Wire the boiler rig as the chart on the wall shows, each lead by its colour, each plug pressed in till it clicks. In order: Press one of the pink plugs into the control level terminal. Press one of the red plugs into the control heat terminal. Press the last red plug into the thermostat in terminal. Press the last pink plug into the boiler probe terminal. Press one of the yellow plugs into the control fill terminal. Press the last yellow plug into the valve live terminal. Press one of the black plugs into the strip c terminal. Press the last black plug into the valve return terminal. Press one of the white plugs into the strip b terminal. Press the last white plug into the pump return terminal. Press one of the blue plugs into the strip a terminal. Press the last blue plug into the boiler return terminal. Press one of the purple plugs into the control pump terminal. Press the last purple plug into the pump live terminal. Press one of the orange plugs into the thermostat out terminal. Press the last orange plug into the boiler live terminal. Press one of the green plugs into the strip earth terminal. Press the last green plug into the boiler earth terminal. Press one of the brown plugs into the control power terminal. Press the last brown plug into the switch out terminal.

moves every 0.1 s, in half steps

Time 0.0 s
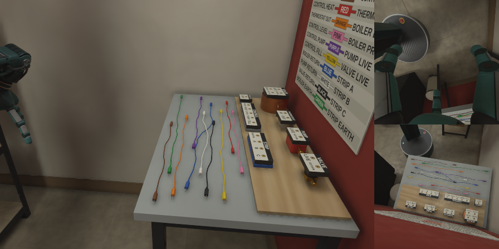C528 R361614437500600500582500557148t500416653i573542653m427542653e362542384

hold
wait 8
R500498500501500498500
R502492497510496492500t500506500i495497500m505497500
R506484492523488484500t500512500i490494500m510494500
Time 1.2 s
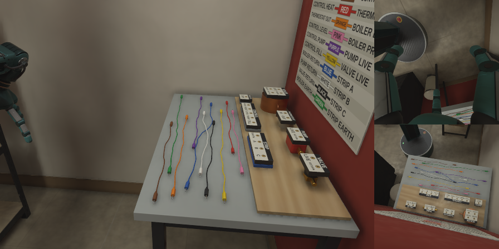C528 R361613437503600505581494559143t500420653i569540653m431540653e361542383

R515480479533478477500t500511500i490494500m510494500
R526478467534470472500t500508500i491495500m509495500
R539484451527460472500t500506500i491495500m509495500
R553492442518452471500t500505500i491495500m509495500
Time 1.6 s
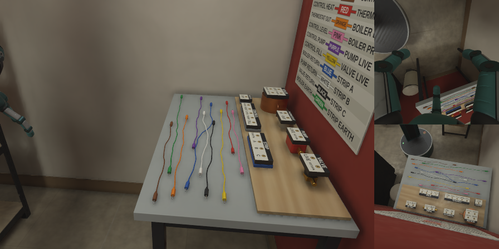C528 R368609430517594529561467572116t500432653i557533653m443533653e357545364

R567500432507448473500t500506500i491495500m509495500
R576504426498448474500t500507500i491495500m509495500
R579502421489448478500t500508500i490494500m510494500
R583498416482448477500t500508500i490494500m510494500
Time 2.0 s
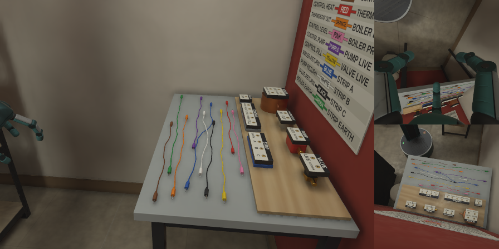C528 R384608415520592534523462589092t500441653i545526653m455526653e353545350

R584490415472450481500t500508500i490494500m510494500
R583484416467452482500t500508500i490494500m510494500
R580474420460458484500t500508500i489494500m511494500
R579468421455460488500t500510500i489494500m511494500
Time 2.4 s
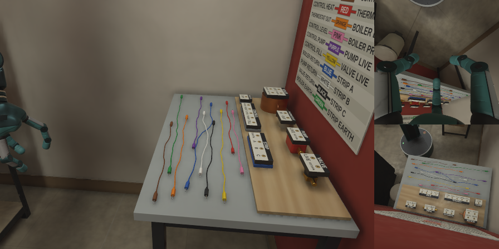C528 R400604397521596519488484598066t500451653i533519653m467519653e349545348

R576460426452464491500t500512500i489494500m511493500
R574454429449468493500t500512500i489493500m511493500
R570448434446470494500t500513499i488493499m511493499
R566444436445472496500t500513499i494497499m506497499
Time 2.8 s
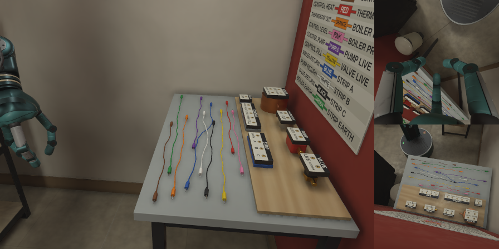C528 R415594382524597489465519592035t500467653i519511653m481511653e351545354

R562440439445474496500t500513500i495497500m505497500
R560440442445476496500t500512500i498499500
R549450454453482497500t500505498i490494496m510494496
R536464466467488499500t500501500i499500500m501500500
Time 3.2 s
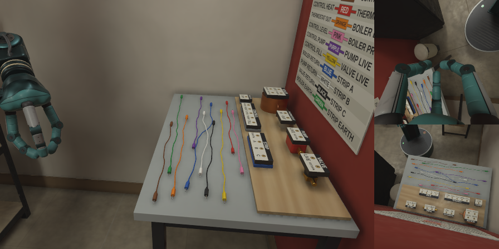C528 R426583370529588461452548574016t500480651i513507651m487507651e355546358

R519480484481492499500t500501501
Rt500502501
hold
R500500500
hold
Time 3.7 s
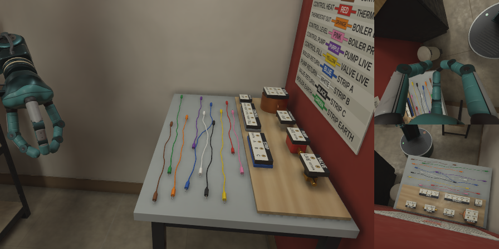C528 R427581368530585457451552570020t500481653i516509653m484509653e355546359

B501500504
B501500512
B502500522
B503500532
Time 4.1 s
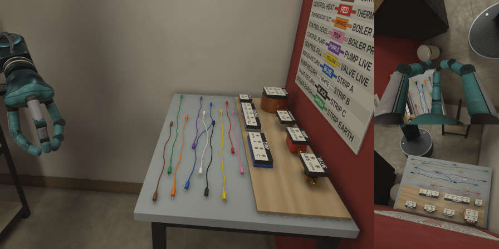C528 R427581371531585458449552568020t500481653i516509653m484509653e355546359

B505500541
B506500549
R500500503 B506500555
B507500562
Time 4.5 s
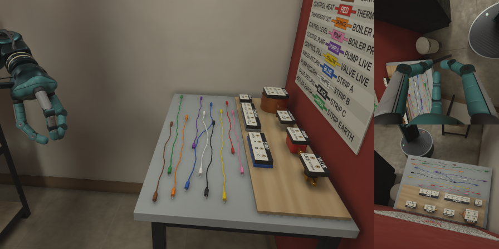C528 R425581384536585463440552561020t500481652i516509653m484509653e355546363

B508500568
B509501575
B509501579
B509501582
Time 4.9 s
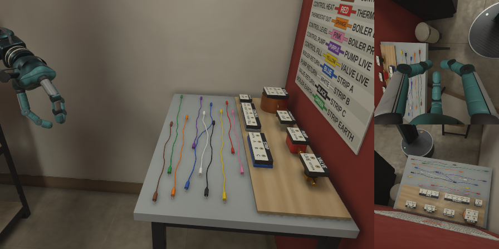C528 R418581403543585471429552547020t500481652i516509653m484509653e355546368

B509501583
B510501586
R498500501 B510501587
B510501586
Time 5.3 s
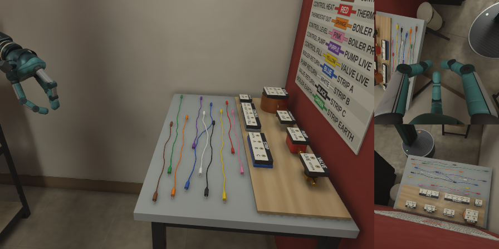C528 R405581423549585483419552528020t500481652i516509653m484509653e352546374

B509501585
B509501582
B509501579
B509501574
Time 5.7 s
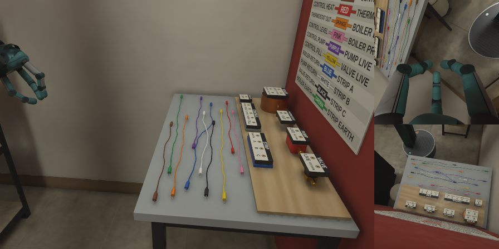C528 R388581440552585495415552508020t500481652i516509653m484509653e349546378

B508501569
R502500500 B507501563
B506501556
B505501548
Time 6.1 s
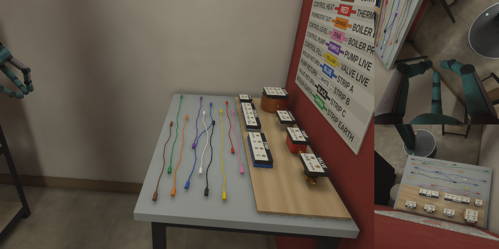C528 R373581449552585504415552492020t500481652i516509653m484509653e345546382

R500500498 B504501540
B504500532
B503500523
R502500500 B501500513
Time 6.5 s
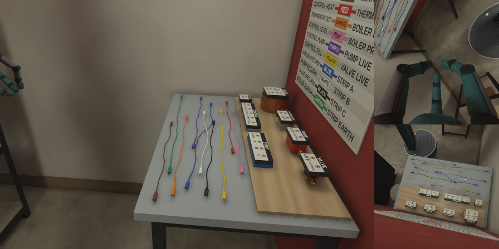C528 R364581453551585510416552484020t500481652i516509653m484509653e343546383

B501500505
B503500497
B507500490
B511500482
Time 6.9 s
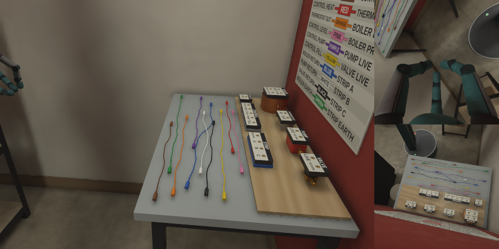C528 R364581453551585510416552484020t500481652i516509653m484509653e343546384

B516500476
R501502504 B521500469
B526499462
B530499456
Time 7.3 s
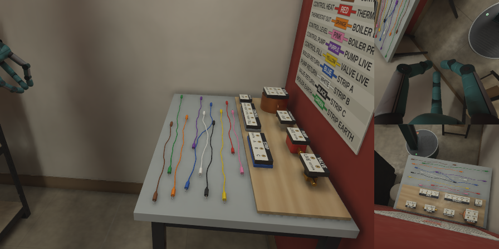C528 R370581460552585506415552491020t500481652i516509653m484509653e343546392

R502500500500502500500 B534499451
B538498446
B542498439
B545497436
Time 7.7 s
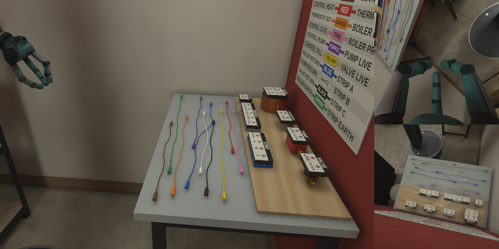C528 R382581470552585497415552504020t500481652i516509653m484509653e346546408

B548497431
B551496427
B554496424
B557496421
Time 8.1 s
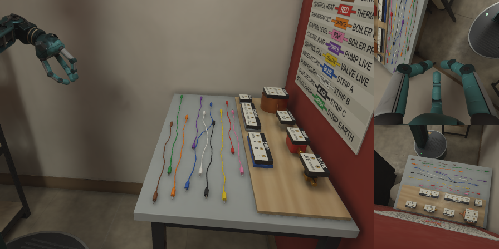C528 R401581482551585487418552522020t500481652i516509653m484509653e352546428

B559495419
B561495415
B562495414
B563495413
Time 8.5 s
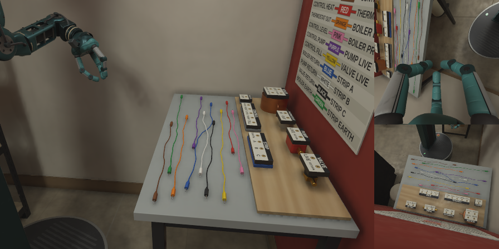C528 R426581490546585475425552541020t500481652i516509653m484509653e366546449

B563494412
B564494411
B565494412
B565494413
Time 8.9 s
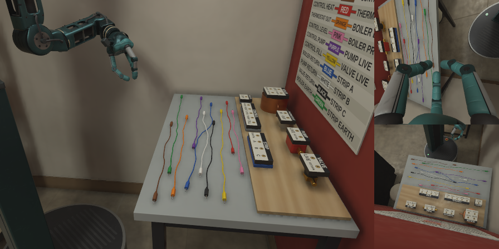C528 R453581492538585464438552559020t500481652i516509653m484509653e385546468

B564494413
B563494414
B562494416
B560495419
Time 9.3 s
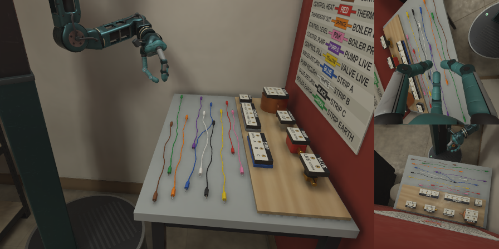C528 R481581487527585456455552572020t500481652i516509653m484509653e408546481

B558495421
B556495423
B554495426
B551496432
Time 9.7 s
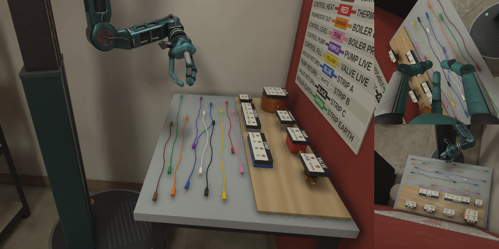C528 R503581477517585450473552581020t500481652i516509653m484509653e431546488

B547496437
B544496441
B541497446
B537497453
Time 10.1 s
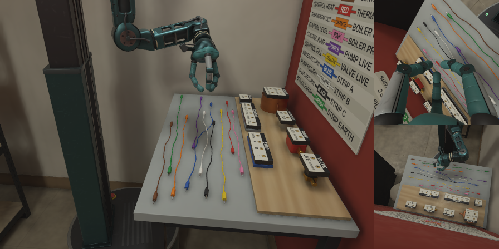C528 R519581465507585448488552584020t500481652i516509653m484509653e450546489

R500500500 B533498458
B529498464
B524498471
B520499477
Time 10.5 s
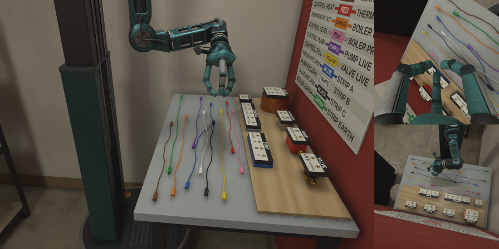C528 R529582455501585448498552585020t500481652i516509653m484509653e463546488

B516499483
R498498502 B511499488
B506499492
hold
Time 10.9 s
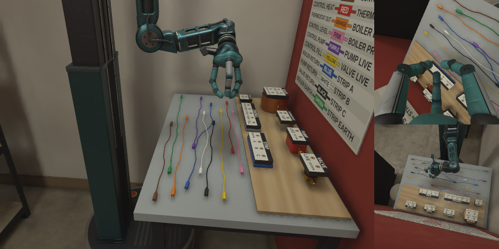C528 R533581452499585448502552585020t500481652i516509653m484509653e468546487

hold
hold
hold
hold
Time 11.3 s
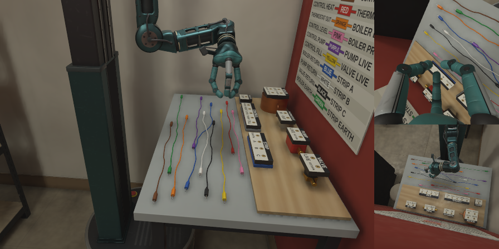C528 R532581452499585448502552585020t500481652i516509653m484509653e468546487

hold
hold
hold
B500500500
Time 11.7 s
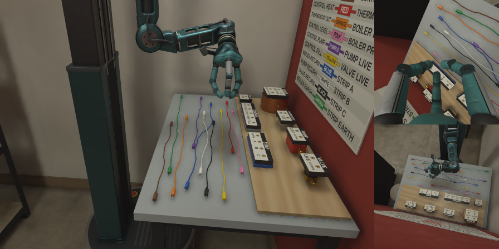C528 R532581452499585448502552585020t500481652i516509653m484509653e468546487

R500506500e500506500
R500520500e500520500
R500536500e500536500
R500548500e500544500
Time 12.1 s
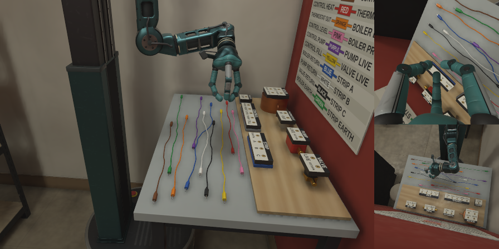C528 R532585452499585448502552585020t500481652i516509653m484509653e468549487

R500556500e500546500
R500552500e500544500
R500544500e500544500
R500540500e500544500
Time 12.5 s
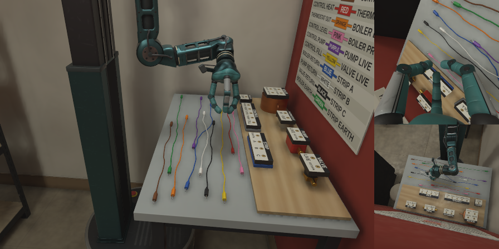C528 R532596452499585448502552585020t500481652i516509653m484509653e468559487

R500532500e500544500
R500518500e500530500
hold
hold
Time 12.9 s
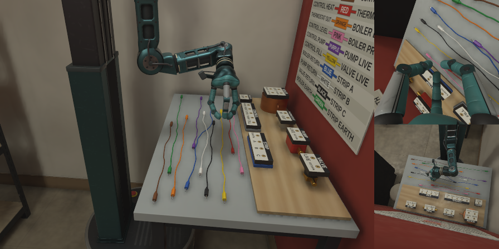C528 R532600452499585448502552585020t500481652i516509653m484509653e468565487

hold
hold
R510514482500494500500
R519528462500488500500
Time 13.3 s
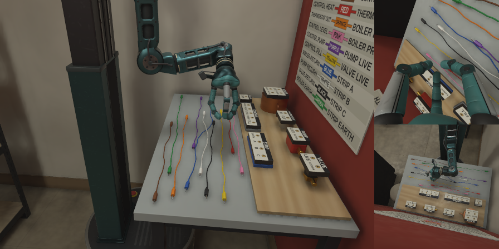C528 R533601451500585448501552585020t500481652i516509653m484509653e468565487

R525544441500482500500
R528550431500476500500
R525544439500478500500
R519532456500482498500
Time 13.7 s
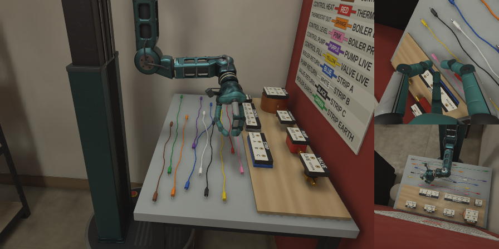C528 R538610438506586449489552585020t500481652i516509653m484509653e467565487

R512518478
hold
hold
hold
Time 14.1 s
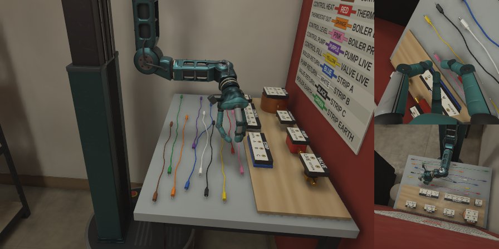C528 R540612436509585449486552584020t500481652i516509653m484509653e467565487

B503500500
B510500500
B516500501
R504502498 B513500503
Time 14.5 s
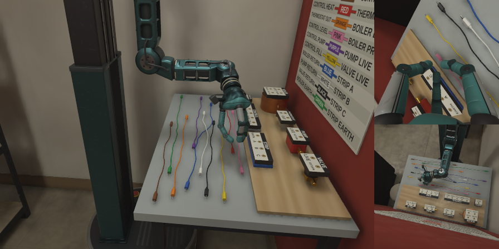C528 R543612435509585449486552584020t500481652i516509653m484509653e470565487

hold
R498500500
hold
hold
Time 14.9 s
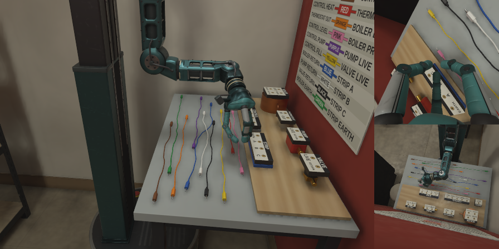C528 R545612436509585449485552584020t500481652i516509653m484509653e472565487

hold
hold
hold
hold
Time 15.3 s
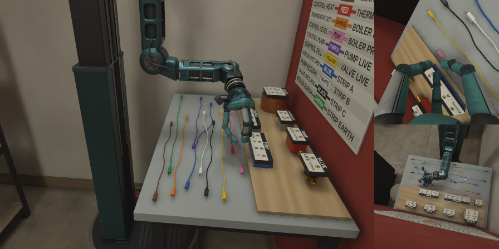C528 R545613435509585449485552584020t500481652i516509653m484509653e472565487

hold
R496520504
R498540506
R500548502
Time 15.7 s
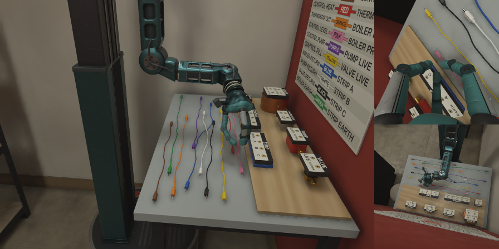C528 R544617436509585449486552584020t500481652i516509653m484509653e472565487

R502542496
R500526496
R500508498
hold
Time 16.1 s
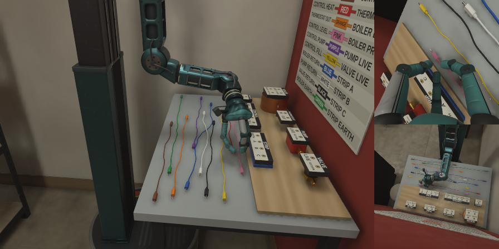C528 R544622436509585449486552584020t500481652i516509653m484509653e473565487

hold
hold
hold
R502514484502500488500t500498500i502501500m498501500
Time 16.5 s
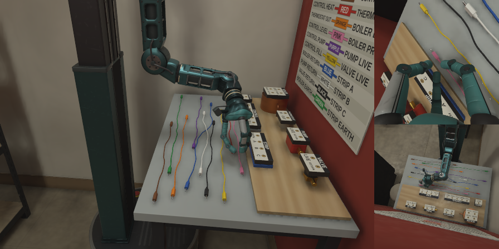C528 R545622435510585449486552584021t500481652i516509653m484509653e474565487

R503526468506502478500
R503532460507502474500
R505532462505500474500
R501530474
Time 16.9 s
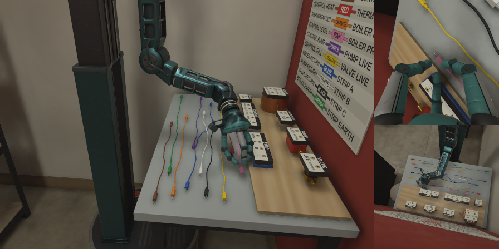C528 R546629428525584452496550587024t500479653i518510653m482510653e472565488

R498526486500500494500
R498516496
R496510500498504500500i499500500m501499500
R492506504488518510500t500504499i495497498m505497498
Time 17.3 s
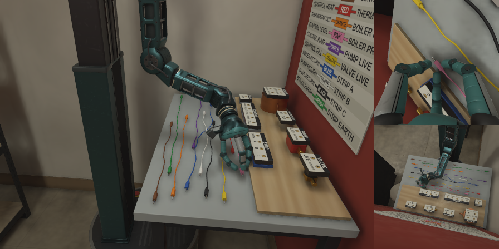C528 R545632427524584451498551586024t500479652i517510653m483510653e473565487

R488506506476534519500t500502500i499499500m501499500
R488504506470536523500t500504499i496498498m504497498
R490504506472532521500t500500501i501501501m498501501
R490506506474528519500
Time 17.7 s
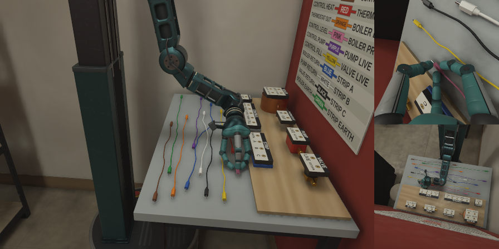C528 R542633427499574432509567573018t500482652i515509652m485509652e489563485

R492508504480520514500m498501501
R496514502490510508500t500499500
R498516500
R498516500
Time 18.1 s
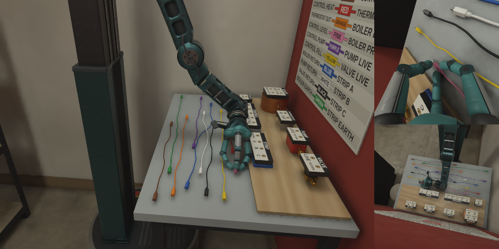C528 R542634428491568427510574567017t500481653i513508651m486508651e504559485

R496514500502500502500i503502501
Ri504503502m497502502
Ri505503503m496503502
R496512498i506504503
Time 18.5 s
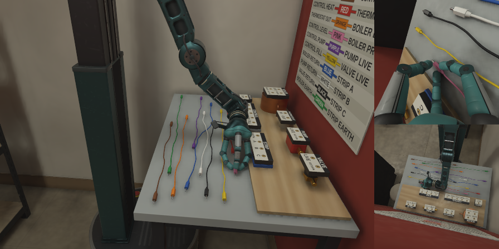C528 R542634428491567427510574567016t500481653i513507651m487508651e506559485

Rm494503503
Ri508504504m493504503
R496514498i508505504
R496516498t500505500i500500503m500500502
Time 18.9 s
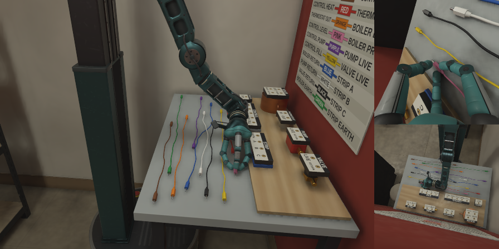C528 R542634428490567427510574567016t500481653i513507651m487508651e506559485

Rt500508497i495497498m506497498
Rt500516491i483490489m517490489
Rt500521486i476486480m525485480
Rt500513492i479488485m521488485
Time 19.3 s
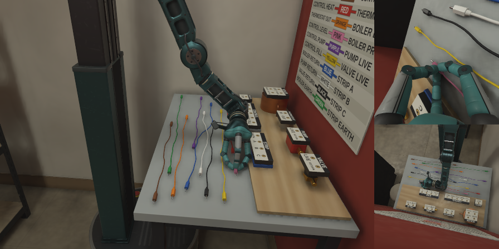C528 R542635428491568427510574567000t500497645i509505649m490506649e507558485

Rt500504498i483490489m518490489
Rt500506496i479488485m521488485
hold
Rt500506496i480488485
Ri480489486m521488486
Rt500510493i475485480m526485480
Rt500511492i474485478m527484478
Ri473485478
hold
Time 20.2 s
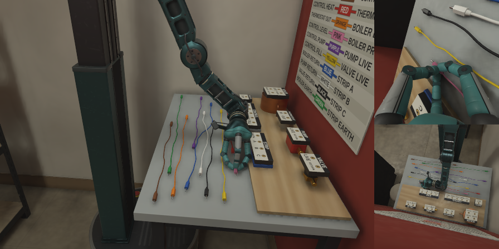C528 R542635428491568427510574567000t500498644i509505649m491505649e507558485

R496506498
R496498498
R496488498508500500500
R496474498514500500500
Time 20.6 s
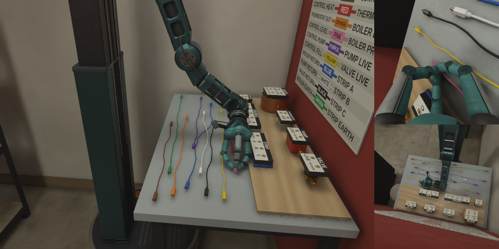C528 R542633428490570430510571570000t500498644i509505649m491505649e502560485

R496460498522500498500
R496448498530500495500
R498450498528500495500
R502470498516498498500
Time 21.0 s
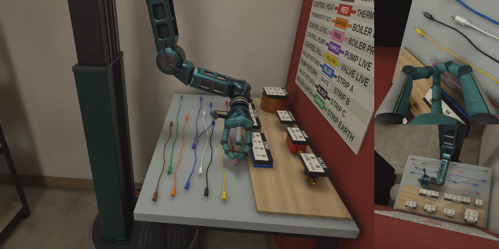C528 R541624428492582444512557582000t500498644i509505649m491505649e487564485

hold
hold
hold
R504474512510506492500
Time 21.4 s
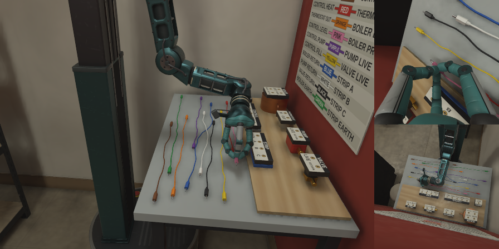C528 R541624428492583445511556582000t500498644i509505649m491505649e486564485

R509446526524512483500
R517432548535514475500
R526434569541512473500
R536442591545512471500
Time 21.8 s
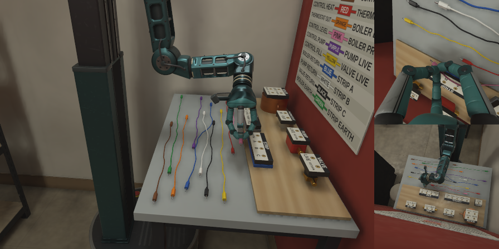C528 R546610440505595468527530592000t500498644i509505649m491505649e483564485

R538456603547510471500
R540470609547510473500
R539480613545508475500
R541488615546508477500
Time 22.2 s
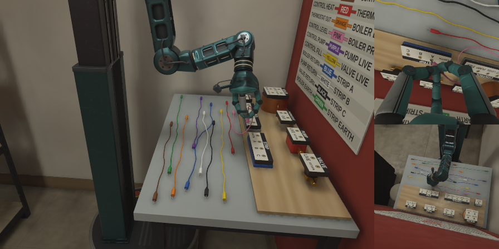C528 R554604463523597498535494593000t500498644i509505649m491505649e484564486

R539494615546510477500
R541498615546510479500
R539504617546512483500
R537512617548514487500
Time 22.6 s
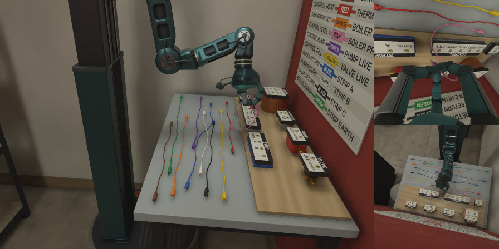C528 R563604488537589526539460583000t500498644i509505649m491505649e485564487

R533522615550516489500
R530540605552520493500
R524556593552522495500
R515558564542520497500
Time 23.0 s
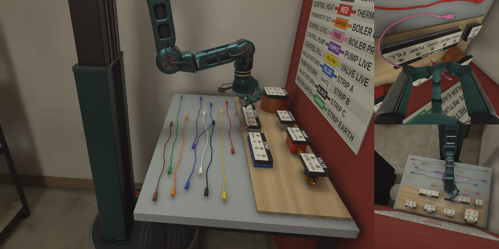C528 R569612510546574549546433558000t500498644i509505649m491505649e485564488

R507550534528514499500
R504530512514508500500
R500512502506504500500
hold
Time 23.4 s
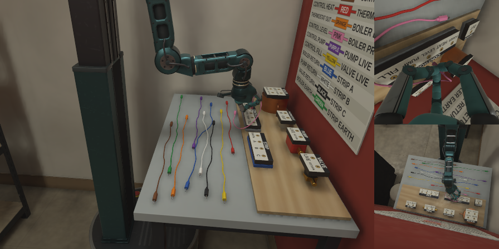C528 R569617512549569553548428550000t500498644i509505649m491505649e484564487

hold
hold
hold
hold
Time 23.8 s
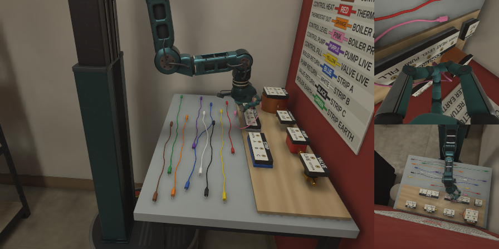C528 R569617512549569553548428550000t500498644i509505649m491505649e484564487

hold
hold
hold
hold
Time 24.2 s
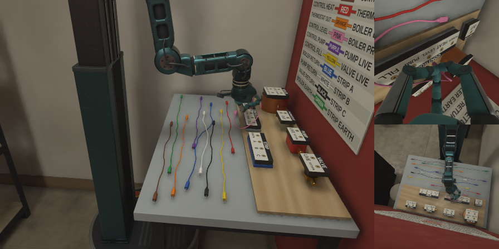C528 R569617512549569553548428550000t500498644i509505649m491505649e484564487

hold
hold
hold
hold
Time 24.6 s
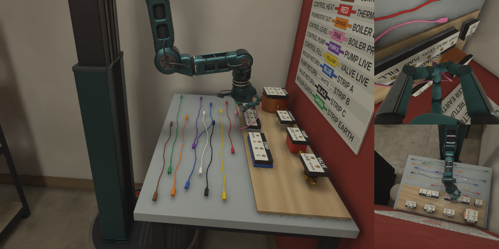C528 R569617512549569553548428550000t500498644i509505649m491505649e484564487

hold
hold
hold
hold
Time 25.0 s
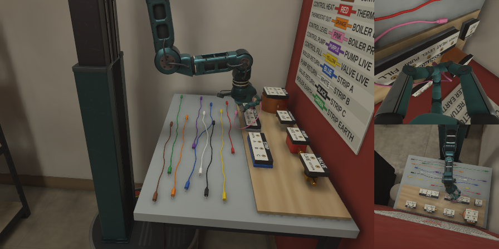C528 R569617512549569553548428550000t500498644i509505649m491505649e484564487

R500504502502500502500
R500510504
R500510504
R502506502
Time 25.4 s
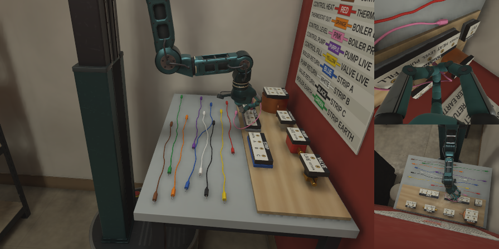C528 R569618513548569554549428549000t500498644i509505649m491505649e484564487

R504506502
R504506502
R502506502
R500506500
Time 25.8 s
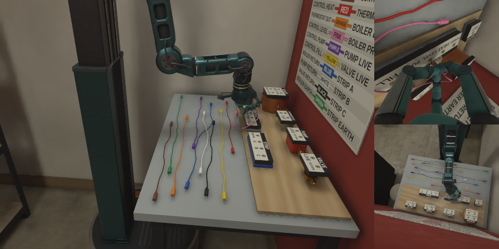C528 R570620513548569554549428549000t500498644i509505649m491505649e485564488

R498508498
R498510498
hold
R498506500
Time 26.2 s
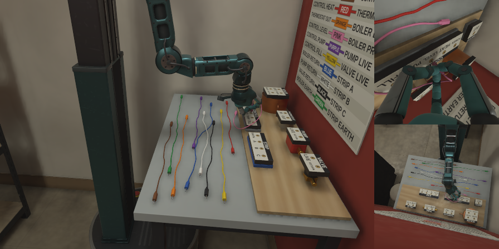C528 R570620513549569554549428549000t500498644i509505649m491505649e485564487

R498506500
hold
hold
R498510500
R498516500
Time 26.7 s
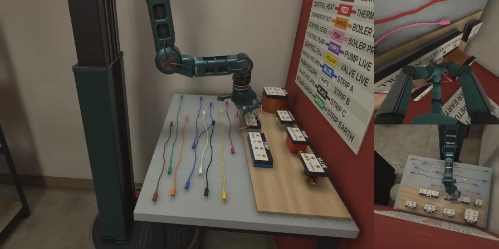C528 R570621513549569554549428549000t500498644i509505649m491505649e485564487

R498518500
R498518500
R496522500
R496522500
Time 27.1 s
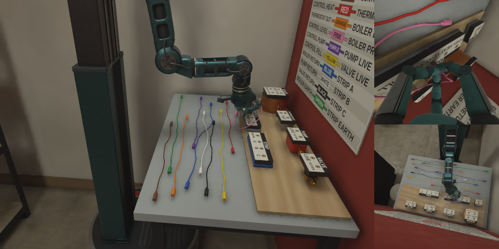C528 R570622513549568554548427548000t500498644i509505649m491505649e485564487

hold
R498516500
hold
hold
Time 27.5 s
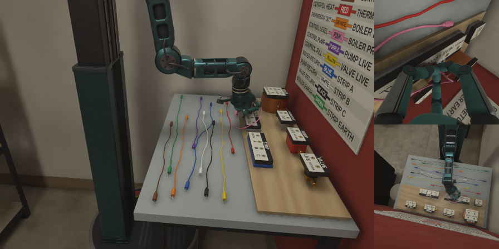C528 R570623513549568554548427548000t500498644i509505649m491505649e485564487

R500506500t500507495i476486481m525486481
R502502502t500498501i487492492m513492492
R502500502t500487507i501501501m499501501
R500496500t500484508i507504504m493504504
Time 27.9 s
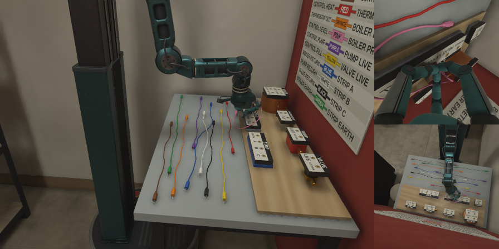C528 R570623513548569554549428549002t500494646i510506649m490506649e485564487

R496486494i508505504m492505504
R490476488502502502500i508504503m492504503
R482470482508512506500t500497501i503502501m497502501
R480468482516524510500t500499500i500500499m500500499
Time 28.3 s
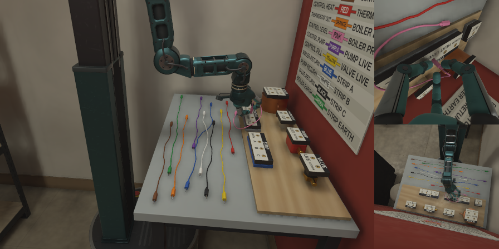C528 R568619511549569554552428546023t500481653i518510653m482510653e483564487

R476462481524536515500i499499500m501499500
R476458483528546519500
R476460489532548521500
R480464494532548521500
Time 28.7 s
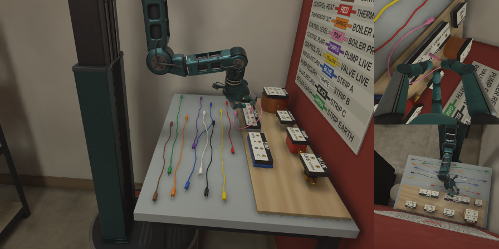C528 R563611507556565550570430513022t500481652i517510653m483510653e477565487

R484470498533548523500
R486476504533548523500
R488480508535548523500
R490484512535548525500
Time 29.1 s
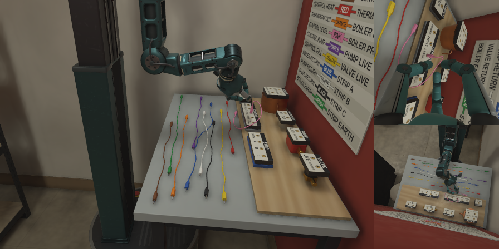C528 R560605508562564545578444472021t500481652i517510653m483510653e473565487

R492488514535548525500
R492492516533546525500
R496494518533546525500
R496496522535546525500
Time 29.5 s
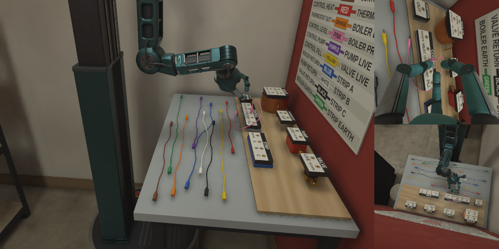C528 R559603511565566538570469436021t500481652i517510653m483510653e469564488

R496500522535546527500
R498504522535544527500
R498508522535544527500
R499510524535544527500
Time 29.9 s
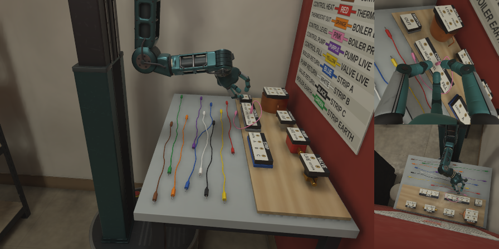C528 R558604515563570534547500412021t500481652i517510653m483510653e465564488

R499512524535544527500
R498514522537544527500
R498520520537542527500
R498524520537542529500
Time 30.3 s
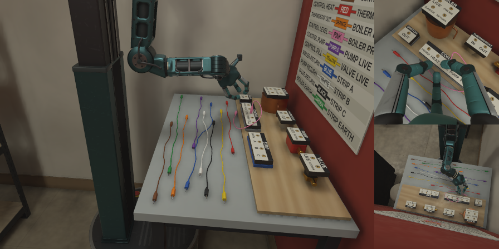C528 R558607520559574533515530406021t500481652i517510653m483510653e461564488

R498528518535542529500
R498532516535544529500
R498538516535544529500
R498546514535542531500
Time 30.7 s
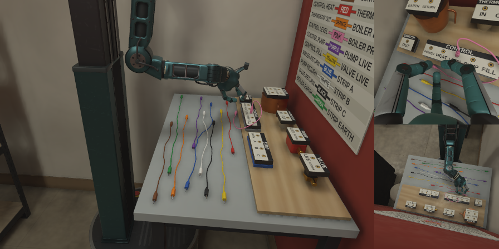C528 R558614524552578535478552418021t500481652i517510653m483510653e459563486

R498552510533542531500
R498554508531542531500
R498550506523534526500
R500538504516524520500
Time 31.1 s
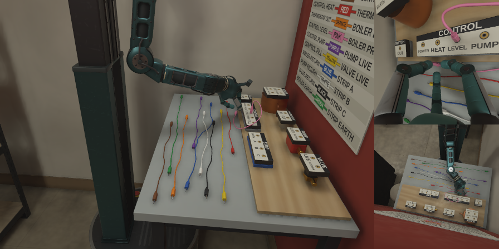C528 R557625526545581538445559441021t500481652i517510653m483510653e460563485

R500522502508514510500
R500510500
R500516500
R500528500
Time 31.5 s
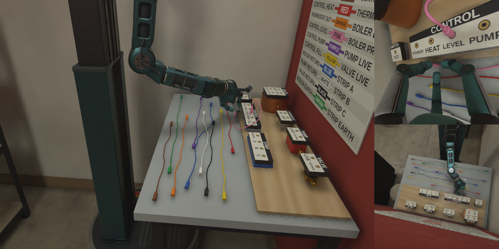C528 R557629526544581538439558447021t500481652i517510653m483510653e462564485

R500530500
R500520500500500502500
R496512500506498506500
R492508498512494510500
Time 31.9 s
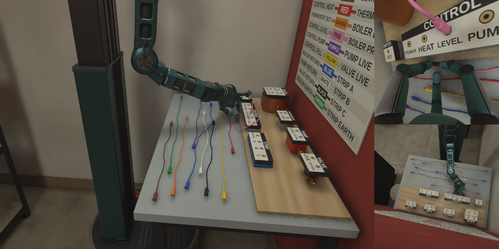C528 R556633526543581540438558447020t500481652i515509652m483510653e464564485

R488500496520490518500
R480498496525488523500
R472498499518486520500i501501500
R472498501506486510500
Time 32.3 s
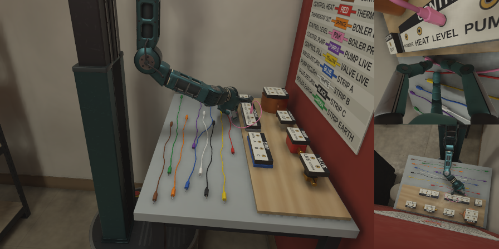C528 R552633526529579554435558451021t500481652i516509653m483510653e467564487

R484492500500492502500
R498484500498496498500
R502472496490490492500
R500464494480482486500
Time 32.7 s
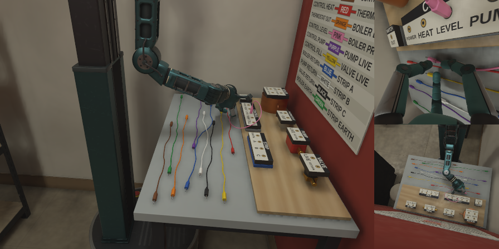C528 R550630526526580554439557445021t500481652i516510653m483510653e465564487

R498462494474480483500
R496464494476480483500
R498476496484486488500
hold
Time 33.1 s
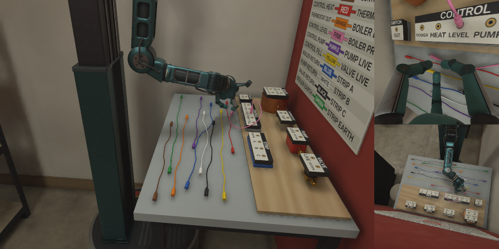C528 R550623524529585544453553429021t500481652i516510653m483510653e462564487

hold
hold
R515512532498512502500
R527524561496524504500
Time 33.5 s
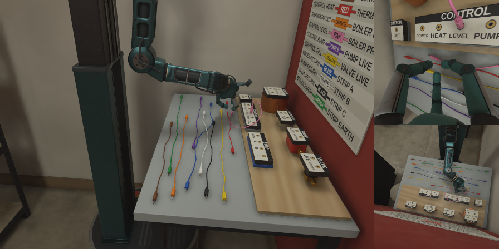C528 R551624526530586542451552430021t500481652i517510653m483510653e462564486

R534532577496528504500
R534530573496526504500
R523530550496516504500
R511526524496506502500
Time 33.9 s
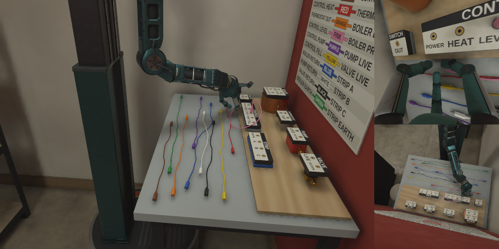C528 R557630540533588534438548437021t500481652i516510653m483510653e470565485

R502522504
R498512500500498500500
R494506492500482500500
R490504486500462500500
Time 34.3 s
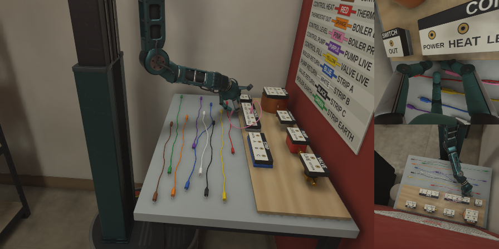C528 R557634540531589534441546434021t500481652i516509652m484509653e472565486

R486504478504448498500
R481502474508444496500
R477502472508448496500
R475502475508456498500m498501500
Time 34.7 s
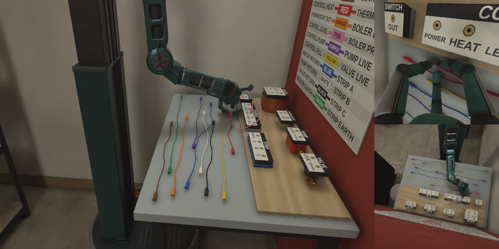C528 R553634535519586547469551420020t500481652i516509652m485509652e477565487

R476502485506470500500
R474500495504482500500
R474500501m498501501
R476502501
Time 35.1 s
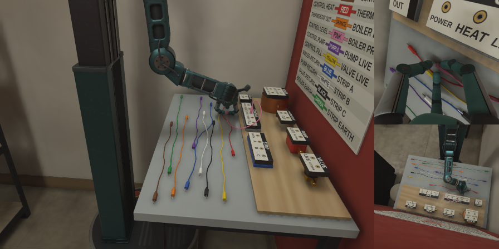C528 R548634534512584552482554418021t500481652i516509652m484509652e479565487

R486502500
R496502500
R512502500500506502500
R524500499500512500500i501501501m498501501
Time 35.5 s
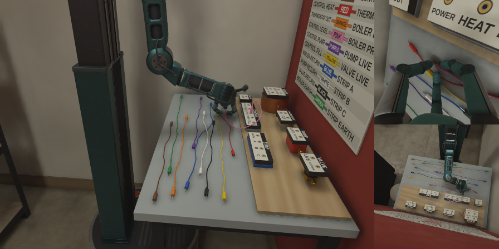C528 R547634534512584552481554418020t500481652i516509652m484509652e477565487

R530500501500516500500m498501501
R526498501500516500500
R516490500
R504478498500504500500
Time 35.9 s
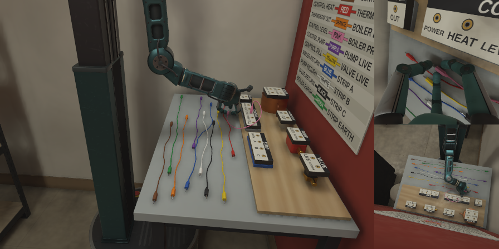C528 R552633534517584551473554420022t500481652i517510653m483510653e478565487

R494470482m501500500
R487466466498500500500i499500499
R485462456498498500500
R485466458498496500500
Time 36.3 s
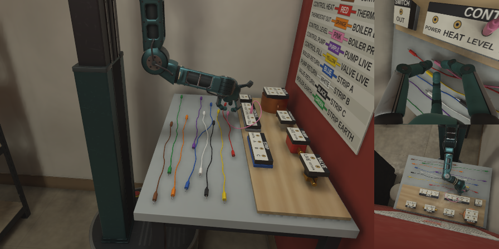C528 R550626528517585550473553420021t500481652i516509652m483510653e473565487

R491478472
hold
hold
hold
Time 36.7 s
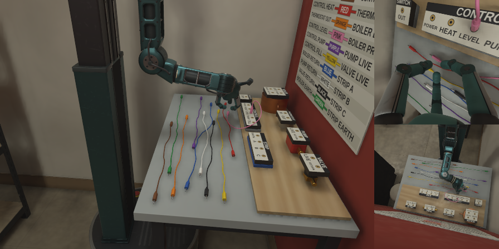C528 R548623524516585550474553419021t500481652i516509652m483510653e471565487

hold
R495490528502500500500
R489482558502498500500
R490480590502496500500
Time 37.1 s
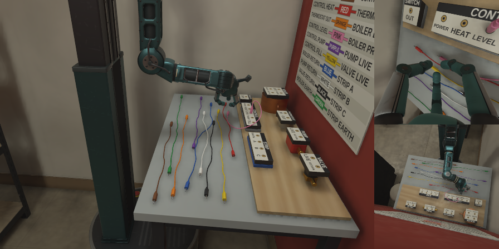C528 R547621532516585551475553419021t500481652i516509652m483510653e470565487

R496488604502494498500
R502506590500496500500
R505522562498498500500
R507520530500498500500
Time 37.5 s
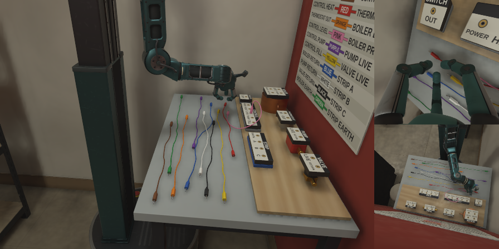C528 R547623548514585550477552418021t500481652i516509652m483510653e474565487

R502508510
hold
R498500500500500500500
R500500500
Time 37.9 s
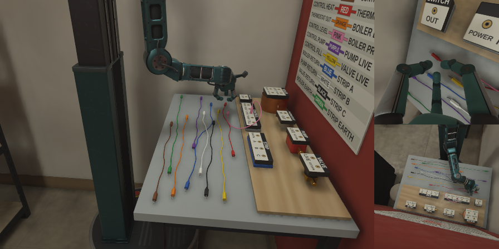C528 R548623549514585551477553418021t500481652i516509652m483510653e475565487

hold
R500502502502500500500
R502514512512500498500
R504528522524500493500
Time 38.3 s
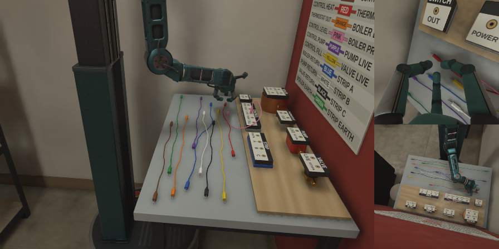C528 R548625551515582555478557421021t500481652i516509652m483510653e475565487

R507536526530500491500
R509534526528500491500
R508532520522500494500
R504530514516500496500
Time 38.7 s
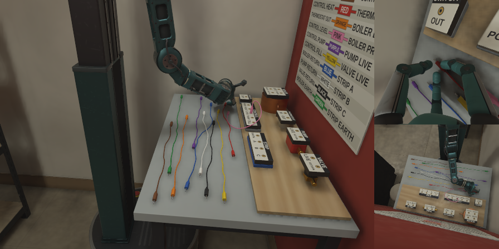C528 R549632556519570569481572433021t500481652i516509652m483510653e483564490

R502530506
R500528502
R500518498500500500500
R498516498t500502500i500500501m500500501
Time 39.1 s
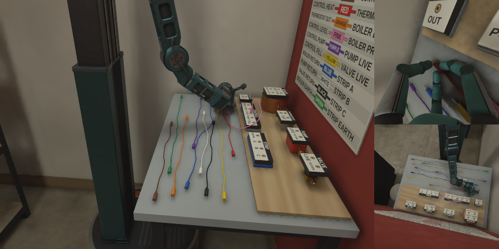C528 R550634556520567572482574436016t500481652i513508651m487507651e490563491

Rt500505500i499499502m501499502
hold
Rt500502499i501500500m500500499
Rt500506496i493496495m508496495
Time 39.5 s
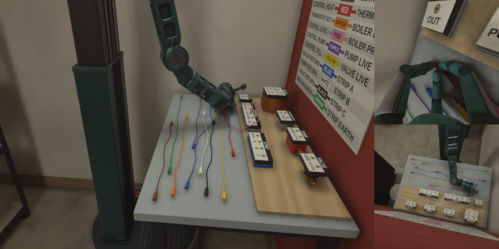C528 R550634556520567571482574435010t500486652i512507651m489506651e490563491

Rt500511493i486492491m514492490
Rt500512493i484491490m516491490
Rt500512493i479488486m521488485
Ri479488484m522487484
Rt500502499i485491491m516491490
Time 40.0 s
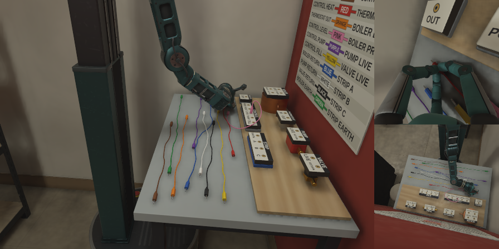C528 R550635556520567571482574435000t500498645i510505649m491505649e490563491

Rt500505497i481489487m519489487
Rt500505497
Rt500508495i478487484m523487483
Rt500511492i474485479m527484478
Rt500512492i473484478
Rt500511492m528484477
R496508500
R496502500
R496492500496500502500
R496480500490500502500
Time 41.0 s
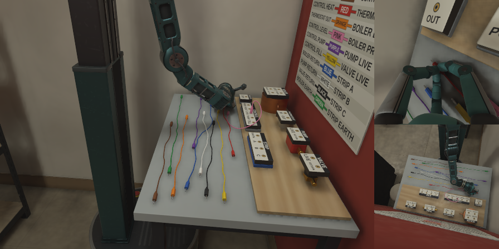C528 R550634556519568570482573434000t500498645i509505649m491505649e488563491

R498466502482500504500
R498452502472500507500
R500442502468500509500
R502458500
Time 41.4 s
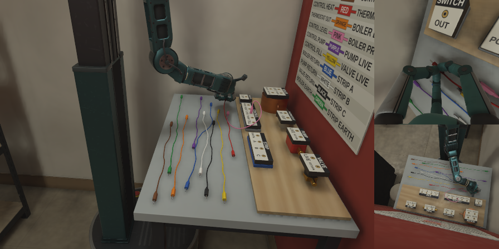C528 R549626556516580557479560422000t500498645i509505649m491505649e479564489

R502484500492502502500
hold
R500500500500500500500
R500500500
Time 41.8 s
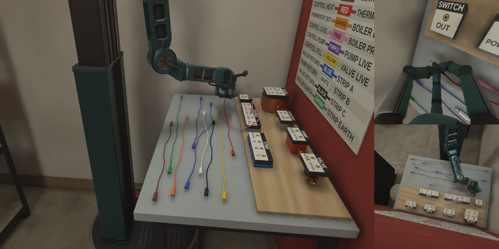C528 R550624556516582554478557421000t500498645i509505649m491505649e478565488

R500496500500498500500
R504478498490492496500
R510460494476484491500
R518446486462476489500
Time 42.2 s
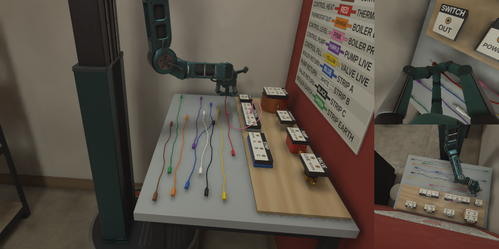C528 R550620555515586549484551415000t500498645i509505649m491505649e479564489

R525444475452472487500
R531452467444474487500
R535462463442476489500
R537472461442476489500
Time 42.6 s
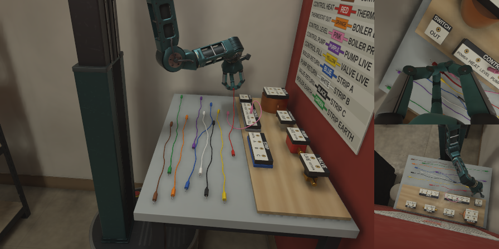C528 R556610548517597517505517402000t500498645i509505649m491505649e488563493

R537480459442476489500
R535488459440476489500
R533496459440476489500
R531506461440476491500
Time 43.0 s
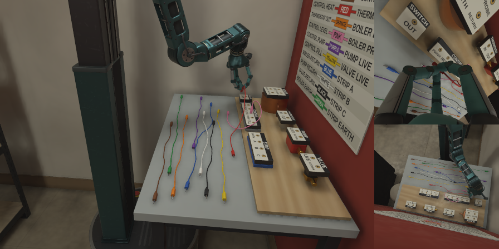C528 R564607539525595480521474406000t500498644i509505649m491505649e497560501

R529518461442478491500
R523532465442476491500
R517544470444476491500
R512542480456480493500
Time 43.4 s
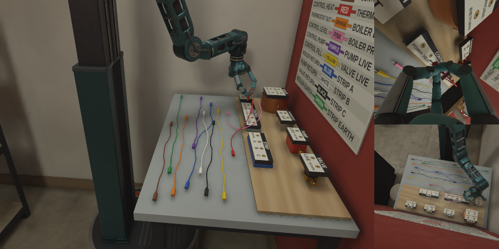C528 R569613530537578449533438429000t500498644i509505649m491505649e501558508

R506532488472486495500
R502518496486492496500
R500506498
hold
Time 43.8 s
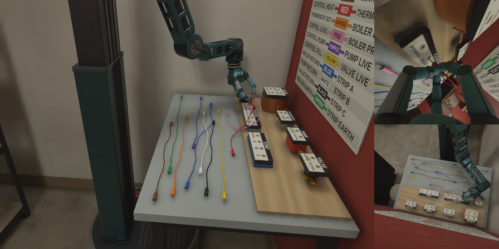C528 R570617529542569441535428441000t500498644i509505649m491505649e502557510

hold
hold
R502504502
R502506502500500502500
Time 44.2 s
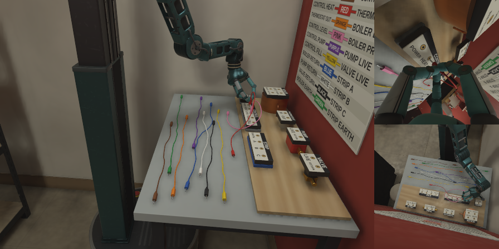C528 R571618529542569441535428440000t500498644i509505649m491505649e502557510

R502506500
R502506496
R500506496
R500506494
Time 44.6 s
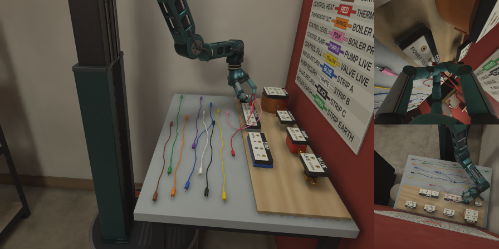C528 R571619528542569441536428440000t500498644i509505649m491505649e502557510

R500508496
R500508498
R500508502
R498512502
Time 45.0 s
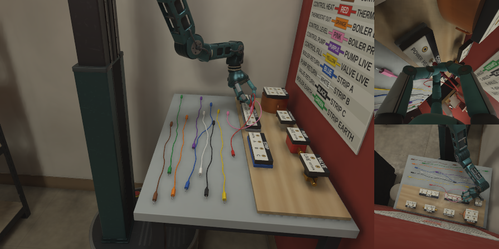C528 R571620528542569441536428441000t500499644i509505649m491505649e503556510

hold
hold
hold
hold
R500510500
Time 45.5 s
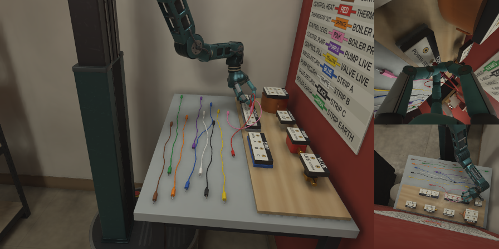C528 R571621528542569441536428441000t500499644i509505649m491505649e503556510

R498514500
R498516500
R498516500
R498518500
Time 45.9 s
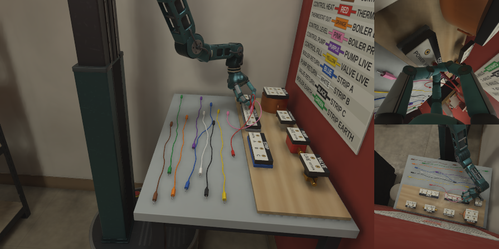C528 R571622528542569441535428441000t500499644i509505649m491505649e503556511

R496520498
hold
R498516498
hold
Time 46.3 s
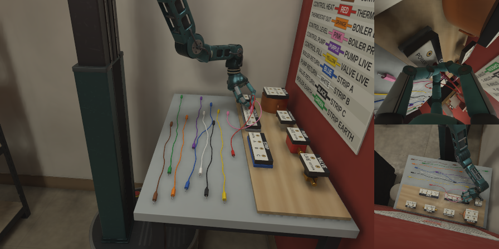C528 R571623528542569441535427441000t500499644i509505649m491505649e503556511

hold
R498506498t500509493m527484477
R500502498t500504498i480488486m520488485
R502500498t500492504i494497497m506497497
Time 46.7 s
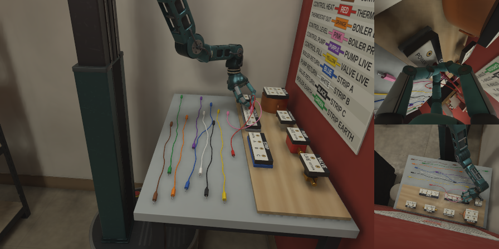C528 R571623528542569441536428441000t500498644i509505649m491505649e503556511

R500496500t500484508i506503503m494503503
R494486508t500485507i507504504m492504504
R488476514500498500500i508505503m492505503
R480470518496486502500i504503502m496502502
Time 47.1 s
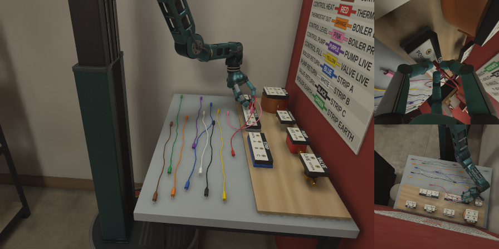C528 R570621530542569442536428441019t500482652i516509652m484509653e502556511

R474466515490472504500i501501500m499500500
R466460511484458504500
R460458503480448506500
R458462491478444508500
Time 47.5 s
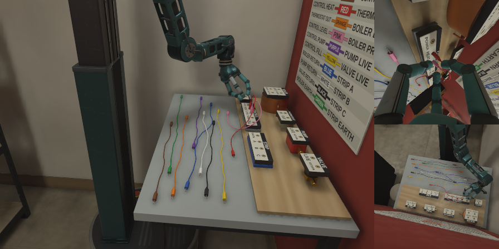C528 R564613532555566449553425460021t500482653i517510652m483510653e495560508

R461470477478444508500
R467480463478444508500
R471488451476446511500
R477496439476446513500
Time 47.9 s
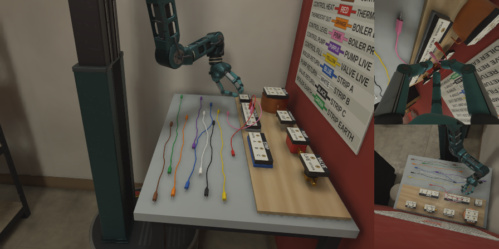C528 R557608526569563464567426496021t500482653i517510652m483510653e484563497

R480500432476446513500
R482504424474448515500
R484506420472450519500
R486508418470452523500
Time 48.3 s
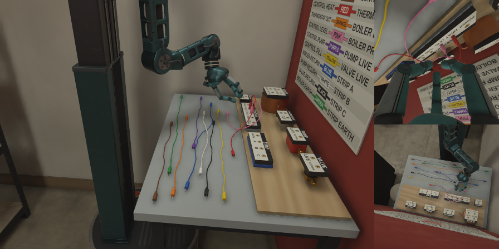C528 R553608511572567480569436535021t500482653i517510652m483510653e473565486

R488508418469452525500
R488508418469456529500
R488508422469460533500
R490508424467464535500
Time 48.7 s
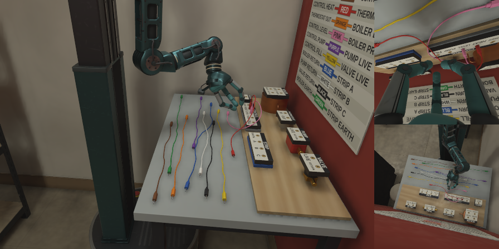C528 R550610494562577487563461567021t500482653i517510652m483510653e467564483

R490508428465466537500
R493508432465468541500
R493508436465470543500
R493510440467474545500
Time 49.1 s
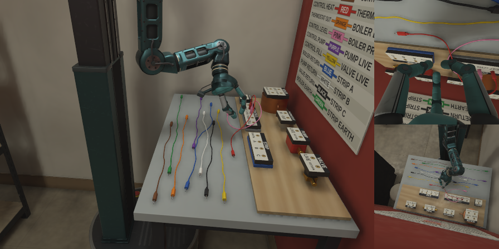C528 R547612479542588480550496586021t500482653i517510652m483510653e469564485

R493514444467476545500
R495520448467476545500
R495524454467476547500
R495530458467476547500
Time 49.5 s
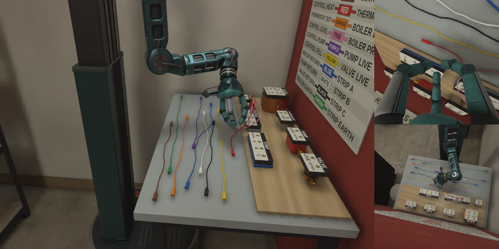C528 R545616468517592464530530591021t500482653i517510652m483510653e477565488

R497536462469476545500
R497536470475480537500
R498528480483486526500
R498516490492492514500
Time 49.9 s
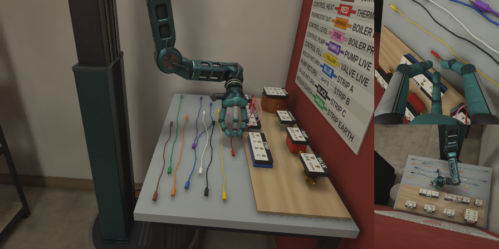C528 R544623461499586449506551586021t500482653i517510652m483510653e484564489

hold
R500500500500500500500
hold
hold
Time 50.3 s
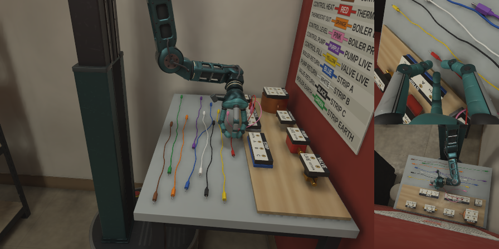C528 R544623460498585448504552585021t500482653i517510652m483510653e485564490

R498514488488500500500
R497528476476500501500
R497536470470500501500
R499534470470500501500
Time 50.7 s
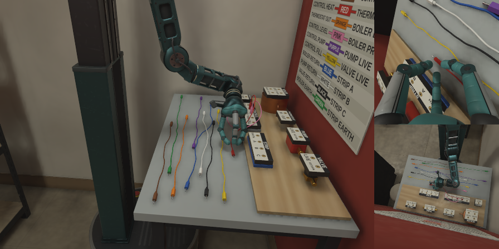C528 R543629455497576435504565576021t500482653i517510652m483510653e489563491

R497534476476500501500
R500532486482500500500
R500530494
R500526498
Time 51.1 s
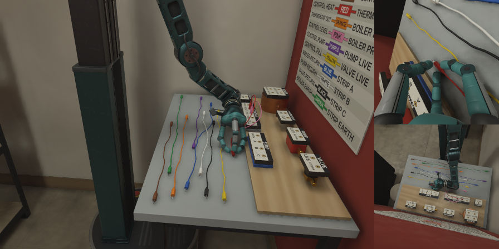C528 R544634452497568427504574568018t500482653i515508651m485509652e502560494

R496520500
Rt500503500i501501502m500500501
Rt500501500i504502503m497502502
Rt500508496i496498498m506497497
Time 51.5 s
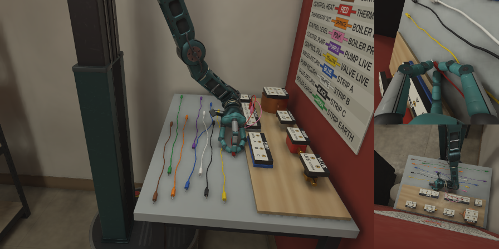C528 R544634453498568426505574568012t500484652i511507650m488507650e504559495

Rt500516491i485491491m516491490
Rt500522486i476486482m525486481
Rt500517489i475486481m526485480
Rt500510494i477487483m524486483
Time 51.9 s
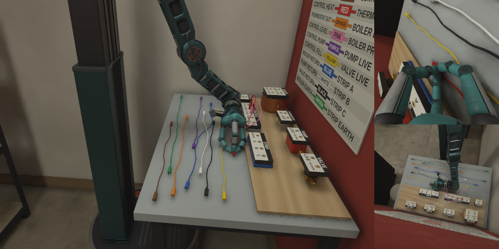C528 R544635453498568427504573568000t500497645i509505648m490505648e504559495

hold
hold
Ri478487484m523487483
Rt500510493i476486482m525486481
Rt500511492i475485480m526485479
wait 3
R496502498
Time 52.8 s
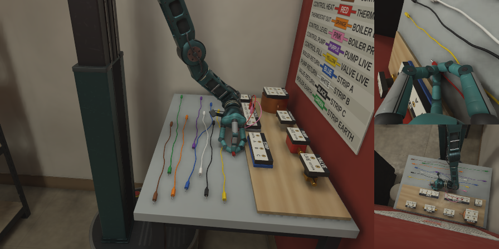C528 R544635453497568427504573568000t500497645i509505648m491505648e504559495

R496492498m527485479
R496480496510500502500i474485479
R496468496518500502500
R496456496526500499500
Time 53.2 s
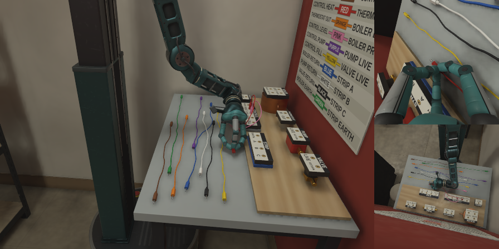C528 R543630452496575434504567575000t500498645i509505648m491505649e494562492

R496448498530500497500
R498458498522500498500
R500480498510500500500
hold
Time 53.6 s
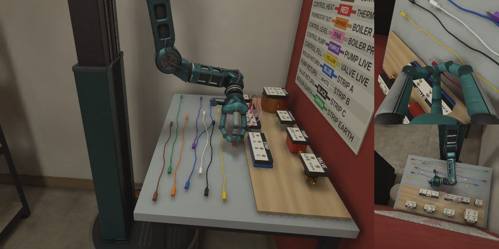C528 R543624452497583444504556583000t500498645i509505648m491505649e484564489

hold
hold
hold
hold
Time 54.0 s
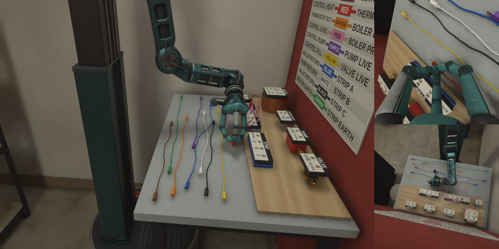C528 R543624452497583444504556583000t500498645i509505648m491505649e484564489

hold
R512472508512506492500
R524444517526514485500
R547428531540518479500
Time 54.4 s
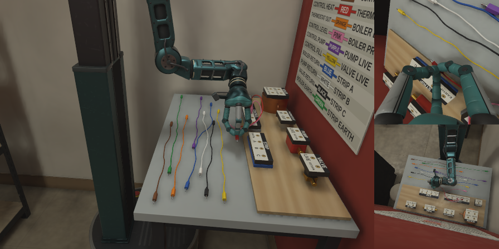C528 R546617455500589454513545588000t500498645i509505648m491505649e483564488

R567430545549518475500
R587438560553518473500
R596450568553516473500
R602462574551516475500
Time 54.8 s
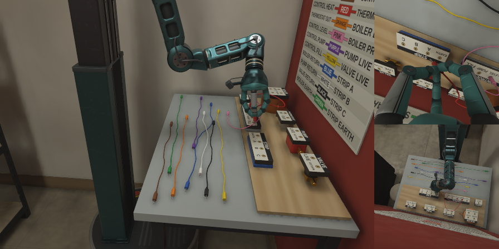C528 R565605468515598489530506595000t500498645i509505648m491505649e495562488

R602470578551516475500
R602478582554516477500
R600486582556518479500
R596496580556522483500
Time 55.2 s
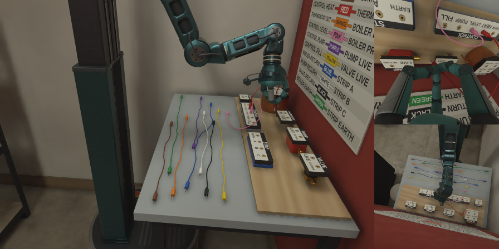C528 R586601486531592523539466585000t500498645i509505648m491505649e509557488

R588508578556524485500
R574528570556524487500
R559544559556526487500
R537550535544522491500
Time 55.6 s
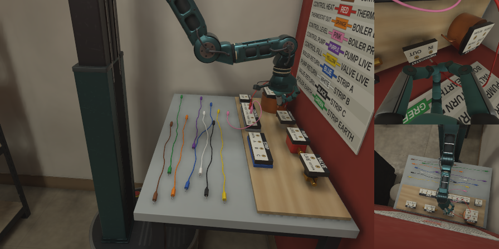C528 R601606501545575549547434558000t500498645i509505648m491505649e517553486

R518544518530516493500
R506528506514508496500
hold
R498502500
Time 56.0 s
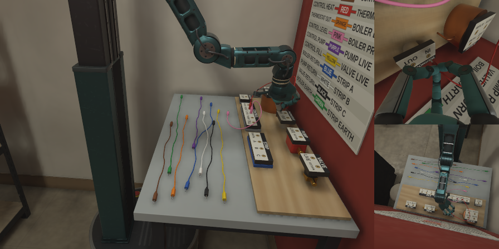C528 R603611502549569553549428549000t500498645i509505648m491505649e518553484

hold
hold
hold
hold
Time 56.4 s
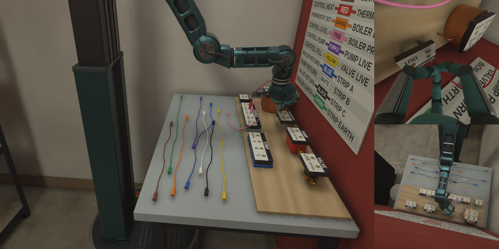C528 R603611502549569553548428550000t500498645i509505648m491505649e517553484

R498506502
R496512504
R498512504
R500508504
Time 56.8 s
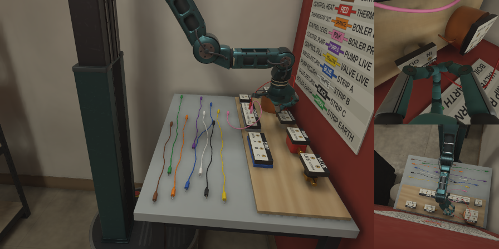C528 R602613503549569553548428550000t500498645i509505648m491505649e517553485

R504504502
R504506502
R504506500
R500508500
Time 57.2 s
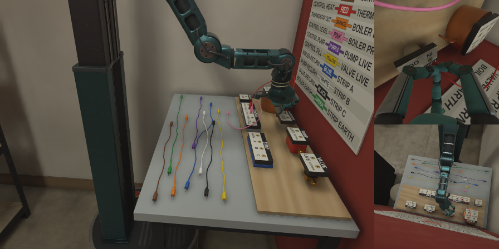C528 R603614503549569553548428550000t500498645i509505648m491505649e518553485

R498510500
R496512500
hold
hold
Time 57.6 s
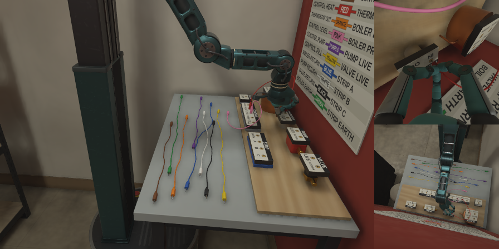C528 R603615503549569553548427549000t500498645i509505648m491505649e518553485

R498506500500500502500
hold
hold
R496512500
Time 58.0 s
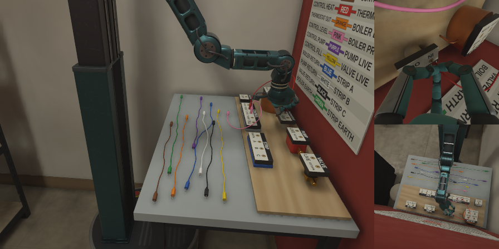C528 R603615503549569553548427549000t500498645i509505648m491505649e518553485

R496518500
R496520500
R496522500
R494524500
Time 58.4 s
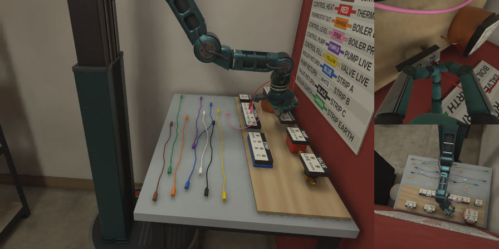C528 R603616503550568553547427549000t500498645i509505648m491505649e518553485

R494526500
hold
hold
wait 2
R498508500t500508495i476486482m524486482
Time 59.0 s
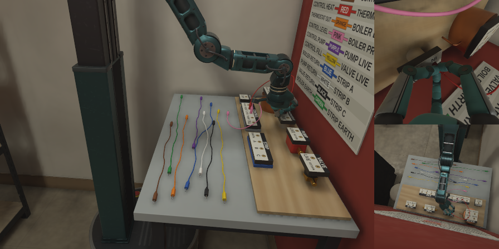C528 R603618503550568554547427549000t500498645i509505648m491505649e518553485

R500502502t500499500i487493492m513493492
R502500502t500487506i501501501m498501501
R500496500500500502500t500484507i507504504m493504504
R494486494i508504504m492505504
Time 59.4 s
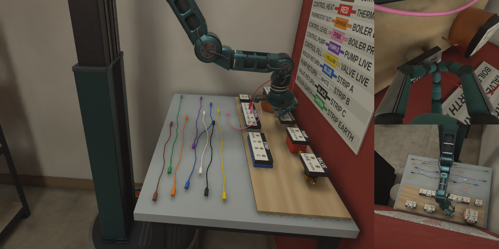C528 R603617503549569553549428549009t500487650i511507650m489506650e518553485

R488476488502502502500i507504504m492504504
R480472482506512506500i503502501m497502501
R472468481514526510500i500500499m500500499
R462464481522538516500i499499499m501499499
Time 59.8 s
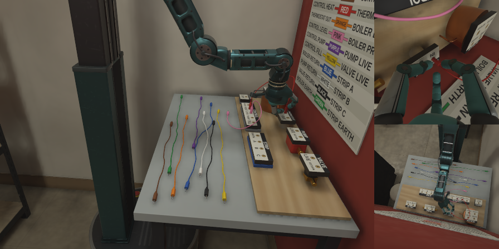C528 R599612500551569552556428541022t500481652i517510653m483510653e514555483

R454462485526546517500
R450466491528550521500
R448474497530552521500
R448480503531552523500
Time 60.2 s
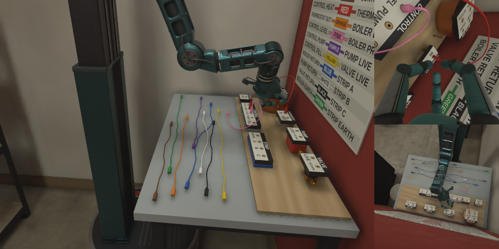C528 R589604497559567546573432504021t500481652i516509652m483510652e503560482

R446486507531552523500
R446488513529550525500
R446492517529548525500
R446496519529548527500
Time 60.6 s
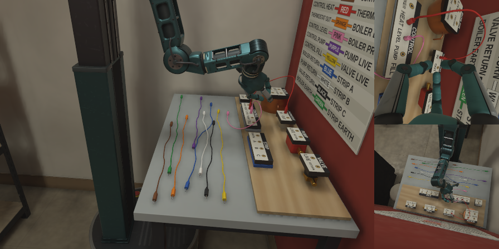C528 R578602500562569537578449463021t500481652i516509652m483510652e492563484

R446500519529546531500
R448502521529544535500
R450504523529542537500
R451508525529542539500
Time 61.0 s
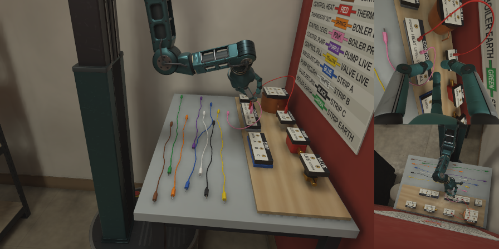C528 R567602504556577532570478431021t500481652i516509652m483510652e483564485

R453510527527540541500
R455514527527538541500
R457518529529538541500
R461522529529538541500
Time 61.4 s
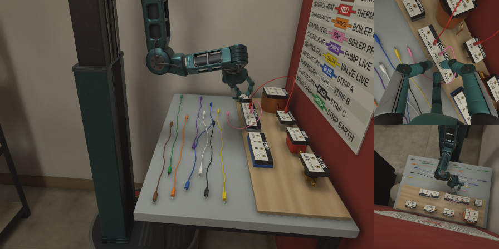C528 R557605510541585534548511413021t500481652i516509652m483510652e477565486

R465528529527538543500
R471534529527536543500
R475542531527536543500
R481550530527538543500
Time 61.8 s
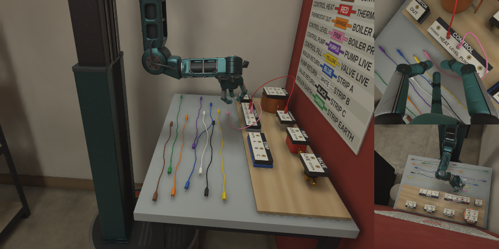C528 R550612516524587542516539409021t500481652i516509652m483510652e474565487

R487556530525536541500
R493550524519530536500
R496540516513522526500
R500522508506512514500
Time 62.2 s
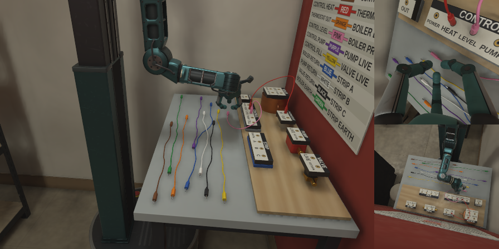C528 R548622522511585551485552416021t500481652i516509652m483510652e475565487

hold
hold
R498500500500500498500
hold
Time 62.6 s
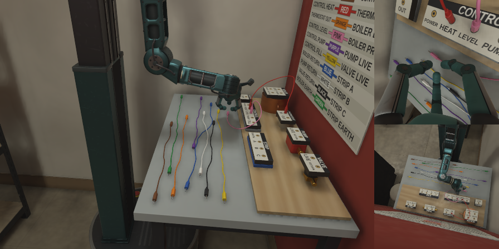C528 R548623522511585551482552417021t500481652i516509652m483510652e476565487

hold
R504514512512498498500
R507528526524498495500
R509536532530496493500
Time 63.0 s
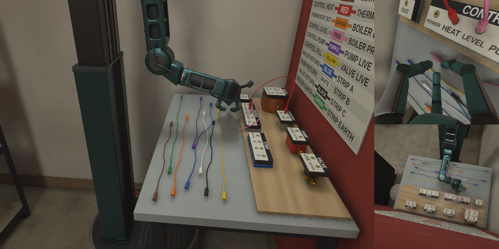C528 R548626525512580558484559421021t500481652i516509652m483510652e478565486

R509534530530496493500
R506532522524498495500
R504530514516500498500
R500530508508500498500
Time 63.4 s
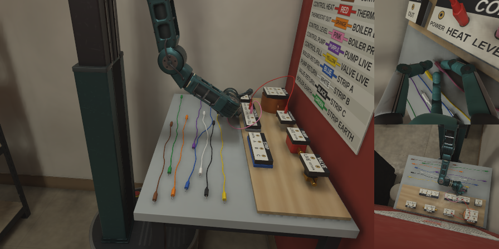C528 R550632530513569571487573432021t500481652i516509652m483510652e489563485

R500526502
R500518500
Rt500502500i500500501m499500501
Rt500505500i499499502m500500502
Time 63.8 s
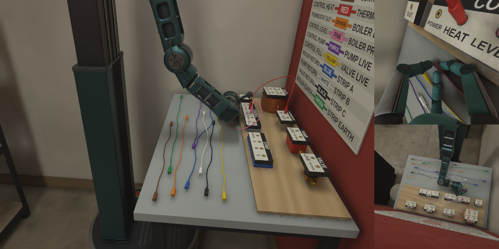C528 R550634530514567573488574434015t500482652i513508651m487507650e494562484

Rm500500502
Rt500502499i501500500m499500501
Rt500507495i492495494m508495495
Rt500513492i484491489m515491490
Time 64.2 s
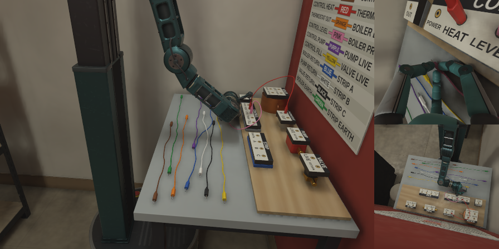C528 R550634530514567573488574434008t500488650i511506650m489506650e494562484

Rt500514492i482489488m518490488
Rt500512493i478487484m522487484
Rt500507496i480488486m520489486
Rt500507495i479488485m521488485
Rt500506496m520488486
Ri480488486
Rt500509494i476486482m523487482
Rt500511492i474485479m526485479
Ri473485478
Rt500511492
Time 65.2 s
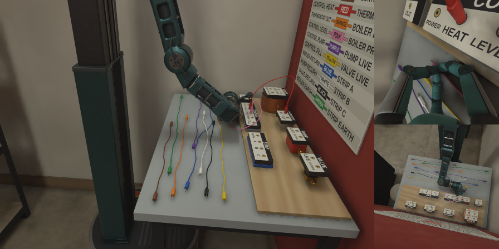C528 R550635530514567572488574434000t500498645i509505649m491505648e494562484

hold
R496500500
R496490502
R496478502490498502500m526485478
R500466502482498504500
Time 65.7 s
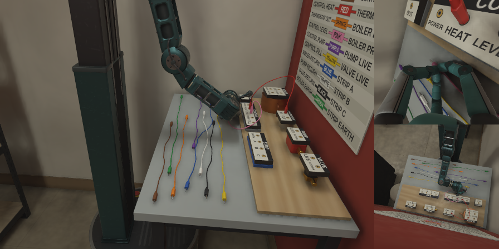C528 R550633530513570570488572431000t500498645i509505649m491505649e489563485

R498452502472500507500
R498446502468502505500
R500460502478502502500
hold
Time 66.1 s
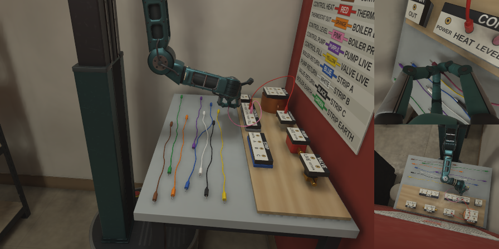C528 R549624530511582556485557419000t500498645i509505649m491505648e479565487

R502498500
hold
R500496500500498498500
R500478500492492490500
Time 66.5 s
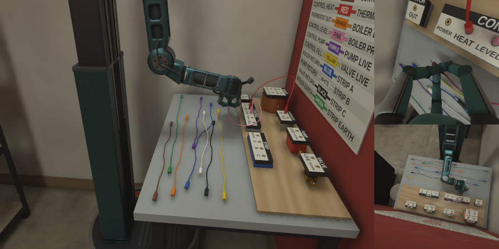C528 R550623530511582556486557419000t500498645i509505649m491505648e478565487

R504454504484482482500
R514434508475472475500
R526424509469464469500
R540426511465460467500
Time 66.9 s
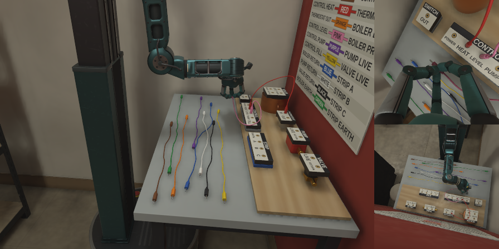C528 R552611531517588544510543410000t500498645i509505649m491505648e479565487

R552432511463460469500
R564440513463460469500
R570448512463460469500
R576456514461462469500
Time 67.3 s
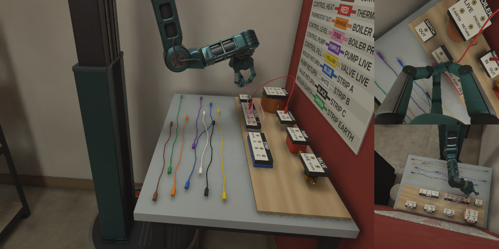C528 R565599533528592526543512411000t500498645i509505649m491505648e494562491

R580464514461462469500
R582470514459462469500
R582478512459462471500
R580486512459462471500
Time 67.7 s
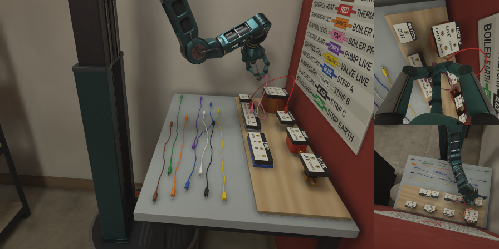C528 R583593535543590509564477427000t500498645i509505649m491505648e509556498

R578494512459462471500
R572506512459462471500
R564516511459460471500
R554532507459460473500
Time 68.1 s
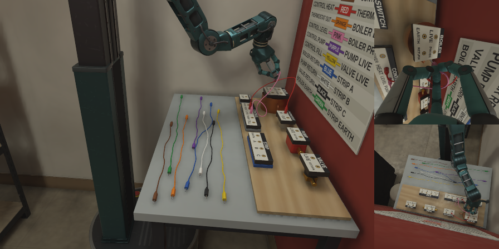C528 R599593537560580499573445458000t500498645i509505649m491505648e517551505

R544544505461462473500
R528542503470470479500
R512534502480480486500t500512493i472484478m527484478
R504520500490490492500
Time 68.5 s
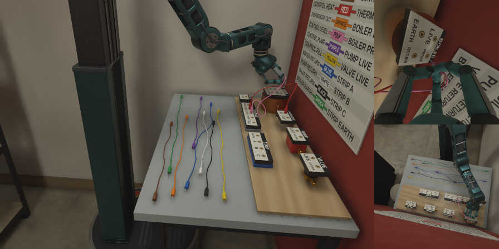C528 R606601538572570496569429488000t500498645i509505649m491505649e518550509

Rt500512492
Rt500513491i471483476m529484477
hold
hold
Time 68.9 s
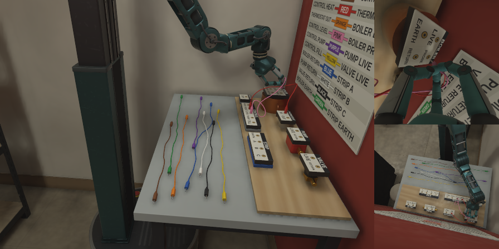C528 R606602538573569496568427491000t500499645i509505649m491505649e517550509

Rm529483476
R498500500
R498504502t500513491
R498506506
R500506504
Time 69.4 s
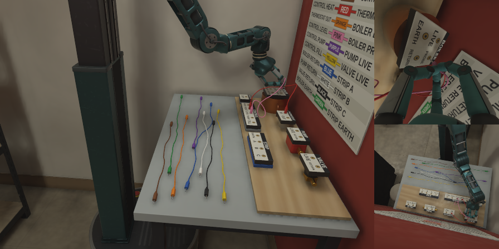C528 R605602539573569496568427490000t500499645i509505650m491505650e517550509

R502506500
R504506498
R504506498
R502506498
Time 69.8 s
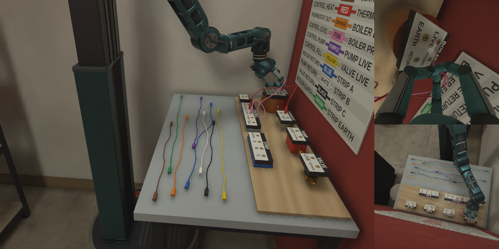C528 R606604539573569496568427490000t500499645i509505650m491505650e517550509

R500508498
R498510500
R498512500
R498510502
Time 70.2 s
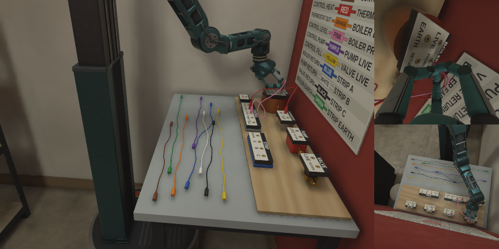C528 R606605538573568496568427490000t500499645i509505650m491505650e517550509

hold
hold
R498506500
R498508500
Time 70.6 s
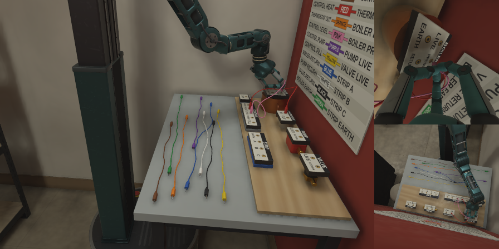C528 R606605539573568496568427490000t500499645i509505650m491505650e517550509

R496512500
R496518500
R498520500
R496524500
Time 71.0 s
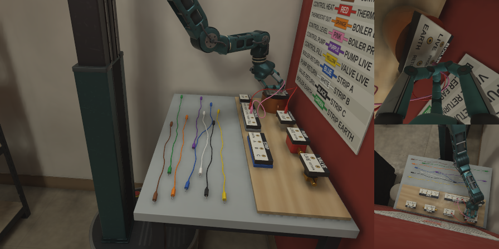C528 R606606539573568496567427490000t500499645i509505650m491505650e517550509

R496526498
R496528498
R496526498
hold
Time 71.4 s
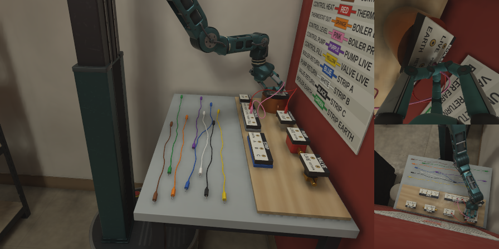C528 R606608539574567497567426490000t500499645i509505650m491505650e517550509

hold
hold
R498510500t500510493i473484479m527485479
R502502500t500500499i485491491m515492491
R502498500t500487505i501501500m499501500
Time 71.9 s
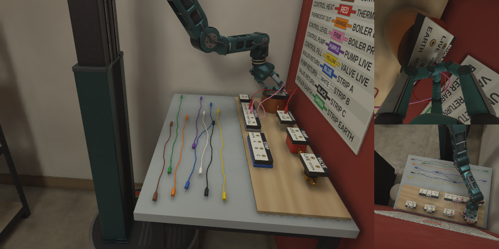C528 R606608539573568496568427490000t500498646i509505650m491505650e517550509

R500496500t500483507i507504503m493504503
R492486500i508505503m492505503
R482476500502502502500i508505503m492504503
R466470499508510508500i503502501m497502501
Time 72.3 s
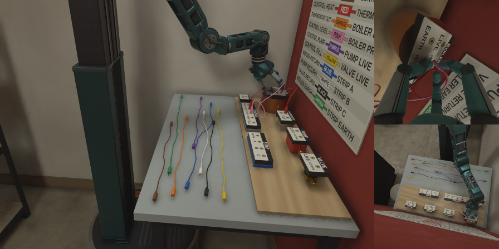C528 R604605539572569496568428490021t500482653i516510653m484509653e516551509

R456466497518520514500
R442466495528530519500i499499500m501499500
R430470490537538523500
R420478484539540527500
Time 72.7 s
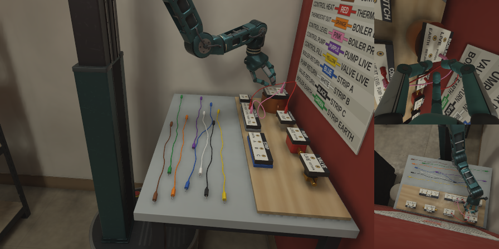C528 R592599538562578497572441464022t500481653i517510653m483510653e510555505

R418486480539540529500
R415496478539542529500
R415504476539542529500
R415512474539542529500
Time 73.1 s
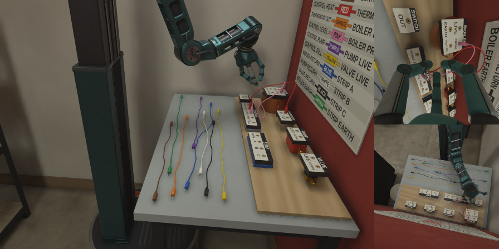C528 R574598534545589504566470431021t500481653i516510653m484509653e500560497

R417518474539540529500
R419524476537540529500
R421528478537542531500
R426534480537542531500
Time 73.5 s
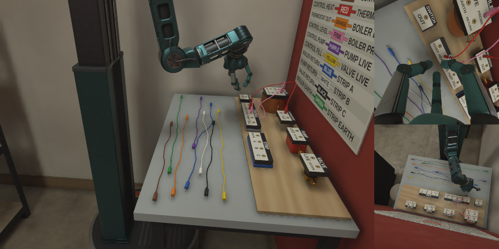C528 R557602529529594518545504411021t500481653i516510653m484509653e485564489

R430540482537542529500
R436544485537542529500
R444550491535542529500
R452558497535542529500
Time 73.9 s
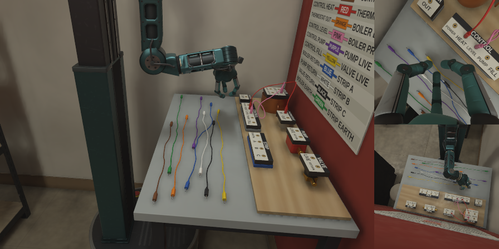C528 R543611526517592536512534407021t500481653i516510653m484509653e470565487

R462562501533540527500
R476556505527534523500
R486544506518526518500
R494526504510514510500
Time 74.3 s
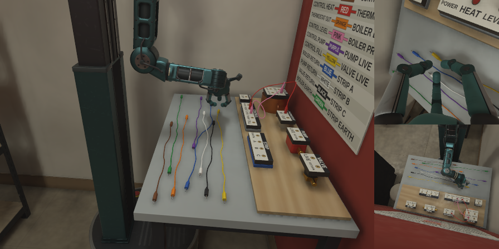C528 R537622528512586550483552416021t500481653i516510653m484509653e464564488

hold
hold
hold
hold
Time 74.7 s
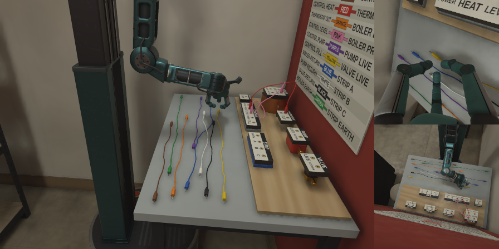C528 R537623528512585551480553417021t500481653i516510653m484509653e464564488

R504514514
R509528528
R511534534498500500500
R511532532
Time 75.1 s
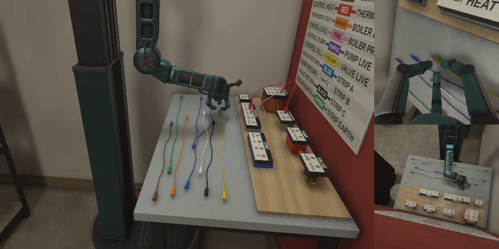C528 R539628533512585551480552417021t500481653i516510653m484509653e466564487

R509528524
R504526514
R506516504
R508510500500502500500
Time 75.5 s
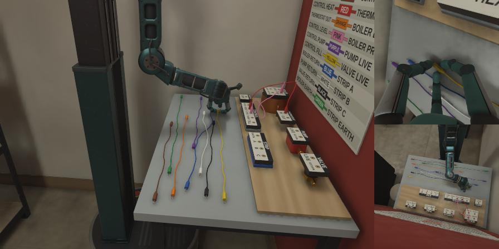C528 R540633536512585551480552417021t500481653i516510653m484509653e470565487

R514504496500510500500
R518502496502520498500
R522500494510526496500
R524502491522528492500m500500499
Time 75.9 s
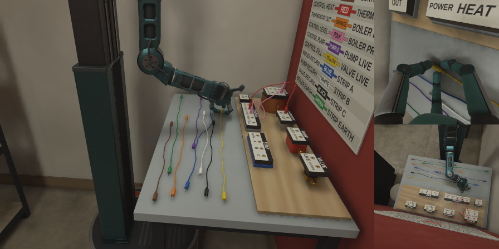C528 R544633535521583552470556423021t500481653i516509653m484509653e469564487

R526504487534528485500
R524506487538526481500
R518512492524516485500i501500500
R506518498508506494500
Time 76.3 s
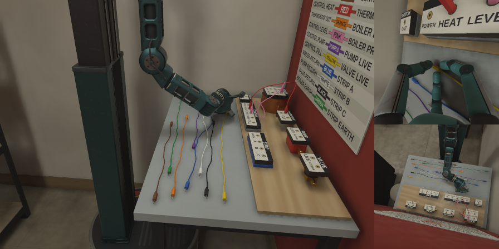C528 R549634533537568564467574441018t500481653i514508652m486508651e471565487

R500516500500502500500m499501501
Rt500504500i500500501m499501502
R498514502t500505500i499499502m500500502
Rm501500502
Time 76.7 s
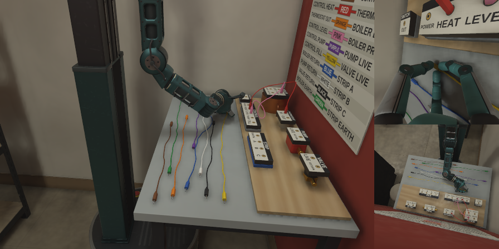C528 R549634533538567564466574442011t500485653i511506651m488507651e472565487

Rt500502499i501500500m499501501
Rt500505497i496498497m504498498
Rt500501500i502501501m499500502
Rt500501501i504502502m496502502
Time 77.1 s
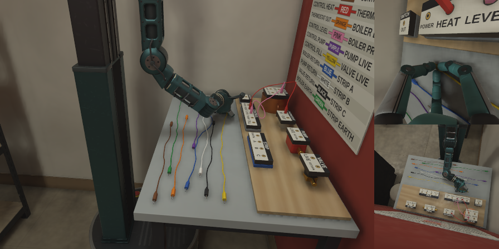C528 R549634533538567564466574442007t500488652i510506650m490506650e472565487

Rt500502501
Rt500504500
Rt500505500
Rt500504500
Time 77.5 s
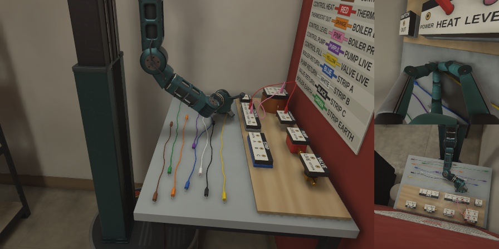C528 R549634533538567564466574442005t500492652i510506650m489506650e472565487

Rt500505500
Rt500505497i497498499m503498499
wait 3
R498510502
R498502502
R498494502
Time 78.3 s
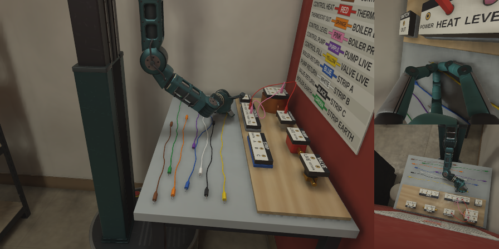C528 R549634533538568563466574442003t500494651i510506651m489506650e472565487

R498482504492498504500
R498468504484498510500
R498452502474498515500i496498498
R500444502470500517500t500504498i495497497m504498498
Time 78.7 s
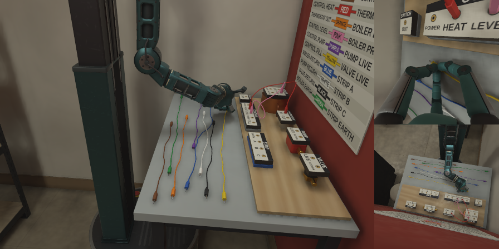C528 R548629533532576556462565434001t500495651i510506651m490506650e466564487

R502460502t500500501i502501501m497501501
R502484500t500509495i489493493m511494493
R500500500500500500500t500519487i476486482m523487483
Rt500498501i504502502m496502502
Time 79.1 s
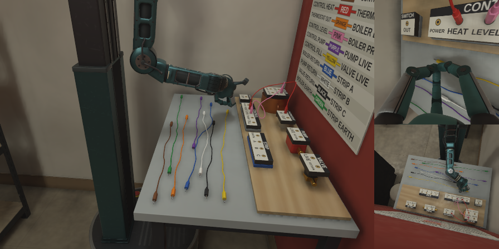C528 R549624533529582549459557429000t500496651i507504649m492504649e463564486

R500500500t500499502i501500503m498501504
hold
Rt500497500i500500501m500500501
R496494494498492500500t500489500i505503500m495503500
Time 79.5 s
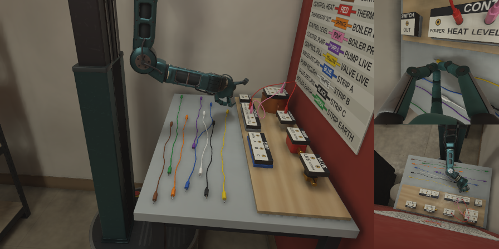C528 R548624533529582549459557429003t500493653i510506653m490506653e463564486

R488484486498482500500t500488500i507504500m494504500
R492484478496472502500t500491500
R501488472494464502500
R510500478492464504500
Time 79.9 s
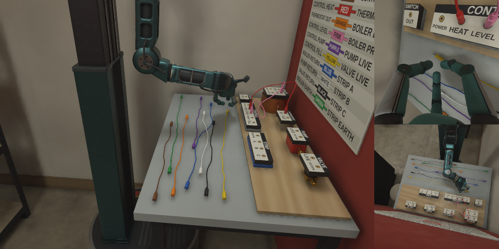C528 R547621529519583552472555421020t500481653i516509653m484509653e468564487

R512512488494472504500
R508514498496482504500
R502506500
hold
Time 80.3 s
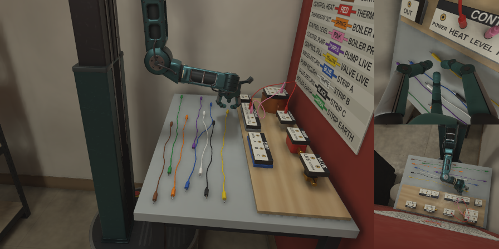C528 R548623528510585551483552416021t500481653i516510653m484509653e476565487

hold
hold
hold
hold
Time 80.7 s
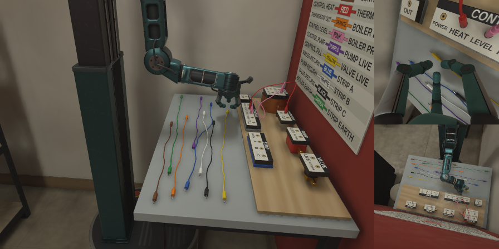C528 R548623528510585551483552416021t500481653i516510653m484509653e476565487

R502516512512502498500
R504530522524506493500
R505538528530508493500
R505536526530510493500
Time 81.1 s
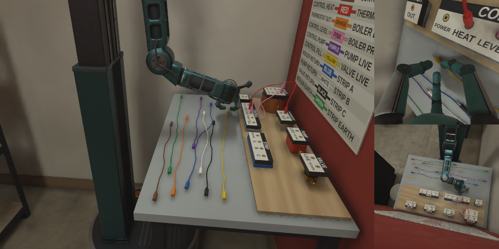C528 R549628532515577562482563425021t500481653i516510653m484509653e478565487

R504534520524506493500
R504530512516502496500
R504528506508500498500
R500528502
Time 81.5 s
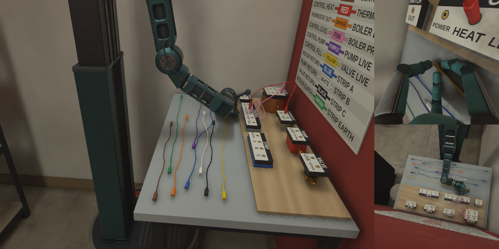C528 R550634535519568571482573434020t500481653i516509652m484509652e487564486

R498520500
Rt500503500i500500501m500500501
Rt500503499i499500500m500500501
Rt500512494i489494494m511494494
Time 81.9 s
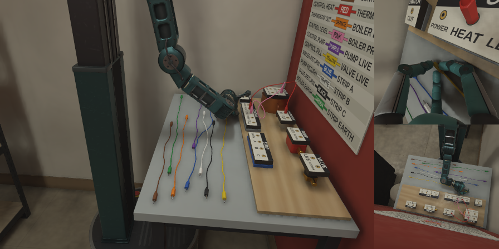C528 R550634535520567571483574435013t500483652i512507650m488507650e488563486

Rt500520488i479488485m521488485
Rt500521487i474485480m526485480
Rt500513492
Rt500508495i476486482m524486482
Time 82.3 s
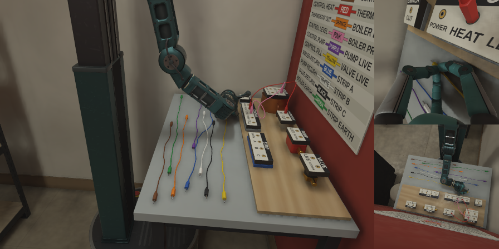C528 R550635535519568571483574435000t500498645i509505648m491505648e488563486

hold
Ri477487483m523487483
Rt500507495
Rt500509494i475486481m525486481
Rt500510493i474485479m526485479
Ri473485479
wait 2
R496502500
R496492500496500502500
R496480502490500504500
R500466502482500504500m527485478
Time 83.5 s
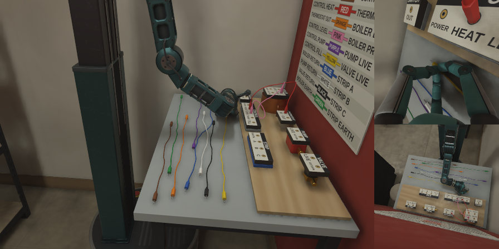C528 R550633535518570569482571432000t500498644i509505648m491505649e484564486

R498452502474500507500
R498444502470500509500
R500460502478502504500
R502484502
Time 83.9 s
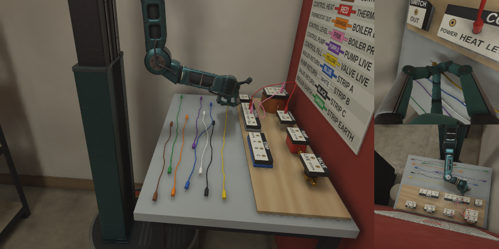C528 R550624535515582555479557421000t500498644i509505648m491505649e475565487

R500500500500500500500
R500500500
hold
hold
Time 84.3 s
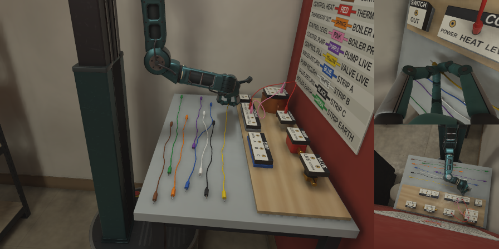C528 R550624535515582555479557420000t500498644i509505648m491505649e475565487

R500482496490492496500
R502462488480484490500
R503448476468476487500
R503448466460474485500
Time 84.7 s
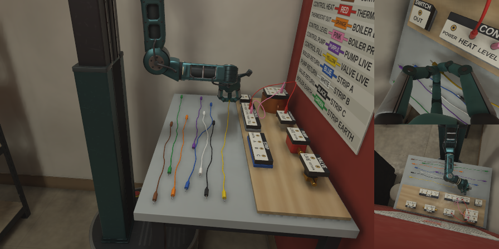C528 R550618532515588545490547412000t500498644i509505648m491505649e474565487

R507450456454472485500
R511458448452474487500
R515468444452474487500
R519476442452474487500
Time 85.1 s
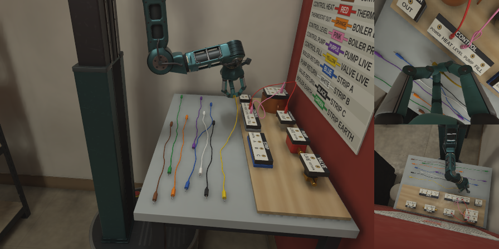C528 R552609521519597517511515402000t500498644i509505648m491505649e478565487

R521482440452474487500
R525488439450474487500
R527496443450474489500
R531504447450474489500
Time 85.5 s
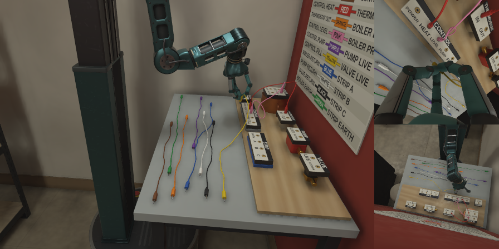C528 R557606508528595487529479407000t500498644i509505648m491505649e483564488

R533514451452474487500
R535522457452474487500
R533534465452474487500
R529542473454474489500
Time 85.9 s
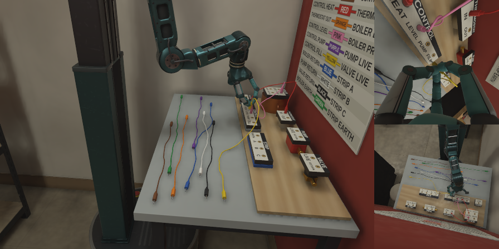C528 R565611498540583462542447426000t500498644i509505649m491505649e486564490

R520542484464478491500
R510532492476486493500
R502518498488494496500
R500506500
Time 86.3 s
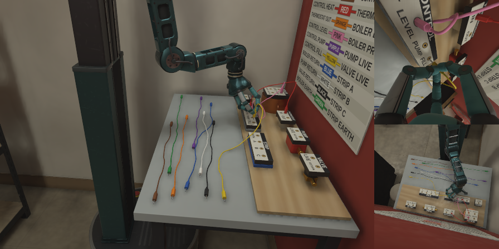C528 R568617495549573452546432443000t500498644i509505649m491505649e485564491

hold
hold
R500504500
R500510500
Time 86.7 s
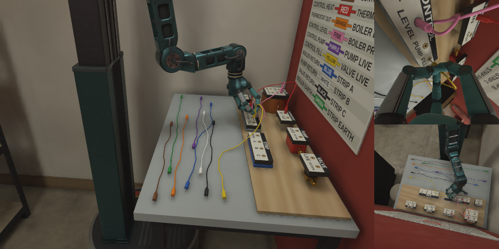C528 R568618495549573452546432443000t500498644i509505649m491505649e485564491

R502510498
R502506498
R502506496
R500506496
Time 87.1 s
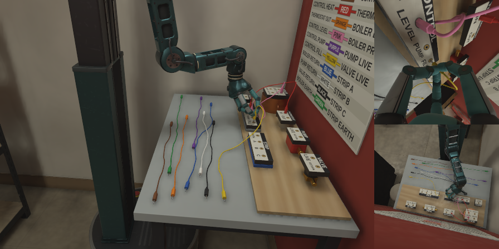C528 R568619495549573452546432443000t500498644i509505648m491505649e486564491

R500506496
R498508498
R498512500
R498516502
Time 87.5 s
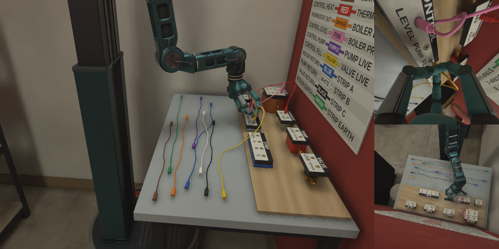C528 R568619495550572452545431443000t500498644i509505648m491505648e485564491

hold
hold
hold
hold
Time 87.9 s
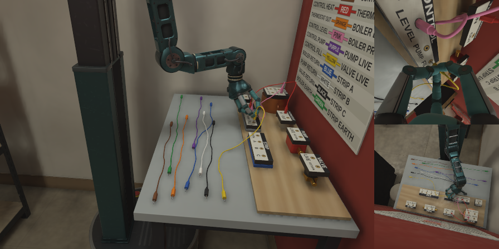C528 R568620495550572452545431443000t500498644i509505648m491505648e486564491

hold
R498502498
R500494498
R500488502496500498500
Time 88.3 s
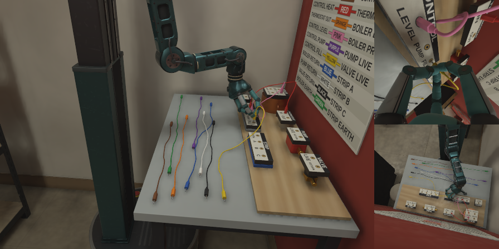C528 R568619495549573452546431443000t500498644i509505649m491505649e485564491

R498486506492500494500
R496492506494500494500
hold
hold
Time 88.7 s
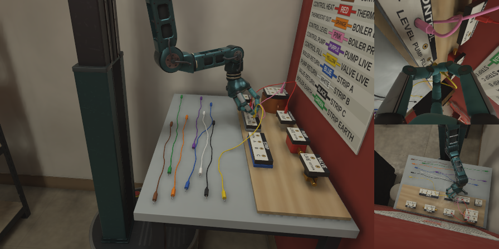C528 R568618496551569449543428446000t500498644i509505649m491505649e484564491

R500500500
hold
hold
R500502498504500502500
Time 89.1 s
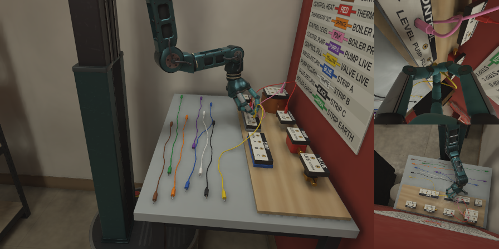C528 R568618496551569450544428446000t500498644i509505649m491505649e484564491

R500506496508500504500
R502506496
R502506496
R502506496
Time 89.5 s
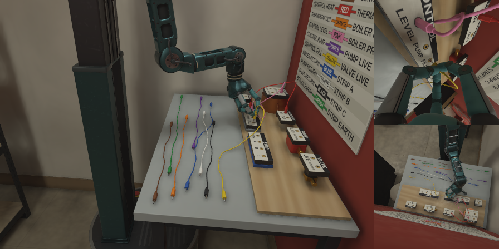C528 R568619495550572452545431443000t500498644i509505649m491505649e485564491

R500508494
R500508496
R500508500
R500508502
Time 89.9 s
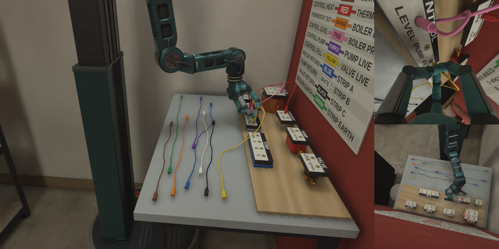C528 R568620494550572452545431443000t500498644i509505649m491505649e485564491

R498510502
hold
hold
hold
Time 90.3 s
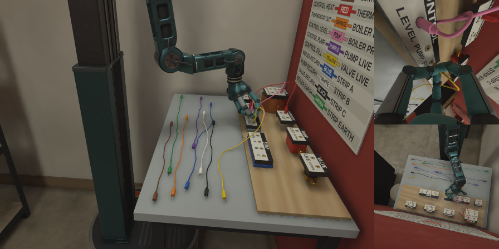C528 R568621494551571452544430443000t500498644i509505649m491505649e485564491

R498510502
R498514500
R498516500
R496518500
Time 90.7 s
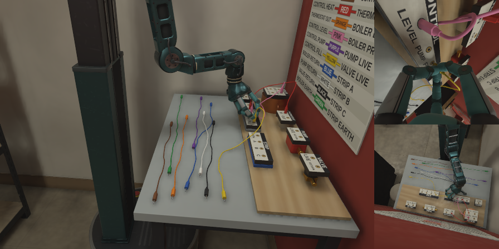C528 R568622494551571452544430444000t500498644i509505649m491505649e485564491

R496520500
R496522498
hold
hold
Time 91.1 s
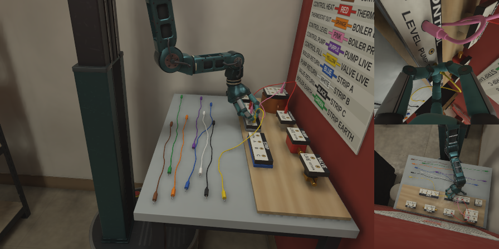C528 R568624495551571452544430444000t500498644i509505649m491505649e485564491

hold
R498506498m526485479
R500500498t500503498i480489486m520489486
R502498498t500492504i495497497m505497497
R500496498t500484508i506503503m494503503
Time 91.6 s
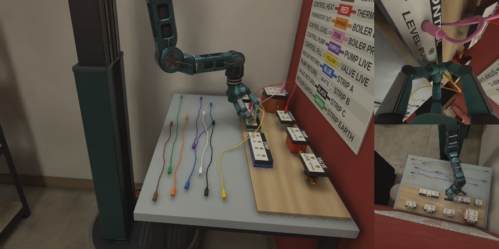C528 R568623495550572452545431444002t500494646i510505649m490506649e485564491

R492486504t500485507i508504504m493504504
R486474510500498500500i508505504m492505504
R478466510496486502500m496502502
R470464507490472506500i501501500
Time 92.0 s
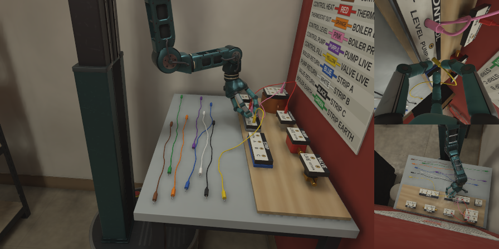C528 R565618496553572454549430448022t500481652i518510653m483510653e482564490

R458460497484458510500
R452456487480450510500
R449460469476448513500i499500500m501500499
R451468453474448517500
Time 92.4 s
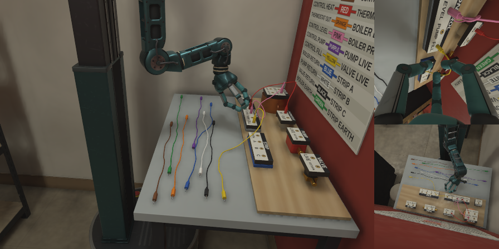C528 R555609493561570464568430479021t500481652i517510652m484509652e472565486

R455476437472448519500
R458484427472450521500
R462490417470452523500
R466494411471454527500
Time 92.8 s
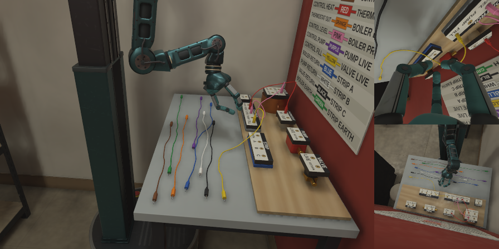C528 R546606477562574473579441519021t500481652i517510652m484509652e462564484

R470496405471458531500
R472498403469460533500
R474500403469462537500
R476502401469462541500
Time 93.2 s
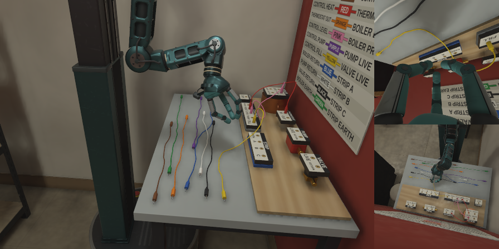C528 R540606458550583474580469552021t500481652i516510652m484509652e460563488

R480504400471464541500
R482506400471466541500
R484508402471466541500
R486512404473464543500
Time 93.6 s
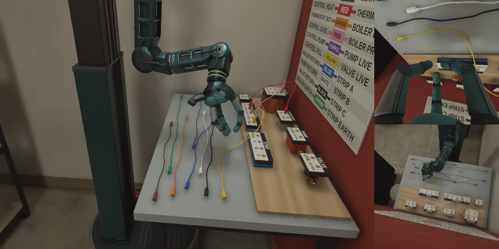C528 R535608437532589468567502574021t500481652i516510652m484509652e466564490

R486516408473464543500
R488522412473464543500
R490528418475464543500
R492534422475464545500
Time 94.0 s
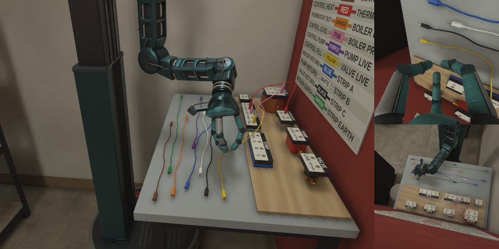C528 R531613419513590459541533585021t500481652i516510652m484509652e472565488

R494540428477464545500
R497548438481462542500
R499544454485468534500
R499536470489476524500
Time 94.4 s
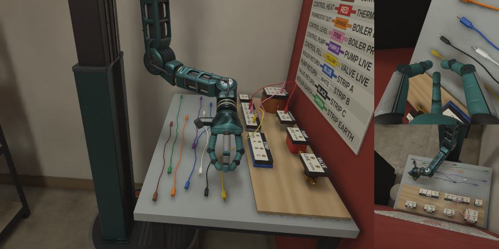C528 R530621408498586449509551586021t500481652i516510652m484509652e477565486

R502520486494486512500
R502510496498494504500
hold
R502500500
hold
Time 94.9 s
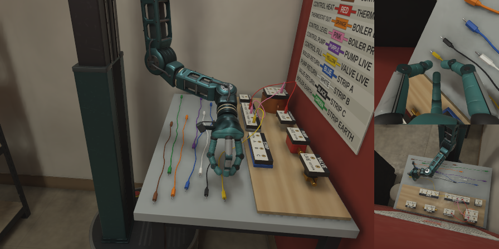C528 R530623406498585448503552585021t500481652i516510652m484509652e478565485

hold
R498514488488498500500
R493530476476496501500
R493538472470496501500
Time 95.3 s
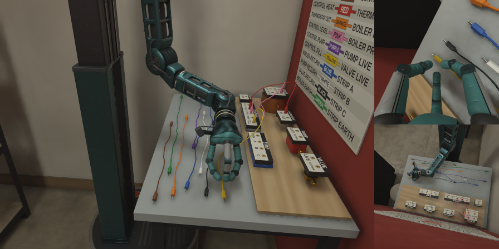C528 R529627403498579439502561579021t500481652i516510652m484509652e479564484

R495536474470494501500
R498534480474496501500
R500532486482498498500
R502528494
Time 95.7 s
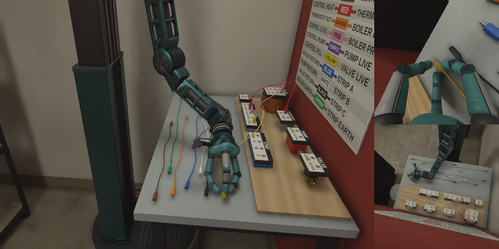C528 R529633399500568427500573568021t500481652i516510652m484509652e485564480

R500526498498500500500
R500520502
Rt500503500i500500501m500500501
Rt500505500i499499502m501500502
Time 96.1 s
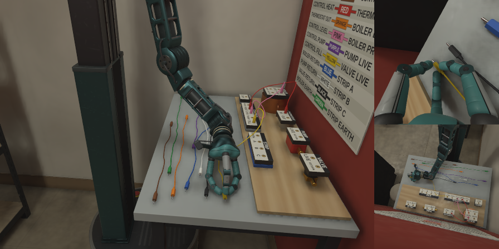C528 R529634399500567426500574567014t500483652i512507650m487507650e489563478

hold
R496514500t500502499i501500500m499500500
Rt500506496i493496495m507496496
Rt500511493i486492491m513492491
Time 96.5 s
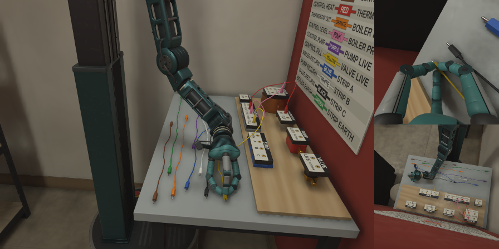C528 R529635399500567426500574567006t500489650i510506650m489506649e489563478

Rt500512493i484491490m515491490
Rt500511493i480489486m519489487
Rt500506497i483490488m517490489
Rt500504498i483490489m516491490
Rt500507496i480488486m520488486
hold
Rt500510493i477486482m523487483
Rt500512492i474485479m526485480
Rt500512491i473484478m527485479
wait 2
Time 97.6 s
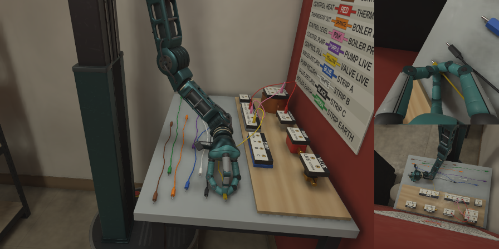C528 R529635399500568426500574568000t500498645i509505649m491505648e489563478

R496502502t500511492
R496492502
R496480500510500500500
R498466498518500500500
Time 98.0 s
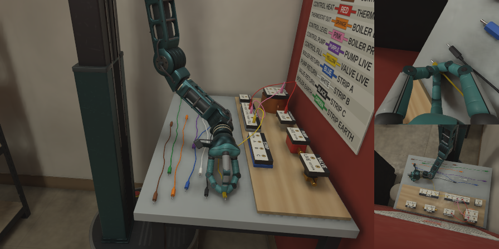C528 R529632399500571430500570571000t500498645i509505649m491505649e486564480

R498452498528500499500
R498444498532500499500
R502458500522500500500
hold
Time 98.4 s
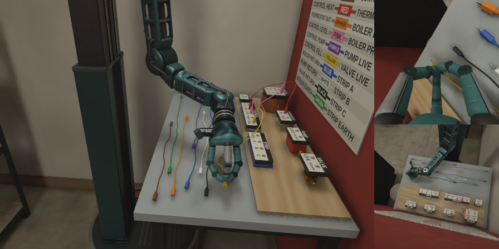C528 R529624399500582443501557582000t500498645i509505649m491505649e479564484

R500500500502500502500
hold
hold
hold
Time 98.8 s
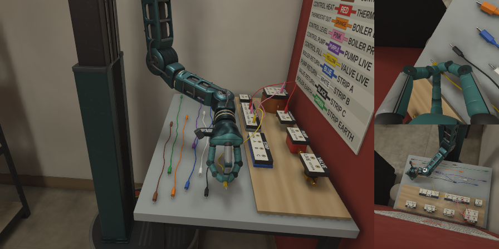C528 R529624399500583444500556583000t500498645i509505649m491505649e479564483

R506480502504512490500
R516458504512524482500
R534440505519534472500
R548438511525538465500
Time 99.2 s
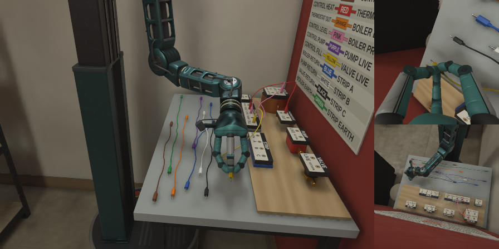C528 R533615400503587451524547585000t500498645i509505649m491505649e481564482

R562440517529540463500m526485478
R572446520531540463500
R581452522533540461500
R585460524533540461500
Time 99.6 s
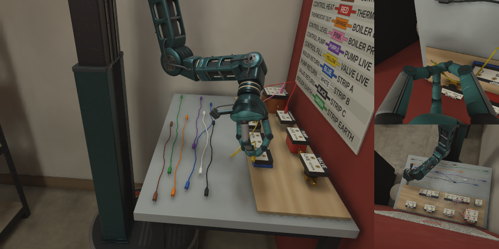C528 R549605405517593469556517581000t500498645i509505649m491505649e493562475

R589466526533538463500
R589472528535538463500
R589478528535538463500
R589484528535538463500
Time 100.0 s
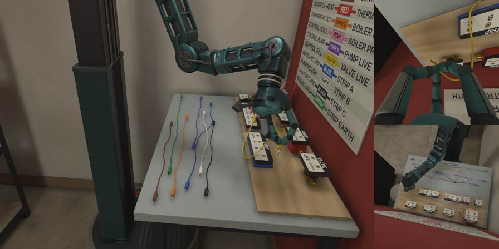C528 R568599411535592484576481562000t500498645i509505649m491505649e505556467

R587492528535538463500
R581500528537538463500
R575510526537540465500
R569520522535540465500
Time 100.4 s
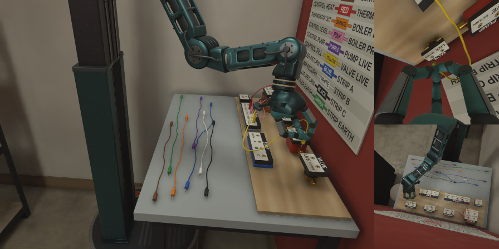C528 R585600417555583493581449530000t500498645i509505649m491505649e512552462

R556536521535540465500
R544546517535538467500
R526546511527530473500
R514536506518522482500
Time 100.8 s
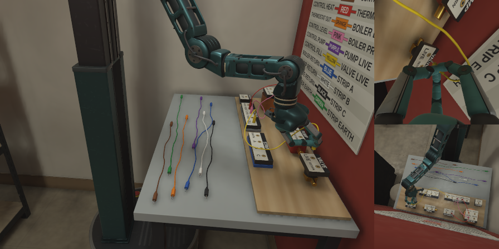C528 R594608421570572495572430498000t500498645i509505649m491505649e513551461

R502522502510512490500
hold
hold
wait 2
R502502502
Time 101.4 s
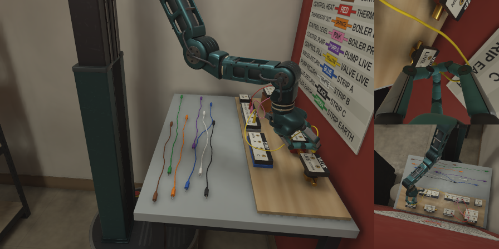C528 R594609421571570494569428493000t500498645i509505649m491505649e511552461

R502506502
R502508500
R502506498
R504506498502500500500
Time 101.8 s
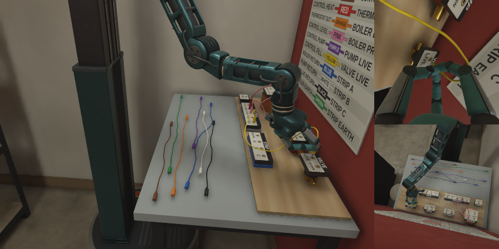C528 R595611421572570495569428494000t500498645i509505649m491505649e512551461

R504506498
R502506498
R498508500
R498510502
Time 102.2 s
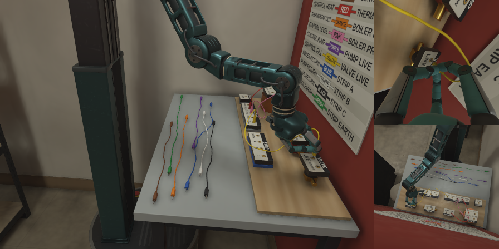C528 R595612420572570495569428493000t500498645i509505649m491505649e513551460

R496512502
hold
R498508502
hold
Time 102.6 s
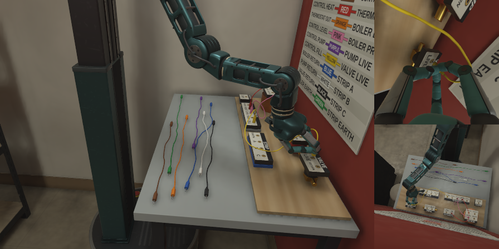C528 R595613420572569495569428493000t500498645i509505649m491505649e512551460

hold
R498512502
R496518502
R496522502
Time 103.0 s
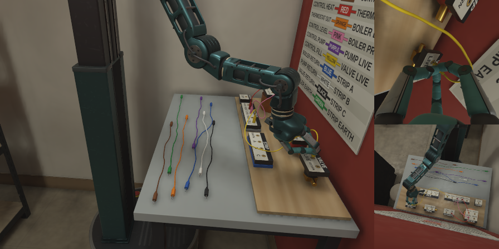C528 R595614420572569495569428493000t500498645i509505649m491505649e512551460

R496524502
R496526504
R496528504
R496526504
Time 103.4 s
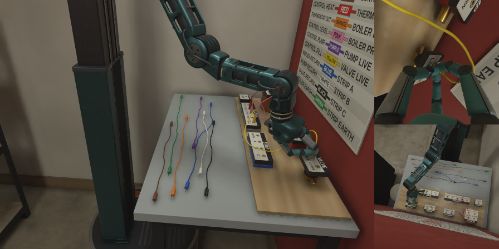C528 R595616421573568495568427493000t500498645i509505649m491505649e513551460

hold
hold
R498510502t500508495i475486481m524486482
R502502500t500499501i487492492m513493492
R502498500t500487506i501501501m499501501
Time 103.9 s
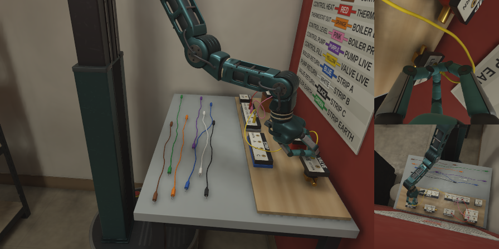C528 R595616421572569495569428493000t500497646i509505649m491505649e513551460

R502496500t500484507i507504504m493504504
R492486500i508505504m492505504
R482474502500502500500t500493503i508504503m492504503
R466470511508512500500t500496501i503502501m497502501
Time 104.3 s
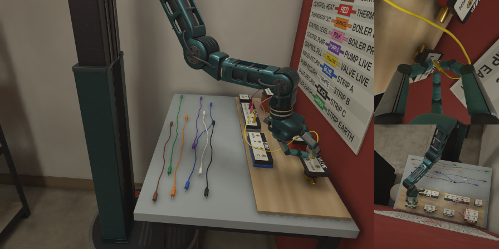C528 R593613421572570495569428493021t500482652i517510653m483510653e511552461

R458464519516524500500t500499500i500500499m501500500
R443464535526536501500
R433466551532542501500i499499500
R427476568534546501500
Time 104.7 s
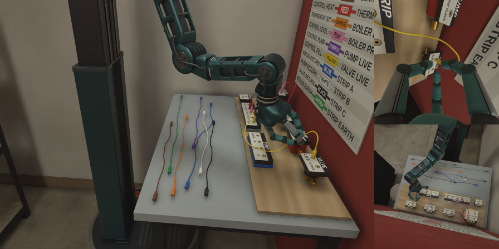C528 R582605427569571490565432466021t500481652i517510652m484509653e501558467

R430484578536548503500
R430494588536548505500
R432502594538546505500
R430508598538544507500
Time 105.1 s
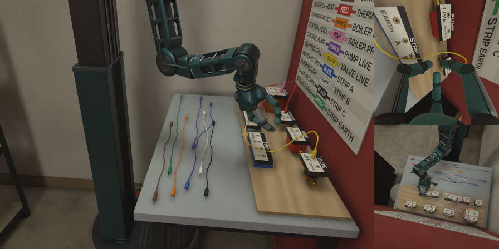C528 R567604444563577485549447430021t500481652i516509653m484509653e487563478

R430510600540542511500
R432512598542540515500
R434514595542538519500
R436514589543534523500
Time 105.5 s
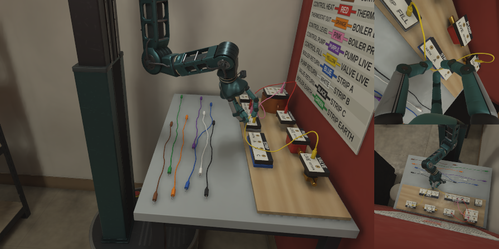C528 R553606465551586492528475407021t500481652i516509653m484509653e474565487

R440516585545530525500
R444518579547526527500
R446522573547524529500
R451528565547522531500
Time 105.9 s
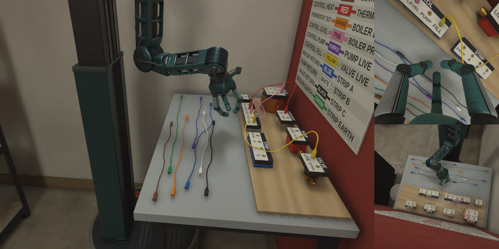C528 R540610482533593512510509401021t500481652i516509653m484509653e466564492

R457534559547520531500
R463542553549516533500
R471548545547512531500
R483544532539508525500
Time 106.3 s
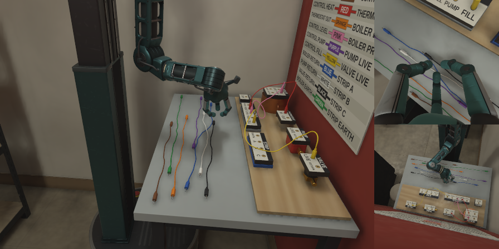C528 R532618494515590540492542410021t500481652i516509653m484509653e467564492

R490534520528504519500
R494520510514502512500
hold
R500500502500500500500
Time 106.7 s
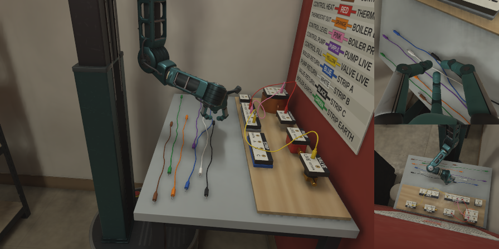C528 R530623498508585552486552416021t500481652i516509653m484509653e471565489

hold
hold
hold
R502516514500498500500
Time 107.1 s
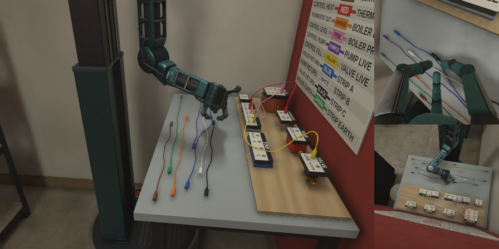C528 R530623498508585552486552416021t500481652i516509653m484509653e471565489

R503530528498496500500
R503536536498494500500
R505534536
R505528526
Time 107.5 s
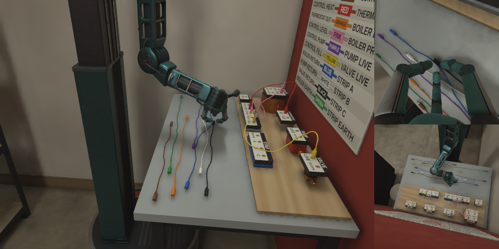C528 R531630505506586551489552415021t500481652i516509653m484509653e471565489

R502522514
R504514504500500498500
R508508502
R512506500500508500500
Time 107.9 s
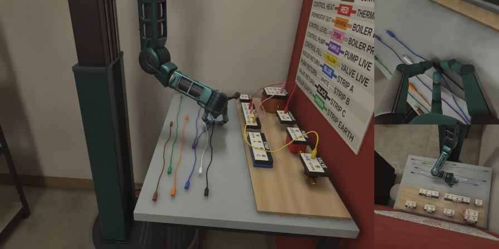C528 R532633506507586551489552415021t500481652i516509653m484509653e472565488

R516506498502518500500
R520504496512524498500
R524504493522526494500
R526504491534526489500
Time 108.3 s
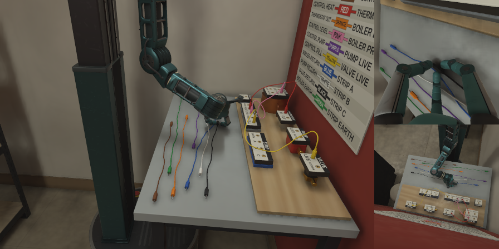C528 R536633505518579558477561424021t500481652i516509653m484509652e473565488

R524506491538524487500
R518514494526514489500
R508522498510506494500
R504520500m498501501
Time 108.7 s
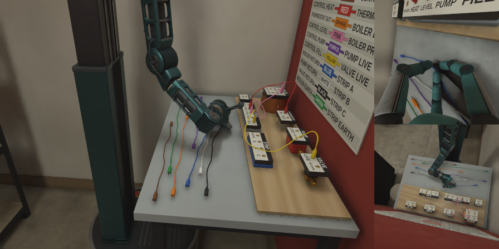C528 R539634504528567569475574438016t500481652i513508651m487507650e479564483

R502518502t500503500i499500501m499501502
Rt500505500i499499501m500500502
R504516502498500502500i503501501m497501502
Rt500506497i494497497m504498498
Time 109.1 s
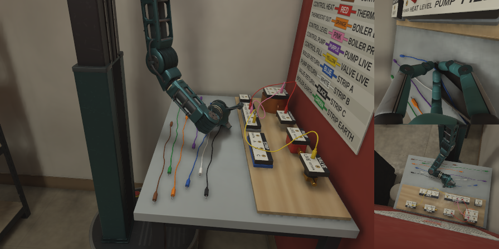C528 R539634504528567568474574438010t500486652i512507651m489506650e480564483

Rt500512493i485491491m514492492
Rt500516491i479488487m519489489
Rt500512493i479488486m519489488
hold
Rt500503498i483490490m515491491
Ri484491491m515492492
Rt500506497i480489487m518490489
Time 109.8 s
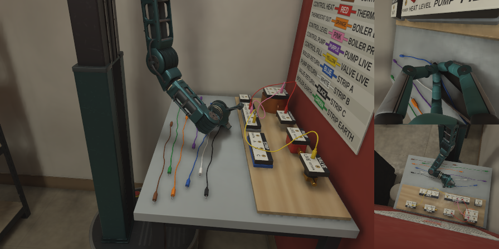C528 R539635504528568568474574438001t500496647i509505650m491505649e480564483

Rt500514491i471484477m527484479
Rt500515489i470483475m528484477
Rt500514490m529483477
Ri470483475
hold
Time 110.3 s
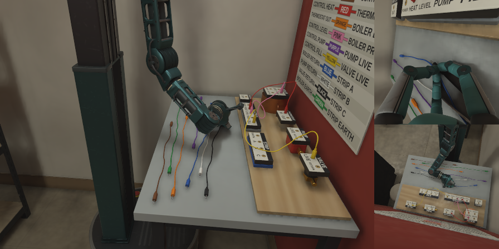C528 R539635504527568568474574438000t500498646i509505650m491505649e480564483

hold
R502504502
R502494502496500500500
R504482504490500502500m529483476
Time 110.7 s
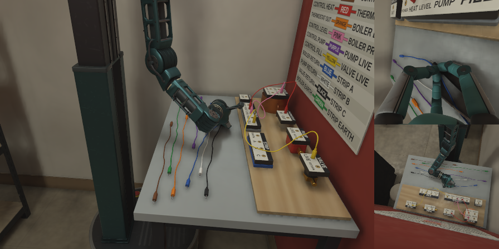C528 R539634504527569567473572436000t500498646i509505650m491505650e478565484

R502470504482498506500
R498454504474498511500
R498444502470500511500
R500458502480502506500
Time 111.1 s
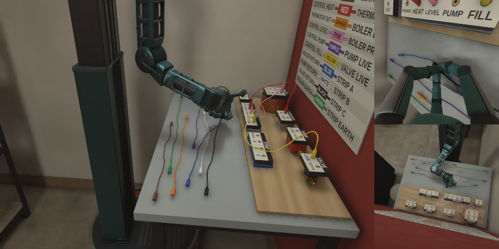C528 R539625505522582553469557424000t500498646i509505650m491505650e469564490

hold
R502500500500500500500
hold
R500500500
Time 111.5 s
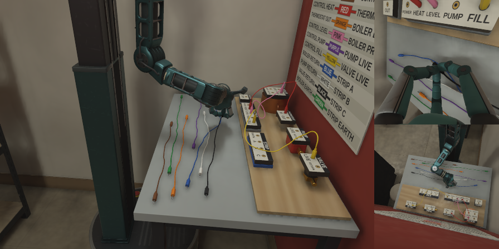C528 R540624505521583552469556423000t500498646i509505650m491505650e467564491

hold
R498498500
R502482494490494498500
R508462484478488494500
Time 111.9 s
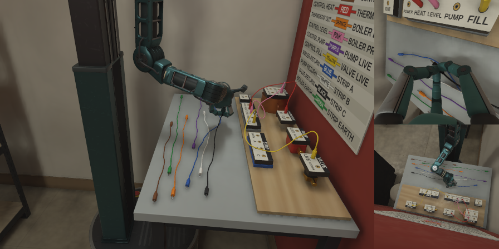C528 R540621504521585549472553420000t500498646i509505650m491505650e467564491

R515448466464482491500
R521444448456478489500
R527450433450476489500
R530458421448476489500
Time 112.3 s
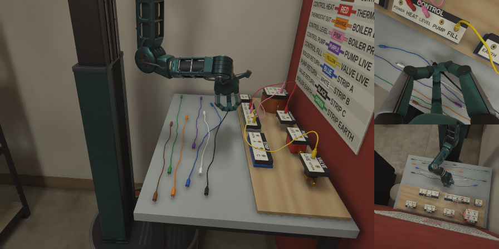C528 R544611492522595523488526404000t500498646i509505650m491505650e469564490

R534470413448478489500
R536476407448480491500
R536484403446480493500
R538488399446478493500
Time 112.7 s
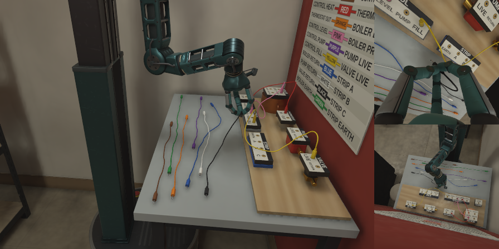C528 R552607471528596490504489401000t500498646i509505650m491505650e477565486

R536496399446476495500
R534502399448476497500
R532512403448476499500
R528520409448476499500
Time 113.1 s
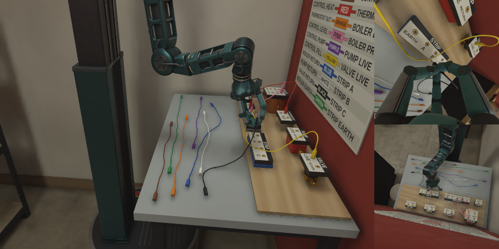C528 R559607450534586462520454413000t500498646i509505650m491505650e484564483

R524534423448472501500
R519548438450472501500
R511548460460478501500
R504540480472484501500
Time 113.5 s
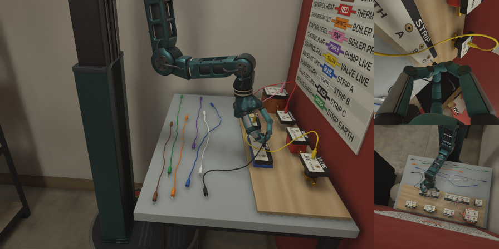C528 R563615437541572444534431436000t500498646i509505650m491505650e484564483

R502524492486490500500
R500512498
hold
hold
hold
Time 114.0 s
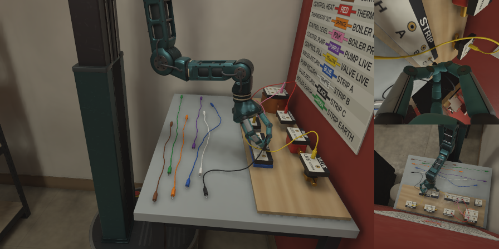C528 R563618437543569442536428440000t500498646i509505650m491505650e483564484

R500504502
R502506500
R502508498
R502506496
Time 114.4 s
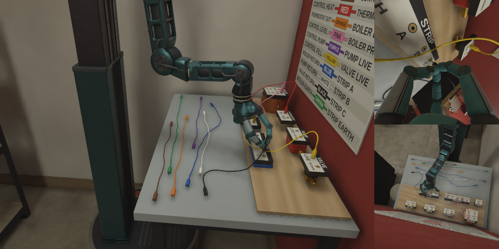C528 R563619437543569442536428440000t500498646i509505650m491505650e483564483

R500506496
R500506496
R500506498
R500506500
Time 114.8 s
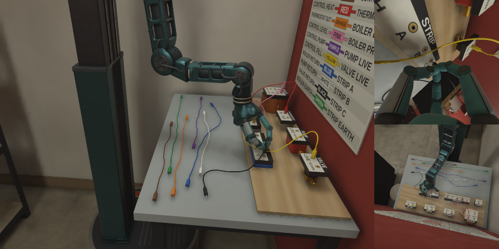C528 R563620436543569442536428440000t500498646i509505650m491505650e483564483

R500508502
R498512502
R498510502500500502500
hold
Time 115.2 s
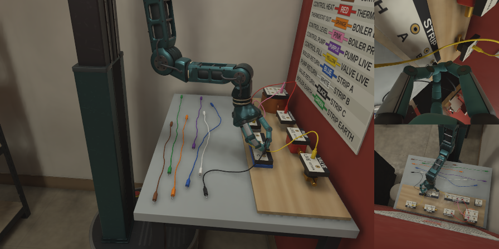C528 R563621436543569442536428440000t500498646i509505650m491505650e483564483

hold
R500504500500500500500
hold
R498502502
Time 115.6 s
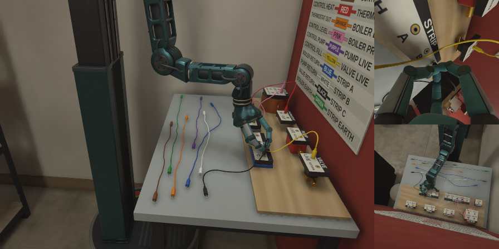C528 R563621436543569442535428441000t500498646i509505650m491505650e483564483

hold
hold
R500508500
R498512502
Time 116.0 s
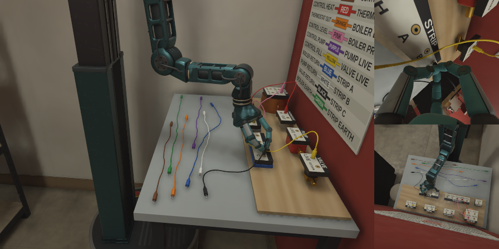C528 R563621436543569442535428441000t500498646i509505650m491505650e483564483

R498516502
R498520502
R498522502
R496522502
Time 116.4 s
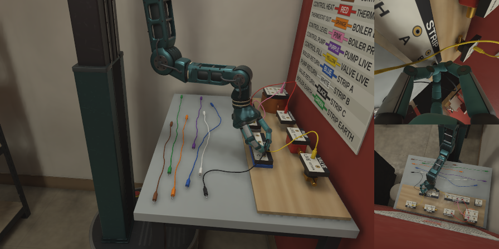C528 R563622436544568441535427441000t500499646i509505650m491505650e483564483

R496520502
hold
hold
hold
R498506500t500511493i473484478m527485479
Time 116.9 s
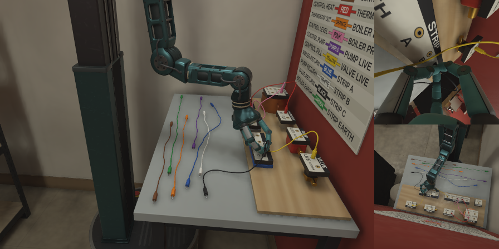C528 R563623436544568441535427441000t500499646i509505650m491505650e483564483

R500500500t500500499i485491490m515491490
R500498498t500488505i501501500m499501500
R500496500t500484507i507504503m493504503
R494486508i508505503m492505503
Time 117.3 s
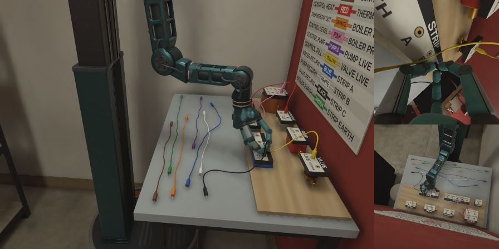C528 R563623436543569442536428441012t500486651i513507651m487507651e483564483

R488474514500498502500t500493502i508505503m492504503
R480468520494488508500i503502501m497502501
R474464521488476516500m501500500
R464458521485464524500i499499499
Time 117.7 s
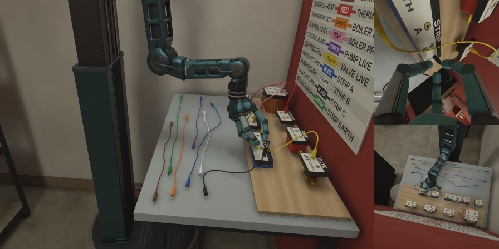C528 R559616440544570443548428449022t500481652i518510653m483510653e480564485

R456456519481456530500
R452458511479452532500
R452464503477450535500
R452470495477452535500
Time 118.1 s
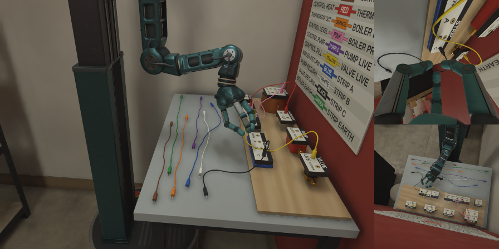C528 R549607442547572449576438482021t500481652i517510652m484509653e474565487

R452474489477452537500
R452480483479454536500
R454484479479454536500
R453490475479454538500
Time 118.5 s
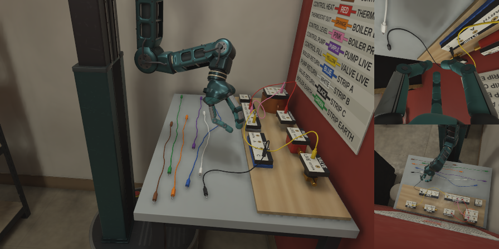C528 R539603439544577453590460518021t500481652i517510652m484509653e468564489

R455492471479454538500
R457496467479454540500
R459500465479454540500
R461506465481456542500
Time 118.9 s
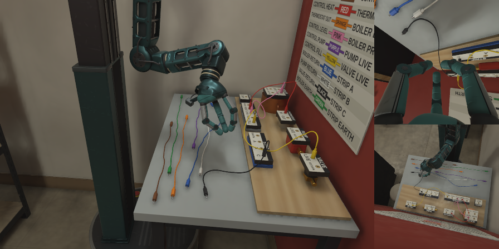C528 R530603432536582455585490551021t500481652i517510652m484509653e464564491

R463508463481456542500
R467512463481456542500
R467516461483456542500
R471522461483458542500
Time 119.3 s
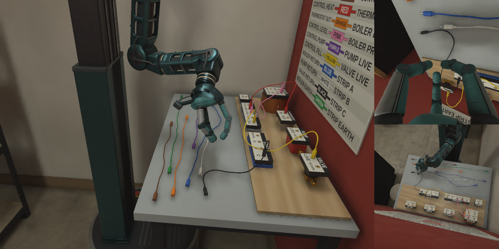C528 R522606424525586455563521575021t500481652i517510652m484509653e461563494

R473526461483458544500
R479534462483456544500
R481540462485456544500
R483550462487456544500
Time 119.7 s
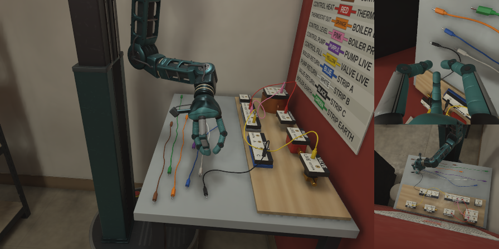C528 R517613416511587451527545586021t500481652i517510652m484509653e461563496

R487554464487458542500
R493550472491466534500
R498540480495474524500
R500522488496486512500
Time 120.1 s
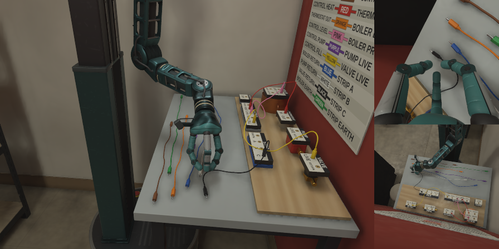C528 R516623410503586448496552585021t500481652i517510652m484509653e464564495

R500508496
hold
hold
R498516490488502500500
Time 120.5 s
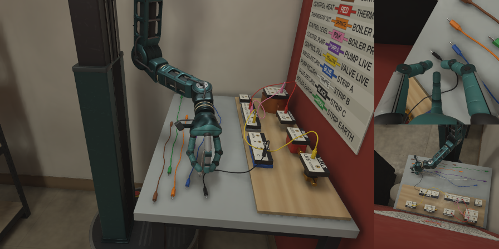C528 R516623410503585447495553585021t500481652i517510652m484509653e464564495

R496530478476502499500
R497538472470502499500
R499536472470502497500
R502532480476500499500
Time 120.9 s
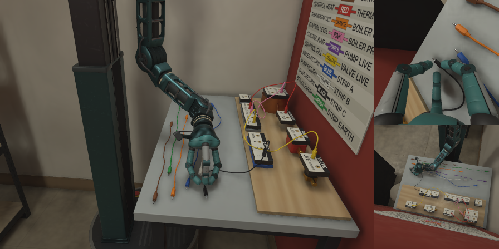C528 R515630404503572431497569572021t500481652i517510652m484509653e469564491

R502530486482500498500
R502528492
R500526498
R498518502
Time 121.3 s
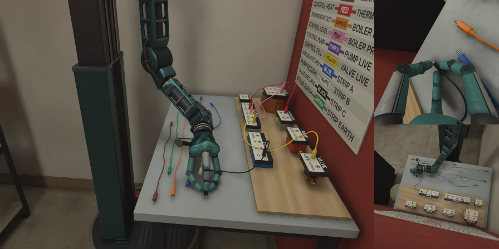C528 R516634402503567426498574567017t500481652i514508651m486508651e474565487

R498516502t500502500i501500502m500500501
Rt500505500i499500502m501499501
hold
Rt500502499i499500500m501499500
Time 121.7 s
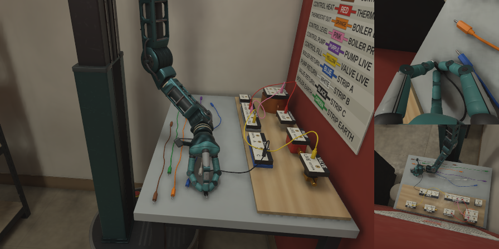C528 R516634402503567426497574567011t500486652i512507651m488507651e474565487

Rt500506496i492496495m509495495
Rt500512493i485492490m515491490
Rt500512493i485491490m516491489
Rt500509494i482490488m519489487
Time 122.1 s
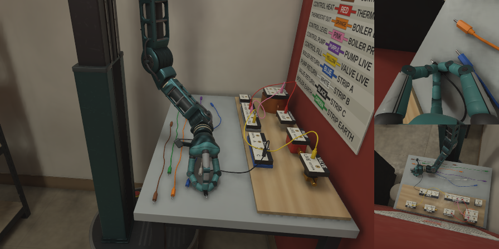C528 R516635402503567426497574567001t500496646i510506649m490505649e475565487

Rt500504498i485491491m516491490
Rt500497502i492495496m508495496
Rt500491505i500500501m501500500
Rt500490504i502501501m499501501
Rt500496502i498499499m503498499
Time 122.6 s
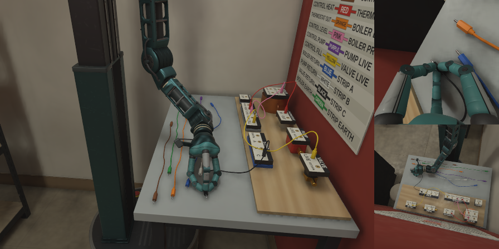C528 R516634402503567426497574567007t500488650i511506650m490506650e475565487

Rt500508496i488493493m513493493
Rt500517490i479488485m522487484
Rt500517489i476486482m524486481
Rt500509494i478487484m523487483
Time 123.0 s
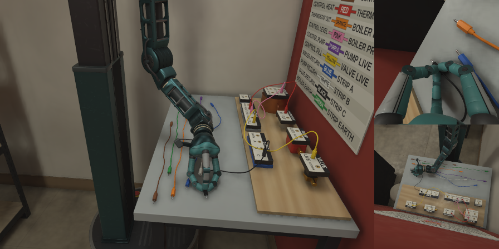C528 R516635402503568426497574567000t500497645i510506649m491505649e475565487

Rt500504497i481489487m519489486
Rt500505497m520489486
hold
Rt500508495i477487483m524486482
Rt500511492i474485479m527485478
Rt500511492i473484478
Rm527484477
hold
R496502502
R496492502
R496480500510500502500
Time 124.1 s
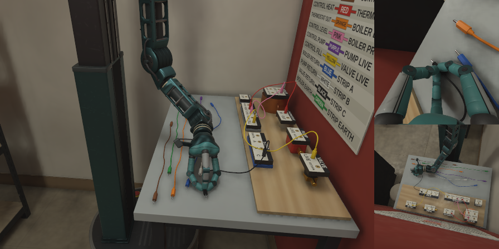C528 R515634402503568427497573568000t500498644i509505649m491505649e474565488

R498466498518500502500
R498452498528502501500
R500444498532500501500
R504458498522498500500
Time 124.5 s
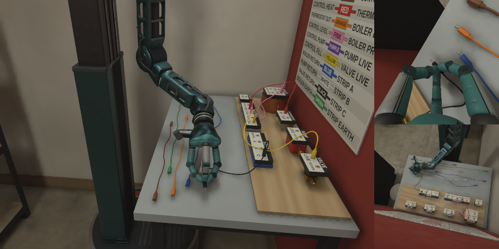C528 R515626402502580440497560580000t500498644i509505649m491505649e469564492

R502484500
hold
hold
B504500500
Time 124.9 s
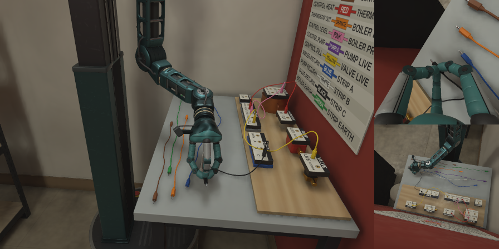C528 R515624402502582443497557582000t500498644i509505649m491505649e468564493

B517500500
R502500500 B531500500
B538500500
R512504500502500502500 B533500500
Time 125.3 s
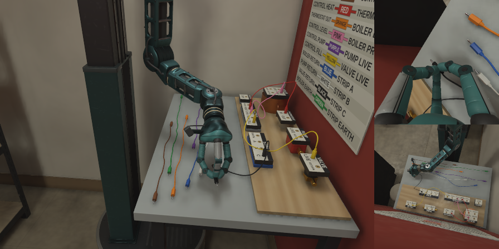C528 R525624402503582443497557582000t500498644i509505649m491505649e478564493

R504502500 B519500500
hold
hold
hold
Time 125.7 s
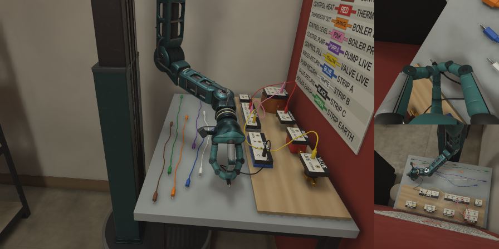C528 R530624402502583444496556583000t500498644i509505649m491505649e484564492

hold
hold
hold
hold
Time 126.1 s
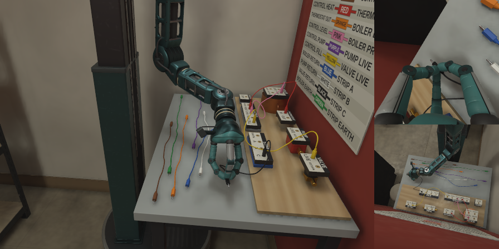C528 R531624402502583444496556583000t500498644i509505649m491505649e483564493

hold
hold
hold
hold
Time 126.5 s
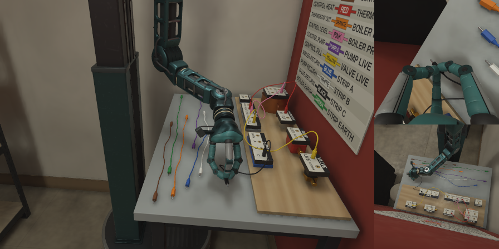C528 R530624402503583444496556583000t500498644i509505649m491505649e483564493

R528488497508510494500
R552474497518520486500
R580460496530526477500
R592458496539530475500
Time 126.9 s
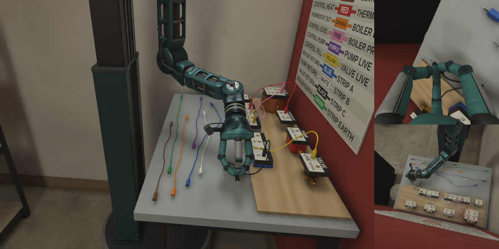C528 R539620402504588453511547588000t500498644i509505649m491505649e489565487

R600452496545532475500
R598452498545532475500
R594452500545530475500
R588454500547528475500
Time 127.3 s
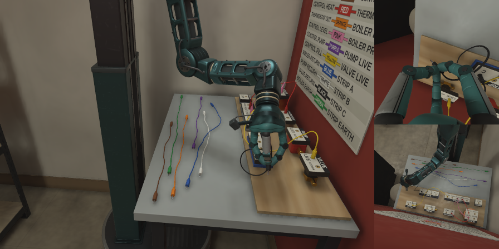C528 R560610402514597480537513592000t500498644i509505649m491505649e507561472

R582458500547528475500
R578464502547530475500
R574470502547530475500
R570478503547530475500
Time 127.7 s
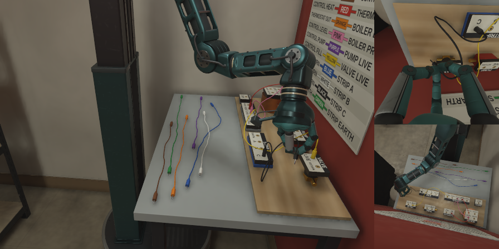C528 R577603404530595509555475580000t500498644i509505649m491505649e521553457

R564492507548528477500
R556504509548528477500
R548520511545530475500
R538534511544530477500
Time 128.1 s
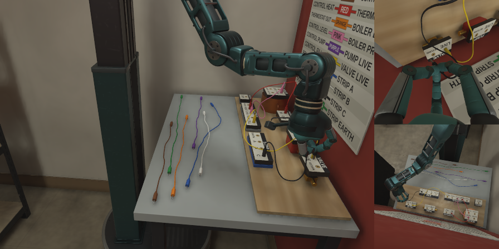C528 R590603406550581530562442554000t500498644i509505649m491505649e527545446

R524538509534524481500
R512532506522518488500
R504518504510510494500
hold
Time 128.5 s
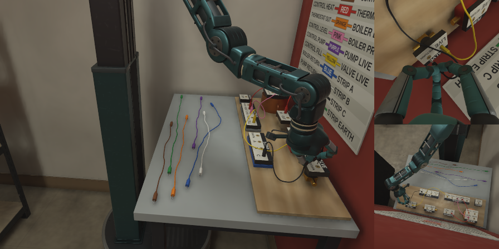C528 R594609408562570537561428533000t500498644i509505649m491505649e527541442

hold
R500502500
R500502500
hold
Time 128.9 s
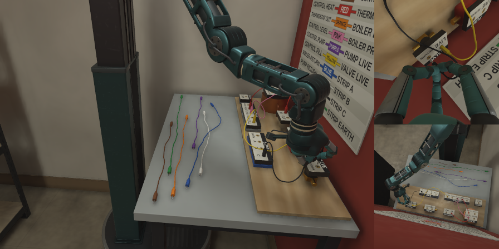C528 R594609408562570536561428534000t500498644i509505649m491505649e527541442

hold
R500506502
R500510502
R500510502
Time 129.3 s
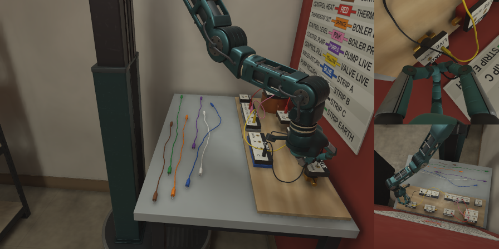C528 R594610408562570536561428534000t500498644i509505649m491505649e528541442

R502506500
R504506500
R506506500
R502508502
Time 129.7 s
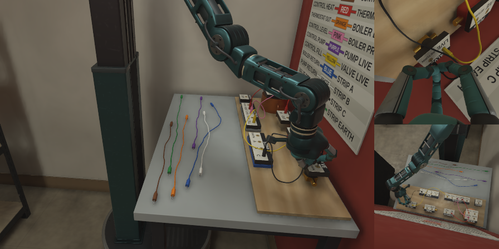C528 R595612408562570537561428534000t500498644i509505649m491505649e528540441

R500506500
R498510500
R496512500
hold
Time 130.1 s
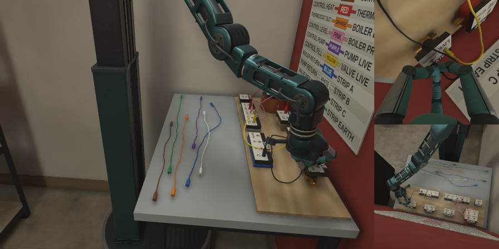C528 R594613408562569536561428534000t500498644i509505649m491505649e529540441

hold
hold
hold
R498508502
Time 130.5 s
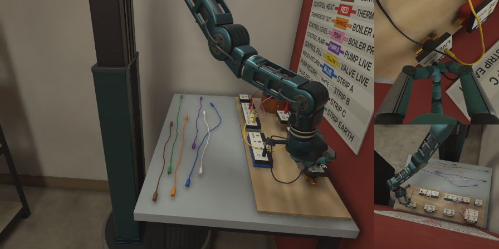C528 R594613408562570536561428534000t500498644i509505649m491505649e529540441

R498514502
R498520502
R496524502
R496526504
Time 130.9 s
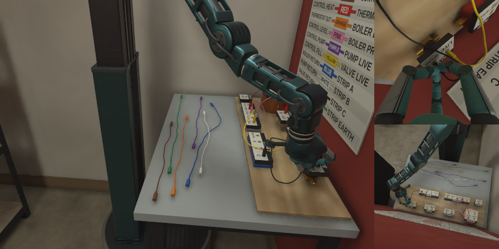C528 R594615408563569536560428534000t500498644i509505649m491505649e529538440

R496526504
hold
hold
R498508502i473485479m527484478
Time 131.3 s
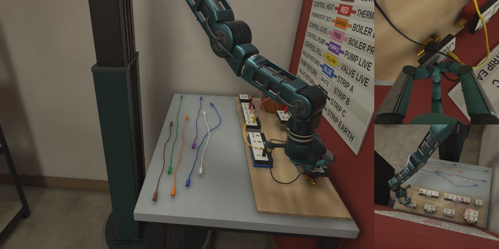C528 R594616408563569536560427534000t500498644i509505649m491505649e530537439

R500502502t500504498i480488486m520488486
R502498502t500492504i494497497m506497497
R500496500t500484508i505503503m494503503
R492486496t500485507i507504504m492504504
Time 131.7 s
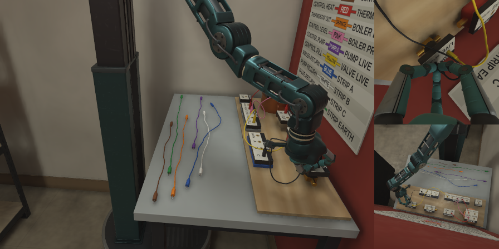C528 R594615408562570536561428533009t500487650i512507650m489506650e529538440

R484474490502502500500i508504504m492505504
R474466491506514498500i505503502m495503502
R464458493512528496500i501501500m499501500
R452452507518542496500
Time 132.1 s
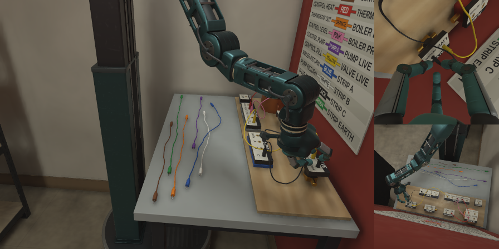C528 R588607406567567531564426521022t500481653i517510653m483510653e523545443

R448446523522550496500
R449452547524554495500
R455462563526556495500
R460476581526556495500
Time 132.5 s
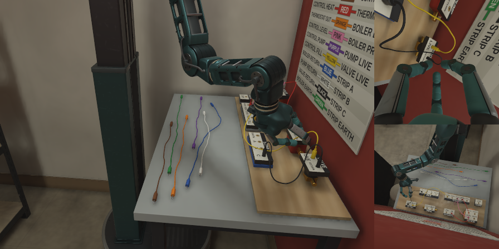C528 R579598415578562513563424484022t500481653i517510653m483510653e510557457

R464488593526556497500
R464502607528556501500
R462510615530554505500
R461520621534550511500
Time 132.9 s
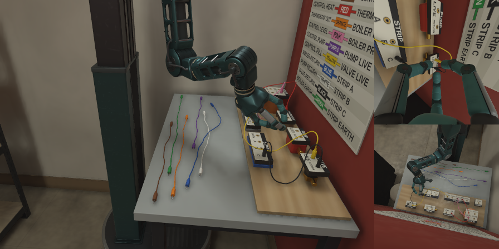C528 R571598437577563493551432447022t500481653i517510653m483510653e496564478

R461526621536544515500
R459530621540540521500
R456532617541536525500
R456534615543532529500
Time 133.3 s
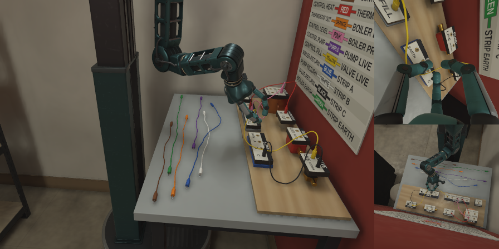C528 R562605461563577492540458418022t500481653i517510653m483510653e483564492

R458534613545530533500
R458532609545526535500
R460532607545522535500
R462532605547520537500
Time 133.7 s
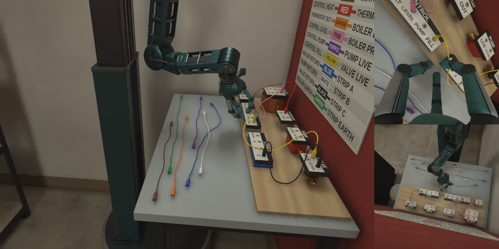C528 R553612484542590508529495404022t500481653i517510653m483510653e476563494

R464532605547520537500
R468532603545520539500
R472530603545520539500
R476530601545518539500
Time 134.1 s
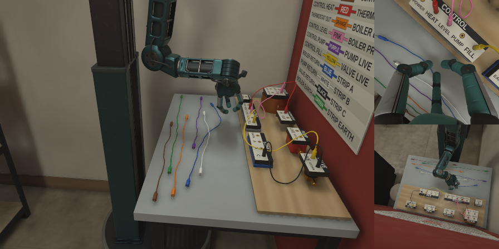C528 R545618507519593532511531405022t500481653i517510653m483510653e474563492

R478528594543518537500
R482524578537516531500
R487518556527512523500
R495510530514506512500
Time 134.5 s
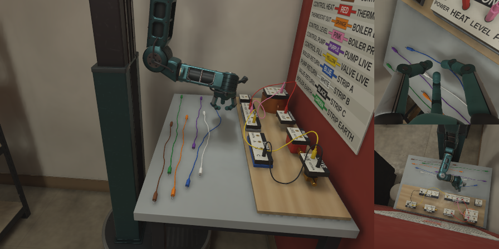C528 R541622522504586551493551414022t500481653i517510653m483510653e475563490

R500502510506502504500
hold
hold
hold
hold
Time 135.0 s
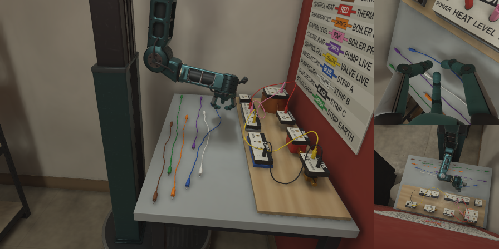C528 R541622522504585552493552415022t500481653i517510653m483510653e475563489

B496500500
B483500500
R498500500 B468500500
B457500500
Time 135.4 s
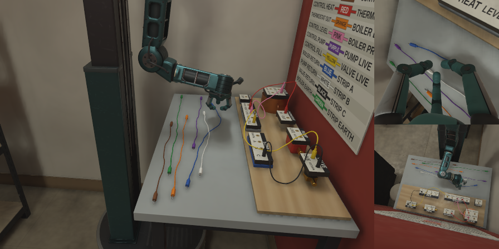C528 R534623522503585552493552415022t500481653i517510653m483510653e469563490

B457500500
B466500500
B483500500
hold
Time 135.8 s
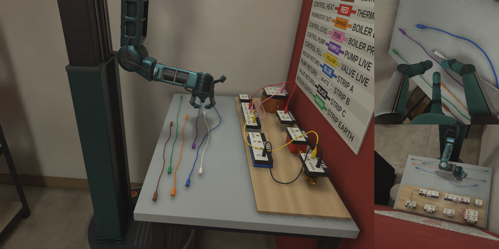C528 R519622523505585552493552415022t500481653i517510653m483510653e455563490

hold
hold
hold
hold
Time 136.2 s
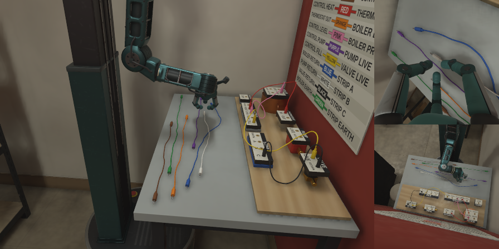C528 R521622523504585552493552415022t500481653i517510653m483510653e456563490

hold
hold
hold
R504516512500494500500
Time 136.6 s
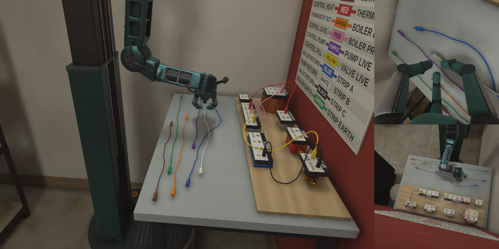C528 R522623523504585552493552415022t500481653i517510653m483510653e456563490

R501530524500490500500
R501536532498488500500
R503536530498488500500
R502530522
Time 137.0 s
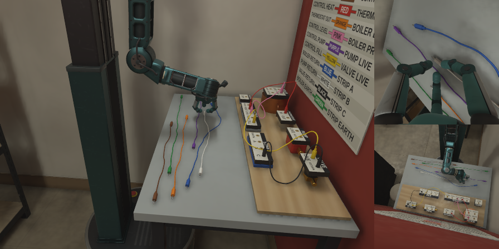C528 R522630529499586551501551414022t500481653i517510653m483510653e461564488

R502522512
R500514506500500500500
R502508502502500500500
R506504498512506500500
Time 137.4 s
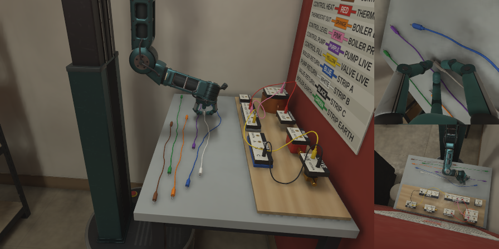C528 R522633530499585553500553415022t500481653i517510653m483510653e463564487

R512502496524512499500
R516506494536514499500
R516510494540514497500
R510516496528510497500
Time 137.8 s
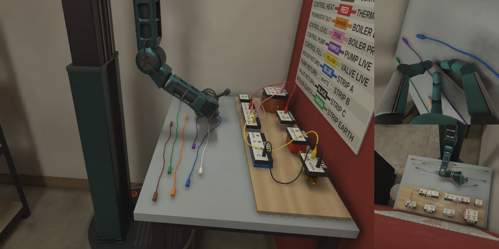C528 R525634529506569572494572431020t500481653i516509652m484509652e469565487

R502522498
Rm499501501
R498518502t500503500i501500502m499500502
Ri503502502
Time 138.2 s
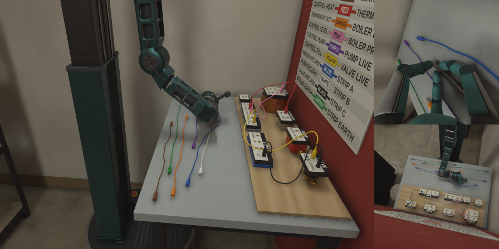C528 R526634529508567574494574433013t500483653i512507650m488507650e473564486

Rt500507497i495497498m505497498
R496516504t500515492i484491490m515491490
Rt500520487i477486482m523487482
Rt500514491i478488484m521488484
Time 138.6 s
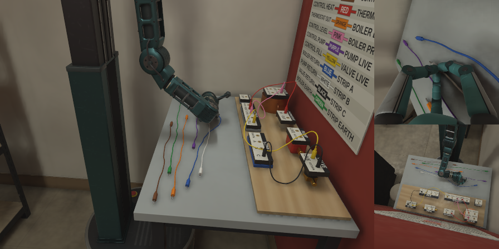C528 R526635529508568573494574433000t500497645i510506648m491505648e473565486

Rt500506497i482489488m518489488
Rt500504497
hold
Rt500505497
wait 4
R496510504
R496502504
R496494504
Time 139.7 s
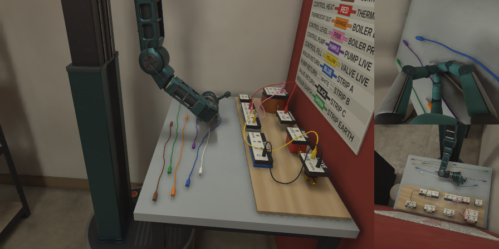C528 R526635529507568573493573432000t500497646i510506649m490505649e472565486

R496482504490500502500t500503498i484491490m516491490
R498468502480500502500m516491489
R498452502472500503500t500504497i483490489m517490488
R498452502474500503500t500505497i482490488m518490487
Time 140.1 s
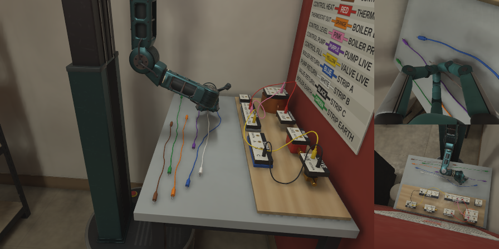C528 R525627529506578562492562422000t500496646i509505649m491505649e463564488

R500472502484500502500t500506496i482489487m519489486
Ri481489486m520489486
Rt500507496i480488486m521488485
R500500500500500500500t500504498i484491489m517490488
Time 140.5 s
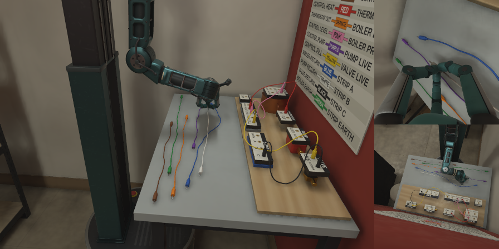C528 R525626530505581558492558419000t500497646i509505649m491505649e460564488

Rt500498501i491495495m510494494
Rt500492504i498499500m502499499
R500500500t500489505i503502502m497502501
hold
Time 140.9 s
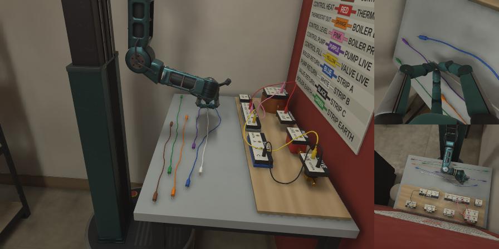C528 R525625530505581558492558419008t500487650i511506650m489506650e460564488

Rt500504498i491495495m509495495
Rt500519489i477487483m524486484
Rt500497502i504502503m495503503
Rt500497504i504502505m496502505
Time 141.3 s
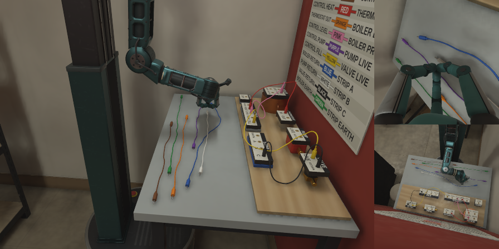C528 R525625530505581558492558419003t500489650i508505649m492505649e460564488

hold
Rt500502502i499499502m501500502
Rt500504500i496498500m503498500
R500500498t500498500i502501500m498501500
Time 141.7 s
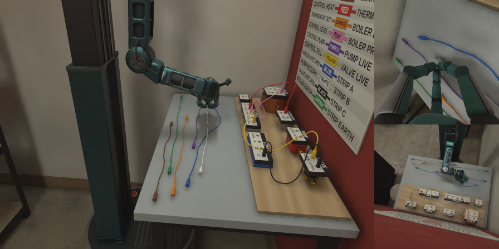C528 R525625530505581558492558419002t500491652i508505653m491505652e460564488

R498490484498500500500t500491500i508504500m493504500
R495478468494500500500
R493482462490500500500
R491496466488500500500
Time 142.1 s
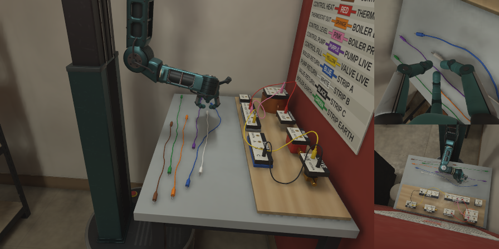C528 R524623523505584554492554417020t500482653i516509653m484509652e458564489

R494504480
R500502492
R500502498
hold
hold
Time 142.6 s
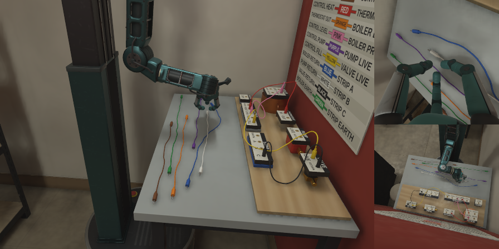C528 R524623521505585552491553415020t500481653i516509653m484509652e458564490

hold
R504514516512494500500
R511528530524488499500
R515536536530486497500
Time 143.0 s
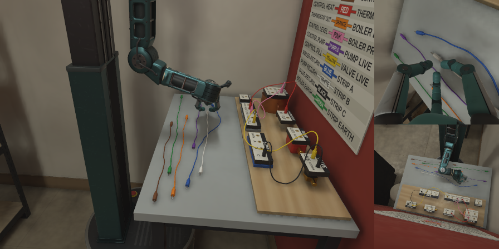C528 R525627526502579561496561421020t500481653i516509653m484509652e462564489

R513536534530488497500
R507532526524494499500
R502528514516498500500
R500528506508500500500
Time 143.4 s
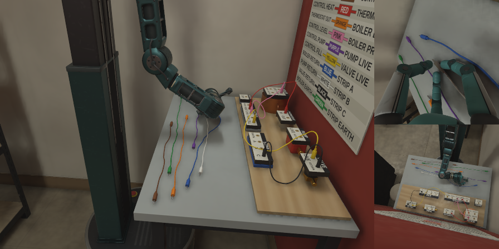C528 R526633531500568573500573432020t500481653i516509653m484509652e475564486

R500528502
R500520500
Rt500503500i500500501m500500501
Rt500503498i499500500m500500501
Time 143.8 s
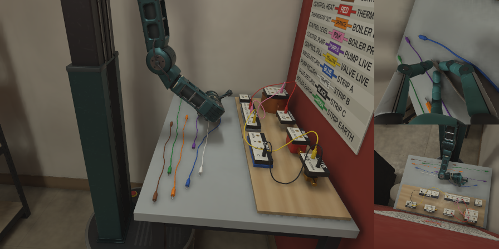C528 R527634530501567574500574433013t500483653i512507651m488507650e479564485

Rt500512494i489494494m510494494
Rt500519489i479488485m521488486
Rt500522487i473484479m526485479
Rt500514491i474485479m526485479
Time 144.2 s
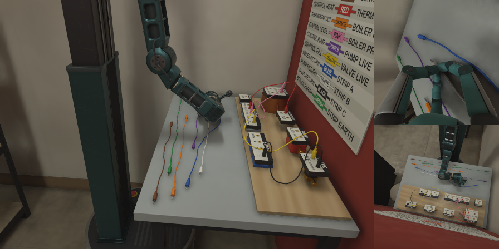C528 R527635531501568574500574432000t500498645i509505648m491505648e479564485

Rt500507495i478487484m522487484
Rt500506496m521488485
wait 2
Rt500509494i476486482m524486482
Rt500511493i474485479m526485479
Ri473485479
Rt500511492i473484478
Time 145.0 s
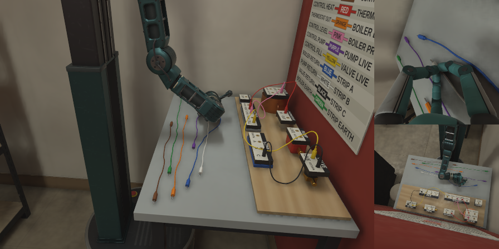C528 R527635531501568574500574432000t500498645i509505648m491505648e479564485

R496508500
R496500500
R496492500
R498480502490498500500t500510493
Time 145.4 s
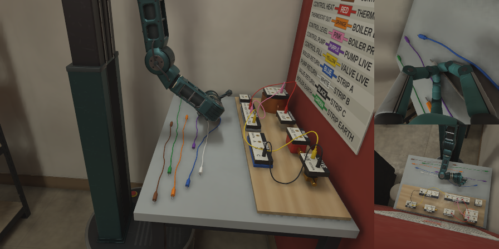C528 R526634531500569573500573431000t500498644i509505649m491505648e477564486

R500466502482498500500m527485478
R498452502472500501500
R498444502468502501500
R498460502478502498500
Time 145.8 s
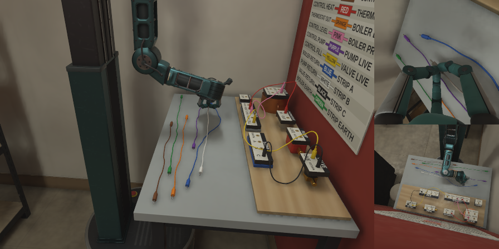C528 R526624531500582558500558418000t500498645i509505649m491505648e466565487

R500484502
R502500500500500500500
hold
hold
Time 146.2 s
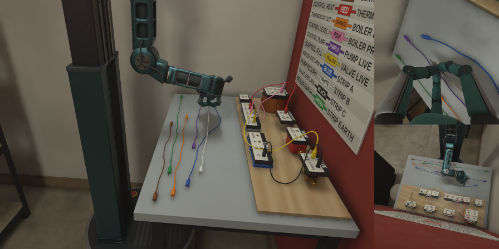C528 R526624531500582557500557418000t500498645i509505649m491505648e464564487

R506472490490496494500
R511444476478492486500
R525430451464490481500
R537432429454490477500
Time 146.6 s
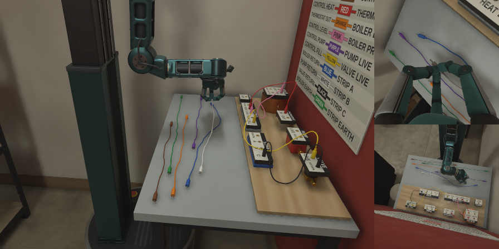C528 R530613523507591540510540409000t500498645i509505649m491505648e462564488

R548442409449492475500
R552456399450492477500
R554470393450494479500
R554480391450494481500
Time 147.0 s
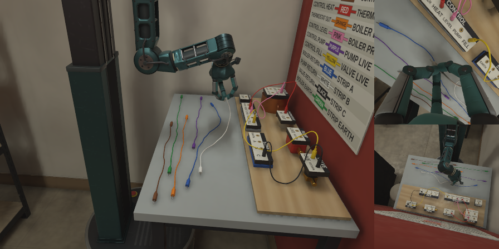C528 R541605501521597507518504402000t500498645i509505649m491505648e467565487

R554488389452492483500
R554492389452492485500
R554498387452492487500
R552504385452490491500
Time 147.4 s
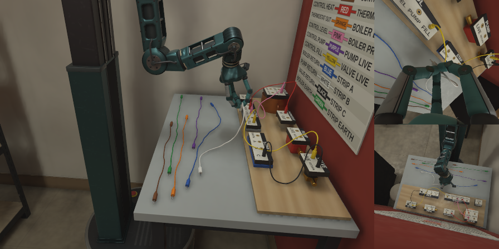C528 R552603477532592477522469407000t500498645i509505649m491505648e475564486

R550514385452486495500i473485478
R548524389450484497500
R544542395448480499500
R536558407448478501500
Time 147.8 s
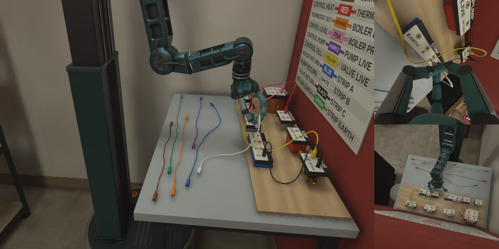C528 R562609454538579451531440427000t500498645i509505649m491505648e482564484

R523560436458482503500
R513550468472486503500
R506532488486492500500
hold
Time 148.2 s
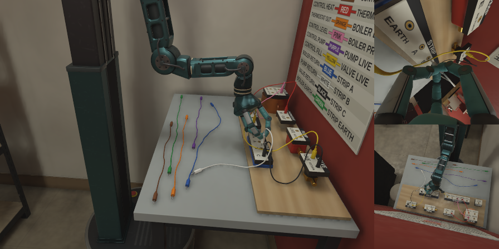C528 R564617447541570441537428441000t500498645i509505649m491505648e483564484

hold
hold
R500504502
R500508502
R500510500
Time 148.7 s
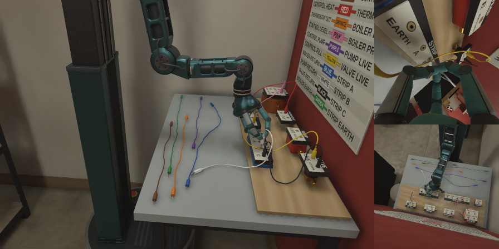C528 R564618447541570441537428441000t500498645i509505649m491505648e482564484

R500508498
R500506496
R500506494t500511493i472484478m528484478
R500508496
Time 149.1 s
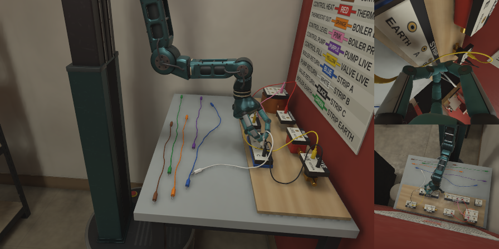C528 R564619447541570441537428441000t500498644i509505649m491505649e483564484

R498510498500500500500
R498514502i472484477
R498518502
R498518502
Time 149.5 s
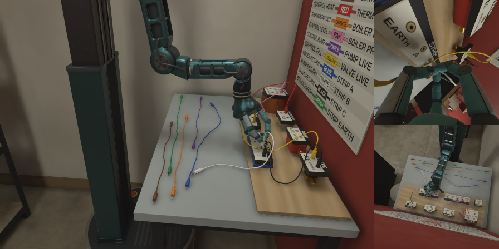C528 R565619447542569441536427442000t500499645i509505649m491505649e482564484

hold
R496516502
hold
R496514502
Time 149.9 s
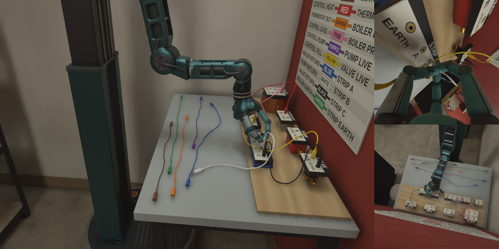C528 R565620447542568441536427442000t500499645i509505649m491505649e482564484

R498504500
R500494500
R500490502494500496500t500511492
R496490506486500490500
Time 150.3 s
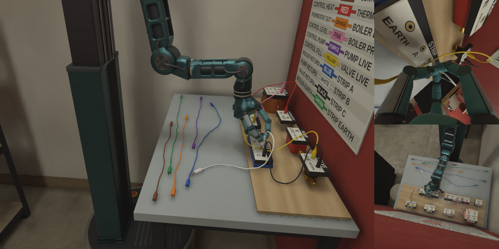C528 R565618447542568440536427442000t500498645i509505649m491505649e482564485

R492494508488500492500
hold
Rt500512492i471483476m529483476
hold
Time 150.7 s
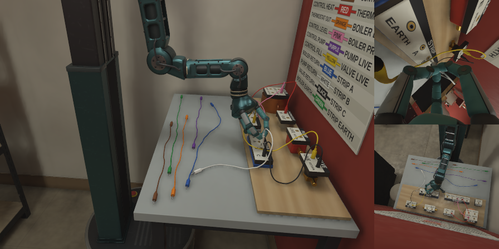C528 R564617448545563437533422446000t500499645i509505649m491505649e479564485

R502502500
hold
Rt500512491
Rt500513491
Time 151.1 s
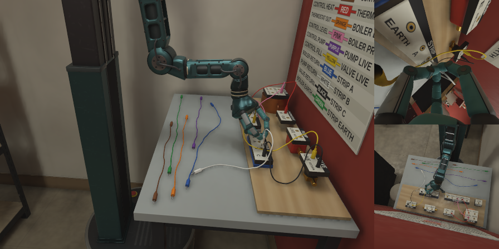C528 R564618448545563437533422446000t500499645i509505650m491505650e479564485

R500504500
R502508498
R502508496i470483475
R500506496
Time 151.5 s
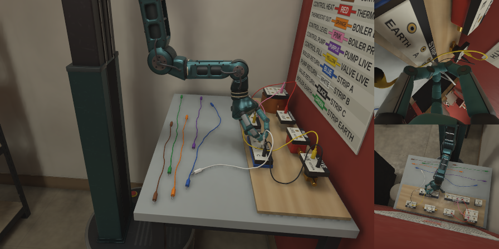C528 R564619447545563437533422446000t500499645i509505650m491505650e479564485

R500506496
R500506496
R500506498
R500508500
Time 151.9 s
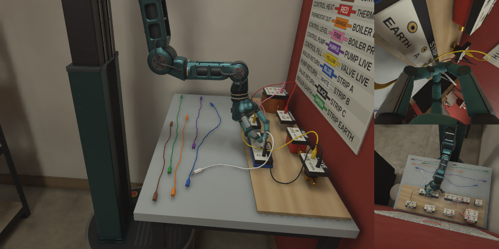C528 R564620446545563437533422446000t500499645i509505650m491505650e480564485

R500510502
R498512502
R498510502
hold
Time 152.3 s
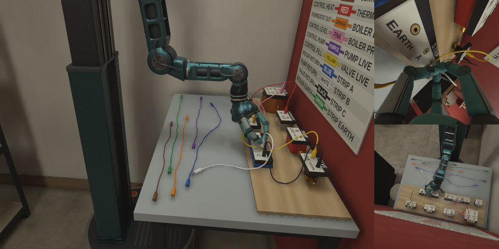C528 R564621447545563436533422447000t500499645i509505650m491505650e480564485

hold
hold
R498508502
R498514502
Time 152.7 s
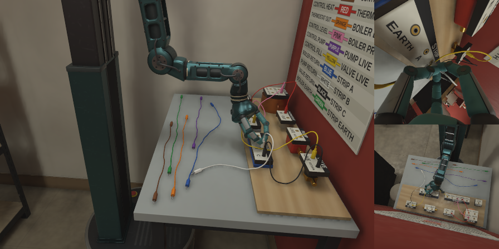C528 R564621447545562436533422447000t500499645i509505650m491505650e480564485

R498518502
R496520502
R496522502502500502500
R496524500
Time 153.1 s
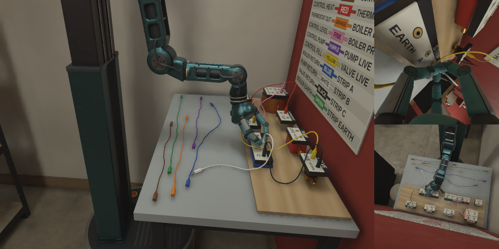C528 R564623447546562436532421447000t500499645i509505650m491505650e480564485

R496522500
hold
hold
hold
R498506500t500510493i473484478m527484478
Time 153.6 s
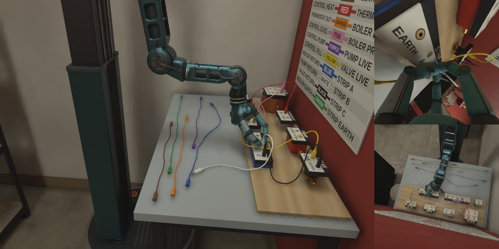C528 R564623447546562436532421447000t500499645i509505650m491505650e480564485

R500500498t500499500i485492490m515491490
R500498498t500487506i501501500m499501500
R500494500t500483507i507504503m493504503
R494486506i508505503m492505503
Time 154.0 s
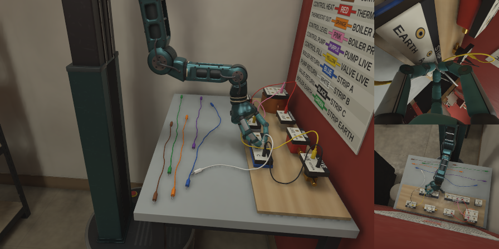C528 R564622447545563436533422446012t500486651i513507651m487507651e479564485

R488476516500498502500i508505503m492505503
R476476520498490508500i503502501m497502501
R468476521496478516500
R456476517497466526500i499499500m501499500
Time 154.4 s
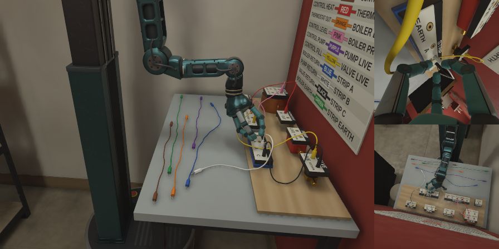C528 R559617451546566441545425452023t500481653i517510653m483510653e475564486

R444480511495458534500
R436488501495456536500
R430496491495456538500
R428504482495458538500
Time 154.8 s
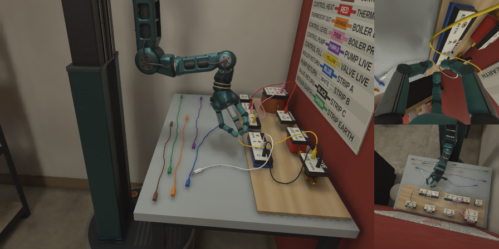C528 R545615451545576453575439473021t500481653i516510653m484510653e469565487

R425510474493458540500
R423514468495458540500
R423516466495458542500
R423518462495460542500
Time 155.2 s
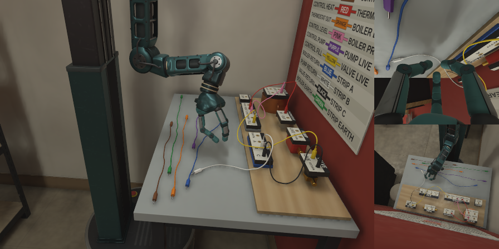C528 R529619445534586463593464501021t500481653i516509653m484510653e464564489

R425518462497462544500
R427514462499466546500
R429512463499468550500
R433510465499470550500
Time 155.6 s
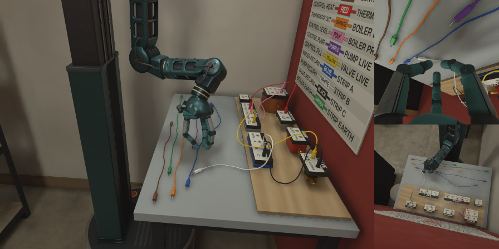C528 R513622438513594469597495525021t500481653i516509653m484510653e464564490

R435508469501472552500
R437506471501474554500
R441504473501476554500
R444504477503480556500
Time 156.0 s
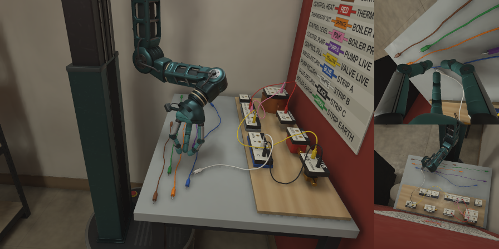C528 R499623432482594471586529542021t500481653i516509653m484509653e467565489

R448502481503482554500
R458500487503486546500
R470500491501490534500
R484500496500496518500
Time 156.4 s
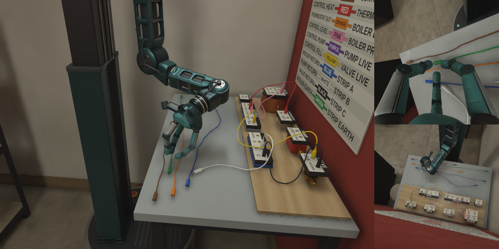C528 R490623429458586470569552550021t500481653i516509653m484509653e471565486

hold
R500500500
hold
B501500500
B509500500
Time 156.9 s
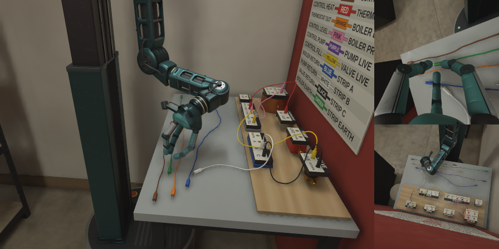C528 R490623429457585470569552550021t500481653i516509653m484509653e471565486

B524500500
B541500500
B551500500
B554500500
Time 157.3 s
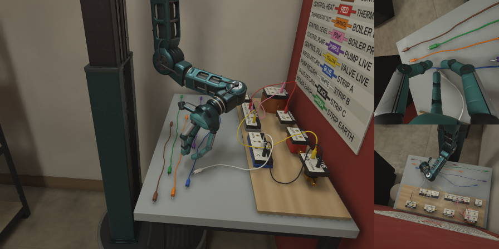C528 R507623429458585470569552550021t500481653i516509653m484509653e485565486

B549500499
B537500499
B519500500
hold
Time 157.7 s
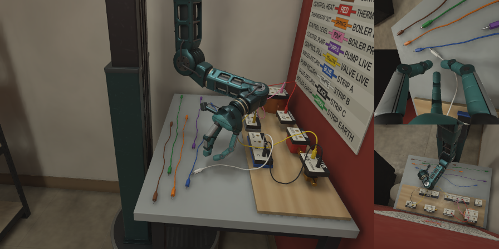C528 R521623429457585470569553550021t500481653i516509653m484509653e501565486

hold
hold
hold
hold
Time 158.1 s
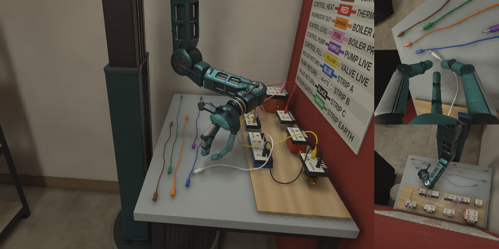C528 R520623429458585470569552550021t500481653i516509653m484509653e501565486

R490516494492500510500
R474530489486498520500
R466538487483498524500
R468538487483498524500
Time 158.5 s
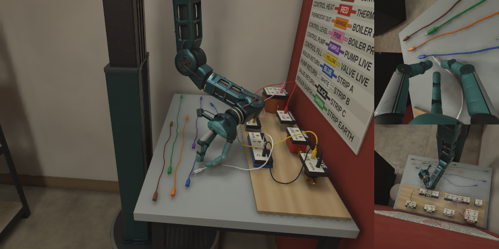C528 R514628426447576462561565545021t500481653i516509653m484509653e504564484

R480534488484500518500
R490532492490500514500
R496530496
R496526498
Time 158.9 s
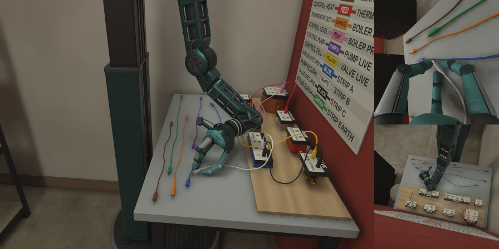C528 R512634425440568457554574540017t500481653i514508652m486508652e513563480

R496520502i501501500m499501500
R496516502502500498500t500503500i500500501m500500501
Rt500504498i499500500m501500500
Rt500512494i489494494m511493494
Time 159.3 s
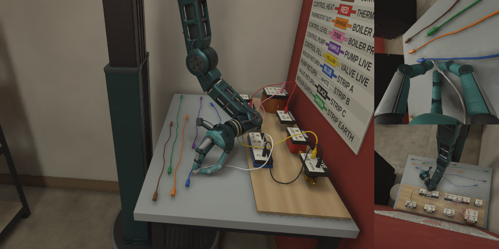C528 R512634425441568456555574540010t500485651i511506650m489506650e514563479

R496514500t500520489i479488485m522488485
Rt500521487i474485480m526485480
Rt500513492
Rt500506496i478488485m521488485
hold
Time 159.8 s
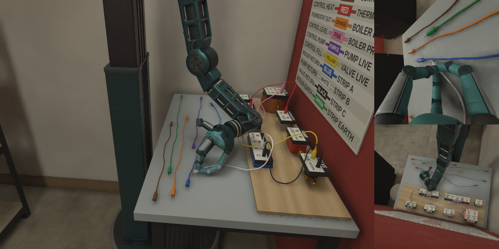C528 R512635425441568456555574540000t500497645i509505648m491505649e514563479

Rt500509494i476486482m524486482
Rt500511492i473485479m527485479
Ri473484478m527484478
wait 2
R496502500
R496492500
R496480500506500494500
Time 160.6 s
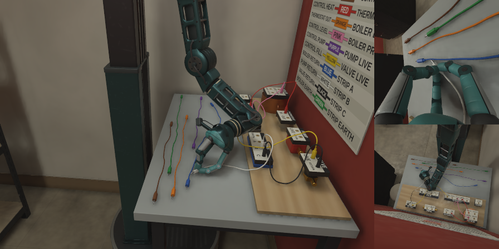C528 R512634425441569457555573541000t500498645i509505649m491505649e512563480

R498466500512500486500
R496454500518500478500
R496446500519500474500
R498460500512500482500
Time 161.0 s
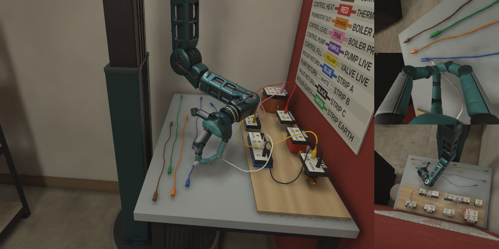C528 R512625425454582467566557549000t500498645i509505649m491505649e500565486

hold
R502498498500500500500
hold
R500500500
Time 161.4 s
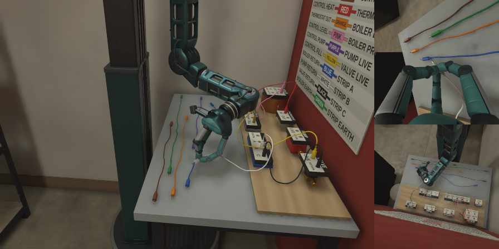C528 R512624425454583467567556549000t500498645i509505649m491505649e498565487

R500498502
R508476504504498490500
R522448504510494478500
R546426507515490464500
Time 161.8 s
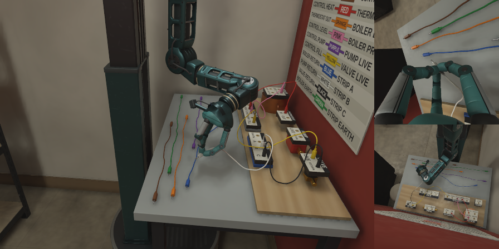C528 R515617425464588470571547553000t500498645i509505649m491505649e496565489

R568418513517488454500
R588422518519486450500
R600434522519486450500
R611448524521484452500
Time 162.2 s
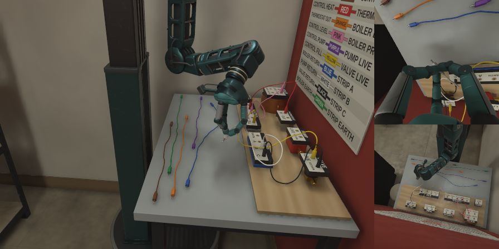C528 R535602430500598480575513564000t500498645i509505649m491505649e495564489

R615458526521484454500
R617468527523486455500
R617476529523488457500
R619486531527490461500
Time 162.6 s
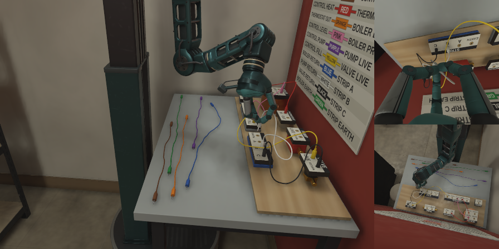C528 R560596436531595497567480571000t500498645i509505649m491505649e503565484

R621496533531494463500
R621508535537496469500
R617520537543498475500
R609540538550502479500
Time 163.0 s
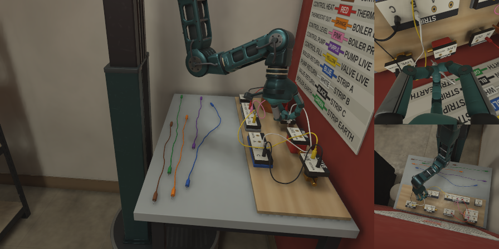C528 R585598445549584523558449563000t500498645i509505649m491505649e513563477

R597560534552504481500
R567564525544504485500
R536554513530504491500
R512534504516504496500
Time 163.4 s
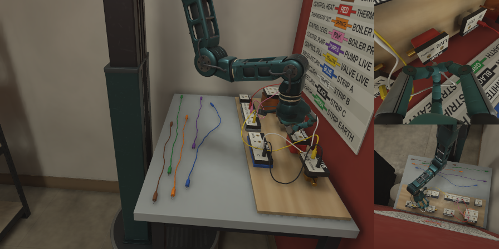C528 R597609450557570543554429545000t500498645i509505649m491505649e520561472

hold
hold
hold
hold
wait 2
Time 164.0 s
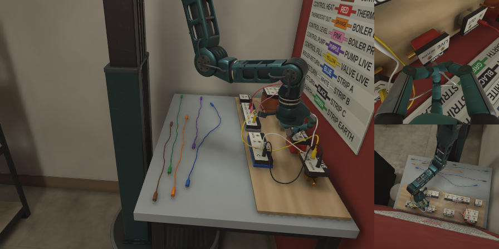C528 R597609450557569543554428544000t500498645i509505649m491505649e520561471

R500504502
R502508502
R502510502
R504506502
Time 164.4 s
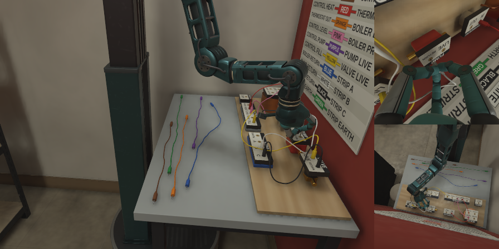C528 R597611450557569544554428544000t500498645i509505649m491505649e521561471

R506506502
R506506500
R502506500
R500508500
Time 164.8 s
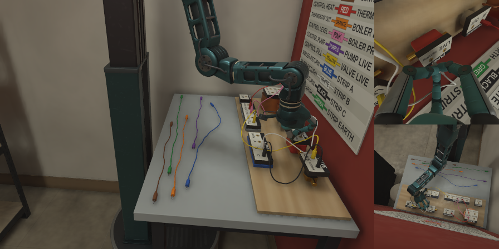C528 R598612450557569544554428544000t500498645i509505649m491505649e521560471

R498510500
R498510500
hold
R498508500
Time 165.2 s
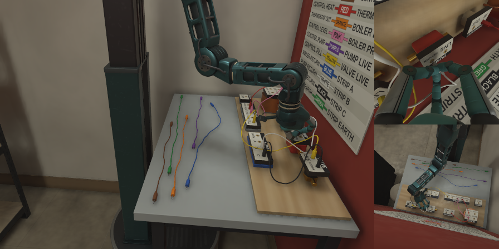C528 R598613450558569544553428544000t500498644i509505649m491505649e521560471

hold
hold
R500502500500500502500
R500502500
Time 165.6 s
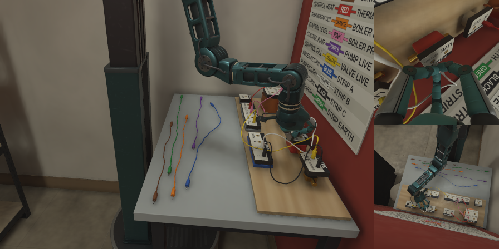C528 R598613450557569544554428544000t500498644i509505649m491505649e521560471

R500506502t500511493i472484478m528484478
R498512502
R498516502i472484477
R496520500t500511492i471483477m528484477
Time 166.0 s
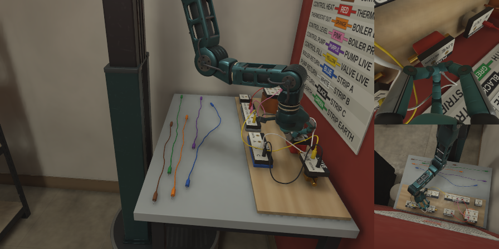C528 R598614450558569544553428544000t500499645i509505649m491505649e521560471

R498520502
R498522502
Rt500512492
Ri471483476m529483476
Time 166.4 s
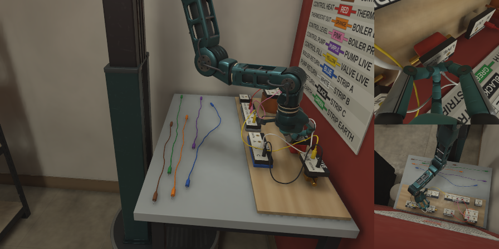C528 R598616450558569544553427544000t500499645i509505649m491505649e521560471

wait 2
R500508502t500509493i473485479m527485479
R502502502t500499500i485492491m515492491
R502500502t500487506i501501501m499501501
R500496500t500484507i507504503m493504503
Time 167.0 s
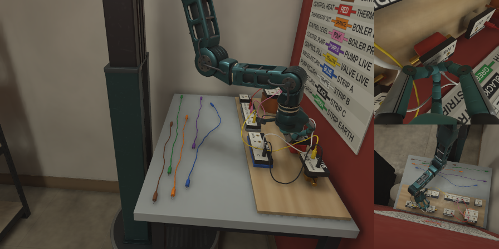C528 R598615450557569544554428544001t500495647i510506650m490506650e521560471

R494488496i508505503m492505503
R484476488t500493502i508505503m492504503
R468462479490494504500t500495501i503502501m497502501
R449450469478488506500t500499500m500500501
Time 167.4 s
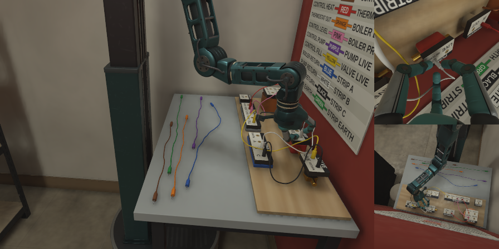C528 R594611448556571543554430546023t500481652i518510653m482510653e519561471

R425442462466484511500i499499500m501499500
R401440456460482515500
R385450454458480517500
R377466457458480517500
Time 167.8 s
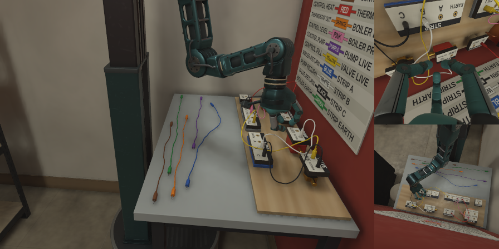C528 R575599438544585528553450569022t500481652i517510653m483510653e512563475

R371484461458482517500
R367496465458484519500
R365508467458484521500
R367516471458484523500
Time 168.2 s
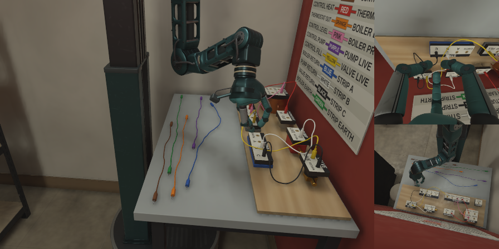C528 R548598430531595506548479585021t500481652i517510653m483510653e499565487

R367528473457484525500
R369538475455484527500
R376550479451484531500
R388560482449484535500
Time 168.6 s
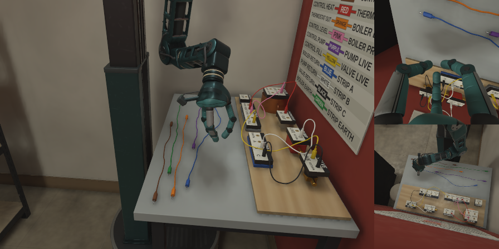C528 R521605424513597479538515591021t500481652i517510653m483510653e486561508

R412572486453482537500
R436578489459482537500
R462570491471482531500
R482554490480486522500
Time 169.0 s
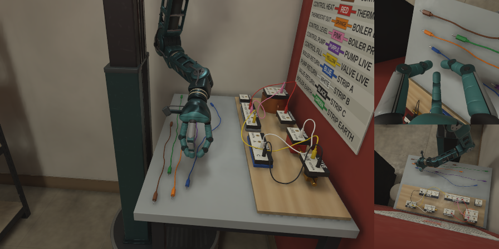C528 R506619421495588453519547586021t500481652i517510653m483510653e482557518

R494532494490492512500
R500514498
hold
R500500500
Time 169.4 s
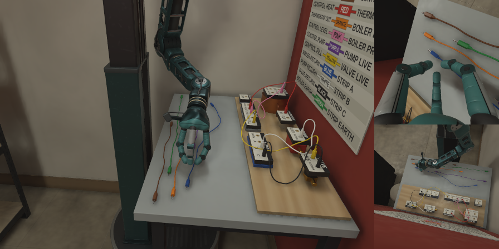C528 R505623420492586449514552585021t500481652i517510653m483510653e482557517

hold
hold
R494514486488498502500
R489528472476496505500
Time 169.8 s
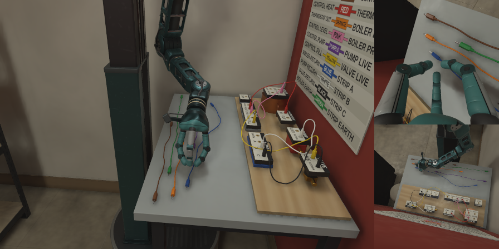C528 R504625418491583444512556582021t500481652i517510653m483510653e482557516

R489538468470496505500
R491536470470496505500
R497532476474496503500
R500530484482496500500
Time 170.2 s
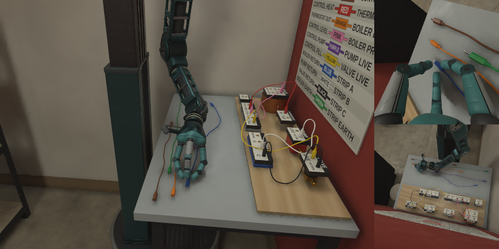C528 R503632412491570430509571570021t500481652i517510653m483510653e488560511

R502528492490498500500
R500526498
R500520500
Rt500502500i499500501m501500501
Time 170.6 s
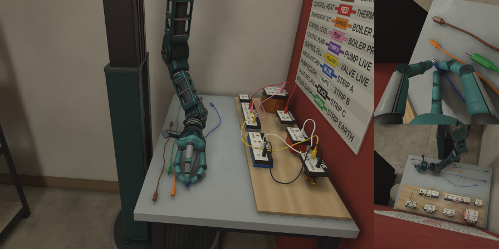C528 R503634411491567426508574567016t500481652i513508651m487508651e490562507

Rt500504500i499499501m502499501
Ri502501502m498501502
R500514502t500501499i499500500m501500500
Rt500507496i491495495m508495495
Rt500513493i484491490m516491490
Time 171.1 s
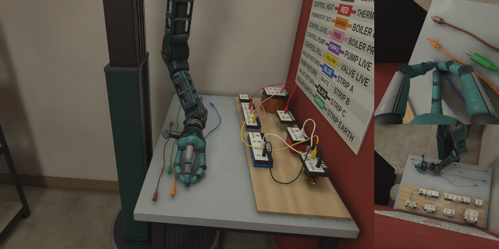C528 R503634411491567427508574567009t500486651i511506650m489506650e490562507

Rt500516491i479488485m521488485
Rt500512493i478487484m522487484
Rt500505497i481489487m519489487
Rt500502499i482490489m517490489
Rt500503498i481489488m519489488
hold
Rt500507495i478487484m522487484
Rt500511492i473484478m527484478
Rt500512492i472484477m528484477
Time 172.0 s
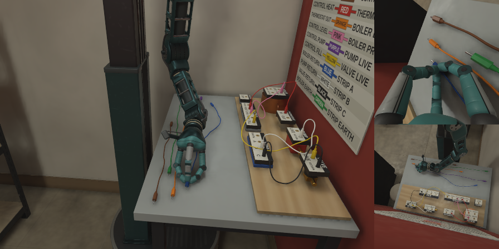C528 R503635411491567427508574567000t500498645i509505649m491505649e490562507

hold
Rt500510493i472484477
R500502502
R500492502504500500500
R498480502512500500500
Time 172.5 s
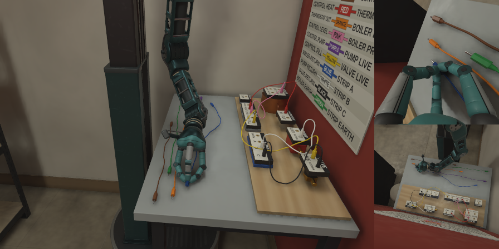C528 R503634411491569428508572569000t500498645i509505649m491505649e489562508

R498468500518502498500
R498462500522502498500
R500460500522500498500
R502460498522498498500
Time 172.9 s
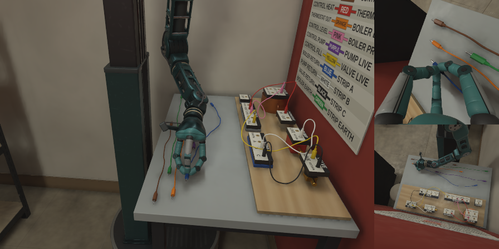C528 R503626411492580440510561579000t500498645i509505649m491505649e489560514

R502470498516498498500
hold
R500498500
hold
hold
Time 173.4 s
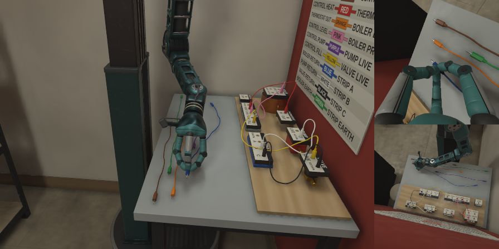C528 R503624411493583444510556582000t500498645i509505649m491505649e490559515

R504484502504506496500
R510464506508512492500
R524448515518518486500
R537442527528522481500
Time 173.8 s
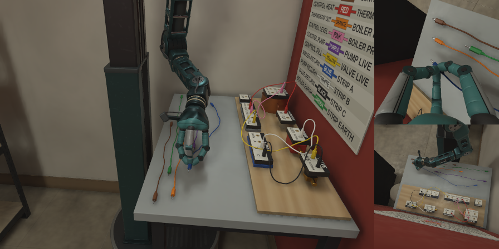C528 R505618413494586449520551584000t500498644i509505649m491505649e487559515

R555442541540520477500
R565450553547518475500
R575458560549516473500
R582464568549514473500
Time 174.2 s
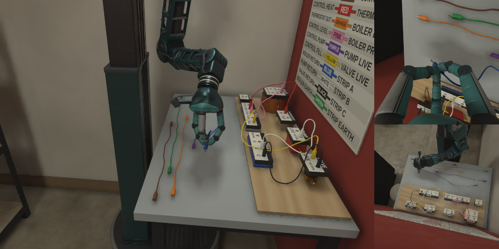C528 R518607424505597477538520591000t500498644i509505649m491505649e485561507

R586472574551512473500
R588480576551512475500
R590490572551514475500
R592498568552516477500
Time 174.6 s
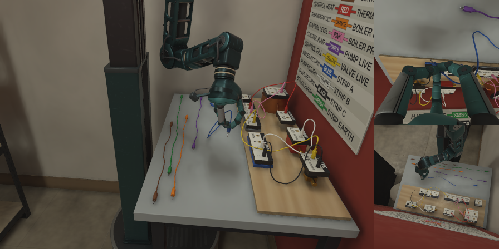C528 R537603440522597510545481587000t500498644i509505649m491505649e490564497

R591512560554516477500
R589526550554516479500
R587548534554518479500
R578562520550518481500
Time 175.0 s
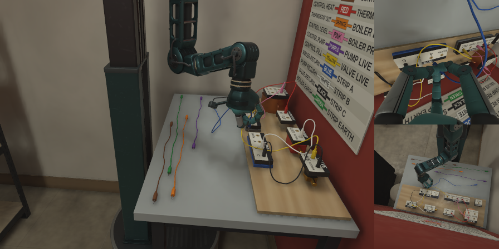C528 R555608452539583541547444568000t500498644i509505649m491505649e498565488

R556562505540518485500
R534550495526514491500
R514530494512510496500
hold
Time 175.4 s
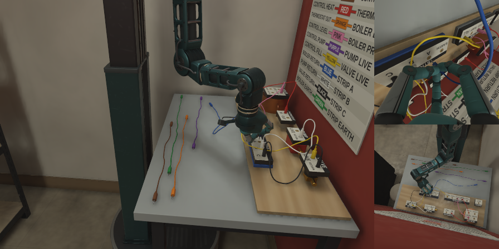C528 R564617453548569553548428550000t500498644i509505649m491505649e503564482

hold
hold
hold
hold
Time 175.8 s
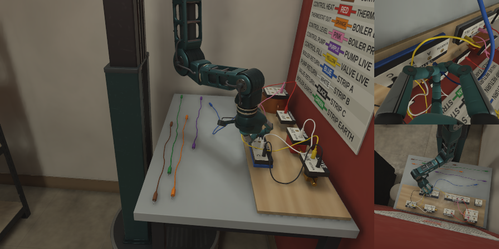C528 R564617453549570553548428550000t500498644i509505649m491505649e503564483

hold
hold
hold
hold
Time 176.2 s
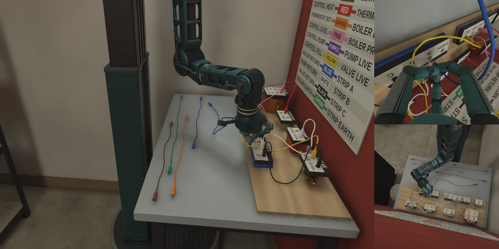C528 R564617453549570552548428550000t500498644i509505649m491505649e502564483

hold
hold
hold
hold
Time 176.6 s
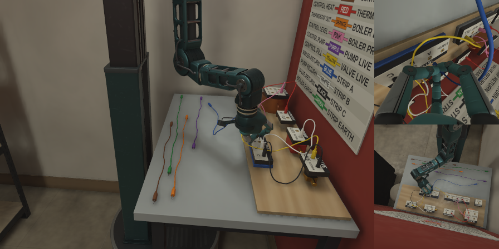C528 R564618453549570552548428550000t500498644i509505649m491505649e502564483

hold
R500504500
R502508502502500502500
R502508502
R504506502
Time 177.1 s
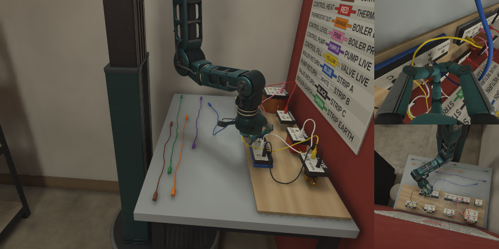C528 R564619453548570553549428550000t500498644i509505649m491505649e503564482

R504506502
R504506502
R502506500
R500506500
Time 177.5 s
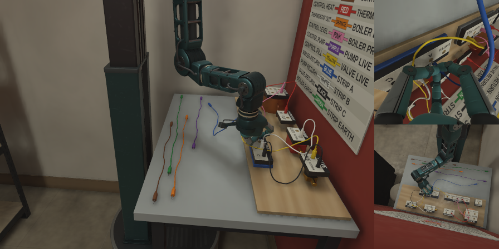C528 R565620454548570553549428550000t500498644i509505649m491505649e503564482

R500508500
R498510500
hold
Rt500511493i471483476m529483476
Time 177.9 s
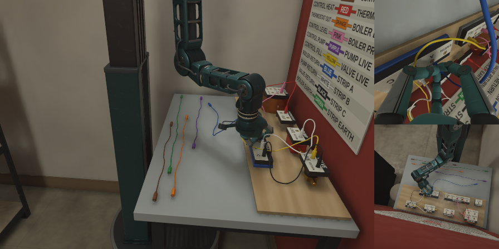C528 R565621453549569553548428550000t500498644i509505649m491505649e503564482

hold
hold
Rt500511492
Ri470483475
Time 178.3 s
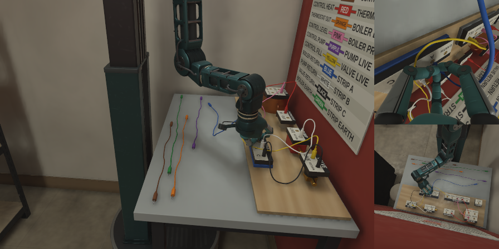C528 R565621453549569553549428550000t500499645i509505649m491505649e503564482

R498506502
R498510502
R498514502
R498516500
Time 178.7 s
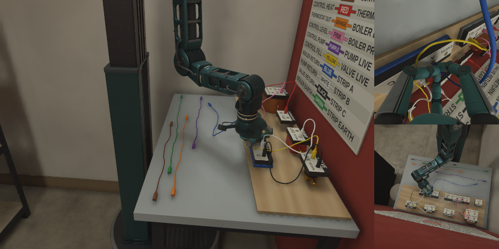C528 R565622453549569553548428550000t500499645i509505650m491505649e503564482

R498516502
R498518502
hold
R500512502
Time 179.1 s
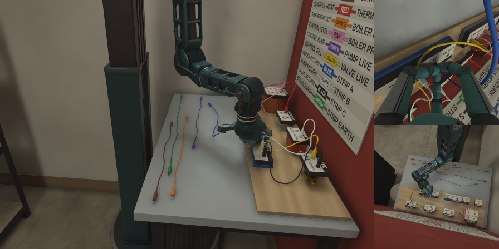C528 R565623453549569553548428549000t500499645i509505650m491505649e503564482

hold
hold
hold
R500504502t500509494i473484479m527484479
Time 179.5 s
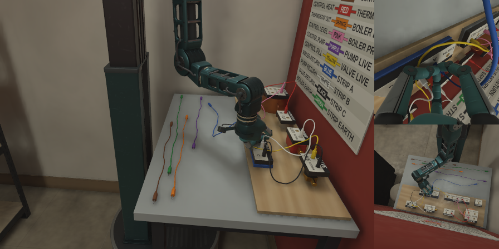C528 R565623453549569553548428550000t500499645i509505650m491505650e503564482

R502500500t500499501i485491491m515491491
R502498500t500487506i501501500m499501500
R500496500t500483507i507504503m493504503
R494486494i508505503m492505503
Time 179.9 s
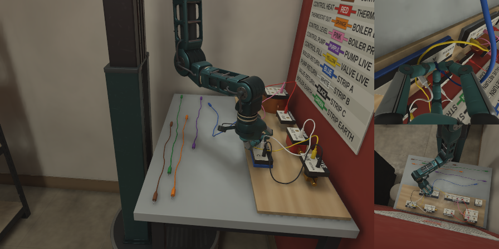C528 R565623453548570553549428550013t500486651i513507651m487507651e503564482

R488474488500502500500i507504503m492505503
R482462488504514500500i503502501m497502501
R482452498508528500500i500500499m500500499
R486438516510544500500m501499499
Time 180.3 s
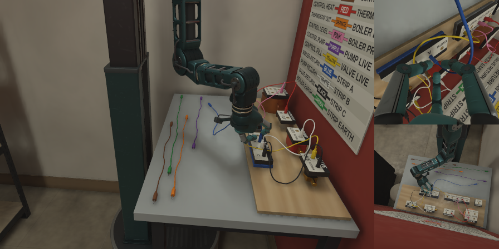C528 R561614452555568548555427540022t500481652i517510653m483510652e501565484

R493430536514554500500
R507434558518558500500
R526446573522556500500
R538462585524554503500
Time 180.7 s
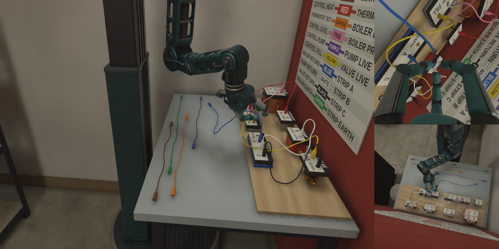C528 R565601463571564530565424506021t500481652i516509652m483510652e493564494

R544474591528550507500
R542484595530544511500
R536490597532540515500
R524496599533538523500
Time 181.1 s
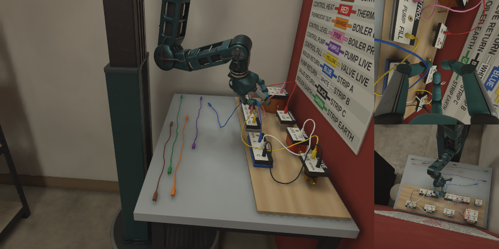C528 R572598482573566519568434470021t500481652i516509652m483510652e485563494

R512500604533538529500
R494504606533536535500
R476508607533532539500
R458512603531528543500
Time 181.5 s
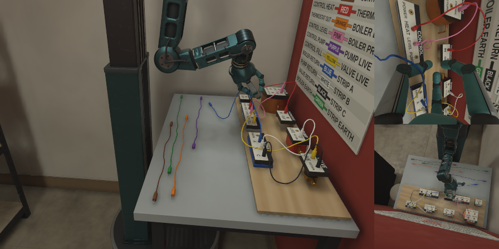C528 R569599504558579518570462440021t500481652i516510652m483510652e484563488

R446516599529526547500
R440520595529526549500
R436524591531524551500
R434530585529524551500
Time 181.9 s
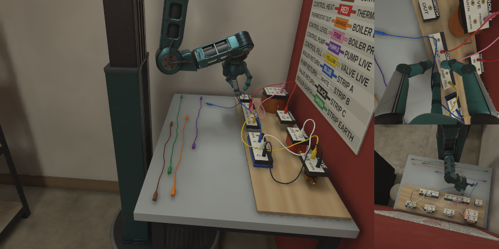C528 R556604523532591526565499424021t500481652i516510652m483510652e485563485

R434536581529524551500
R434542577527524551500
R438546571527524551500
R443554565527526551500
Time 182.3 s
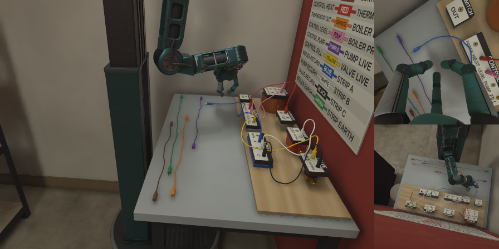C528 R542613538504592539544534417021t500481652i516510652m483510652e484563482

R451558557525528549500
R463552543519526540500
R477542529513520528500
R488524514508512514500
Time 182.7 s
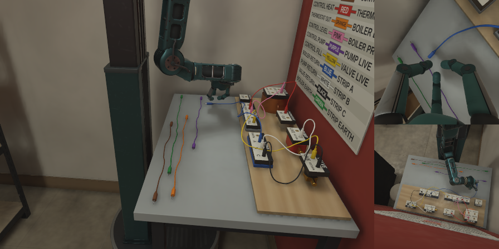C528 R535622547489586550520551417021t500481652i516510652m483510652e485563481

hold
hold
R500502500500500500500
hold
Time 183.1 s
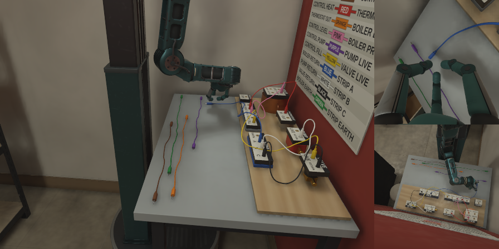C528 R535623547489585551518553417021t500481652i516510652m483510652e485563481

hold
R502498502502488490500
R504498502504476480500
R504498504505466470500
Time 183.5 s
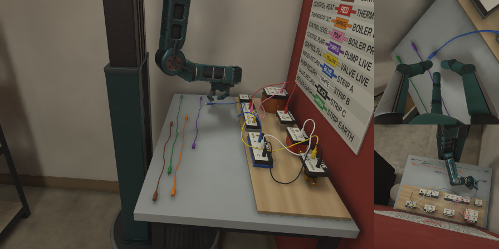C528 R535622547491585552532551421021t500481652i516510652m483510652e486563482

R506498506505460464500
R506498508505454460500
R506498506505454460500
R506498506505454462500
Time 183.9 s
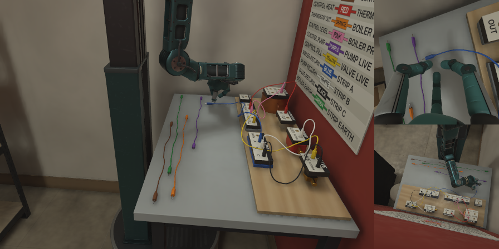C528 R537622549499585553568540439021t500481652i516510652m483510652e490564483

R506498506505454462500
R506498506505452462500
R508498506507452462500
R506500506507452464500
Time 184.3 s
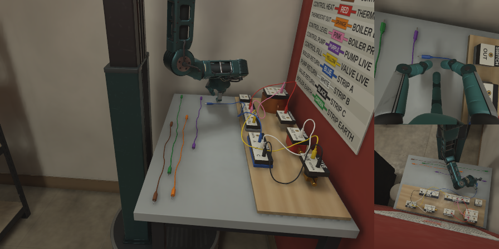C528 R538622550503581558593519468021t500481652i516510652m483510652e494564484

R506500504507452464500
R506500504507452464500
R506502504507452464500
R506502506507452464500
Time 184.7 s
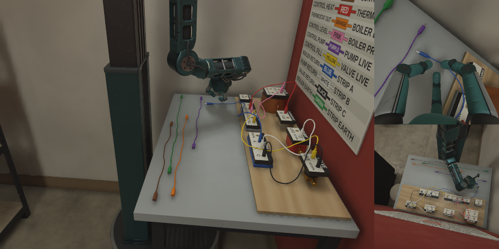C528 R539622551503577563600494502021t500481652i516510652m483510652e497565485

R508500506507452464500
R506500506505452466500
R506500506505450466500
R506500506505450466500
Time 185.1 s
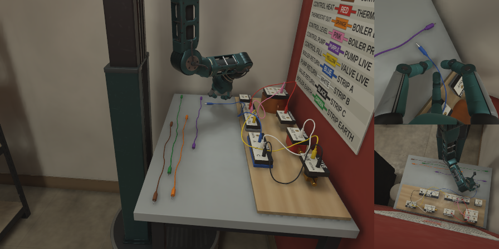C528 R541622552499574567588469535021t500481652i516510652m483510652e500565487

R504500504505450466500
R506498504505448468500
R506498506505448468500
R506498506505448468500
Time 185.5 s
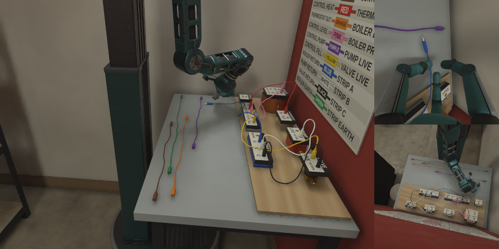C528 R541622553491572568561450562021t500481652i516510652m483510652e502565489

R504498506503448468500
R506498508503448470500
R506498508503448470500
R504498506501446470500
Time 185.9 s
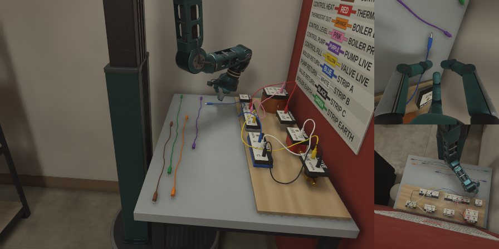C528 R542621555481574565521439576021t500481652i516510652m483510652e504564490

R504498506501446470500
R506498508501446472500
R506498508501448472500
R504498508499446472500
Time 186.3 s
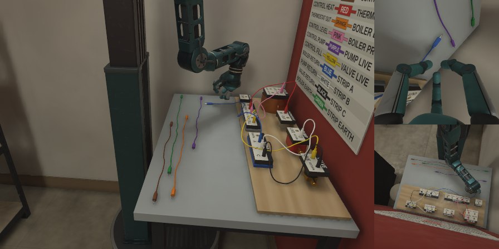C528 R543621556473578556479438575021t500481652i516510652m483510652e506564492

R504500508497446472500
R504500508497446472500
R504500508497446474500
R506498510497446474500
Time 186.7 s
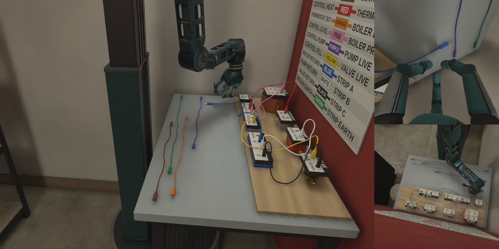C528 R544621557469585543440447560021t500481652i516510652m483510652e507564494

R506498510497444474500
R504500510495444474500
R504502510495446474500
R506502512495446474500
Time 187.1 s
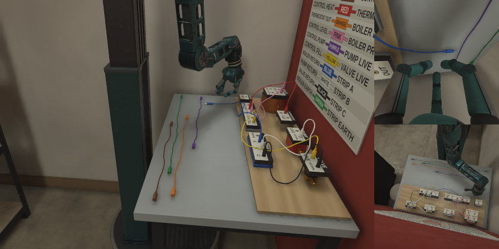C528 R545621559471592528413463532021t500481652i516510652m483510652e507564496

R506502510495446474500
R506502510493446474500
R506502510493446476500
R508502512493446476500
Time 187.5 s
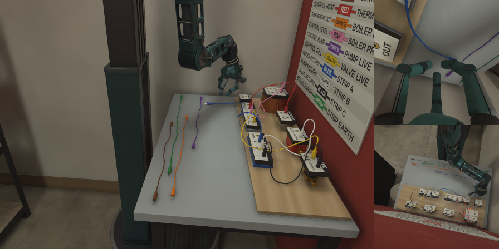C528 R547622561480597513402480496021t500481652i516510652m483510652e506564497

R508504512493446474500
R506504512491446474500
R506504510491448474500
R506504508494456478500
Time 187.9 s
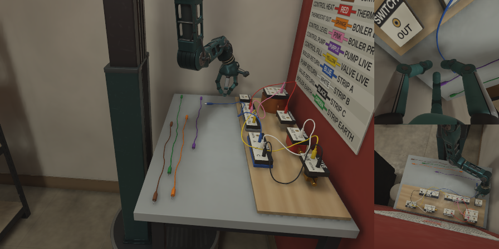C528 R549623563495600502409496460021t500481652i516510652m483510652e505564496

R504504504496468484500
R502502502498484492500
hold
hold
hold
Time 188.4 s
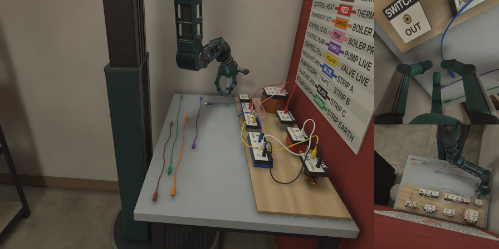C528 R550623563500600500413500450021t500481652i516510652m483510652e504564496

B496500500
B483500500
B467500500
B455500500
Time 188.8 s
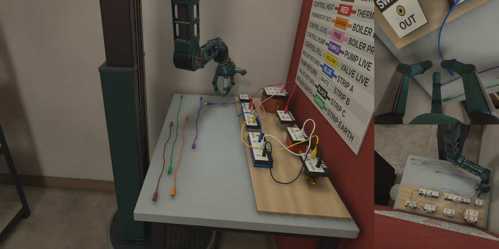C528 R545624563499600500413499451021t500481652i516510652m483510652e498564496

B450500500
B454500501
B466500501
B484500500
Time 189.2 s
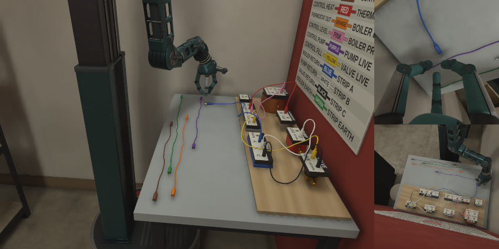C528 R523623564501600500413501450021t500481652i516510652m483510652e479564496

hold
hold
hold
hold
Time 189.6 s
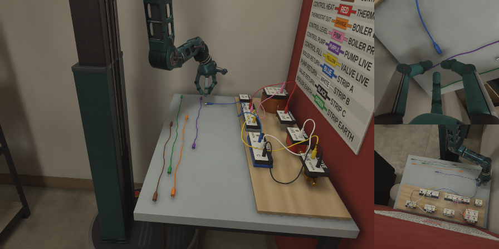C528 R525624563500600500413500450021t500481652i516510652m483510652e478564496

hold
R498498500
hold
hold
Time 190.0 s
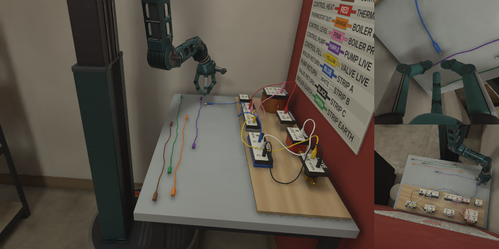C528 R524623563500600500413500451021t500481652i516510652m483510652e478564496

hold
hold
R510516494t500498500i502501500m498501500
R524532487500498500500
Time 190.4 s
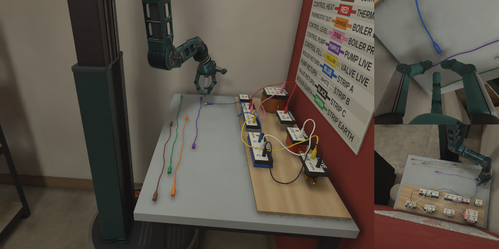C528 R525624563500600500413500450022t500481652i517510652m483510652e479564496

R532542483
R532538485500498500500
R518534490
R506528496t500503500i498499500m502499500
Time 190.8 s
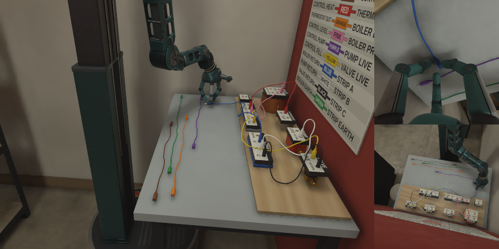C528 R531632560499600500414499449025t500479652i518511652m482511652e480564497

R500518498t500503499i497498499m503498499
R500508496t500510496i488493495m512493495
Rt500504500i497499500m503498500
R500502498i499500502m501499502
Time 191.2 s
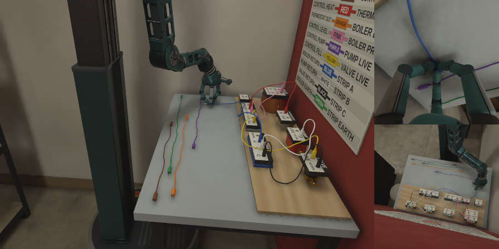C528 R531635560500600500414500449011t500486651i512507650m488507650e480564497

Rt500495502i505503502m500500502
Rm502499501
Rm504498500
Rm504498500
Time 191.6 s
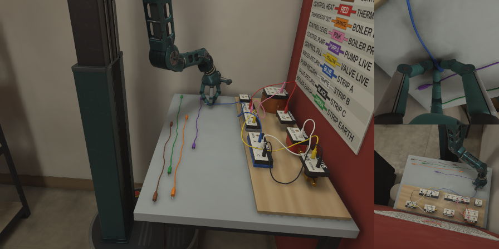C528 R530635560500600500414500449016t500482652i516510652m489506652e480564497

Rm504498500
Rm504498500
Rm504498500
Rt500502499i498499499m502499499
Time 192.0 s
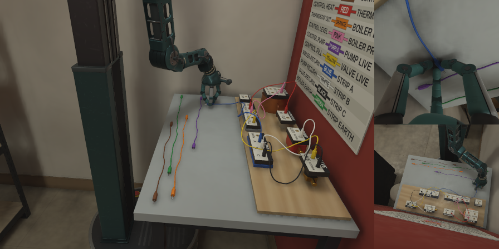C528 R530635560500600500414500449014t500481652i517510652m493504653e480564497

Rt500506498i493496497m506496496
hold
hold
Rt500502499i494496497m505497497
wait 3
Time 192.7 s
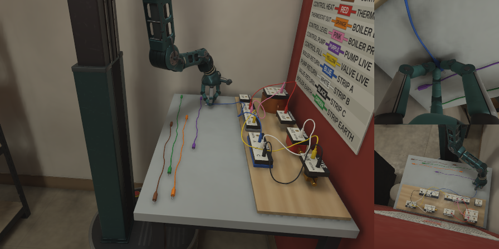C528 R530635560500600500414500449007t500488650i515509651m495503651e480564497

hold
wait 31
R500498500
R500494500
R500488498500502500500
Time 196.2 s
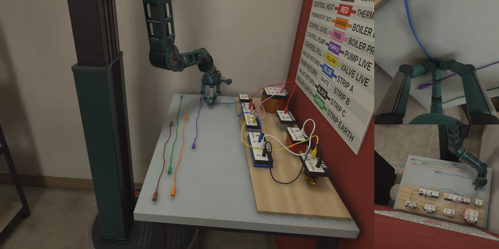C528 R530634560500600500414500449006t500488650i514508651m496503651e480564496

R502488494500516500500t500501500i494496498m505497497
R504492490500532502500t500502499i493496497m506496496
R506496486500548504500t500503499i492495497m508496496
R506496482500556504500t500504499i491495496m509495495
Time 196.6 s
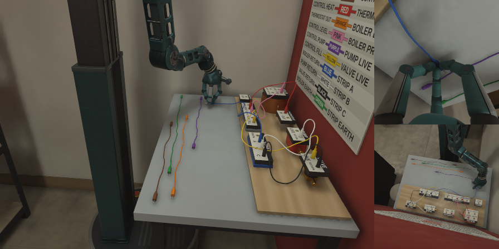C528 R531632558498600501405499468005t500489650i514508651m496503651e480564497

R506496480498560502500t500504498i490494495m510494494
R506498482498560500500t500504497i489494494m511494492
R506498482498560500500t500505497i488493494m512493492
R504500482498560500500t500506497i488493493m513493491
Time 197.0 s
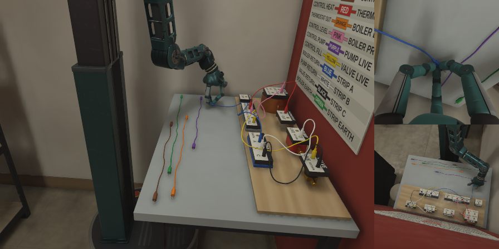C528 R532632554498600501401498510004t500489650i513508651m496502651e482563500

R502500482498560500500t500507497i487492492m514492490
R502500482498560500500t500508496i486492492m515491489
R502500482500560500500i485491491m516491488
R504500482498560500500t500509495i484491490m517490487
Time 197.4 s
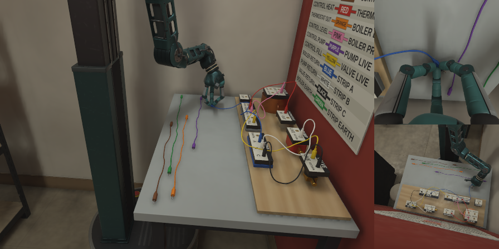C528 R532632550498600502414498551003t500489650i513507651m496502651e484563503

R502502482498560500500i483490490
R502502482498560500500t500511494i482490489m518489486
R502502482498560500500t500511493i481489488m519489484
R502500482498558500500t500512493m520488484
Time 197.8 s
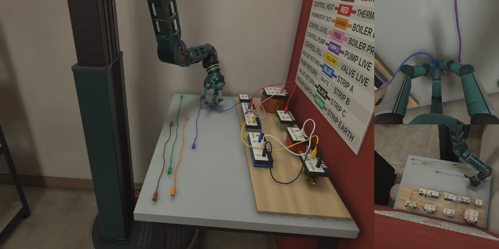C528 R533632546499600501444499583003t500489650i513507651m496502651e487561506

R500500484498552500500i480488487m521488483
R502502494498542500500t500511493i478488485m522487482
R509506526498526500500t500512493i478487485m523487481
R515510562t500513492i477487484m524486480
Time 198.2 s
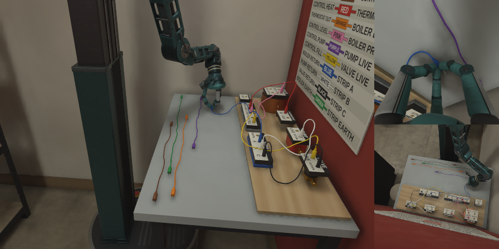C528 R534633546500600500471500596001t500492648i513507650m496502651e491559511

R520510582i476486483m524486479
R520506580
R513502550t500507495i482490488m516491486
R506500516t500495501i496497497m499501496
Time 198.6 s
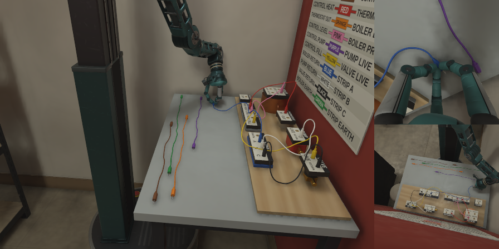C528 R537634561500600500472500596001t500492648i513507650m496502651e499551526

Rt500487504i505503502m486508501
Rt500487504i507504502m484509502
Rt500490503i508505503m485509503
R500500502t500496501i504502501m494503501
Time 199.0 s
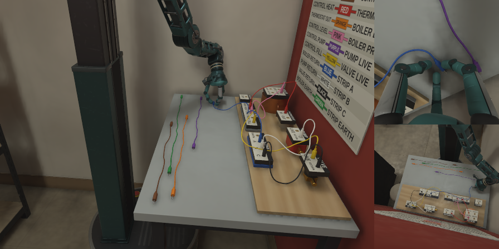C528 R538634560500600500472500596026t500478652i518511652m481511652e500551527

hold
Rm502499500
R500496498
R500486498t500501500
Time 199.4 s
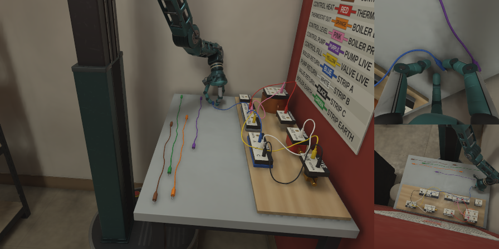C528 R537634561500600500472500596029t500477652i520511652m480511652e499551526

R502474498500504502500t500503500i498499500m502499500
R504470502504522510500t500503499i496498499m504498499
R510470504508542518500t500511495i486492493m514492493
R514478506509554524500t500501499i498499499m501499499
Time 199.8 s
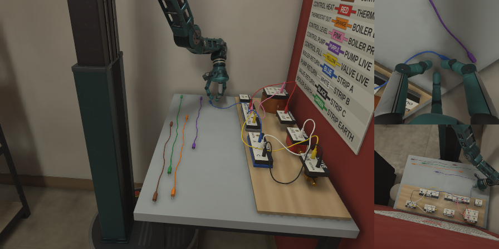C528 R538628561494600503486496599017t500483651i514508650m486508650e502550526

R514486508509558526500t500506498i492495496m508496496
R512492508511558524500t500496503i505503504m495503504
R512494506510558520500t500501500i498499500m502499500
R508496502508558518500t500496502i506503503m495503503
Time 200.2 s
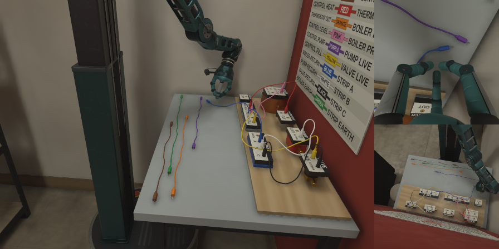C528 R541626563482597516529490595013t500484651i513507651m488507651e513544527

R506498502506558518500m496502502
R504500502504558518500
R504500500504558518500
R502502498504558518500
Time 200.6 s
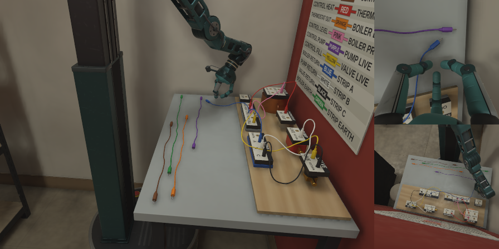C528 R541626564479594527566493575020t500481652i516509652m484509652e519542523

R500502496504558518500
R498502496502558518500
R498502496502558520500
R498502494502558520500
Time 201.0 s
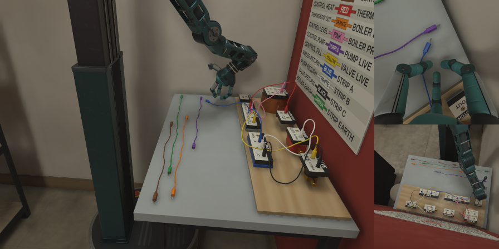C528 R541626563481591538591502541021t500481652i516509652m484509653e519546516

R498502492502558520500
R494500492500558520500
R494500492500558520500
R494500490502558522500
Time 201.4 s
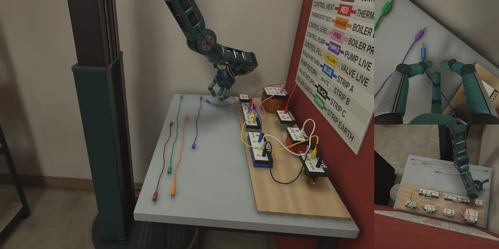C528 R541626562486588545599516500021t500481652i516509652m484509653e513552508

R494500488502558522500
R492498488502558522500
R492498488500556522500
R492498488500556522500
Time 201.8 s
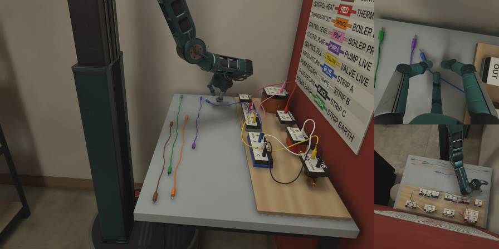C528 R539626560491586550587531461021t500481652i516509652m484509653e503559499

R490498486500558522500
R488496486502558522500
R490496486502558522500
R490496484500556522500
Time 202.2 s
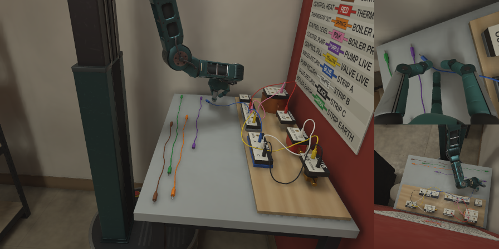C528 R538625557499585553558544431021t500481652i516509652m484509653e490563493

R490496484500556522500
R490494484502558522500
R490494484503558524500
R488494482503556524500
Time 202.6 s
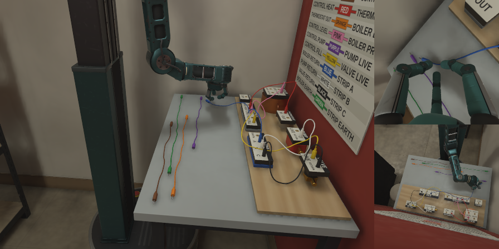C528 R536624554506585552518551416021t500481652i516509652m484509653e476565488

R490494482502554522500
R492494486502546518500
R494496490504534512500
R496498496502518506500
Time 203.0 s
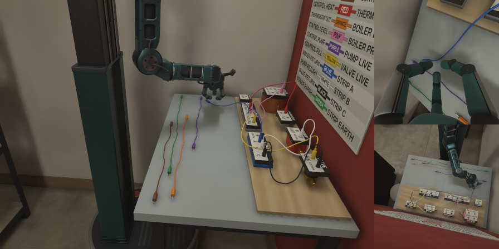C528 R534623551512585551483552417021t500481652i516509652m484509653e465564484

hold
hold
hold
R498508512500480500500
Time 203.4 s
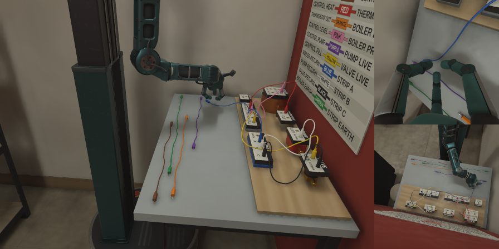C528 R534623551512585551480552417021t500481652i516509652m484509653e465564483

R495514526500460500500
R497516534500452500500
R495518536500450500500
R495518536498450500500
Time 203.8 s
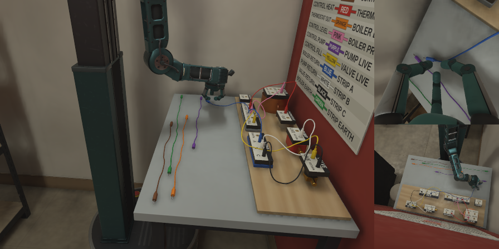C528 R532626557497585552506552415021t500481652i516509652m484509653e477565488

R493518536498450500500
R493516534498450500500
R495516532500452500500
R497520524500470500500
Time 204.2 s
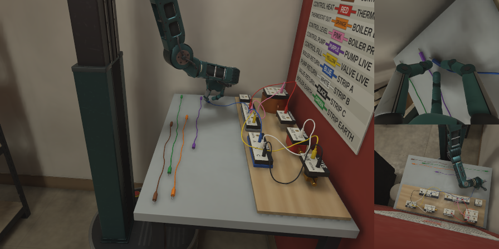C528 R530630564479586547536552422021t500481652i516509652m484509653e495561497

R496522514
R496516506
R500508502500502502500
R508504502508512504500
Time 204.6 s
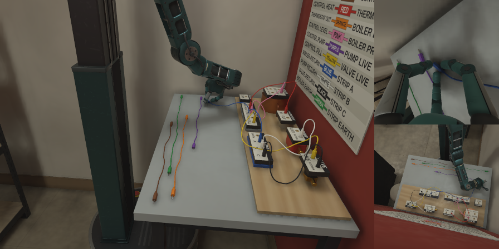C528 R530633566476586546539552424021t500481652i516509652m484509653e500560500

R512502502518524508500
R514504502530530511500
R514506502534530511500
R510512500522520508500
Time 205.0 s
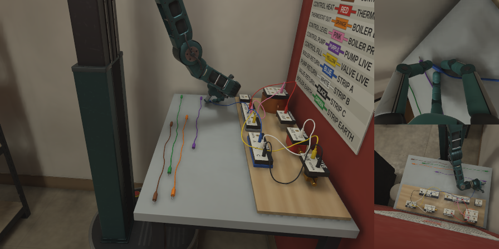C528 R533634567481574565521568429020t500481652i516509652m484509652e502559498

R502520500
R500518500500502500500
Rt500502500i501501502m499500502
Rt500504500i500500502m501500502
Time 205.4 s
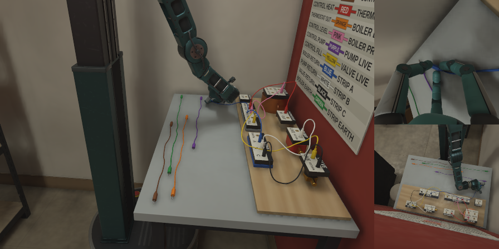C528 R534634567483570569518571432015t500482652i513507650m488507650e506557499

Rt500504500i500500502m497502502
Rt500502499i499500500m500500499
R492514500t500507496i492495495m508495495
Rt500513492i485491490m516491490
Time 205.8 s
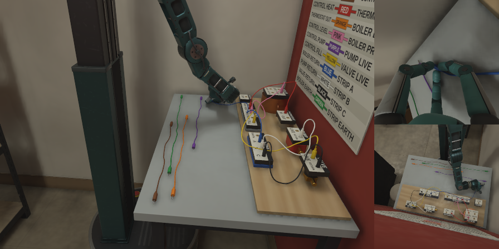C528 R534635567483570569518571432007t500487651i510506649m490506649e506558499

Rt500517491i480488487m521488487
Rt500509495i484491490m516491490
Rt500507497m517490489
Rt500507496i482490488m518490487
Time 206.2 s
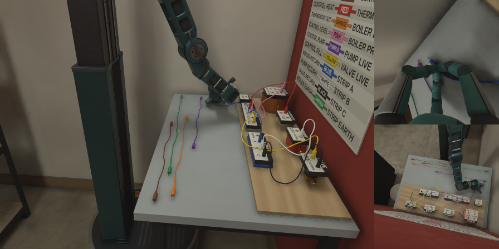C528 R534635567483570569517571432000t500495646i508505649m492504649e506558499

Rt500508496i481489487m519489487
Rt500509495i480489486m520488486
Rt500510494i479488485m521488484
Rt500511494i478487484m522487484
R494508502t500512493i477487483m523487482
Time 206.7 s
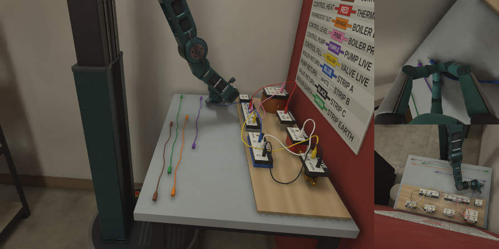C528 R534635567483570569517571432000t500495647i508505649m492504649e506558499

R494502502i476486481m524486481
R494492502t500513491i475486480m525486480
R494480502490498498500t500514491i474485479m526485479
R498466502482498496500t500515491m527485478
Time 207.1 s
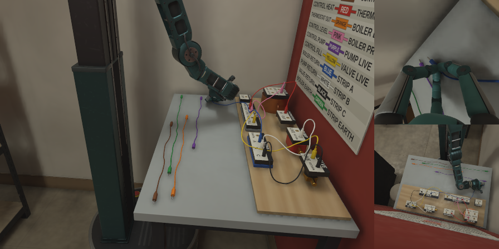C528 R533632567483574565518567428000t500496647i508505650m492504650e500560498

R496452502474500493500t500515490i473484477m528484476
R498444502470500493500t500516489i472484476m529483475
R498460502478500494500t500517489i471483475
R502484502m529483474
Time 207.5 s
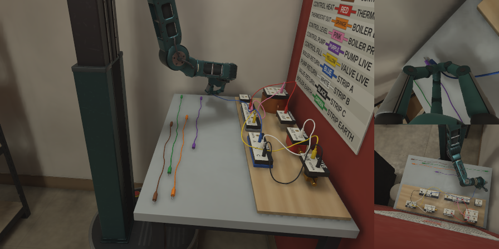C528 R533624567487585551521553418000t500496647i508505650m492504650e489563495

hold
Rt500517488i471483474m530483474
hold
hold
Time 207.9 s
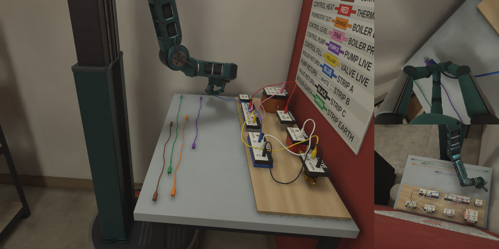C528 R533624567487585552521553418000t500496647i508505650m493504650e489563495

R500502498510500502500
R502510498520500506500
R502526498526500507500
R502538498526500507500m530483473
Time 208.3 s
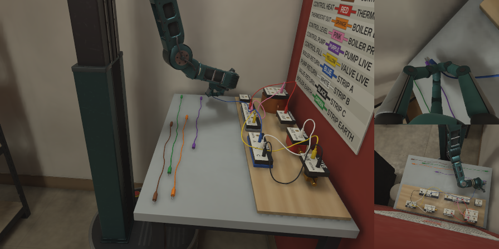C528 R533627567483576563519565426000t500497647i508505650m493504650e492562495

R500536498518500504500
R500528498510502502500
R498520500
R498514500502500500500i471483475m530483474
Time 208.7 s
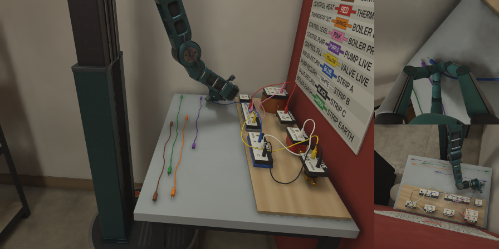C528 R533632567483571568517570431000t500496647i508504650m493504650e500560497

R498508500t500510494i478488483m522487483
Rt500496501i494497495m506497495
Rt500486505i507504502m493504502
Rt500484506i509505503m490506503
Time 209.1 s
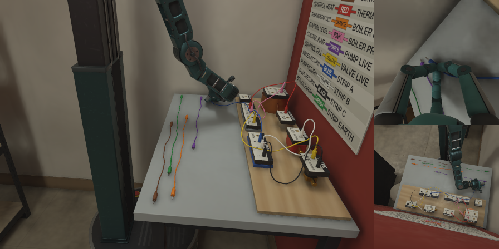C528 R533633567483571569518571431007t500488650i510506650m490506650e501559498

Ri510506503m490506503
Rt500496501i505503501m495503501
Ri501501500m499501500
hold
R500492500
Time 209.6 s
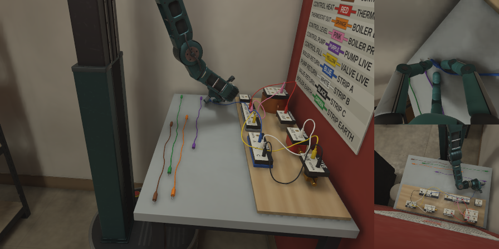C528 R533633567483571568518571431022t500481652i517510652m483510653e501559498

R500484500
R500480500
R500480500
hold
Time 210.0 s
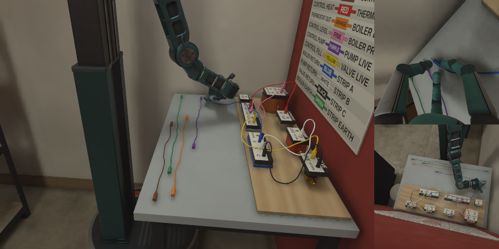C528 R533630567483571568518571431022t500481652i517510652m483510653e497561496

R500496500
hold
hold
R504490490494500498500
R508478478488500498500
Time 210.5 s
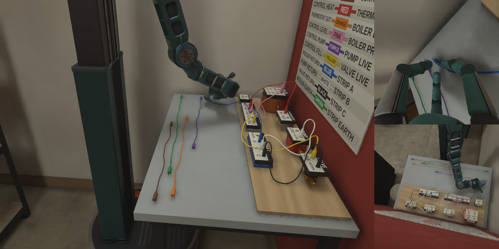C528 R533629566483572567518569430022t500481652i517510652m483510653e496561496

R509466466480500496500
R509462462476500495500
R507476472476500493500
R504496488480500494500
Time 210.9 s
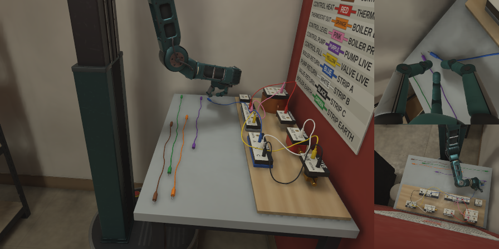C528 R535622559486582555520557420022t500481652i517510652m483510653e488563492

R500504498488500496500
hold
hold
R494514520500492500500
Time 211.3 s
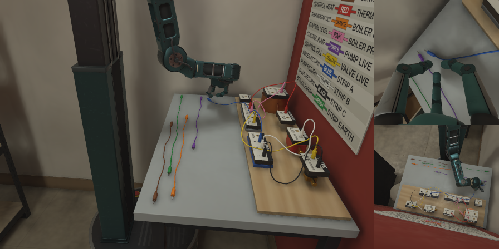C528 R535623559487585551521552417022t500481652i517510652m483510653e487563492

R491528540500484500500
R491534554498478500500
R491534552498480500500
R493530536
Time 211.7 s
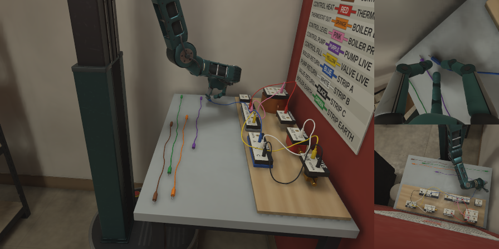C528 R533629568481586548532552420022t500481652i517510652m483510653e497561499

R494526516500496500500
R498516504
R502508502502502500500
R508504502510512504500
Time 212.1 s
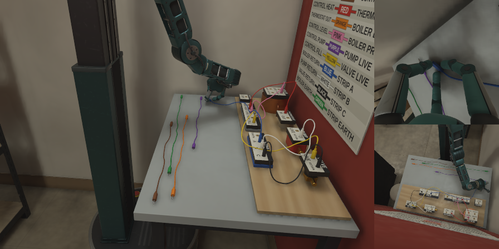C528 R532633571480585548533552421022t500481652i517510652m483510653e500559502

R512502502518524506500
R514504500528530509500
R512506500534530509500
R510512500524520505500
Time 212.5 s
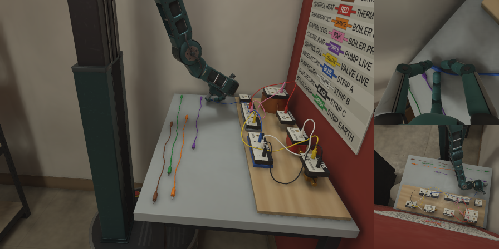C528 R535633571486574566515567428021t500481652i516509652m484509652e501559500

R504520500510508502500
R500518500
Rt500503500i501501502m499500502
Rt500505500i500500502m500500502
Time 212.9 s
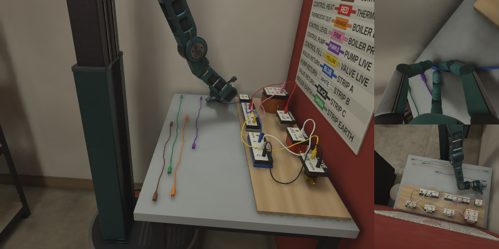C528 R536634571488570571512572431015t500481652i512507650m488507650e506557501

Ri500500502m500500502
Rt500503498i499500500m501500500
Rt500506497i496498498m504497498
Rt500505498i497498499m503498499
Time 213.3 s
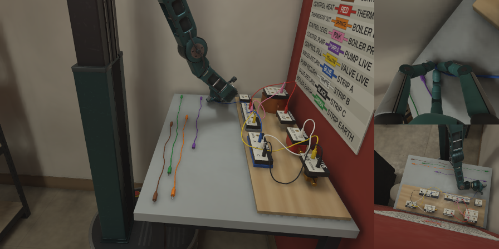C528 R536635571488570570512571431005t500488651i509505649m491505649e506557501

hold
R494510500498500500500
hold
hold
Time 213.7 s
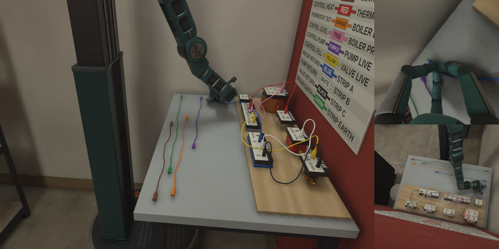C528 R536635571489570570512571431002t500491650i508505649m492505649e505557501

hold
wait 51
R496508500
R496502500
R494492500496498500500
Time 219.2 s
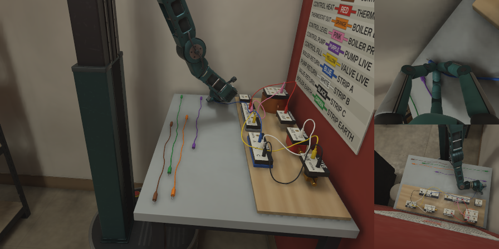C528 R536635571489571570512571430003t500491650i509505650m491505650e504558501

R494480502490498498500i498499499m502499499
R496466502482498496500i497498499m503498499
R498452502474500497500
R500444502470500495500t500502500i497498499m503498499
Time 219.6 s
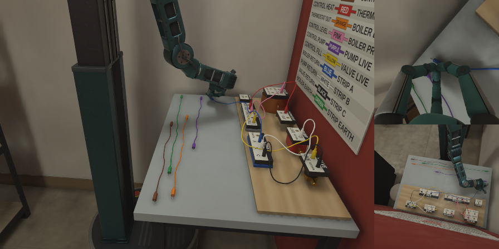C528 R535627571489580558514559421001t500491650i507504650m493504650e493562497

R500460502478502494500t500500503i501501503m499501503
R502484502490502498500t500501502i500500502m500500502
Rt500503501i499499502m501499502
Rt500505500i496498500m504498500
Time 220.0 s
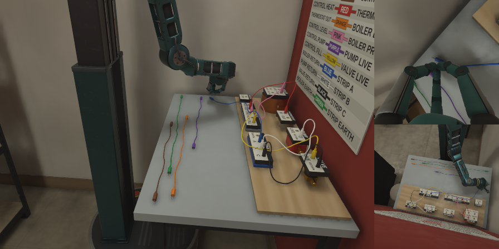C528 R536624571491585552514553416001t500492653i508505653m492505653e489563496

R498500498t500497500i502501500m498501500
R482494496500492500500t500491499i507504499m493504499
R464490493500484500500t500490499i508505499m492505499
R446492489500474500500
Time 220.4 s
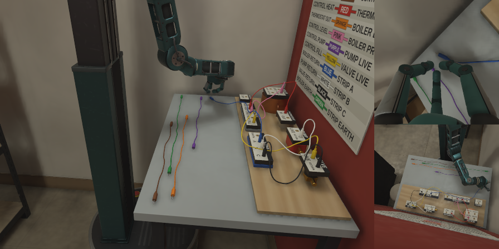C528 R531623570487585552520553418016t500483652i514508652m486508652e488563495

R434498485500468500500
R438502487500470500500
R452506489498478500500
R476504495498488500500
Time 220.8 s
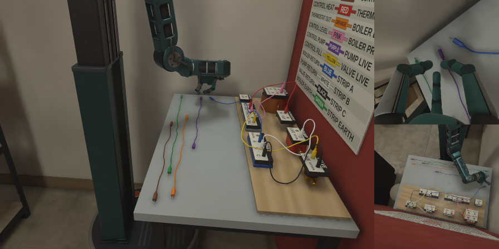C528 R519623568479585548535552422020t500482652i516509652m484509652e484564493

R492502498
hold
hold
B504500500
B515500500
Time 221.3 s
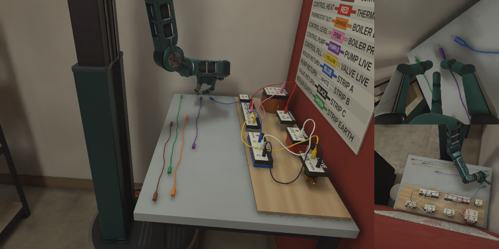C528 R519623568478585547536552423020t500482652i516509652m484509652e485564493

B531500500
B542500500
B544500499
B535500499
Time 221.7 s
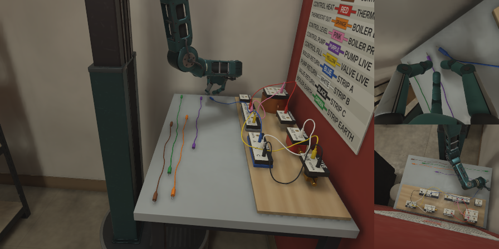C528 R534623567478585547536552423020t500482652i516509652m484509652e499564493

B519500500
hold
hold
hold
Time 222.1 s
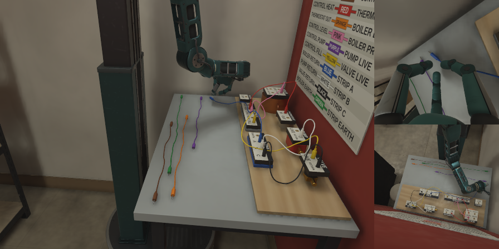C528 R538623567478585547536552423020t500482652i516509652m484509652e504564493

hold
hold
hold
hold
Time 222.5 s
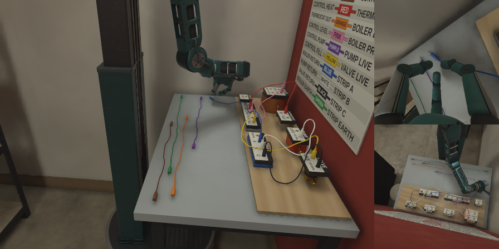C528 R539623567478585547536552423020t500482652i516509652m484509652e504564493

hold
R494512512510500504500
R493528524518500508500
R493536530522500512500
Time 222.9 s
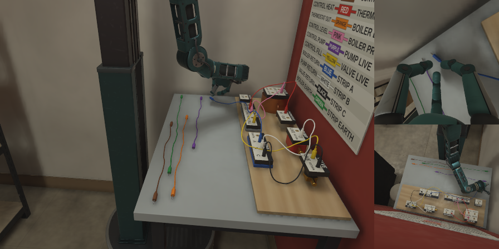C528 R538626570476582553535558426020t500482652i516509652m484509652e506563494

R491534530522500510500
R492530522518500508500
R492530514514500506500
R496530506
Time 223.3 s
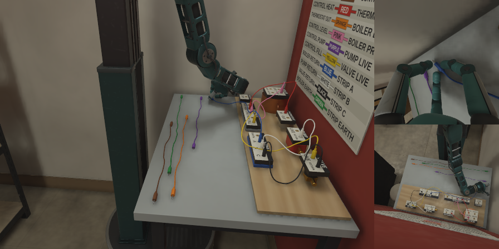C528 R536632575471572563531569435020t500482652i516509652m484509652e515561500

R500526502
R502516500500500500500
R498514498i502501502m497502502
Ri504502502
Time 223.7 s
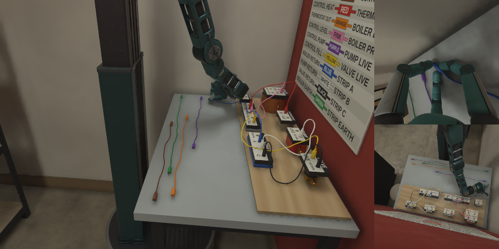C528 R536634576471570565531571437016t500482652i513508651m487507650e520559503

Ri504503503m495503503
Rt500502500i502501502m498501502
Rt500505500i499499502m500500502
R496514498496500502500t500502500i501501501m499501502
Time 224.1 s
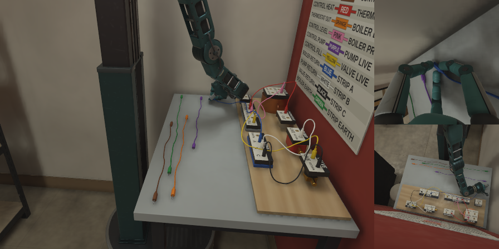C528 R536634575471571565530571436012t500485652i512507651m488507651e519559503

Rt500505497i495497497m505497498
Rt500511494i487492492m513493492
Rt500518489i478487484m522488484
Rt500519487i472484477m527484477
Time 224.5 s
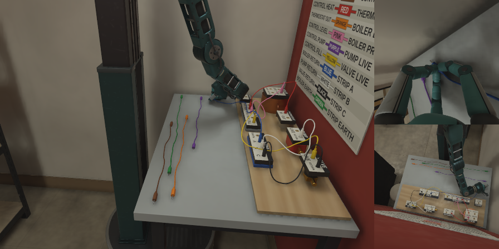C528 R536635575470571564530571436000t500497646i510506649m490506649e520559503

hold
Rt500511492
hold
R496508498
R496500498
R496492498
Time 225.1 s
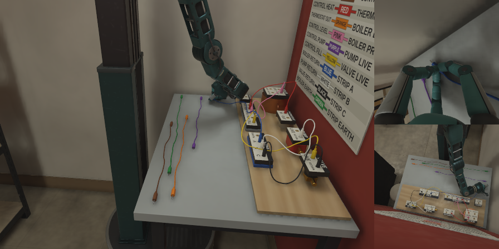C528 R536635575470571564530570435000t500498644i509505649m491505649e519559503

R496478500492500496500
R498466500484500492500t500510493
R496452500474500489500
R498444502470500487500
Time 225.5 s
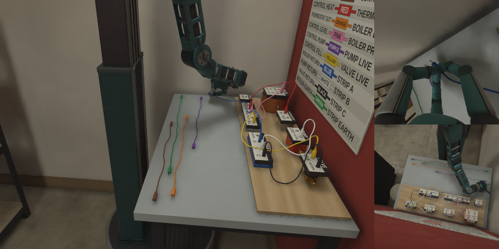C528 R536627575475581553534559427000t500498644i509505649m491505649e509563497

R500460502480500490500
R500484502
hold
hold
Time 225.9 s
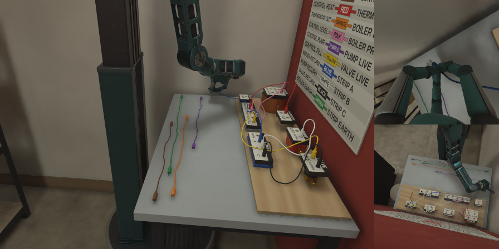C528 R536624575477585548536553423000t500498644i509505649m491505649e506563496

R512472488498498490500
R523440475492492478500
R545420459481488466500
R567418448471484461500
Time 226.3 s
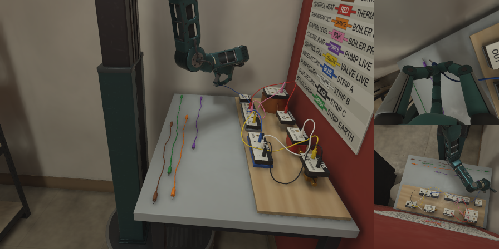C528 R542612569490591539548539422000t500498644i509505649m491505649e503564494

R587424444463484457500
R597434444459484459500
R601444446455484459500
R603454448453484459500
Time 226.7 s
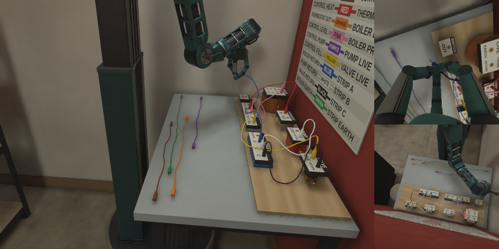C528 R563599557516598512563499423000t500498644i509505649m491505649e512562499

R603464452453486461500
R601472454453486461500
R595486458451484461500
R589502462451484461500
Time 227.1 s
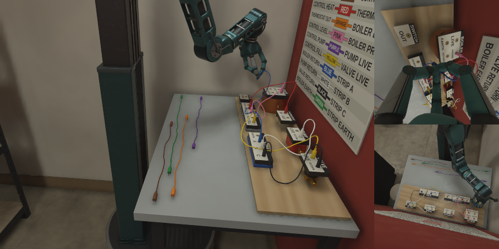C528 R584594546542589483565458436000t500498644i509505649m491505649e521558507

R577522466451484463500
R563538473451482465500
R542542483461484473500
R522536492474488481500
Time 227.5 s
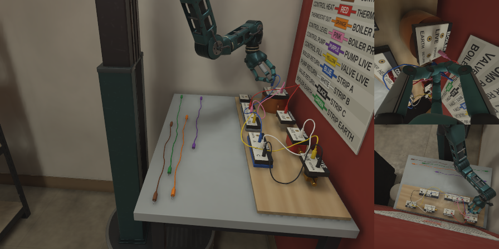C528 R596601541562570465558429460000t500498644i509505649m491505649e521556510

R508522498
R502510500496496496500
hold
hold
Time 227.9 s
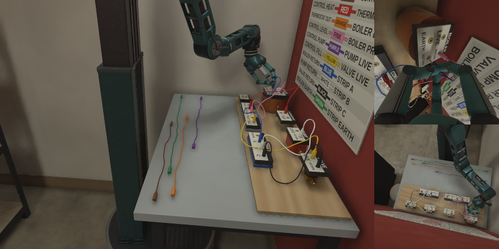C528 R597602540565567464556426464000t500498644i509505649m491505649e520557511

hold
R502504502
R504506504502500498500
R504506502
R502506500
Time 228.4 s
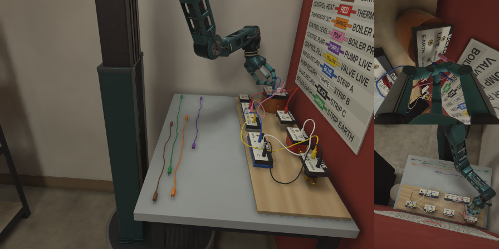C528 R597603541565567464556426463000t500498644i509505649m491505649e520557511

R502506496
R502506496
R500506498
R500508500
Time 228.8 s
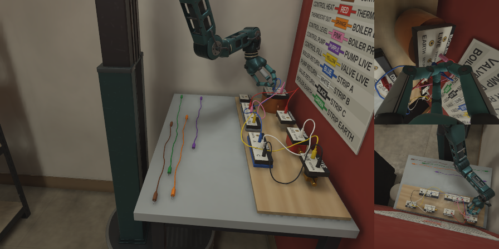C528 R598605540566567465556426463000t500498644i509505649m491505649e520557510

R498510500
R498512502
hold
hold
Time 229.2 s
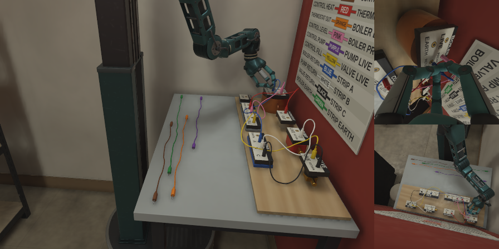C528 R597606541566566464555425463000t500498644i509505649m491505649e520557510

hold
hold
R500508500
R500514500
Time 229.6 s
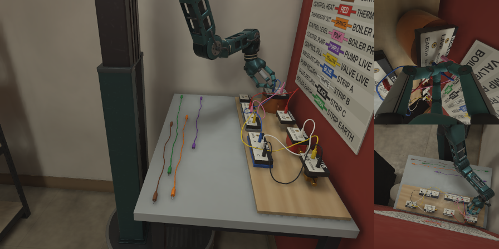C528 R597606541566566464555425463000t500498644i509505648m491505649e520557510

R498518498
R498520498
R498522498
R498524498
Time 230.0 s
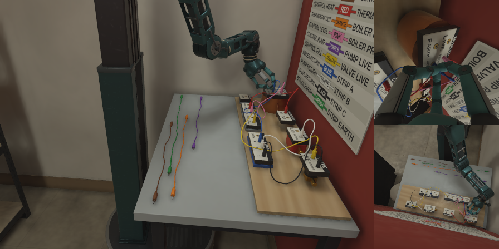C528 R597608540566566464555425463000t500498644i509505649m491505649e520557510

R498522498
hold
hold
R500508498t500508495i476486481m524486481
R502500500t500498501i487492492m513492492
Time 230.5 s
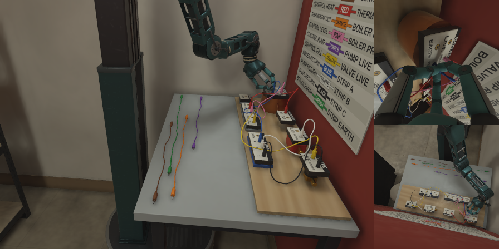C528 R597608540566566465555425463000t500498645i509505649m491505649e520557510

R502498500t500487506i501501501m499501501
R500496500t500484508i507504504m493504504
R494486504t500487506i508505504m492504504
R484474508i508505503m493504503
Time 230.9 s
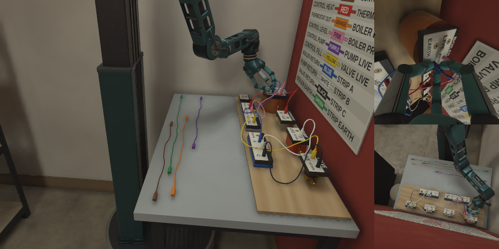C528 R596606541566567465556426463019t500483652i515509652m484509652e520557510

R478462512502500500500t500497501i503502501m497502501
R478448512502498498500m500500499
R486426510504496498500i499499500m501499500
R500412504504498496500
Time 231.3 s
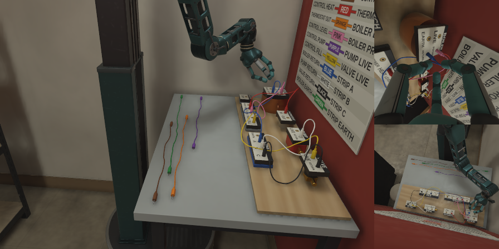C528 R592594544567567468556426462022t500481653i517510653m483510653e518558510

R530414497502502496500
R556428493
R562452491496504502500
R552474491494504506500
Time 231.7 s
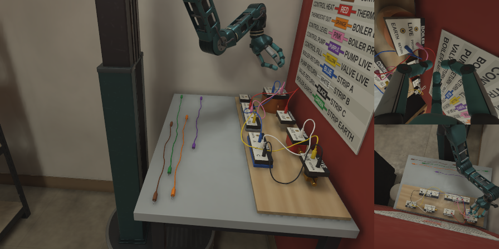C528 R603581542566566466555426462021t500481653i517510653m484509653e526553514

R530488493
R510496498498500502500
hold
hold
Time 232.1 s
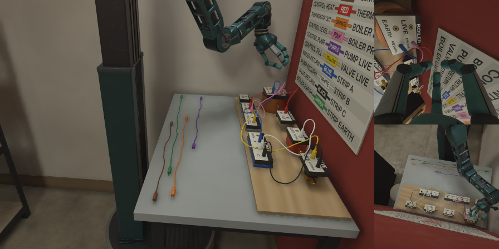C528 R605580541565567464556426463021t500481653i517510653m484509653e530551516

R498500500 B499500500
B492500500
B480500500
B465500500
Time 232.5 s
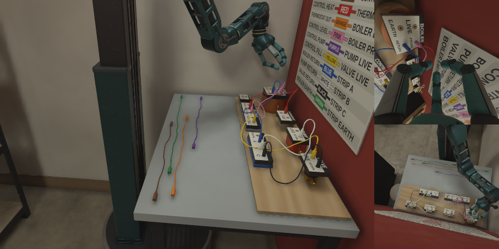C528 R601581542565567464556426463021t500481653i517510653m484509653e526551516

B452500500
B442500500
B438500500
B438500500
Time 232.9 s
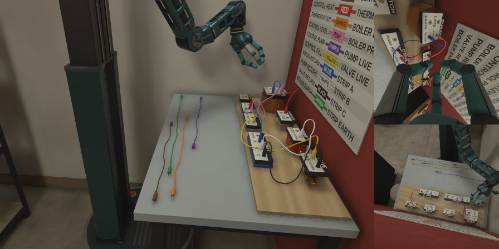C528 R575579542565567464556426463021t500481653i517510653m484509653e504551517

B442500500
B450500500
B462500500
B476500500
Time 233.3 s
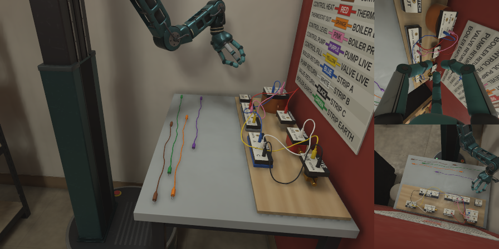C528 R556579542566567464555426463021t500481653i517510653m484509653e483551517

hold
hold
hold
hold
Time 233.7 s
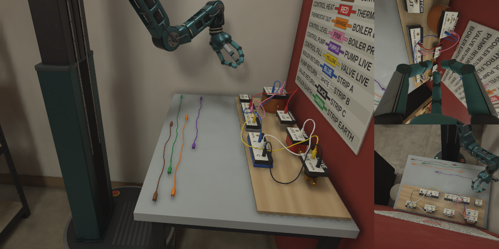C528 R557580542565567464556426463021t500481653i517510653m484509653e480551517

hold
hold
hold
hold
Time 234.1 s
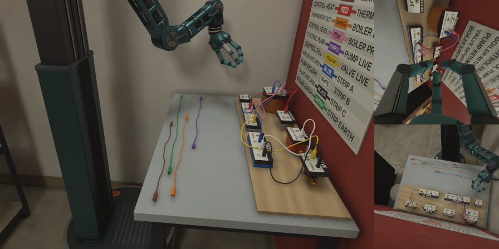C528 R555579542565567464556426463021t500481653i517510653m484509653e480551517

hold
hold
R491518478494488498500
R481538456486474496500
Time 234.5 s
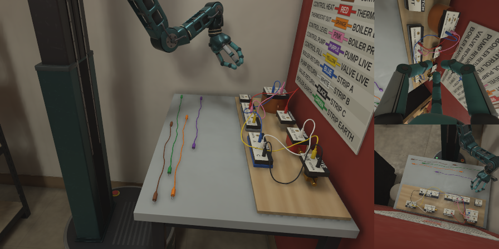C528 R555582540567566466557425468021t500481653i517510653m484509653e479552516

R472556431478460501500
R470562419472450505500
R466562413468448511500
R462556413468448515500
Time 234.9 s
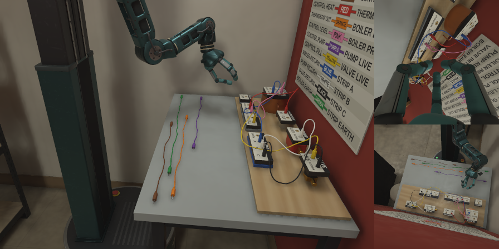C528 R549594524574564478566425504021t500481653i517510653m484509653e466561503

R458548417468450519500
R456544417466450521500
R456538421467452523500
R456534423467454525500
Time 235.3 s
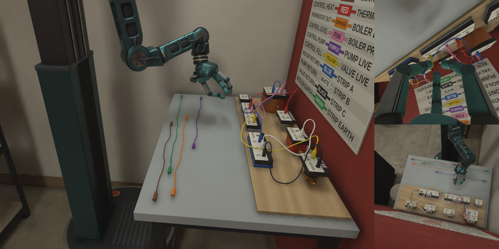C528 R540603507570571489567441544021t500481653i517510653m484509653e455564493

R456528425465456527500
R454524429465456529500
R454520433465458533500
R455518437465462535500
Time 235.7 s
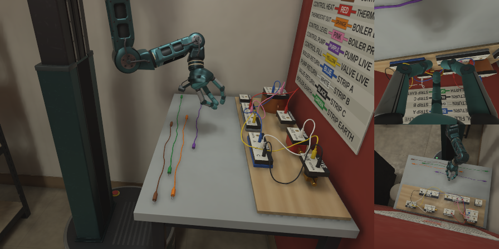C528 R530608492556582490558469575021t500481653i517510653m484509653e447565489

R457518443465464537500
R457518447465466539500
R459518451465468541500
R459520455465470543500
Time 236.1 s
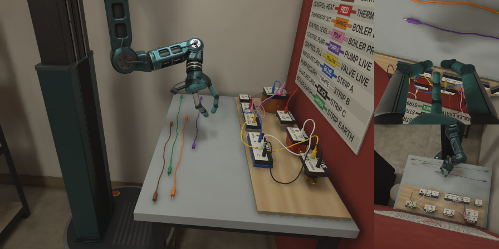C528 R520612481535592480541504591021t500481653i517510653m484509653e445565488

R463522459465472543500
R467528465465476545500
R471534469463482547500
R475538475465488547500
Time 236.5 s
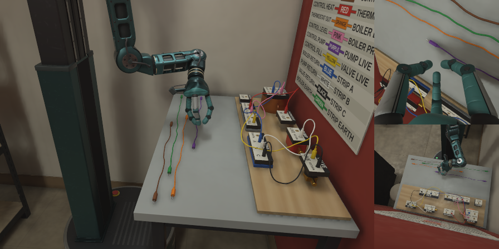C528 R513619473509591460520538590021t500481653i517510653m484509653e449565489

R484536482471494539500
R490528490479500529500
R494514494486502516500
hold
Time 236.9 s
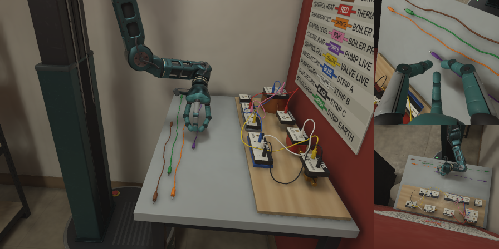C528 R510623471493585448511553584021t500481653i517510653m484509653e457564492

hold
hold
R496516488488498500500
R491530474476496503500
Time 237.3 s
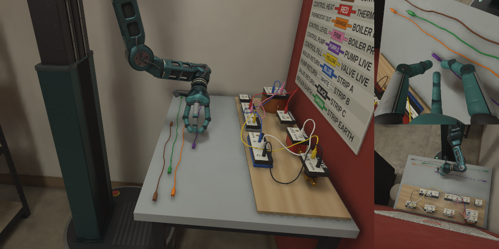C528 R509625469493582443510557581021t500481653i517510653m484509653e458563493

R489538466470494503500
R491536468472494503500
R493534476478496503500
R498530486484498500500
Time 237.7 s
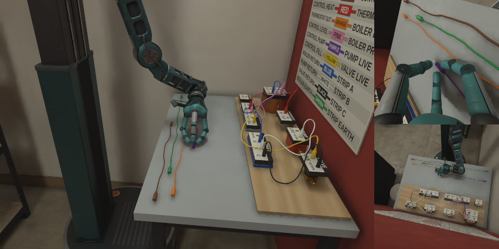C528 R508632463494570429506571570021t500481653i517510653m484509653e465562496

R498530494
R500526498498500500500
R498520500
R496516498502500502500t500503500i501501502m500500502
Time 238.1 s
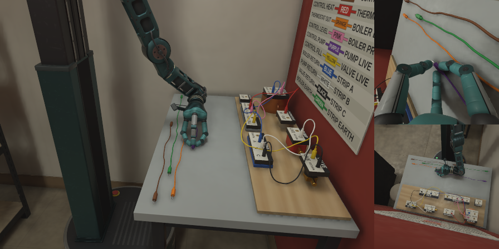C528 R508634462495567426507574567014t500481653i512507650m488507651e473559500

Rt500504498i500500501m501500500
Rt500512494i490494494m511494494
Rt500519489i480488486m521488485
Rt500520488i475486481m526485480
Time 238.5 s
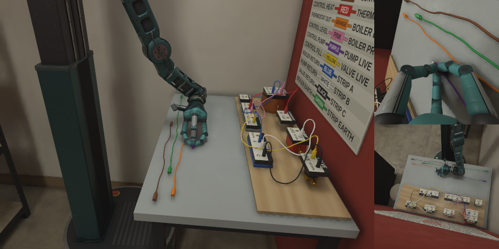C528 R508635462495567426506574567001t500496645i509505649m490506649e473559500

Ri475486481m526485480
Rt500508495i477487483m523487483
Rt500507496i478487484
Rt500506496
Rm522487484
Rt500509494i476486481m525486481
Rt500510493i474485479m527485479
Rt500511492m527484478
Ri473485479
Rt500510493
R496502498
R496494498504500502500
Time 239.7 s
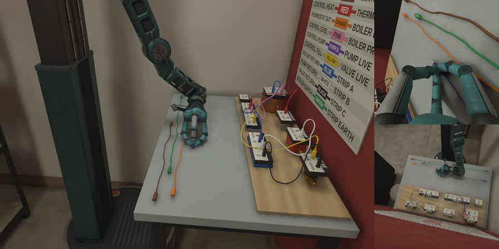C528 R508635462495568427506573568000t500498645i509505648m491505649e472559499

R498482496510500502500
R498468496516500500500i473484478
R496458496524500497500
R496450498530500497500
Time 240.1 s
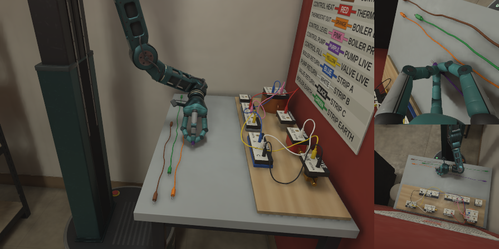C528 R508629462494576435506565576000t500498644i509505649m491505649e459563493

R498458498524500497500
R502478498
R502494500502500500500
hold
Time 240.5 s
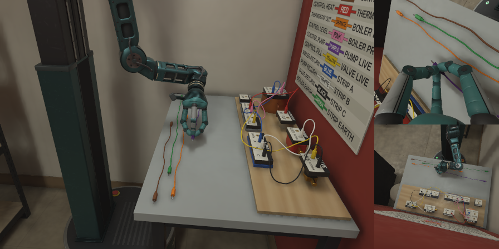C528 R508624462495583444507556582000t500498644i509505649m491505649e452564490

hold
hold
R508476504512504492500
R520454514526508485500
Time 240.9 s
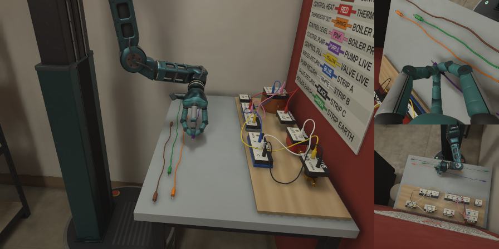C528 R508622462496584446509554584000t500498644i509505649m491505649e452564490

R541440527539512477500
R555442539547512473500
R571448550551510471500
R581458560553510471500
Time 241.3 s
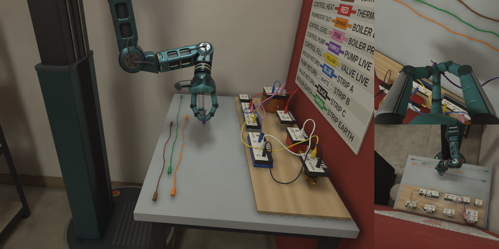C528 R519611471510596475523522595000t500498644i509505649m491505649e453564489

R592468568555512473500
R596476572555514475500
R600482574556516479500
R600488572556518483500
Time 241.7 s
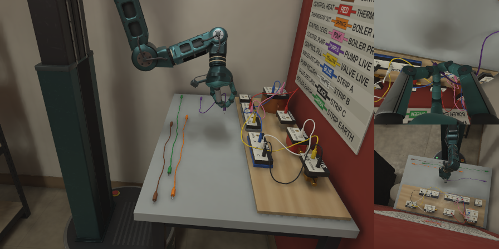C528 R539606487527596512533480592000t500498644i509505649m491505649e466562490

R600500566556522485500
R597516558556526489500
R591542542556528491500
R585560524554528491500
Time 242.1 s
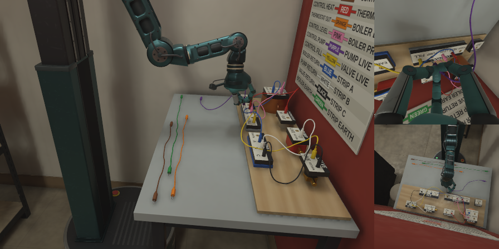C528 R560608500539582541543444570000t500498644i509505649m491505649e479557488

R560562507542524491500
R534550497528518493500
R512530496
R500514498504504500500t500511493i472484477m528484477
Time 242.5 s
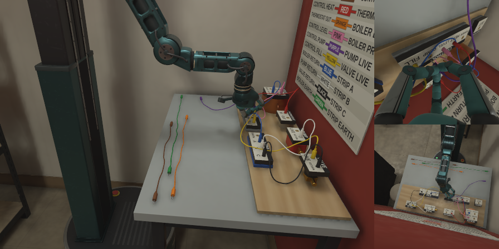C528 R569618500549570553548428550000t500498644i509505649m491505649e484555484

hold
hold
Rt500511492m529483477
hold
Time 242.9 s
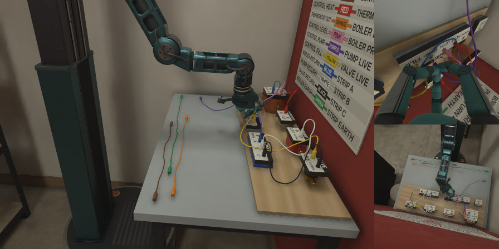C528 R569618500549570553549428550000t500498645i509505649m491505649e484555484

Rt500512492
Ri471483476m529483476
hold
hold
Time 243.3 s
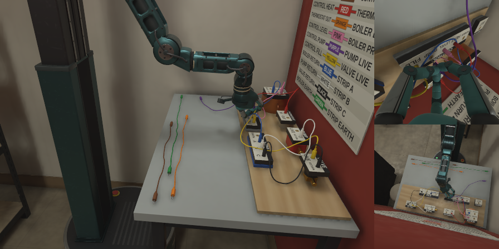C528 R569618500549570553549428550000t500499645i509505649m491505650e484555484

hold
hold
hold
hold
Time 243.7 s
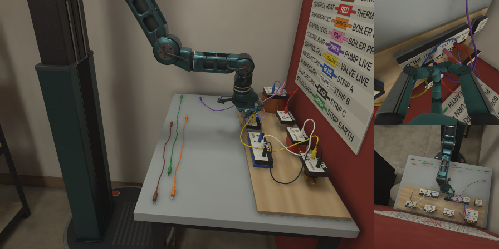C528 R569618500549570553549428550000t500499645i509505649m491505650e484555484

R498502506
R498504508
R498506508
R502506504
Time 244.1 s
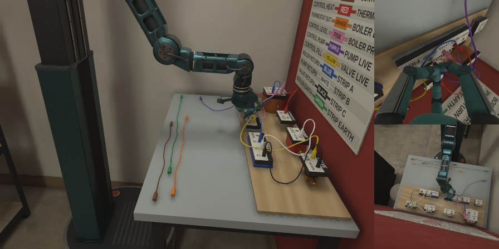C528 R568619502549570553549428550000t500499645i509505649m491505650e484555485

R504506502
R506504500
R502506500
R500508500
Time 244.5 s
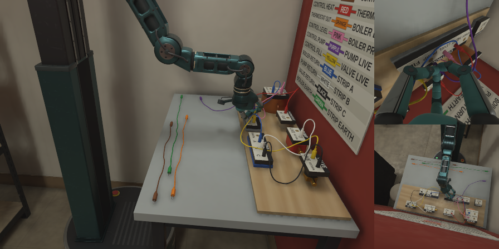C528 R569620502549570553549428550000t500499645i509505649m491505650e485555485

R498510500
R498512500
hold
hold
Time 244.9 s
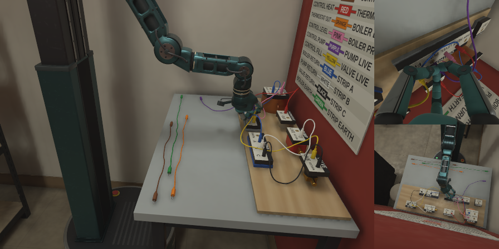C528 R569621502549569553548428550000t500499645i509505649m491505650e485554485

hold
hold
hold
R498508500
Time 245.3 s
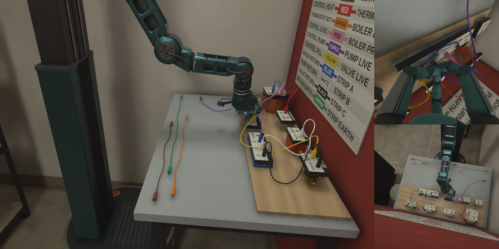C528 R569622502549570553548428550000t500499645i509505649m491505650e485555485

R498514500
R498520500
R496522500
R496524500
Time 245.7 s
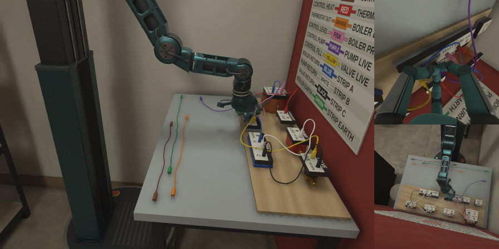C528 R569623502550569553548427550000t500499645i509505649m491505650e485554485

R496526500
hold
R496516500498500502500t500512492
hold
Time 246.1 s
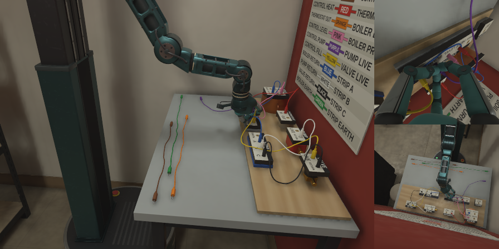C528 R569624502550569553547427550000t500499645i509505649m491505650e485554485

Rm530483475
Rm529483476
R500508502t500505496i478487484m522487484
R502502502t500493503i493496496m506496496
R502498504t500484507i506503502m494503502
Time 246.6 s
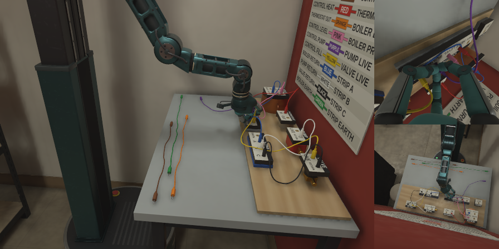C528 R569624502549569553548428550001t500495647i510506650m491505650e485554485

R502496502t500484507i508504503m492505503
R496486496i508505503m492505503
R486476486500502502500t500491503i506504502m493504502
R474468485506512506500t500493502i501501501m499501501
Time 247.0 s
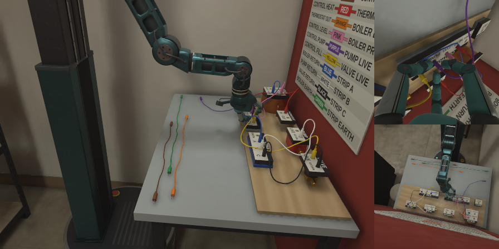C528 R567620500549570552550429549024t500480653i518510653m482510653e483555485

R462462489512524510500t500498500m501499500
R446458497516536518500t500501500i498499500
R434458506519544522500t500502499
R430466516523548523500
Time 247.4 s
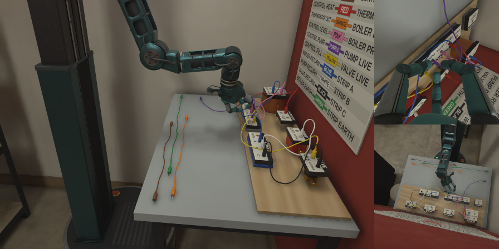C528 R556612500554571546568432525022t500480652i516509653m483510653e473560485

R429476526523550525500t500501500
R431486536523548527500
R433494544523546529500
R435502550525546531500
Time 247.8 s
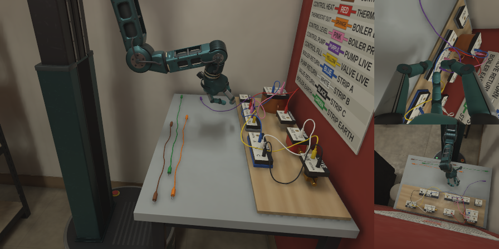C528 R541609507554575538583446488021t500481653i516509653m483510653e461563487

R435506554523544533500
R435510558523542535500
R437510561521542536500
R437512563521542538500
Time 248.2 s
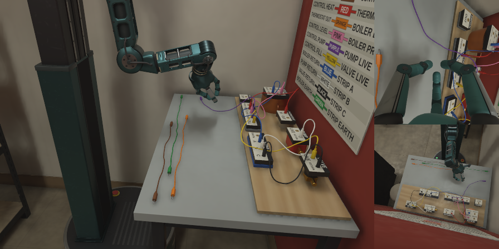C528 R528611519546582534585471455021t500481653i516509653m483510653e452564488

R438514565521540538500
R438516565521540538500
R440518567521540538500
R442518569521540540500
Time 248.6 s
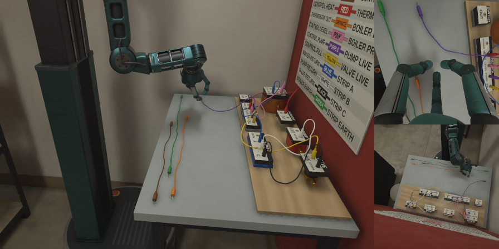C528 R515615533533588534571501430021t500481653i516509653m483510653e445565488

R440518569523538539500
R442518569521538540500
R440520571521540542500
R442520571521540542500
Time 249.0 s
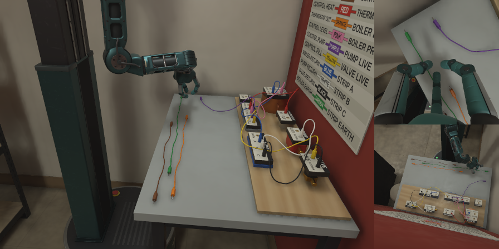C528 R502618548517590540545529416021t500481653i516509653m483510653e440564486

R442520569521538540500
R444518569519538540500
R446518567519538540500
R455514555517532534500
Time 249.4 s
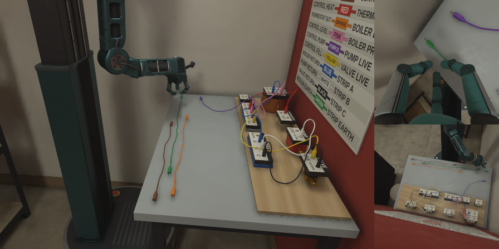C528 R490622563503587549510549413021t500481653i516509653m483510653e437564483

R467510539511522524500
R484506520506512512500
hold
hold
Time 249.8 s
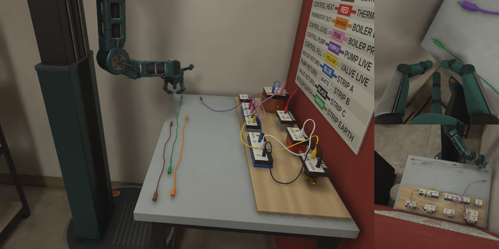C528 R486623567500585552499552415021t500481653i516509653m483510653e437564481

R500500500
hold
B501500500
B509500500
B523500500
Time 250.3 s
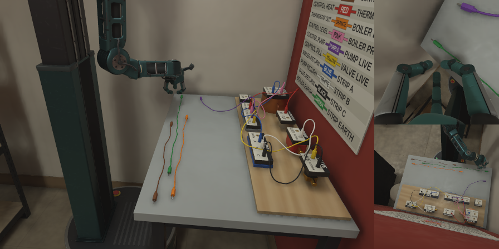C528 R488623567500585552500552415021t500481653i516509653m483510653e438564481

B540500500
B551500500
B557500500
B555500500
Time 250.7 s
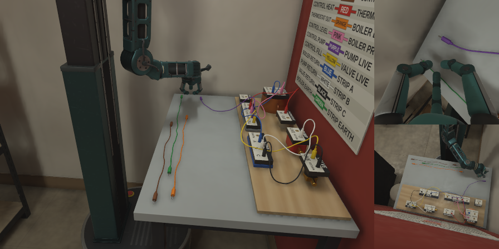C528 R510623566500585552499552415021t500481653i516509653m483510653e457564481

B547500500
B533500500
B517500500
hold
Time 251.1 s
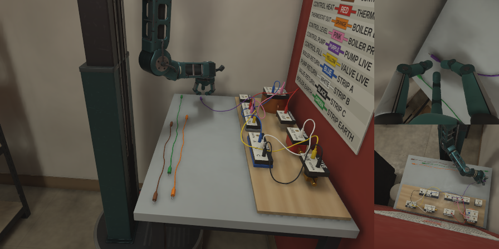C528 R522623566500585552499552415021t500481653i516509653m483510653e472564481

hold
hold
hold
hold
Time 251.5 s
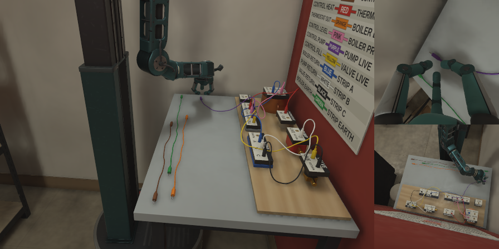C528 R521623566500585552500552415021t500481653i516509653m483510653e472564481

hold
hold
hold
R498514512512498500500
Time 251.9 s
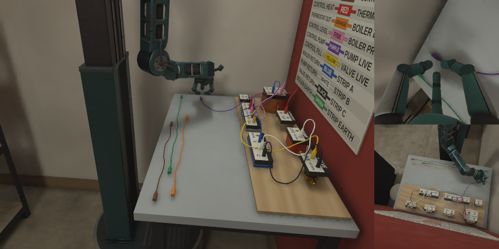C528 R521623566500585553500553415021t500481653i516509653m483510653e472564481

R501530522524496499500
R503540528530494501500
R503538528530494501500
R503532522524496499500
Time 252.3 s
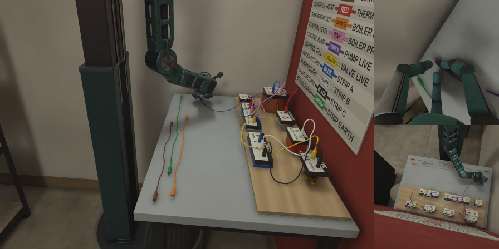C528 R521630572497572569502569428021t500481653i516509653m483510653e478565486

R500530514518500500500
R500528506
R500526502
R500520498
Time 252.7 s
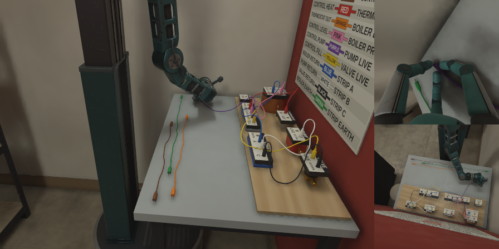C528 R522634574498567574503574433016t500481653i513508651m487508651e484564490

Rt500503500i499500501m500500501
Rt500504499i499499500m501500500
Rt500512494i488493493m511494494
Rt500519489i479488485m521488486
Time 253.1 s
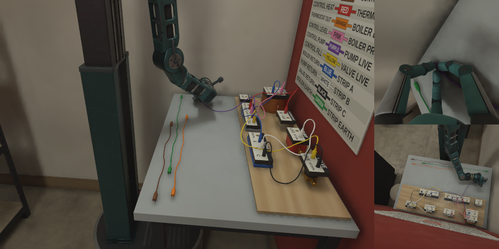C528 R522635574498568574502574433005t500490649i510506649m490506649e484564490

R496512500498500500500t500519488i476486482m523486483
Rt500510494i478487484
Rt500506497i480488486m520488486
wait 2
Rt500505496
Rt500508494i477487483m523487483
Rt500511492i473485479m526485479
Ri473484478m527485478
Rt500511492
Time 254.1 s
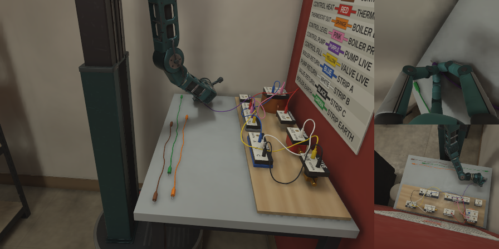C528 R522635574498567574503574433000t500498645i509505649m491505649e484564490

hold
R498502498
R496492498496500500500
R496480500488498500500
R498466502482498500500
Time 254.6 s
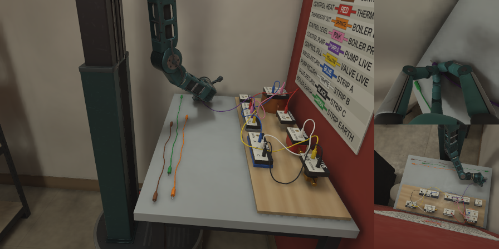C528 R521633574497570571503571430000t500498645i509505649m491505649e482565488

R498452502472500499500
R500444502468500499500
R502458502478502499500
R502484500
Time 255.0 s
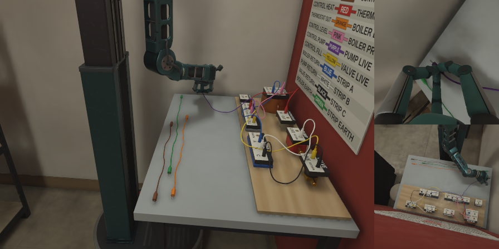C528 R521624574498582557503557418000t500498645i509505649m491505649e477565484

hold
hold
R508470490498496492500
R517440478496490484500
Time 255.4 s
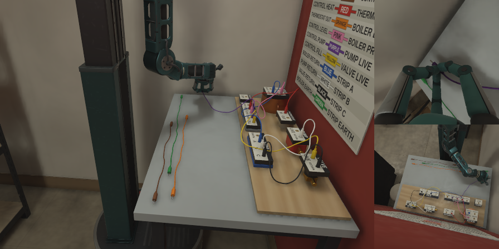C528 R522622573499583556505556417000t500498645i509505649m491505649e476565484

R533420453487488476500
R548416433481486470500
R560424419475488471500
R568438408471492471500
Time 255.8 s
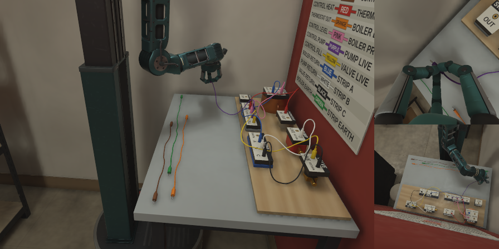C528 R531605560511588547522544413000t500498645i509505649m491505649e473564483

R572452404469494473500
R574462400467496475500
R576470398465496477500
R578472396465498479500
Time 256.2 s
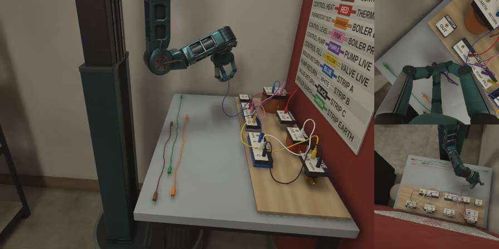C528 R546597539526592528531519407000t500498645i509505649m491505649e477565486

R578476396466498481500
R578482396464498483500
R578486394462500485500
R578488394462500487500
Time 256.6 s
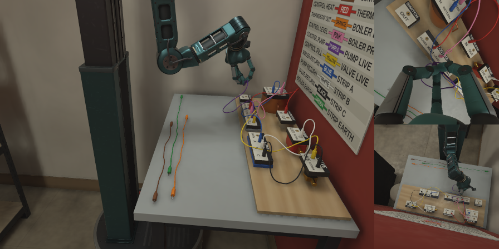C528 R562593517538592505533492406000t500498645i509505649m491505649e486564488

R578490394462500489500
R578496396462498491500
R580502396460500493500
R580508396458500497500
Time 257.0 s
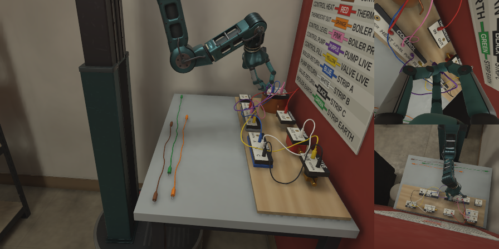C528 R578592494544588481531465412000t500498645i509505649m491505649e499563488

R578518396456498499500
R576532398456498501500
R568556408454498503500
R558574423454496505500
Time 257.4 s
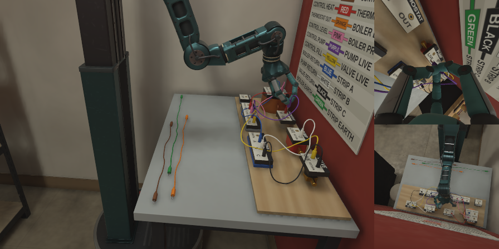C528 R593598473543578455532440426000t500498644i509505649m491505649e510559486

R539572451462494507500
R521556475474496505500
R508532494
R500514500496498500500
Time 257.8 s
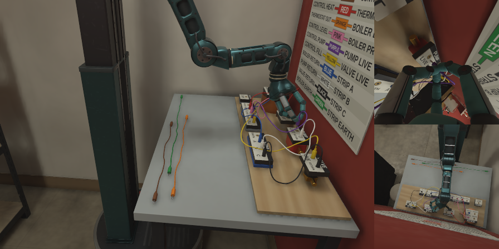C528 R599609465542570441536428440000t500498644i509505649m491505649e515557487

hold
hold
hold
hold
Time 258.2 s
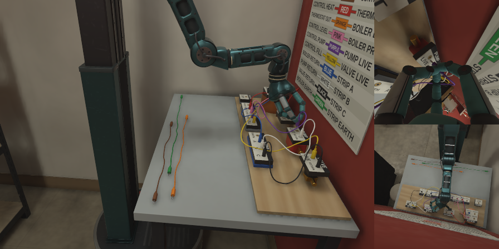C528 R599610465542569442536428441000t500498644i509505649m491505649e515557487

hold
hold
hold
hold
R504502502
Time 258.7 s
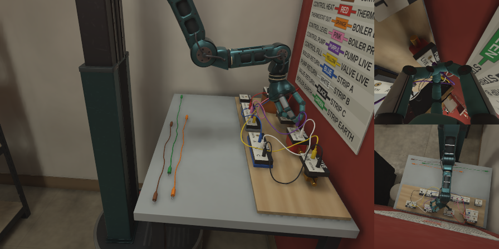C528 R599610465542569442536428441000t500498644i509505649m491505649e515557487

R508504504
R508506502
R504506498
R500506494
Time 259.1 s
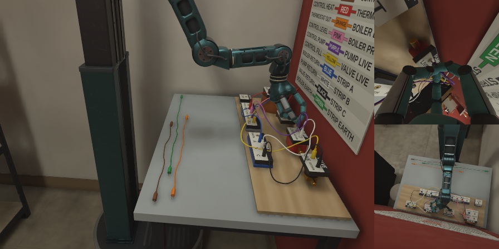C528 R600611465542569442536428441000t500498644i509505649m491505649e516557487

R500506494
R500506498
R500506500
R500510502
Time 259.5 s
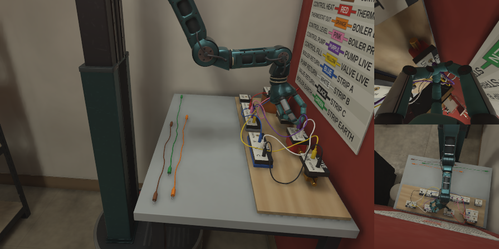C528 R600612465542569442536428441000t500498644i509505649m491505649e516556487

R498512502
hold
hold
hold
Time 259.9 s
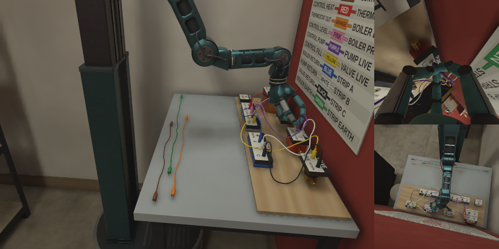C528 R600613465542569441536428441000t500498644i509505649m491505649e516557487

R498512500
R498518502
R498518502
R496520500
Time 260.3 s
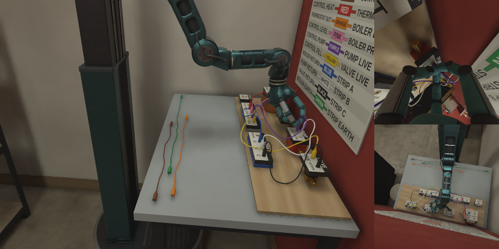C528 R600614465543569441535428441000t500498644i509505649m491505649e516557487

R496524500
R496524500
R496522500
R498516500
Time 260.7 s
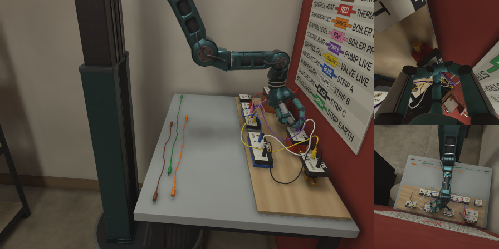C528 R600615465543568441535427441000t500498644i509505649m490505649e516557487

hold
hold
R500508500t500510493
R502500498t500504498i480489486m520488486
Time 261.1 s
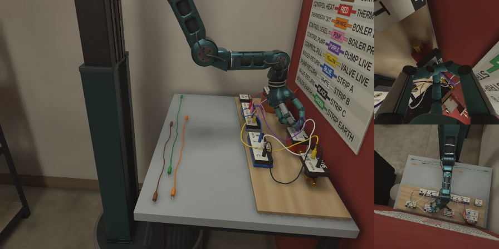C528 R600615465543569441535427441000t500498644i509505649m491505649e516557487

R502498498t500492504i495497497m506497497
R502494500t500484507i506503503m495503503
R496486506t500485507i508505504m493504504
R488474514500498500500i508505504m492504504
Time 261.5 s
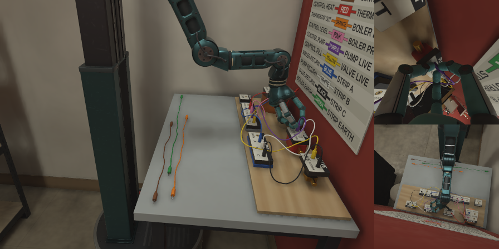C528 R599614466542569442536428441014t500484651i513508651m487508651e516557488

R476466519494486502500m495503502
R464462517488472506500t500499500i501500500m499501500
R444458511482458512500
R428456504478450517500
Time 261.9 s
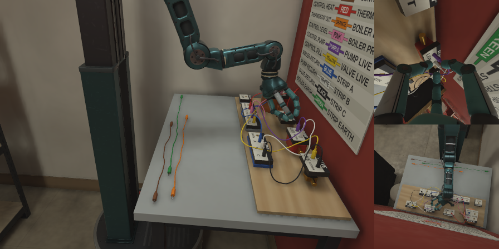C528 R593606469549568445549426453022t500481652i517510653m483510653e507560488

R416460488476446519500
R409468474476444519500m501500500
R403478458474446521500
R399486448475446525500
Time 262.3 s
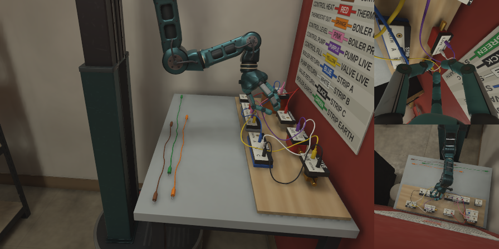C528 R574599465560567456570430489021t500481652i517510652m483510653e488564487

R397492438477448529500
R394496432477452533500
R394500428477456539500
R394502426477458543500
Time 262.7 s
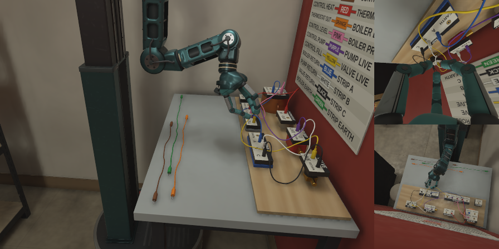C528 R553598452558574467581448527021t500481652i517510652m484509653e472564489

R396506426479458545500
R398508424479460545500
R400512424479462546500
R400516426479462548500
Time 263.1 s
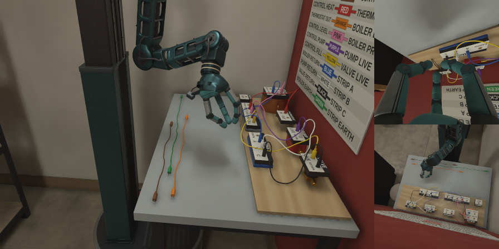C528 R531600437542586471580479556021t500481652i517510652m484509653e466563495

R404522430479462548500
R410524432479462548500
R416530436477462547500
R421536440477462547500
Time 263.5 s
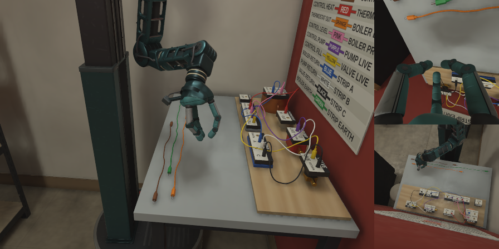C528 R512604423520592468563513577021t500481652i517510652m484509653e465562501

R429542448475462545500
R435548453473460545500
R445556461473456543500
R457560467477456539500
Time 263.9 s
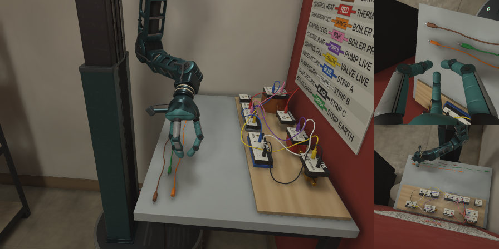C528 R498614413502589455530542586021t500481652i517510652m484509653e465561508

R471556475483462530500
R482546482489472522500
R492528490494484512500
hold
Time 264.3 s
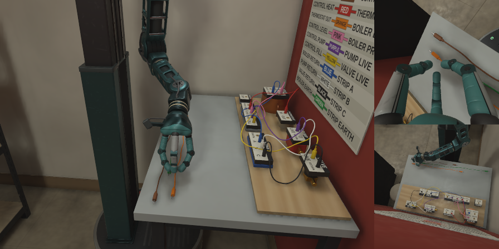C528 R493623409497585448504552585021t500481652i517510652m484509653e468561510

hold
hold
R496516488488502500500
R493530476478506503500
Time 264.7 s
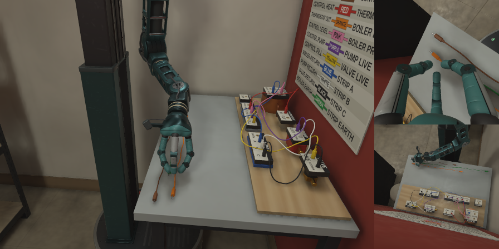C528 R493624408497584445504555584021t500481652i517510652m484509653e469561509

R495538470472506503500
R497534468470504501500
R499532476474502501500
R500530484480500500500
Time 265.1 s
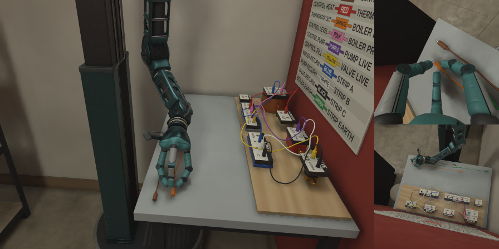C528 R492631402494572431506570571021t500481652i517510652m484509653e472563502

R502528492
R500528498
R500520500500500500500
Rt500502500i501500501m500500501
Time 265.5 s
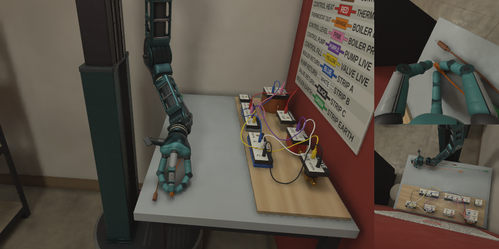C528 R492634400494567426506574567016t500481652i514508651m487508651e474564497

Rt500505500i499499502m501499502
R500516502
Rt500501499i501501500m499500500
R500516502t500505496i494497496m507496495
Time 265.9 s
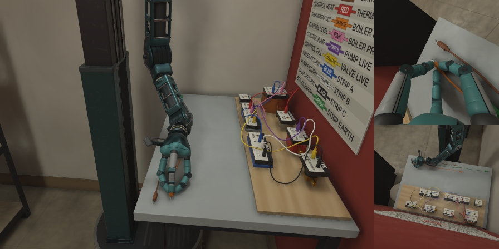C528 R492634400494567426506574567010t500485652i512507651m489506651e474564497

Rt500510494i488493492m513492491
Rt500512493i485491490m516491489
Rt500514491i478487484m523487483
Rt500514491i473485479m527484478
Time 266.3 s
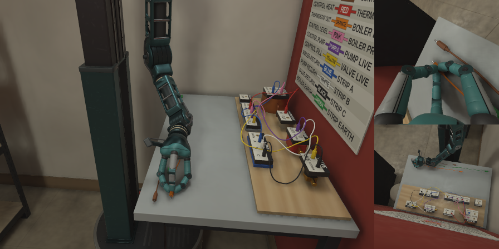C528 R492635400494567426506574567001t500496645i510506648m491505649e474564497

hold
Ri473485479m527484478
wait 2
R500504504
R500494504504500500500
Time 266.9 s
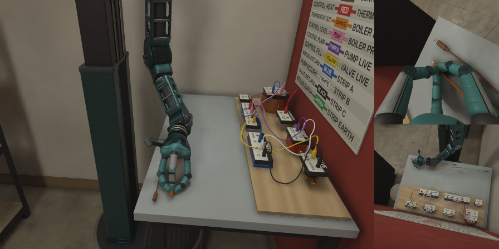C528 R492635400494568427506574567000t500498645i509505649m491505649e474564497

R498482502510500500500
R498470500518500498500
R498462500522500497500
R500458500524500497500
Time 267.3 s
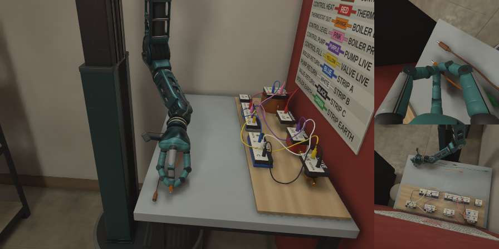C528 R491629401494577436507564576000t500498645i509505649m491505649e472563502

R500458498524500497500
R502468498516498500500
R502486498508498500500
R502498500502500500500
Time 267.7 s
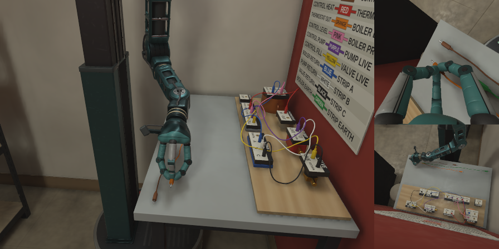C528 R492624401496583444507556582000t500498645i509505649m491505649e472562505

hold
R500500500
hold
R506480504500504498500
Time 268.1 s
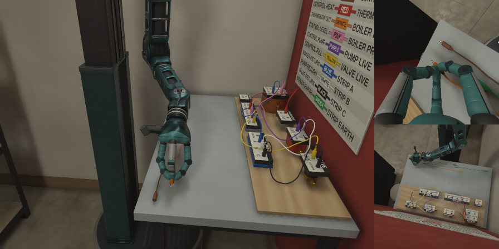C528 R492624401496582444507557582000t500498645i509505649m491505649e472562505

R516450512500510492500
R537424525506512486500
R555412541514514482500
R575418554521512477500
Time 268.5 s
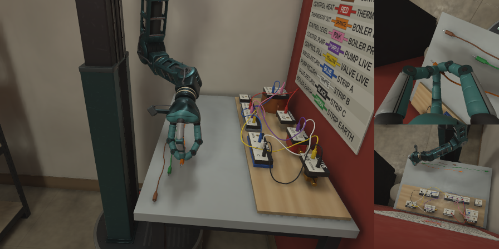C528 R501608407500586448521551584000t500498645i509505649m491505649e467562506

R588430564527508477500
R596444568531504477500
R598454572533502477500
R600462574533502477500
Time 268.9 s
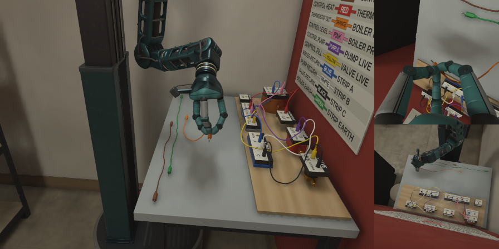C528 R520597422513594467530528591000t500498645i509505649m491505649e467563498

R602470576534504479500
R602476576534504479500
R602480578534502481500
R602484578534502481500
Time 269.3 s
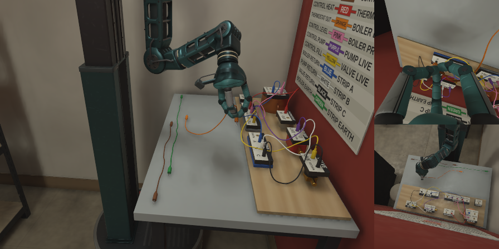C528 R541592438526596488533503594000t500498645i509505649m491505649e476565488

R602488578532502483500
R602494580532504483500
R602496580534504485500
R600500582534506485500
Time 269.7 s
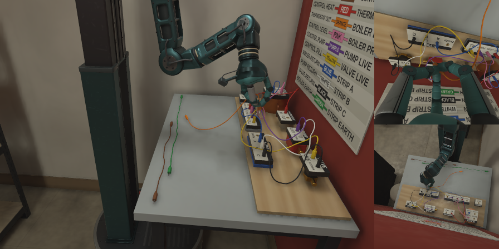C528 R562591456536593508535478591000t500498645i509505649m491505649e490564484

R600504582534506487500
R600510582536508489500
R598514582538510493500
R596526582538512495500
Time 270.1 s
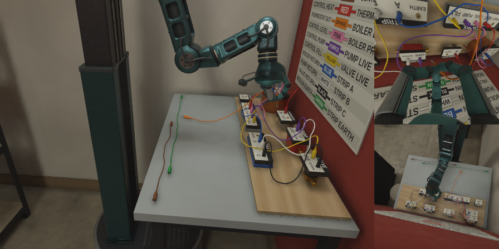C528 R582593474542586529538455581000t500498645i509505649m491505649e503561482

R594538580540514497500
R584558574544516499500
R572576564544518499500
R551578545538516501500
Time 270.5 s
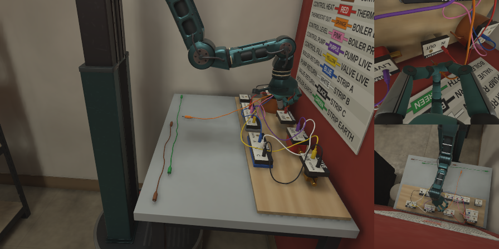C528 R599605489547574548545433560000t500498645i509505649m491505649e514557482

R529564525526514501500
R512540508514510500500
hold
R500504498
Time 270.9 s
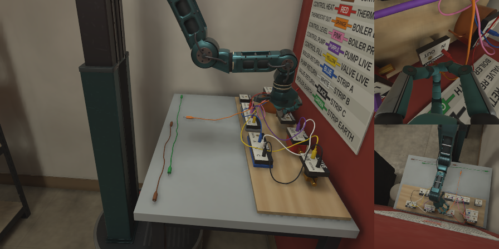C528 R601612492549570552548428551000t500498645i509505649m491505649e516556481

hold
hold
R500504500
R502508502
R502508502
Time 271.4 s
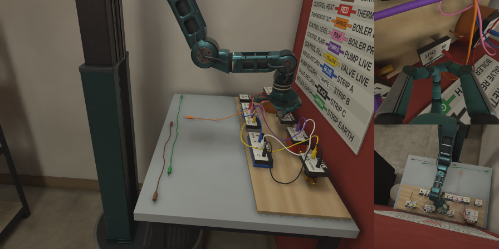C528 R601613492549570552548429551000t500498645i509505649m491505649e516556481

R504506502
R504506502
R504506502
R502506500
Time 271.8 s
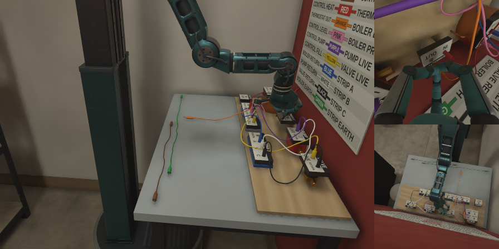C528 R602614492549570552548429551000t500498645i509505649m491505649e517556481

R500506500
R498510498
R498512498
hold
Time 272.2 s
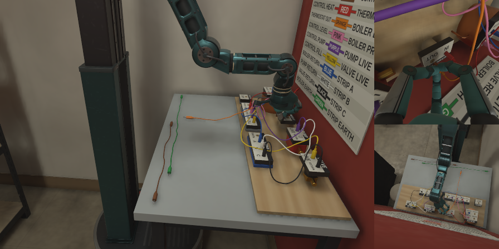C528 R602616492549570552548428551000t500498645i509505649m491505649e517556481

R498508500500500502500
hold
hold
R500502500
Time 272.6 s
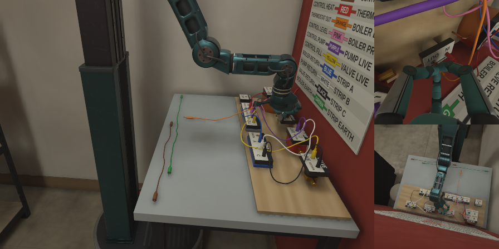C528 R602616492549570552548428551000t500498644i509505649m491505649e517556481

hold
R500508500
R500512500
R498518500
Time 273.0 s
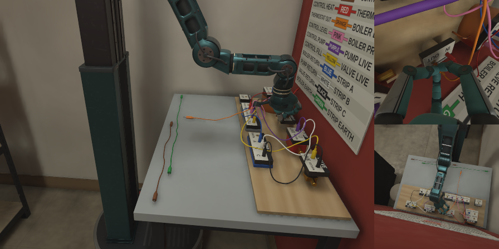C528 R602617492549570552548428551000t500498644i509505649m491505649e518556481

R496522500
R496524500
R496524500
hold
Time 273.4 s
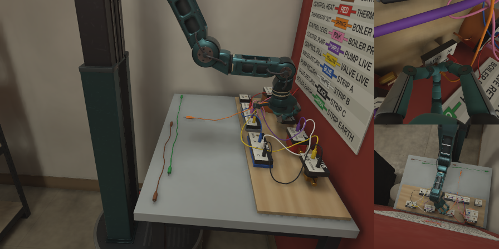C528 R602618492550569552547428551000t500499644i509505649m491505649e518556481

hold
hold
R500508500t500508495i476486481m525486481
R502502500t500498501i487492492m513492492
R502500500t500487506i501501501m499501501
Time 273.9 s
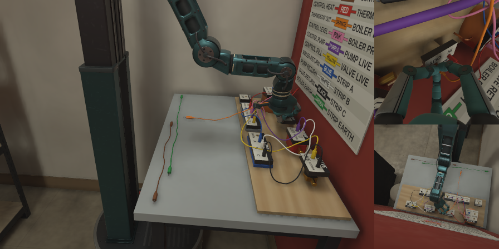C528 R602618492549570552548428551000t500497645i510506649m491505649e518555481

R502496500t500484507i507504503m493504503
R496488494i508504504m492505504
R488476486500498500500t500491504i507504504m492505504
R476468481494486498500t500494502i503502501m497502501
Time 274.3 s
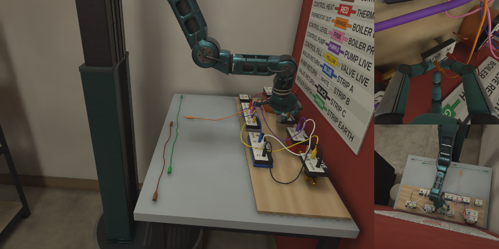C528 R601616491549570552548429551021t500482652i517510653m483510653e516556481

R466460481488472496500t500498501i500500499
R452452485482458494500i499499499m501499499
R440448489478450495500t500501500
R430452500478446495500
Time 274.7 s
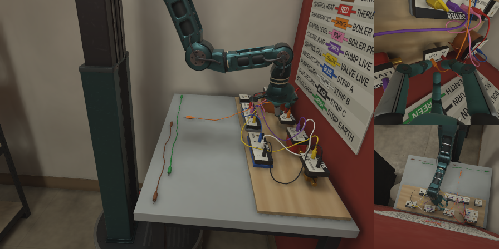C528 R591606487537575555529435570022t500480653i517510652m483510653e511559481

R426458510478444495500
R422464520476444497500
R419470528476442497500
R417476534476442497500
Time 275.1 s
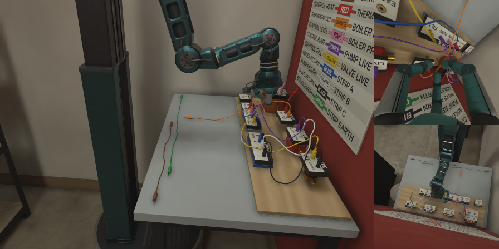C528 R574599491518584552496448585022t500481653i517510652m483510652e501562484

R415482538478444497500
R413486542478444497500
R411492546478444499500
R411496548478442499500
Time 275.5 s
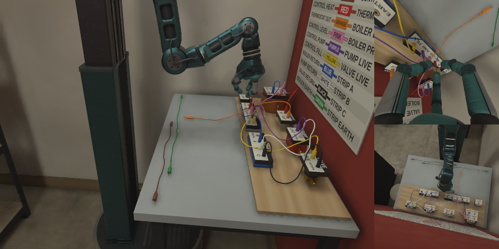C528 R556596499501591541460463584022t500481653i517510652m483510652e488564487

R411500546480442498500
R413506546482444496500
R413510544482444496500
R413514542482442496500
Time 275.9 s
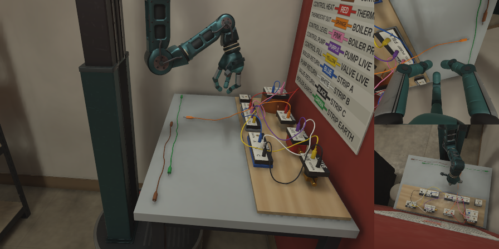C528 R537597508490597524428476565022t500481653i517510652m483510652e474564485

R413518540484442496500
R417524536486442496500
R419530530488442494500
R423536524492442492500
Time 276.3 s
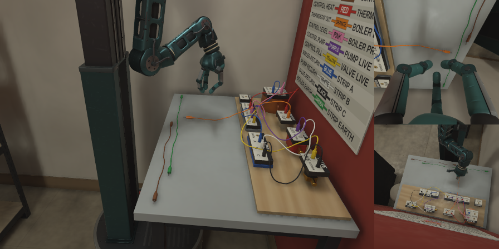C528 R520601515487599507406485532022t500481653i517510652m483510652e465562473

R426542518496442492500
R432548514500440492500
R438554509502440492500
R446560505504442490500
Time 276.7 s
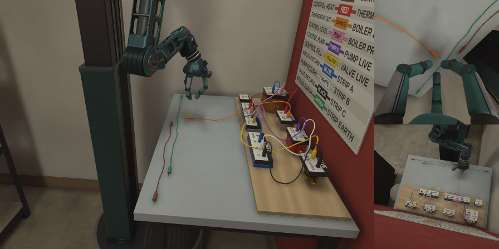C528 R506611517493600499401493490022t500481653i517510652m483510652e466558456

R454564503504444490500
R468558501504454492500
R480546500504466494500
R490526500504482498500
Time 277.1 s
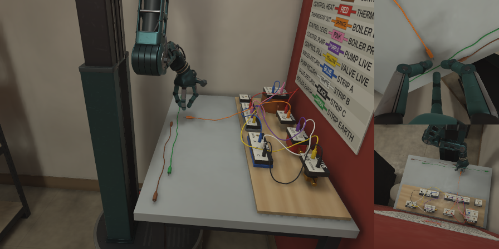C528 R499622518500600499409499458022t500481653i517510652m483510652e473554446

hold
hold
R500500500500500500500
hold
hold
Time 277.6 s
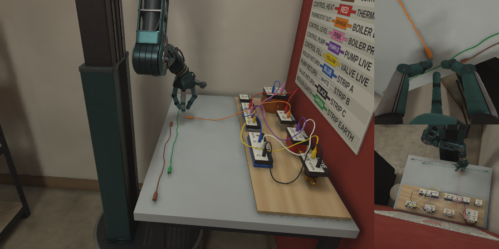C528 R498624517500600500411500455022t500481653i517510652m483510652e474554445

R512516508500506500500t500498500i502501500m498501500
R524532513500512500500
R530538517500516500500
R528538515500514500500
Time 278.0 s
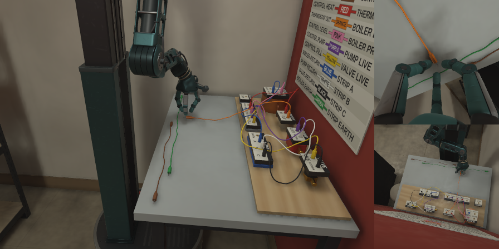C528 R502629520500600500408500461025t500479653i518510652m482511652e470556451

R518534510500510500500
R506528502t500503500i498499500m502499500
R500516498500500498500t500504499i497498499m504498499
R498508496t500510496i489494495m512493495
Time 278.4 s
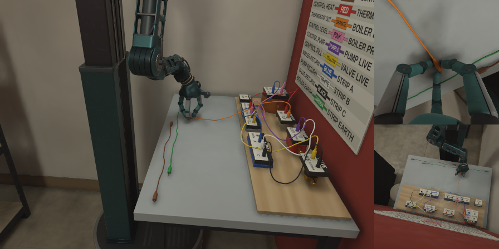C528 R505635521500600500406500465022t500481653i517510652m483510652e469558454

Rt500504500i497498500m503498500
R500502498t500503501i499499501m502499501
Ri504502502m496502502
Rt500504501
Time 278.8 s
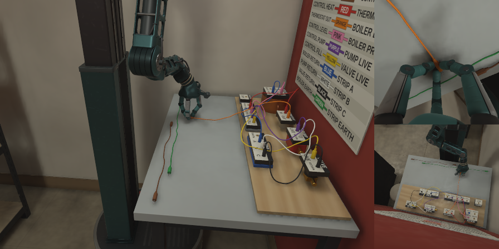C528 R505635520500600500406500465013t500487652i514508652m487507652e470557454

Rt500504500
Rt500505500
Rt500505500
Rt500505500
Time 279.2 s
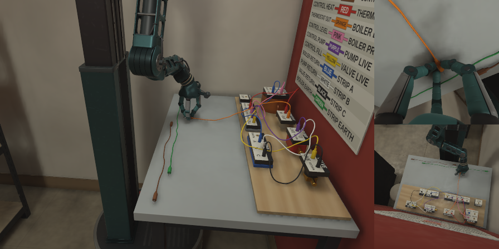C528 R505635521501600500406501465014t500492653i517510652m485509652e470557454

Rt500505497i492496497m507496497
R498502498
R500496500t500504497i491495496m507496497
R502490500500502500500
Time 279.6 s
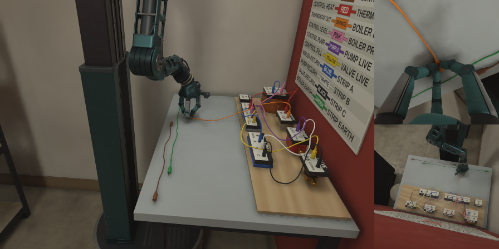C528 R505634520500600500406500465005t500494651i514508652m490505650e470557454

R510488496500516500500i494496498
R522492491500530500500i495497498
R532494491500544502500
R538496489500550502500
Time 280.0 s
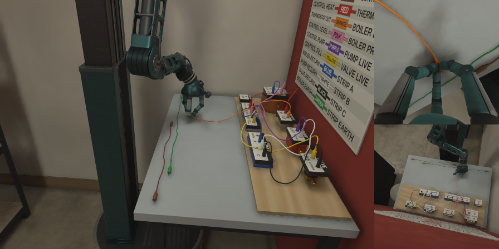C528 R508632519500600500401500483004t500495651i513508652m490506650e467558457

R538496487500554500500
R538498485498554498500
R538498487498554498500
R540498487498554500500
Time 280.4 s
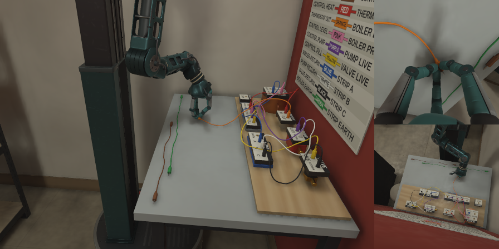C528 R516632516500600500402500522004t500495651i513508651m490506650e466561464

R540500487500554500500
R538500485500554500500
R538500485498554500500
R538500485498554500500
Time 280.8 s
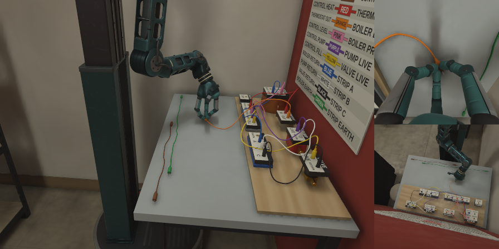C528 R524632513499600501418499557004t500495651i513508651m490505650e468563473

R538502487498554498500
R538502487498554498500
R538502485498554500500
R536502485500552500500
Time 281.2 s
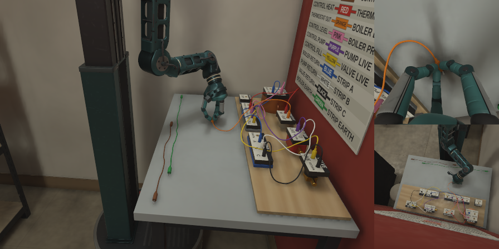C528 R532632510500600500446500584004t500495651i513508651m490505650e474564482

R532502487500546500500
R528502495500538500500
R525506527498524500500
R521510562
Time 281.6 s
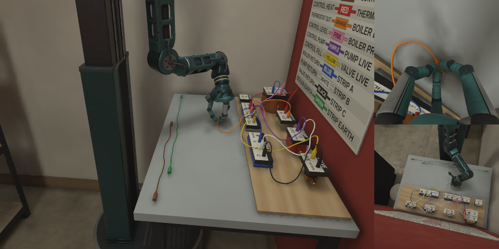C528 R538633510500600500471500596004t500495651i513508651m490505650e481565488

R520508582
R518506578
R513504550t500498500i498499499m499500500
R506504518t500490501i503502500m494503501
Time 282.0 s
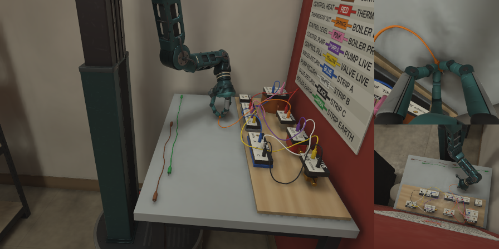C528 R542634525500600499472501596004t500494651i513507651m490506650e490563497

Rt500484501i506503501m491505502
R502502498502500500500t500485501i506504501m492505502
Rt500492501
R500498500i502501501
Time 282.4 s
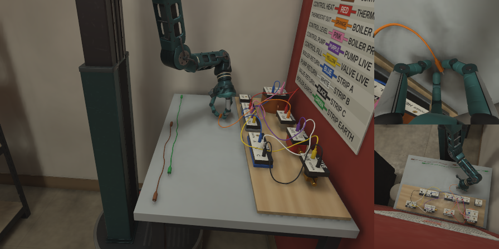C528 R542635525500600500472500596027t500478652i519511652m482510652e490563497

hold
hold
R500486498
R500474498502504500500t500503500i497498500m502499500
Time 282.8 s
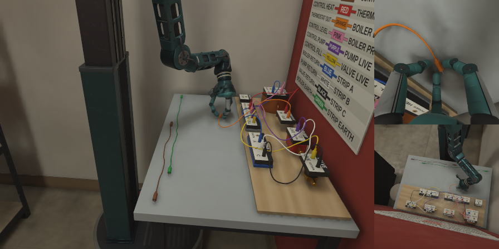C528 R542633525500600500472500596028t500477653i520511653m481511652e490563497

R500466498512520500500t500504499i495497498m504498499
R500468498524538497500t500511495i486492493m513493494
R502476496532548497500t500502499i497498499m502499499
R502484494532552499500t500506498i493496497m507496497
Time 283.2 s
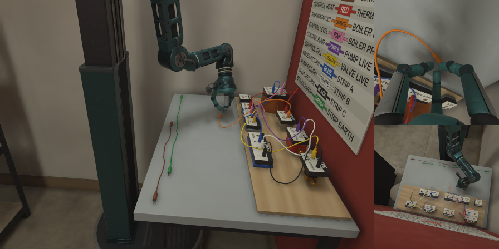C528 R542627525503599514494486599009t500485650i510506649m489506649e488564493

R500490494532552499500t500496503i506503504m495503504
R500494496530552501500m495503503
R498500496526554503500
R498504496524554505500
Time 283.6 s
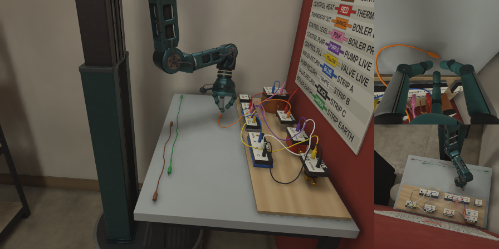C528 R542626525512594532530466589019t500482652i515509653m485509652e484565489

R498506498524554507500
R498506498522556509500
R498506496520556514500
R498506496518554516500
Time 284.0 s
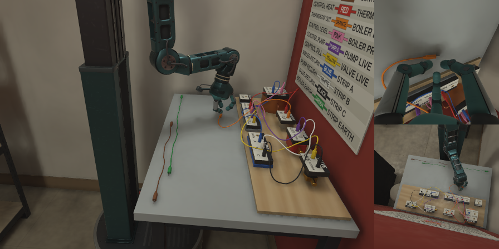C528 R542627524520589540564457563020t500481653i516509653m484509652e481565487

R496508496516554518500
R496506496516554520500
R496504496516554520500
R496504496515554522500
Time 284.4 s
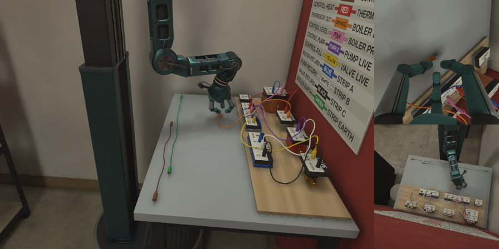C528 R542628524525587542588461528020t500481653i516509653m484509652e479565487

R496504496515554524500
R498502496515552526500
R498500494515552526500
R498498494513552526500
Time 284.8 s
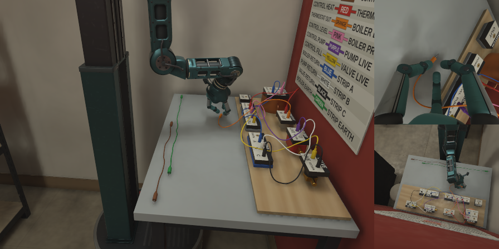C528 R541628523525588541597477489020t500481653i516509653m484509652e479565487

R496498494513552528500
R496496492515550528500
R498496492515550530500
R498496492515550530500
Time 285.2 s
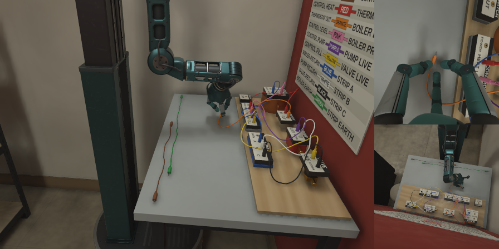C528 R540628521522589541588499453020t500481653i516509653m484509652e478565487

R498494492513550530500
R496494490513552530500
R498494490515550530500
R498494490515550530500
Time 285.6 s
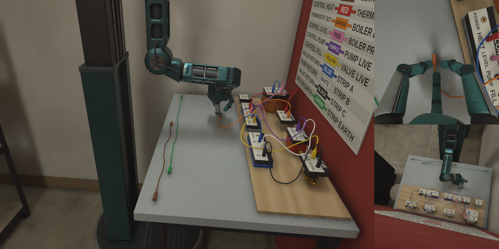C528 R539626519518589542563522426020t500481653i516509653m484509652e476565487

R500494490515550530500
R498494490515550530500
R496494490515550530500
R498492490515550530500
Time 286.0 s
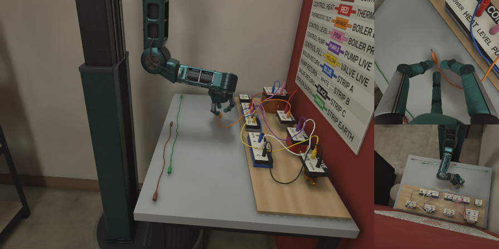C528 R539625517514588546527541413020t500481653i516509653m484509652e473564488

R498492490515550530500
R498492490515548530500
R498494492513538524500
R500496494508528516500
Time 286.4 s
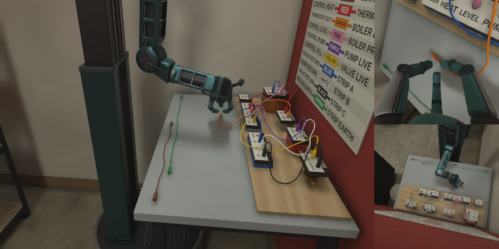C528 R538623516512586550488551415020t500481653i516509653m484509652e469564490

R500498496504516508500
hold
hold
R500514514512508496500
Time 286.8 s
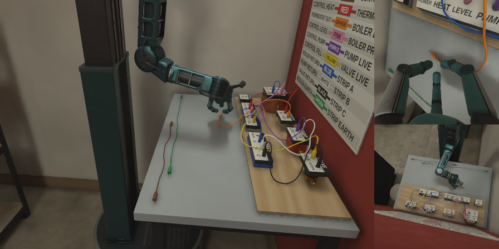C528 R538623515512585551480553417020t500481653i516509653m484509652e468564491

R503530528524516493500
R503538534530520491500
R505536532528520489500
R503532522522514491500
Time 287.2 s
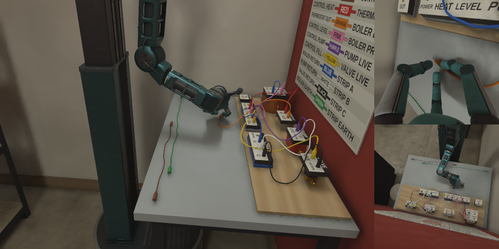C528 R539629522524573564474568431020t500481653i516509653m484509652e468564491

R502530514514506494500
R504528506
R502528502502500500500
R500520500
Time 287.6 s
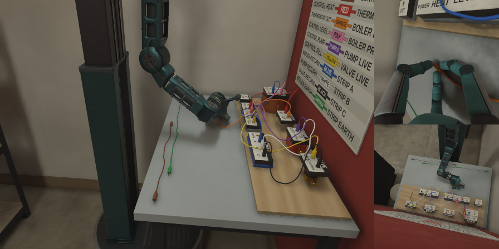C528 R540634524528568568475574437016t500481653i513508651m486508651e473564489

Rt500503500i500500501m499500502
R496516502t500504499i499499500m500500501
Rt500512494i488493493m510494494
Rt500519489i479488485m520488486
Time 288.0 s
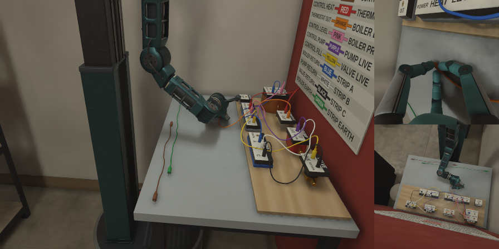C528 R540635523528568568475574437008t500487651i510506650m489506649e473564489

Rt500518488i476486482m523487483
Rt500510494i477487484m521488485
Rm521488485
hold
Rt500510494i475486481m524486482
Rt500511492i473485478m526485479
Rt500511492i473484478
hold
R498510502t500511492
R498502502
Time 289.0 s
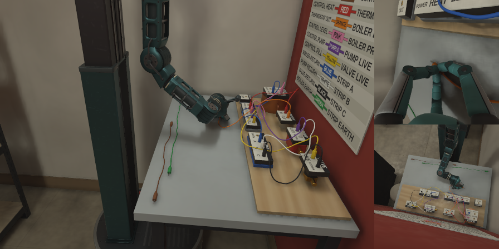C528 R540635523528568568475574437000t500498645i509505649m490506648e473564489

R496492502
R498480502492498504500
R502464502484498506500
R510434500484498506500
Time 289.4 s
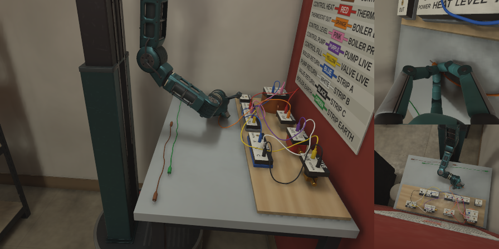C528 R540631524526573564473569433000t500498645i509505649m490506648e469564490

R520406500488498506500
R534384499488498506500
R542378501486500506500
R538396501486502504500
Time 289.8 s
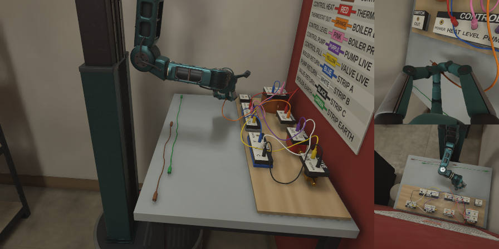C528 R546609523521580556471560426000t500498645i509505649m490506648e465563490

R528422501490504502500
R514458502
hold
R500498500
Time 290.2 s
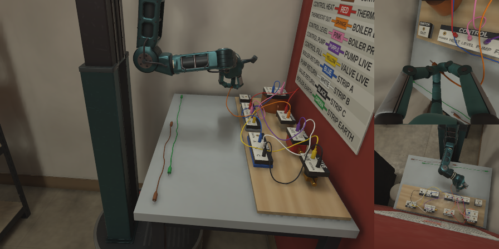C528 R550599524522583552469556424000t500498645i509505649m490505648e467564489

hold
B501500500
B510500500
B524500500
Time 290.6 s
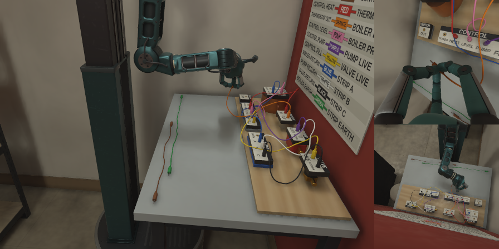C528 R551598523522582552469557424000t500498645i509505649m490505648e468564489

B536500500
B537500500
B527500500
hold
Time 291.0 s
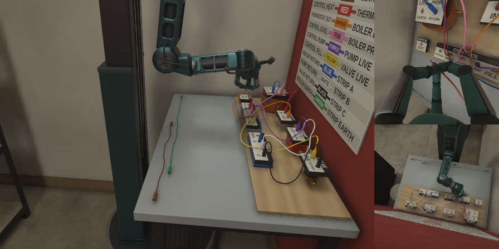C528 R567600523521583552468556424000t500498645i509505649m490505648e481564488

hold
hold
hold
hold
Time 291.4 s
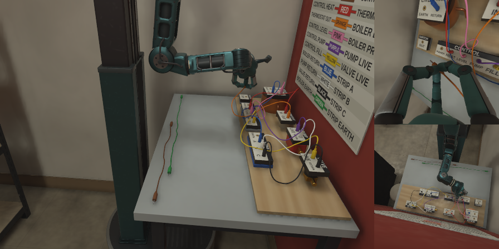C528 R564598523522582552469557424000t500498645i509505649m490506648e481564488

hold
hold
hold
hold
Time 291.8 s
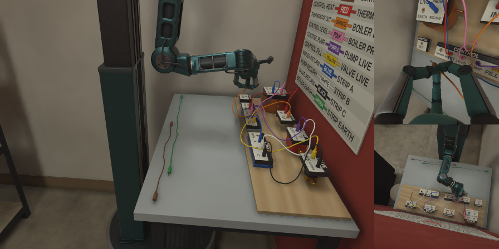C528 R565599523522582552469557424000t500498645i509505649m490505648e482564488

hold
hold
R518490510492490494500
R531478521482480486500
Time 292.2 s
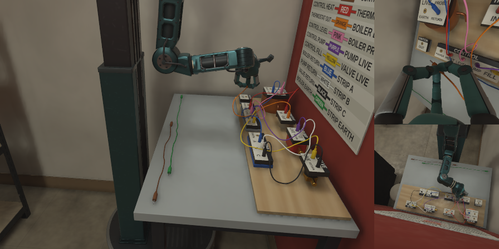C528 R567598524522584550474555420000t500498645i509505649m490505648e483564488

R543466535472470481500
R551460541465464477500
R557458545461460475500
R559460545461460475500
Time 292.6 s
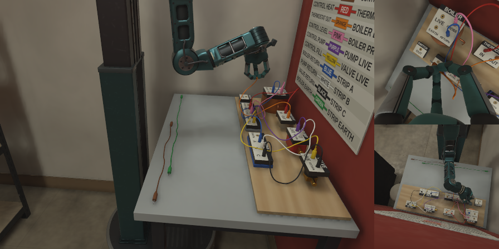C528 R577590532525591534504534406000t500498645i509505649m490505648e499565487

R557464545459460475500
R553466545459460475500
R551472543459462475500
R549476541459462477500
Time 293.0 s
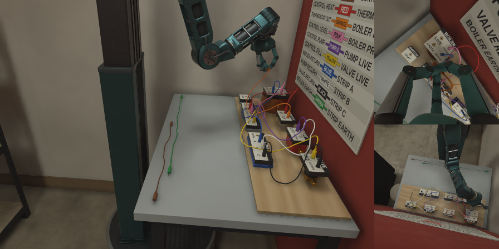C528 R589584541535592515534502406000t500498645i509505649m490505648e518561494

R547486537459462477500
R547496535457462477500
R545508531457464477500
R541518529455464477500
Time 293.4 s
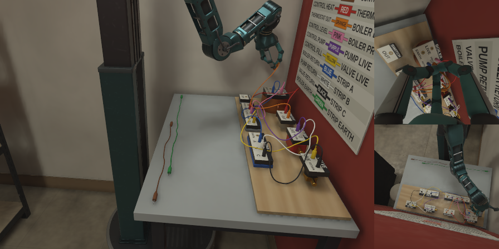C528 R599584547548588498555468423000t500498645i509505649m490505648e528556504

R535534525454466479500
R531546521454466481500
R524562517452468481500
R518570514452472481500
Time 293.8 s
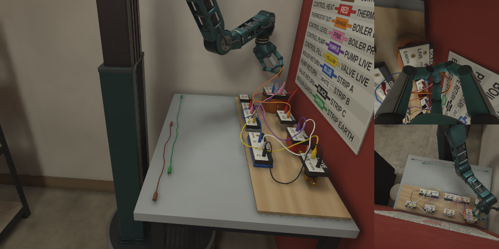C528 R606594551562577482564438454000t500498645i509505649m490505648e530553513

R510562508462480485500
R506546504474486491500
R502524502488492496500
hold
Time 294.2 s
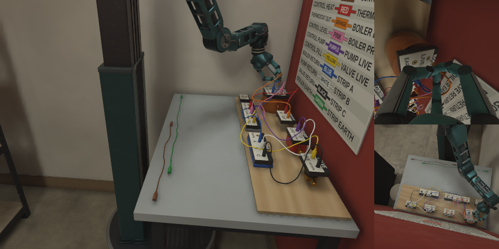C528 R607602552568569476563428471000t500498645i509505649m490505648e529551517

R500500498500500500500
hold
hold
hold
R500506500
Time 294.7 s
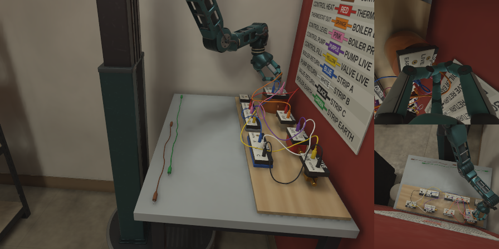C528 R607602552568569476563428471000t500498645i509505649m490505648e529551517

R500510498
R500510498
R502506498
R502506496
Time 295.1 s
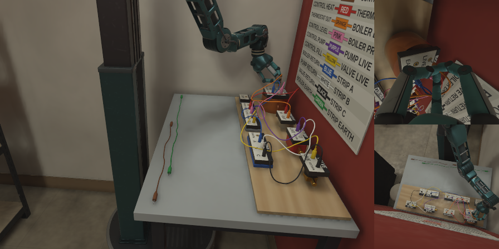C528 R607604551568569476563428471000t500498645i509505649m490505648e529551517

R504506496
R502508496
R500506500t500512492i472484477m527484478
R498510500
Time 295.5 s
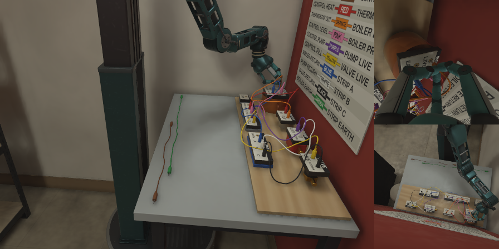C528 R608605551568569476563428471000t500498645i509505649m491505649e529551516

R498512500
R498510500m528484478
hold
hold
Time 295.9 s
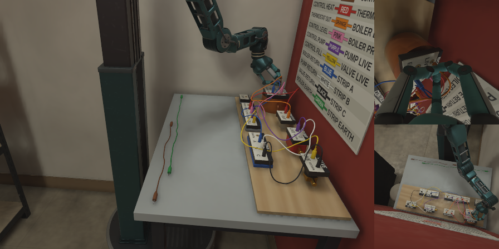C528 R607606551568569476563428471000t500498645i509505649m491505649e529551517

Ri471483476m528484477
hold
R498504500t500512492
R498508500
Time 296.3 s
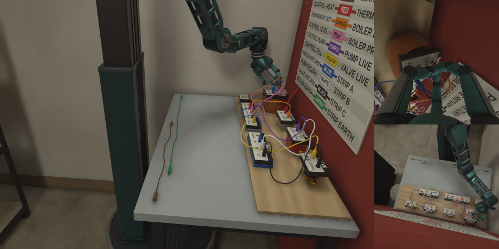C528 R607606551568569476563428471000t500498645i509505649m491505649e529551517

R498514500
R498518498t500513491
R498522498
R498526498
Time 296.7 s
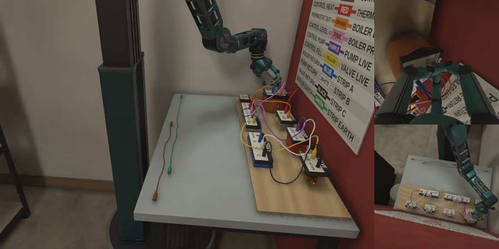C528 R607607551569568476562427471000t500499645i509505649m491505649e529551517

R498526498
R498522498
hold
hold
R500510498t500510493i473485479m526485480
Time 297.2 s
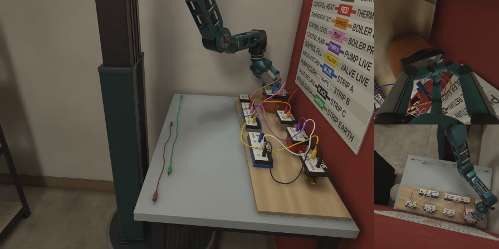C528 R607608551569568476562427471000t500499645i509505649m491505649e529551517

R500502500t500499500i485492491m514492491
R502498500t500487506i501501501m499501501
R500496500t500483507i507504503m493504503
R492486502i508505503m492504503
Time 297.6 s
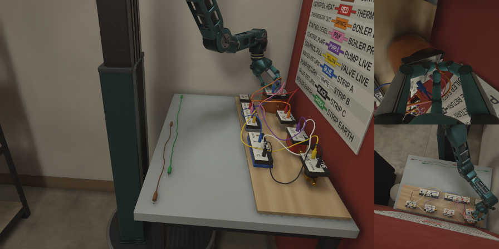C528 R607608552568569476563428471012t500486651i512507651m487507651e529551517

R482474504502502500500i508505503m492504503
R470466501508512502500i503502501m497502501
R464460493516524502500m500500501
R454452479526538501500i499499500m501499500
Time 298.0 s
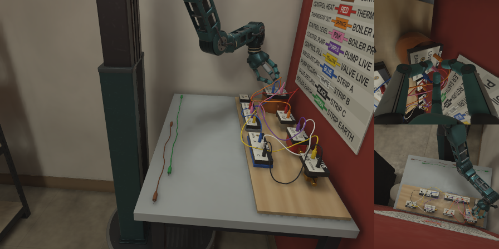C528 R601600551565572474559431458023t500481653i517510653m483510653e526554515

R445446465532546503500
R443448449534550505500
R447452437534552505500
R450462425532552503500
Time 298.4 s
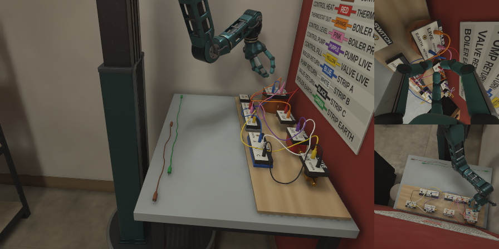C528 R589590540553580472540448425022t500481653i516509653m483510653e519559506

R450468417532552503500
R452476407532552505500
R454480401532552505500
R454486395530552505500
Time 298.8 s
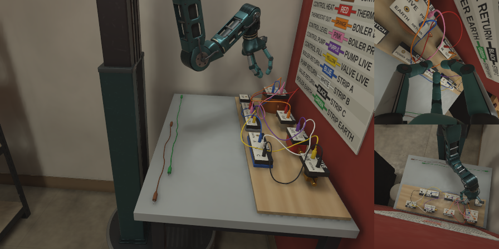C528 R578585521540588475510469405021t500481653i516509653m483510653e509563494

R454490393530552505500
R455496391528554505500
R455498389528554503500
R453502391526554503500
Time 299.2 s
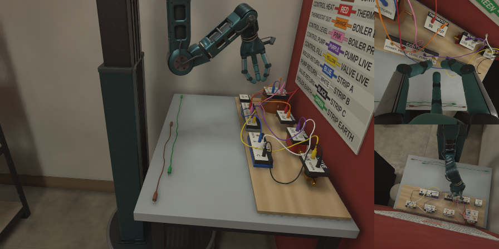C528 R568584498529594483474490404021t500481653i516509653m483510653e494565487

R450504393524556501500
R450508395522556501500
R448510399522556499500
R446510405520556498500
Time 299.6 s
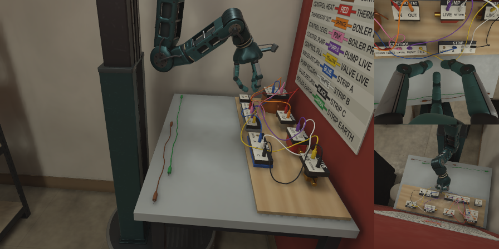C528 R557586478523597490439506421021t500481653i516509653m483510653e482564491

R442512409516558496500
R440514415514558496500
R438514423510560494500
R436514431506560492500
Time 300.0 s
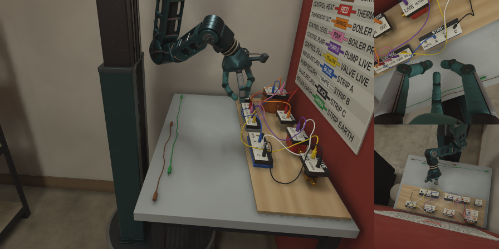C528 R545588461524597491413517455021t500481653i516509653m483510653e479561505

R435516439502560490500
R435518450498560490500
R435520457496560492500
R437522461494560494500
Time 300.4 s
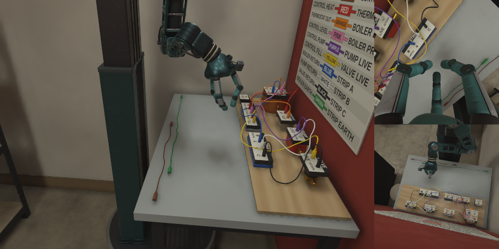C528 R532591451525595481403525495021t500481653i516509653m483510653e485556522

R437524465492560494500
R437524471490560494500
R437526475490560494500
R438530479492560494500
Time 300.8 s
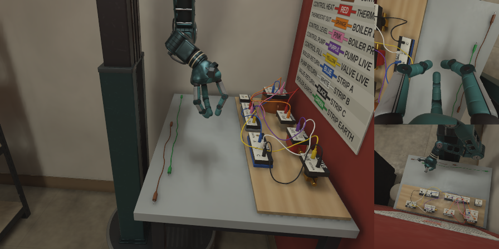C528 R519596445519592466411531534021t500481653i516509653m483510653e499550535

R438532481492560494500
R440534483492560492500
R442538485492560492500
R442542485492560490500
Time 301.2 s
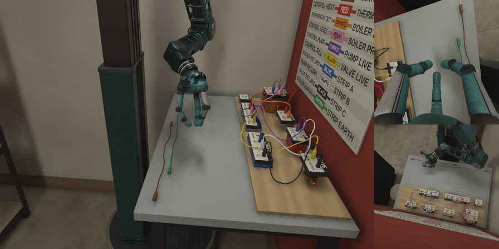C528 R507603441507589455435538566021t500481653i516509653m483510653e517545537

R444544487492558488500
R444548487492558484500
R448552487492556482500
R450558485493556478500
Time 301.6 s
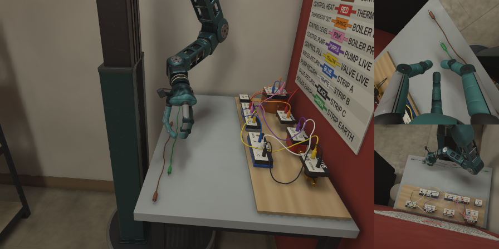C528 R495613438499586449472549583021t500481653i516509653m483510653e528545530

R454560485495552476500
R464554489497542476500
R476542491498530482500
R488524494500516490500
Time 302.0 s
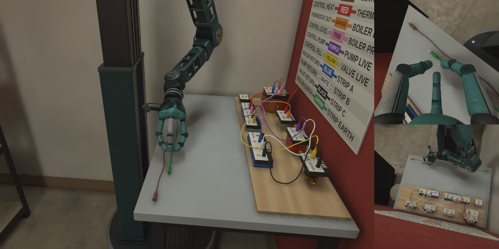C528 R489623435498585448503552585021t500481653i516509653m483510653e522549528

R496508498
hold
hold
hold
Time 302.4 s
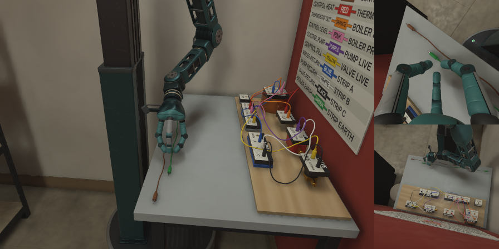C528 R488623435498586448504552585021t500481653i516509653m483510653e522549527

R500512484
R499526468502498500500
R499532458502496500500
R499530460500496500500
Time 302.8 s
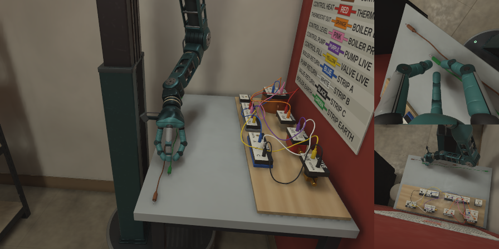C528 R488628429499586449503551586021t500481653i516509653m483510653e511553527

R499528470
R500522484
R502514494
R506508500500498500500
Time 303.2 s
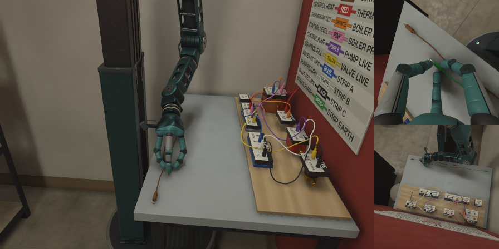C528 R488633426499586449502551586021t500481653i516509653m483510653e507556523

R512504502490494500500
R516504504476492499500
R518506504464492499500
R518508504458492499500
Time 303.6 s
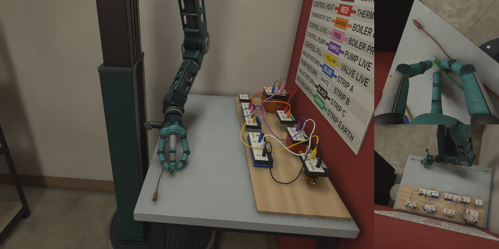C528 R492633426503575434498566575021t500481653i516509653m483510653e510556521

R510514502470496501500
R504520500
R502518500i501501500
R500516500502498498500t500503500i500500501m500500501
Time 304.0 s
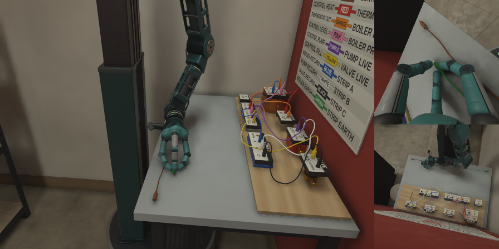C528 R492634426503567426497574567016t500481653i513508651m487508651e513557515

Rt500504499i499499500m501500500
Rt500512494i488493494m511494494
Rt500520488i478488485m521488485
Rt500521487i474485480m526485480
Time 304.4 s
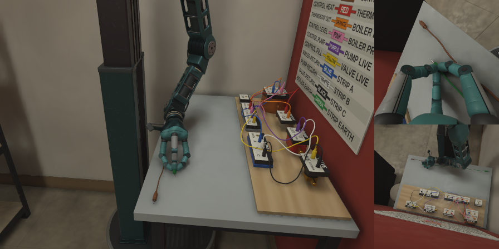C528 R492635426504567426497574567001t500496645i509505649m490506649e515558514

Rt500512493i476486482m524486482
R502510502t500506496i478487484m522487485
Ri479488484m521488485
hold
Ri479488485
Rt500508495i476486482m524486482
Rt500510493i474485479m526485479
Ri473484478m527485478
Rt500510493
R502508502
R502502502
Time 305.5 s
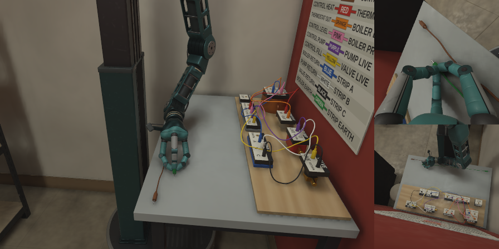C528 R492635426504567426497574567000t500498645i509505649m491505648e515558514

R502492502506500500500
R502480500512498502500
R502468498518498502500
R502460500524500501500
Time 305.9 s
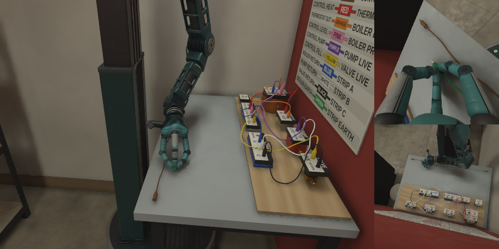C528 R493631426504573432496568573000t500498644i509505649m491505649e513556520

R502456500528500501500
R498458498524500501500
R494474496512502502500
R498490498
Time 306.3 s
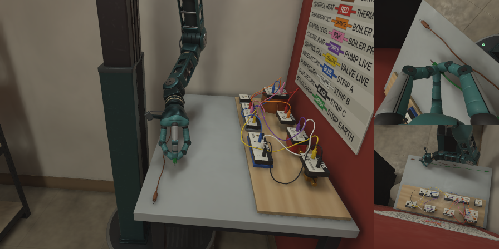C528 R493624426503583444496556582000t500498644i509505649m491505649e508553527

hold
hold
hold
R504490502492490508500
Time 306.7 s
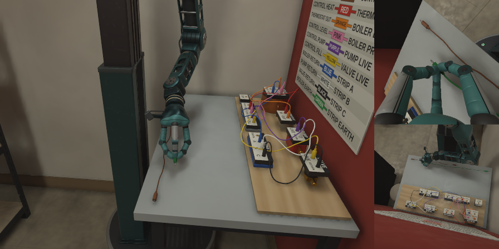C528 R493624426503583444496556582000t500498644i509505649m491505649e507553527

R512478502484480516500
R522466501473472527500
R528460501465468533500
R536458503461466535500
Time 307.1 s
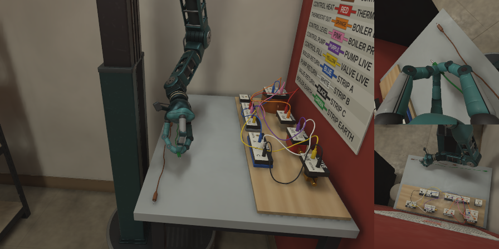C528 R496617426501572431471567569000t500498644i509505649m491505649e513551529

R542460505459466533500
R548464507459466533500
R550466507457468533500
R554466509457466533500
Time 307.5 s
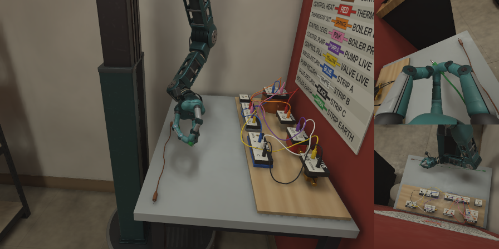C528 R506609427504549413441572538000t500498644i509505649m491505649e517550528

R554468509457466533500
R556472511457466533500
R556474513457466531500e487516478
R554476515457466529500
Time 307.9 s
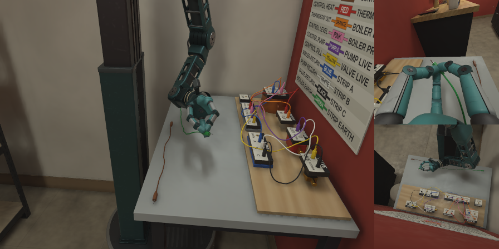C528 R517602429517523404421561500000t500498644i509505649m491505649e516552526

R552478515457464529500
R550480517457462529500
R546482519457464529500
R546484521457462527500
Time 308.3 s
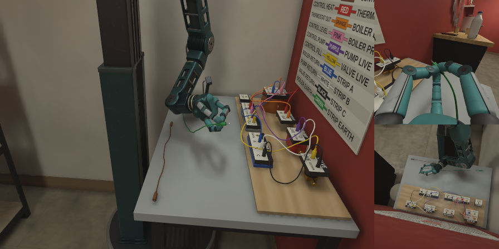C528 R528597433539499408415538464000t500498644i509505649m491505649e513556520

R545486523457462527500
R539488523459462527500
R539490523459460527500
R537494523457460525500
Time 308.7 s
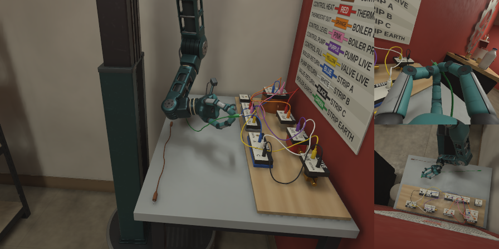C528 R538593439564482425425507435000t500498644i509505649m491505649e507559514

R535494525457460525500
R533496525459462525500
R531498525459460525500t500511493i472484477m528484478
R531500527457460523500
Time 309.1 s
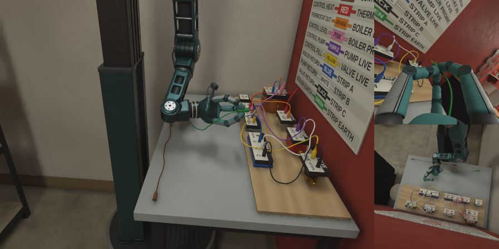C528 R545592445585476453447472420000t500498644i509505649m491505649e501561509

R529502525457460523500
R529504525457460523500t500512492i471483476m528484477
R527508525457460523500
R525510523456460521500m529483476
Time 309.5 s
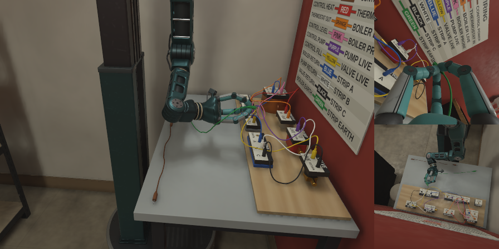C528 R552593452597481486478441423000t500499645i509505649m491505649e496563504

R525510523456460521500
R523512521457460523500
R523516521457460523500
R522518519456460521500
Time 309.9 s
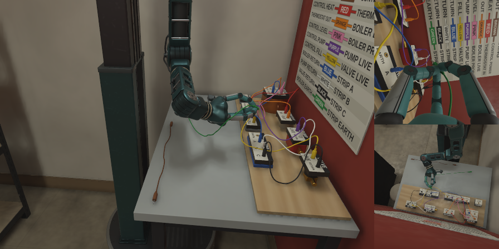C528 R557597457598497518508418443000t500499645i509505649m491505649e493564499

R522520517456460521500
R520522516456460521500
R518526514456460521500
R518530512456460519500
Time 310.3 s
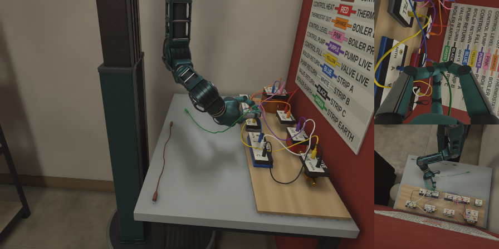C528 R561602462588521543533408477000t500499645i509505649m491505649e492564494

R518532512456460519500
R518534508454462521500
R516536506454462521500
R516538504454462519500
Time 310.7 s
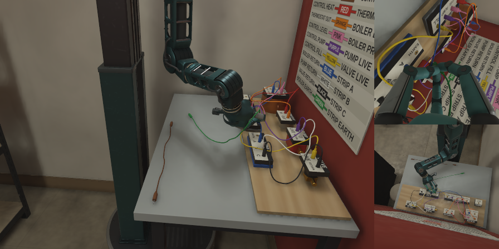C528 R564610464569548554547413518000t500499645i509505649m491505649e493565489

R514536502456462519500
R508530500466470515500
R506520498476480511500
hold
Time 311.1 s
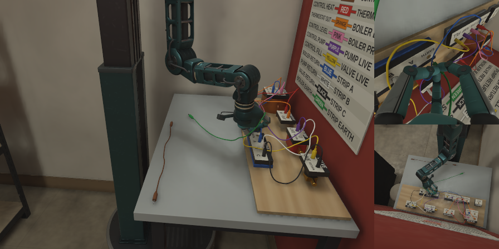C528 R565617464550568553548427549000t500499645i509505650m491505649e495565486

R500502500496498502500
hold
hold
hold
R500504502502500502500
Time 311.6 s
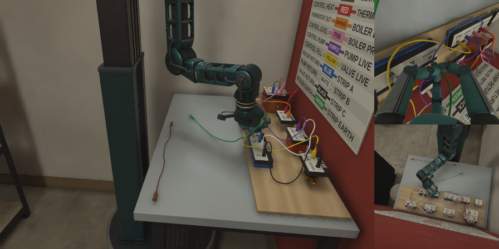C528 R565617464549570552548428550000t500499645i509505650m491505649e496565486

R498508504504500502500
R500508504504500502500
R502506502
R504504500
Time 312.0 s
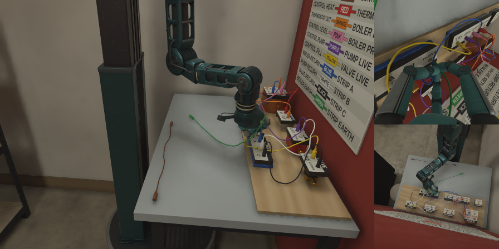C528 R565619464548569554549428549000t500499645i509505650m491505649e496565485

R504506500
R502508502
R500508502
R498508500
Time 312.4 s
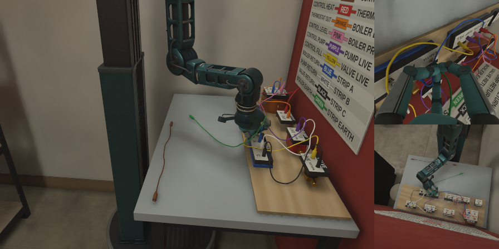C528 R566620464548569554549428549000t500499645i509505649m491505649e496565485

R498508500
R498508500
hold
Rt500512492
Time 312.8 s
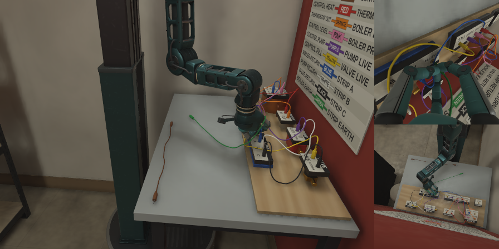C528 R565621464549569554549428549000t500499645i509505649m491505649e496565485

hold
hold
R498508502
R498512502
R498514502
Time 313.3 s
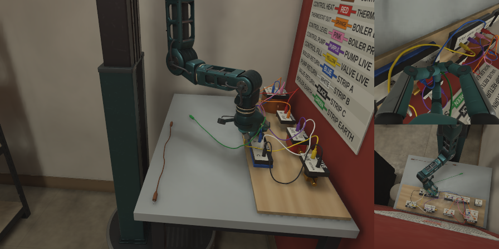C528 R565622464549569554549428549000t500500645i509505650m491505649e496565485

R498514502
R498516502
R498516502
R498516502i470483475
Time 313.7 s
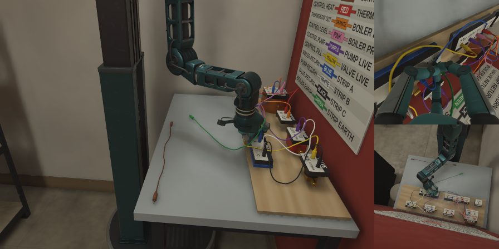C528 R565623464549568554548427549000t500500645i509505650m491505650e496565485

hold
hold
hold
hold
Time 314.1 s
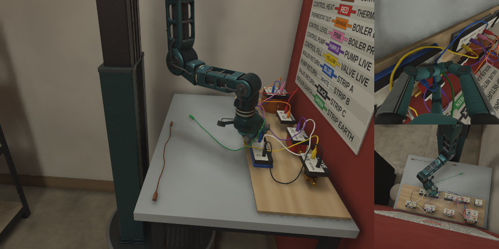C528 R565624464549569554548427549000t500500645i509505650m491505650e496565485

R500502502i470483476
R502498502498500504500t500505497i477487484m522487484
R504490506488500510500t500492504i493496496m507496496
R506482508478500517500t500483507i505503502m495503502
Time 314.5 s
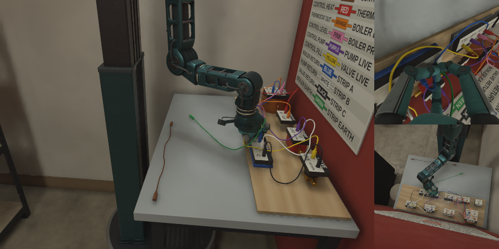C528 R566623464547572552551431551000t500498646i509505650m491505650e496565485

R508476512472498521500t500482507i507504502m494504502
R510474512474498521500t500485506i508504503m493504503
R508484508484500512500t500491503i506503502m495503502
R504494502494500504500t500495502i501501501m498501501
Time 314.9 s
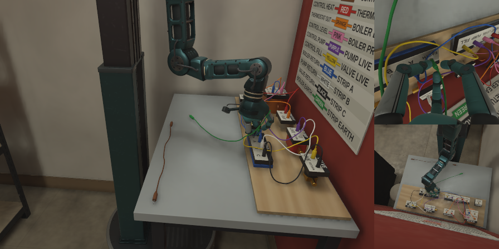C528 R567619466536585539558447562022t500479653i517510653m484509653e498565485

Rt500501500
R500500498500500500500t500505499i497498500m503498500
Rt500508499i494497500m505497500
Rt500507499i494497499m505497499
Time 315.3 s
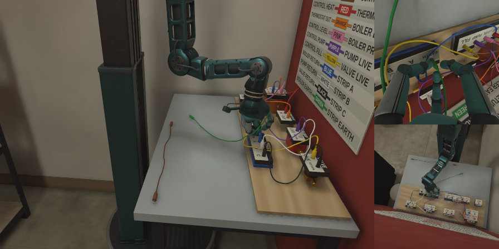C528 R567619466536585538559447562017t500483653i514508653m486508653e498565485

Rt500506499i494497499m506497499
Rt500505500i495497500m505497500
Rt500499500i495497500m504498500
Rt500502499i498499499m502499499
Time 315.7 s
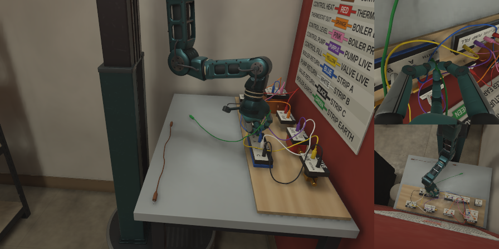C528 R567619466536585538559447562007t500487653i509505654m490506653e498565485

Rt500514493i484491489m516491490
Rt500524486i472484477m528484478
Rt500530480i465480468m535480468
Rt500528481
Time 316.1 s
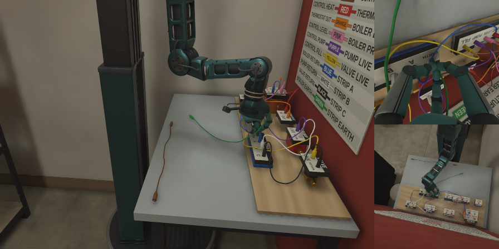C528 R567619466536585538559448562002t500491651i508504652m492505652e498565485

R500502502
R500506502
R500512504t500517488m533481470
R500516504t500516488m533481470
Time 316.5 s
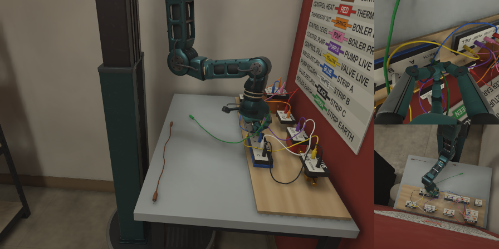C528 R567619465537585538558447562000t500500647i507504652m493504652e498565485

R500518504
R498522504
hold
Rt500491506i500500501m499500500
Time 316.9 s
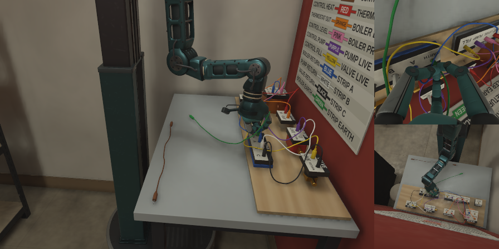C528 R566619465538584538558446562000t500500646i508504652m492504652e497565485

Rt500493506
Rt500495503i493496496m507496496
Ri490494495m510494496
Rt500500499
R502514508
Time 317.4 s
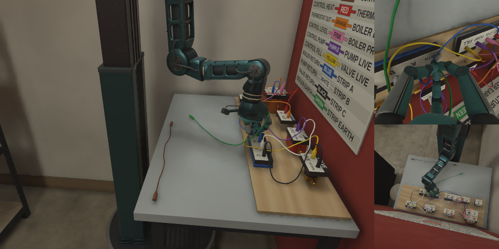C528 R566620465537585538558447562001t500495650i509505653m490506652e497565485

R502518508
hold
hold
R504502502500500500500
hold
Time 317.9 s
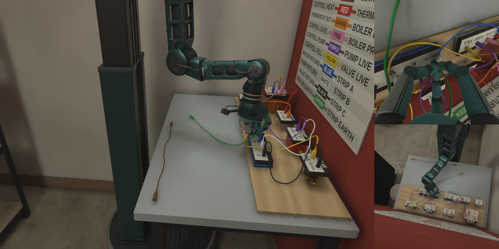C528 R566620465538584538558446562001t500495650i509505653m491505653e497565485

hold
hold
hold
hold
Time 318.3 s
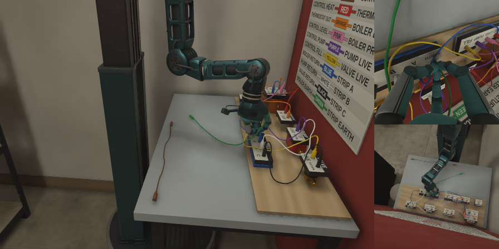C528 R566620465538584538558446562001t500495650i509505653m491505653e497565485

R506508506500500504500t500499501i493496496m507496496
R508508508498498506500t500493502i499499498m501500498
R508506508t500488503i505503499m495503500
R506502506t500488502i507504500m493504500
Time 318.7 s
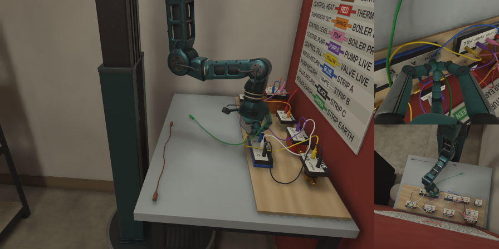C528 R566620465535586537559449563007t500488652i510506652m490506651e498565485

R500488500i507504500m492504501
R494478494t500495500
R492480492t500498500i501501500m498501500
Rt500500501
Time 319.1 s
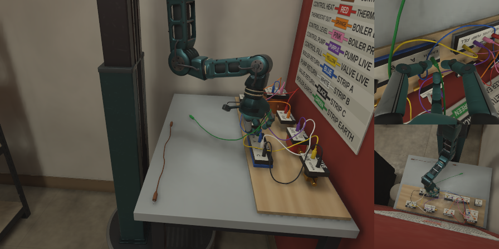C528 R566617465535586538559449563023t500480652i517510652m483510652e498565485

Rt500501500
hold
Rm501500500
hold
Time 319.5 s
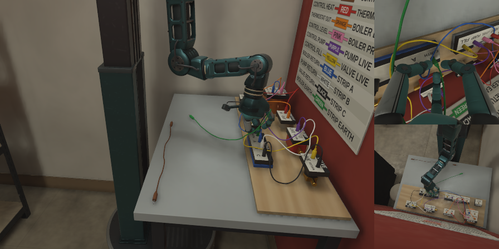C528 R566617464535586538559449563022t500481652i517510652m483510652e498565485

R498498500502500498500
R490486494502500494500
R480472490502500490500m500500501
R464454491506500480500
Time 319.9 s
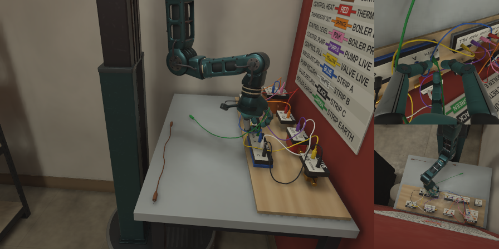C528 R564614464538584539557446562021t500481652i517510652m484509652e496565486

R452442493509500470500
R440432499511500466500
R436434505511500470500
R458458507508500482500m500500499
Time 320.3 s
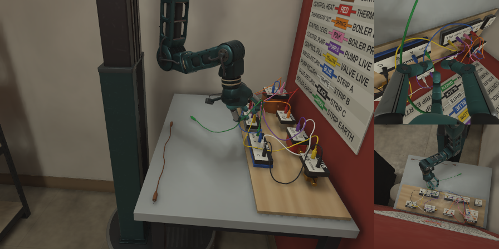C528 R553601463555571544543431558021t500481652i517510652m484509653e486564496

R486484502
hold
R502502498500500500500
R500502500
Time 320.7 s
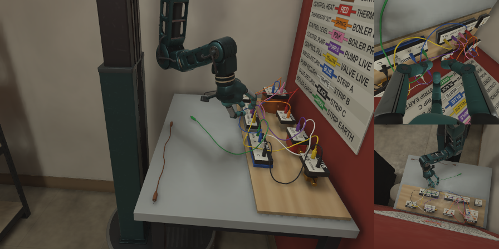C528 R551599464557569545541429557021t500481652i517510652m484509652e486563498

hold
hold
R518486520504510500500
R541470539510522498500
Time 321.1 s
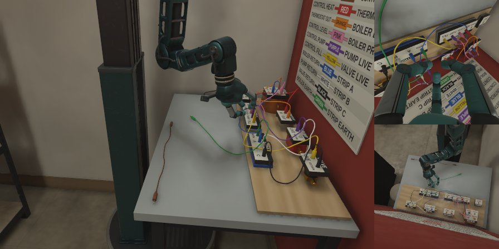C528 R552598465558568544542428555021t500481652i517510652m484509652e485563498

R559456561514534496500
R568450570518540496500
R564448577520542496500
R560452577520542496500
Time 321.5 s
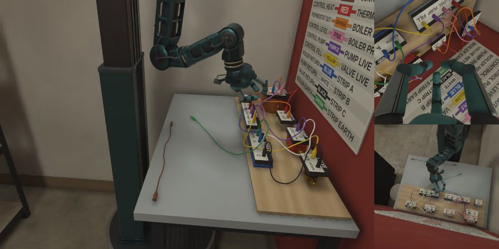C528 R566588478571562534553422534021t500481652i517510652m484509652e481563494

R550460577520544496500
R538468575522544497500
R518478574522544501500
R502488574522544505500
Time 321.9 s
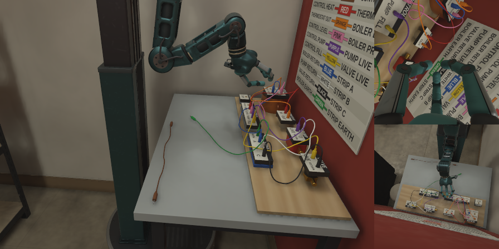C528 R574581494580558518558419505021t500481652i517510652m484509652e480563487

R484496572522544509500
R466504569522544513500
R445514563520546518500
R429522558521544522500
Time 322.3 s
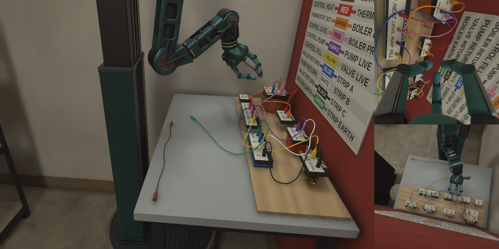C528 R567582507577564500561426474021t500481652i517510652m484509652e480563481

R413530552521544526500
R401536546521544530500
R393542538521542534500
R389546531521542534500
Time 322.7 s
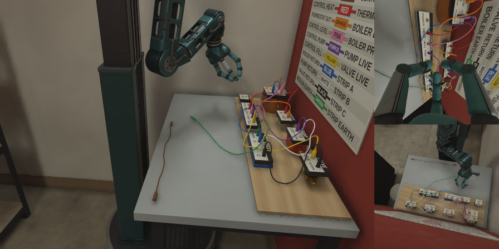C528 R547589517561578488561443445021t500481652i517510652m484509652e480562472

R384548523521540536500
R384548517523538537500
R386548511523536539500
R388548507523536541500
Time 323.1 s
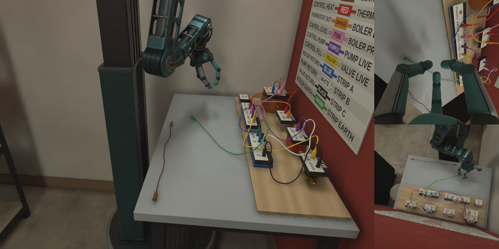C528 R523599521536592487554468422021t500481652i517510652m484509652e479559461

R390548503525536543500
R398544500525534543500
R418536498519528538500
R440526499513520528500
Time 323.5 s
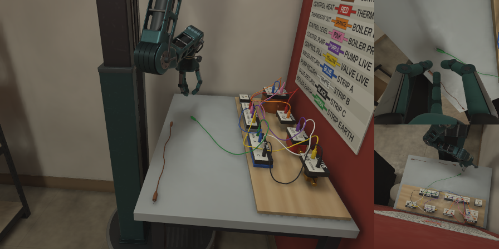C528 R502608521506600496539494408021t500481652i517510652m484509652e475553449

R468516501508512516500
hold
hold
R498500500
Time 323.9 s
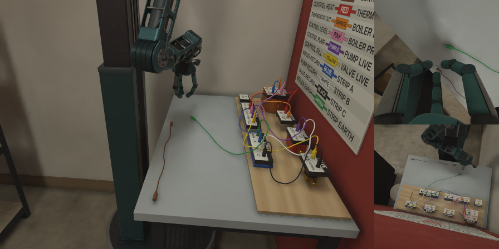C528 R498610521499600500535500406021t500481652i517510652m484509652e474552446

hold
R500500500
R502500500500498498500
R500502500500486496500
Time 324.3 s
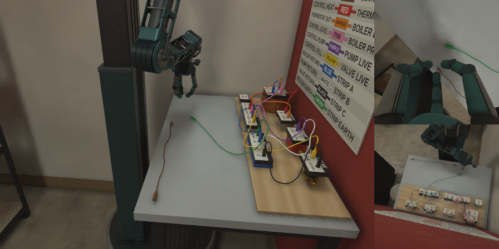C528 R498610521500600500535500406021t500481652i517510652m484509652e474552446

R498504500500470494500
R498508498500456490500
R500510496500446486500
R498510496500440486500
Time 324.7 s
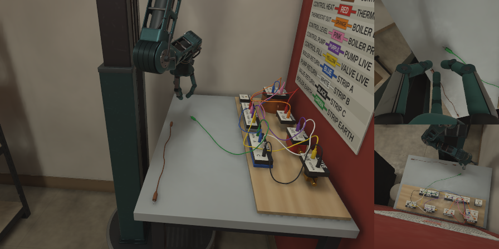C528 R497611521507600500560496420021t500481652i517510652m484509652e475552447

R498508496500440486500
R500510496500440486500
R500510496500440486500
R500510496500440486500
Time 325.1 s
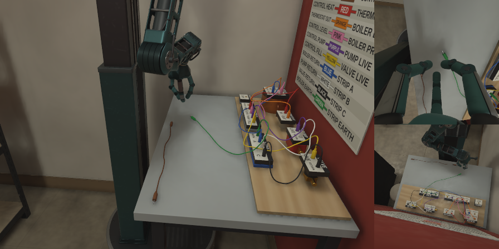C528 R498613520516599506587488453021t500481652i517510652m484509652e478553448

R500510494500440488500
R502510494500440488500
R502510496500440488500
R502510496500440488500
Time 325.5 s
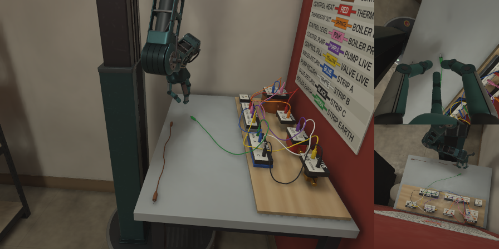C528 R498615519521597514598480494021t500481652i517510652m484509652e481554448

R502510496500440488500
R502508496500440488500
R502508496500440488500
R502508496500440488500
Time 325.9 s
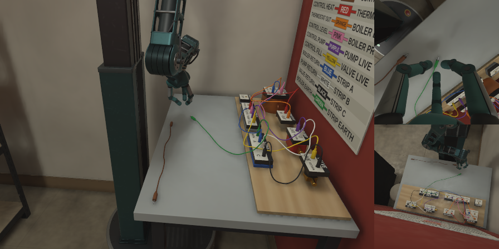C528 R498617519521595524589471535021t500481652i517510652m484509652e483555448

R502508496498440488500
R502508496498440488500
R504508498498440488500
R504508498498440488500
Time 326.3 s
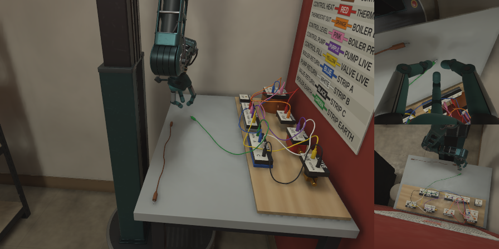C528 R499619518517593531564465569021t500481652i517510652m484509652e486555448

R504506498498440488500
R504506498498440488500
R504506498498440490500
R504506500498440490500
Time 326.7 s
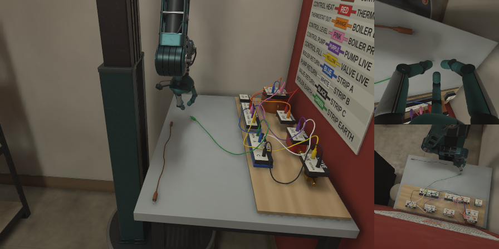C528 R499620518510593536526463589021t500481652i517510652m484509652e489555448

R504506500498440488500
R504504502496440488500
R504504500496440488500
R504504502496440490500
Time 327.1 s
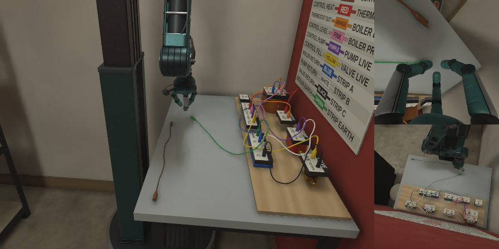C528 R500621518501593536483465592021t500481652i517510652m484509652e493555448

R504504500494440490500
R504504502494440488500
R504504502494440488500
R504504504494440488500
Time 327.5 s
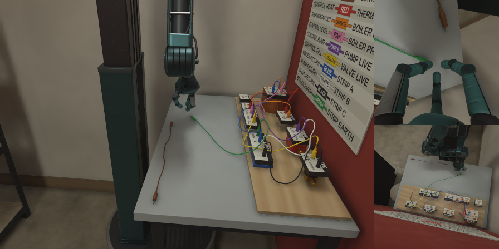C528 R500622518493595531443471577021t500481652i517510652m484509652e495556448

R504502504494440488500
R504504504494440488500
R504504504492440488500
R504504504492440488500
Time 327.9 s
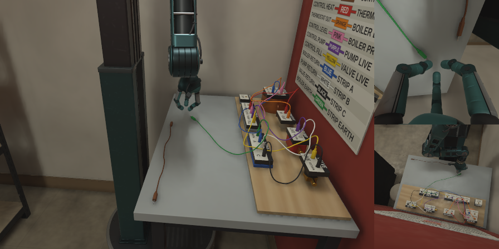C528 R501623519490597522413480546021t500481652i517510652m484509652e499556449

R502504506492440488500
R502504504492442488500
R502504506494442488500
R504506504494440488500
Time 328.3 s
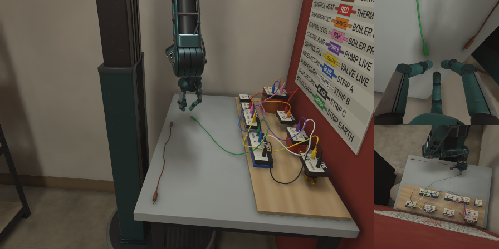C528 R502624519491599512401490507021t500481652i517510652m484509652e502556450

R502508504492440488500
R502508504492440488500
R500506506492442488500
R502506504494454490500
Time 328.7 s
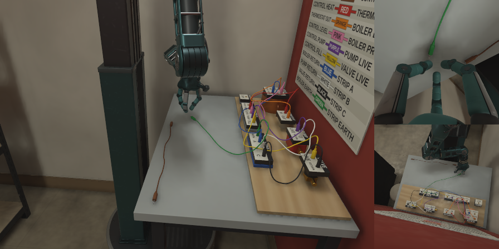C528 R502625520496600502406497465021t500481652i517510652m484509652e504556450

R500504502496466492500
R500502500498482496500
hold
hold
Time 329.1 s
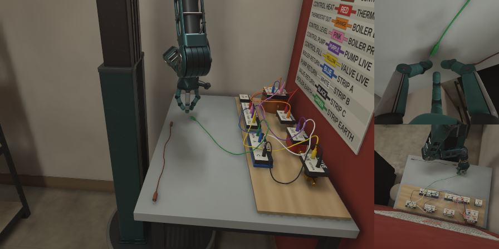C528 R502626520500600500413500450021t500481652i517510652m484509652e506555450

hold
R500490500500500500500e500490498
R500474500e500472500
R500458500e500458500
R500450500e500454498
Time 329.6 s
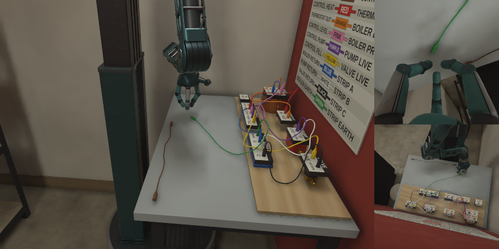C528 R502621520500600500413500450021t500481652i517510652m484509652e506551449

R500448500e500456498
R500454500e500456498
R500466500e498456502
R500484500
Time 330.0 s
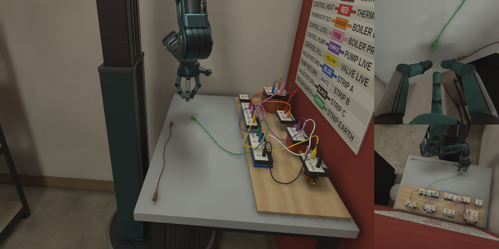C528 R502611520500600500413499450021t500481652i517510652m484509652e506541449

hold
hold
hold
hold
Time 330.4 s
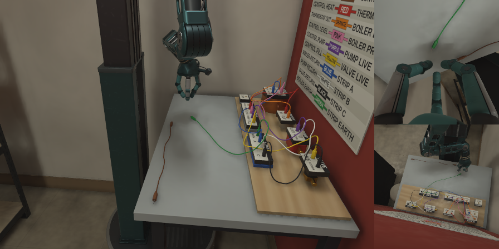C528 R502611520500600500413500450021t500481652i517510652m484509652e506541449

R500526502
R500550502
R500560502
R500552500
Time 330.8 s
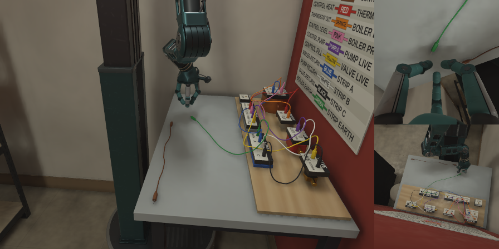C528 R502621520500600500413499450021t500481652i517510652m484509652e505542451

R500532500
hold
hold
hold
R512516494t500498500i502501500m498501500
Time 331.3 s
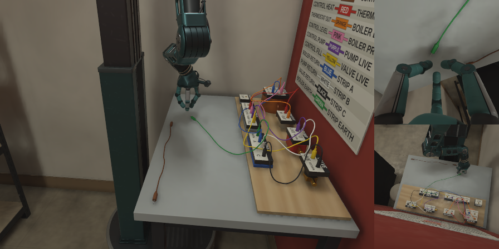C528 R502623520500600500413500450021t500481652i517510652m484509652e505542453

R524532487
R530540483
R528538483
R518534490
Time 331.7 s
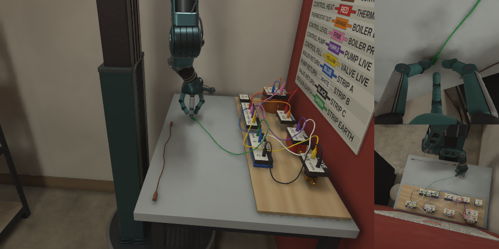C528 R508631517499600499413499450025t500479652i518511652m482510652e498542451

R506528496t500503500i498499500m502499500
R502518502t500503499i496498498m504498498
R504508504t500510496i487493494m512493494
Rt500504500i497498500m503498500
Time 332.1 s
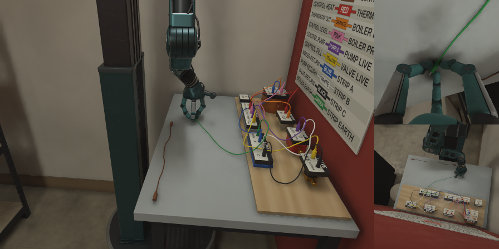C528 R509635517500600500413499450014t500484651i513508650m487508650e496543452

Ri500500502m500500502
Rt500495502i506503503m499501503
R500502500m502499501
hold
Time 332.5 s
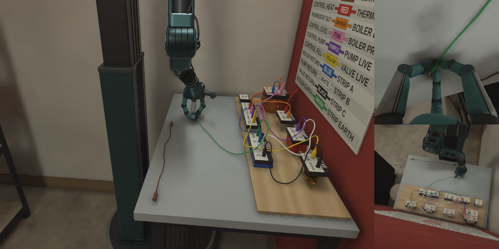C528 R509635517500600500413500450016t500482652i515509652m488507652e496543452

Rm504498500
Rm504498500
Rm504498500
Rt500499500m504498500
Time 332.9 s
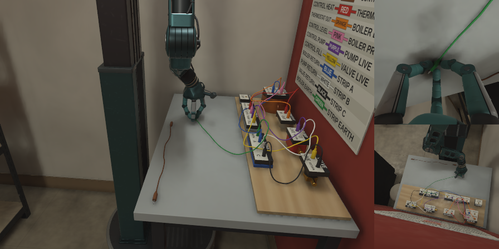C528 R509635517500600500413500450015t500481652i516509652m491505652e496543452

Rm504498500
Rt500505498i494497497m506497496
Rt500506498i493496497m506496496
R500496498t500506498
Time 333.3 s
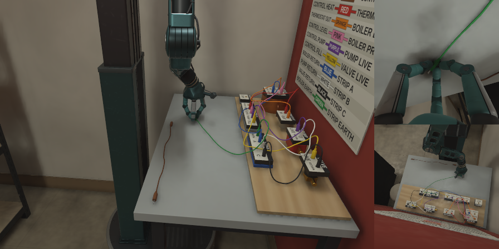C528 R509635517500600500413500450009t500482652i512507650m495503651e496543452

R500488500500502500500
R500488510500516500500i498499499
R499490524500534502500t500505498i497498499m506497497
R497494536500548502500t500506498i496498498m507496496
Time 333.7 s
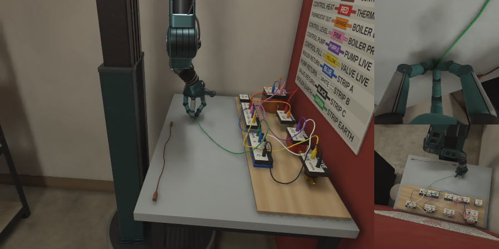C528 R509633519499600500408499461006t500483652i510506650m496502651e497543454

R497496540500554502500t500507497i495497497m508496495
R497498542498558500500t500508497i494496497m509495494
R495498540498560500500t500509496i493496496m510494493
R493500540498560500500
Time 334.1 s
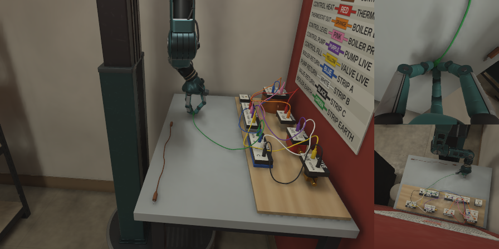C528 R508632528499600501400499500004t500484652i509505650m496502651e496548467

R493500540498560500500t500510495i492495495m512493492
R493500542498560500500t500511495i491495495m513492491
R493502540498558500500t500512495i490494494m514492490
R493502534498550498500t500508497i494497497m509495494
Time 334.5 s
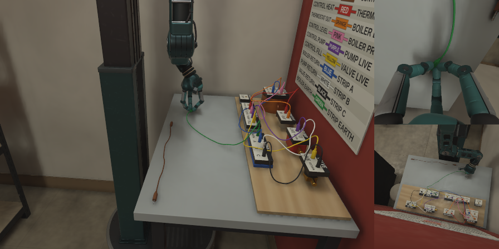C528 R506632536499600501409499542003t500484651i509505650m496502651e495550482

R497504532498542498500t500504499i500500499m504498497
R515508544498524500500
R537510559t500505498i498499499m505497497
R550508567t500506497i496498498m507496496
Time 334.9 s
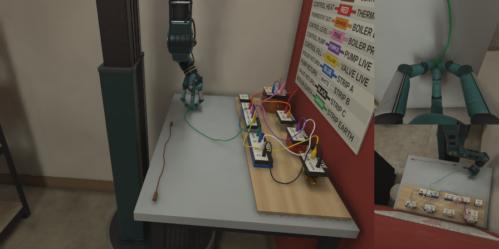C528 R509634545499600500419500559005t500483652i510506650m496502651e495549496

R548506565500500500500t500505498i497498499m506497497
R529504543t500501500i499500500m502499499
R508502518t500499500i501501500m499500500
R498502502t500498500i502501500m498501500
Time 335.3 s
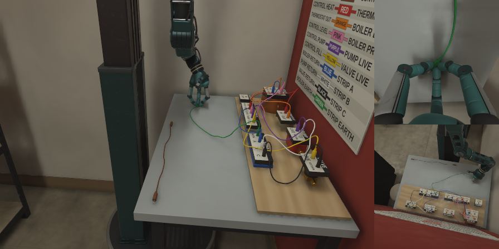C528 R516634554499600499420500559006t500483652i510506650m496502651e496547506

R498500500t500498500i502501500m497501500
R498488500t500497500i503501500m497502500
R498472498502496498500
R498456498502478490500t500499500i502501501m494503501
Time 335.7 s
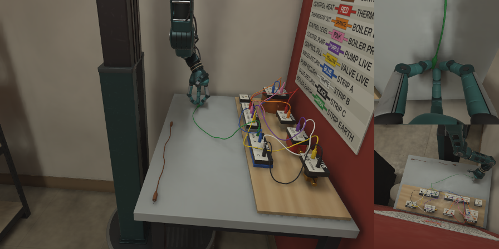C528 R515632554500600500419500559012t500480652i513507650m493504651e496548504

R496446496504458482500t500502500m492505501
R494452492503446476500i502501502
R494462490503442476500m495503501
R494476490503442476500i502501501
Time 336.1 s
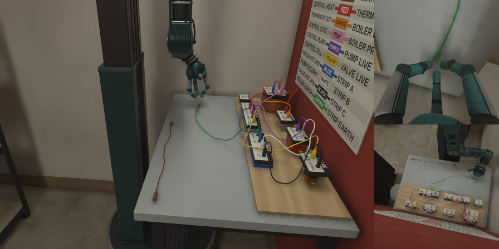C528 R515622553514599504405512528018t500482652i515509652m485509652e494550492

R494486488505444476500
R492494486505444478500
R492498486503444478500
R492502484503442478500
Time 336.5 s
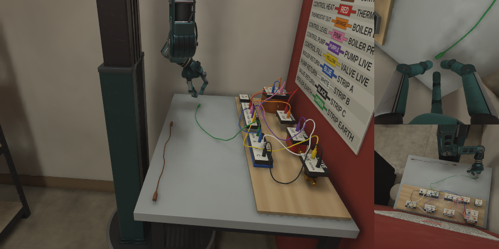C528 R514620551526595515405528489020t500482652i516509652m484509652e496549479

R492506484505442478500
R492510482504444480500
R492512482504444480500
R492512480503444478500
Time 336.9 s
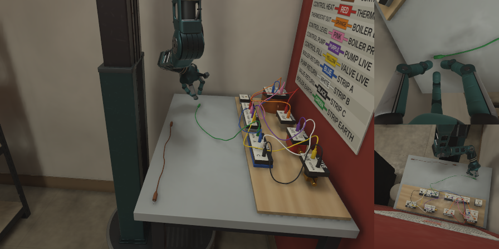C528 R512621548532590529422542454020t500482652i516509652m484509652e502547468

R492512480504444480500
R492508484502454484500
R494506488500466488500
R496504494500482494500
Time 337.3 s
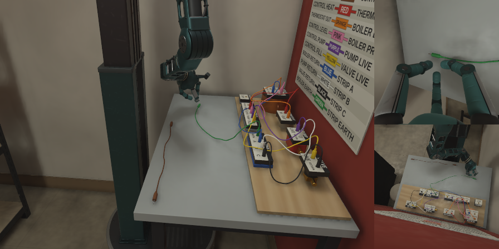C528 R510623545531586541447551432020t500482652i516509652m484509652e507545461

hold
hold
hold
R514512512502488500500
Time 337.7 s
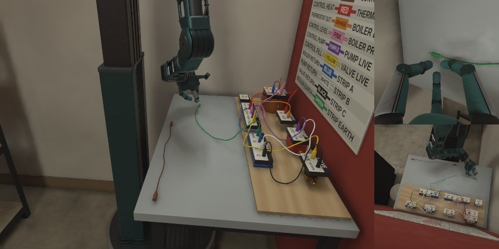C528 R510623545530586542449552431020t500482652i516509652m484509652e507545460

R527522521502478500500
R526526519500476500500
R518520516500480500500
R516520514500482500500
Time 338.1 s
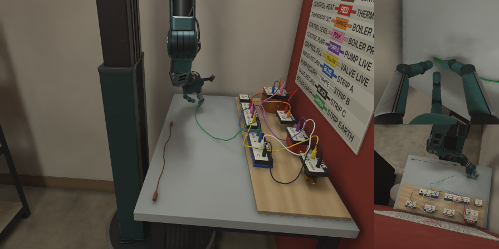C528 R515628549524585546460552424020t500482652i516509652m484509652e495545459

R514526510498486502500
R510528508
R504522506
R502510504
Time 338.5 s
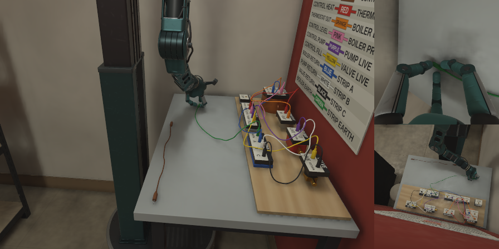C528 R517633551520586547465551421020t500482652i516509652m484509652e490546463

R504504498506500496500
R508502494518502492500
R510504492530502487500
R510504492538500483500
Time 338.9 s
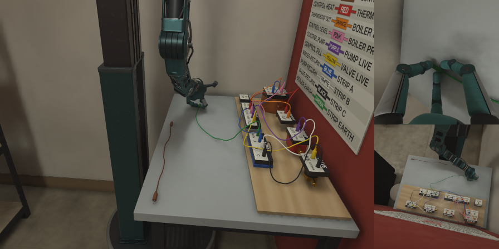C528 R518633550525579556467561428020t500482652i516509652m484509652e491547465

R506510496532498485500
R500518498
R500520500504500498500
Ri503502502
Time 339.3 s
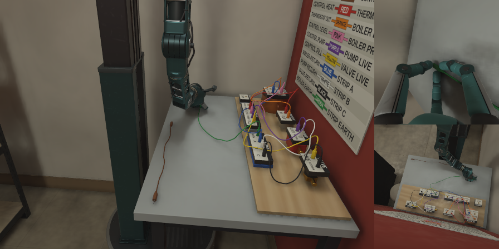C528 R519634550530567568472574439015t500482652i513507650m487508651e492549473

Rt500504500i500500502m501500502
Ri504502502m496502502
Rt500499500i503502502m497502502
Rt500503498i497498499m503498498
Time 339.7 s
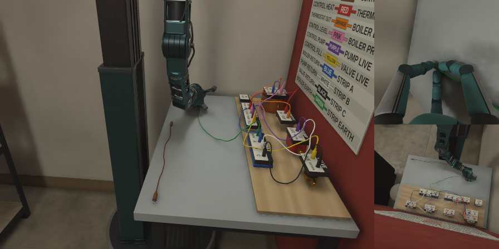C528 R519634550530567568472574439012t500484652i512507650m488507650e492549473

Rt500503498m503498499
hold
hold
Rt500501500
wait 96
R500508498
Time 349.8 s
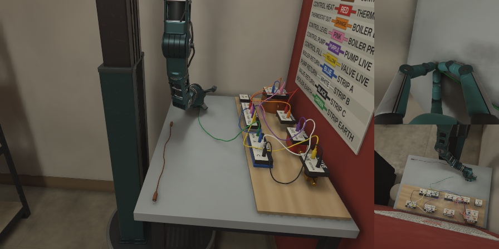C528 R519634550530567568472574439008t500488650i511506650m489506650e492549473

R500500498
R502488500492500502500
R502474500486502506500m503498499
R504458500478502509500t500501500i497498499m504498499
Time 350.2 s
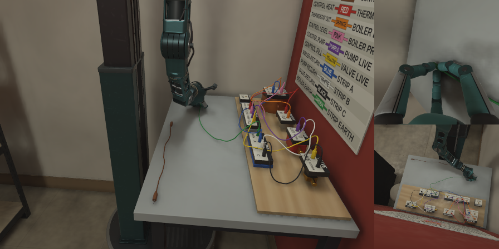C528 R519632550528572564470570435007t500488650i510506650m490506650e491547467

R502448500470500513500t500502499i496498498m504498498
R502452502474500513500t500503499i495497498m505497498
R498472502t500503499i494497497m506496497
Rt500503499i493496496m507496496
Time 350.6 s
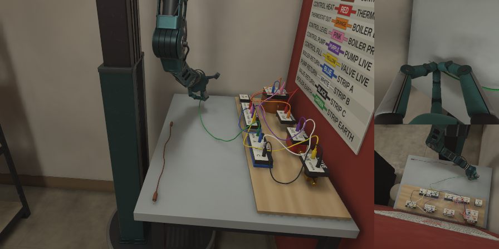C528 R519624550523583551465556425004t500491649i510506650m490506651e487544457

Rt500503499i492495496m508495495
Rt500503499i491495495m509495495
Rt500503498i490494494m510494494
Rt500503498i489494493m511494493
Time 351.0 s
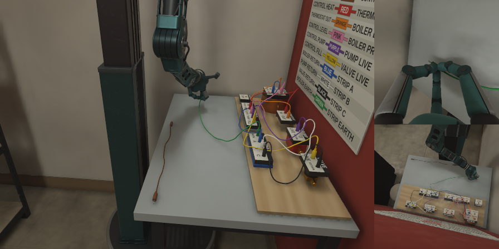C528 R519624550523583551466556425002t500494648i509505650m491505650e487544457

Rt500503498i488493493m512493493
R500502502502500498500t500498501i494497497m506496497
R500506502508500496500t500493503i501500500m499500500
R498516500516500494500
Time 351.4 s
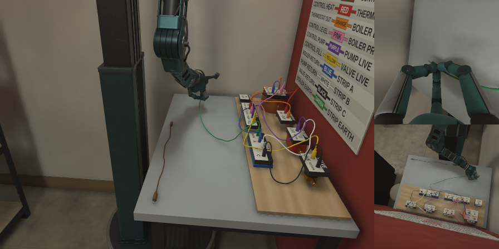C528 R519624550524581553466558426004t500491649i509505650m490506651e488545458

R498532500520500492500t500505497i490494493m511494493
R498540500520500492500t500513493i483490488m518490488
R498534500514500494500t500512493i484491489m516491489
R498526500508500496500t500494504i506504505m494503504
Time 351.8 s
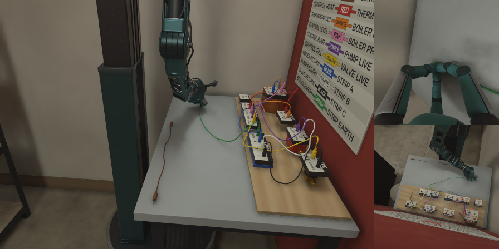C528 R519631550528572563470569434000t500492648i506503648m494503648e491547465

R500518500t500497504i504502505m497502504
R500514500t500488503i511507503m488507503
Ri513507503
R500508498i515508504m493504501
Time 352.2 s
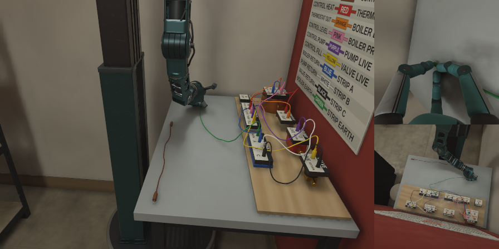C528 R519633551529570565471571436013t500482652i508505648m485509652e492548469

Ri515509506
R502504496i516509506
R502496496i518510507
R500490496t500501500i508505505m502499499
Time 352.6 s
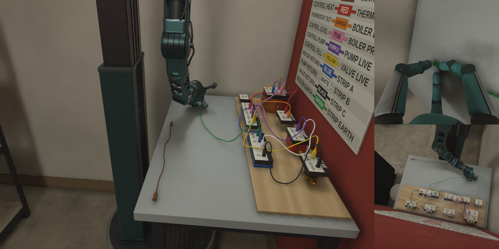C528 R519632550529571564471570435025t500479652i519511652m482510653e492548468

R500482500t500506498i492496498m508495497
R500482500t500511495i480488491m515491492
R500490498t500500501i497498500m499501501
hold
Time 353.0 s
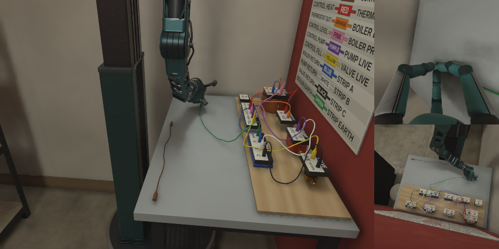C528 R519629550529571564470570435005t500487650i509505649m492505648e491547464

hold
Ri503502501
R498496496498500502500t500499500
R494484486492500504500
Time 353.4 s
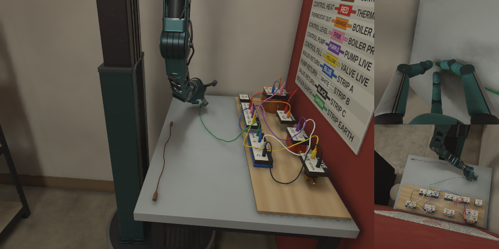C528 R519629550529571564470570435020t500482653i516509653m484509653e491547464

R489472472484500506500
R487462464478500509500
R487468466476500511500
R490486480478500511500
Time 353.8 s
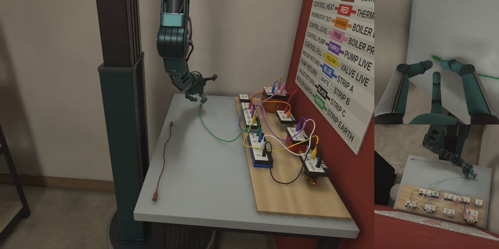C528 R516623543524581553466558426021t500481652i516509653m484509653e490542451

R494500494486500506500
hold
R500502502498500502500
hold
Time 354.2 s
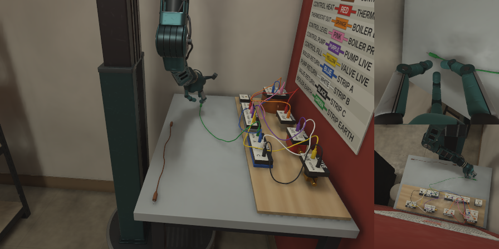C528 R515623543521585548464552422021t500481652i516509653m484509653e490542451

R502500500500500500500
R500500498
hold
hold
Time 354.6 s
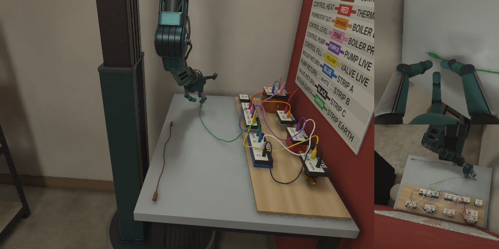C528 R515623542521585548464552422021t500481652i516509653m484509653e489542451

R504500504502508504500t500498500i502501500m498501500
R508502510504518510500
R512502514504530516500t500498500i502501500
R514502516500538518500
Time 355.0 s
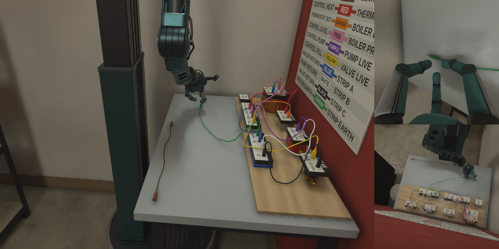C528 R517623544521586547452551429025t500479653i518510653m482510653e492543452

R514500520496544520500
R513502522493548522500
R507500524489552522500
R503500522485552522500
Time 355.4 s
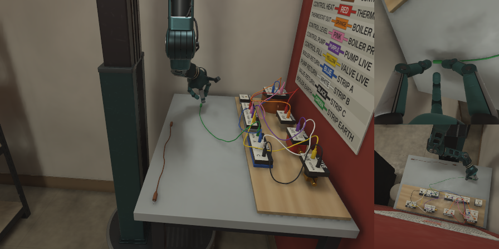C528 R519624548522590536424540448026t500479653i518511653m482510653e496546461

R498500520485550522500
R498500520483550522500
R498504520483548524500
R498510518481548524500
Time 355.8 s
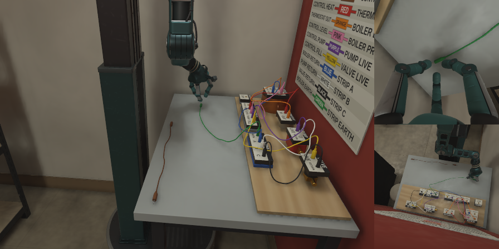C528 R519624552516597519405521475026t500479653i518511653m482510653e495549475

R500520516481548524500
R500528514481548522500
R500530508484540520500
R500528504488528514500t500501500
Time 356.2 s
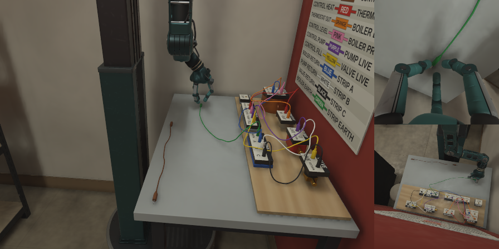C528 R518629554503600503400503505026t500479653i518511653m482510653e495550491

R500528500494516508500
R500526500t500502500i498499500m502499500
R502518500t500503499i496498499m504498499
R504508500t500508497i489494495m511494495
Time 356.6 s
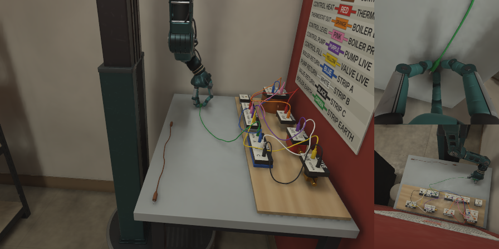C528 R518635554500600500401500513022t500481652i517510652m483510652e495549496

R504504500t500504500i497498500m503498500
Rt500502501i498499501m502499501
Rt500496501i504502502
Rm502499501
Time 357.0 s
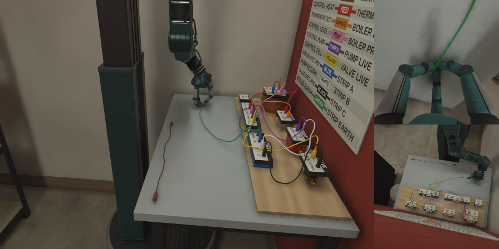C528 R519635554500600500401500512013t500484652i513507652m488507652e496549496

Rm503498501
hold
Rm504498501
Rm504498500
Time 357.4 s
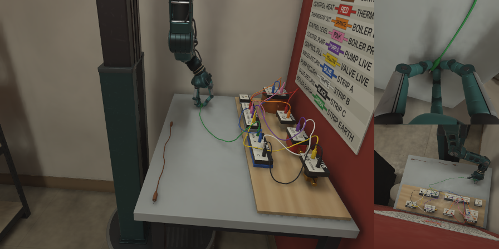C528 R519635554500600501401500512014t500481652i515509652m492505653e496549496

R500504498498500500500m504497500
R500504496t500505498i493496497m507496496
hold
Rt500505498
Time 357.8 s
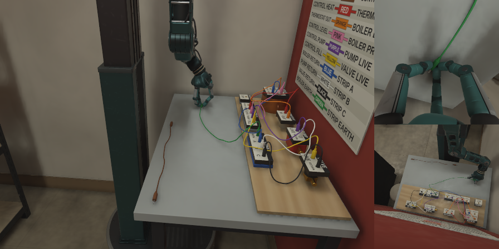C528 R519635554500600500401500512007t500482652i510506650m495503651e496549497

R500496498
R500488498500502500500m505497497
R498482494500514500500
R496480488500530500500t500504499i497498499m505497497
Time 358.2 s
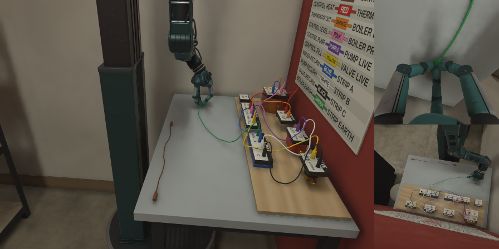C528 R519632553500600500402500519005t500483651i510506650m496502651e496549496

R492486482500546500500t500505498i496498498m506496496
R489494478500554500500t500506498i495497497m508496495
R492506480498552500500t500507498i494497497m509495495
R496514484498544502500t500507497i493496496m510494494
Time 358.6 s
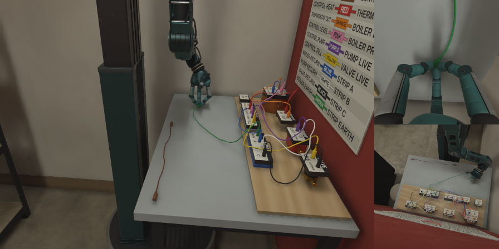C528 R517632549500600500415500552004t500484651i509505650m496502651e496549497

R514516514500528502500t500509497i492495496m511494493
R535514545t500509496i491495495m513493491
R548510567t500510495i490494494m515492490
R548506567t500508496i492495495m513493492
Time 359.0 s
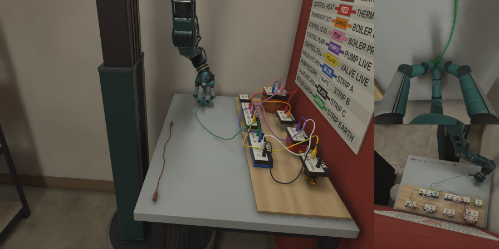C528 R524634558499600500420499559002t500485651i508505649m496502651e499547509

R531504545t500503499i497498498m505497497
R512504520t500499500i501500500m499500500
R500504504t500499500i501501500m498501500
R498502500t500498500i501501500m498501500
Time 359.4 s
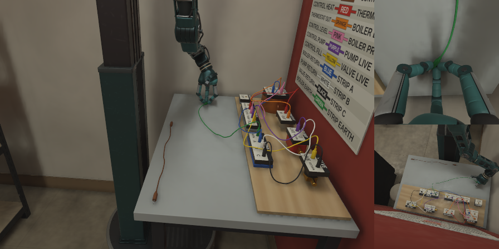C528 R526634562499600500420499559006t500483651i510506650m495503651e501544517

R498490500t500498500i502501500m497502500
R498476500500496498500t500498500
R498458500500480490500m497502500
R498448496502460482500t500500501i503502501m492504501
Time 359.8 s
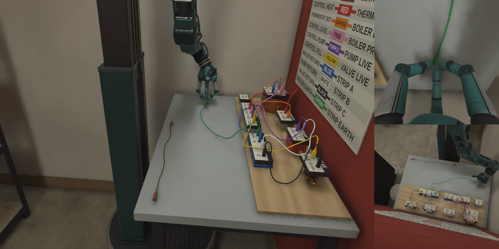C528 R526628563504600500415503552011t500481651i511507650m492505651e499546513

R496452494503446476500t500501501i504502502m492505501
R496464490505442474500i504502502
R496476490505442474500
R496486488505444476500
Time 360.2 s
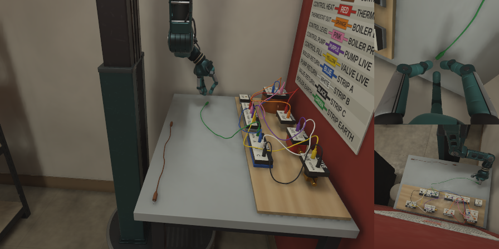C528 R526621561520598508403518515019t500482652i515509652m484509652e495549498

R494494488505444476500t500499500
R494500484505444478500
R492504484505442478500
R492506482505442478500
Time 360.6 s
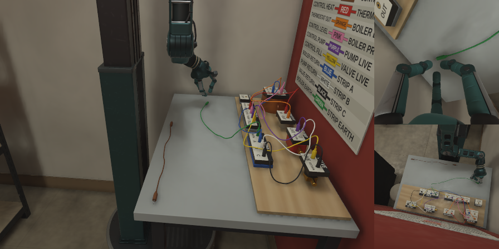C528 R525621559529593521409534476020t500481652i515509652m484509652e495550482

R492508482505444478500
R492508482503444478500
R490508482503444478500
R488508482502444480500
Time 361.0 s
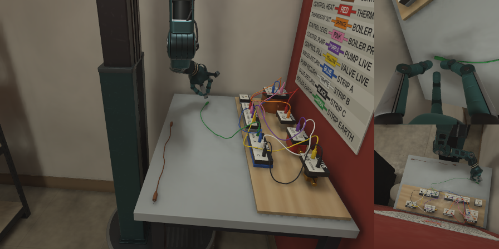C528 R523622555532588536432548444020t500481652i515509652m484509652e496548469

R488508482500452484500
R490506486500466488500
R494504494500480492500
hold
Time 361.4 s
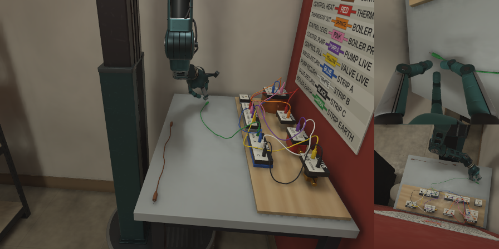C528 R521623553531585542450552431020t500481652i515509652m484509652e495546462

hold
hold
R510508506510496494500
R518520510518490490500
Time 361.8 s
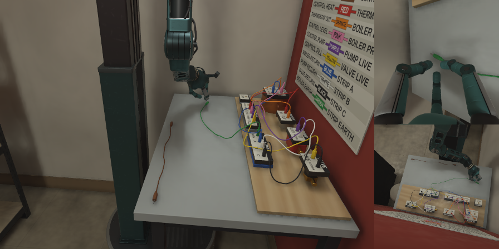C528 R523625554532583546453556432020t500481652i515509652m484509652e494546463

R520528512520486488500
R518530514520486486500
R514530518522486487500
R508530516518490492500
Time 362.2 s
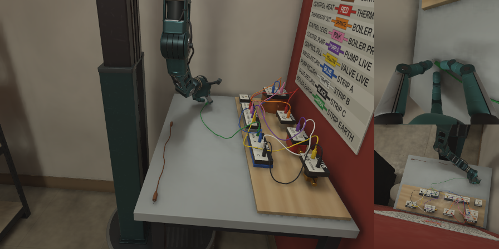C528 R526631557534572560464569437020t500481652i515509652m484509652e491548471

R504530512514494494500
R502528508
R500526504
R498518498i502501501
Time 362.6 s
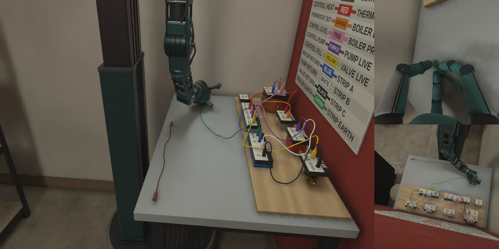C528 R527634559535567565467574441015t500481652i513507650m487507650e493550482

Rm496502502
Ri505503503m495503503
Ri506503503m494503503
Rt500503500m495503503
Rt500504500i505503502m496502502
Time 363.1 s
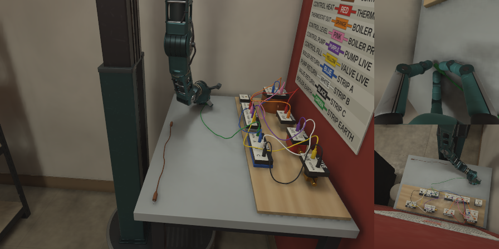C528 R527634559535567565467574441015t500482652i513507650m487507650e494550483

Rt500505500i504502502
Rt500503499i498499500m502499500
Rt500509495i489494495m511494495
Rt500516490i480488487m521488487
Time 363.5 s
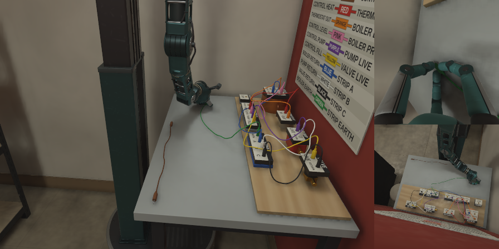C528 R527635559535568565467574441007t500488650i510506649m489506650e494550483

Rt500521485i473484478m527484477
R500512496t500515490
Rt500511492m527485478
hold
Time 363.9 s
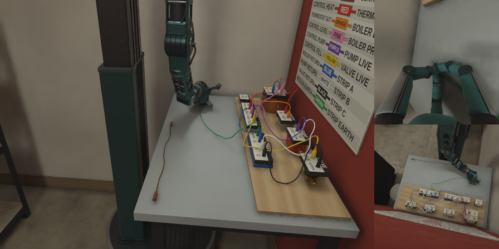C528 R527635559535568565467574441000t500498645i509505648m491505648e494550483

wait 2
R500508496
R500502496
R500492496496502502500
R500480496490502504500
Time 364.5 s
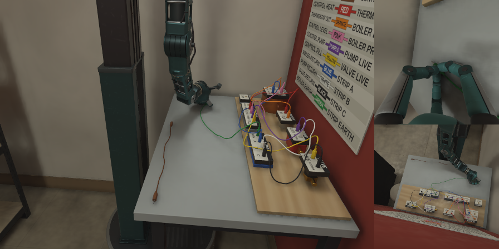C528 R527634559535569564466572440000t500498644i509505648m491505649e493550481

R502466500484500508500
R502454498476500513500
R502448500472502515500
R498458502480498510500
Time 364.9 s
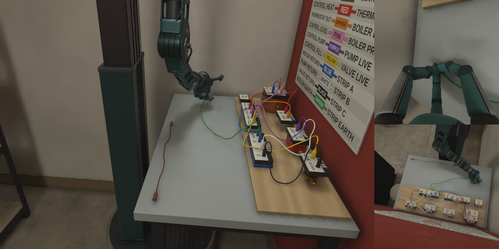C528 R527626558530580551460559430000t500498644i509505648m491505649e489548468

R496480504
hold
hold
R502490498510510506500
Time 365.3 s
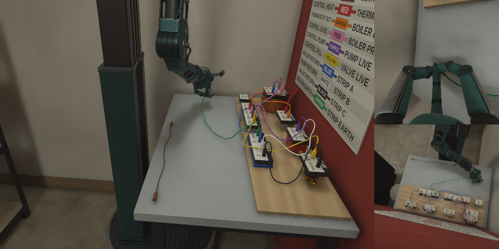C528 R527624559527583549460556427000t500498644i509505648m491505649e488547466

R506480498522520513500
R512470498532530519500
R518464498539536521500
R522464497541538521500
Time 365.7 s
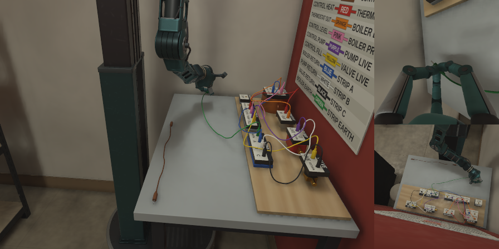C528 R529618559528575560441563449000t500498644i509505648m491505649e488546464

R526466497542538521500
R532466497542540521500
R534466497541540523500
R536468497541540523500
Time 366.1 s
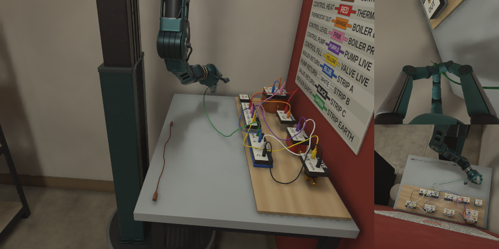C528 R535610558536560572422561488000t500498644i509505648m491505649e490546464

R538470497541540521500
R540474497541542521500
R542474499541542521500
R542476499541540521500
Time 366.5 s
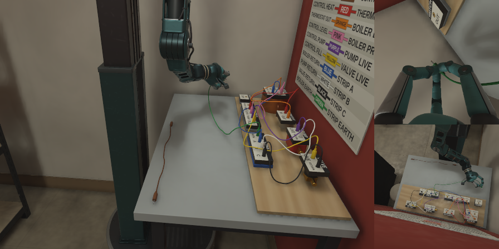C528 R544604558549544575416546528000t500498644i509505648m491505649e491547467

R544476499541540521500
R544478499540542519500
R544480499540544519500
R544482499540542519500
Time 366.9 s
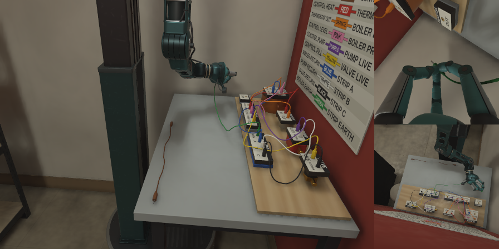C528 R553599557565531569424520562000t500498644i509505648m491505649e492549474

R546482499540542519500
R546484499540542519500
R546486499541542521500
R546488499541542521500
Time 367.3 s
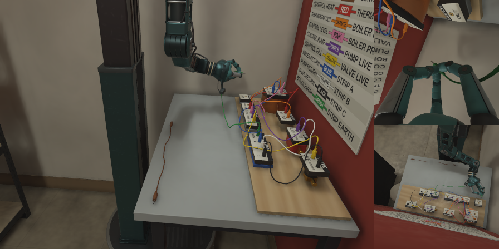C528 R563595557580522556446489583000t500498644i509505648m491505649e494550482

R546488499540544519500t500511493i472484478m528484478
R544490501540544519500
R544490501540542519500
R544492501538542519500t500512492i472484477m528484477
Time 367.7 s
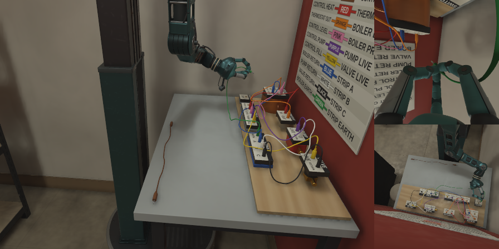C528 R573593556591521535476457587000t500498645i509505649m491505649e497550493

R544494499538542519500m529483476
R542496499540542519500i471483476
R542498499540542519500t500513491
R540502499540542519500
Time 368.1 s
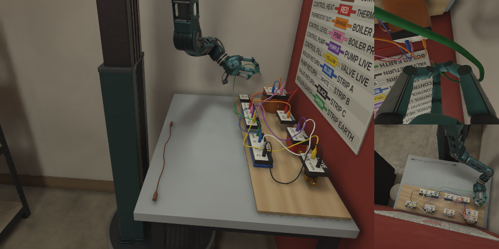C528 R582593555596526513508433573000t500499645i509505649m491505649e502548502

R540504499541544521500
R538506499539544521500
R536508499539542521500
R532510497540542519500
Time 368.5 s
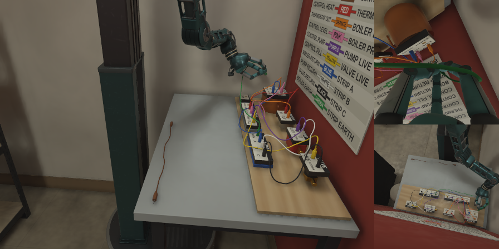C528 R590594554592539493538419545000t500499645i509505649m491505650e509545511

R530514497540542519500
R528518495539542521500
R524520495539542521500
R522524495541542521500
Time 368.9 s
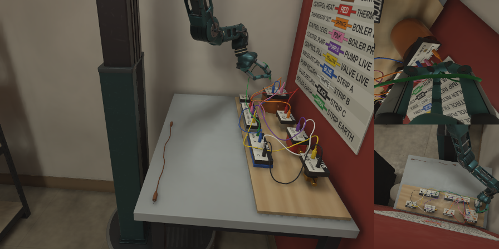C528 R595598553581555479557418506000t500499645i509505649m491505650e518541515

R518526498538542519500
R512522496530532515500
R508516498520522512500
hold
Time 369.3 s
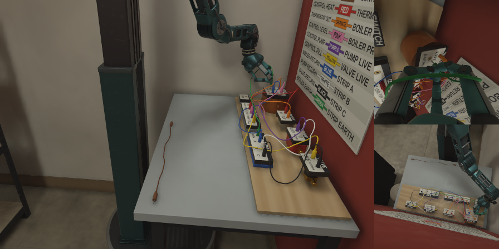C528 R597603552568569475564427474000t500499645i509505649m491505650e524539516

hold
R498500500500500502500
hold
hold
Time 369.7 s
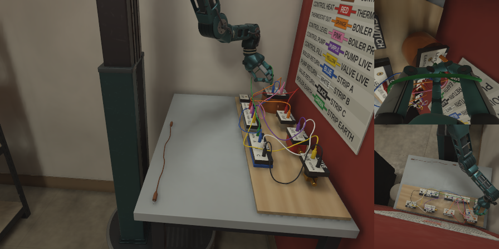C528 R597604552567570475564429472000t500499645i509505649m491505650e524539516

hold
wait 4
R500502500
hold
R500502500
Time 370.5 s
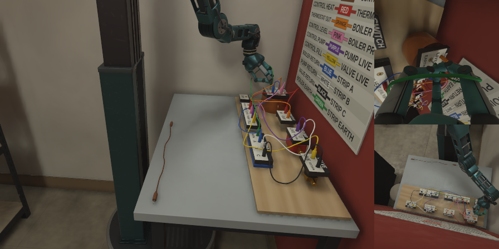C528 R597604552567570475564429472000t500499645i509505649m491505650e524539516

R502504498
R502506498
R502506498
R502506498
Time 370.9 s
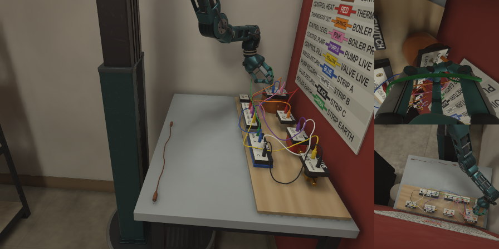C528 R598605552567570475564429472000t500499645i509505649m491505650e525539516

R500508498
R500508500
R498510500
hold
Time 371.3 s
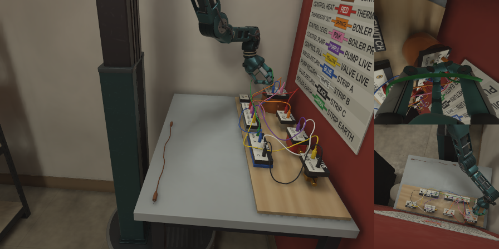C528 R598606552567570475564428472000t500499645i509505649m491505650e525538517

R498508500500500500500
hold
hold
hold
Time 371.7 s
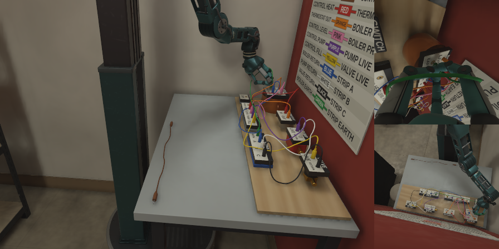C528 R598607552567569475564428472000t500499645i509505649m491505650e525539517

R498508498
R498512498
R498516498
R498520498
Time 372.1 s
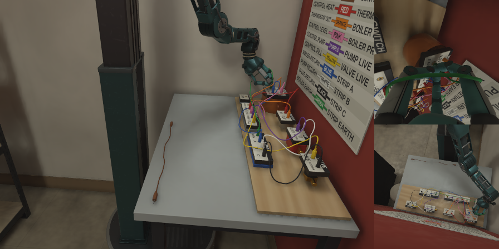C528 R598608552568569475563428472000t500499645i509505649m491505650e525538517

R498524498
R496524496
hold
hold
R500508498t500512492i471483476
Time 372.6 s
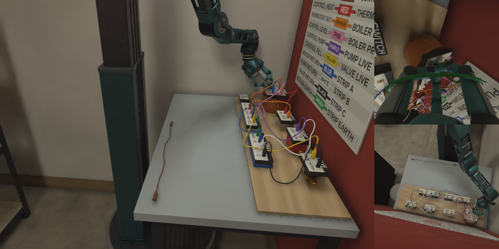C528 R598609552568569475563427472000t500499645i509505649m491505650e525538517

R502502498t500506496i478487484m522487484
R502500498t500493503i494496496m506496496
R502498498500498502500t500484506i506503502m494503502
R500496496500488500500t500484506i508504503m492504503
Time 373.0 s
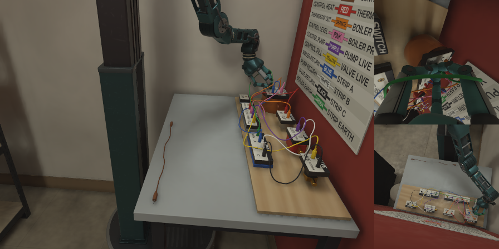C528 R598609552567570475564428473004t500492648i510506650m490506650e525538517

R498494494500474500500i508505503m492505503
R492494492500466500500t500492504i506504503m494504503
R490492492500462502500t500492504m498501501
R486490492500462500500t500493503m501499500
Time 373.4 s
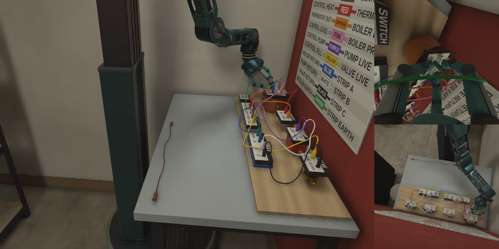C528 R597607551571570490569428487022t500483652i518510653m482510653e520542510

R484486490500466500500t500494502m502499499
R478478487500476500500t500496501
R476470485500484500500t500499500i501500500
R470466481t500503499
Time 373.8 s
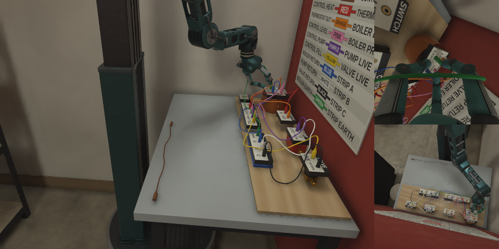C528 R593603549571570504570429500025t500478654i518510654m484509653e514546504

R467466479i500500499
R470468481i499500499
R474472483
R486482488i499500500
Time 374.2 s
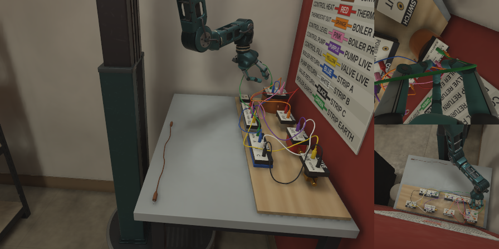C528 R586596545571570505570429501022t500481653i518510653m484509653e508548499

hold
R500500500i499499500
hold
hold
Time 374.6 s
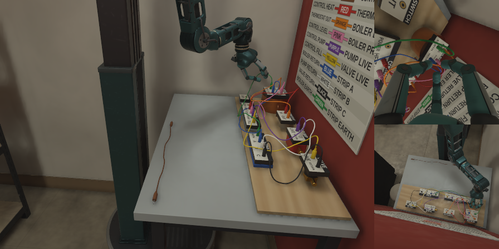C528 R586595544571570504570429501022t500481653i517510653m484509653e508548498

hold
hold
R494480488510510502500
R485458474522522505500
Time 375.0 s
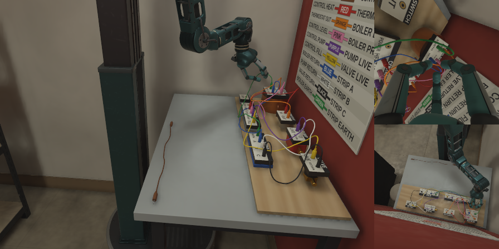C528 R585594544571570504570429497021t500481653i516509653m484509653e507548498

R477440453532534507500
R475432437538542507500
R472432421542546507500
R474436411542548507500
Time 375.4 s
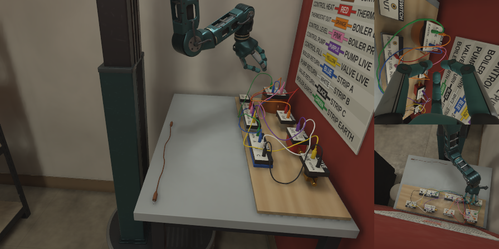C528 R580581532568573504568438460021t500481653i516509653m484509653e500550490

R476444403540550507500
R478450396538550507500
R477456392538550507500
R475462389536552505500
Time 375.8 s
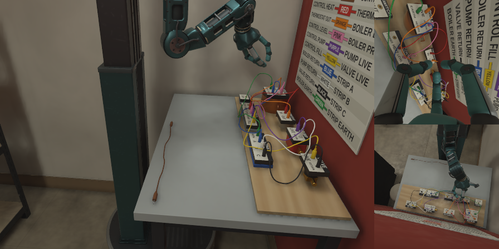C528 R575570511565576502551459424021t500481653i516509653m484509653e489550485

R473470387534554503500
R471476387532556501500
R469482387532556499500
R465488389530556497500
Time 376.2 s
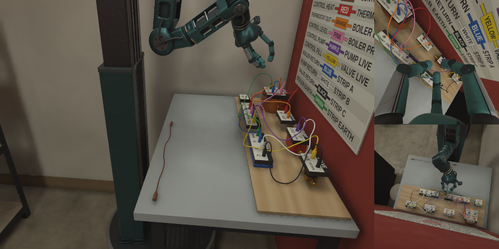C528 R569564487564577497518481403021t500481653i516509653m484509653e481548491

R462494393528558495500
R458500399526560493500
R454506407522560489500
R452510415518560488500
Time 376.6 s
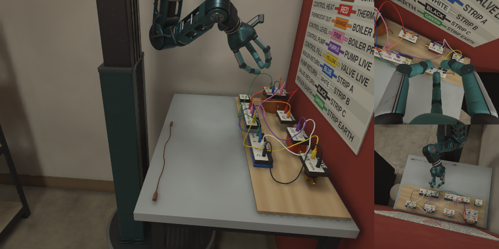C528 R560564466564576486477501403021t500481653i516509653m484509653e480547504

R450514421516560488500
R448518425514562488500
R444522431514562486500
R442524435514562486500
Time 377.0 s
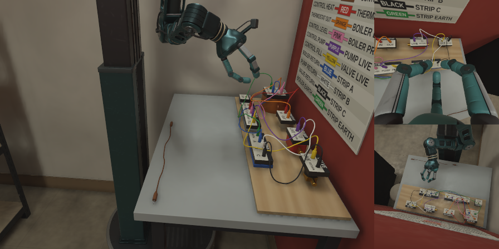C528 R549567451561572467440516422021t500481653i516509653m484509653e486544517

R441528437512562486500
R441530441512562486500
R437534443512562486500
R435536446512562486500
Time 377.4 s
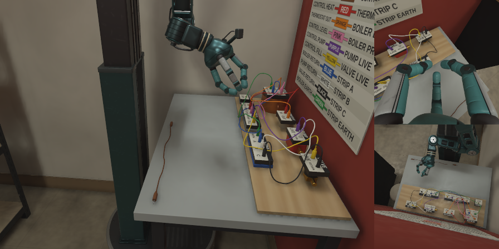C528 R537572438551570449415530456021t500481653i516509653m484509653e498541525

R433538450510562486500
R431540452510562486500
R429542456512560484500
R427546458512560482500
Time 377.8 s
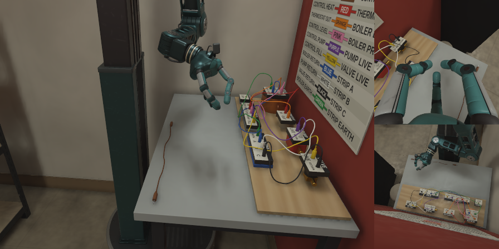C528 R522580428534569437409542497021t500481653i516509653m484509653e508539525

R425550458512560480500
R427552460512560480500
R427554462512558480500
R425558462511558478500
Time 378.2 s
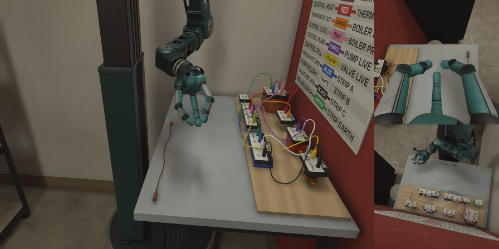C528 R507591419517571432424554537021t500481653i516509653m484509653e512540521

R425562464511558476500
R429566466513558476500
R435568465515556474500
R439572465515556472500
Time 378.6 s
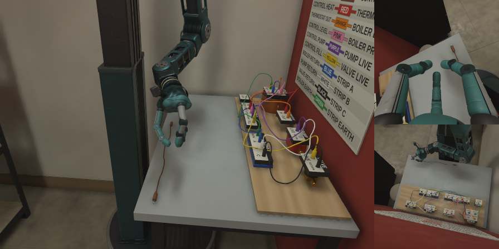C528 R491604412503576435457560567021t500481653i516509653m484509653e509544515

R445576465517554472500
R455576467519550474500
R469562473517540478500
R482546482514530484500
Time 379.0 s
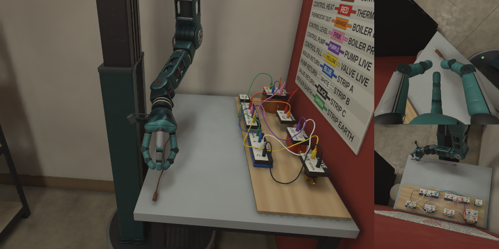C528 R482619405498583445495555583021t500481653i516509653m484509653e502547505

R492524490508516492500
R498508496
R500500500500502500500
hold
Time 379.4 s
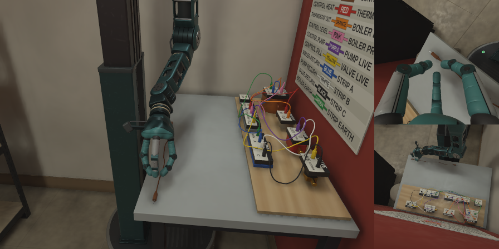C528 R480623404497585448504552585021t500481653i516509653m484509653e500548503

hold
hold
R500500500
R500502498
R500514484
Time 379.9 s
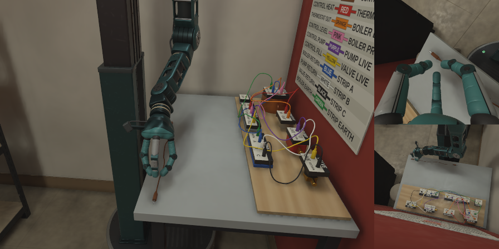C528 R480623404497585448504552585021t500481653i516509653m484509653e500548503

R497528468
R497536460502500500500
R497536460
R499532470
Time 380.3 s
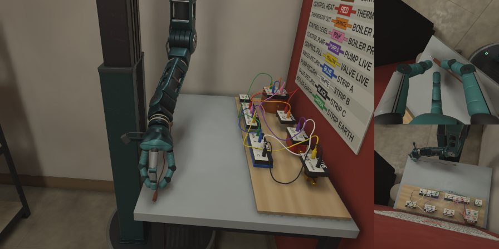C528 R480629397497586448504552585021t500481653i516509653m484509653e496550493

R500526484
R500518496
R502510500498498500500
R506506502492494500500
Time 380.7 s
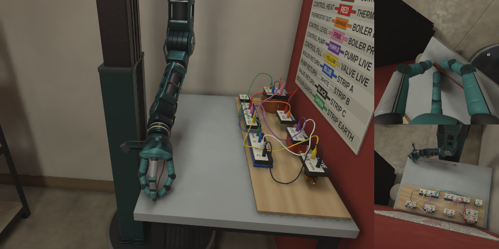C528 R480633395497585448503552585021t500481653i516509653m484509652e495550488

R510502502480492500500
R512504504470490501500
R510506506464490499500
R506512504476494499500
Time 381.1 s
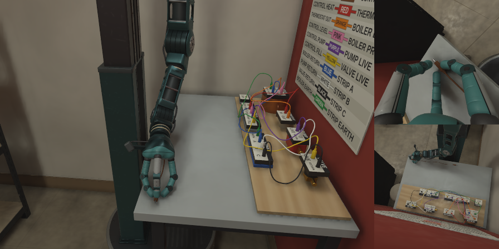C528 R482634395501574433498567574020t500481653i516509652m485509652e494550484

R502520502
Ri502501501m498501501
R500516504t500503500i501500502m499501502
Rt500506500i499500502m500500502
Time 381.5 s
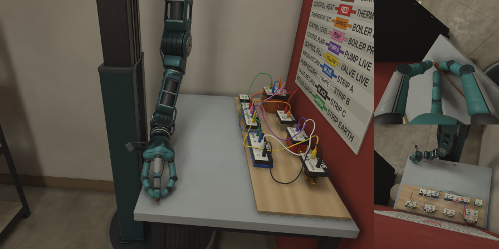C528 R482634395502570429498571570015t500481653i513507651m487507650e492549479

Rt500501500i503502502m497502502
Rt500505497i496498498m504498498
Rt500511493i488493492m512493492
Rt500515491i482490488m517490488
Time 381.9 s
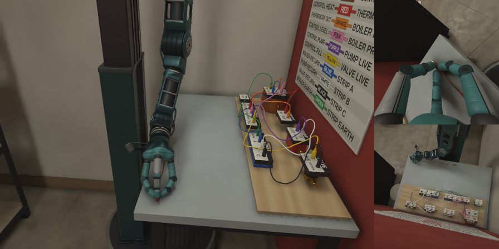C528 R482635395502570429498571570006t500489649i510506650m490506649e492549479

R502512504502500500500t500510494i484491490m515491490
Rt500510494i478487484m522487484
Rt500513491i473484478m527484478
hold
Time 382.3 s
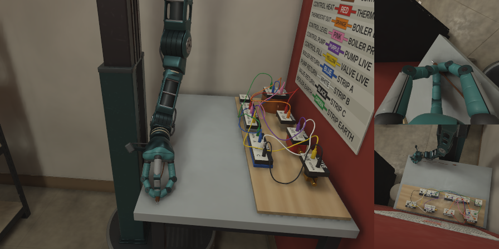C528 R482635395502570429497572570000t500497645i509505649m491505648e491549478

Rm527485479
R504502504
R504492504506498500500
R504480502512498500500
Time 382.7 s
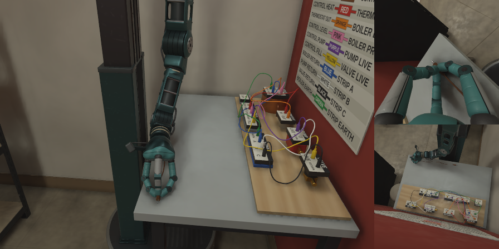C528 R482634395502572431497569572000t500498645i509505649m491505648e493550481

R502468498516500500500
R502464500520500500500
R502464500520500502500
R500466500520500502500
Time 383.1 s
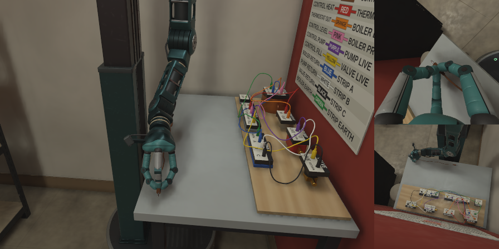C528 R483627395502581442497559581000t500498645i509505649m491505649e496550492

R498470498518500502500
R496480498
hold
hold
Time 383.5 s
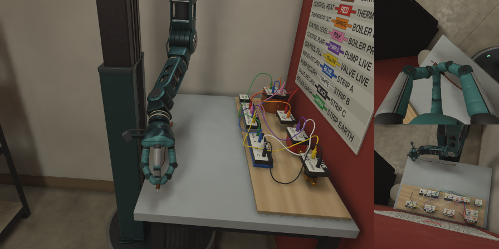C528 R482624395501585447497553585000t500498645i509505649m491505649e497549495

hold
R506478506488492504500
R514456512476480511500
R529436521464472517500
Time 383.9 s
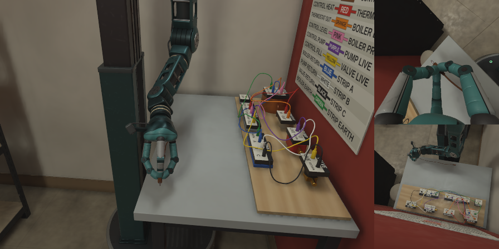C528 R484618397503579438486562578000t500498645i509505649m491505649e498549498

R541424529454468519500
R551420537448468519500
R559424541448468521500
R567430548448468521500
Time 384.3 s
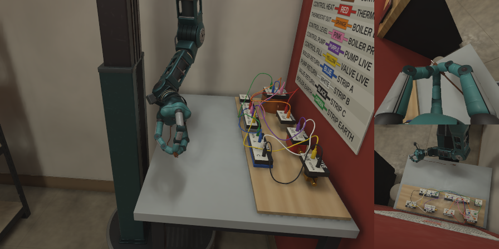C528 R496601404509554416461579547000t500498645i509505649m491505649e504546509

R573434552446468519500
R579438558446468519500
R581442562446468519500
R584448568446468519500
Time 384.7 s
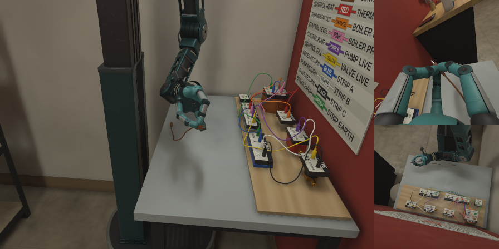C528 R512588416523522405444582506000t500498644i509505649m491505649e507544515

R584452572446466519500t500510493
R582456574448464517500
R578460574448464517500
R576466576448462517500
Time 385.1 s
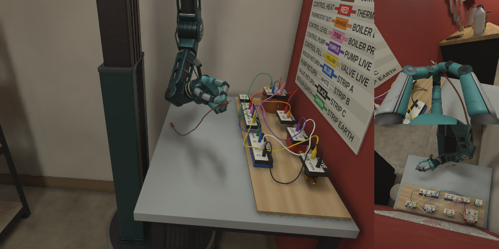C528 R529578431544492411437568463000t500498645i509505649m491505649e503544517

R574472578450462517500
R570476580450460515500
R566480580452458515500
R562484579452458515500
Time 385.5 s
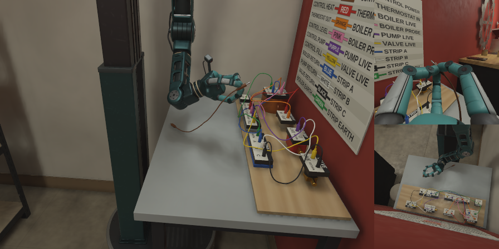C528 R543572448568471432446543428000t500498645i509505649m491505649e497545516

R558488577452458515500
R554492579450458515500
R550496579450458513500
R548500577452458513500
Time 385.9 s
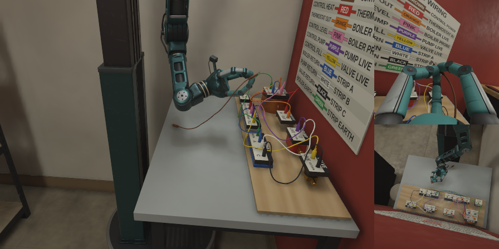C528 R554570465586461466467509406000t500498645i509505649m491505649e490546512

R544504577452458513500
R540508577450456513500
R538512575450456511500
R536516573452458511500
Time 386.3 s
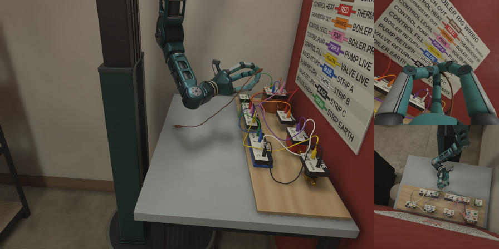C528 R562572482593463506496474403000t500498645i509505649m491505649e485547507

R532518573452460511500
R530522573450460511500t500512493i472484478m527484478
R526526571450460511500
R524530569450460511500t500512492i472484477m528484478
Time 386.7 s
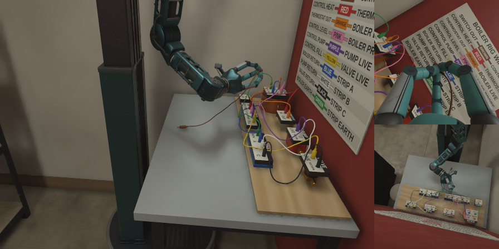C528 R568577499588478543524444421000t500499645i509505649m491505649e481547501

R522532570448462511500t500513491i471483476m529483477
R518536568446464509500
R514540568446464509500
R512544566446466509500m529483476
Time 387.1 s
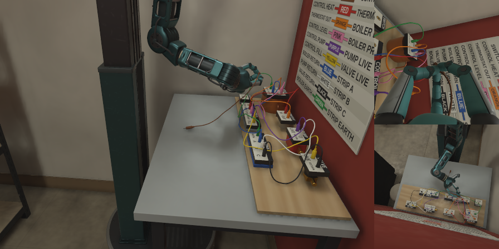C528 R571586514574505567545422456000t500499645i509505650m491505650e480548495

R509548564444470507500
R503554560442474505500
R501560556442476505500
R499566552442478503500
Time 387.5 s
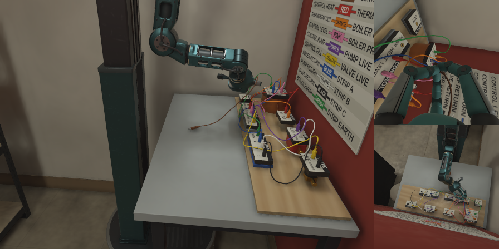C528 R571598526560536571553415499000t500499645i509505650m491505650e481549488

R499572548440478499500
R499578540440480497500
R501576532442482497500
R498560520454486497500
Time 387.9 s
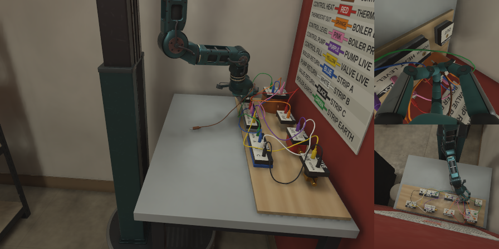C528 R571615534552562559548422540000t500499645i509505650m491505650e488549485

R500540512468490497500
R500520504482494498500
hold
R498502498
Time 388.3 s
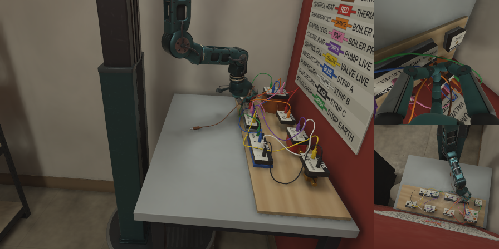C528 R571619534551568553545426550000t500499645i509505650m491505650e492550485

hold
hold
hold
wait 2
R498500502502500502500
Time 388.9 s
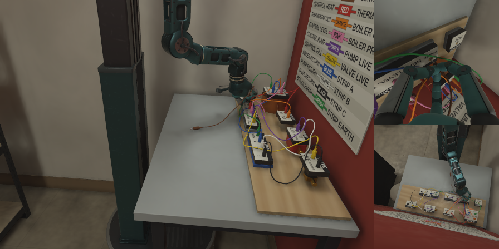C528 R571619534551568553546426550000t500499645i509505650m491505650e492550485

R500502502
R502504502
R504504502
R504506502
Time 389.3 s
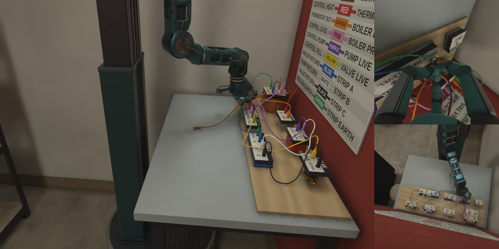C528 R571619535550568554546426549000t500499645i509505650m491505650e493550486

R502508500
R500508500
R500508500
R498510500
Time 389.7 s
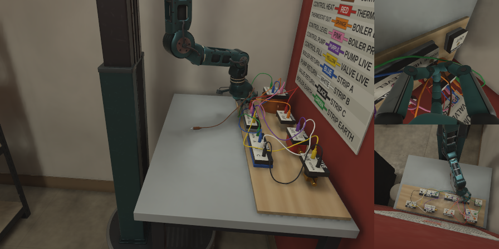C528 R572621535550568554546426549000t500499645i509505650m491505650e493550486

hold
hold
hold
R498510498
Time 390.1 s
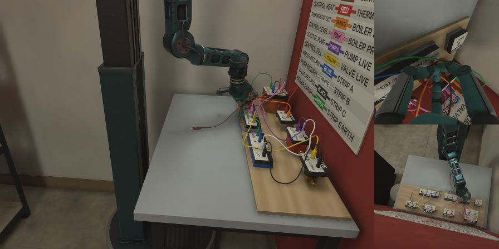C528 R571621535551567554546426549000t500499645i509505650m491505650e493550486

R496514498
R496518498
R496518500
R496518500
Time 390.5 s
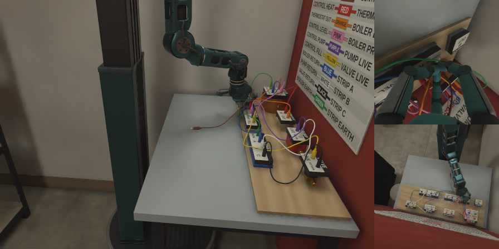C528 R571623535551567554545425549000t500499645i509505650m491505650e493550486

R496520498
hold
hold
hold
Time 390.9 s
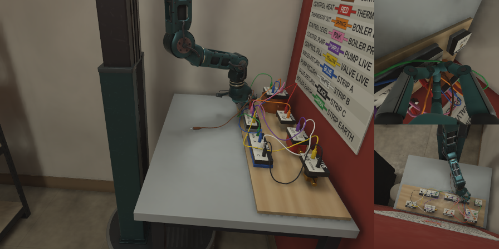C528 R571624535551567554545426549000t500499645i509505650m491505650e494550486

hold
R498504500
R500500502t500506496i478487484m522487484
R502498502t500493503i494496496m506496496
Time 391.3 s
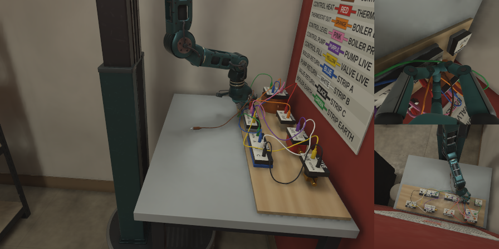C528 R571624535550567554546426549000t500499645i509505650m491505650e494550486

R500496500t500484507i506503502m494503502
R494486494t500484506i508504503m492504503
R486472488498502500500i508505503m492505503
R468456489494502506500t500494502i505503502m494504502
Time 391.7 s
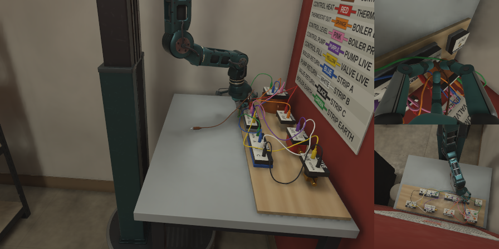C528 R570621533550568553547427550019t500482652i516509652m484509652e492550485

R454438497488500510500t500499500i501501500
R440420505484498514500
R428414508480496514500
R418440492476482513500
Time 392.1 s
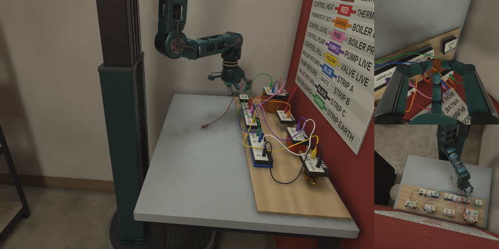C528 R558606533544578546552437557023t500481652i517510652m481511653e487549481

R413478470470468511500m502499500
R413512456468460511500
R417530450466458511500m502499499
R423540446466458509500
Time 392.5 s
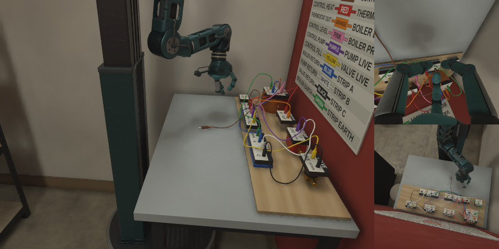C528 R540606525527589536538456581022t500481652i517510652m483510653e482548475

R427544442464458509500
R431542438464458507500
R432538434466458507500
R434536426468458511500
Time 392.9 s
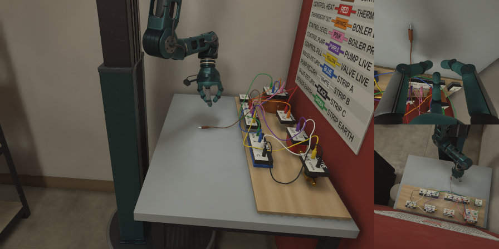C528 R525615512514597519512480597021t500481652i517510652m483510652e479546466

R438534421468462515500
R455534437472472515500
R473532459480482514500
R490520482490492510500
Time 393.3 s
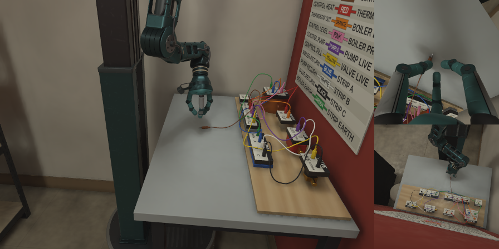C528 R515622498501600502492498600021t500481652i517510652m483510652e479545462

R498508496496498504500
hold
hold
hold
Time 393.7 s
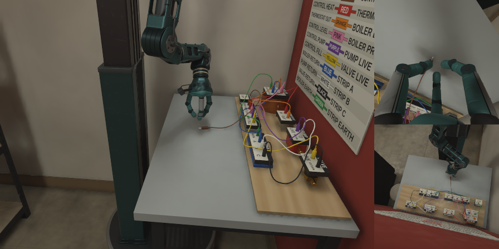C528 R514623498500600500491500600021t500481652i517510652m483510652e479545462

hold
hold
R512516500500494500500t500497500i502501500m498501500
R524534499500486500500
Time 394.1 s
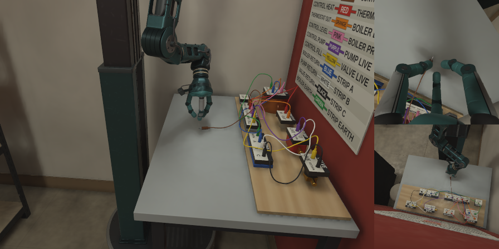C528 R515624498500600500490500599022t500481652i517510652m483510652e479545463

R530542499500484500500
R528540499500484500500t500500501
R518534498
R508528500t500502500i498499500m502499500
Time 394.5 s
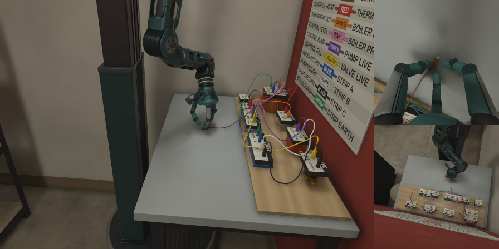C528 R520632497499600500480500598026t500479653i518511652m482511652e480546468

R502518498t500503499i497498499m503498499
R500510496t500509496i489493495m511494495
Rt500504500i497498500m503498500
Ri499499502m501499502
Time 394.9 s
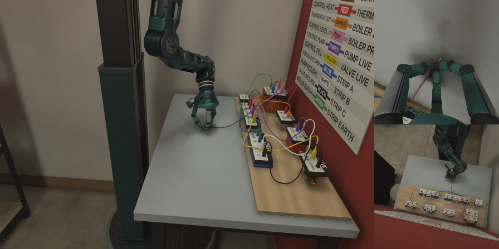C528 R521635497499600500480500598012t500484651i512507650m488507650e480547469

Rt500496501i505503502m500500502
Rt500496501i504502501m502499501
Rm503498501
Rm503498501
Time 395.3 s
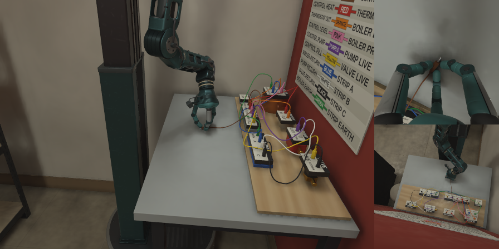C528 R521635497500600500480500598016t500482652i516509652m489506652e480547469

Rm504498500
Rm504497500
Rm504497500
Rm504497500
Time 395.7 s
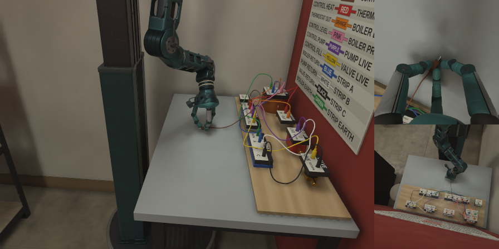C528 R521635497500600500480500598014t500481652i516510652m493504653e480547469

Rt500506498i493496497m507496496
R498502496
R498496498t500506498i493496497
R498490502500502500500
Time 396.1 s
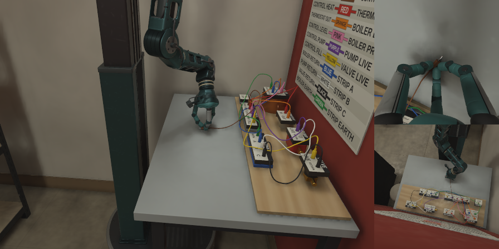C528 R521634497500600500480500598006t500483652i510506650m496503651e480547469

R502490514502516500500t500505498m505497497
R505492526504534498500t500506498i497498499m506497497
R507494538506548498500t500507497i496498498m507496496
R509496544506556498500t500508497i495497497m508495495
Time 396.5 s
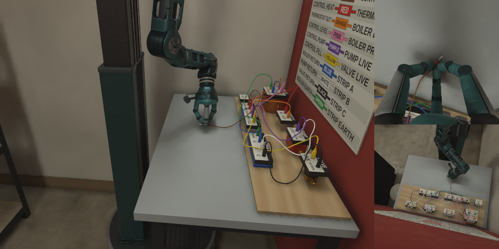C528 R521632503502600503505497600005t500484652i510506650m496502651e482548472

R509498548508560498500i494496497m510494494
R509498548508560498500t500509496i493496496m511494493
R509498548506560500500t500510495i492495495m512493492
R511500550506560500500t500510496i493496496m511494493
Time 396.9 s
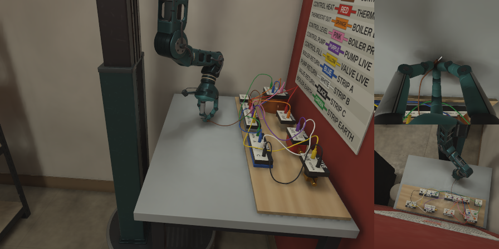C528 R524632513505600506547492588004t500484652i509505650m496502651e487549478

R511500550506562500500t500505498i499499499m505497497
R511500548504562502500
R511500548502560504500
R511500550502560504500
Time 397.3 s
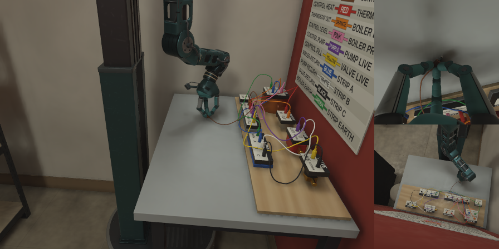C528 R526632523507600506580491560005t500484652i510506650m496502651e493550485

R511500548502560504500i497498499m507496496
R513500548500562506500t500507497i496498498m508496495
R513500548500562508500t500508497i494497497m509495494
R513500548498560508500t500509496i493496496m510494493
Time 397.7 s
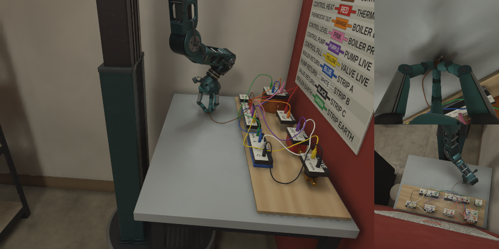C528 R528632533505600503598495520004t500484652i509505650m496502651e499550491

R513500548498560508500t500507497i495497498m509495495
R513500548498558506500t500505498i498499499m506497497
R511502542500552506500
R509504538500544506500
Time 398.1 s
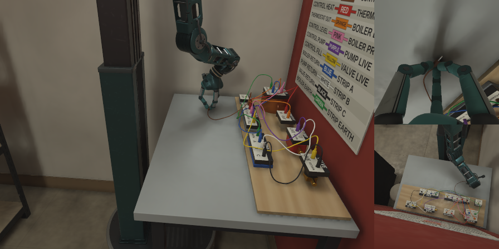C528 R531633542500600500598500480004t500484652i509505650m496502652e504549496

R513506552500526504500
R520510570t500506497i496498498m507496495
R524508581t500508497i495497497m509495494
R524506577t500506498i496498498m507496496
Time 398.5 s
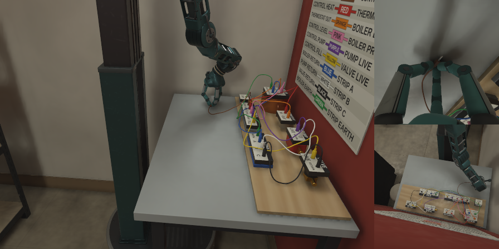C528 R535634557499600499596500473004t500484652i509505650m496502652e513545507

R515504548t500502500i499499500m502499499
R506502518t500499500i501500500m499500500
R502502500t500498500i502501500m499501500
R502500498t500498500i502501500m498501500
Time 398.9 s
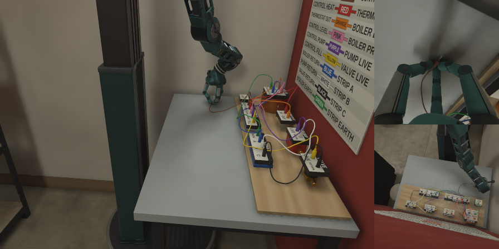C528 R536634561499600500596501473007t500482652i511506650m495503652e517542514

R500488498t500497500i503501500m497502500
R500474498502504500500
R500458498510524504500i502501501m495503501
R500448496516544510500t500501500i502501501m491505501
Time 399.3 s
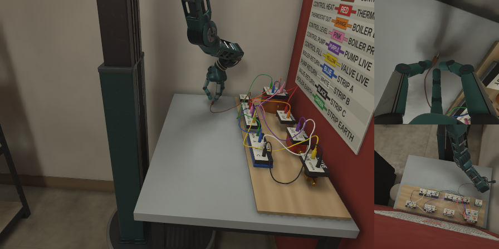C528 R536628561498600504593504463014t500480652i513507651m491505652e514545508

R498452492520554512500i503502502
R498464490522554511500
R496478490524556511500
R494488490522556511500
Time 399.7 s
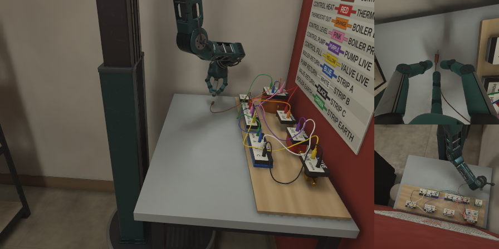C528 R535621560494597522571519432020t500481652i515509652m484509653e505549496

R494496486522558511500
R494500484522558509500
R492502484520558510500
R492506482520556510500
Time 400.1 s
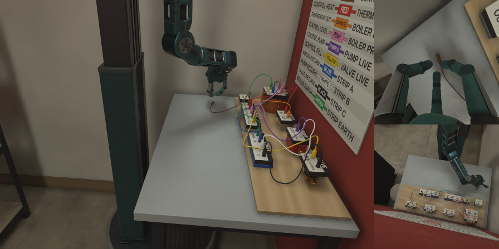C528 R534621557499593537536535414020t500481652i516509652m484509653e493550485

R492508482520556510500
R492510482518556512500
R492508480518556512500
R492508480516556512500
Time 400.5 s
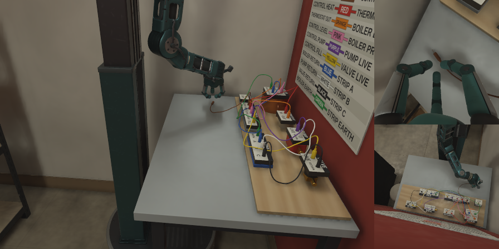C528 R533622553508587548497548412020t500481652i516509652m484509653e482548478

R494508480512546512500
R496506484508534510500
R500502492504518504500
hold
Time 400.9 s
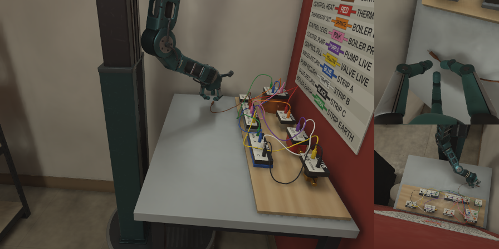C528 R532623551513586550477552418020t500481652i516509652m484509653e478547473

hold
hold
R500514516512500498500
R503528530524502493500
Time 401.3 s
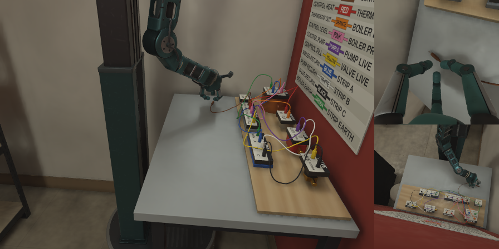C528 R532625553515583555477556421020t500481652i516509652m484509653e479547473

R507536536530504491500
R511536534530506491500
R511532524524504491500
R508530514516502494500
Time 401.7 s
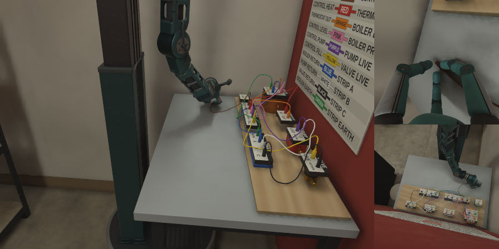C528 R534632559521570568479571433020t500481652i516509652m484509653e489549482

R504530506
R502526502
R498520498i502501500
Rt500503500i500500501m500500501
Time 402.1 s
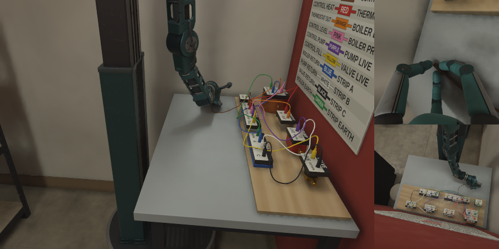C528 R535634560522567571480574436015t500481653i513507650m487507651e497550489

R496516496496500502500t500503499i499500500m501500500
Rt500511494i489494494m511494494
Rt500520489i478487485m521488485
Rt500522486i473484478m527484478
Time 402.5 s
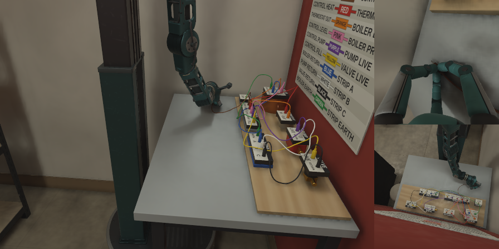C528 R535635560522567570480574436001t500496645i509505649m490506648e497550489

Ri473484478m527484478
Rt500507496i477487484m522487484
hold
Rt500507496i477487483m523487483
hold
Rt500509494i475486481m525486481
Rt500510493i474485479m526485479
Ri473484478m527485478
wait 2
R494502498t500510493
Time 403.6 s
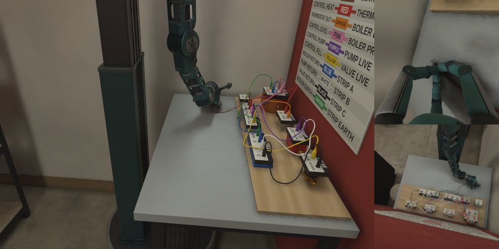C528 R535635560522568570480574436000t500498645i509505649m491505648e497550489

R494494498496500502500
R494482498490500504500
R498468500484500506500
R498456500476498509500
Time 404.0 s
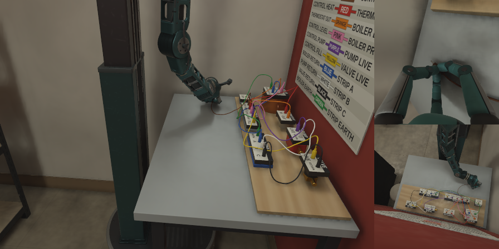C528 R534631560519574564477567429000t500498645i509505649m491505648e490550482

R498450502472498509500
R504456500478502507500
R506476500490504502500
hold
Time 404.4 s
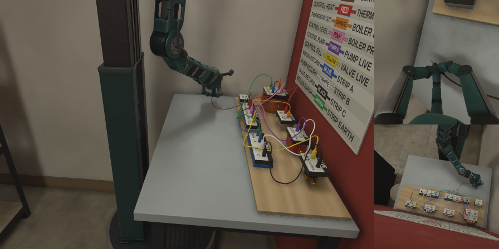C528 R534624560517582554475557421000t500498645i509505649m491505649e484548475

hold
hold
hold
hold
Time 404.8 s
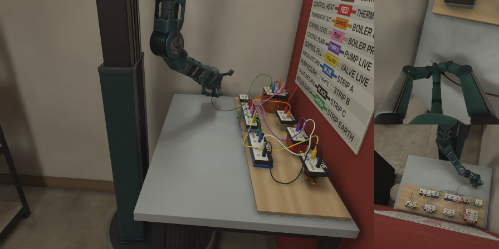C528 R534624560517582554475557422000t500498645i509505649m491505649e484548475

hold
R504482500498490490500
R508462500494480480500
R514450498487468470500
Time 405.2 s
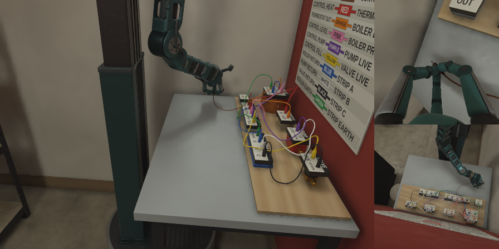C528 R536619560520582553488556418000t500498645i509505649m491505649e483548474

R522446497481462464500
R530452495475460463500
R534460495473460463500
R540468495469462465500
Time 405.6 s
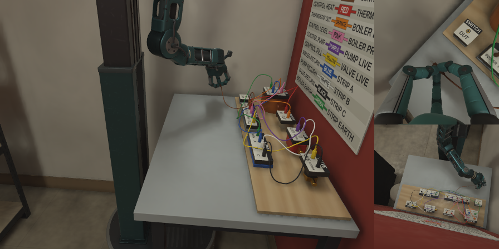C528 R542610559528585546525539412000t500498645i509505649m491505649e482548476

R544472497465464467500
R546476497463464469500
R546482497463464469500
R546488499463464469500
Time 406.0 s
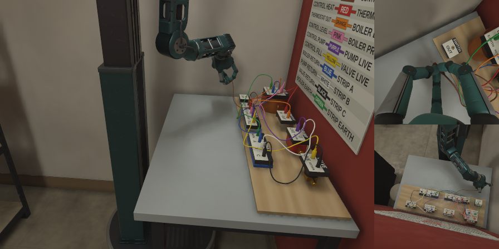C528 R552605558538587532553508416000t500498645i509505649m491505649e488549481

R546492501461464469500
R546496501461464469500
R544502503461466471500
R542510507459466471500
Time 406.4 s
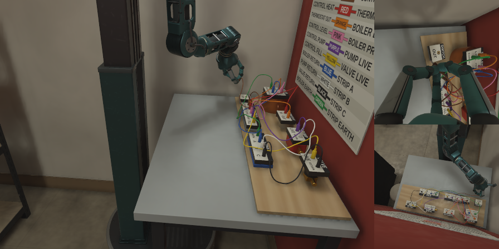C528 R561605558550584519571473435000t500498645i509505649m491505649e496550488

R540514509457466471500
R536522513455468473500
R532530515455470475500
R528542519453472475500
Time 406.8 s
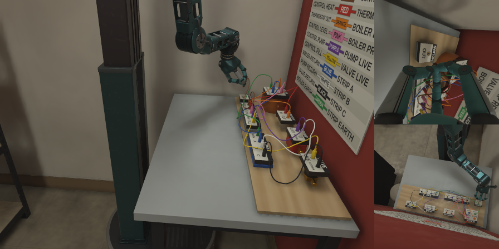C528 R569610560563577506574442466000t500498645i509505649m491505649e504549498

R522548519453474477500
R512542516462480483500
R506530510476488489500
R502516502488494496500
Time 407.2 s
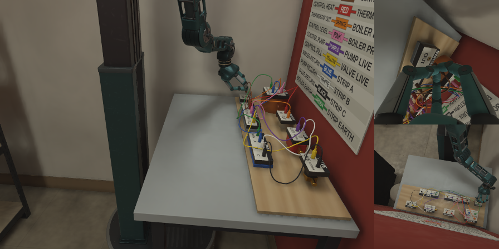C528 R572618563572569497569428490000t500498645i509505649m491505649e509546509

hold
hold
R500500500500500500500
hold
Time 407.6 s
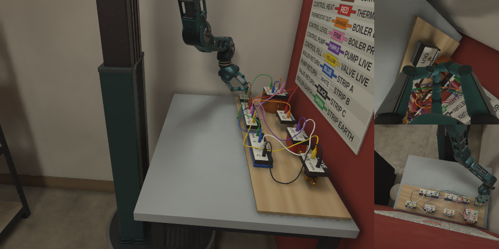C528 R572618562572570497569428492000t500498645i509505649m491505649e509545510

hold
R500504500
R500506500
R500506500
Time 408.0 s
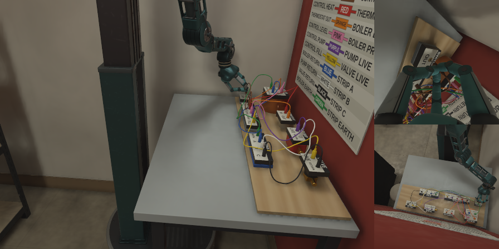C528 R572619563572570497569428491000t500498645i509505649m491505649e509545510

R502504500
R504506498
R504506498
R502506498
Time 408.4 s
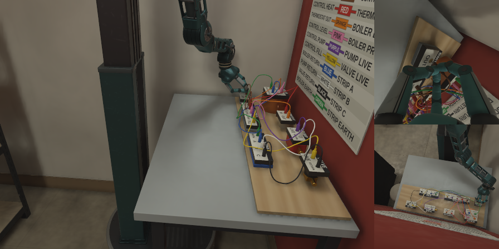C528 R573620562572570497569428492000t500498645i509505649m491505649e510545510

R500506498
R500510498
R498512500
hold
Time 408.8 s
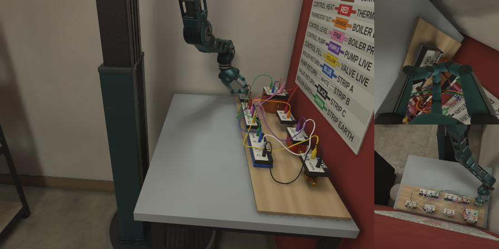C528 R573621562572569497569428491000t500498645i509505649m491505649e510545511

hold
hold
hold
R498508498
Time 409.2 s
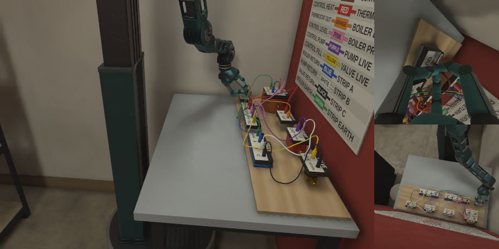C528 R573622562572569497569428491000t500498645i509505649m491505649e510545511

R498512498
R498516498
R498518498
R498522496
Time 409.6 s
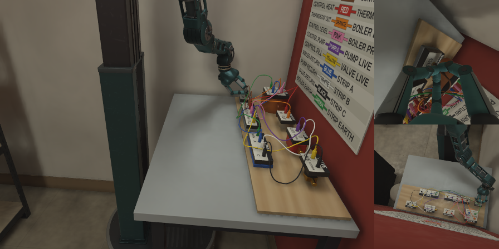C528 R573623563573569497568428491000t500498644i509505649m490506649e511544512

R498522496
R498518496
hold
hold
R498508498t500507495i476486481m525486481
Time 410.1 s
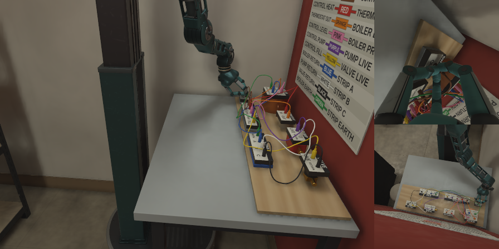C528 R573624562573569497568428491000t500498644i509505649m490505649e511544512

R500502500t500498501i487492492m513492492
R502498500t500487506i502501501m499501501
R500496500t500484508i507504504m493504504
R492486500t500487506i508505504m492504504
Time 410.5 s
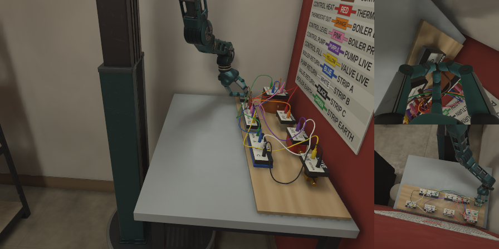C528 R572623563572570497569428491012t500487650i513507651m487508651e511544512

R480476500t500490503i510506503m491505503
R464466495500496500500t500486502i509505501m491505501
R452456489502494498500t500497500i502501500m498501500
R436444479502492498500t500495500i503502500m496502500
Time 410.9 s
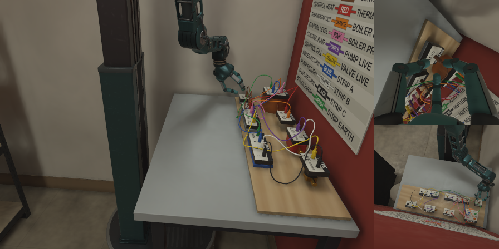C528 R564615561572569500569428493031t500476653i521512653m479512653e505547505

R421434474502494498500t500493500i507504500m493504500
R413430478t500491500i508505500m492505500
R412430486500504500500
R410430496498506500500
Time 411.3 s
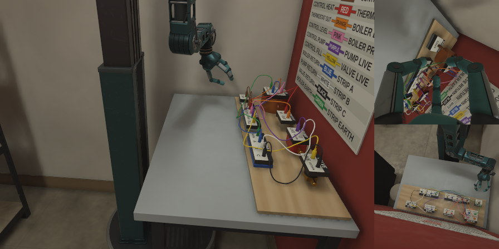C528 R547601557572569501569428493049t500467653i528516653m472516653e497549494

R410432502496508500500
R426444506
R446460505498506502500
R472480503
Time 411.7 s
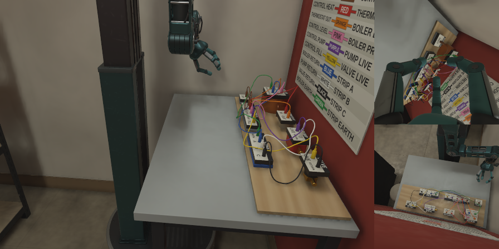C528 R533590558572570497569429492050t500467653i529517653m471517653e496549494

R490492502
hold
hold
hold
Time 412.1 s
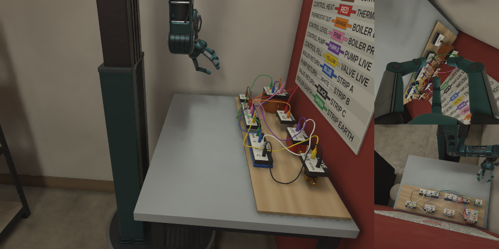C528 R532590558571570497570429491050t500467653i529517653m471517653e496549494

hold
hold
hold
hold
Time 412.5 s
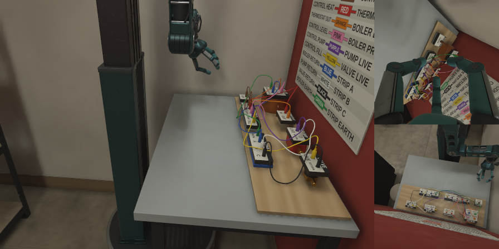C528 R532590558571570497570429491050t500467653i529517653m471517653e496549494

hold
hold
hold
hold
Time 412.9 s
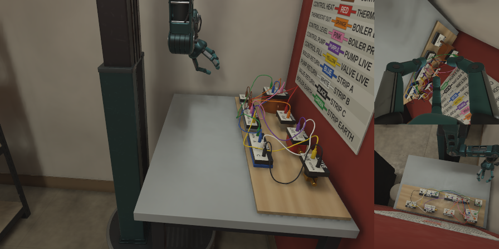C528 R532590558571570497570429491050t500467653i529517653m471517653e496549494

done
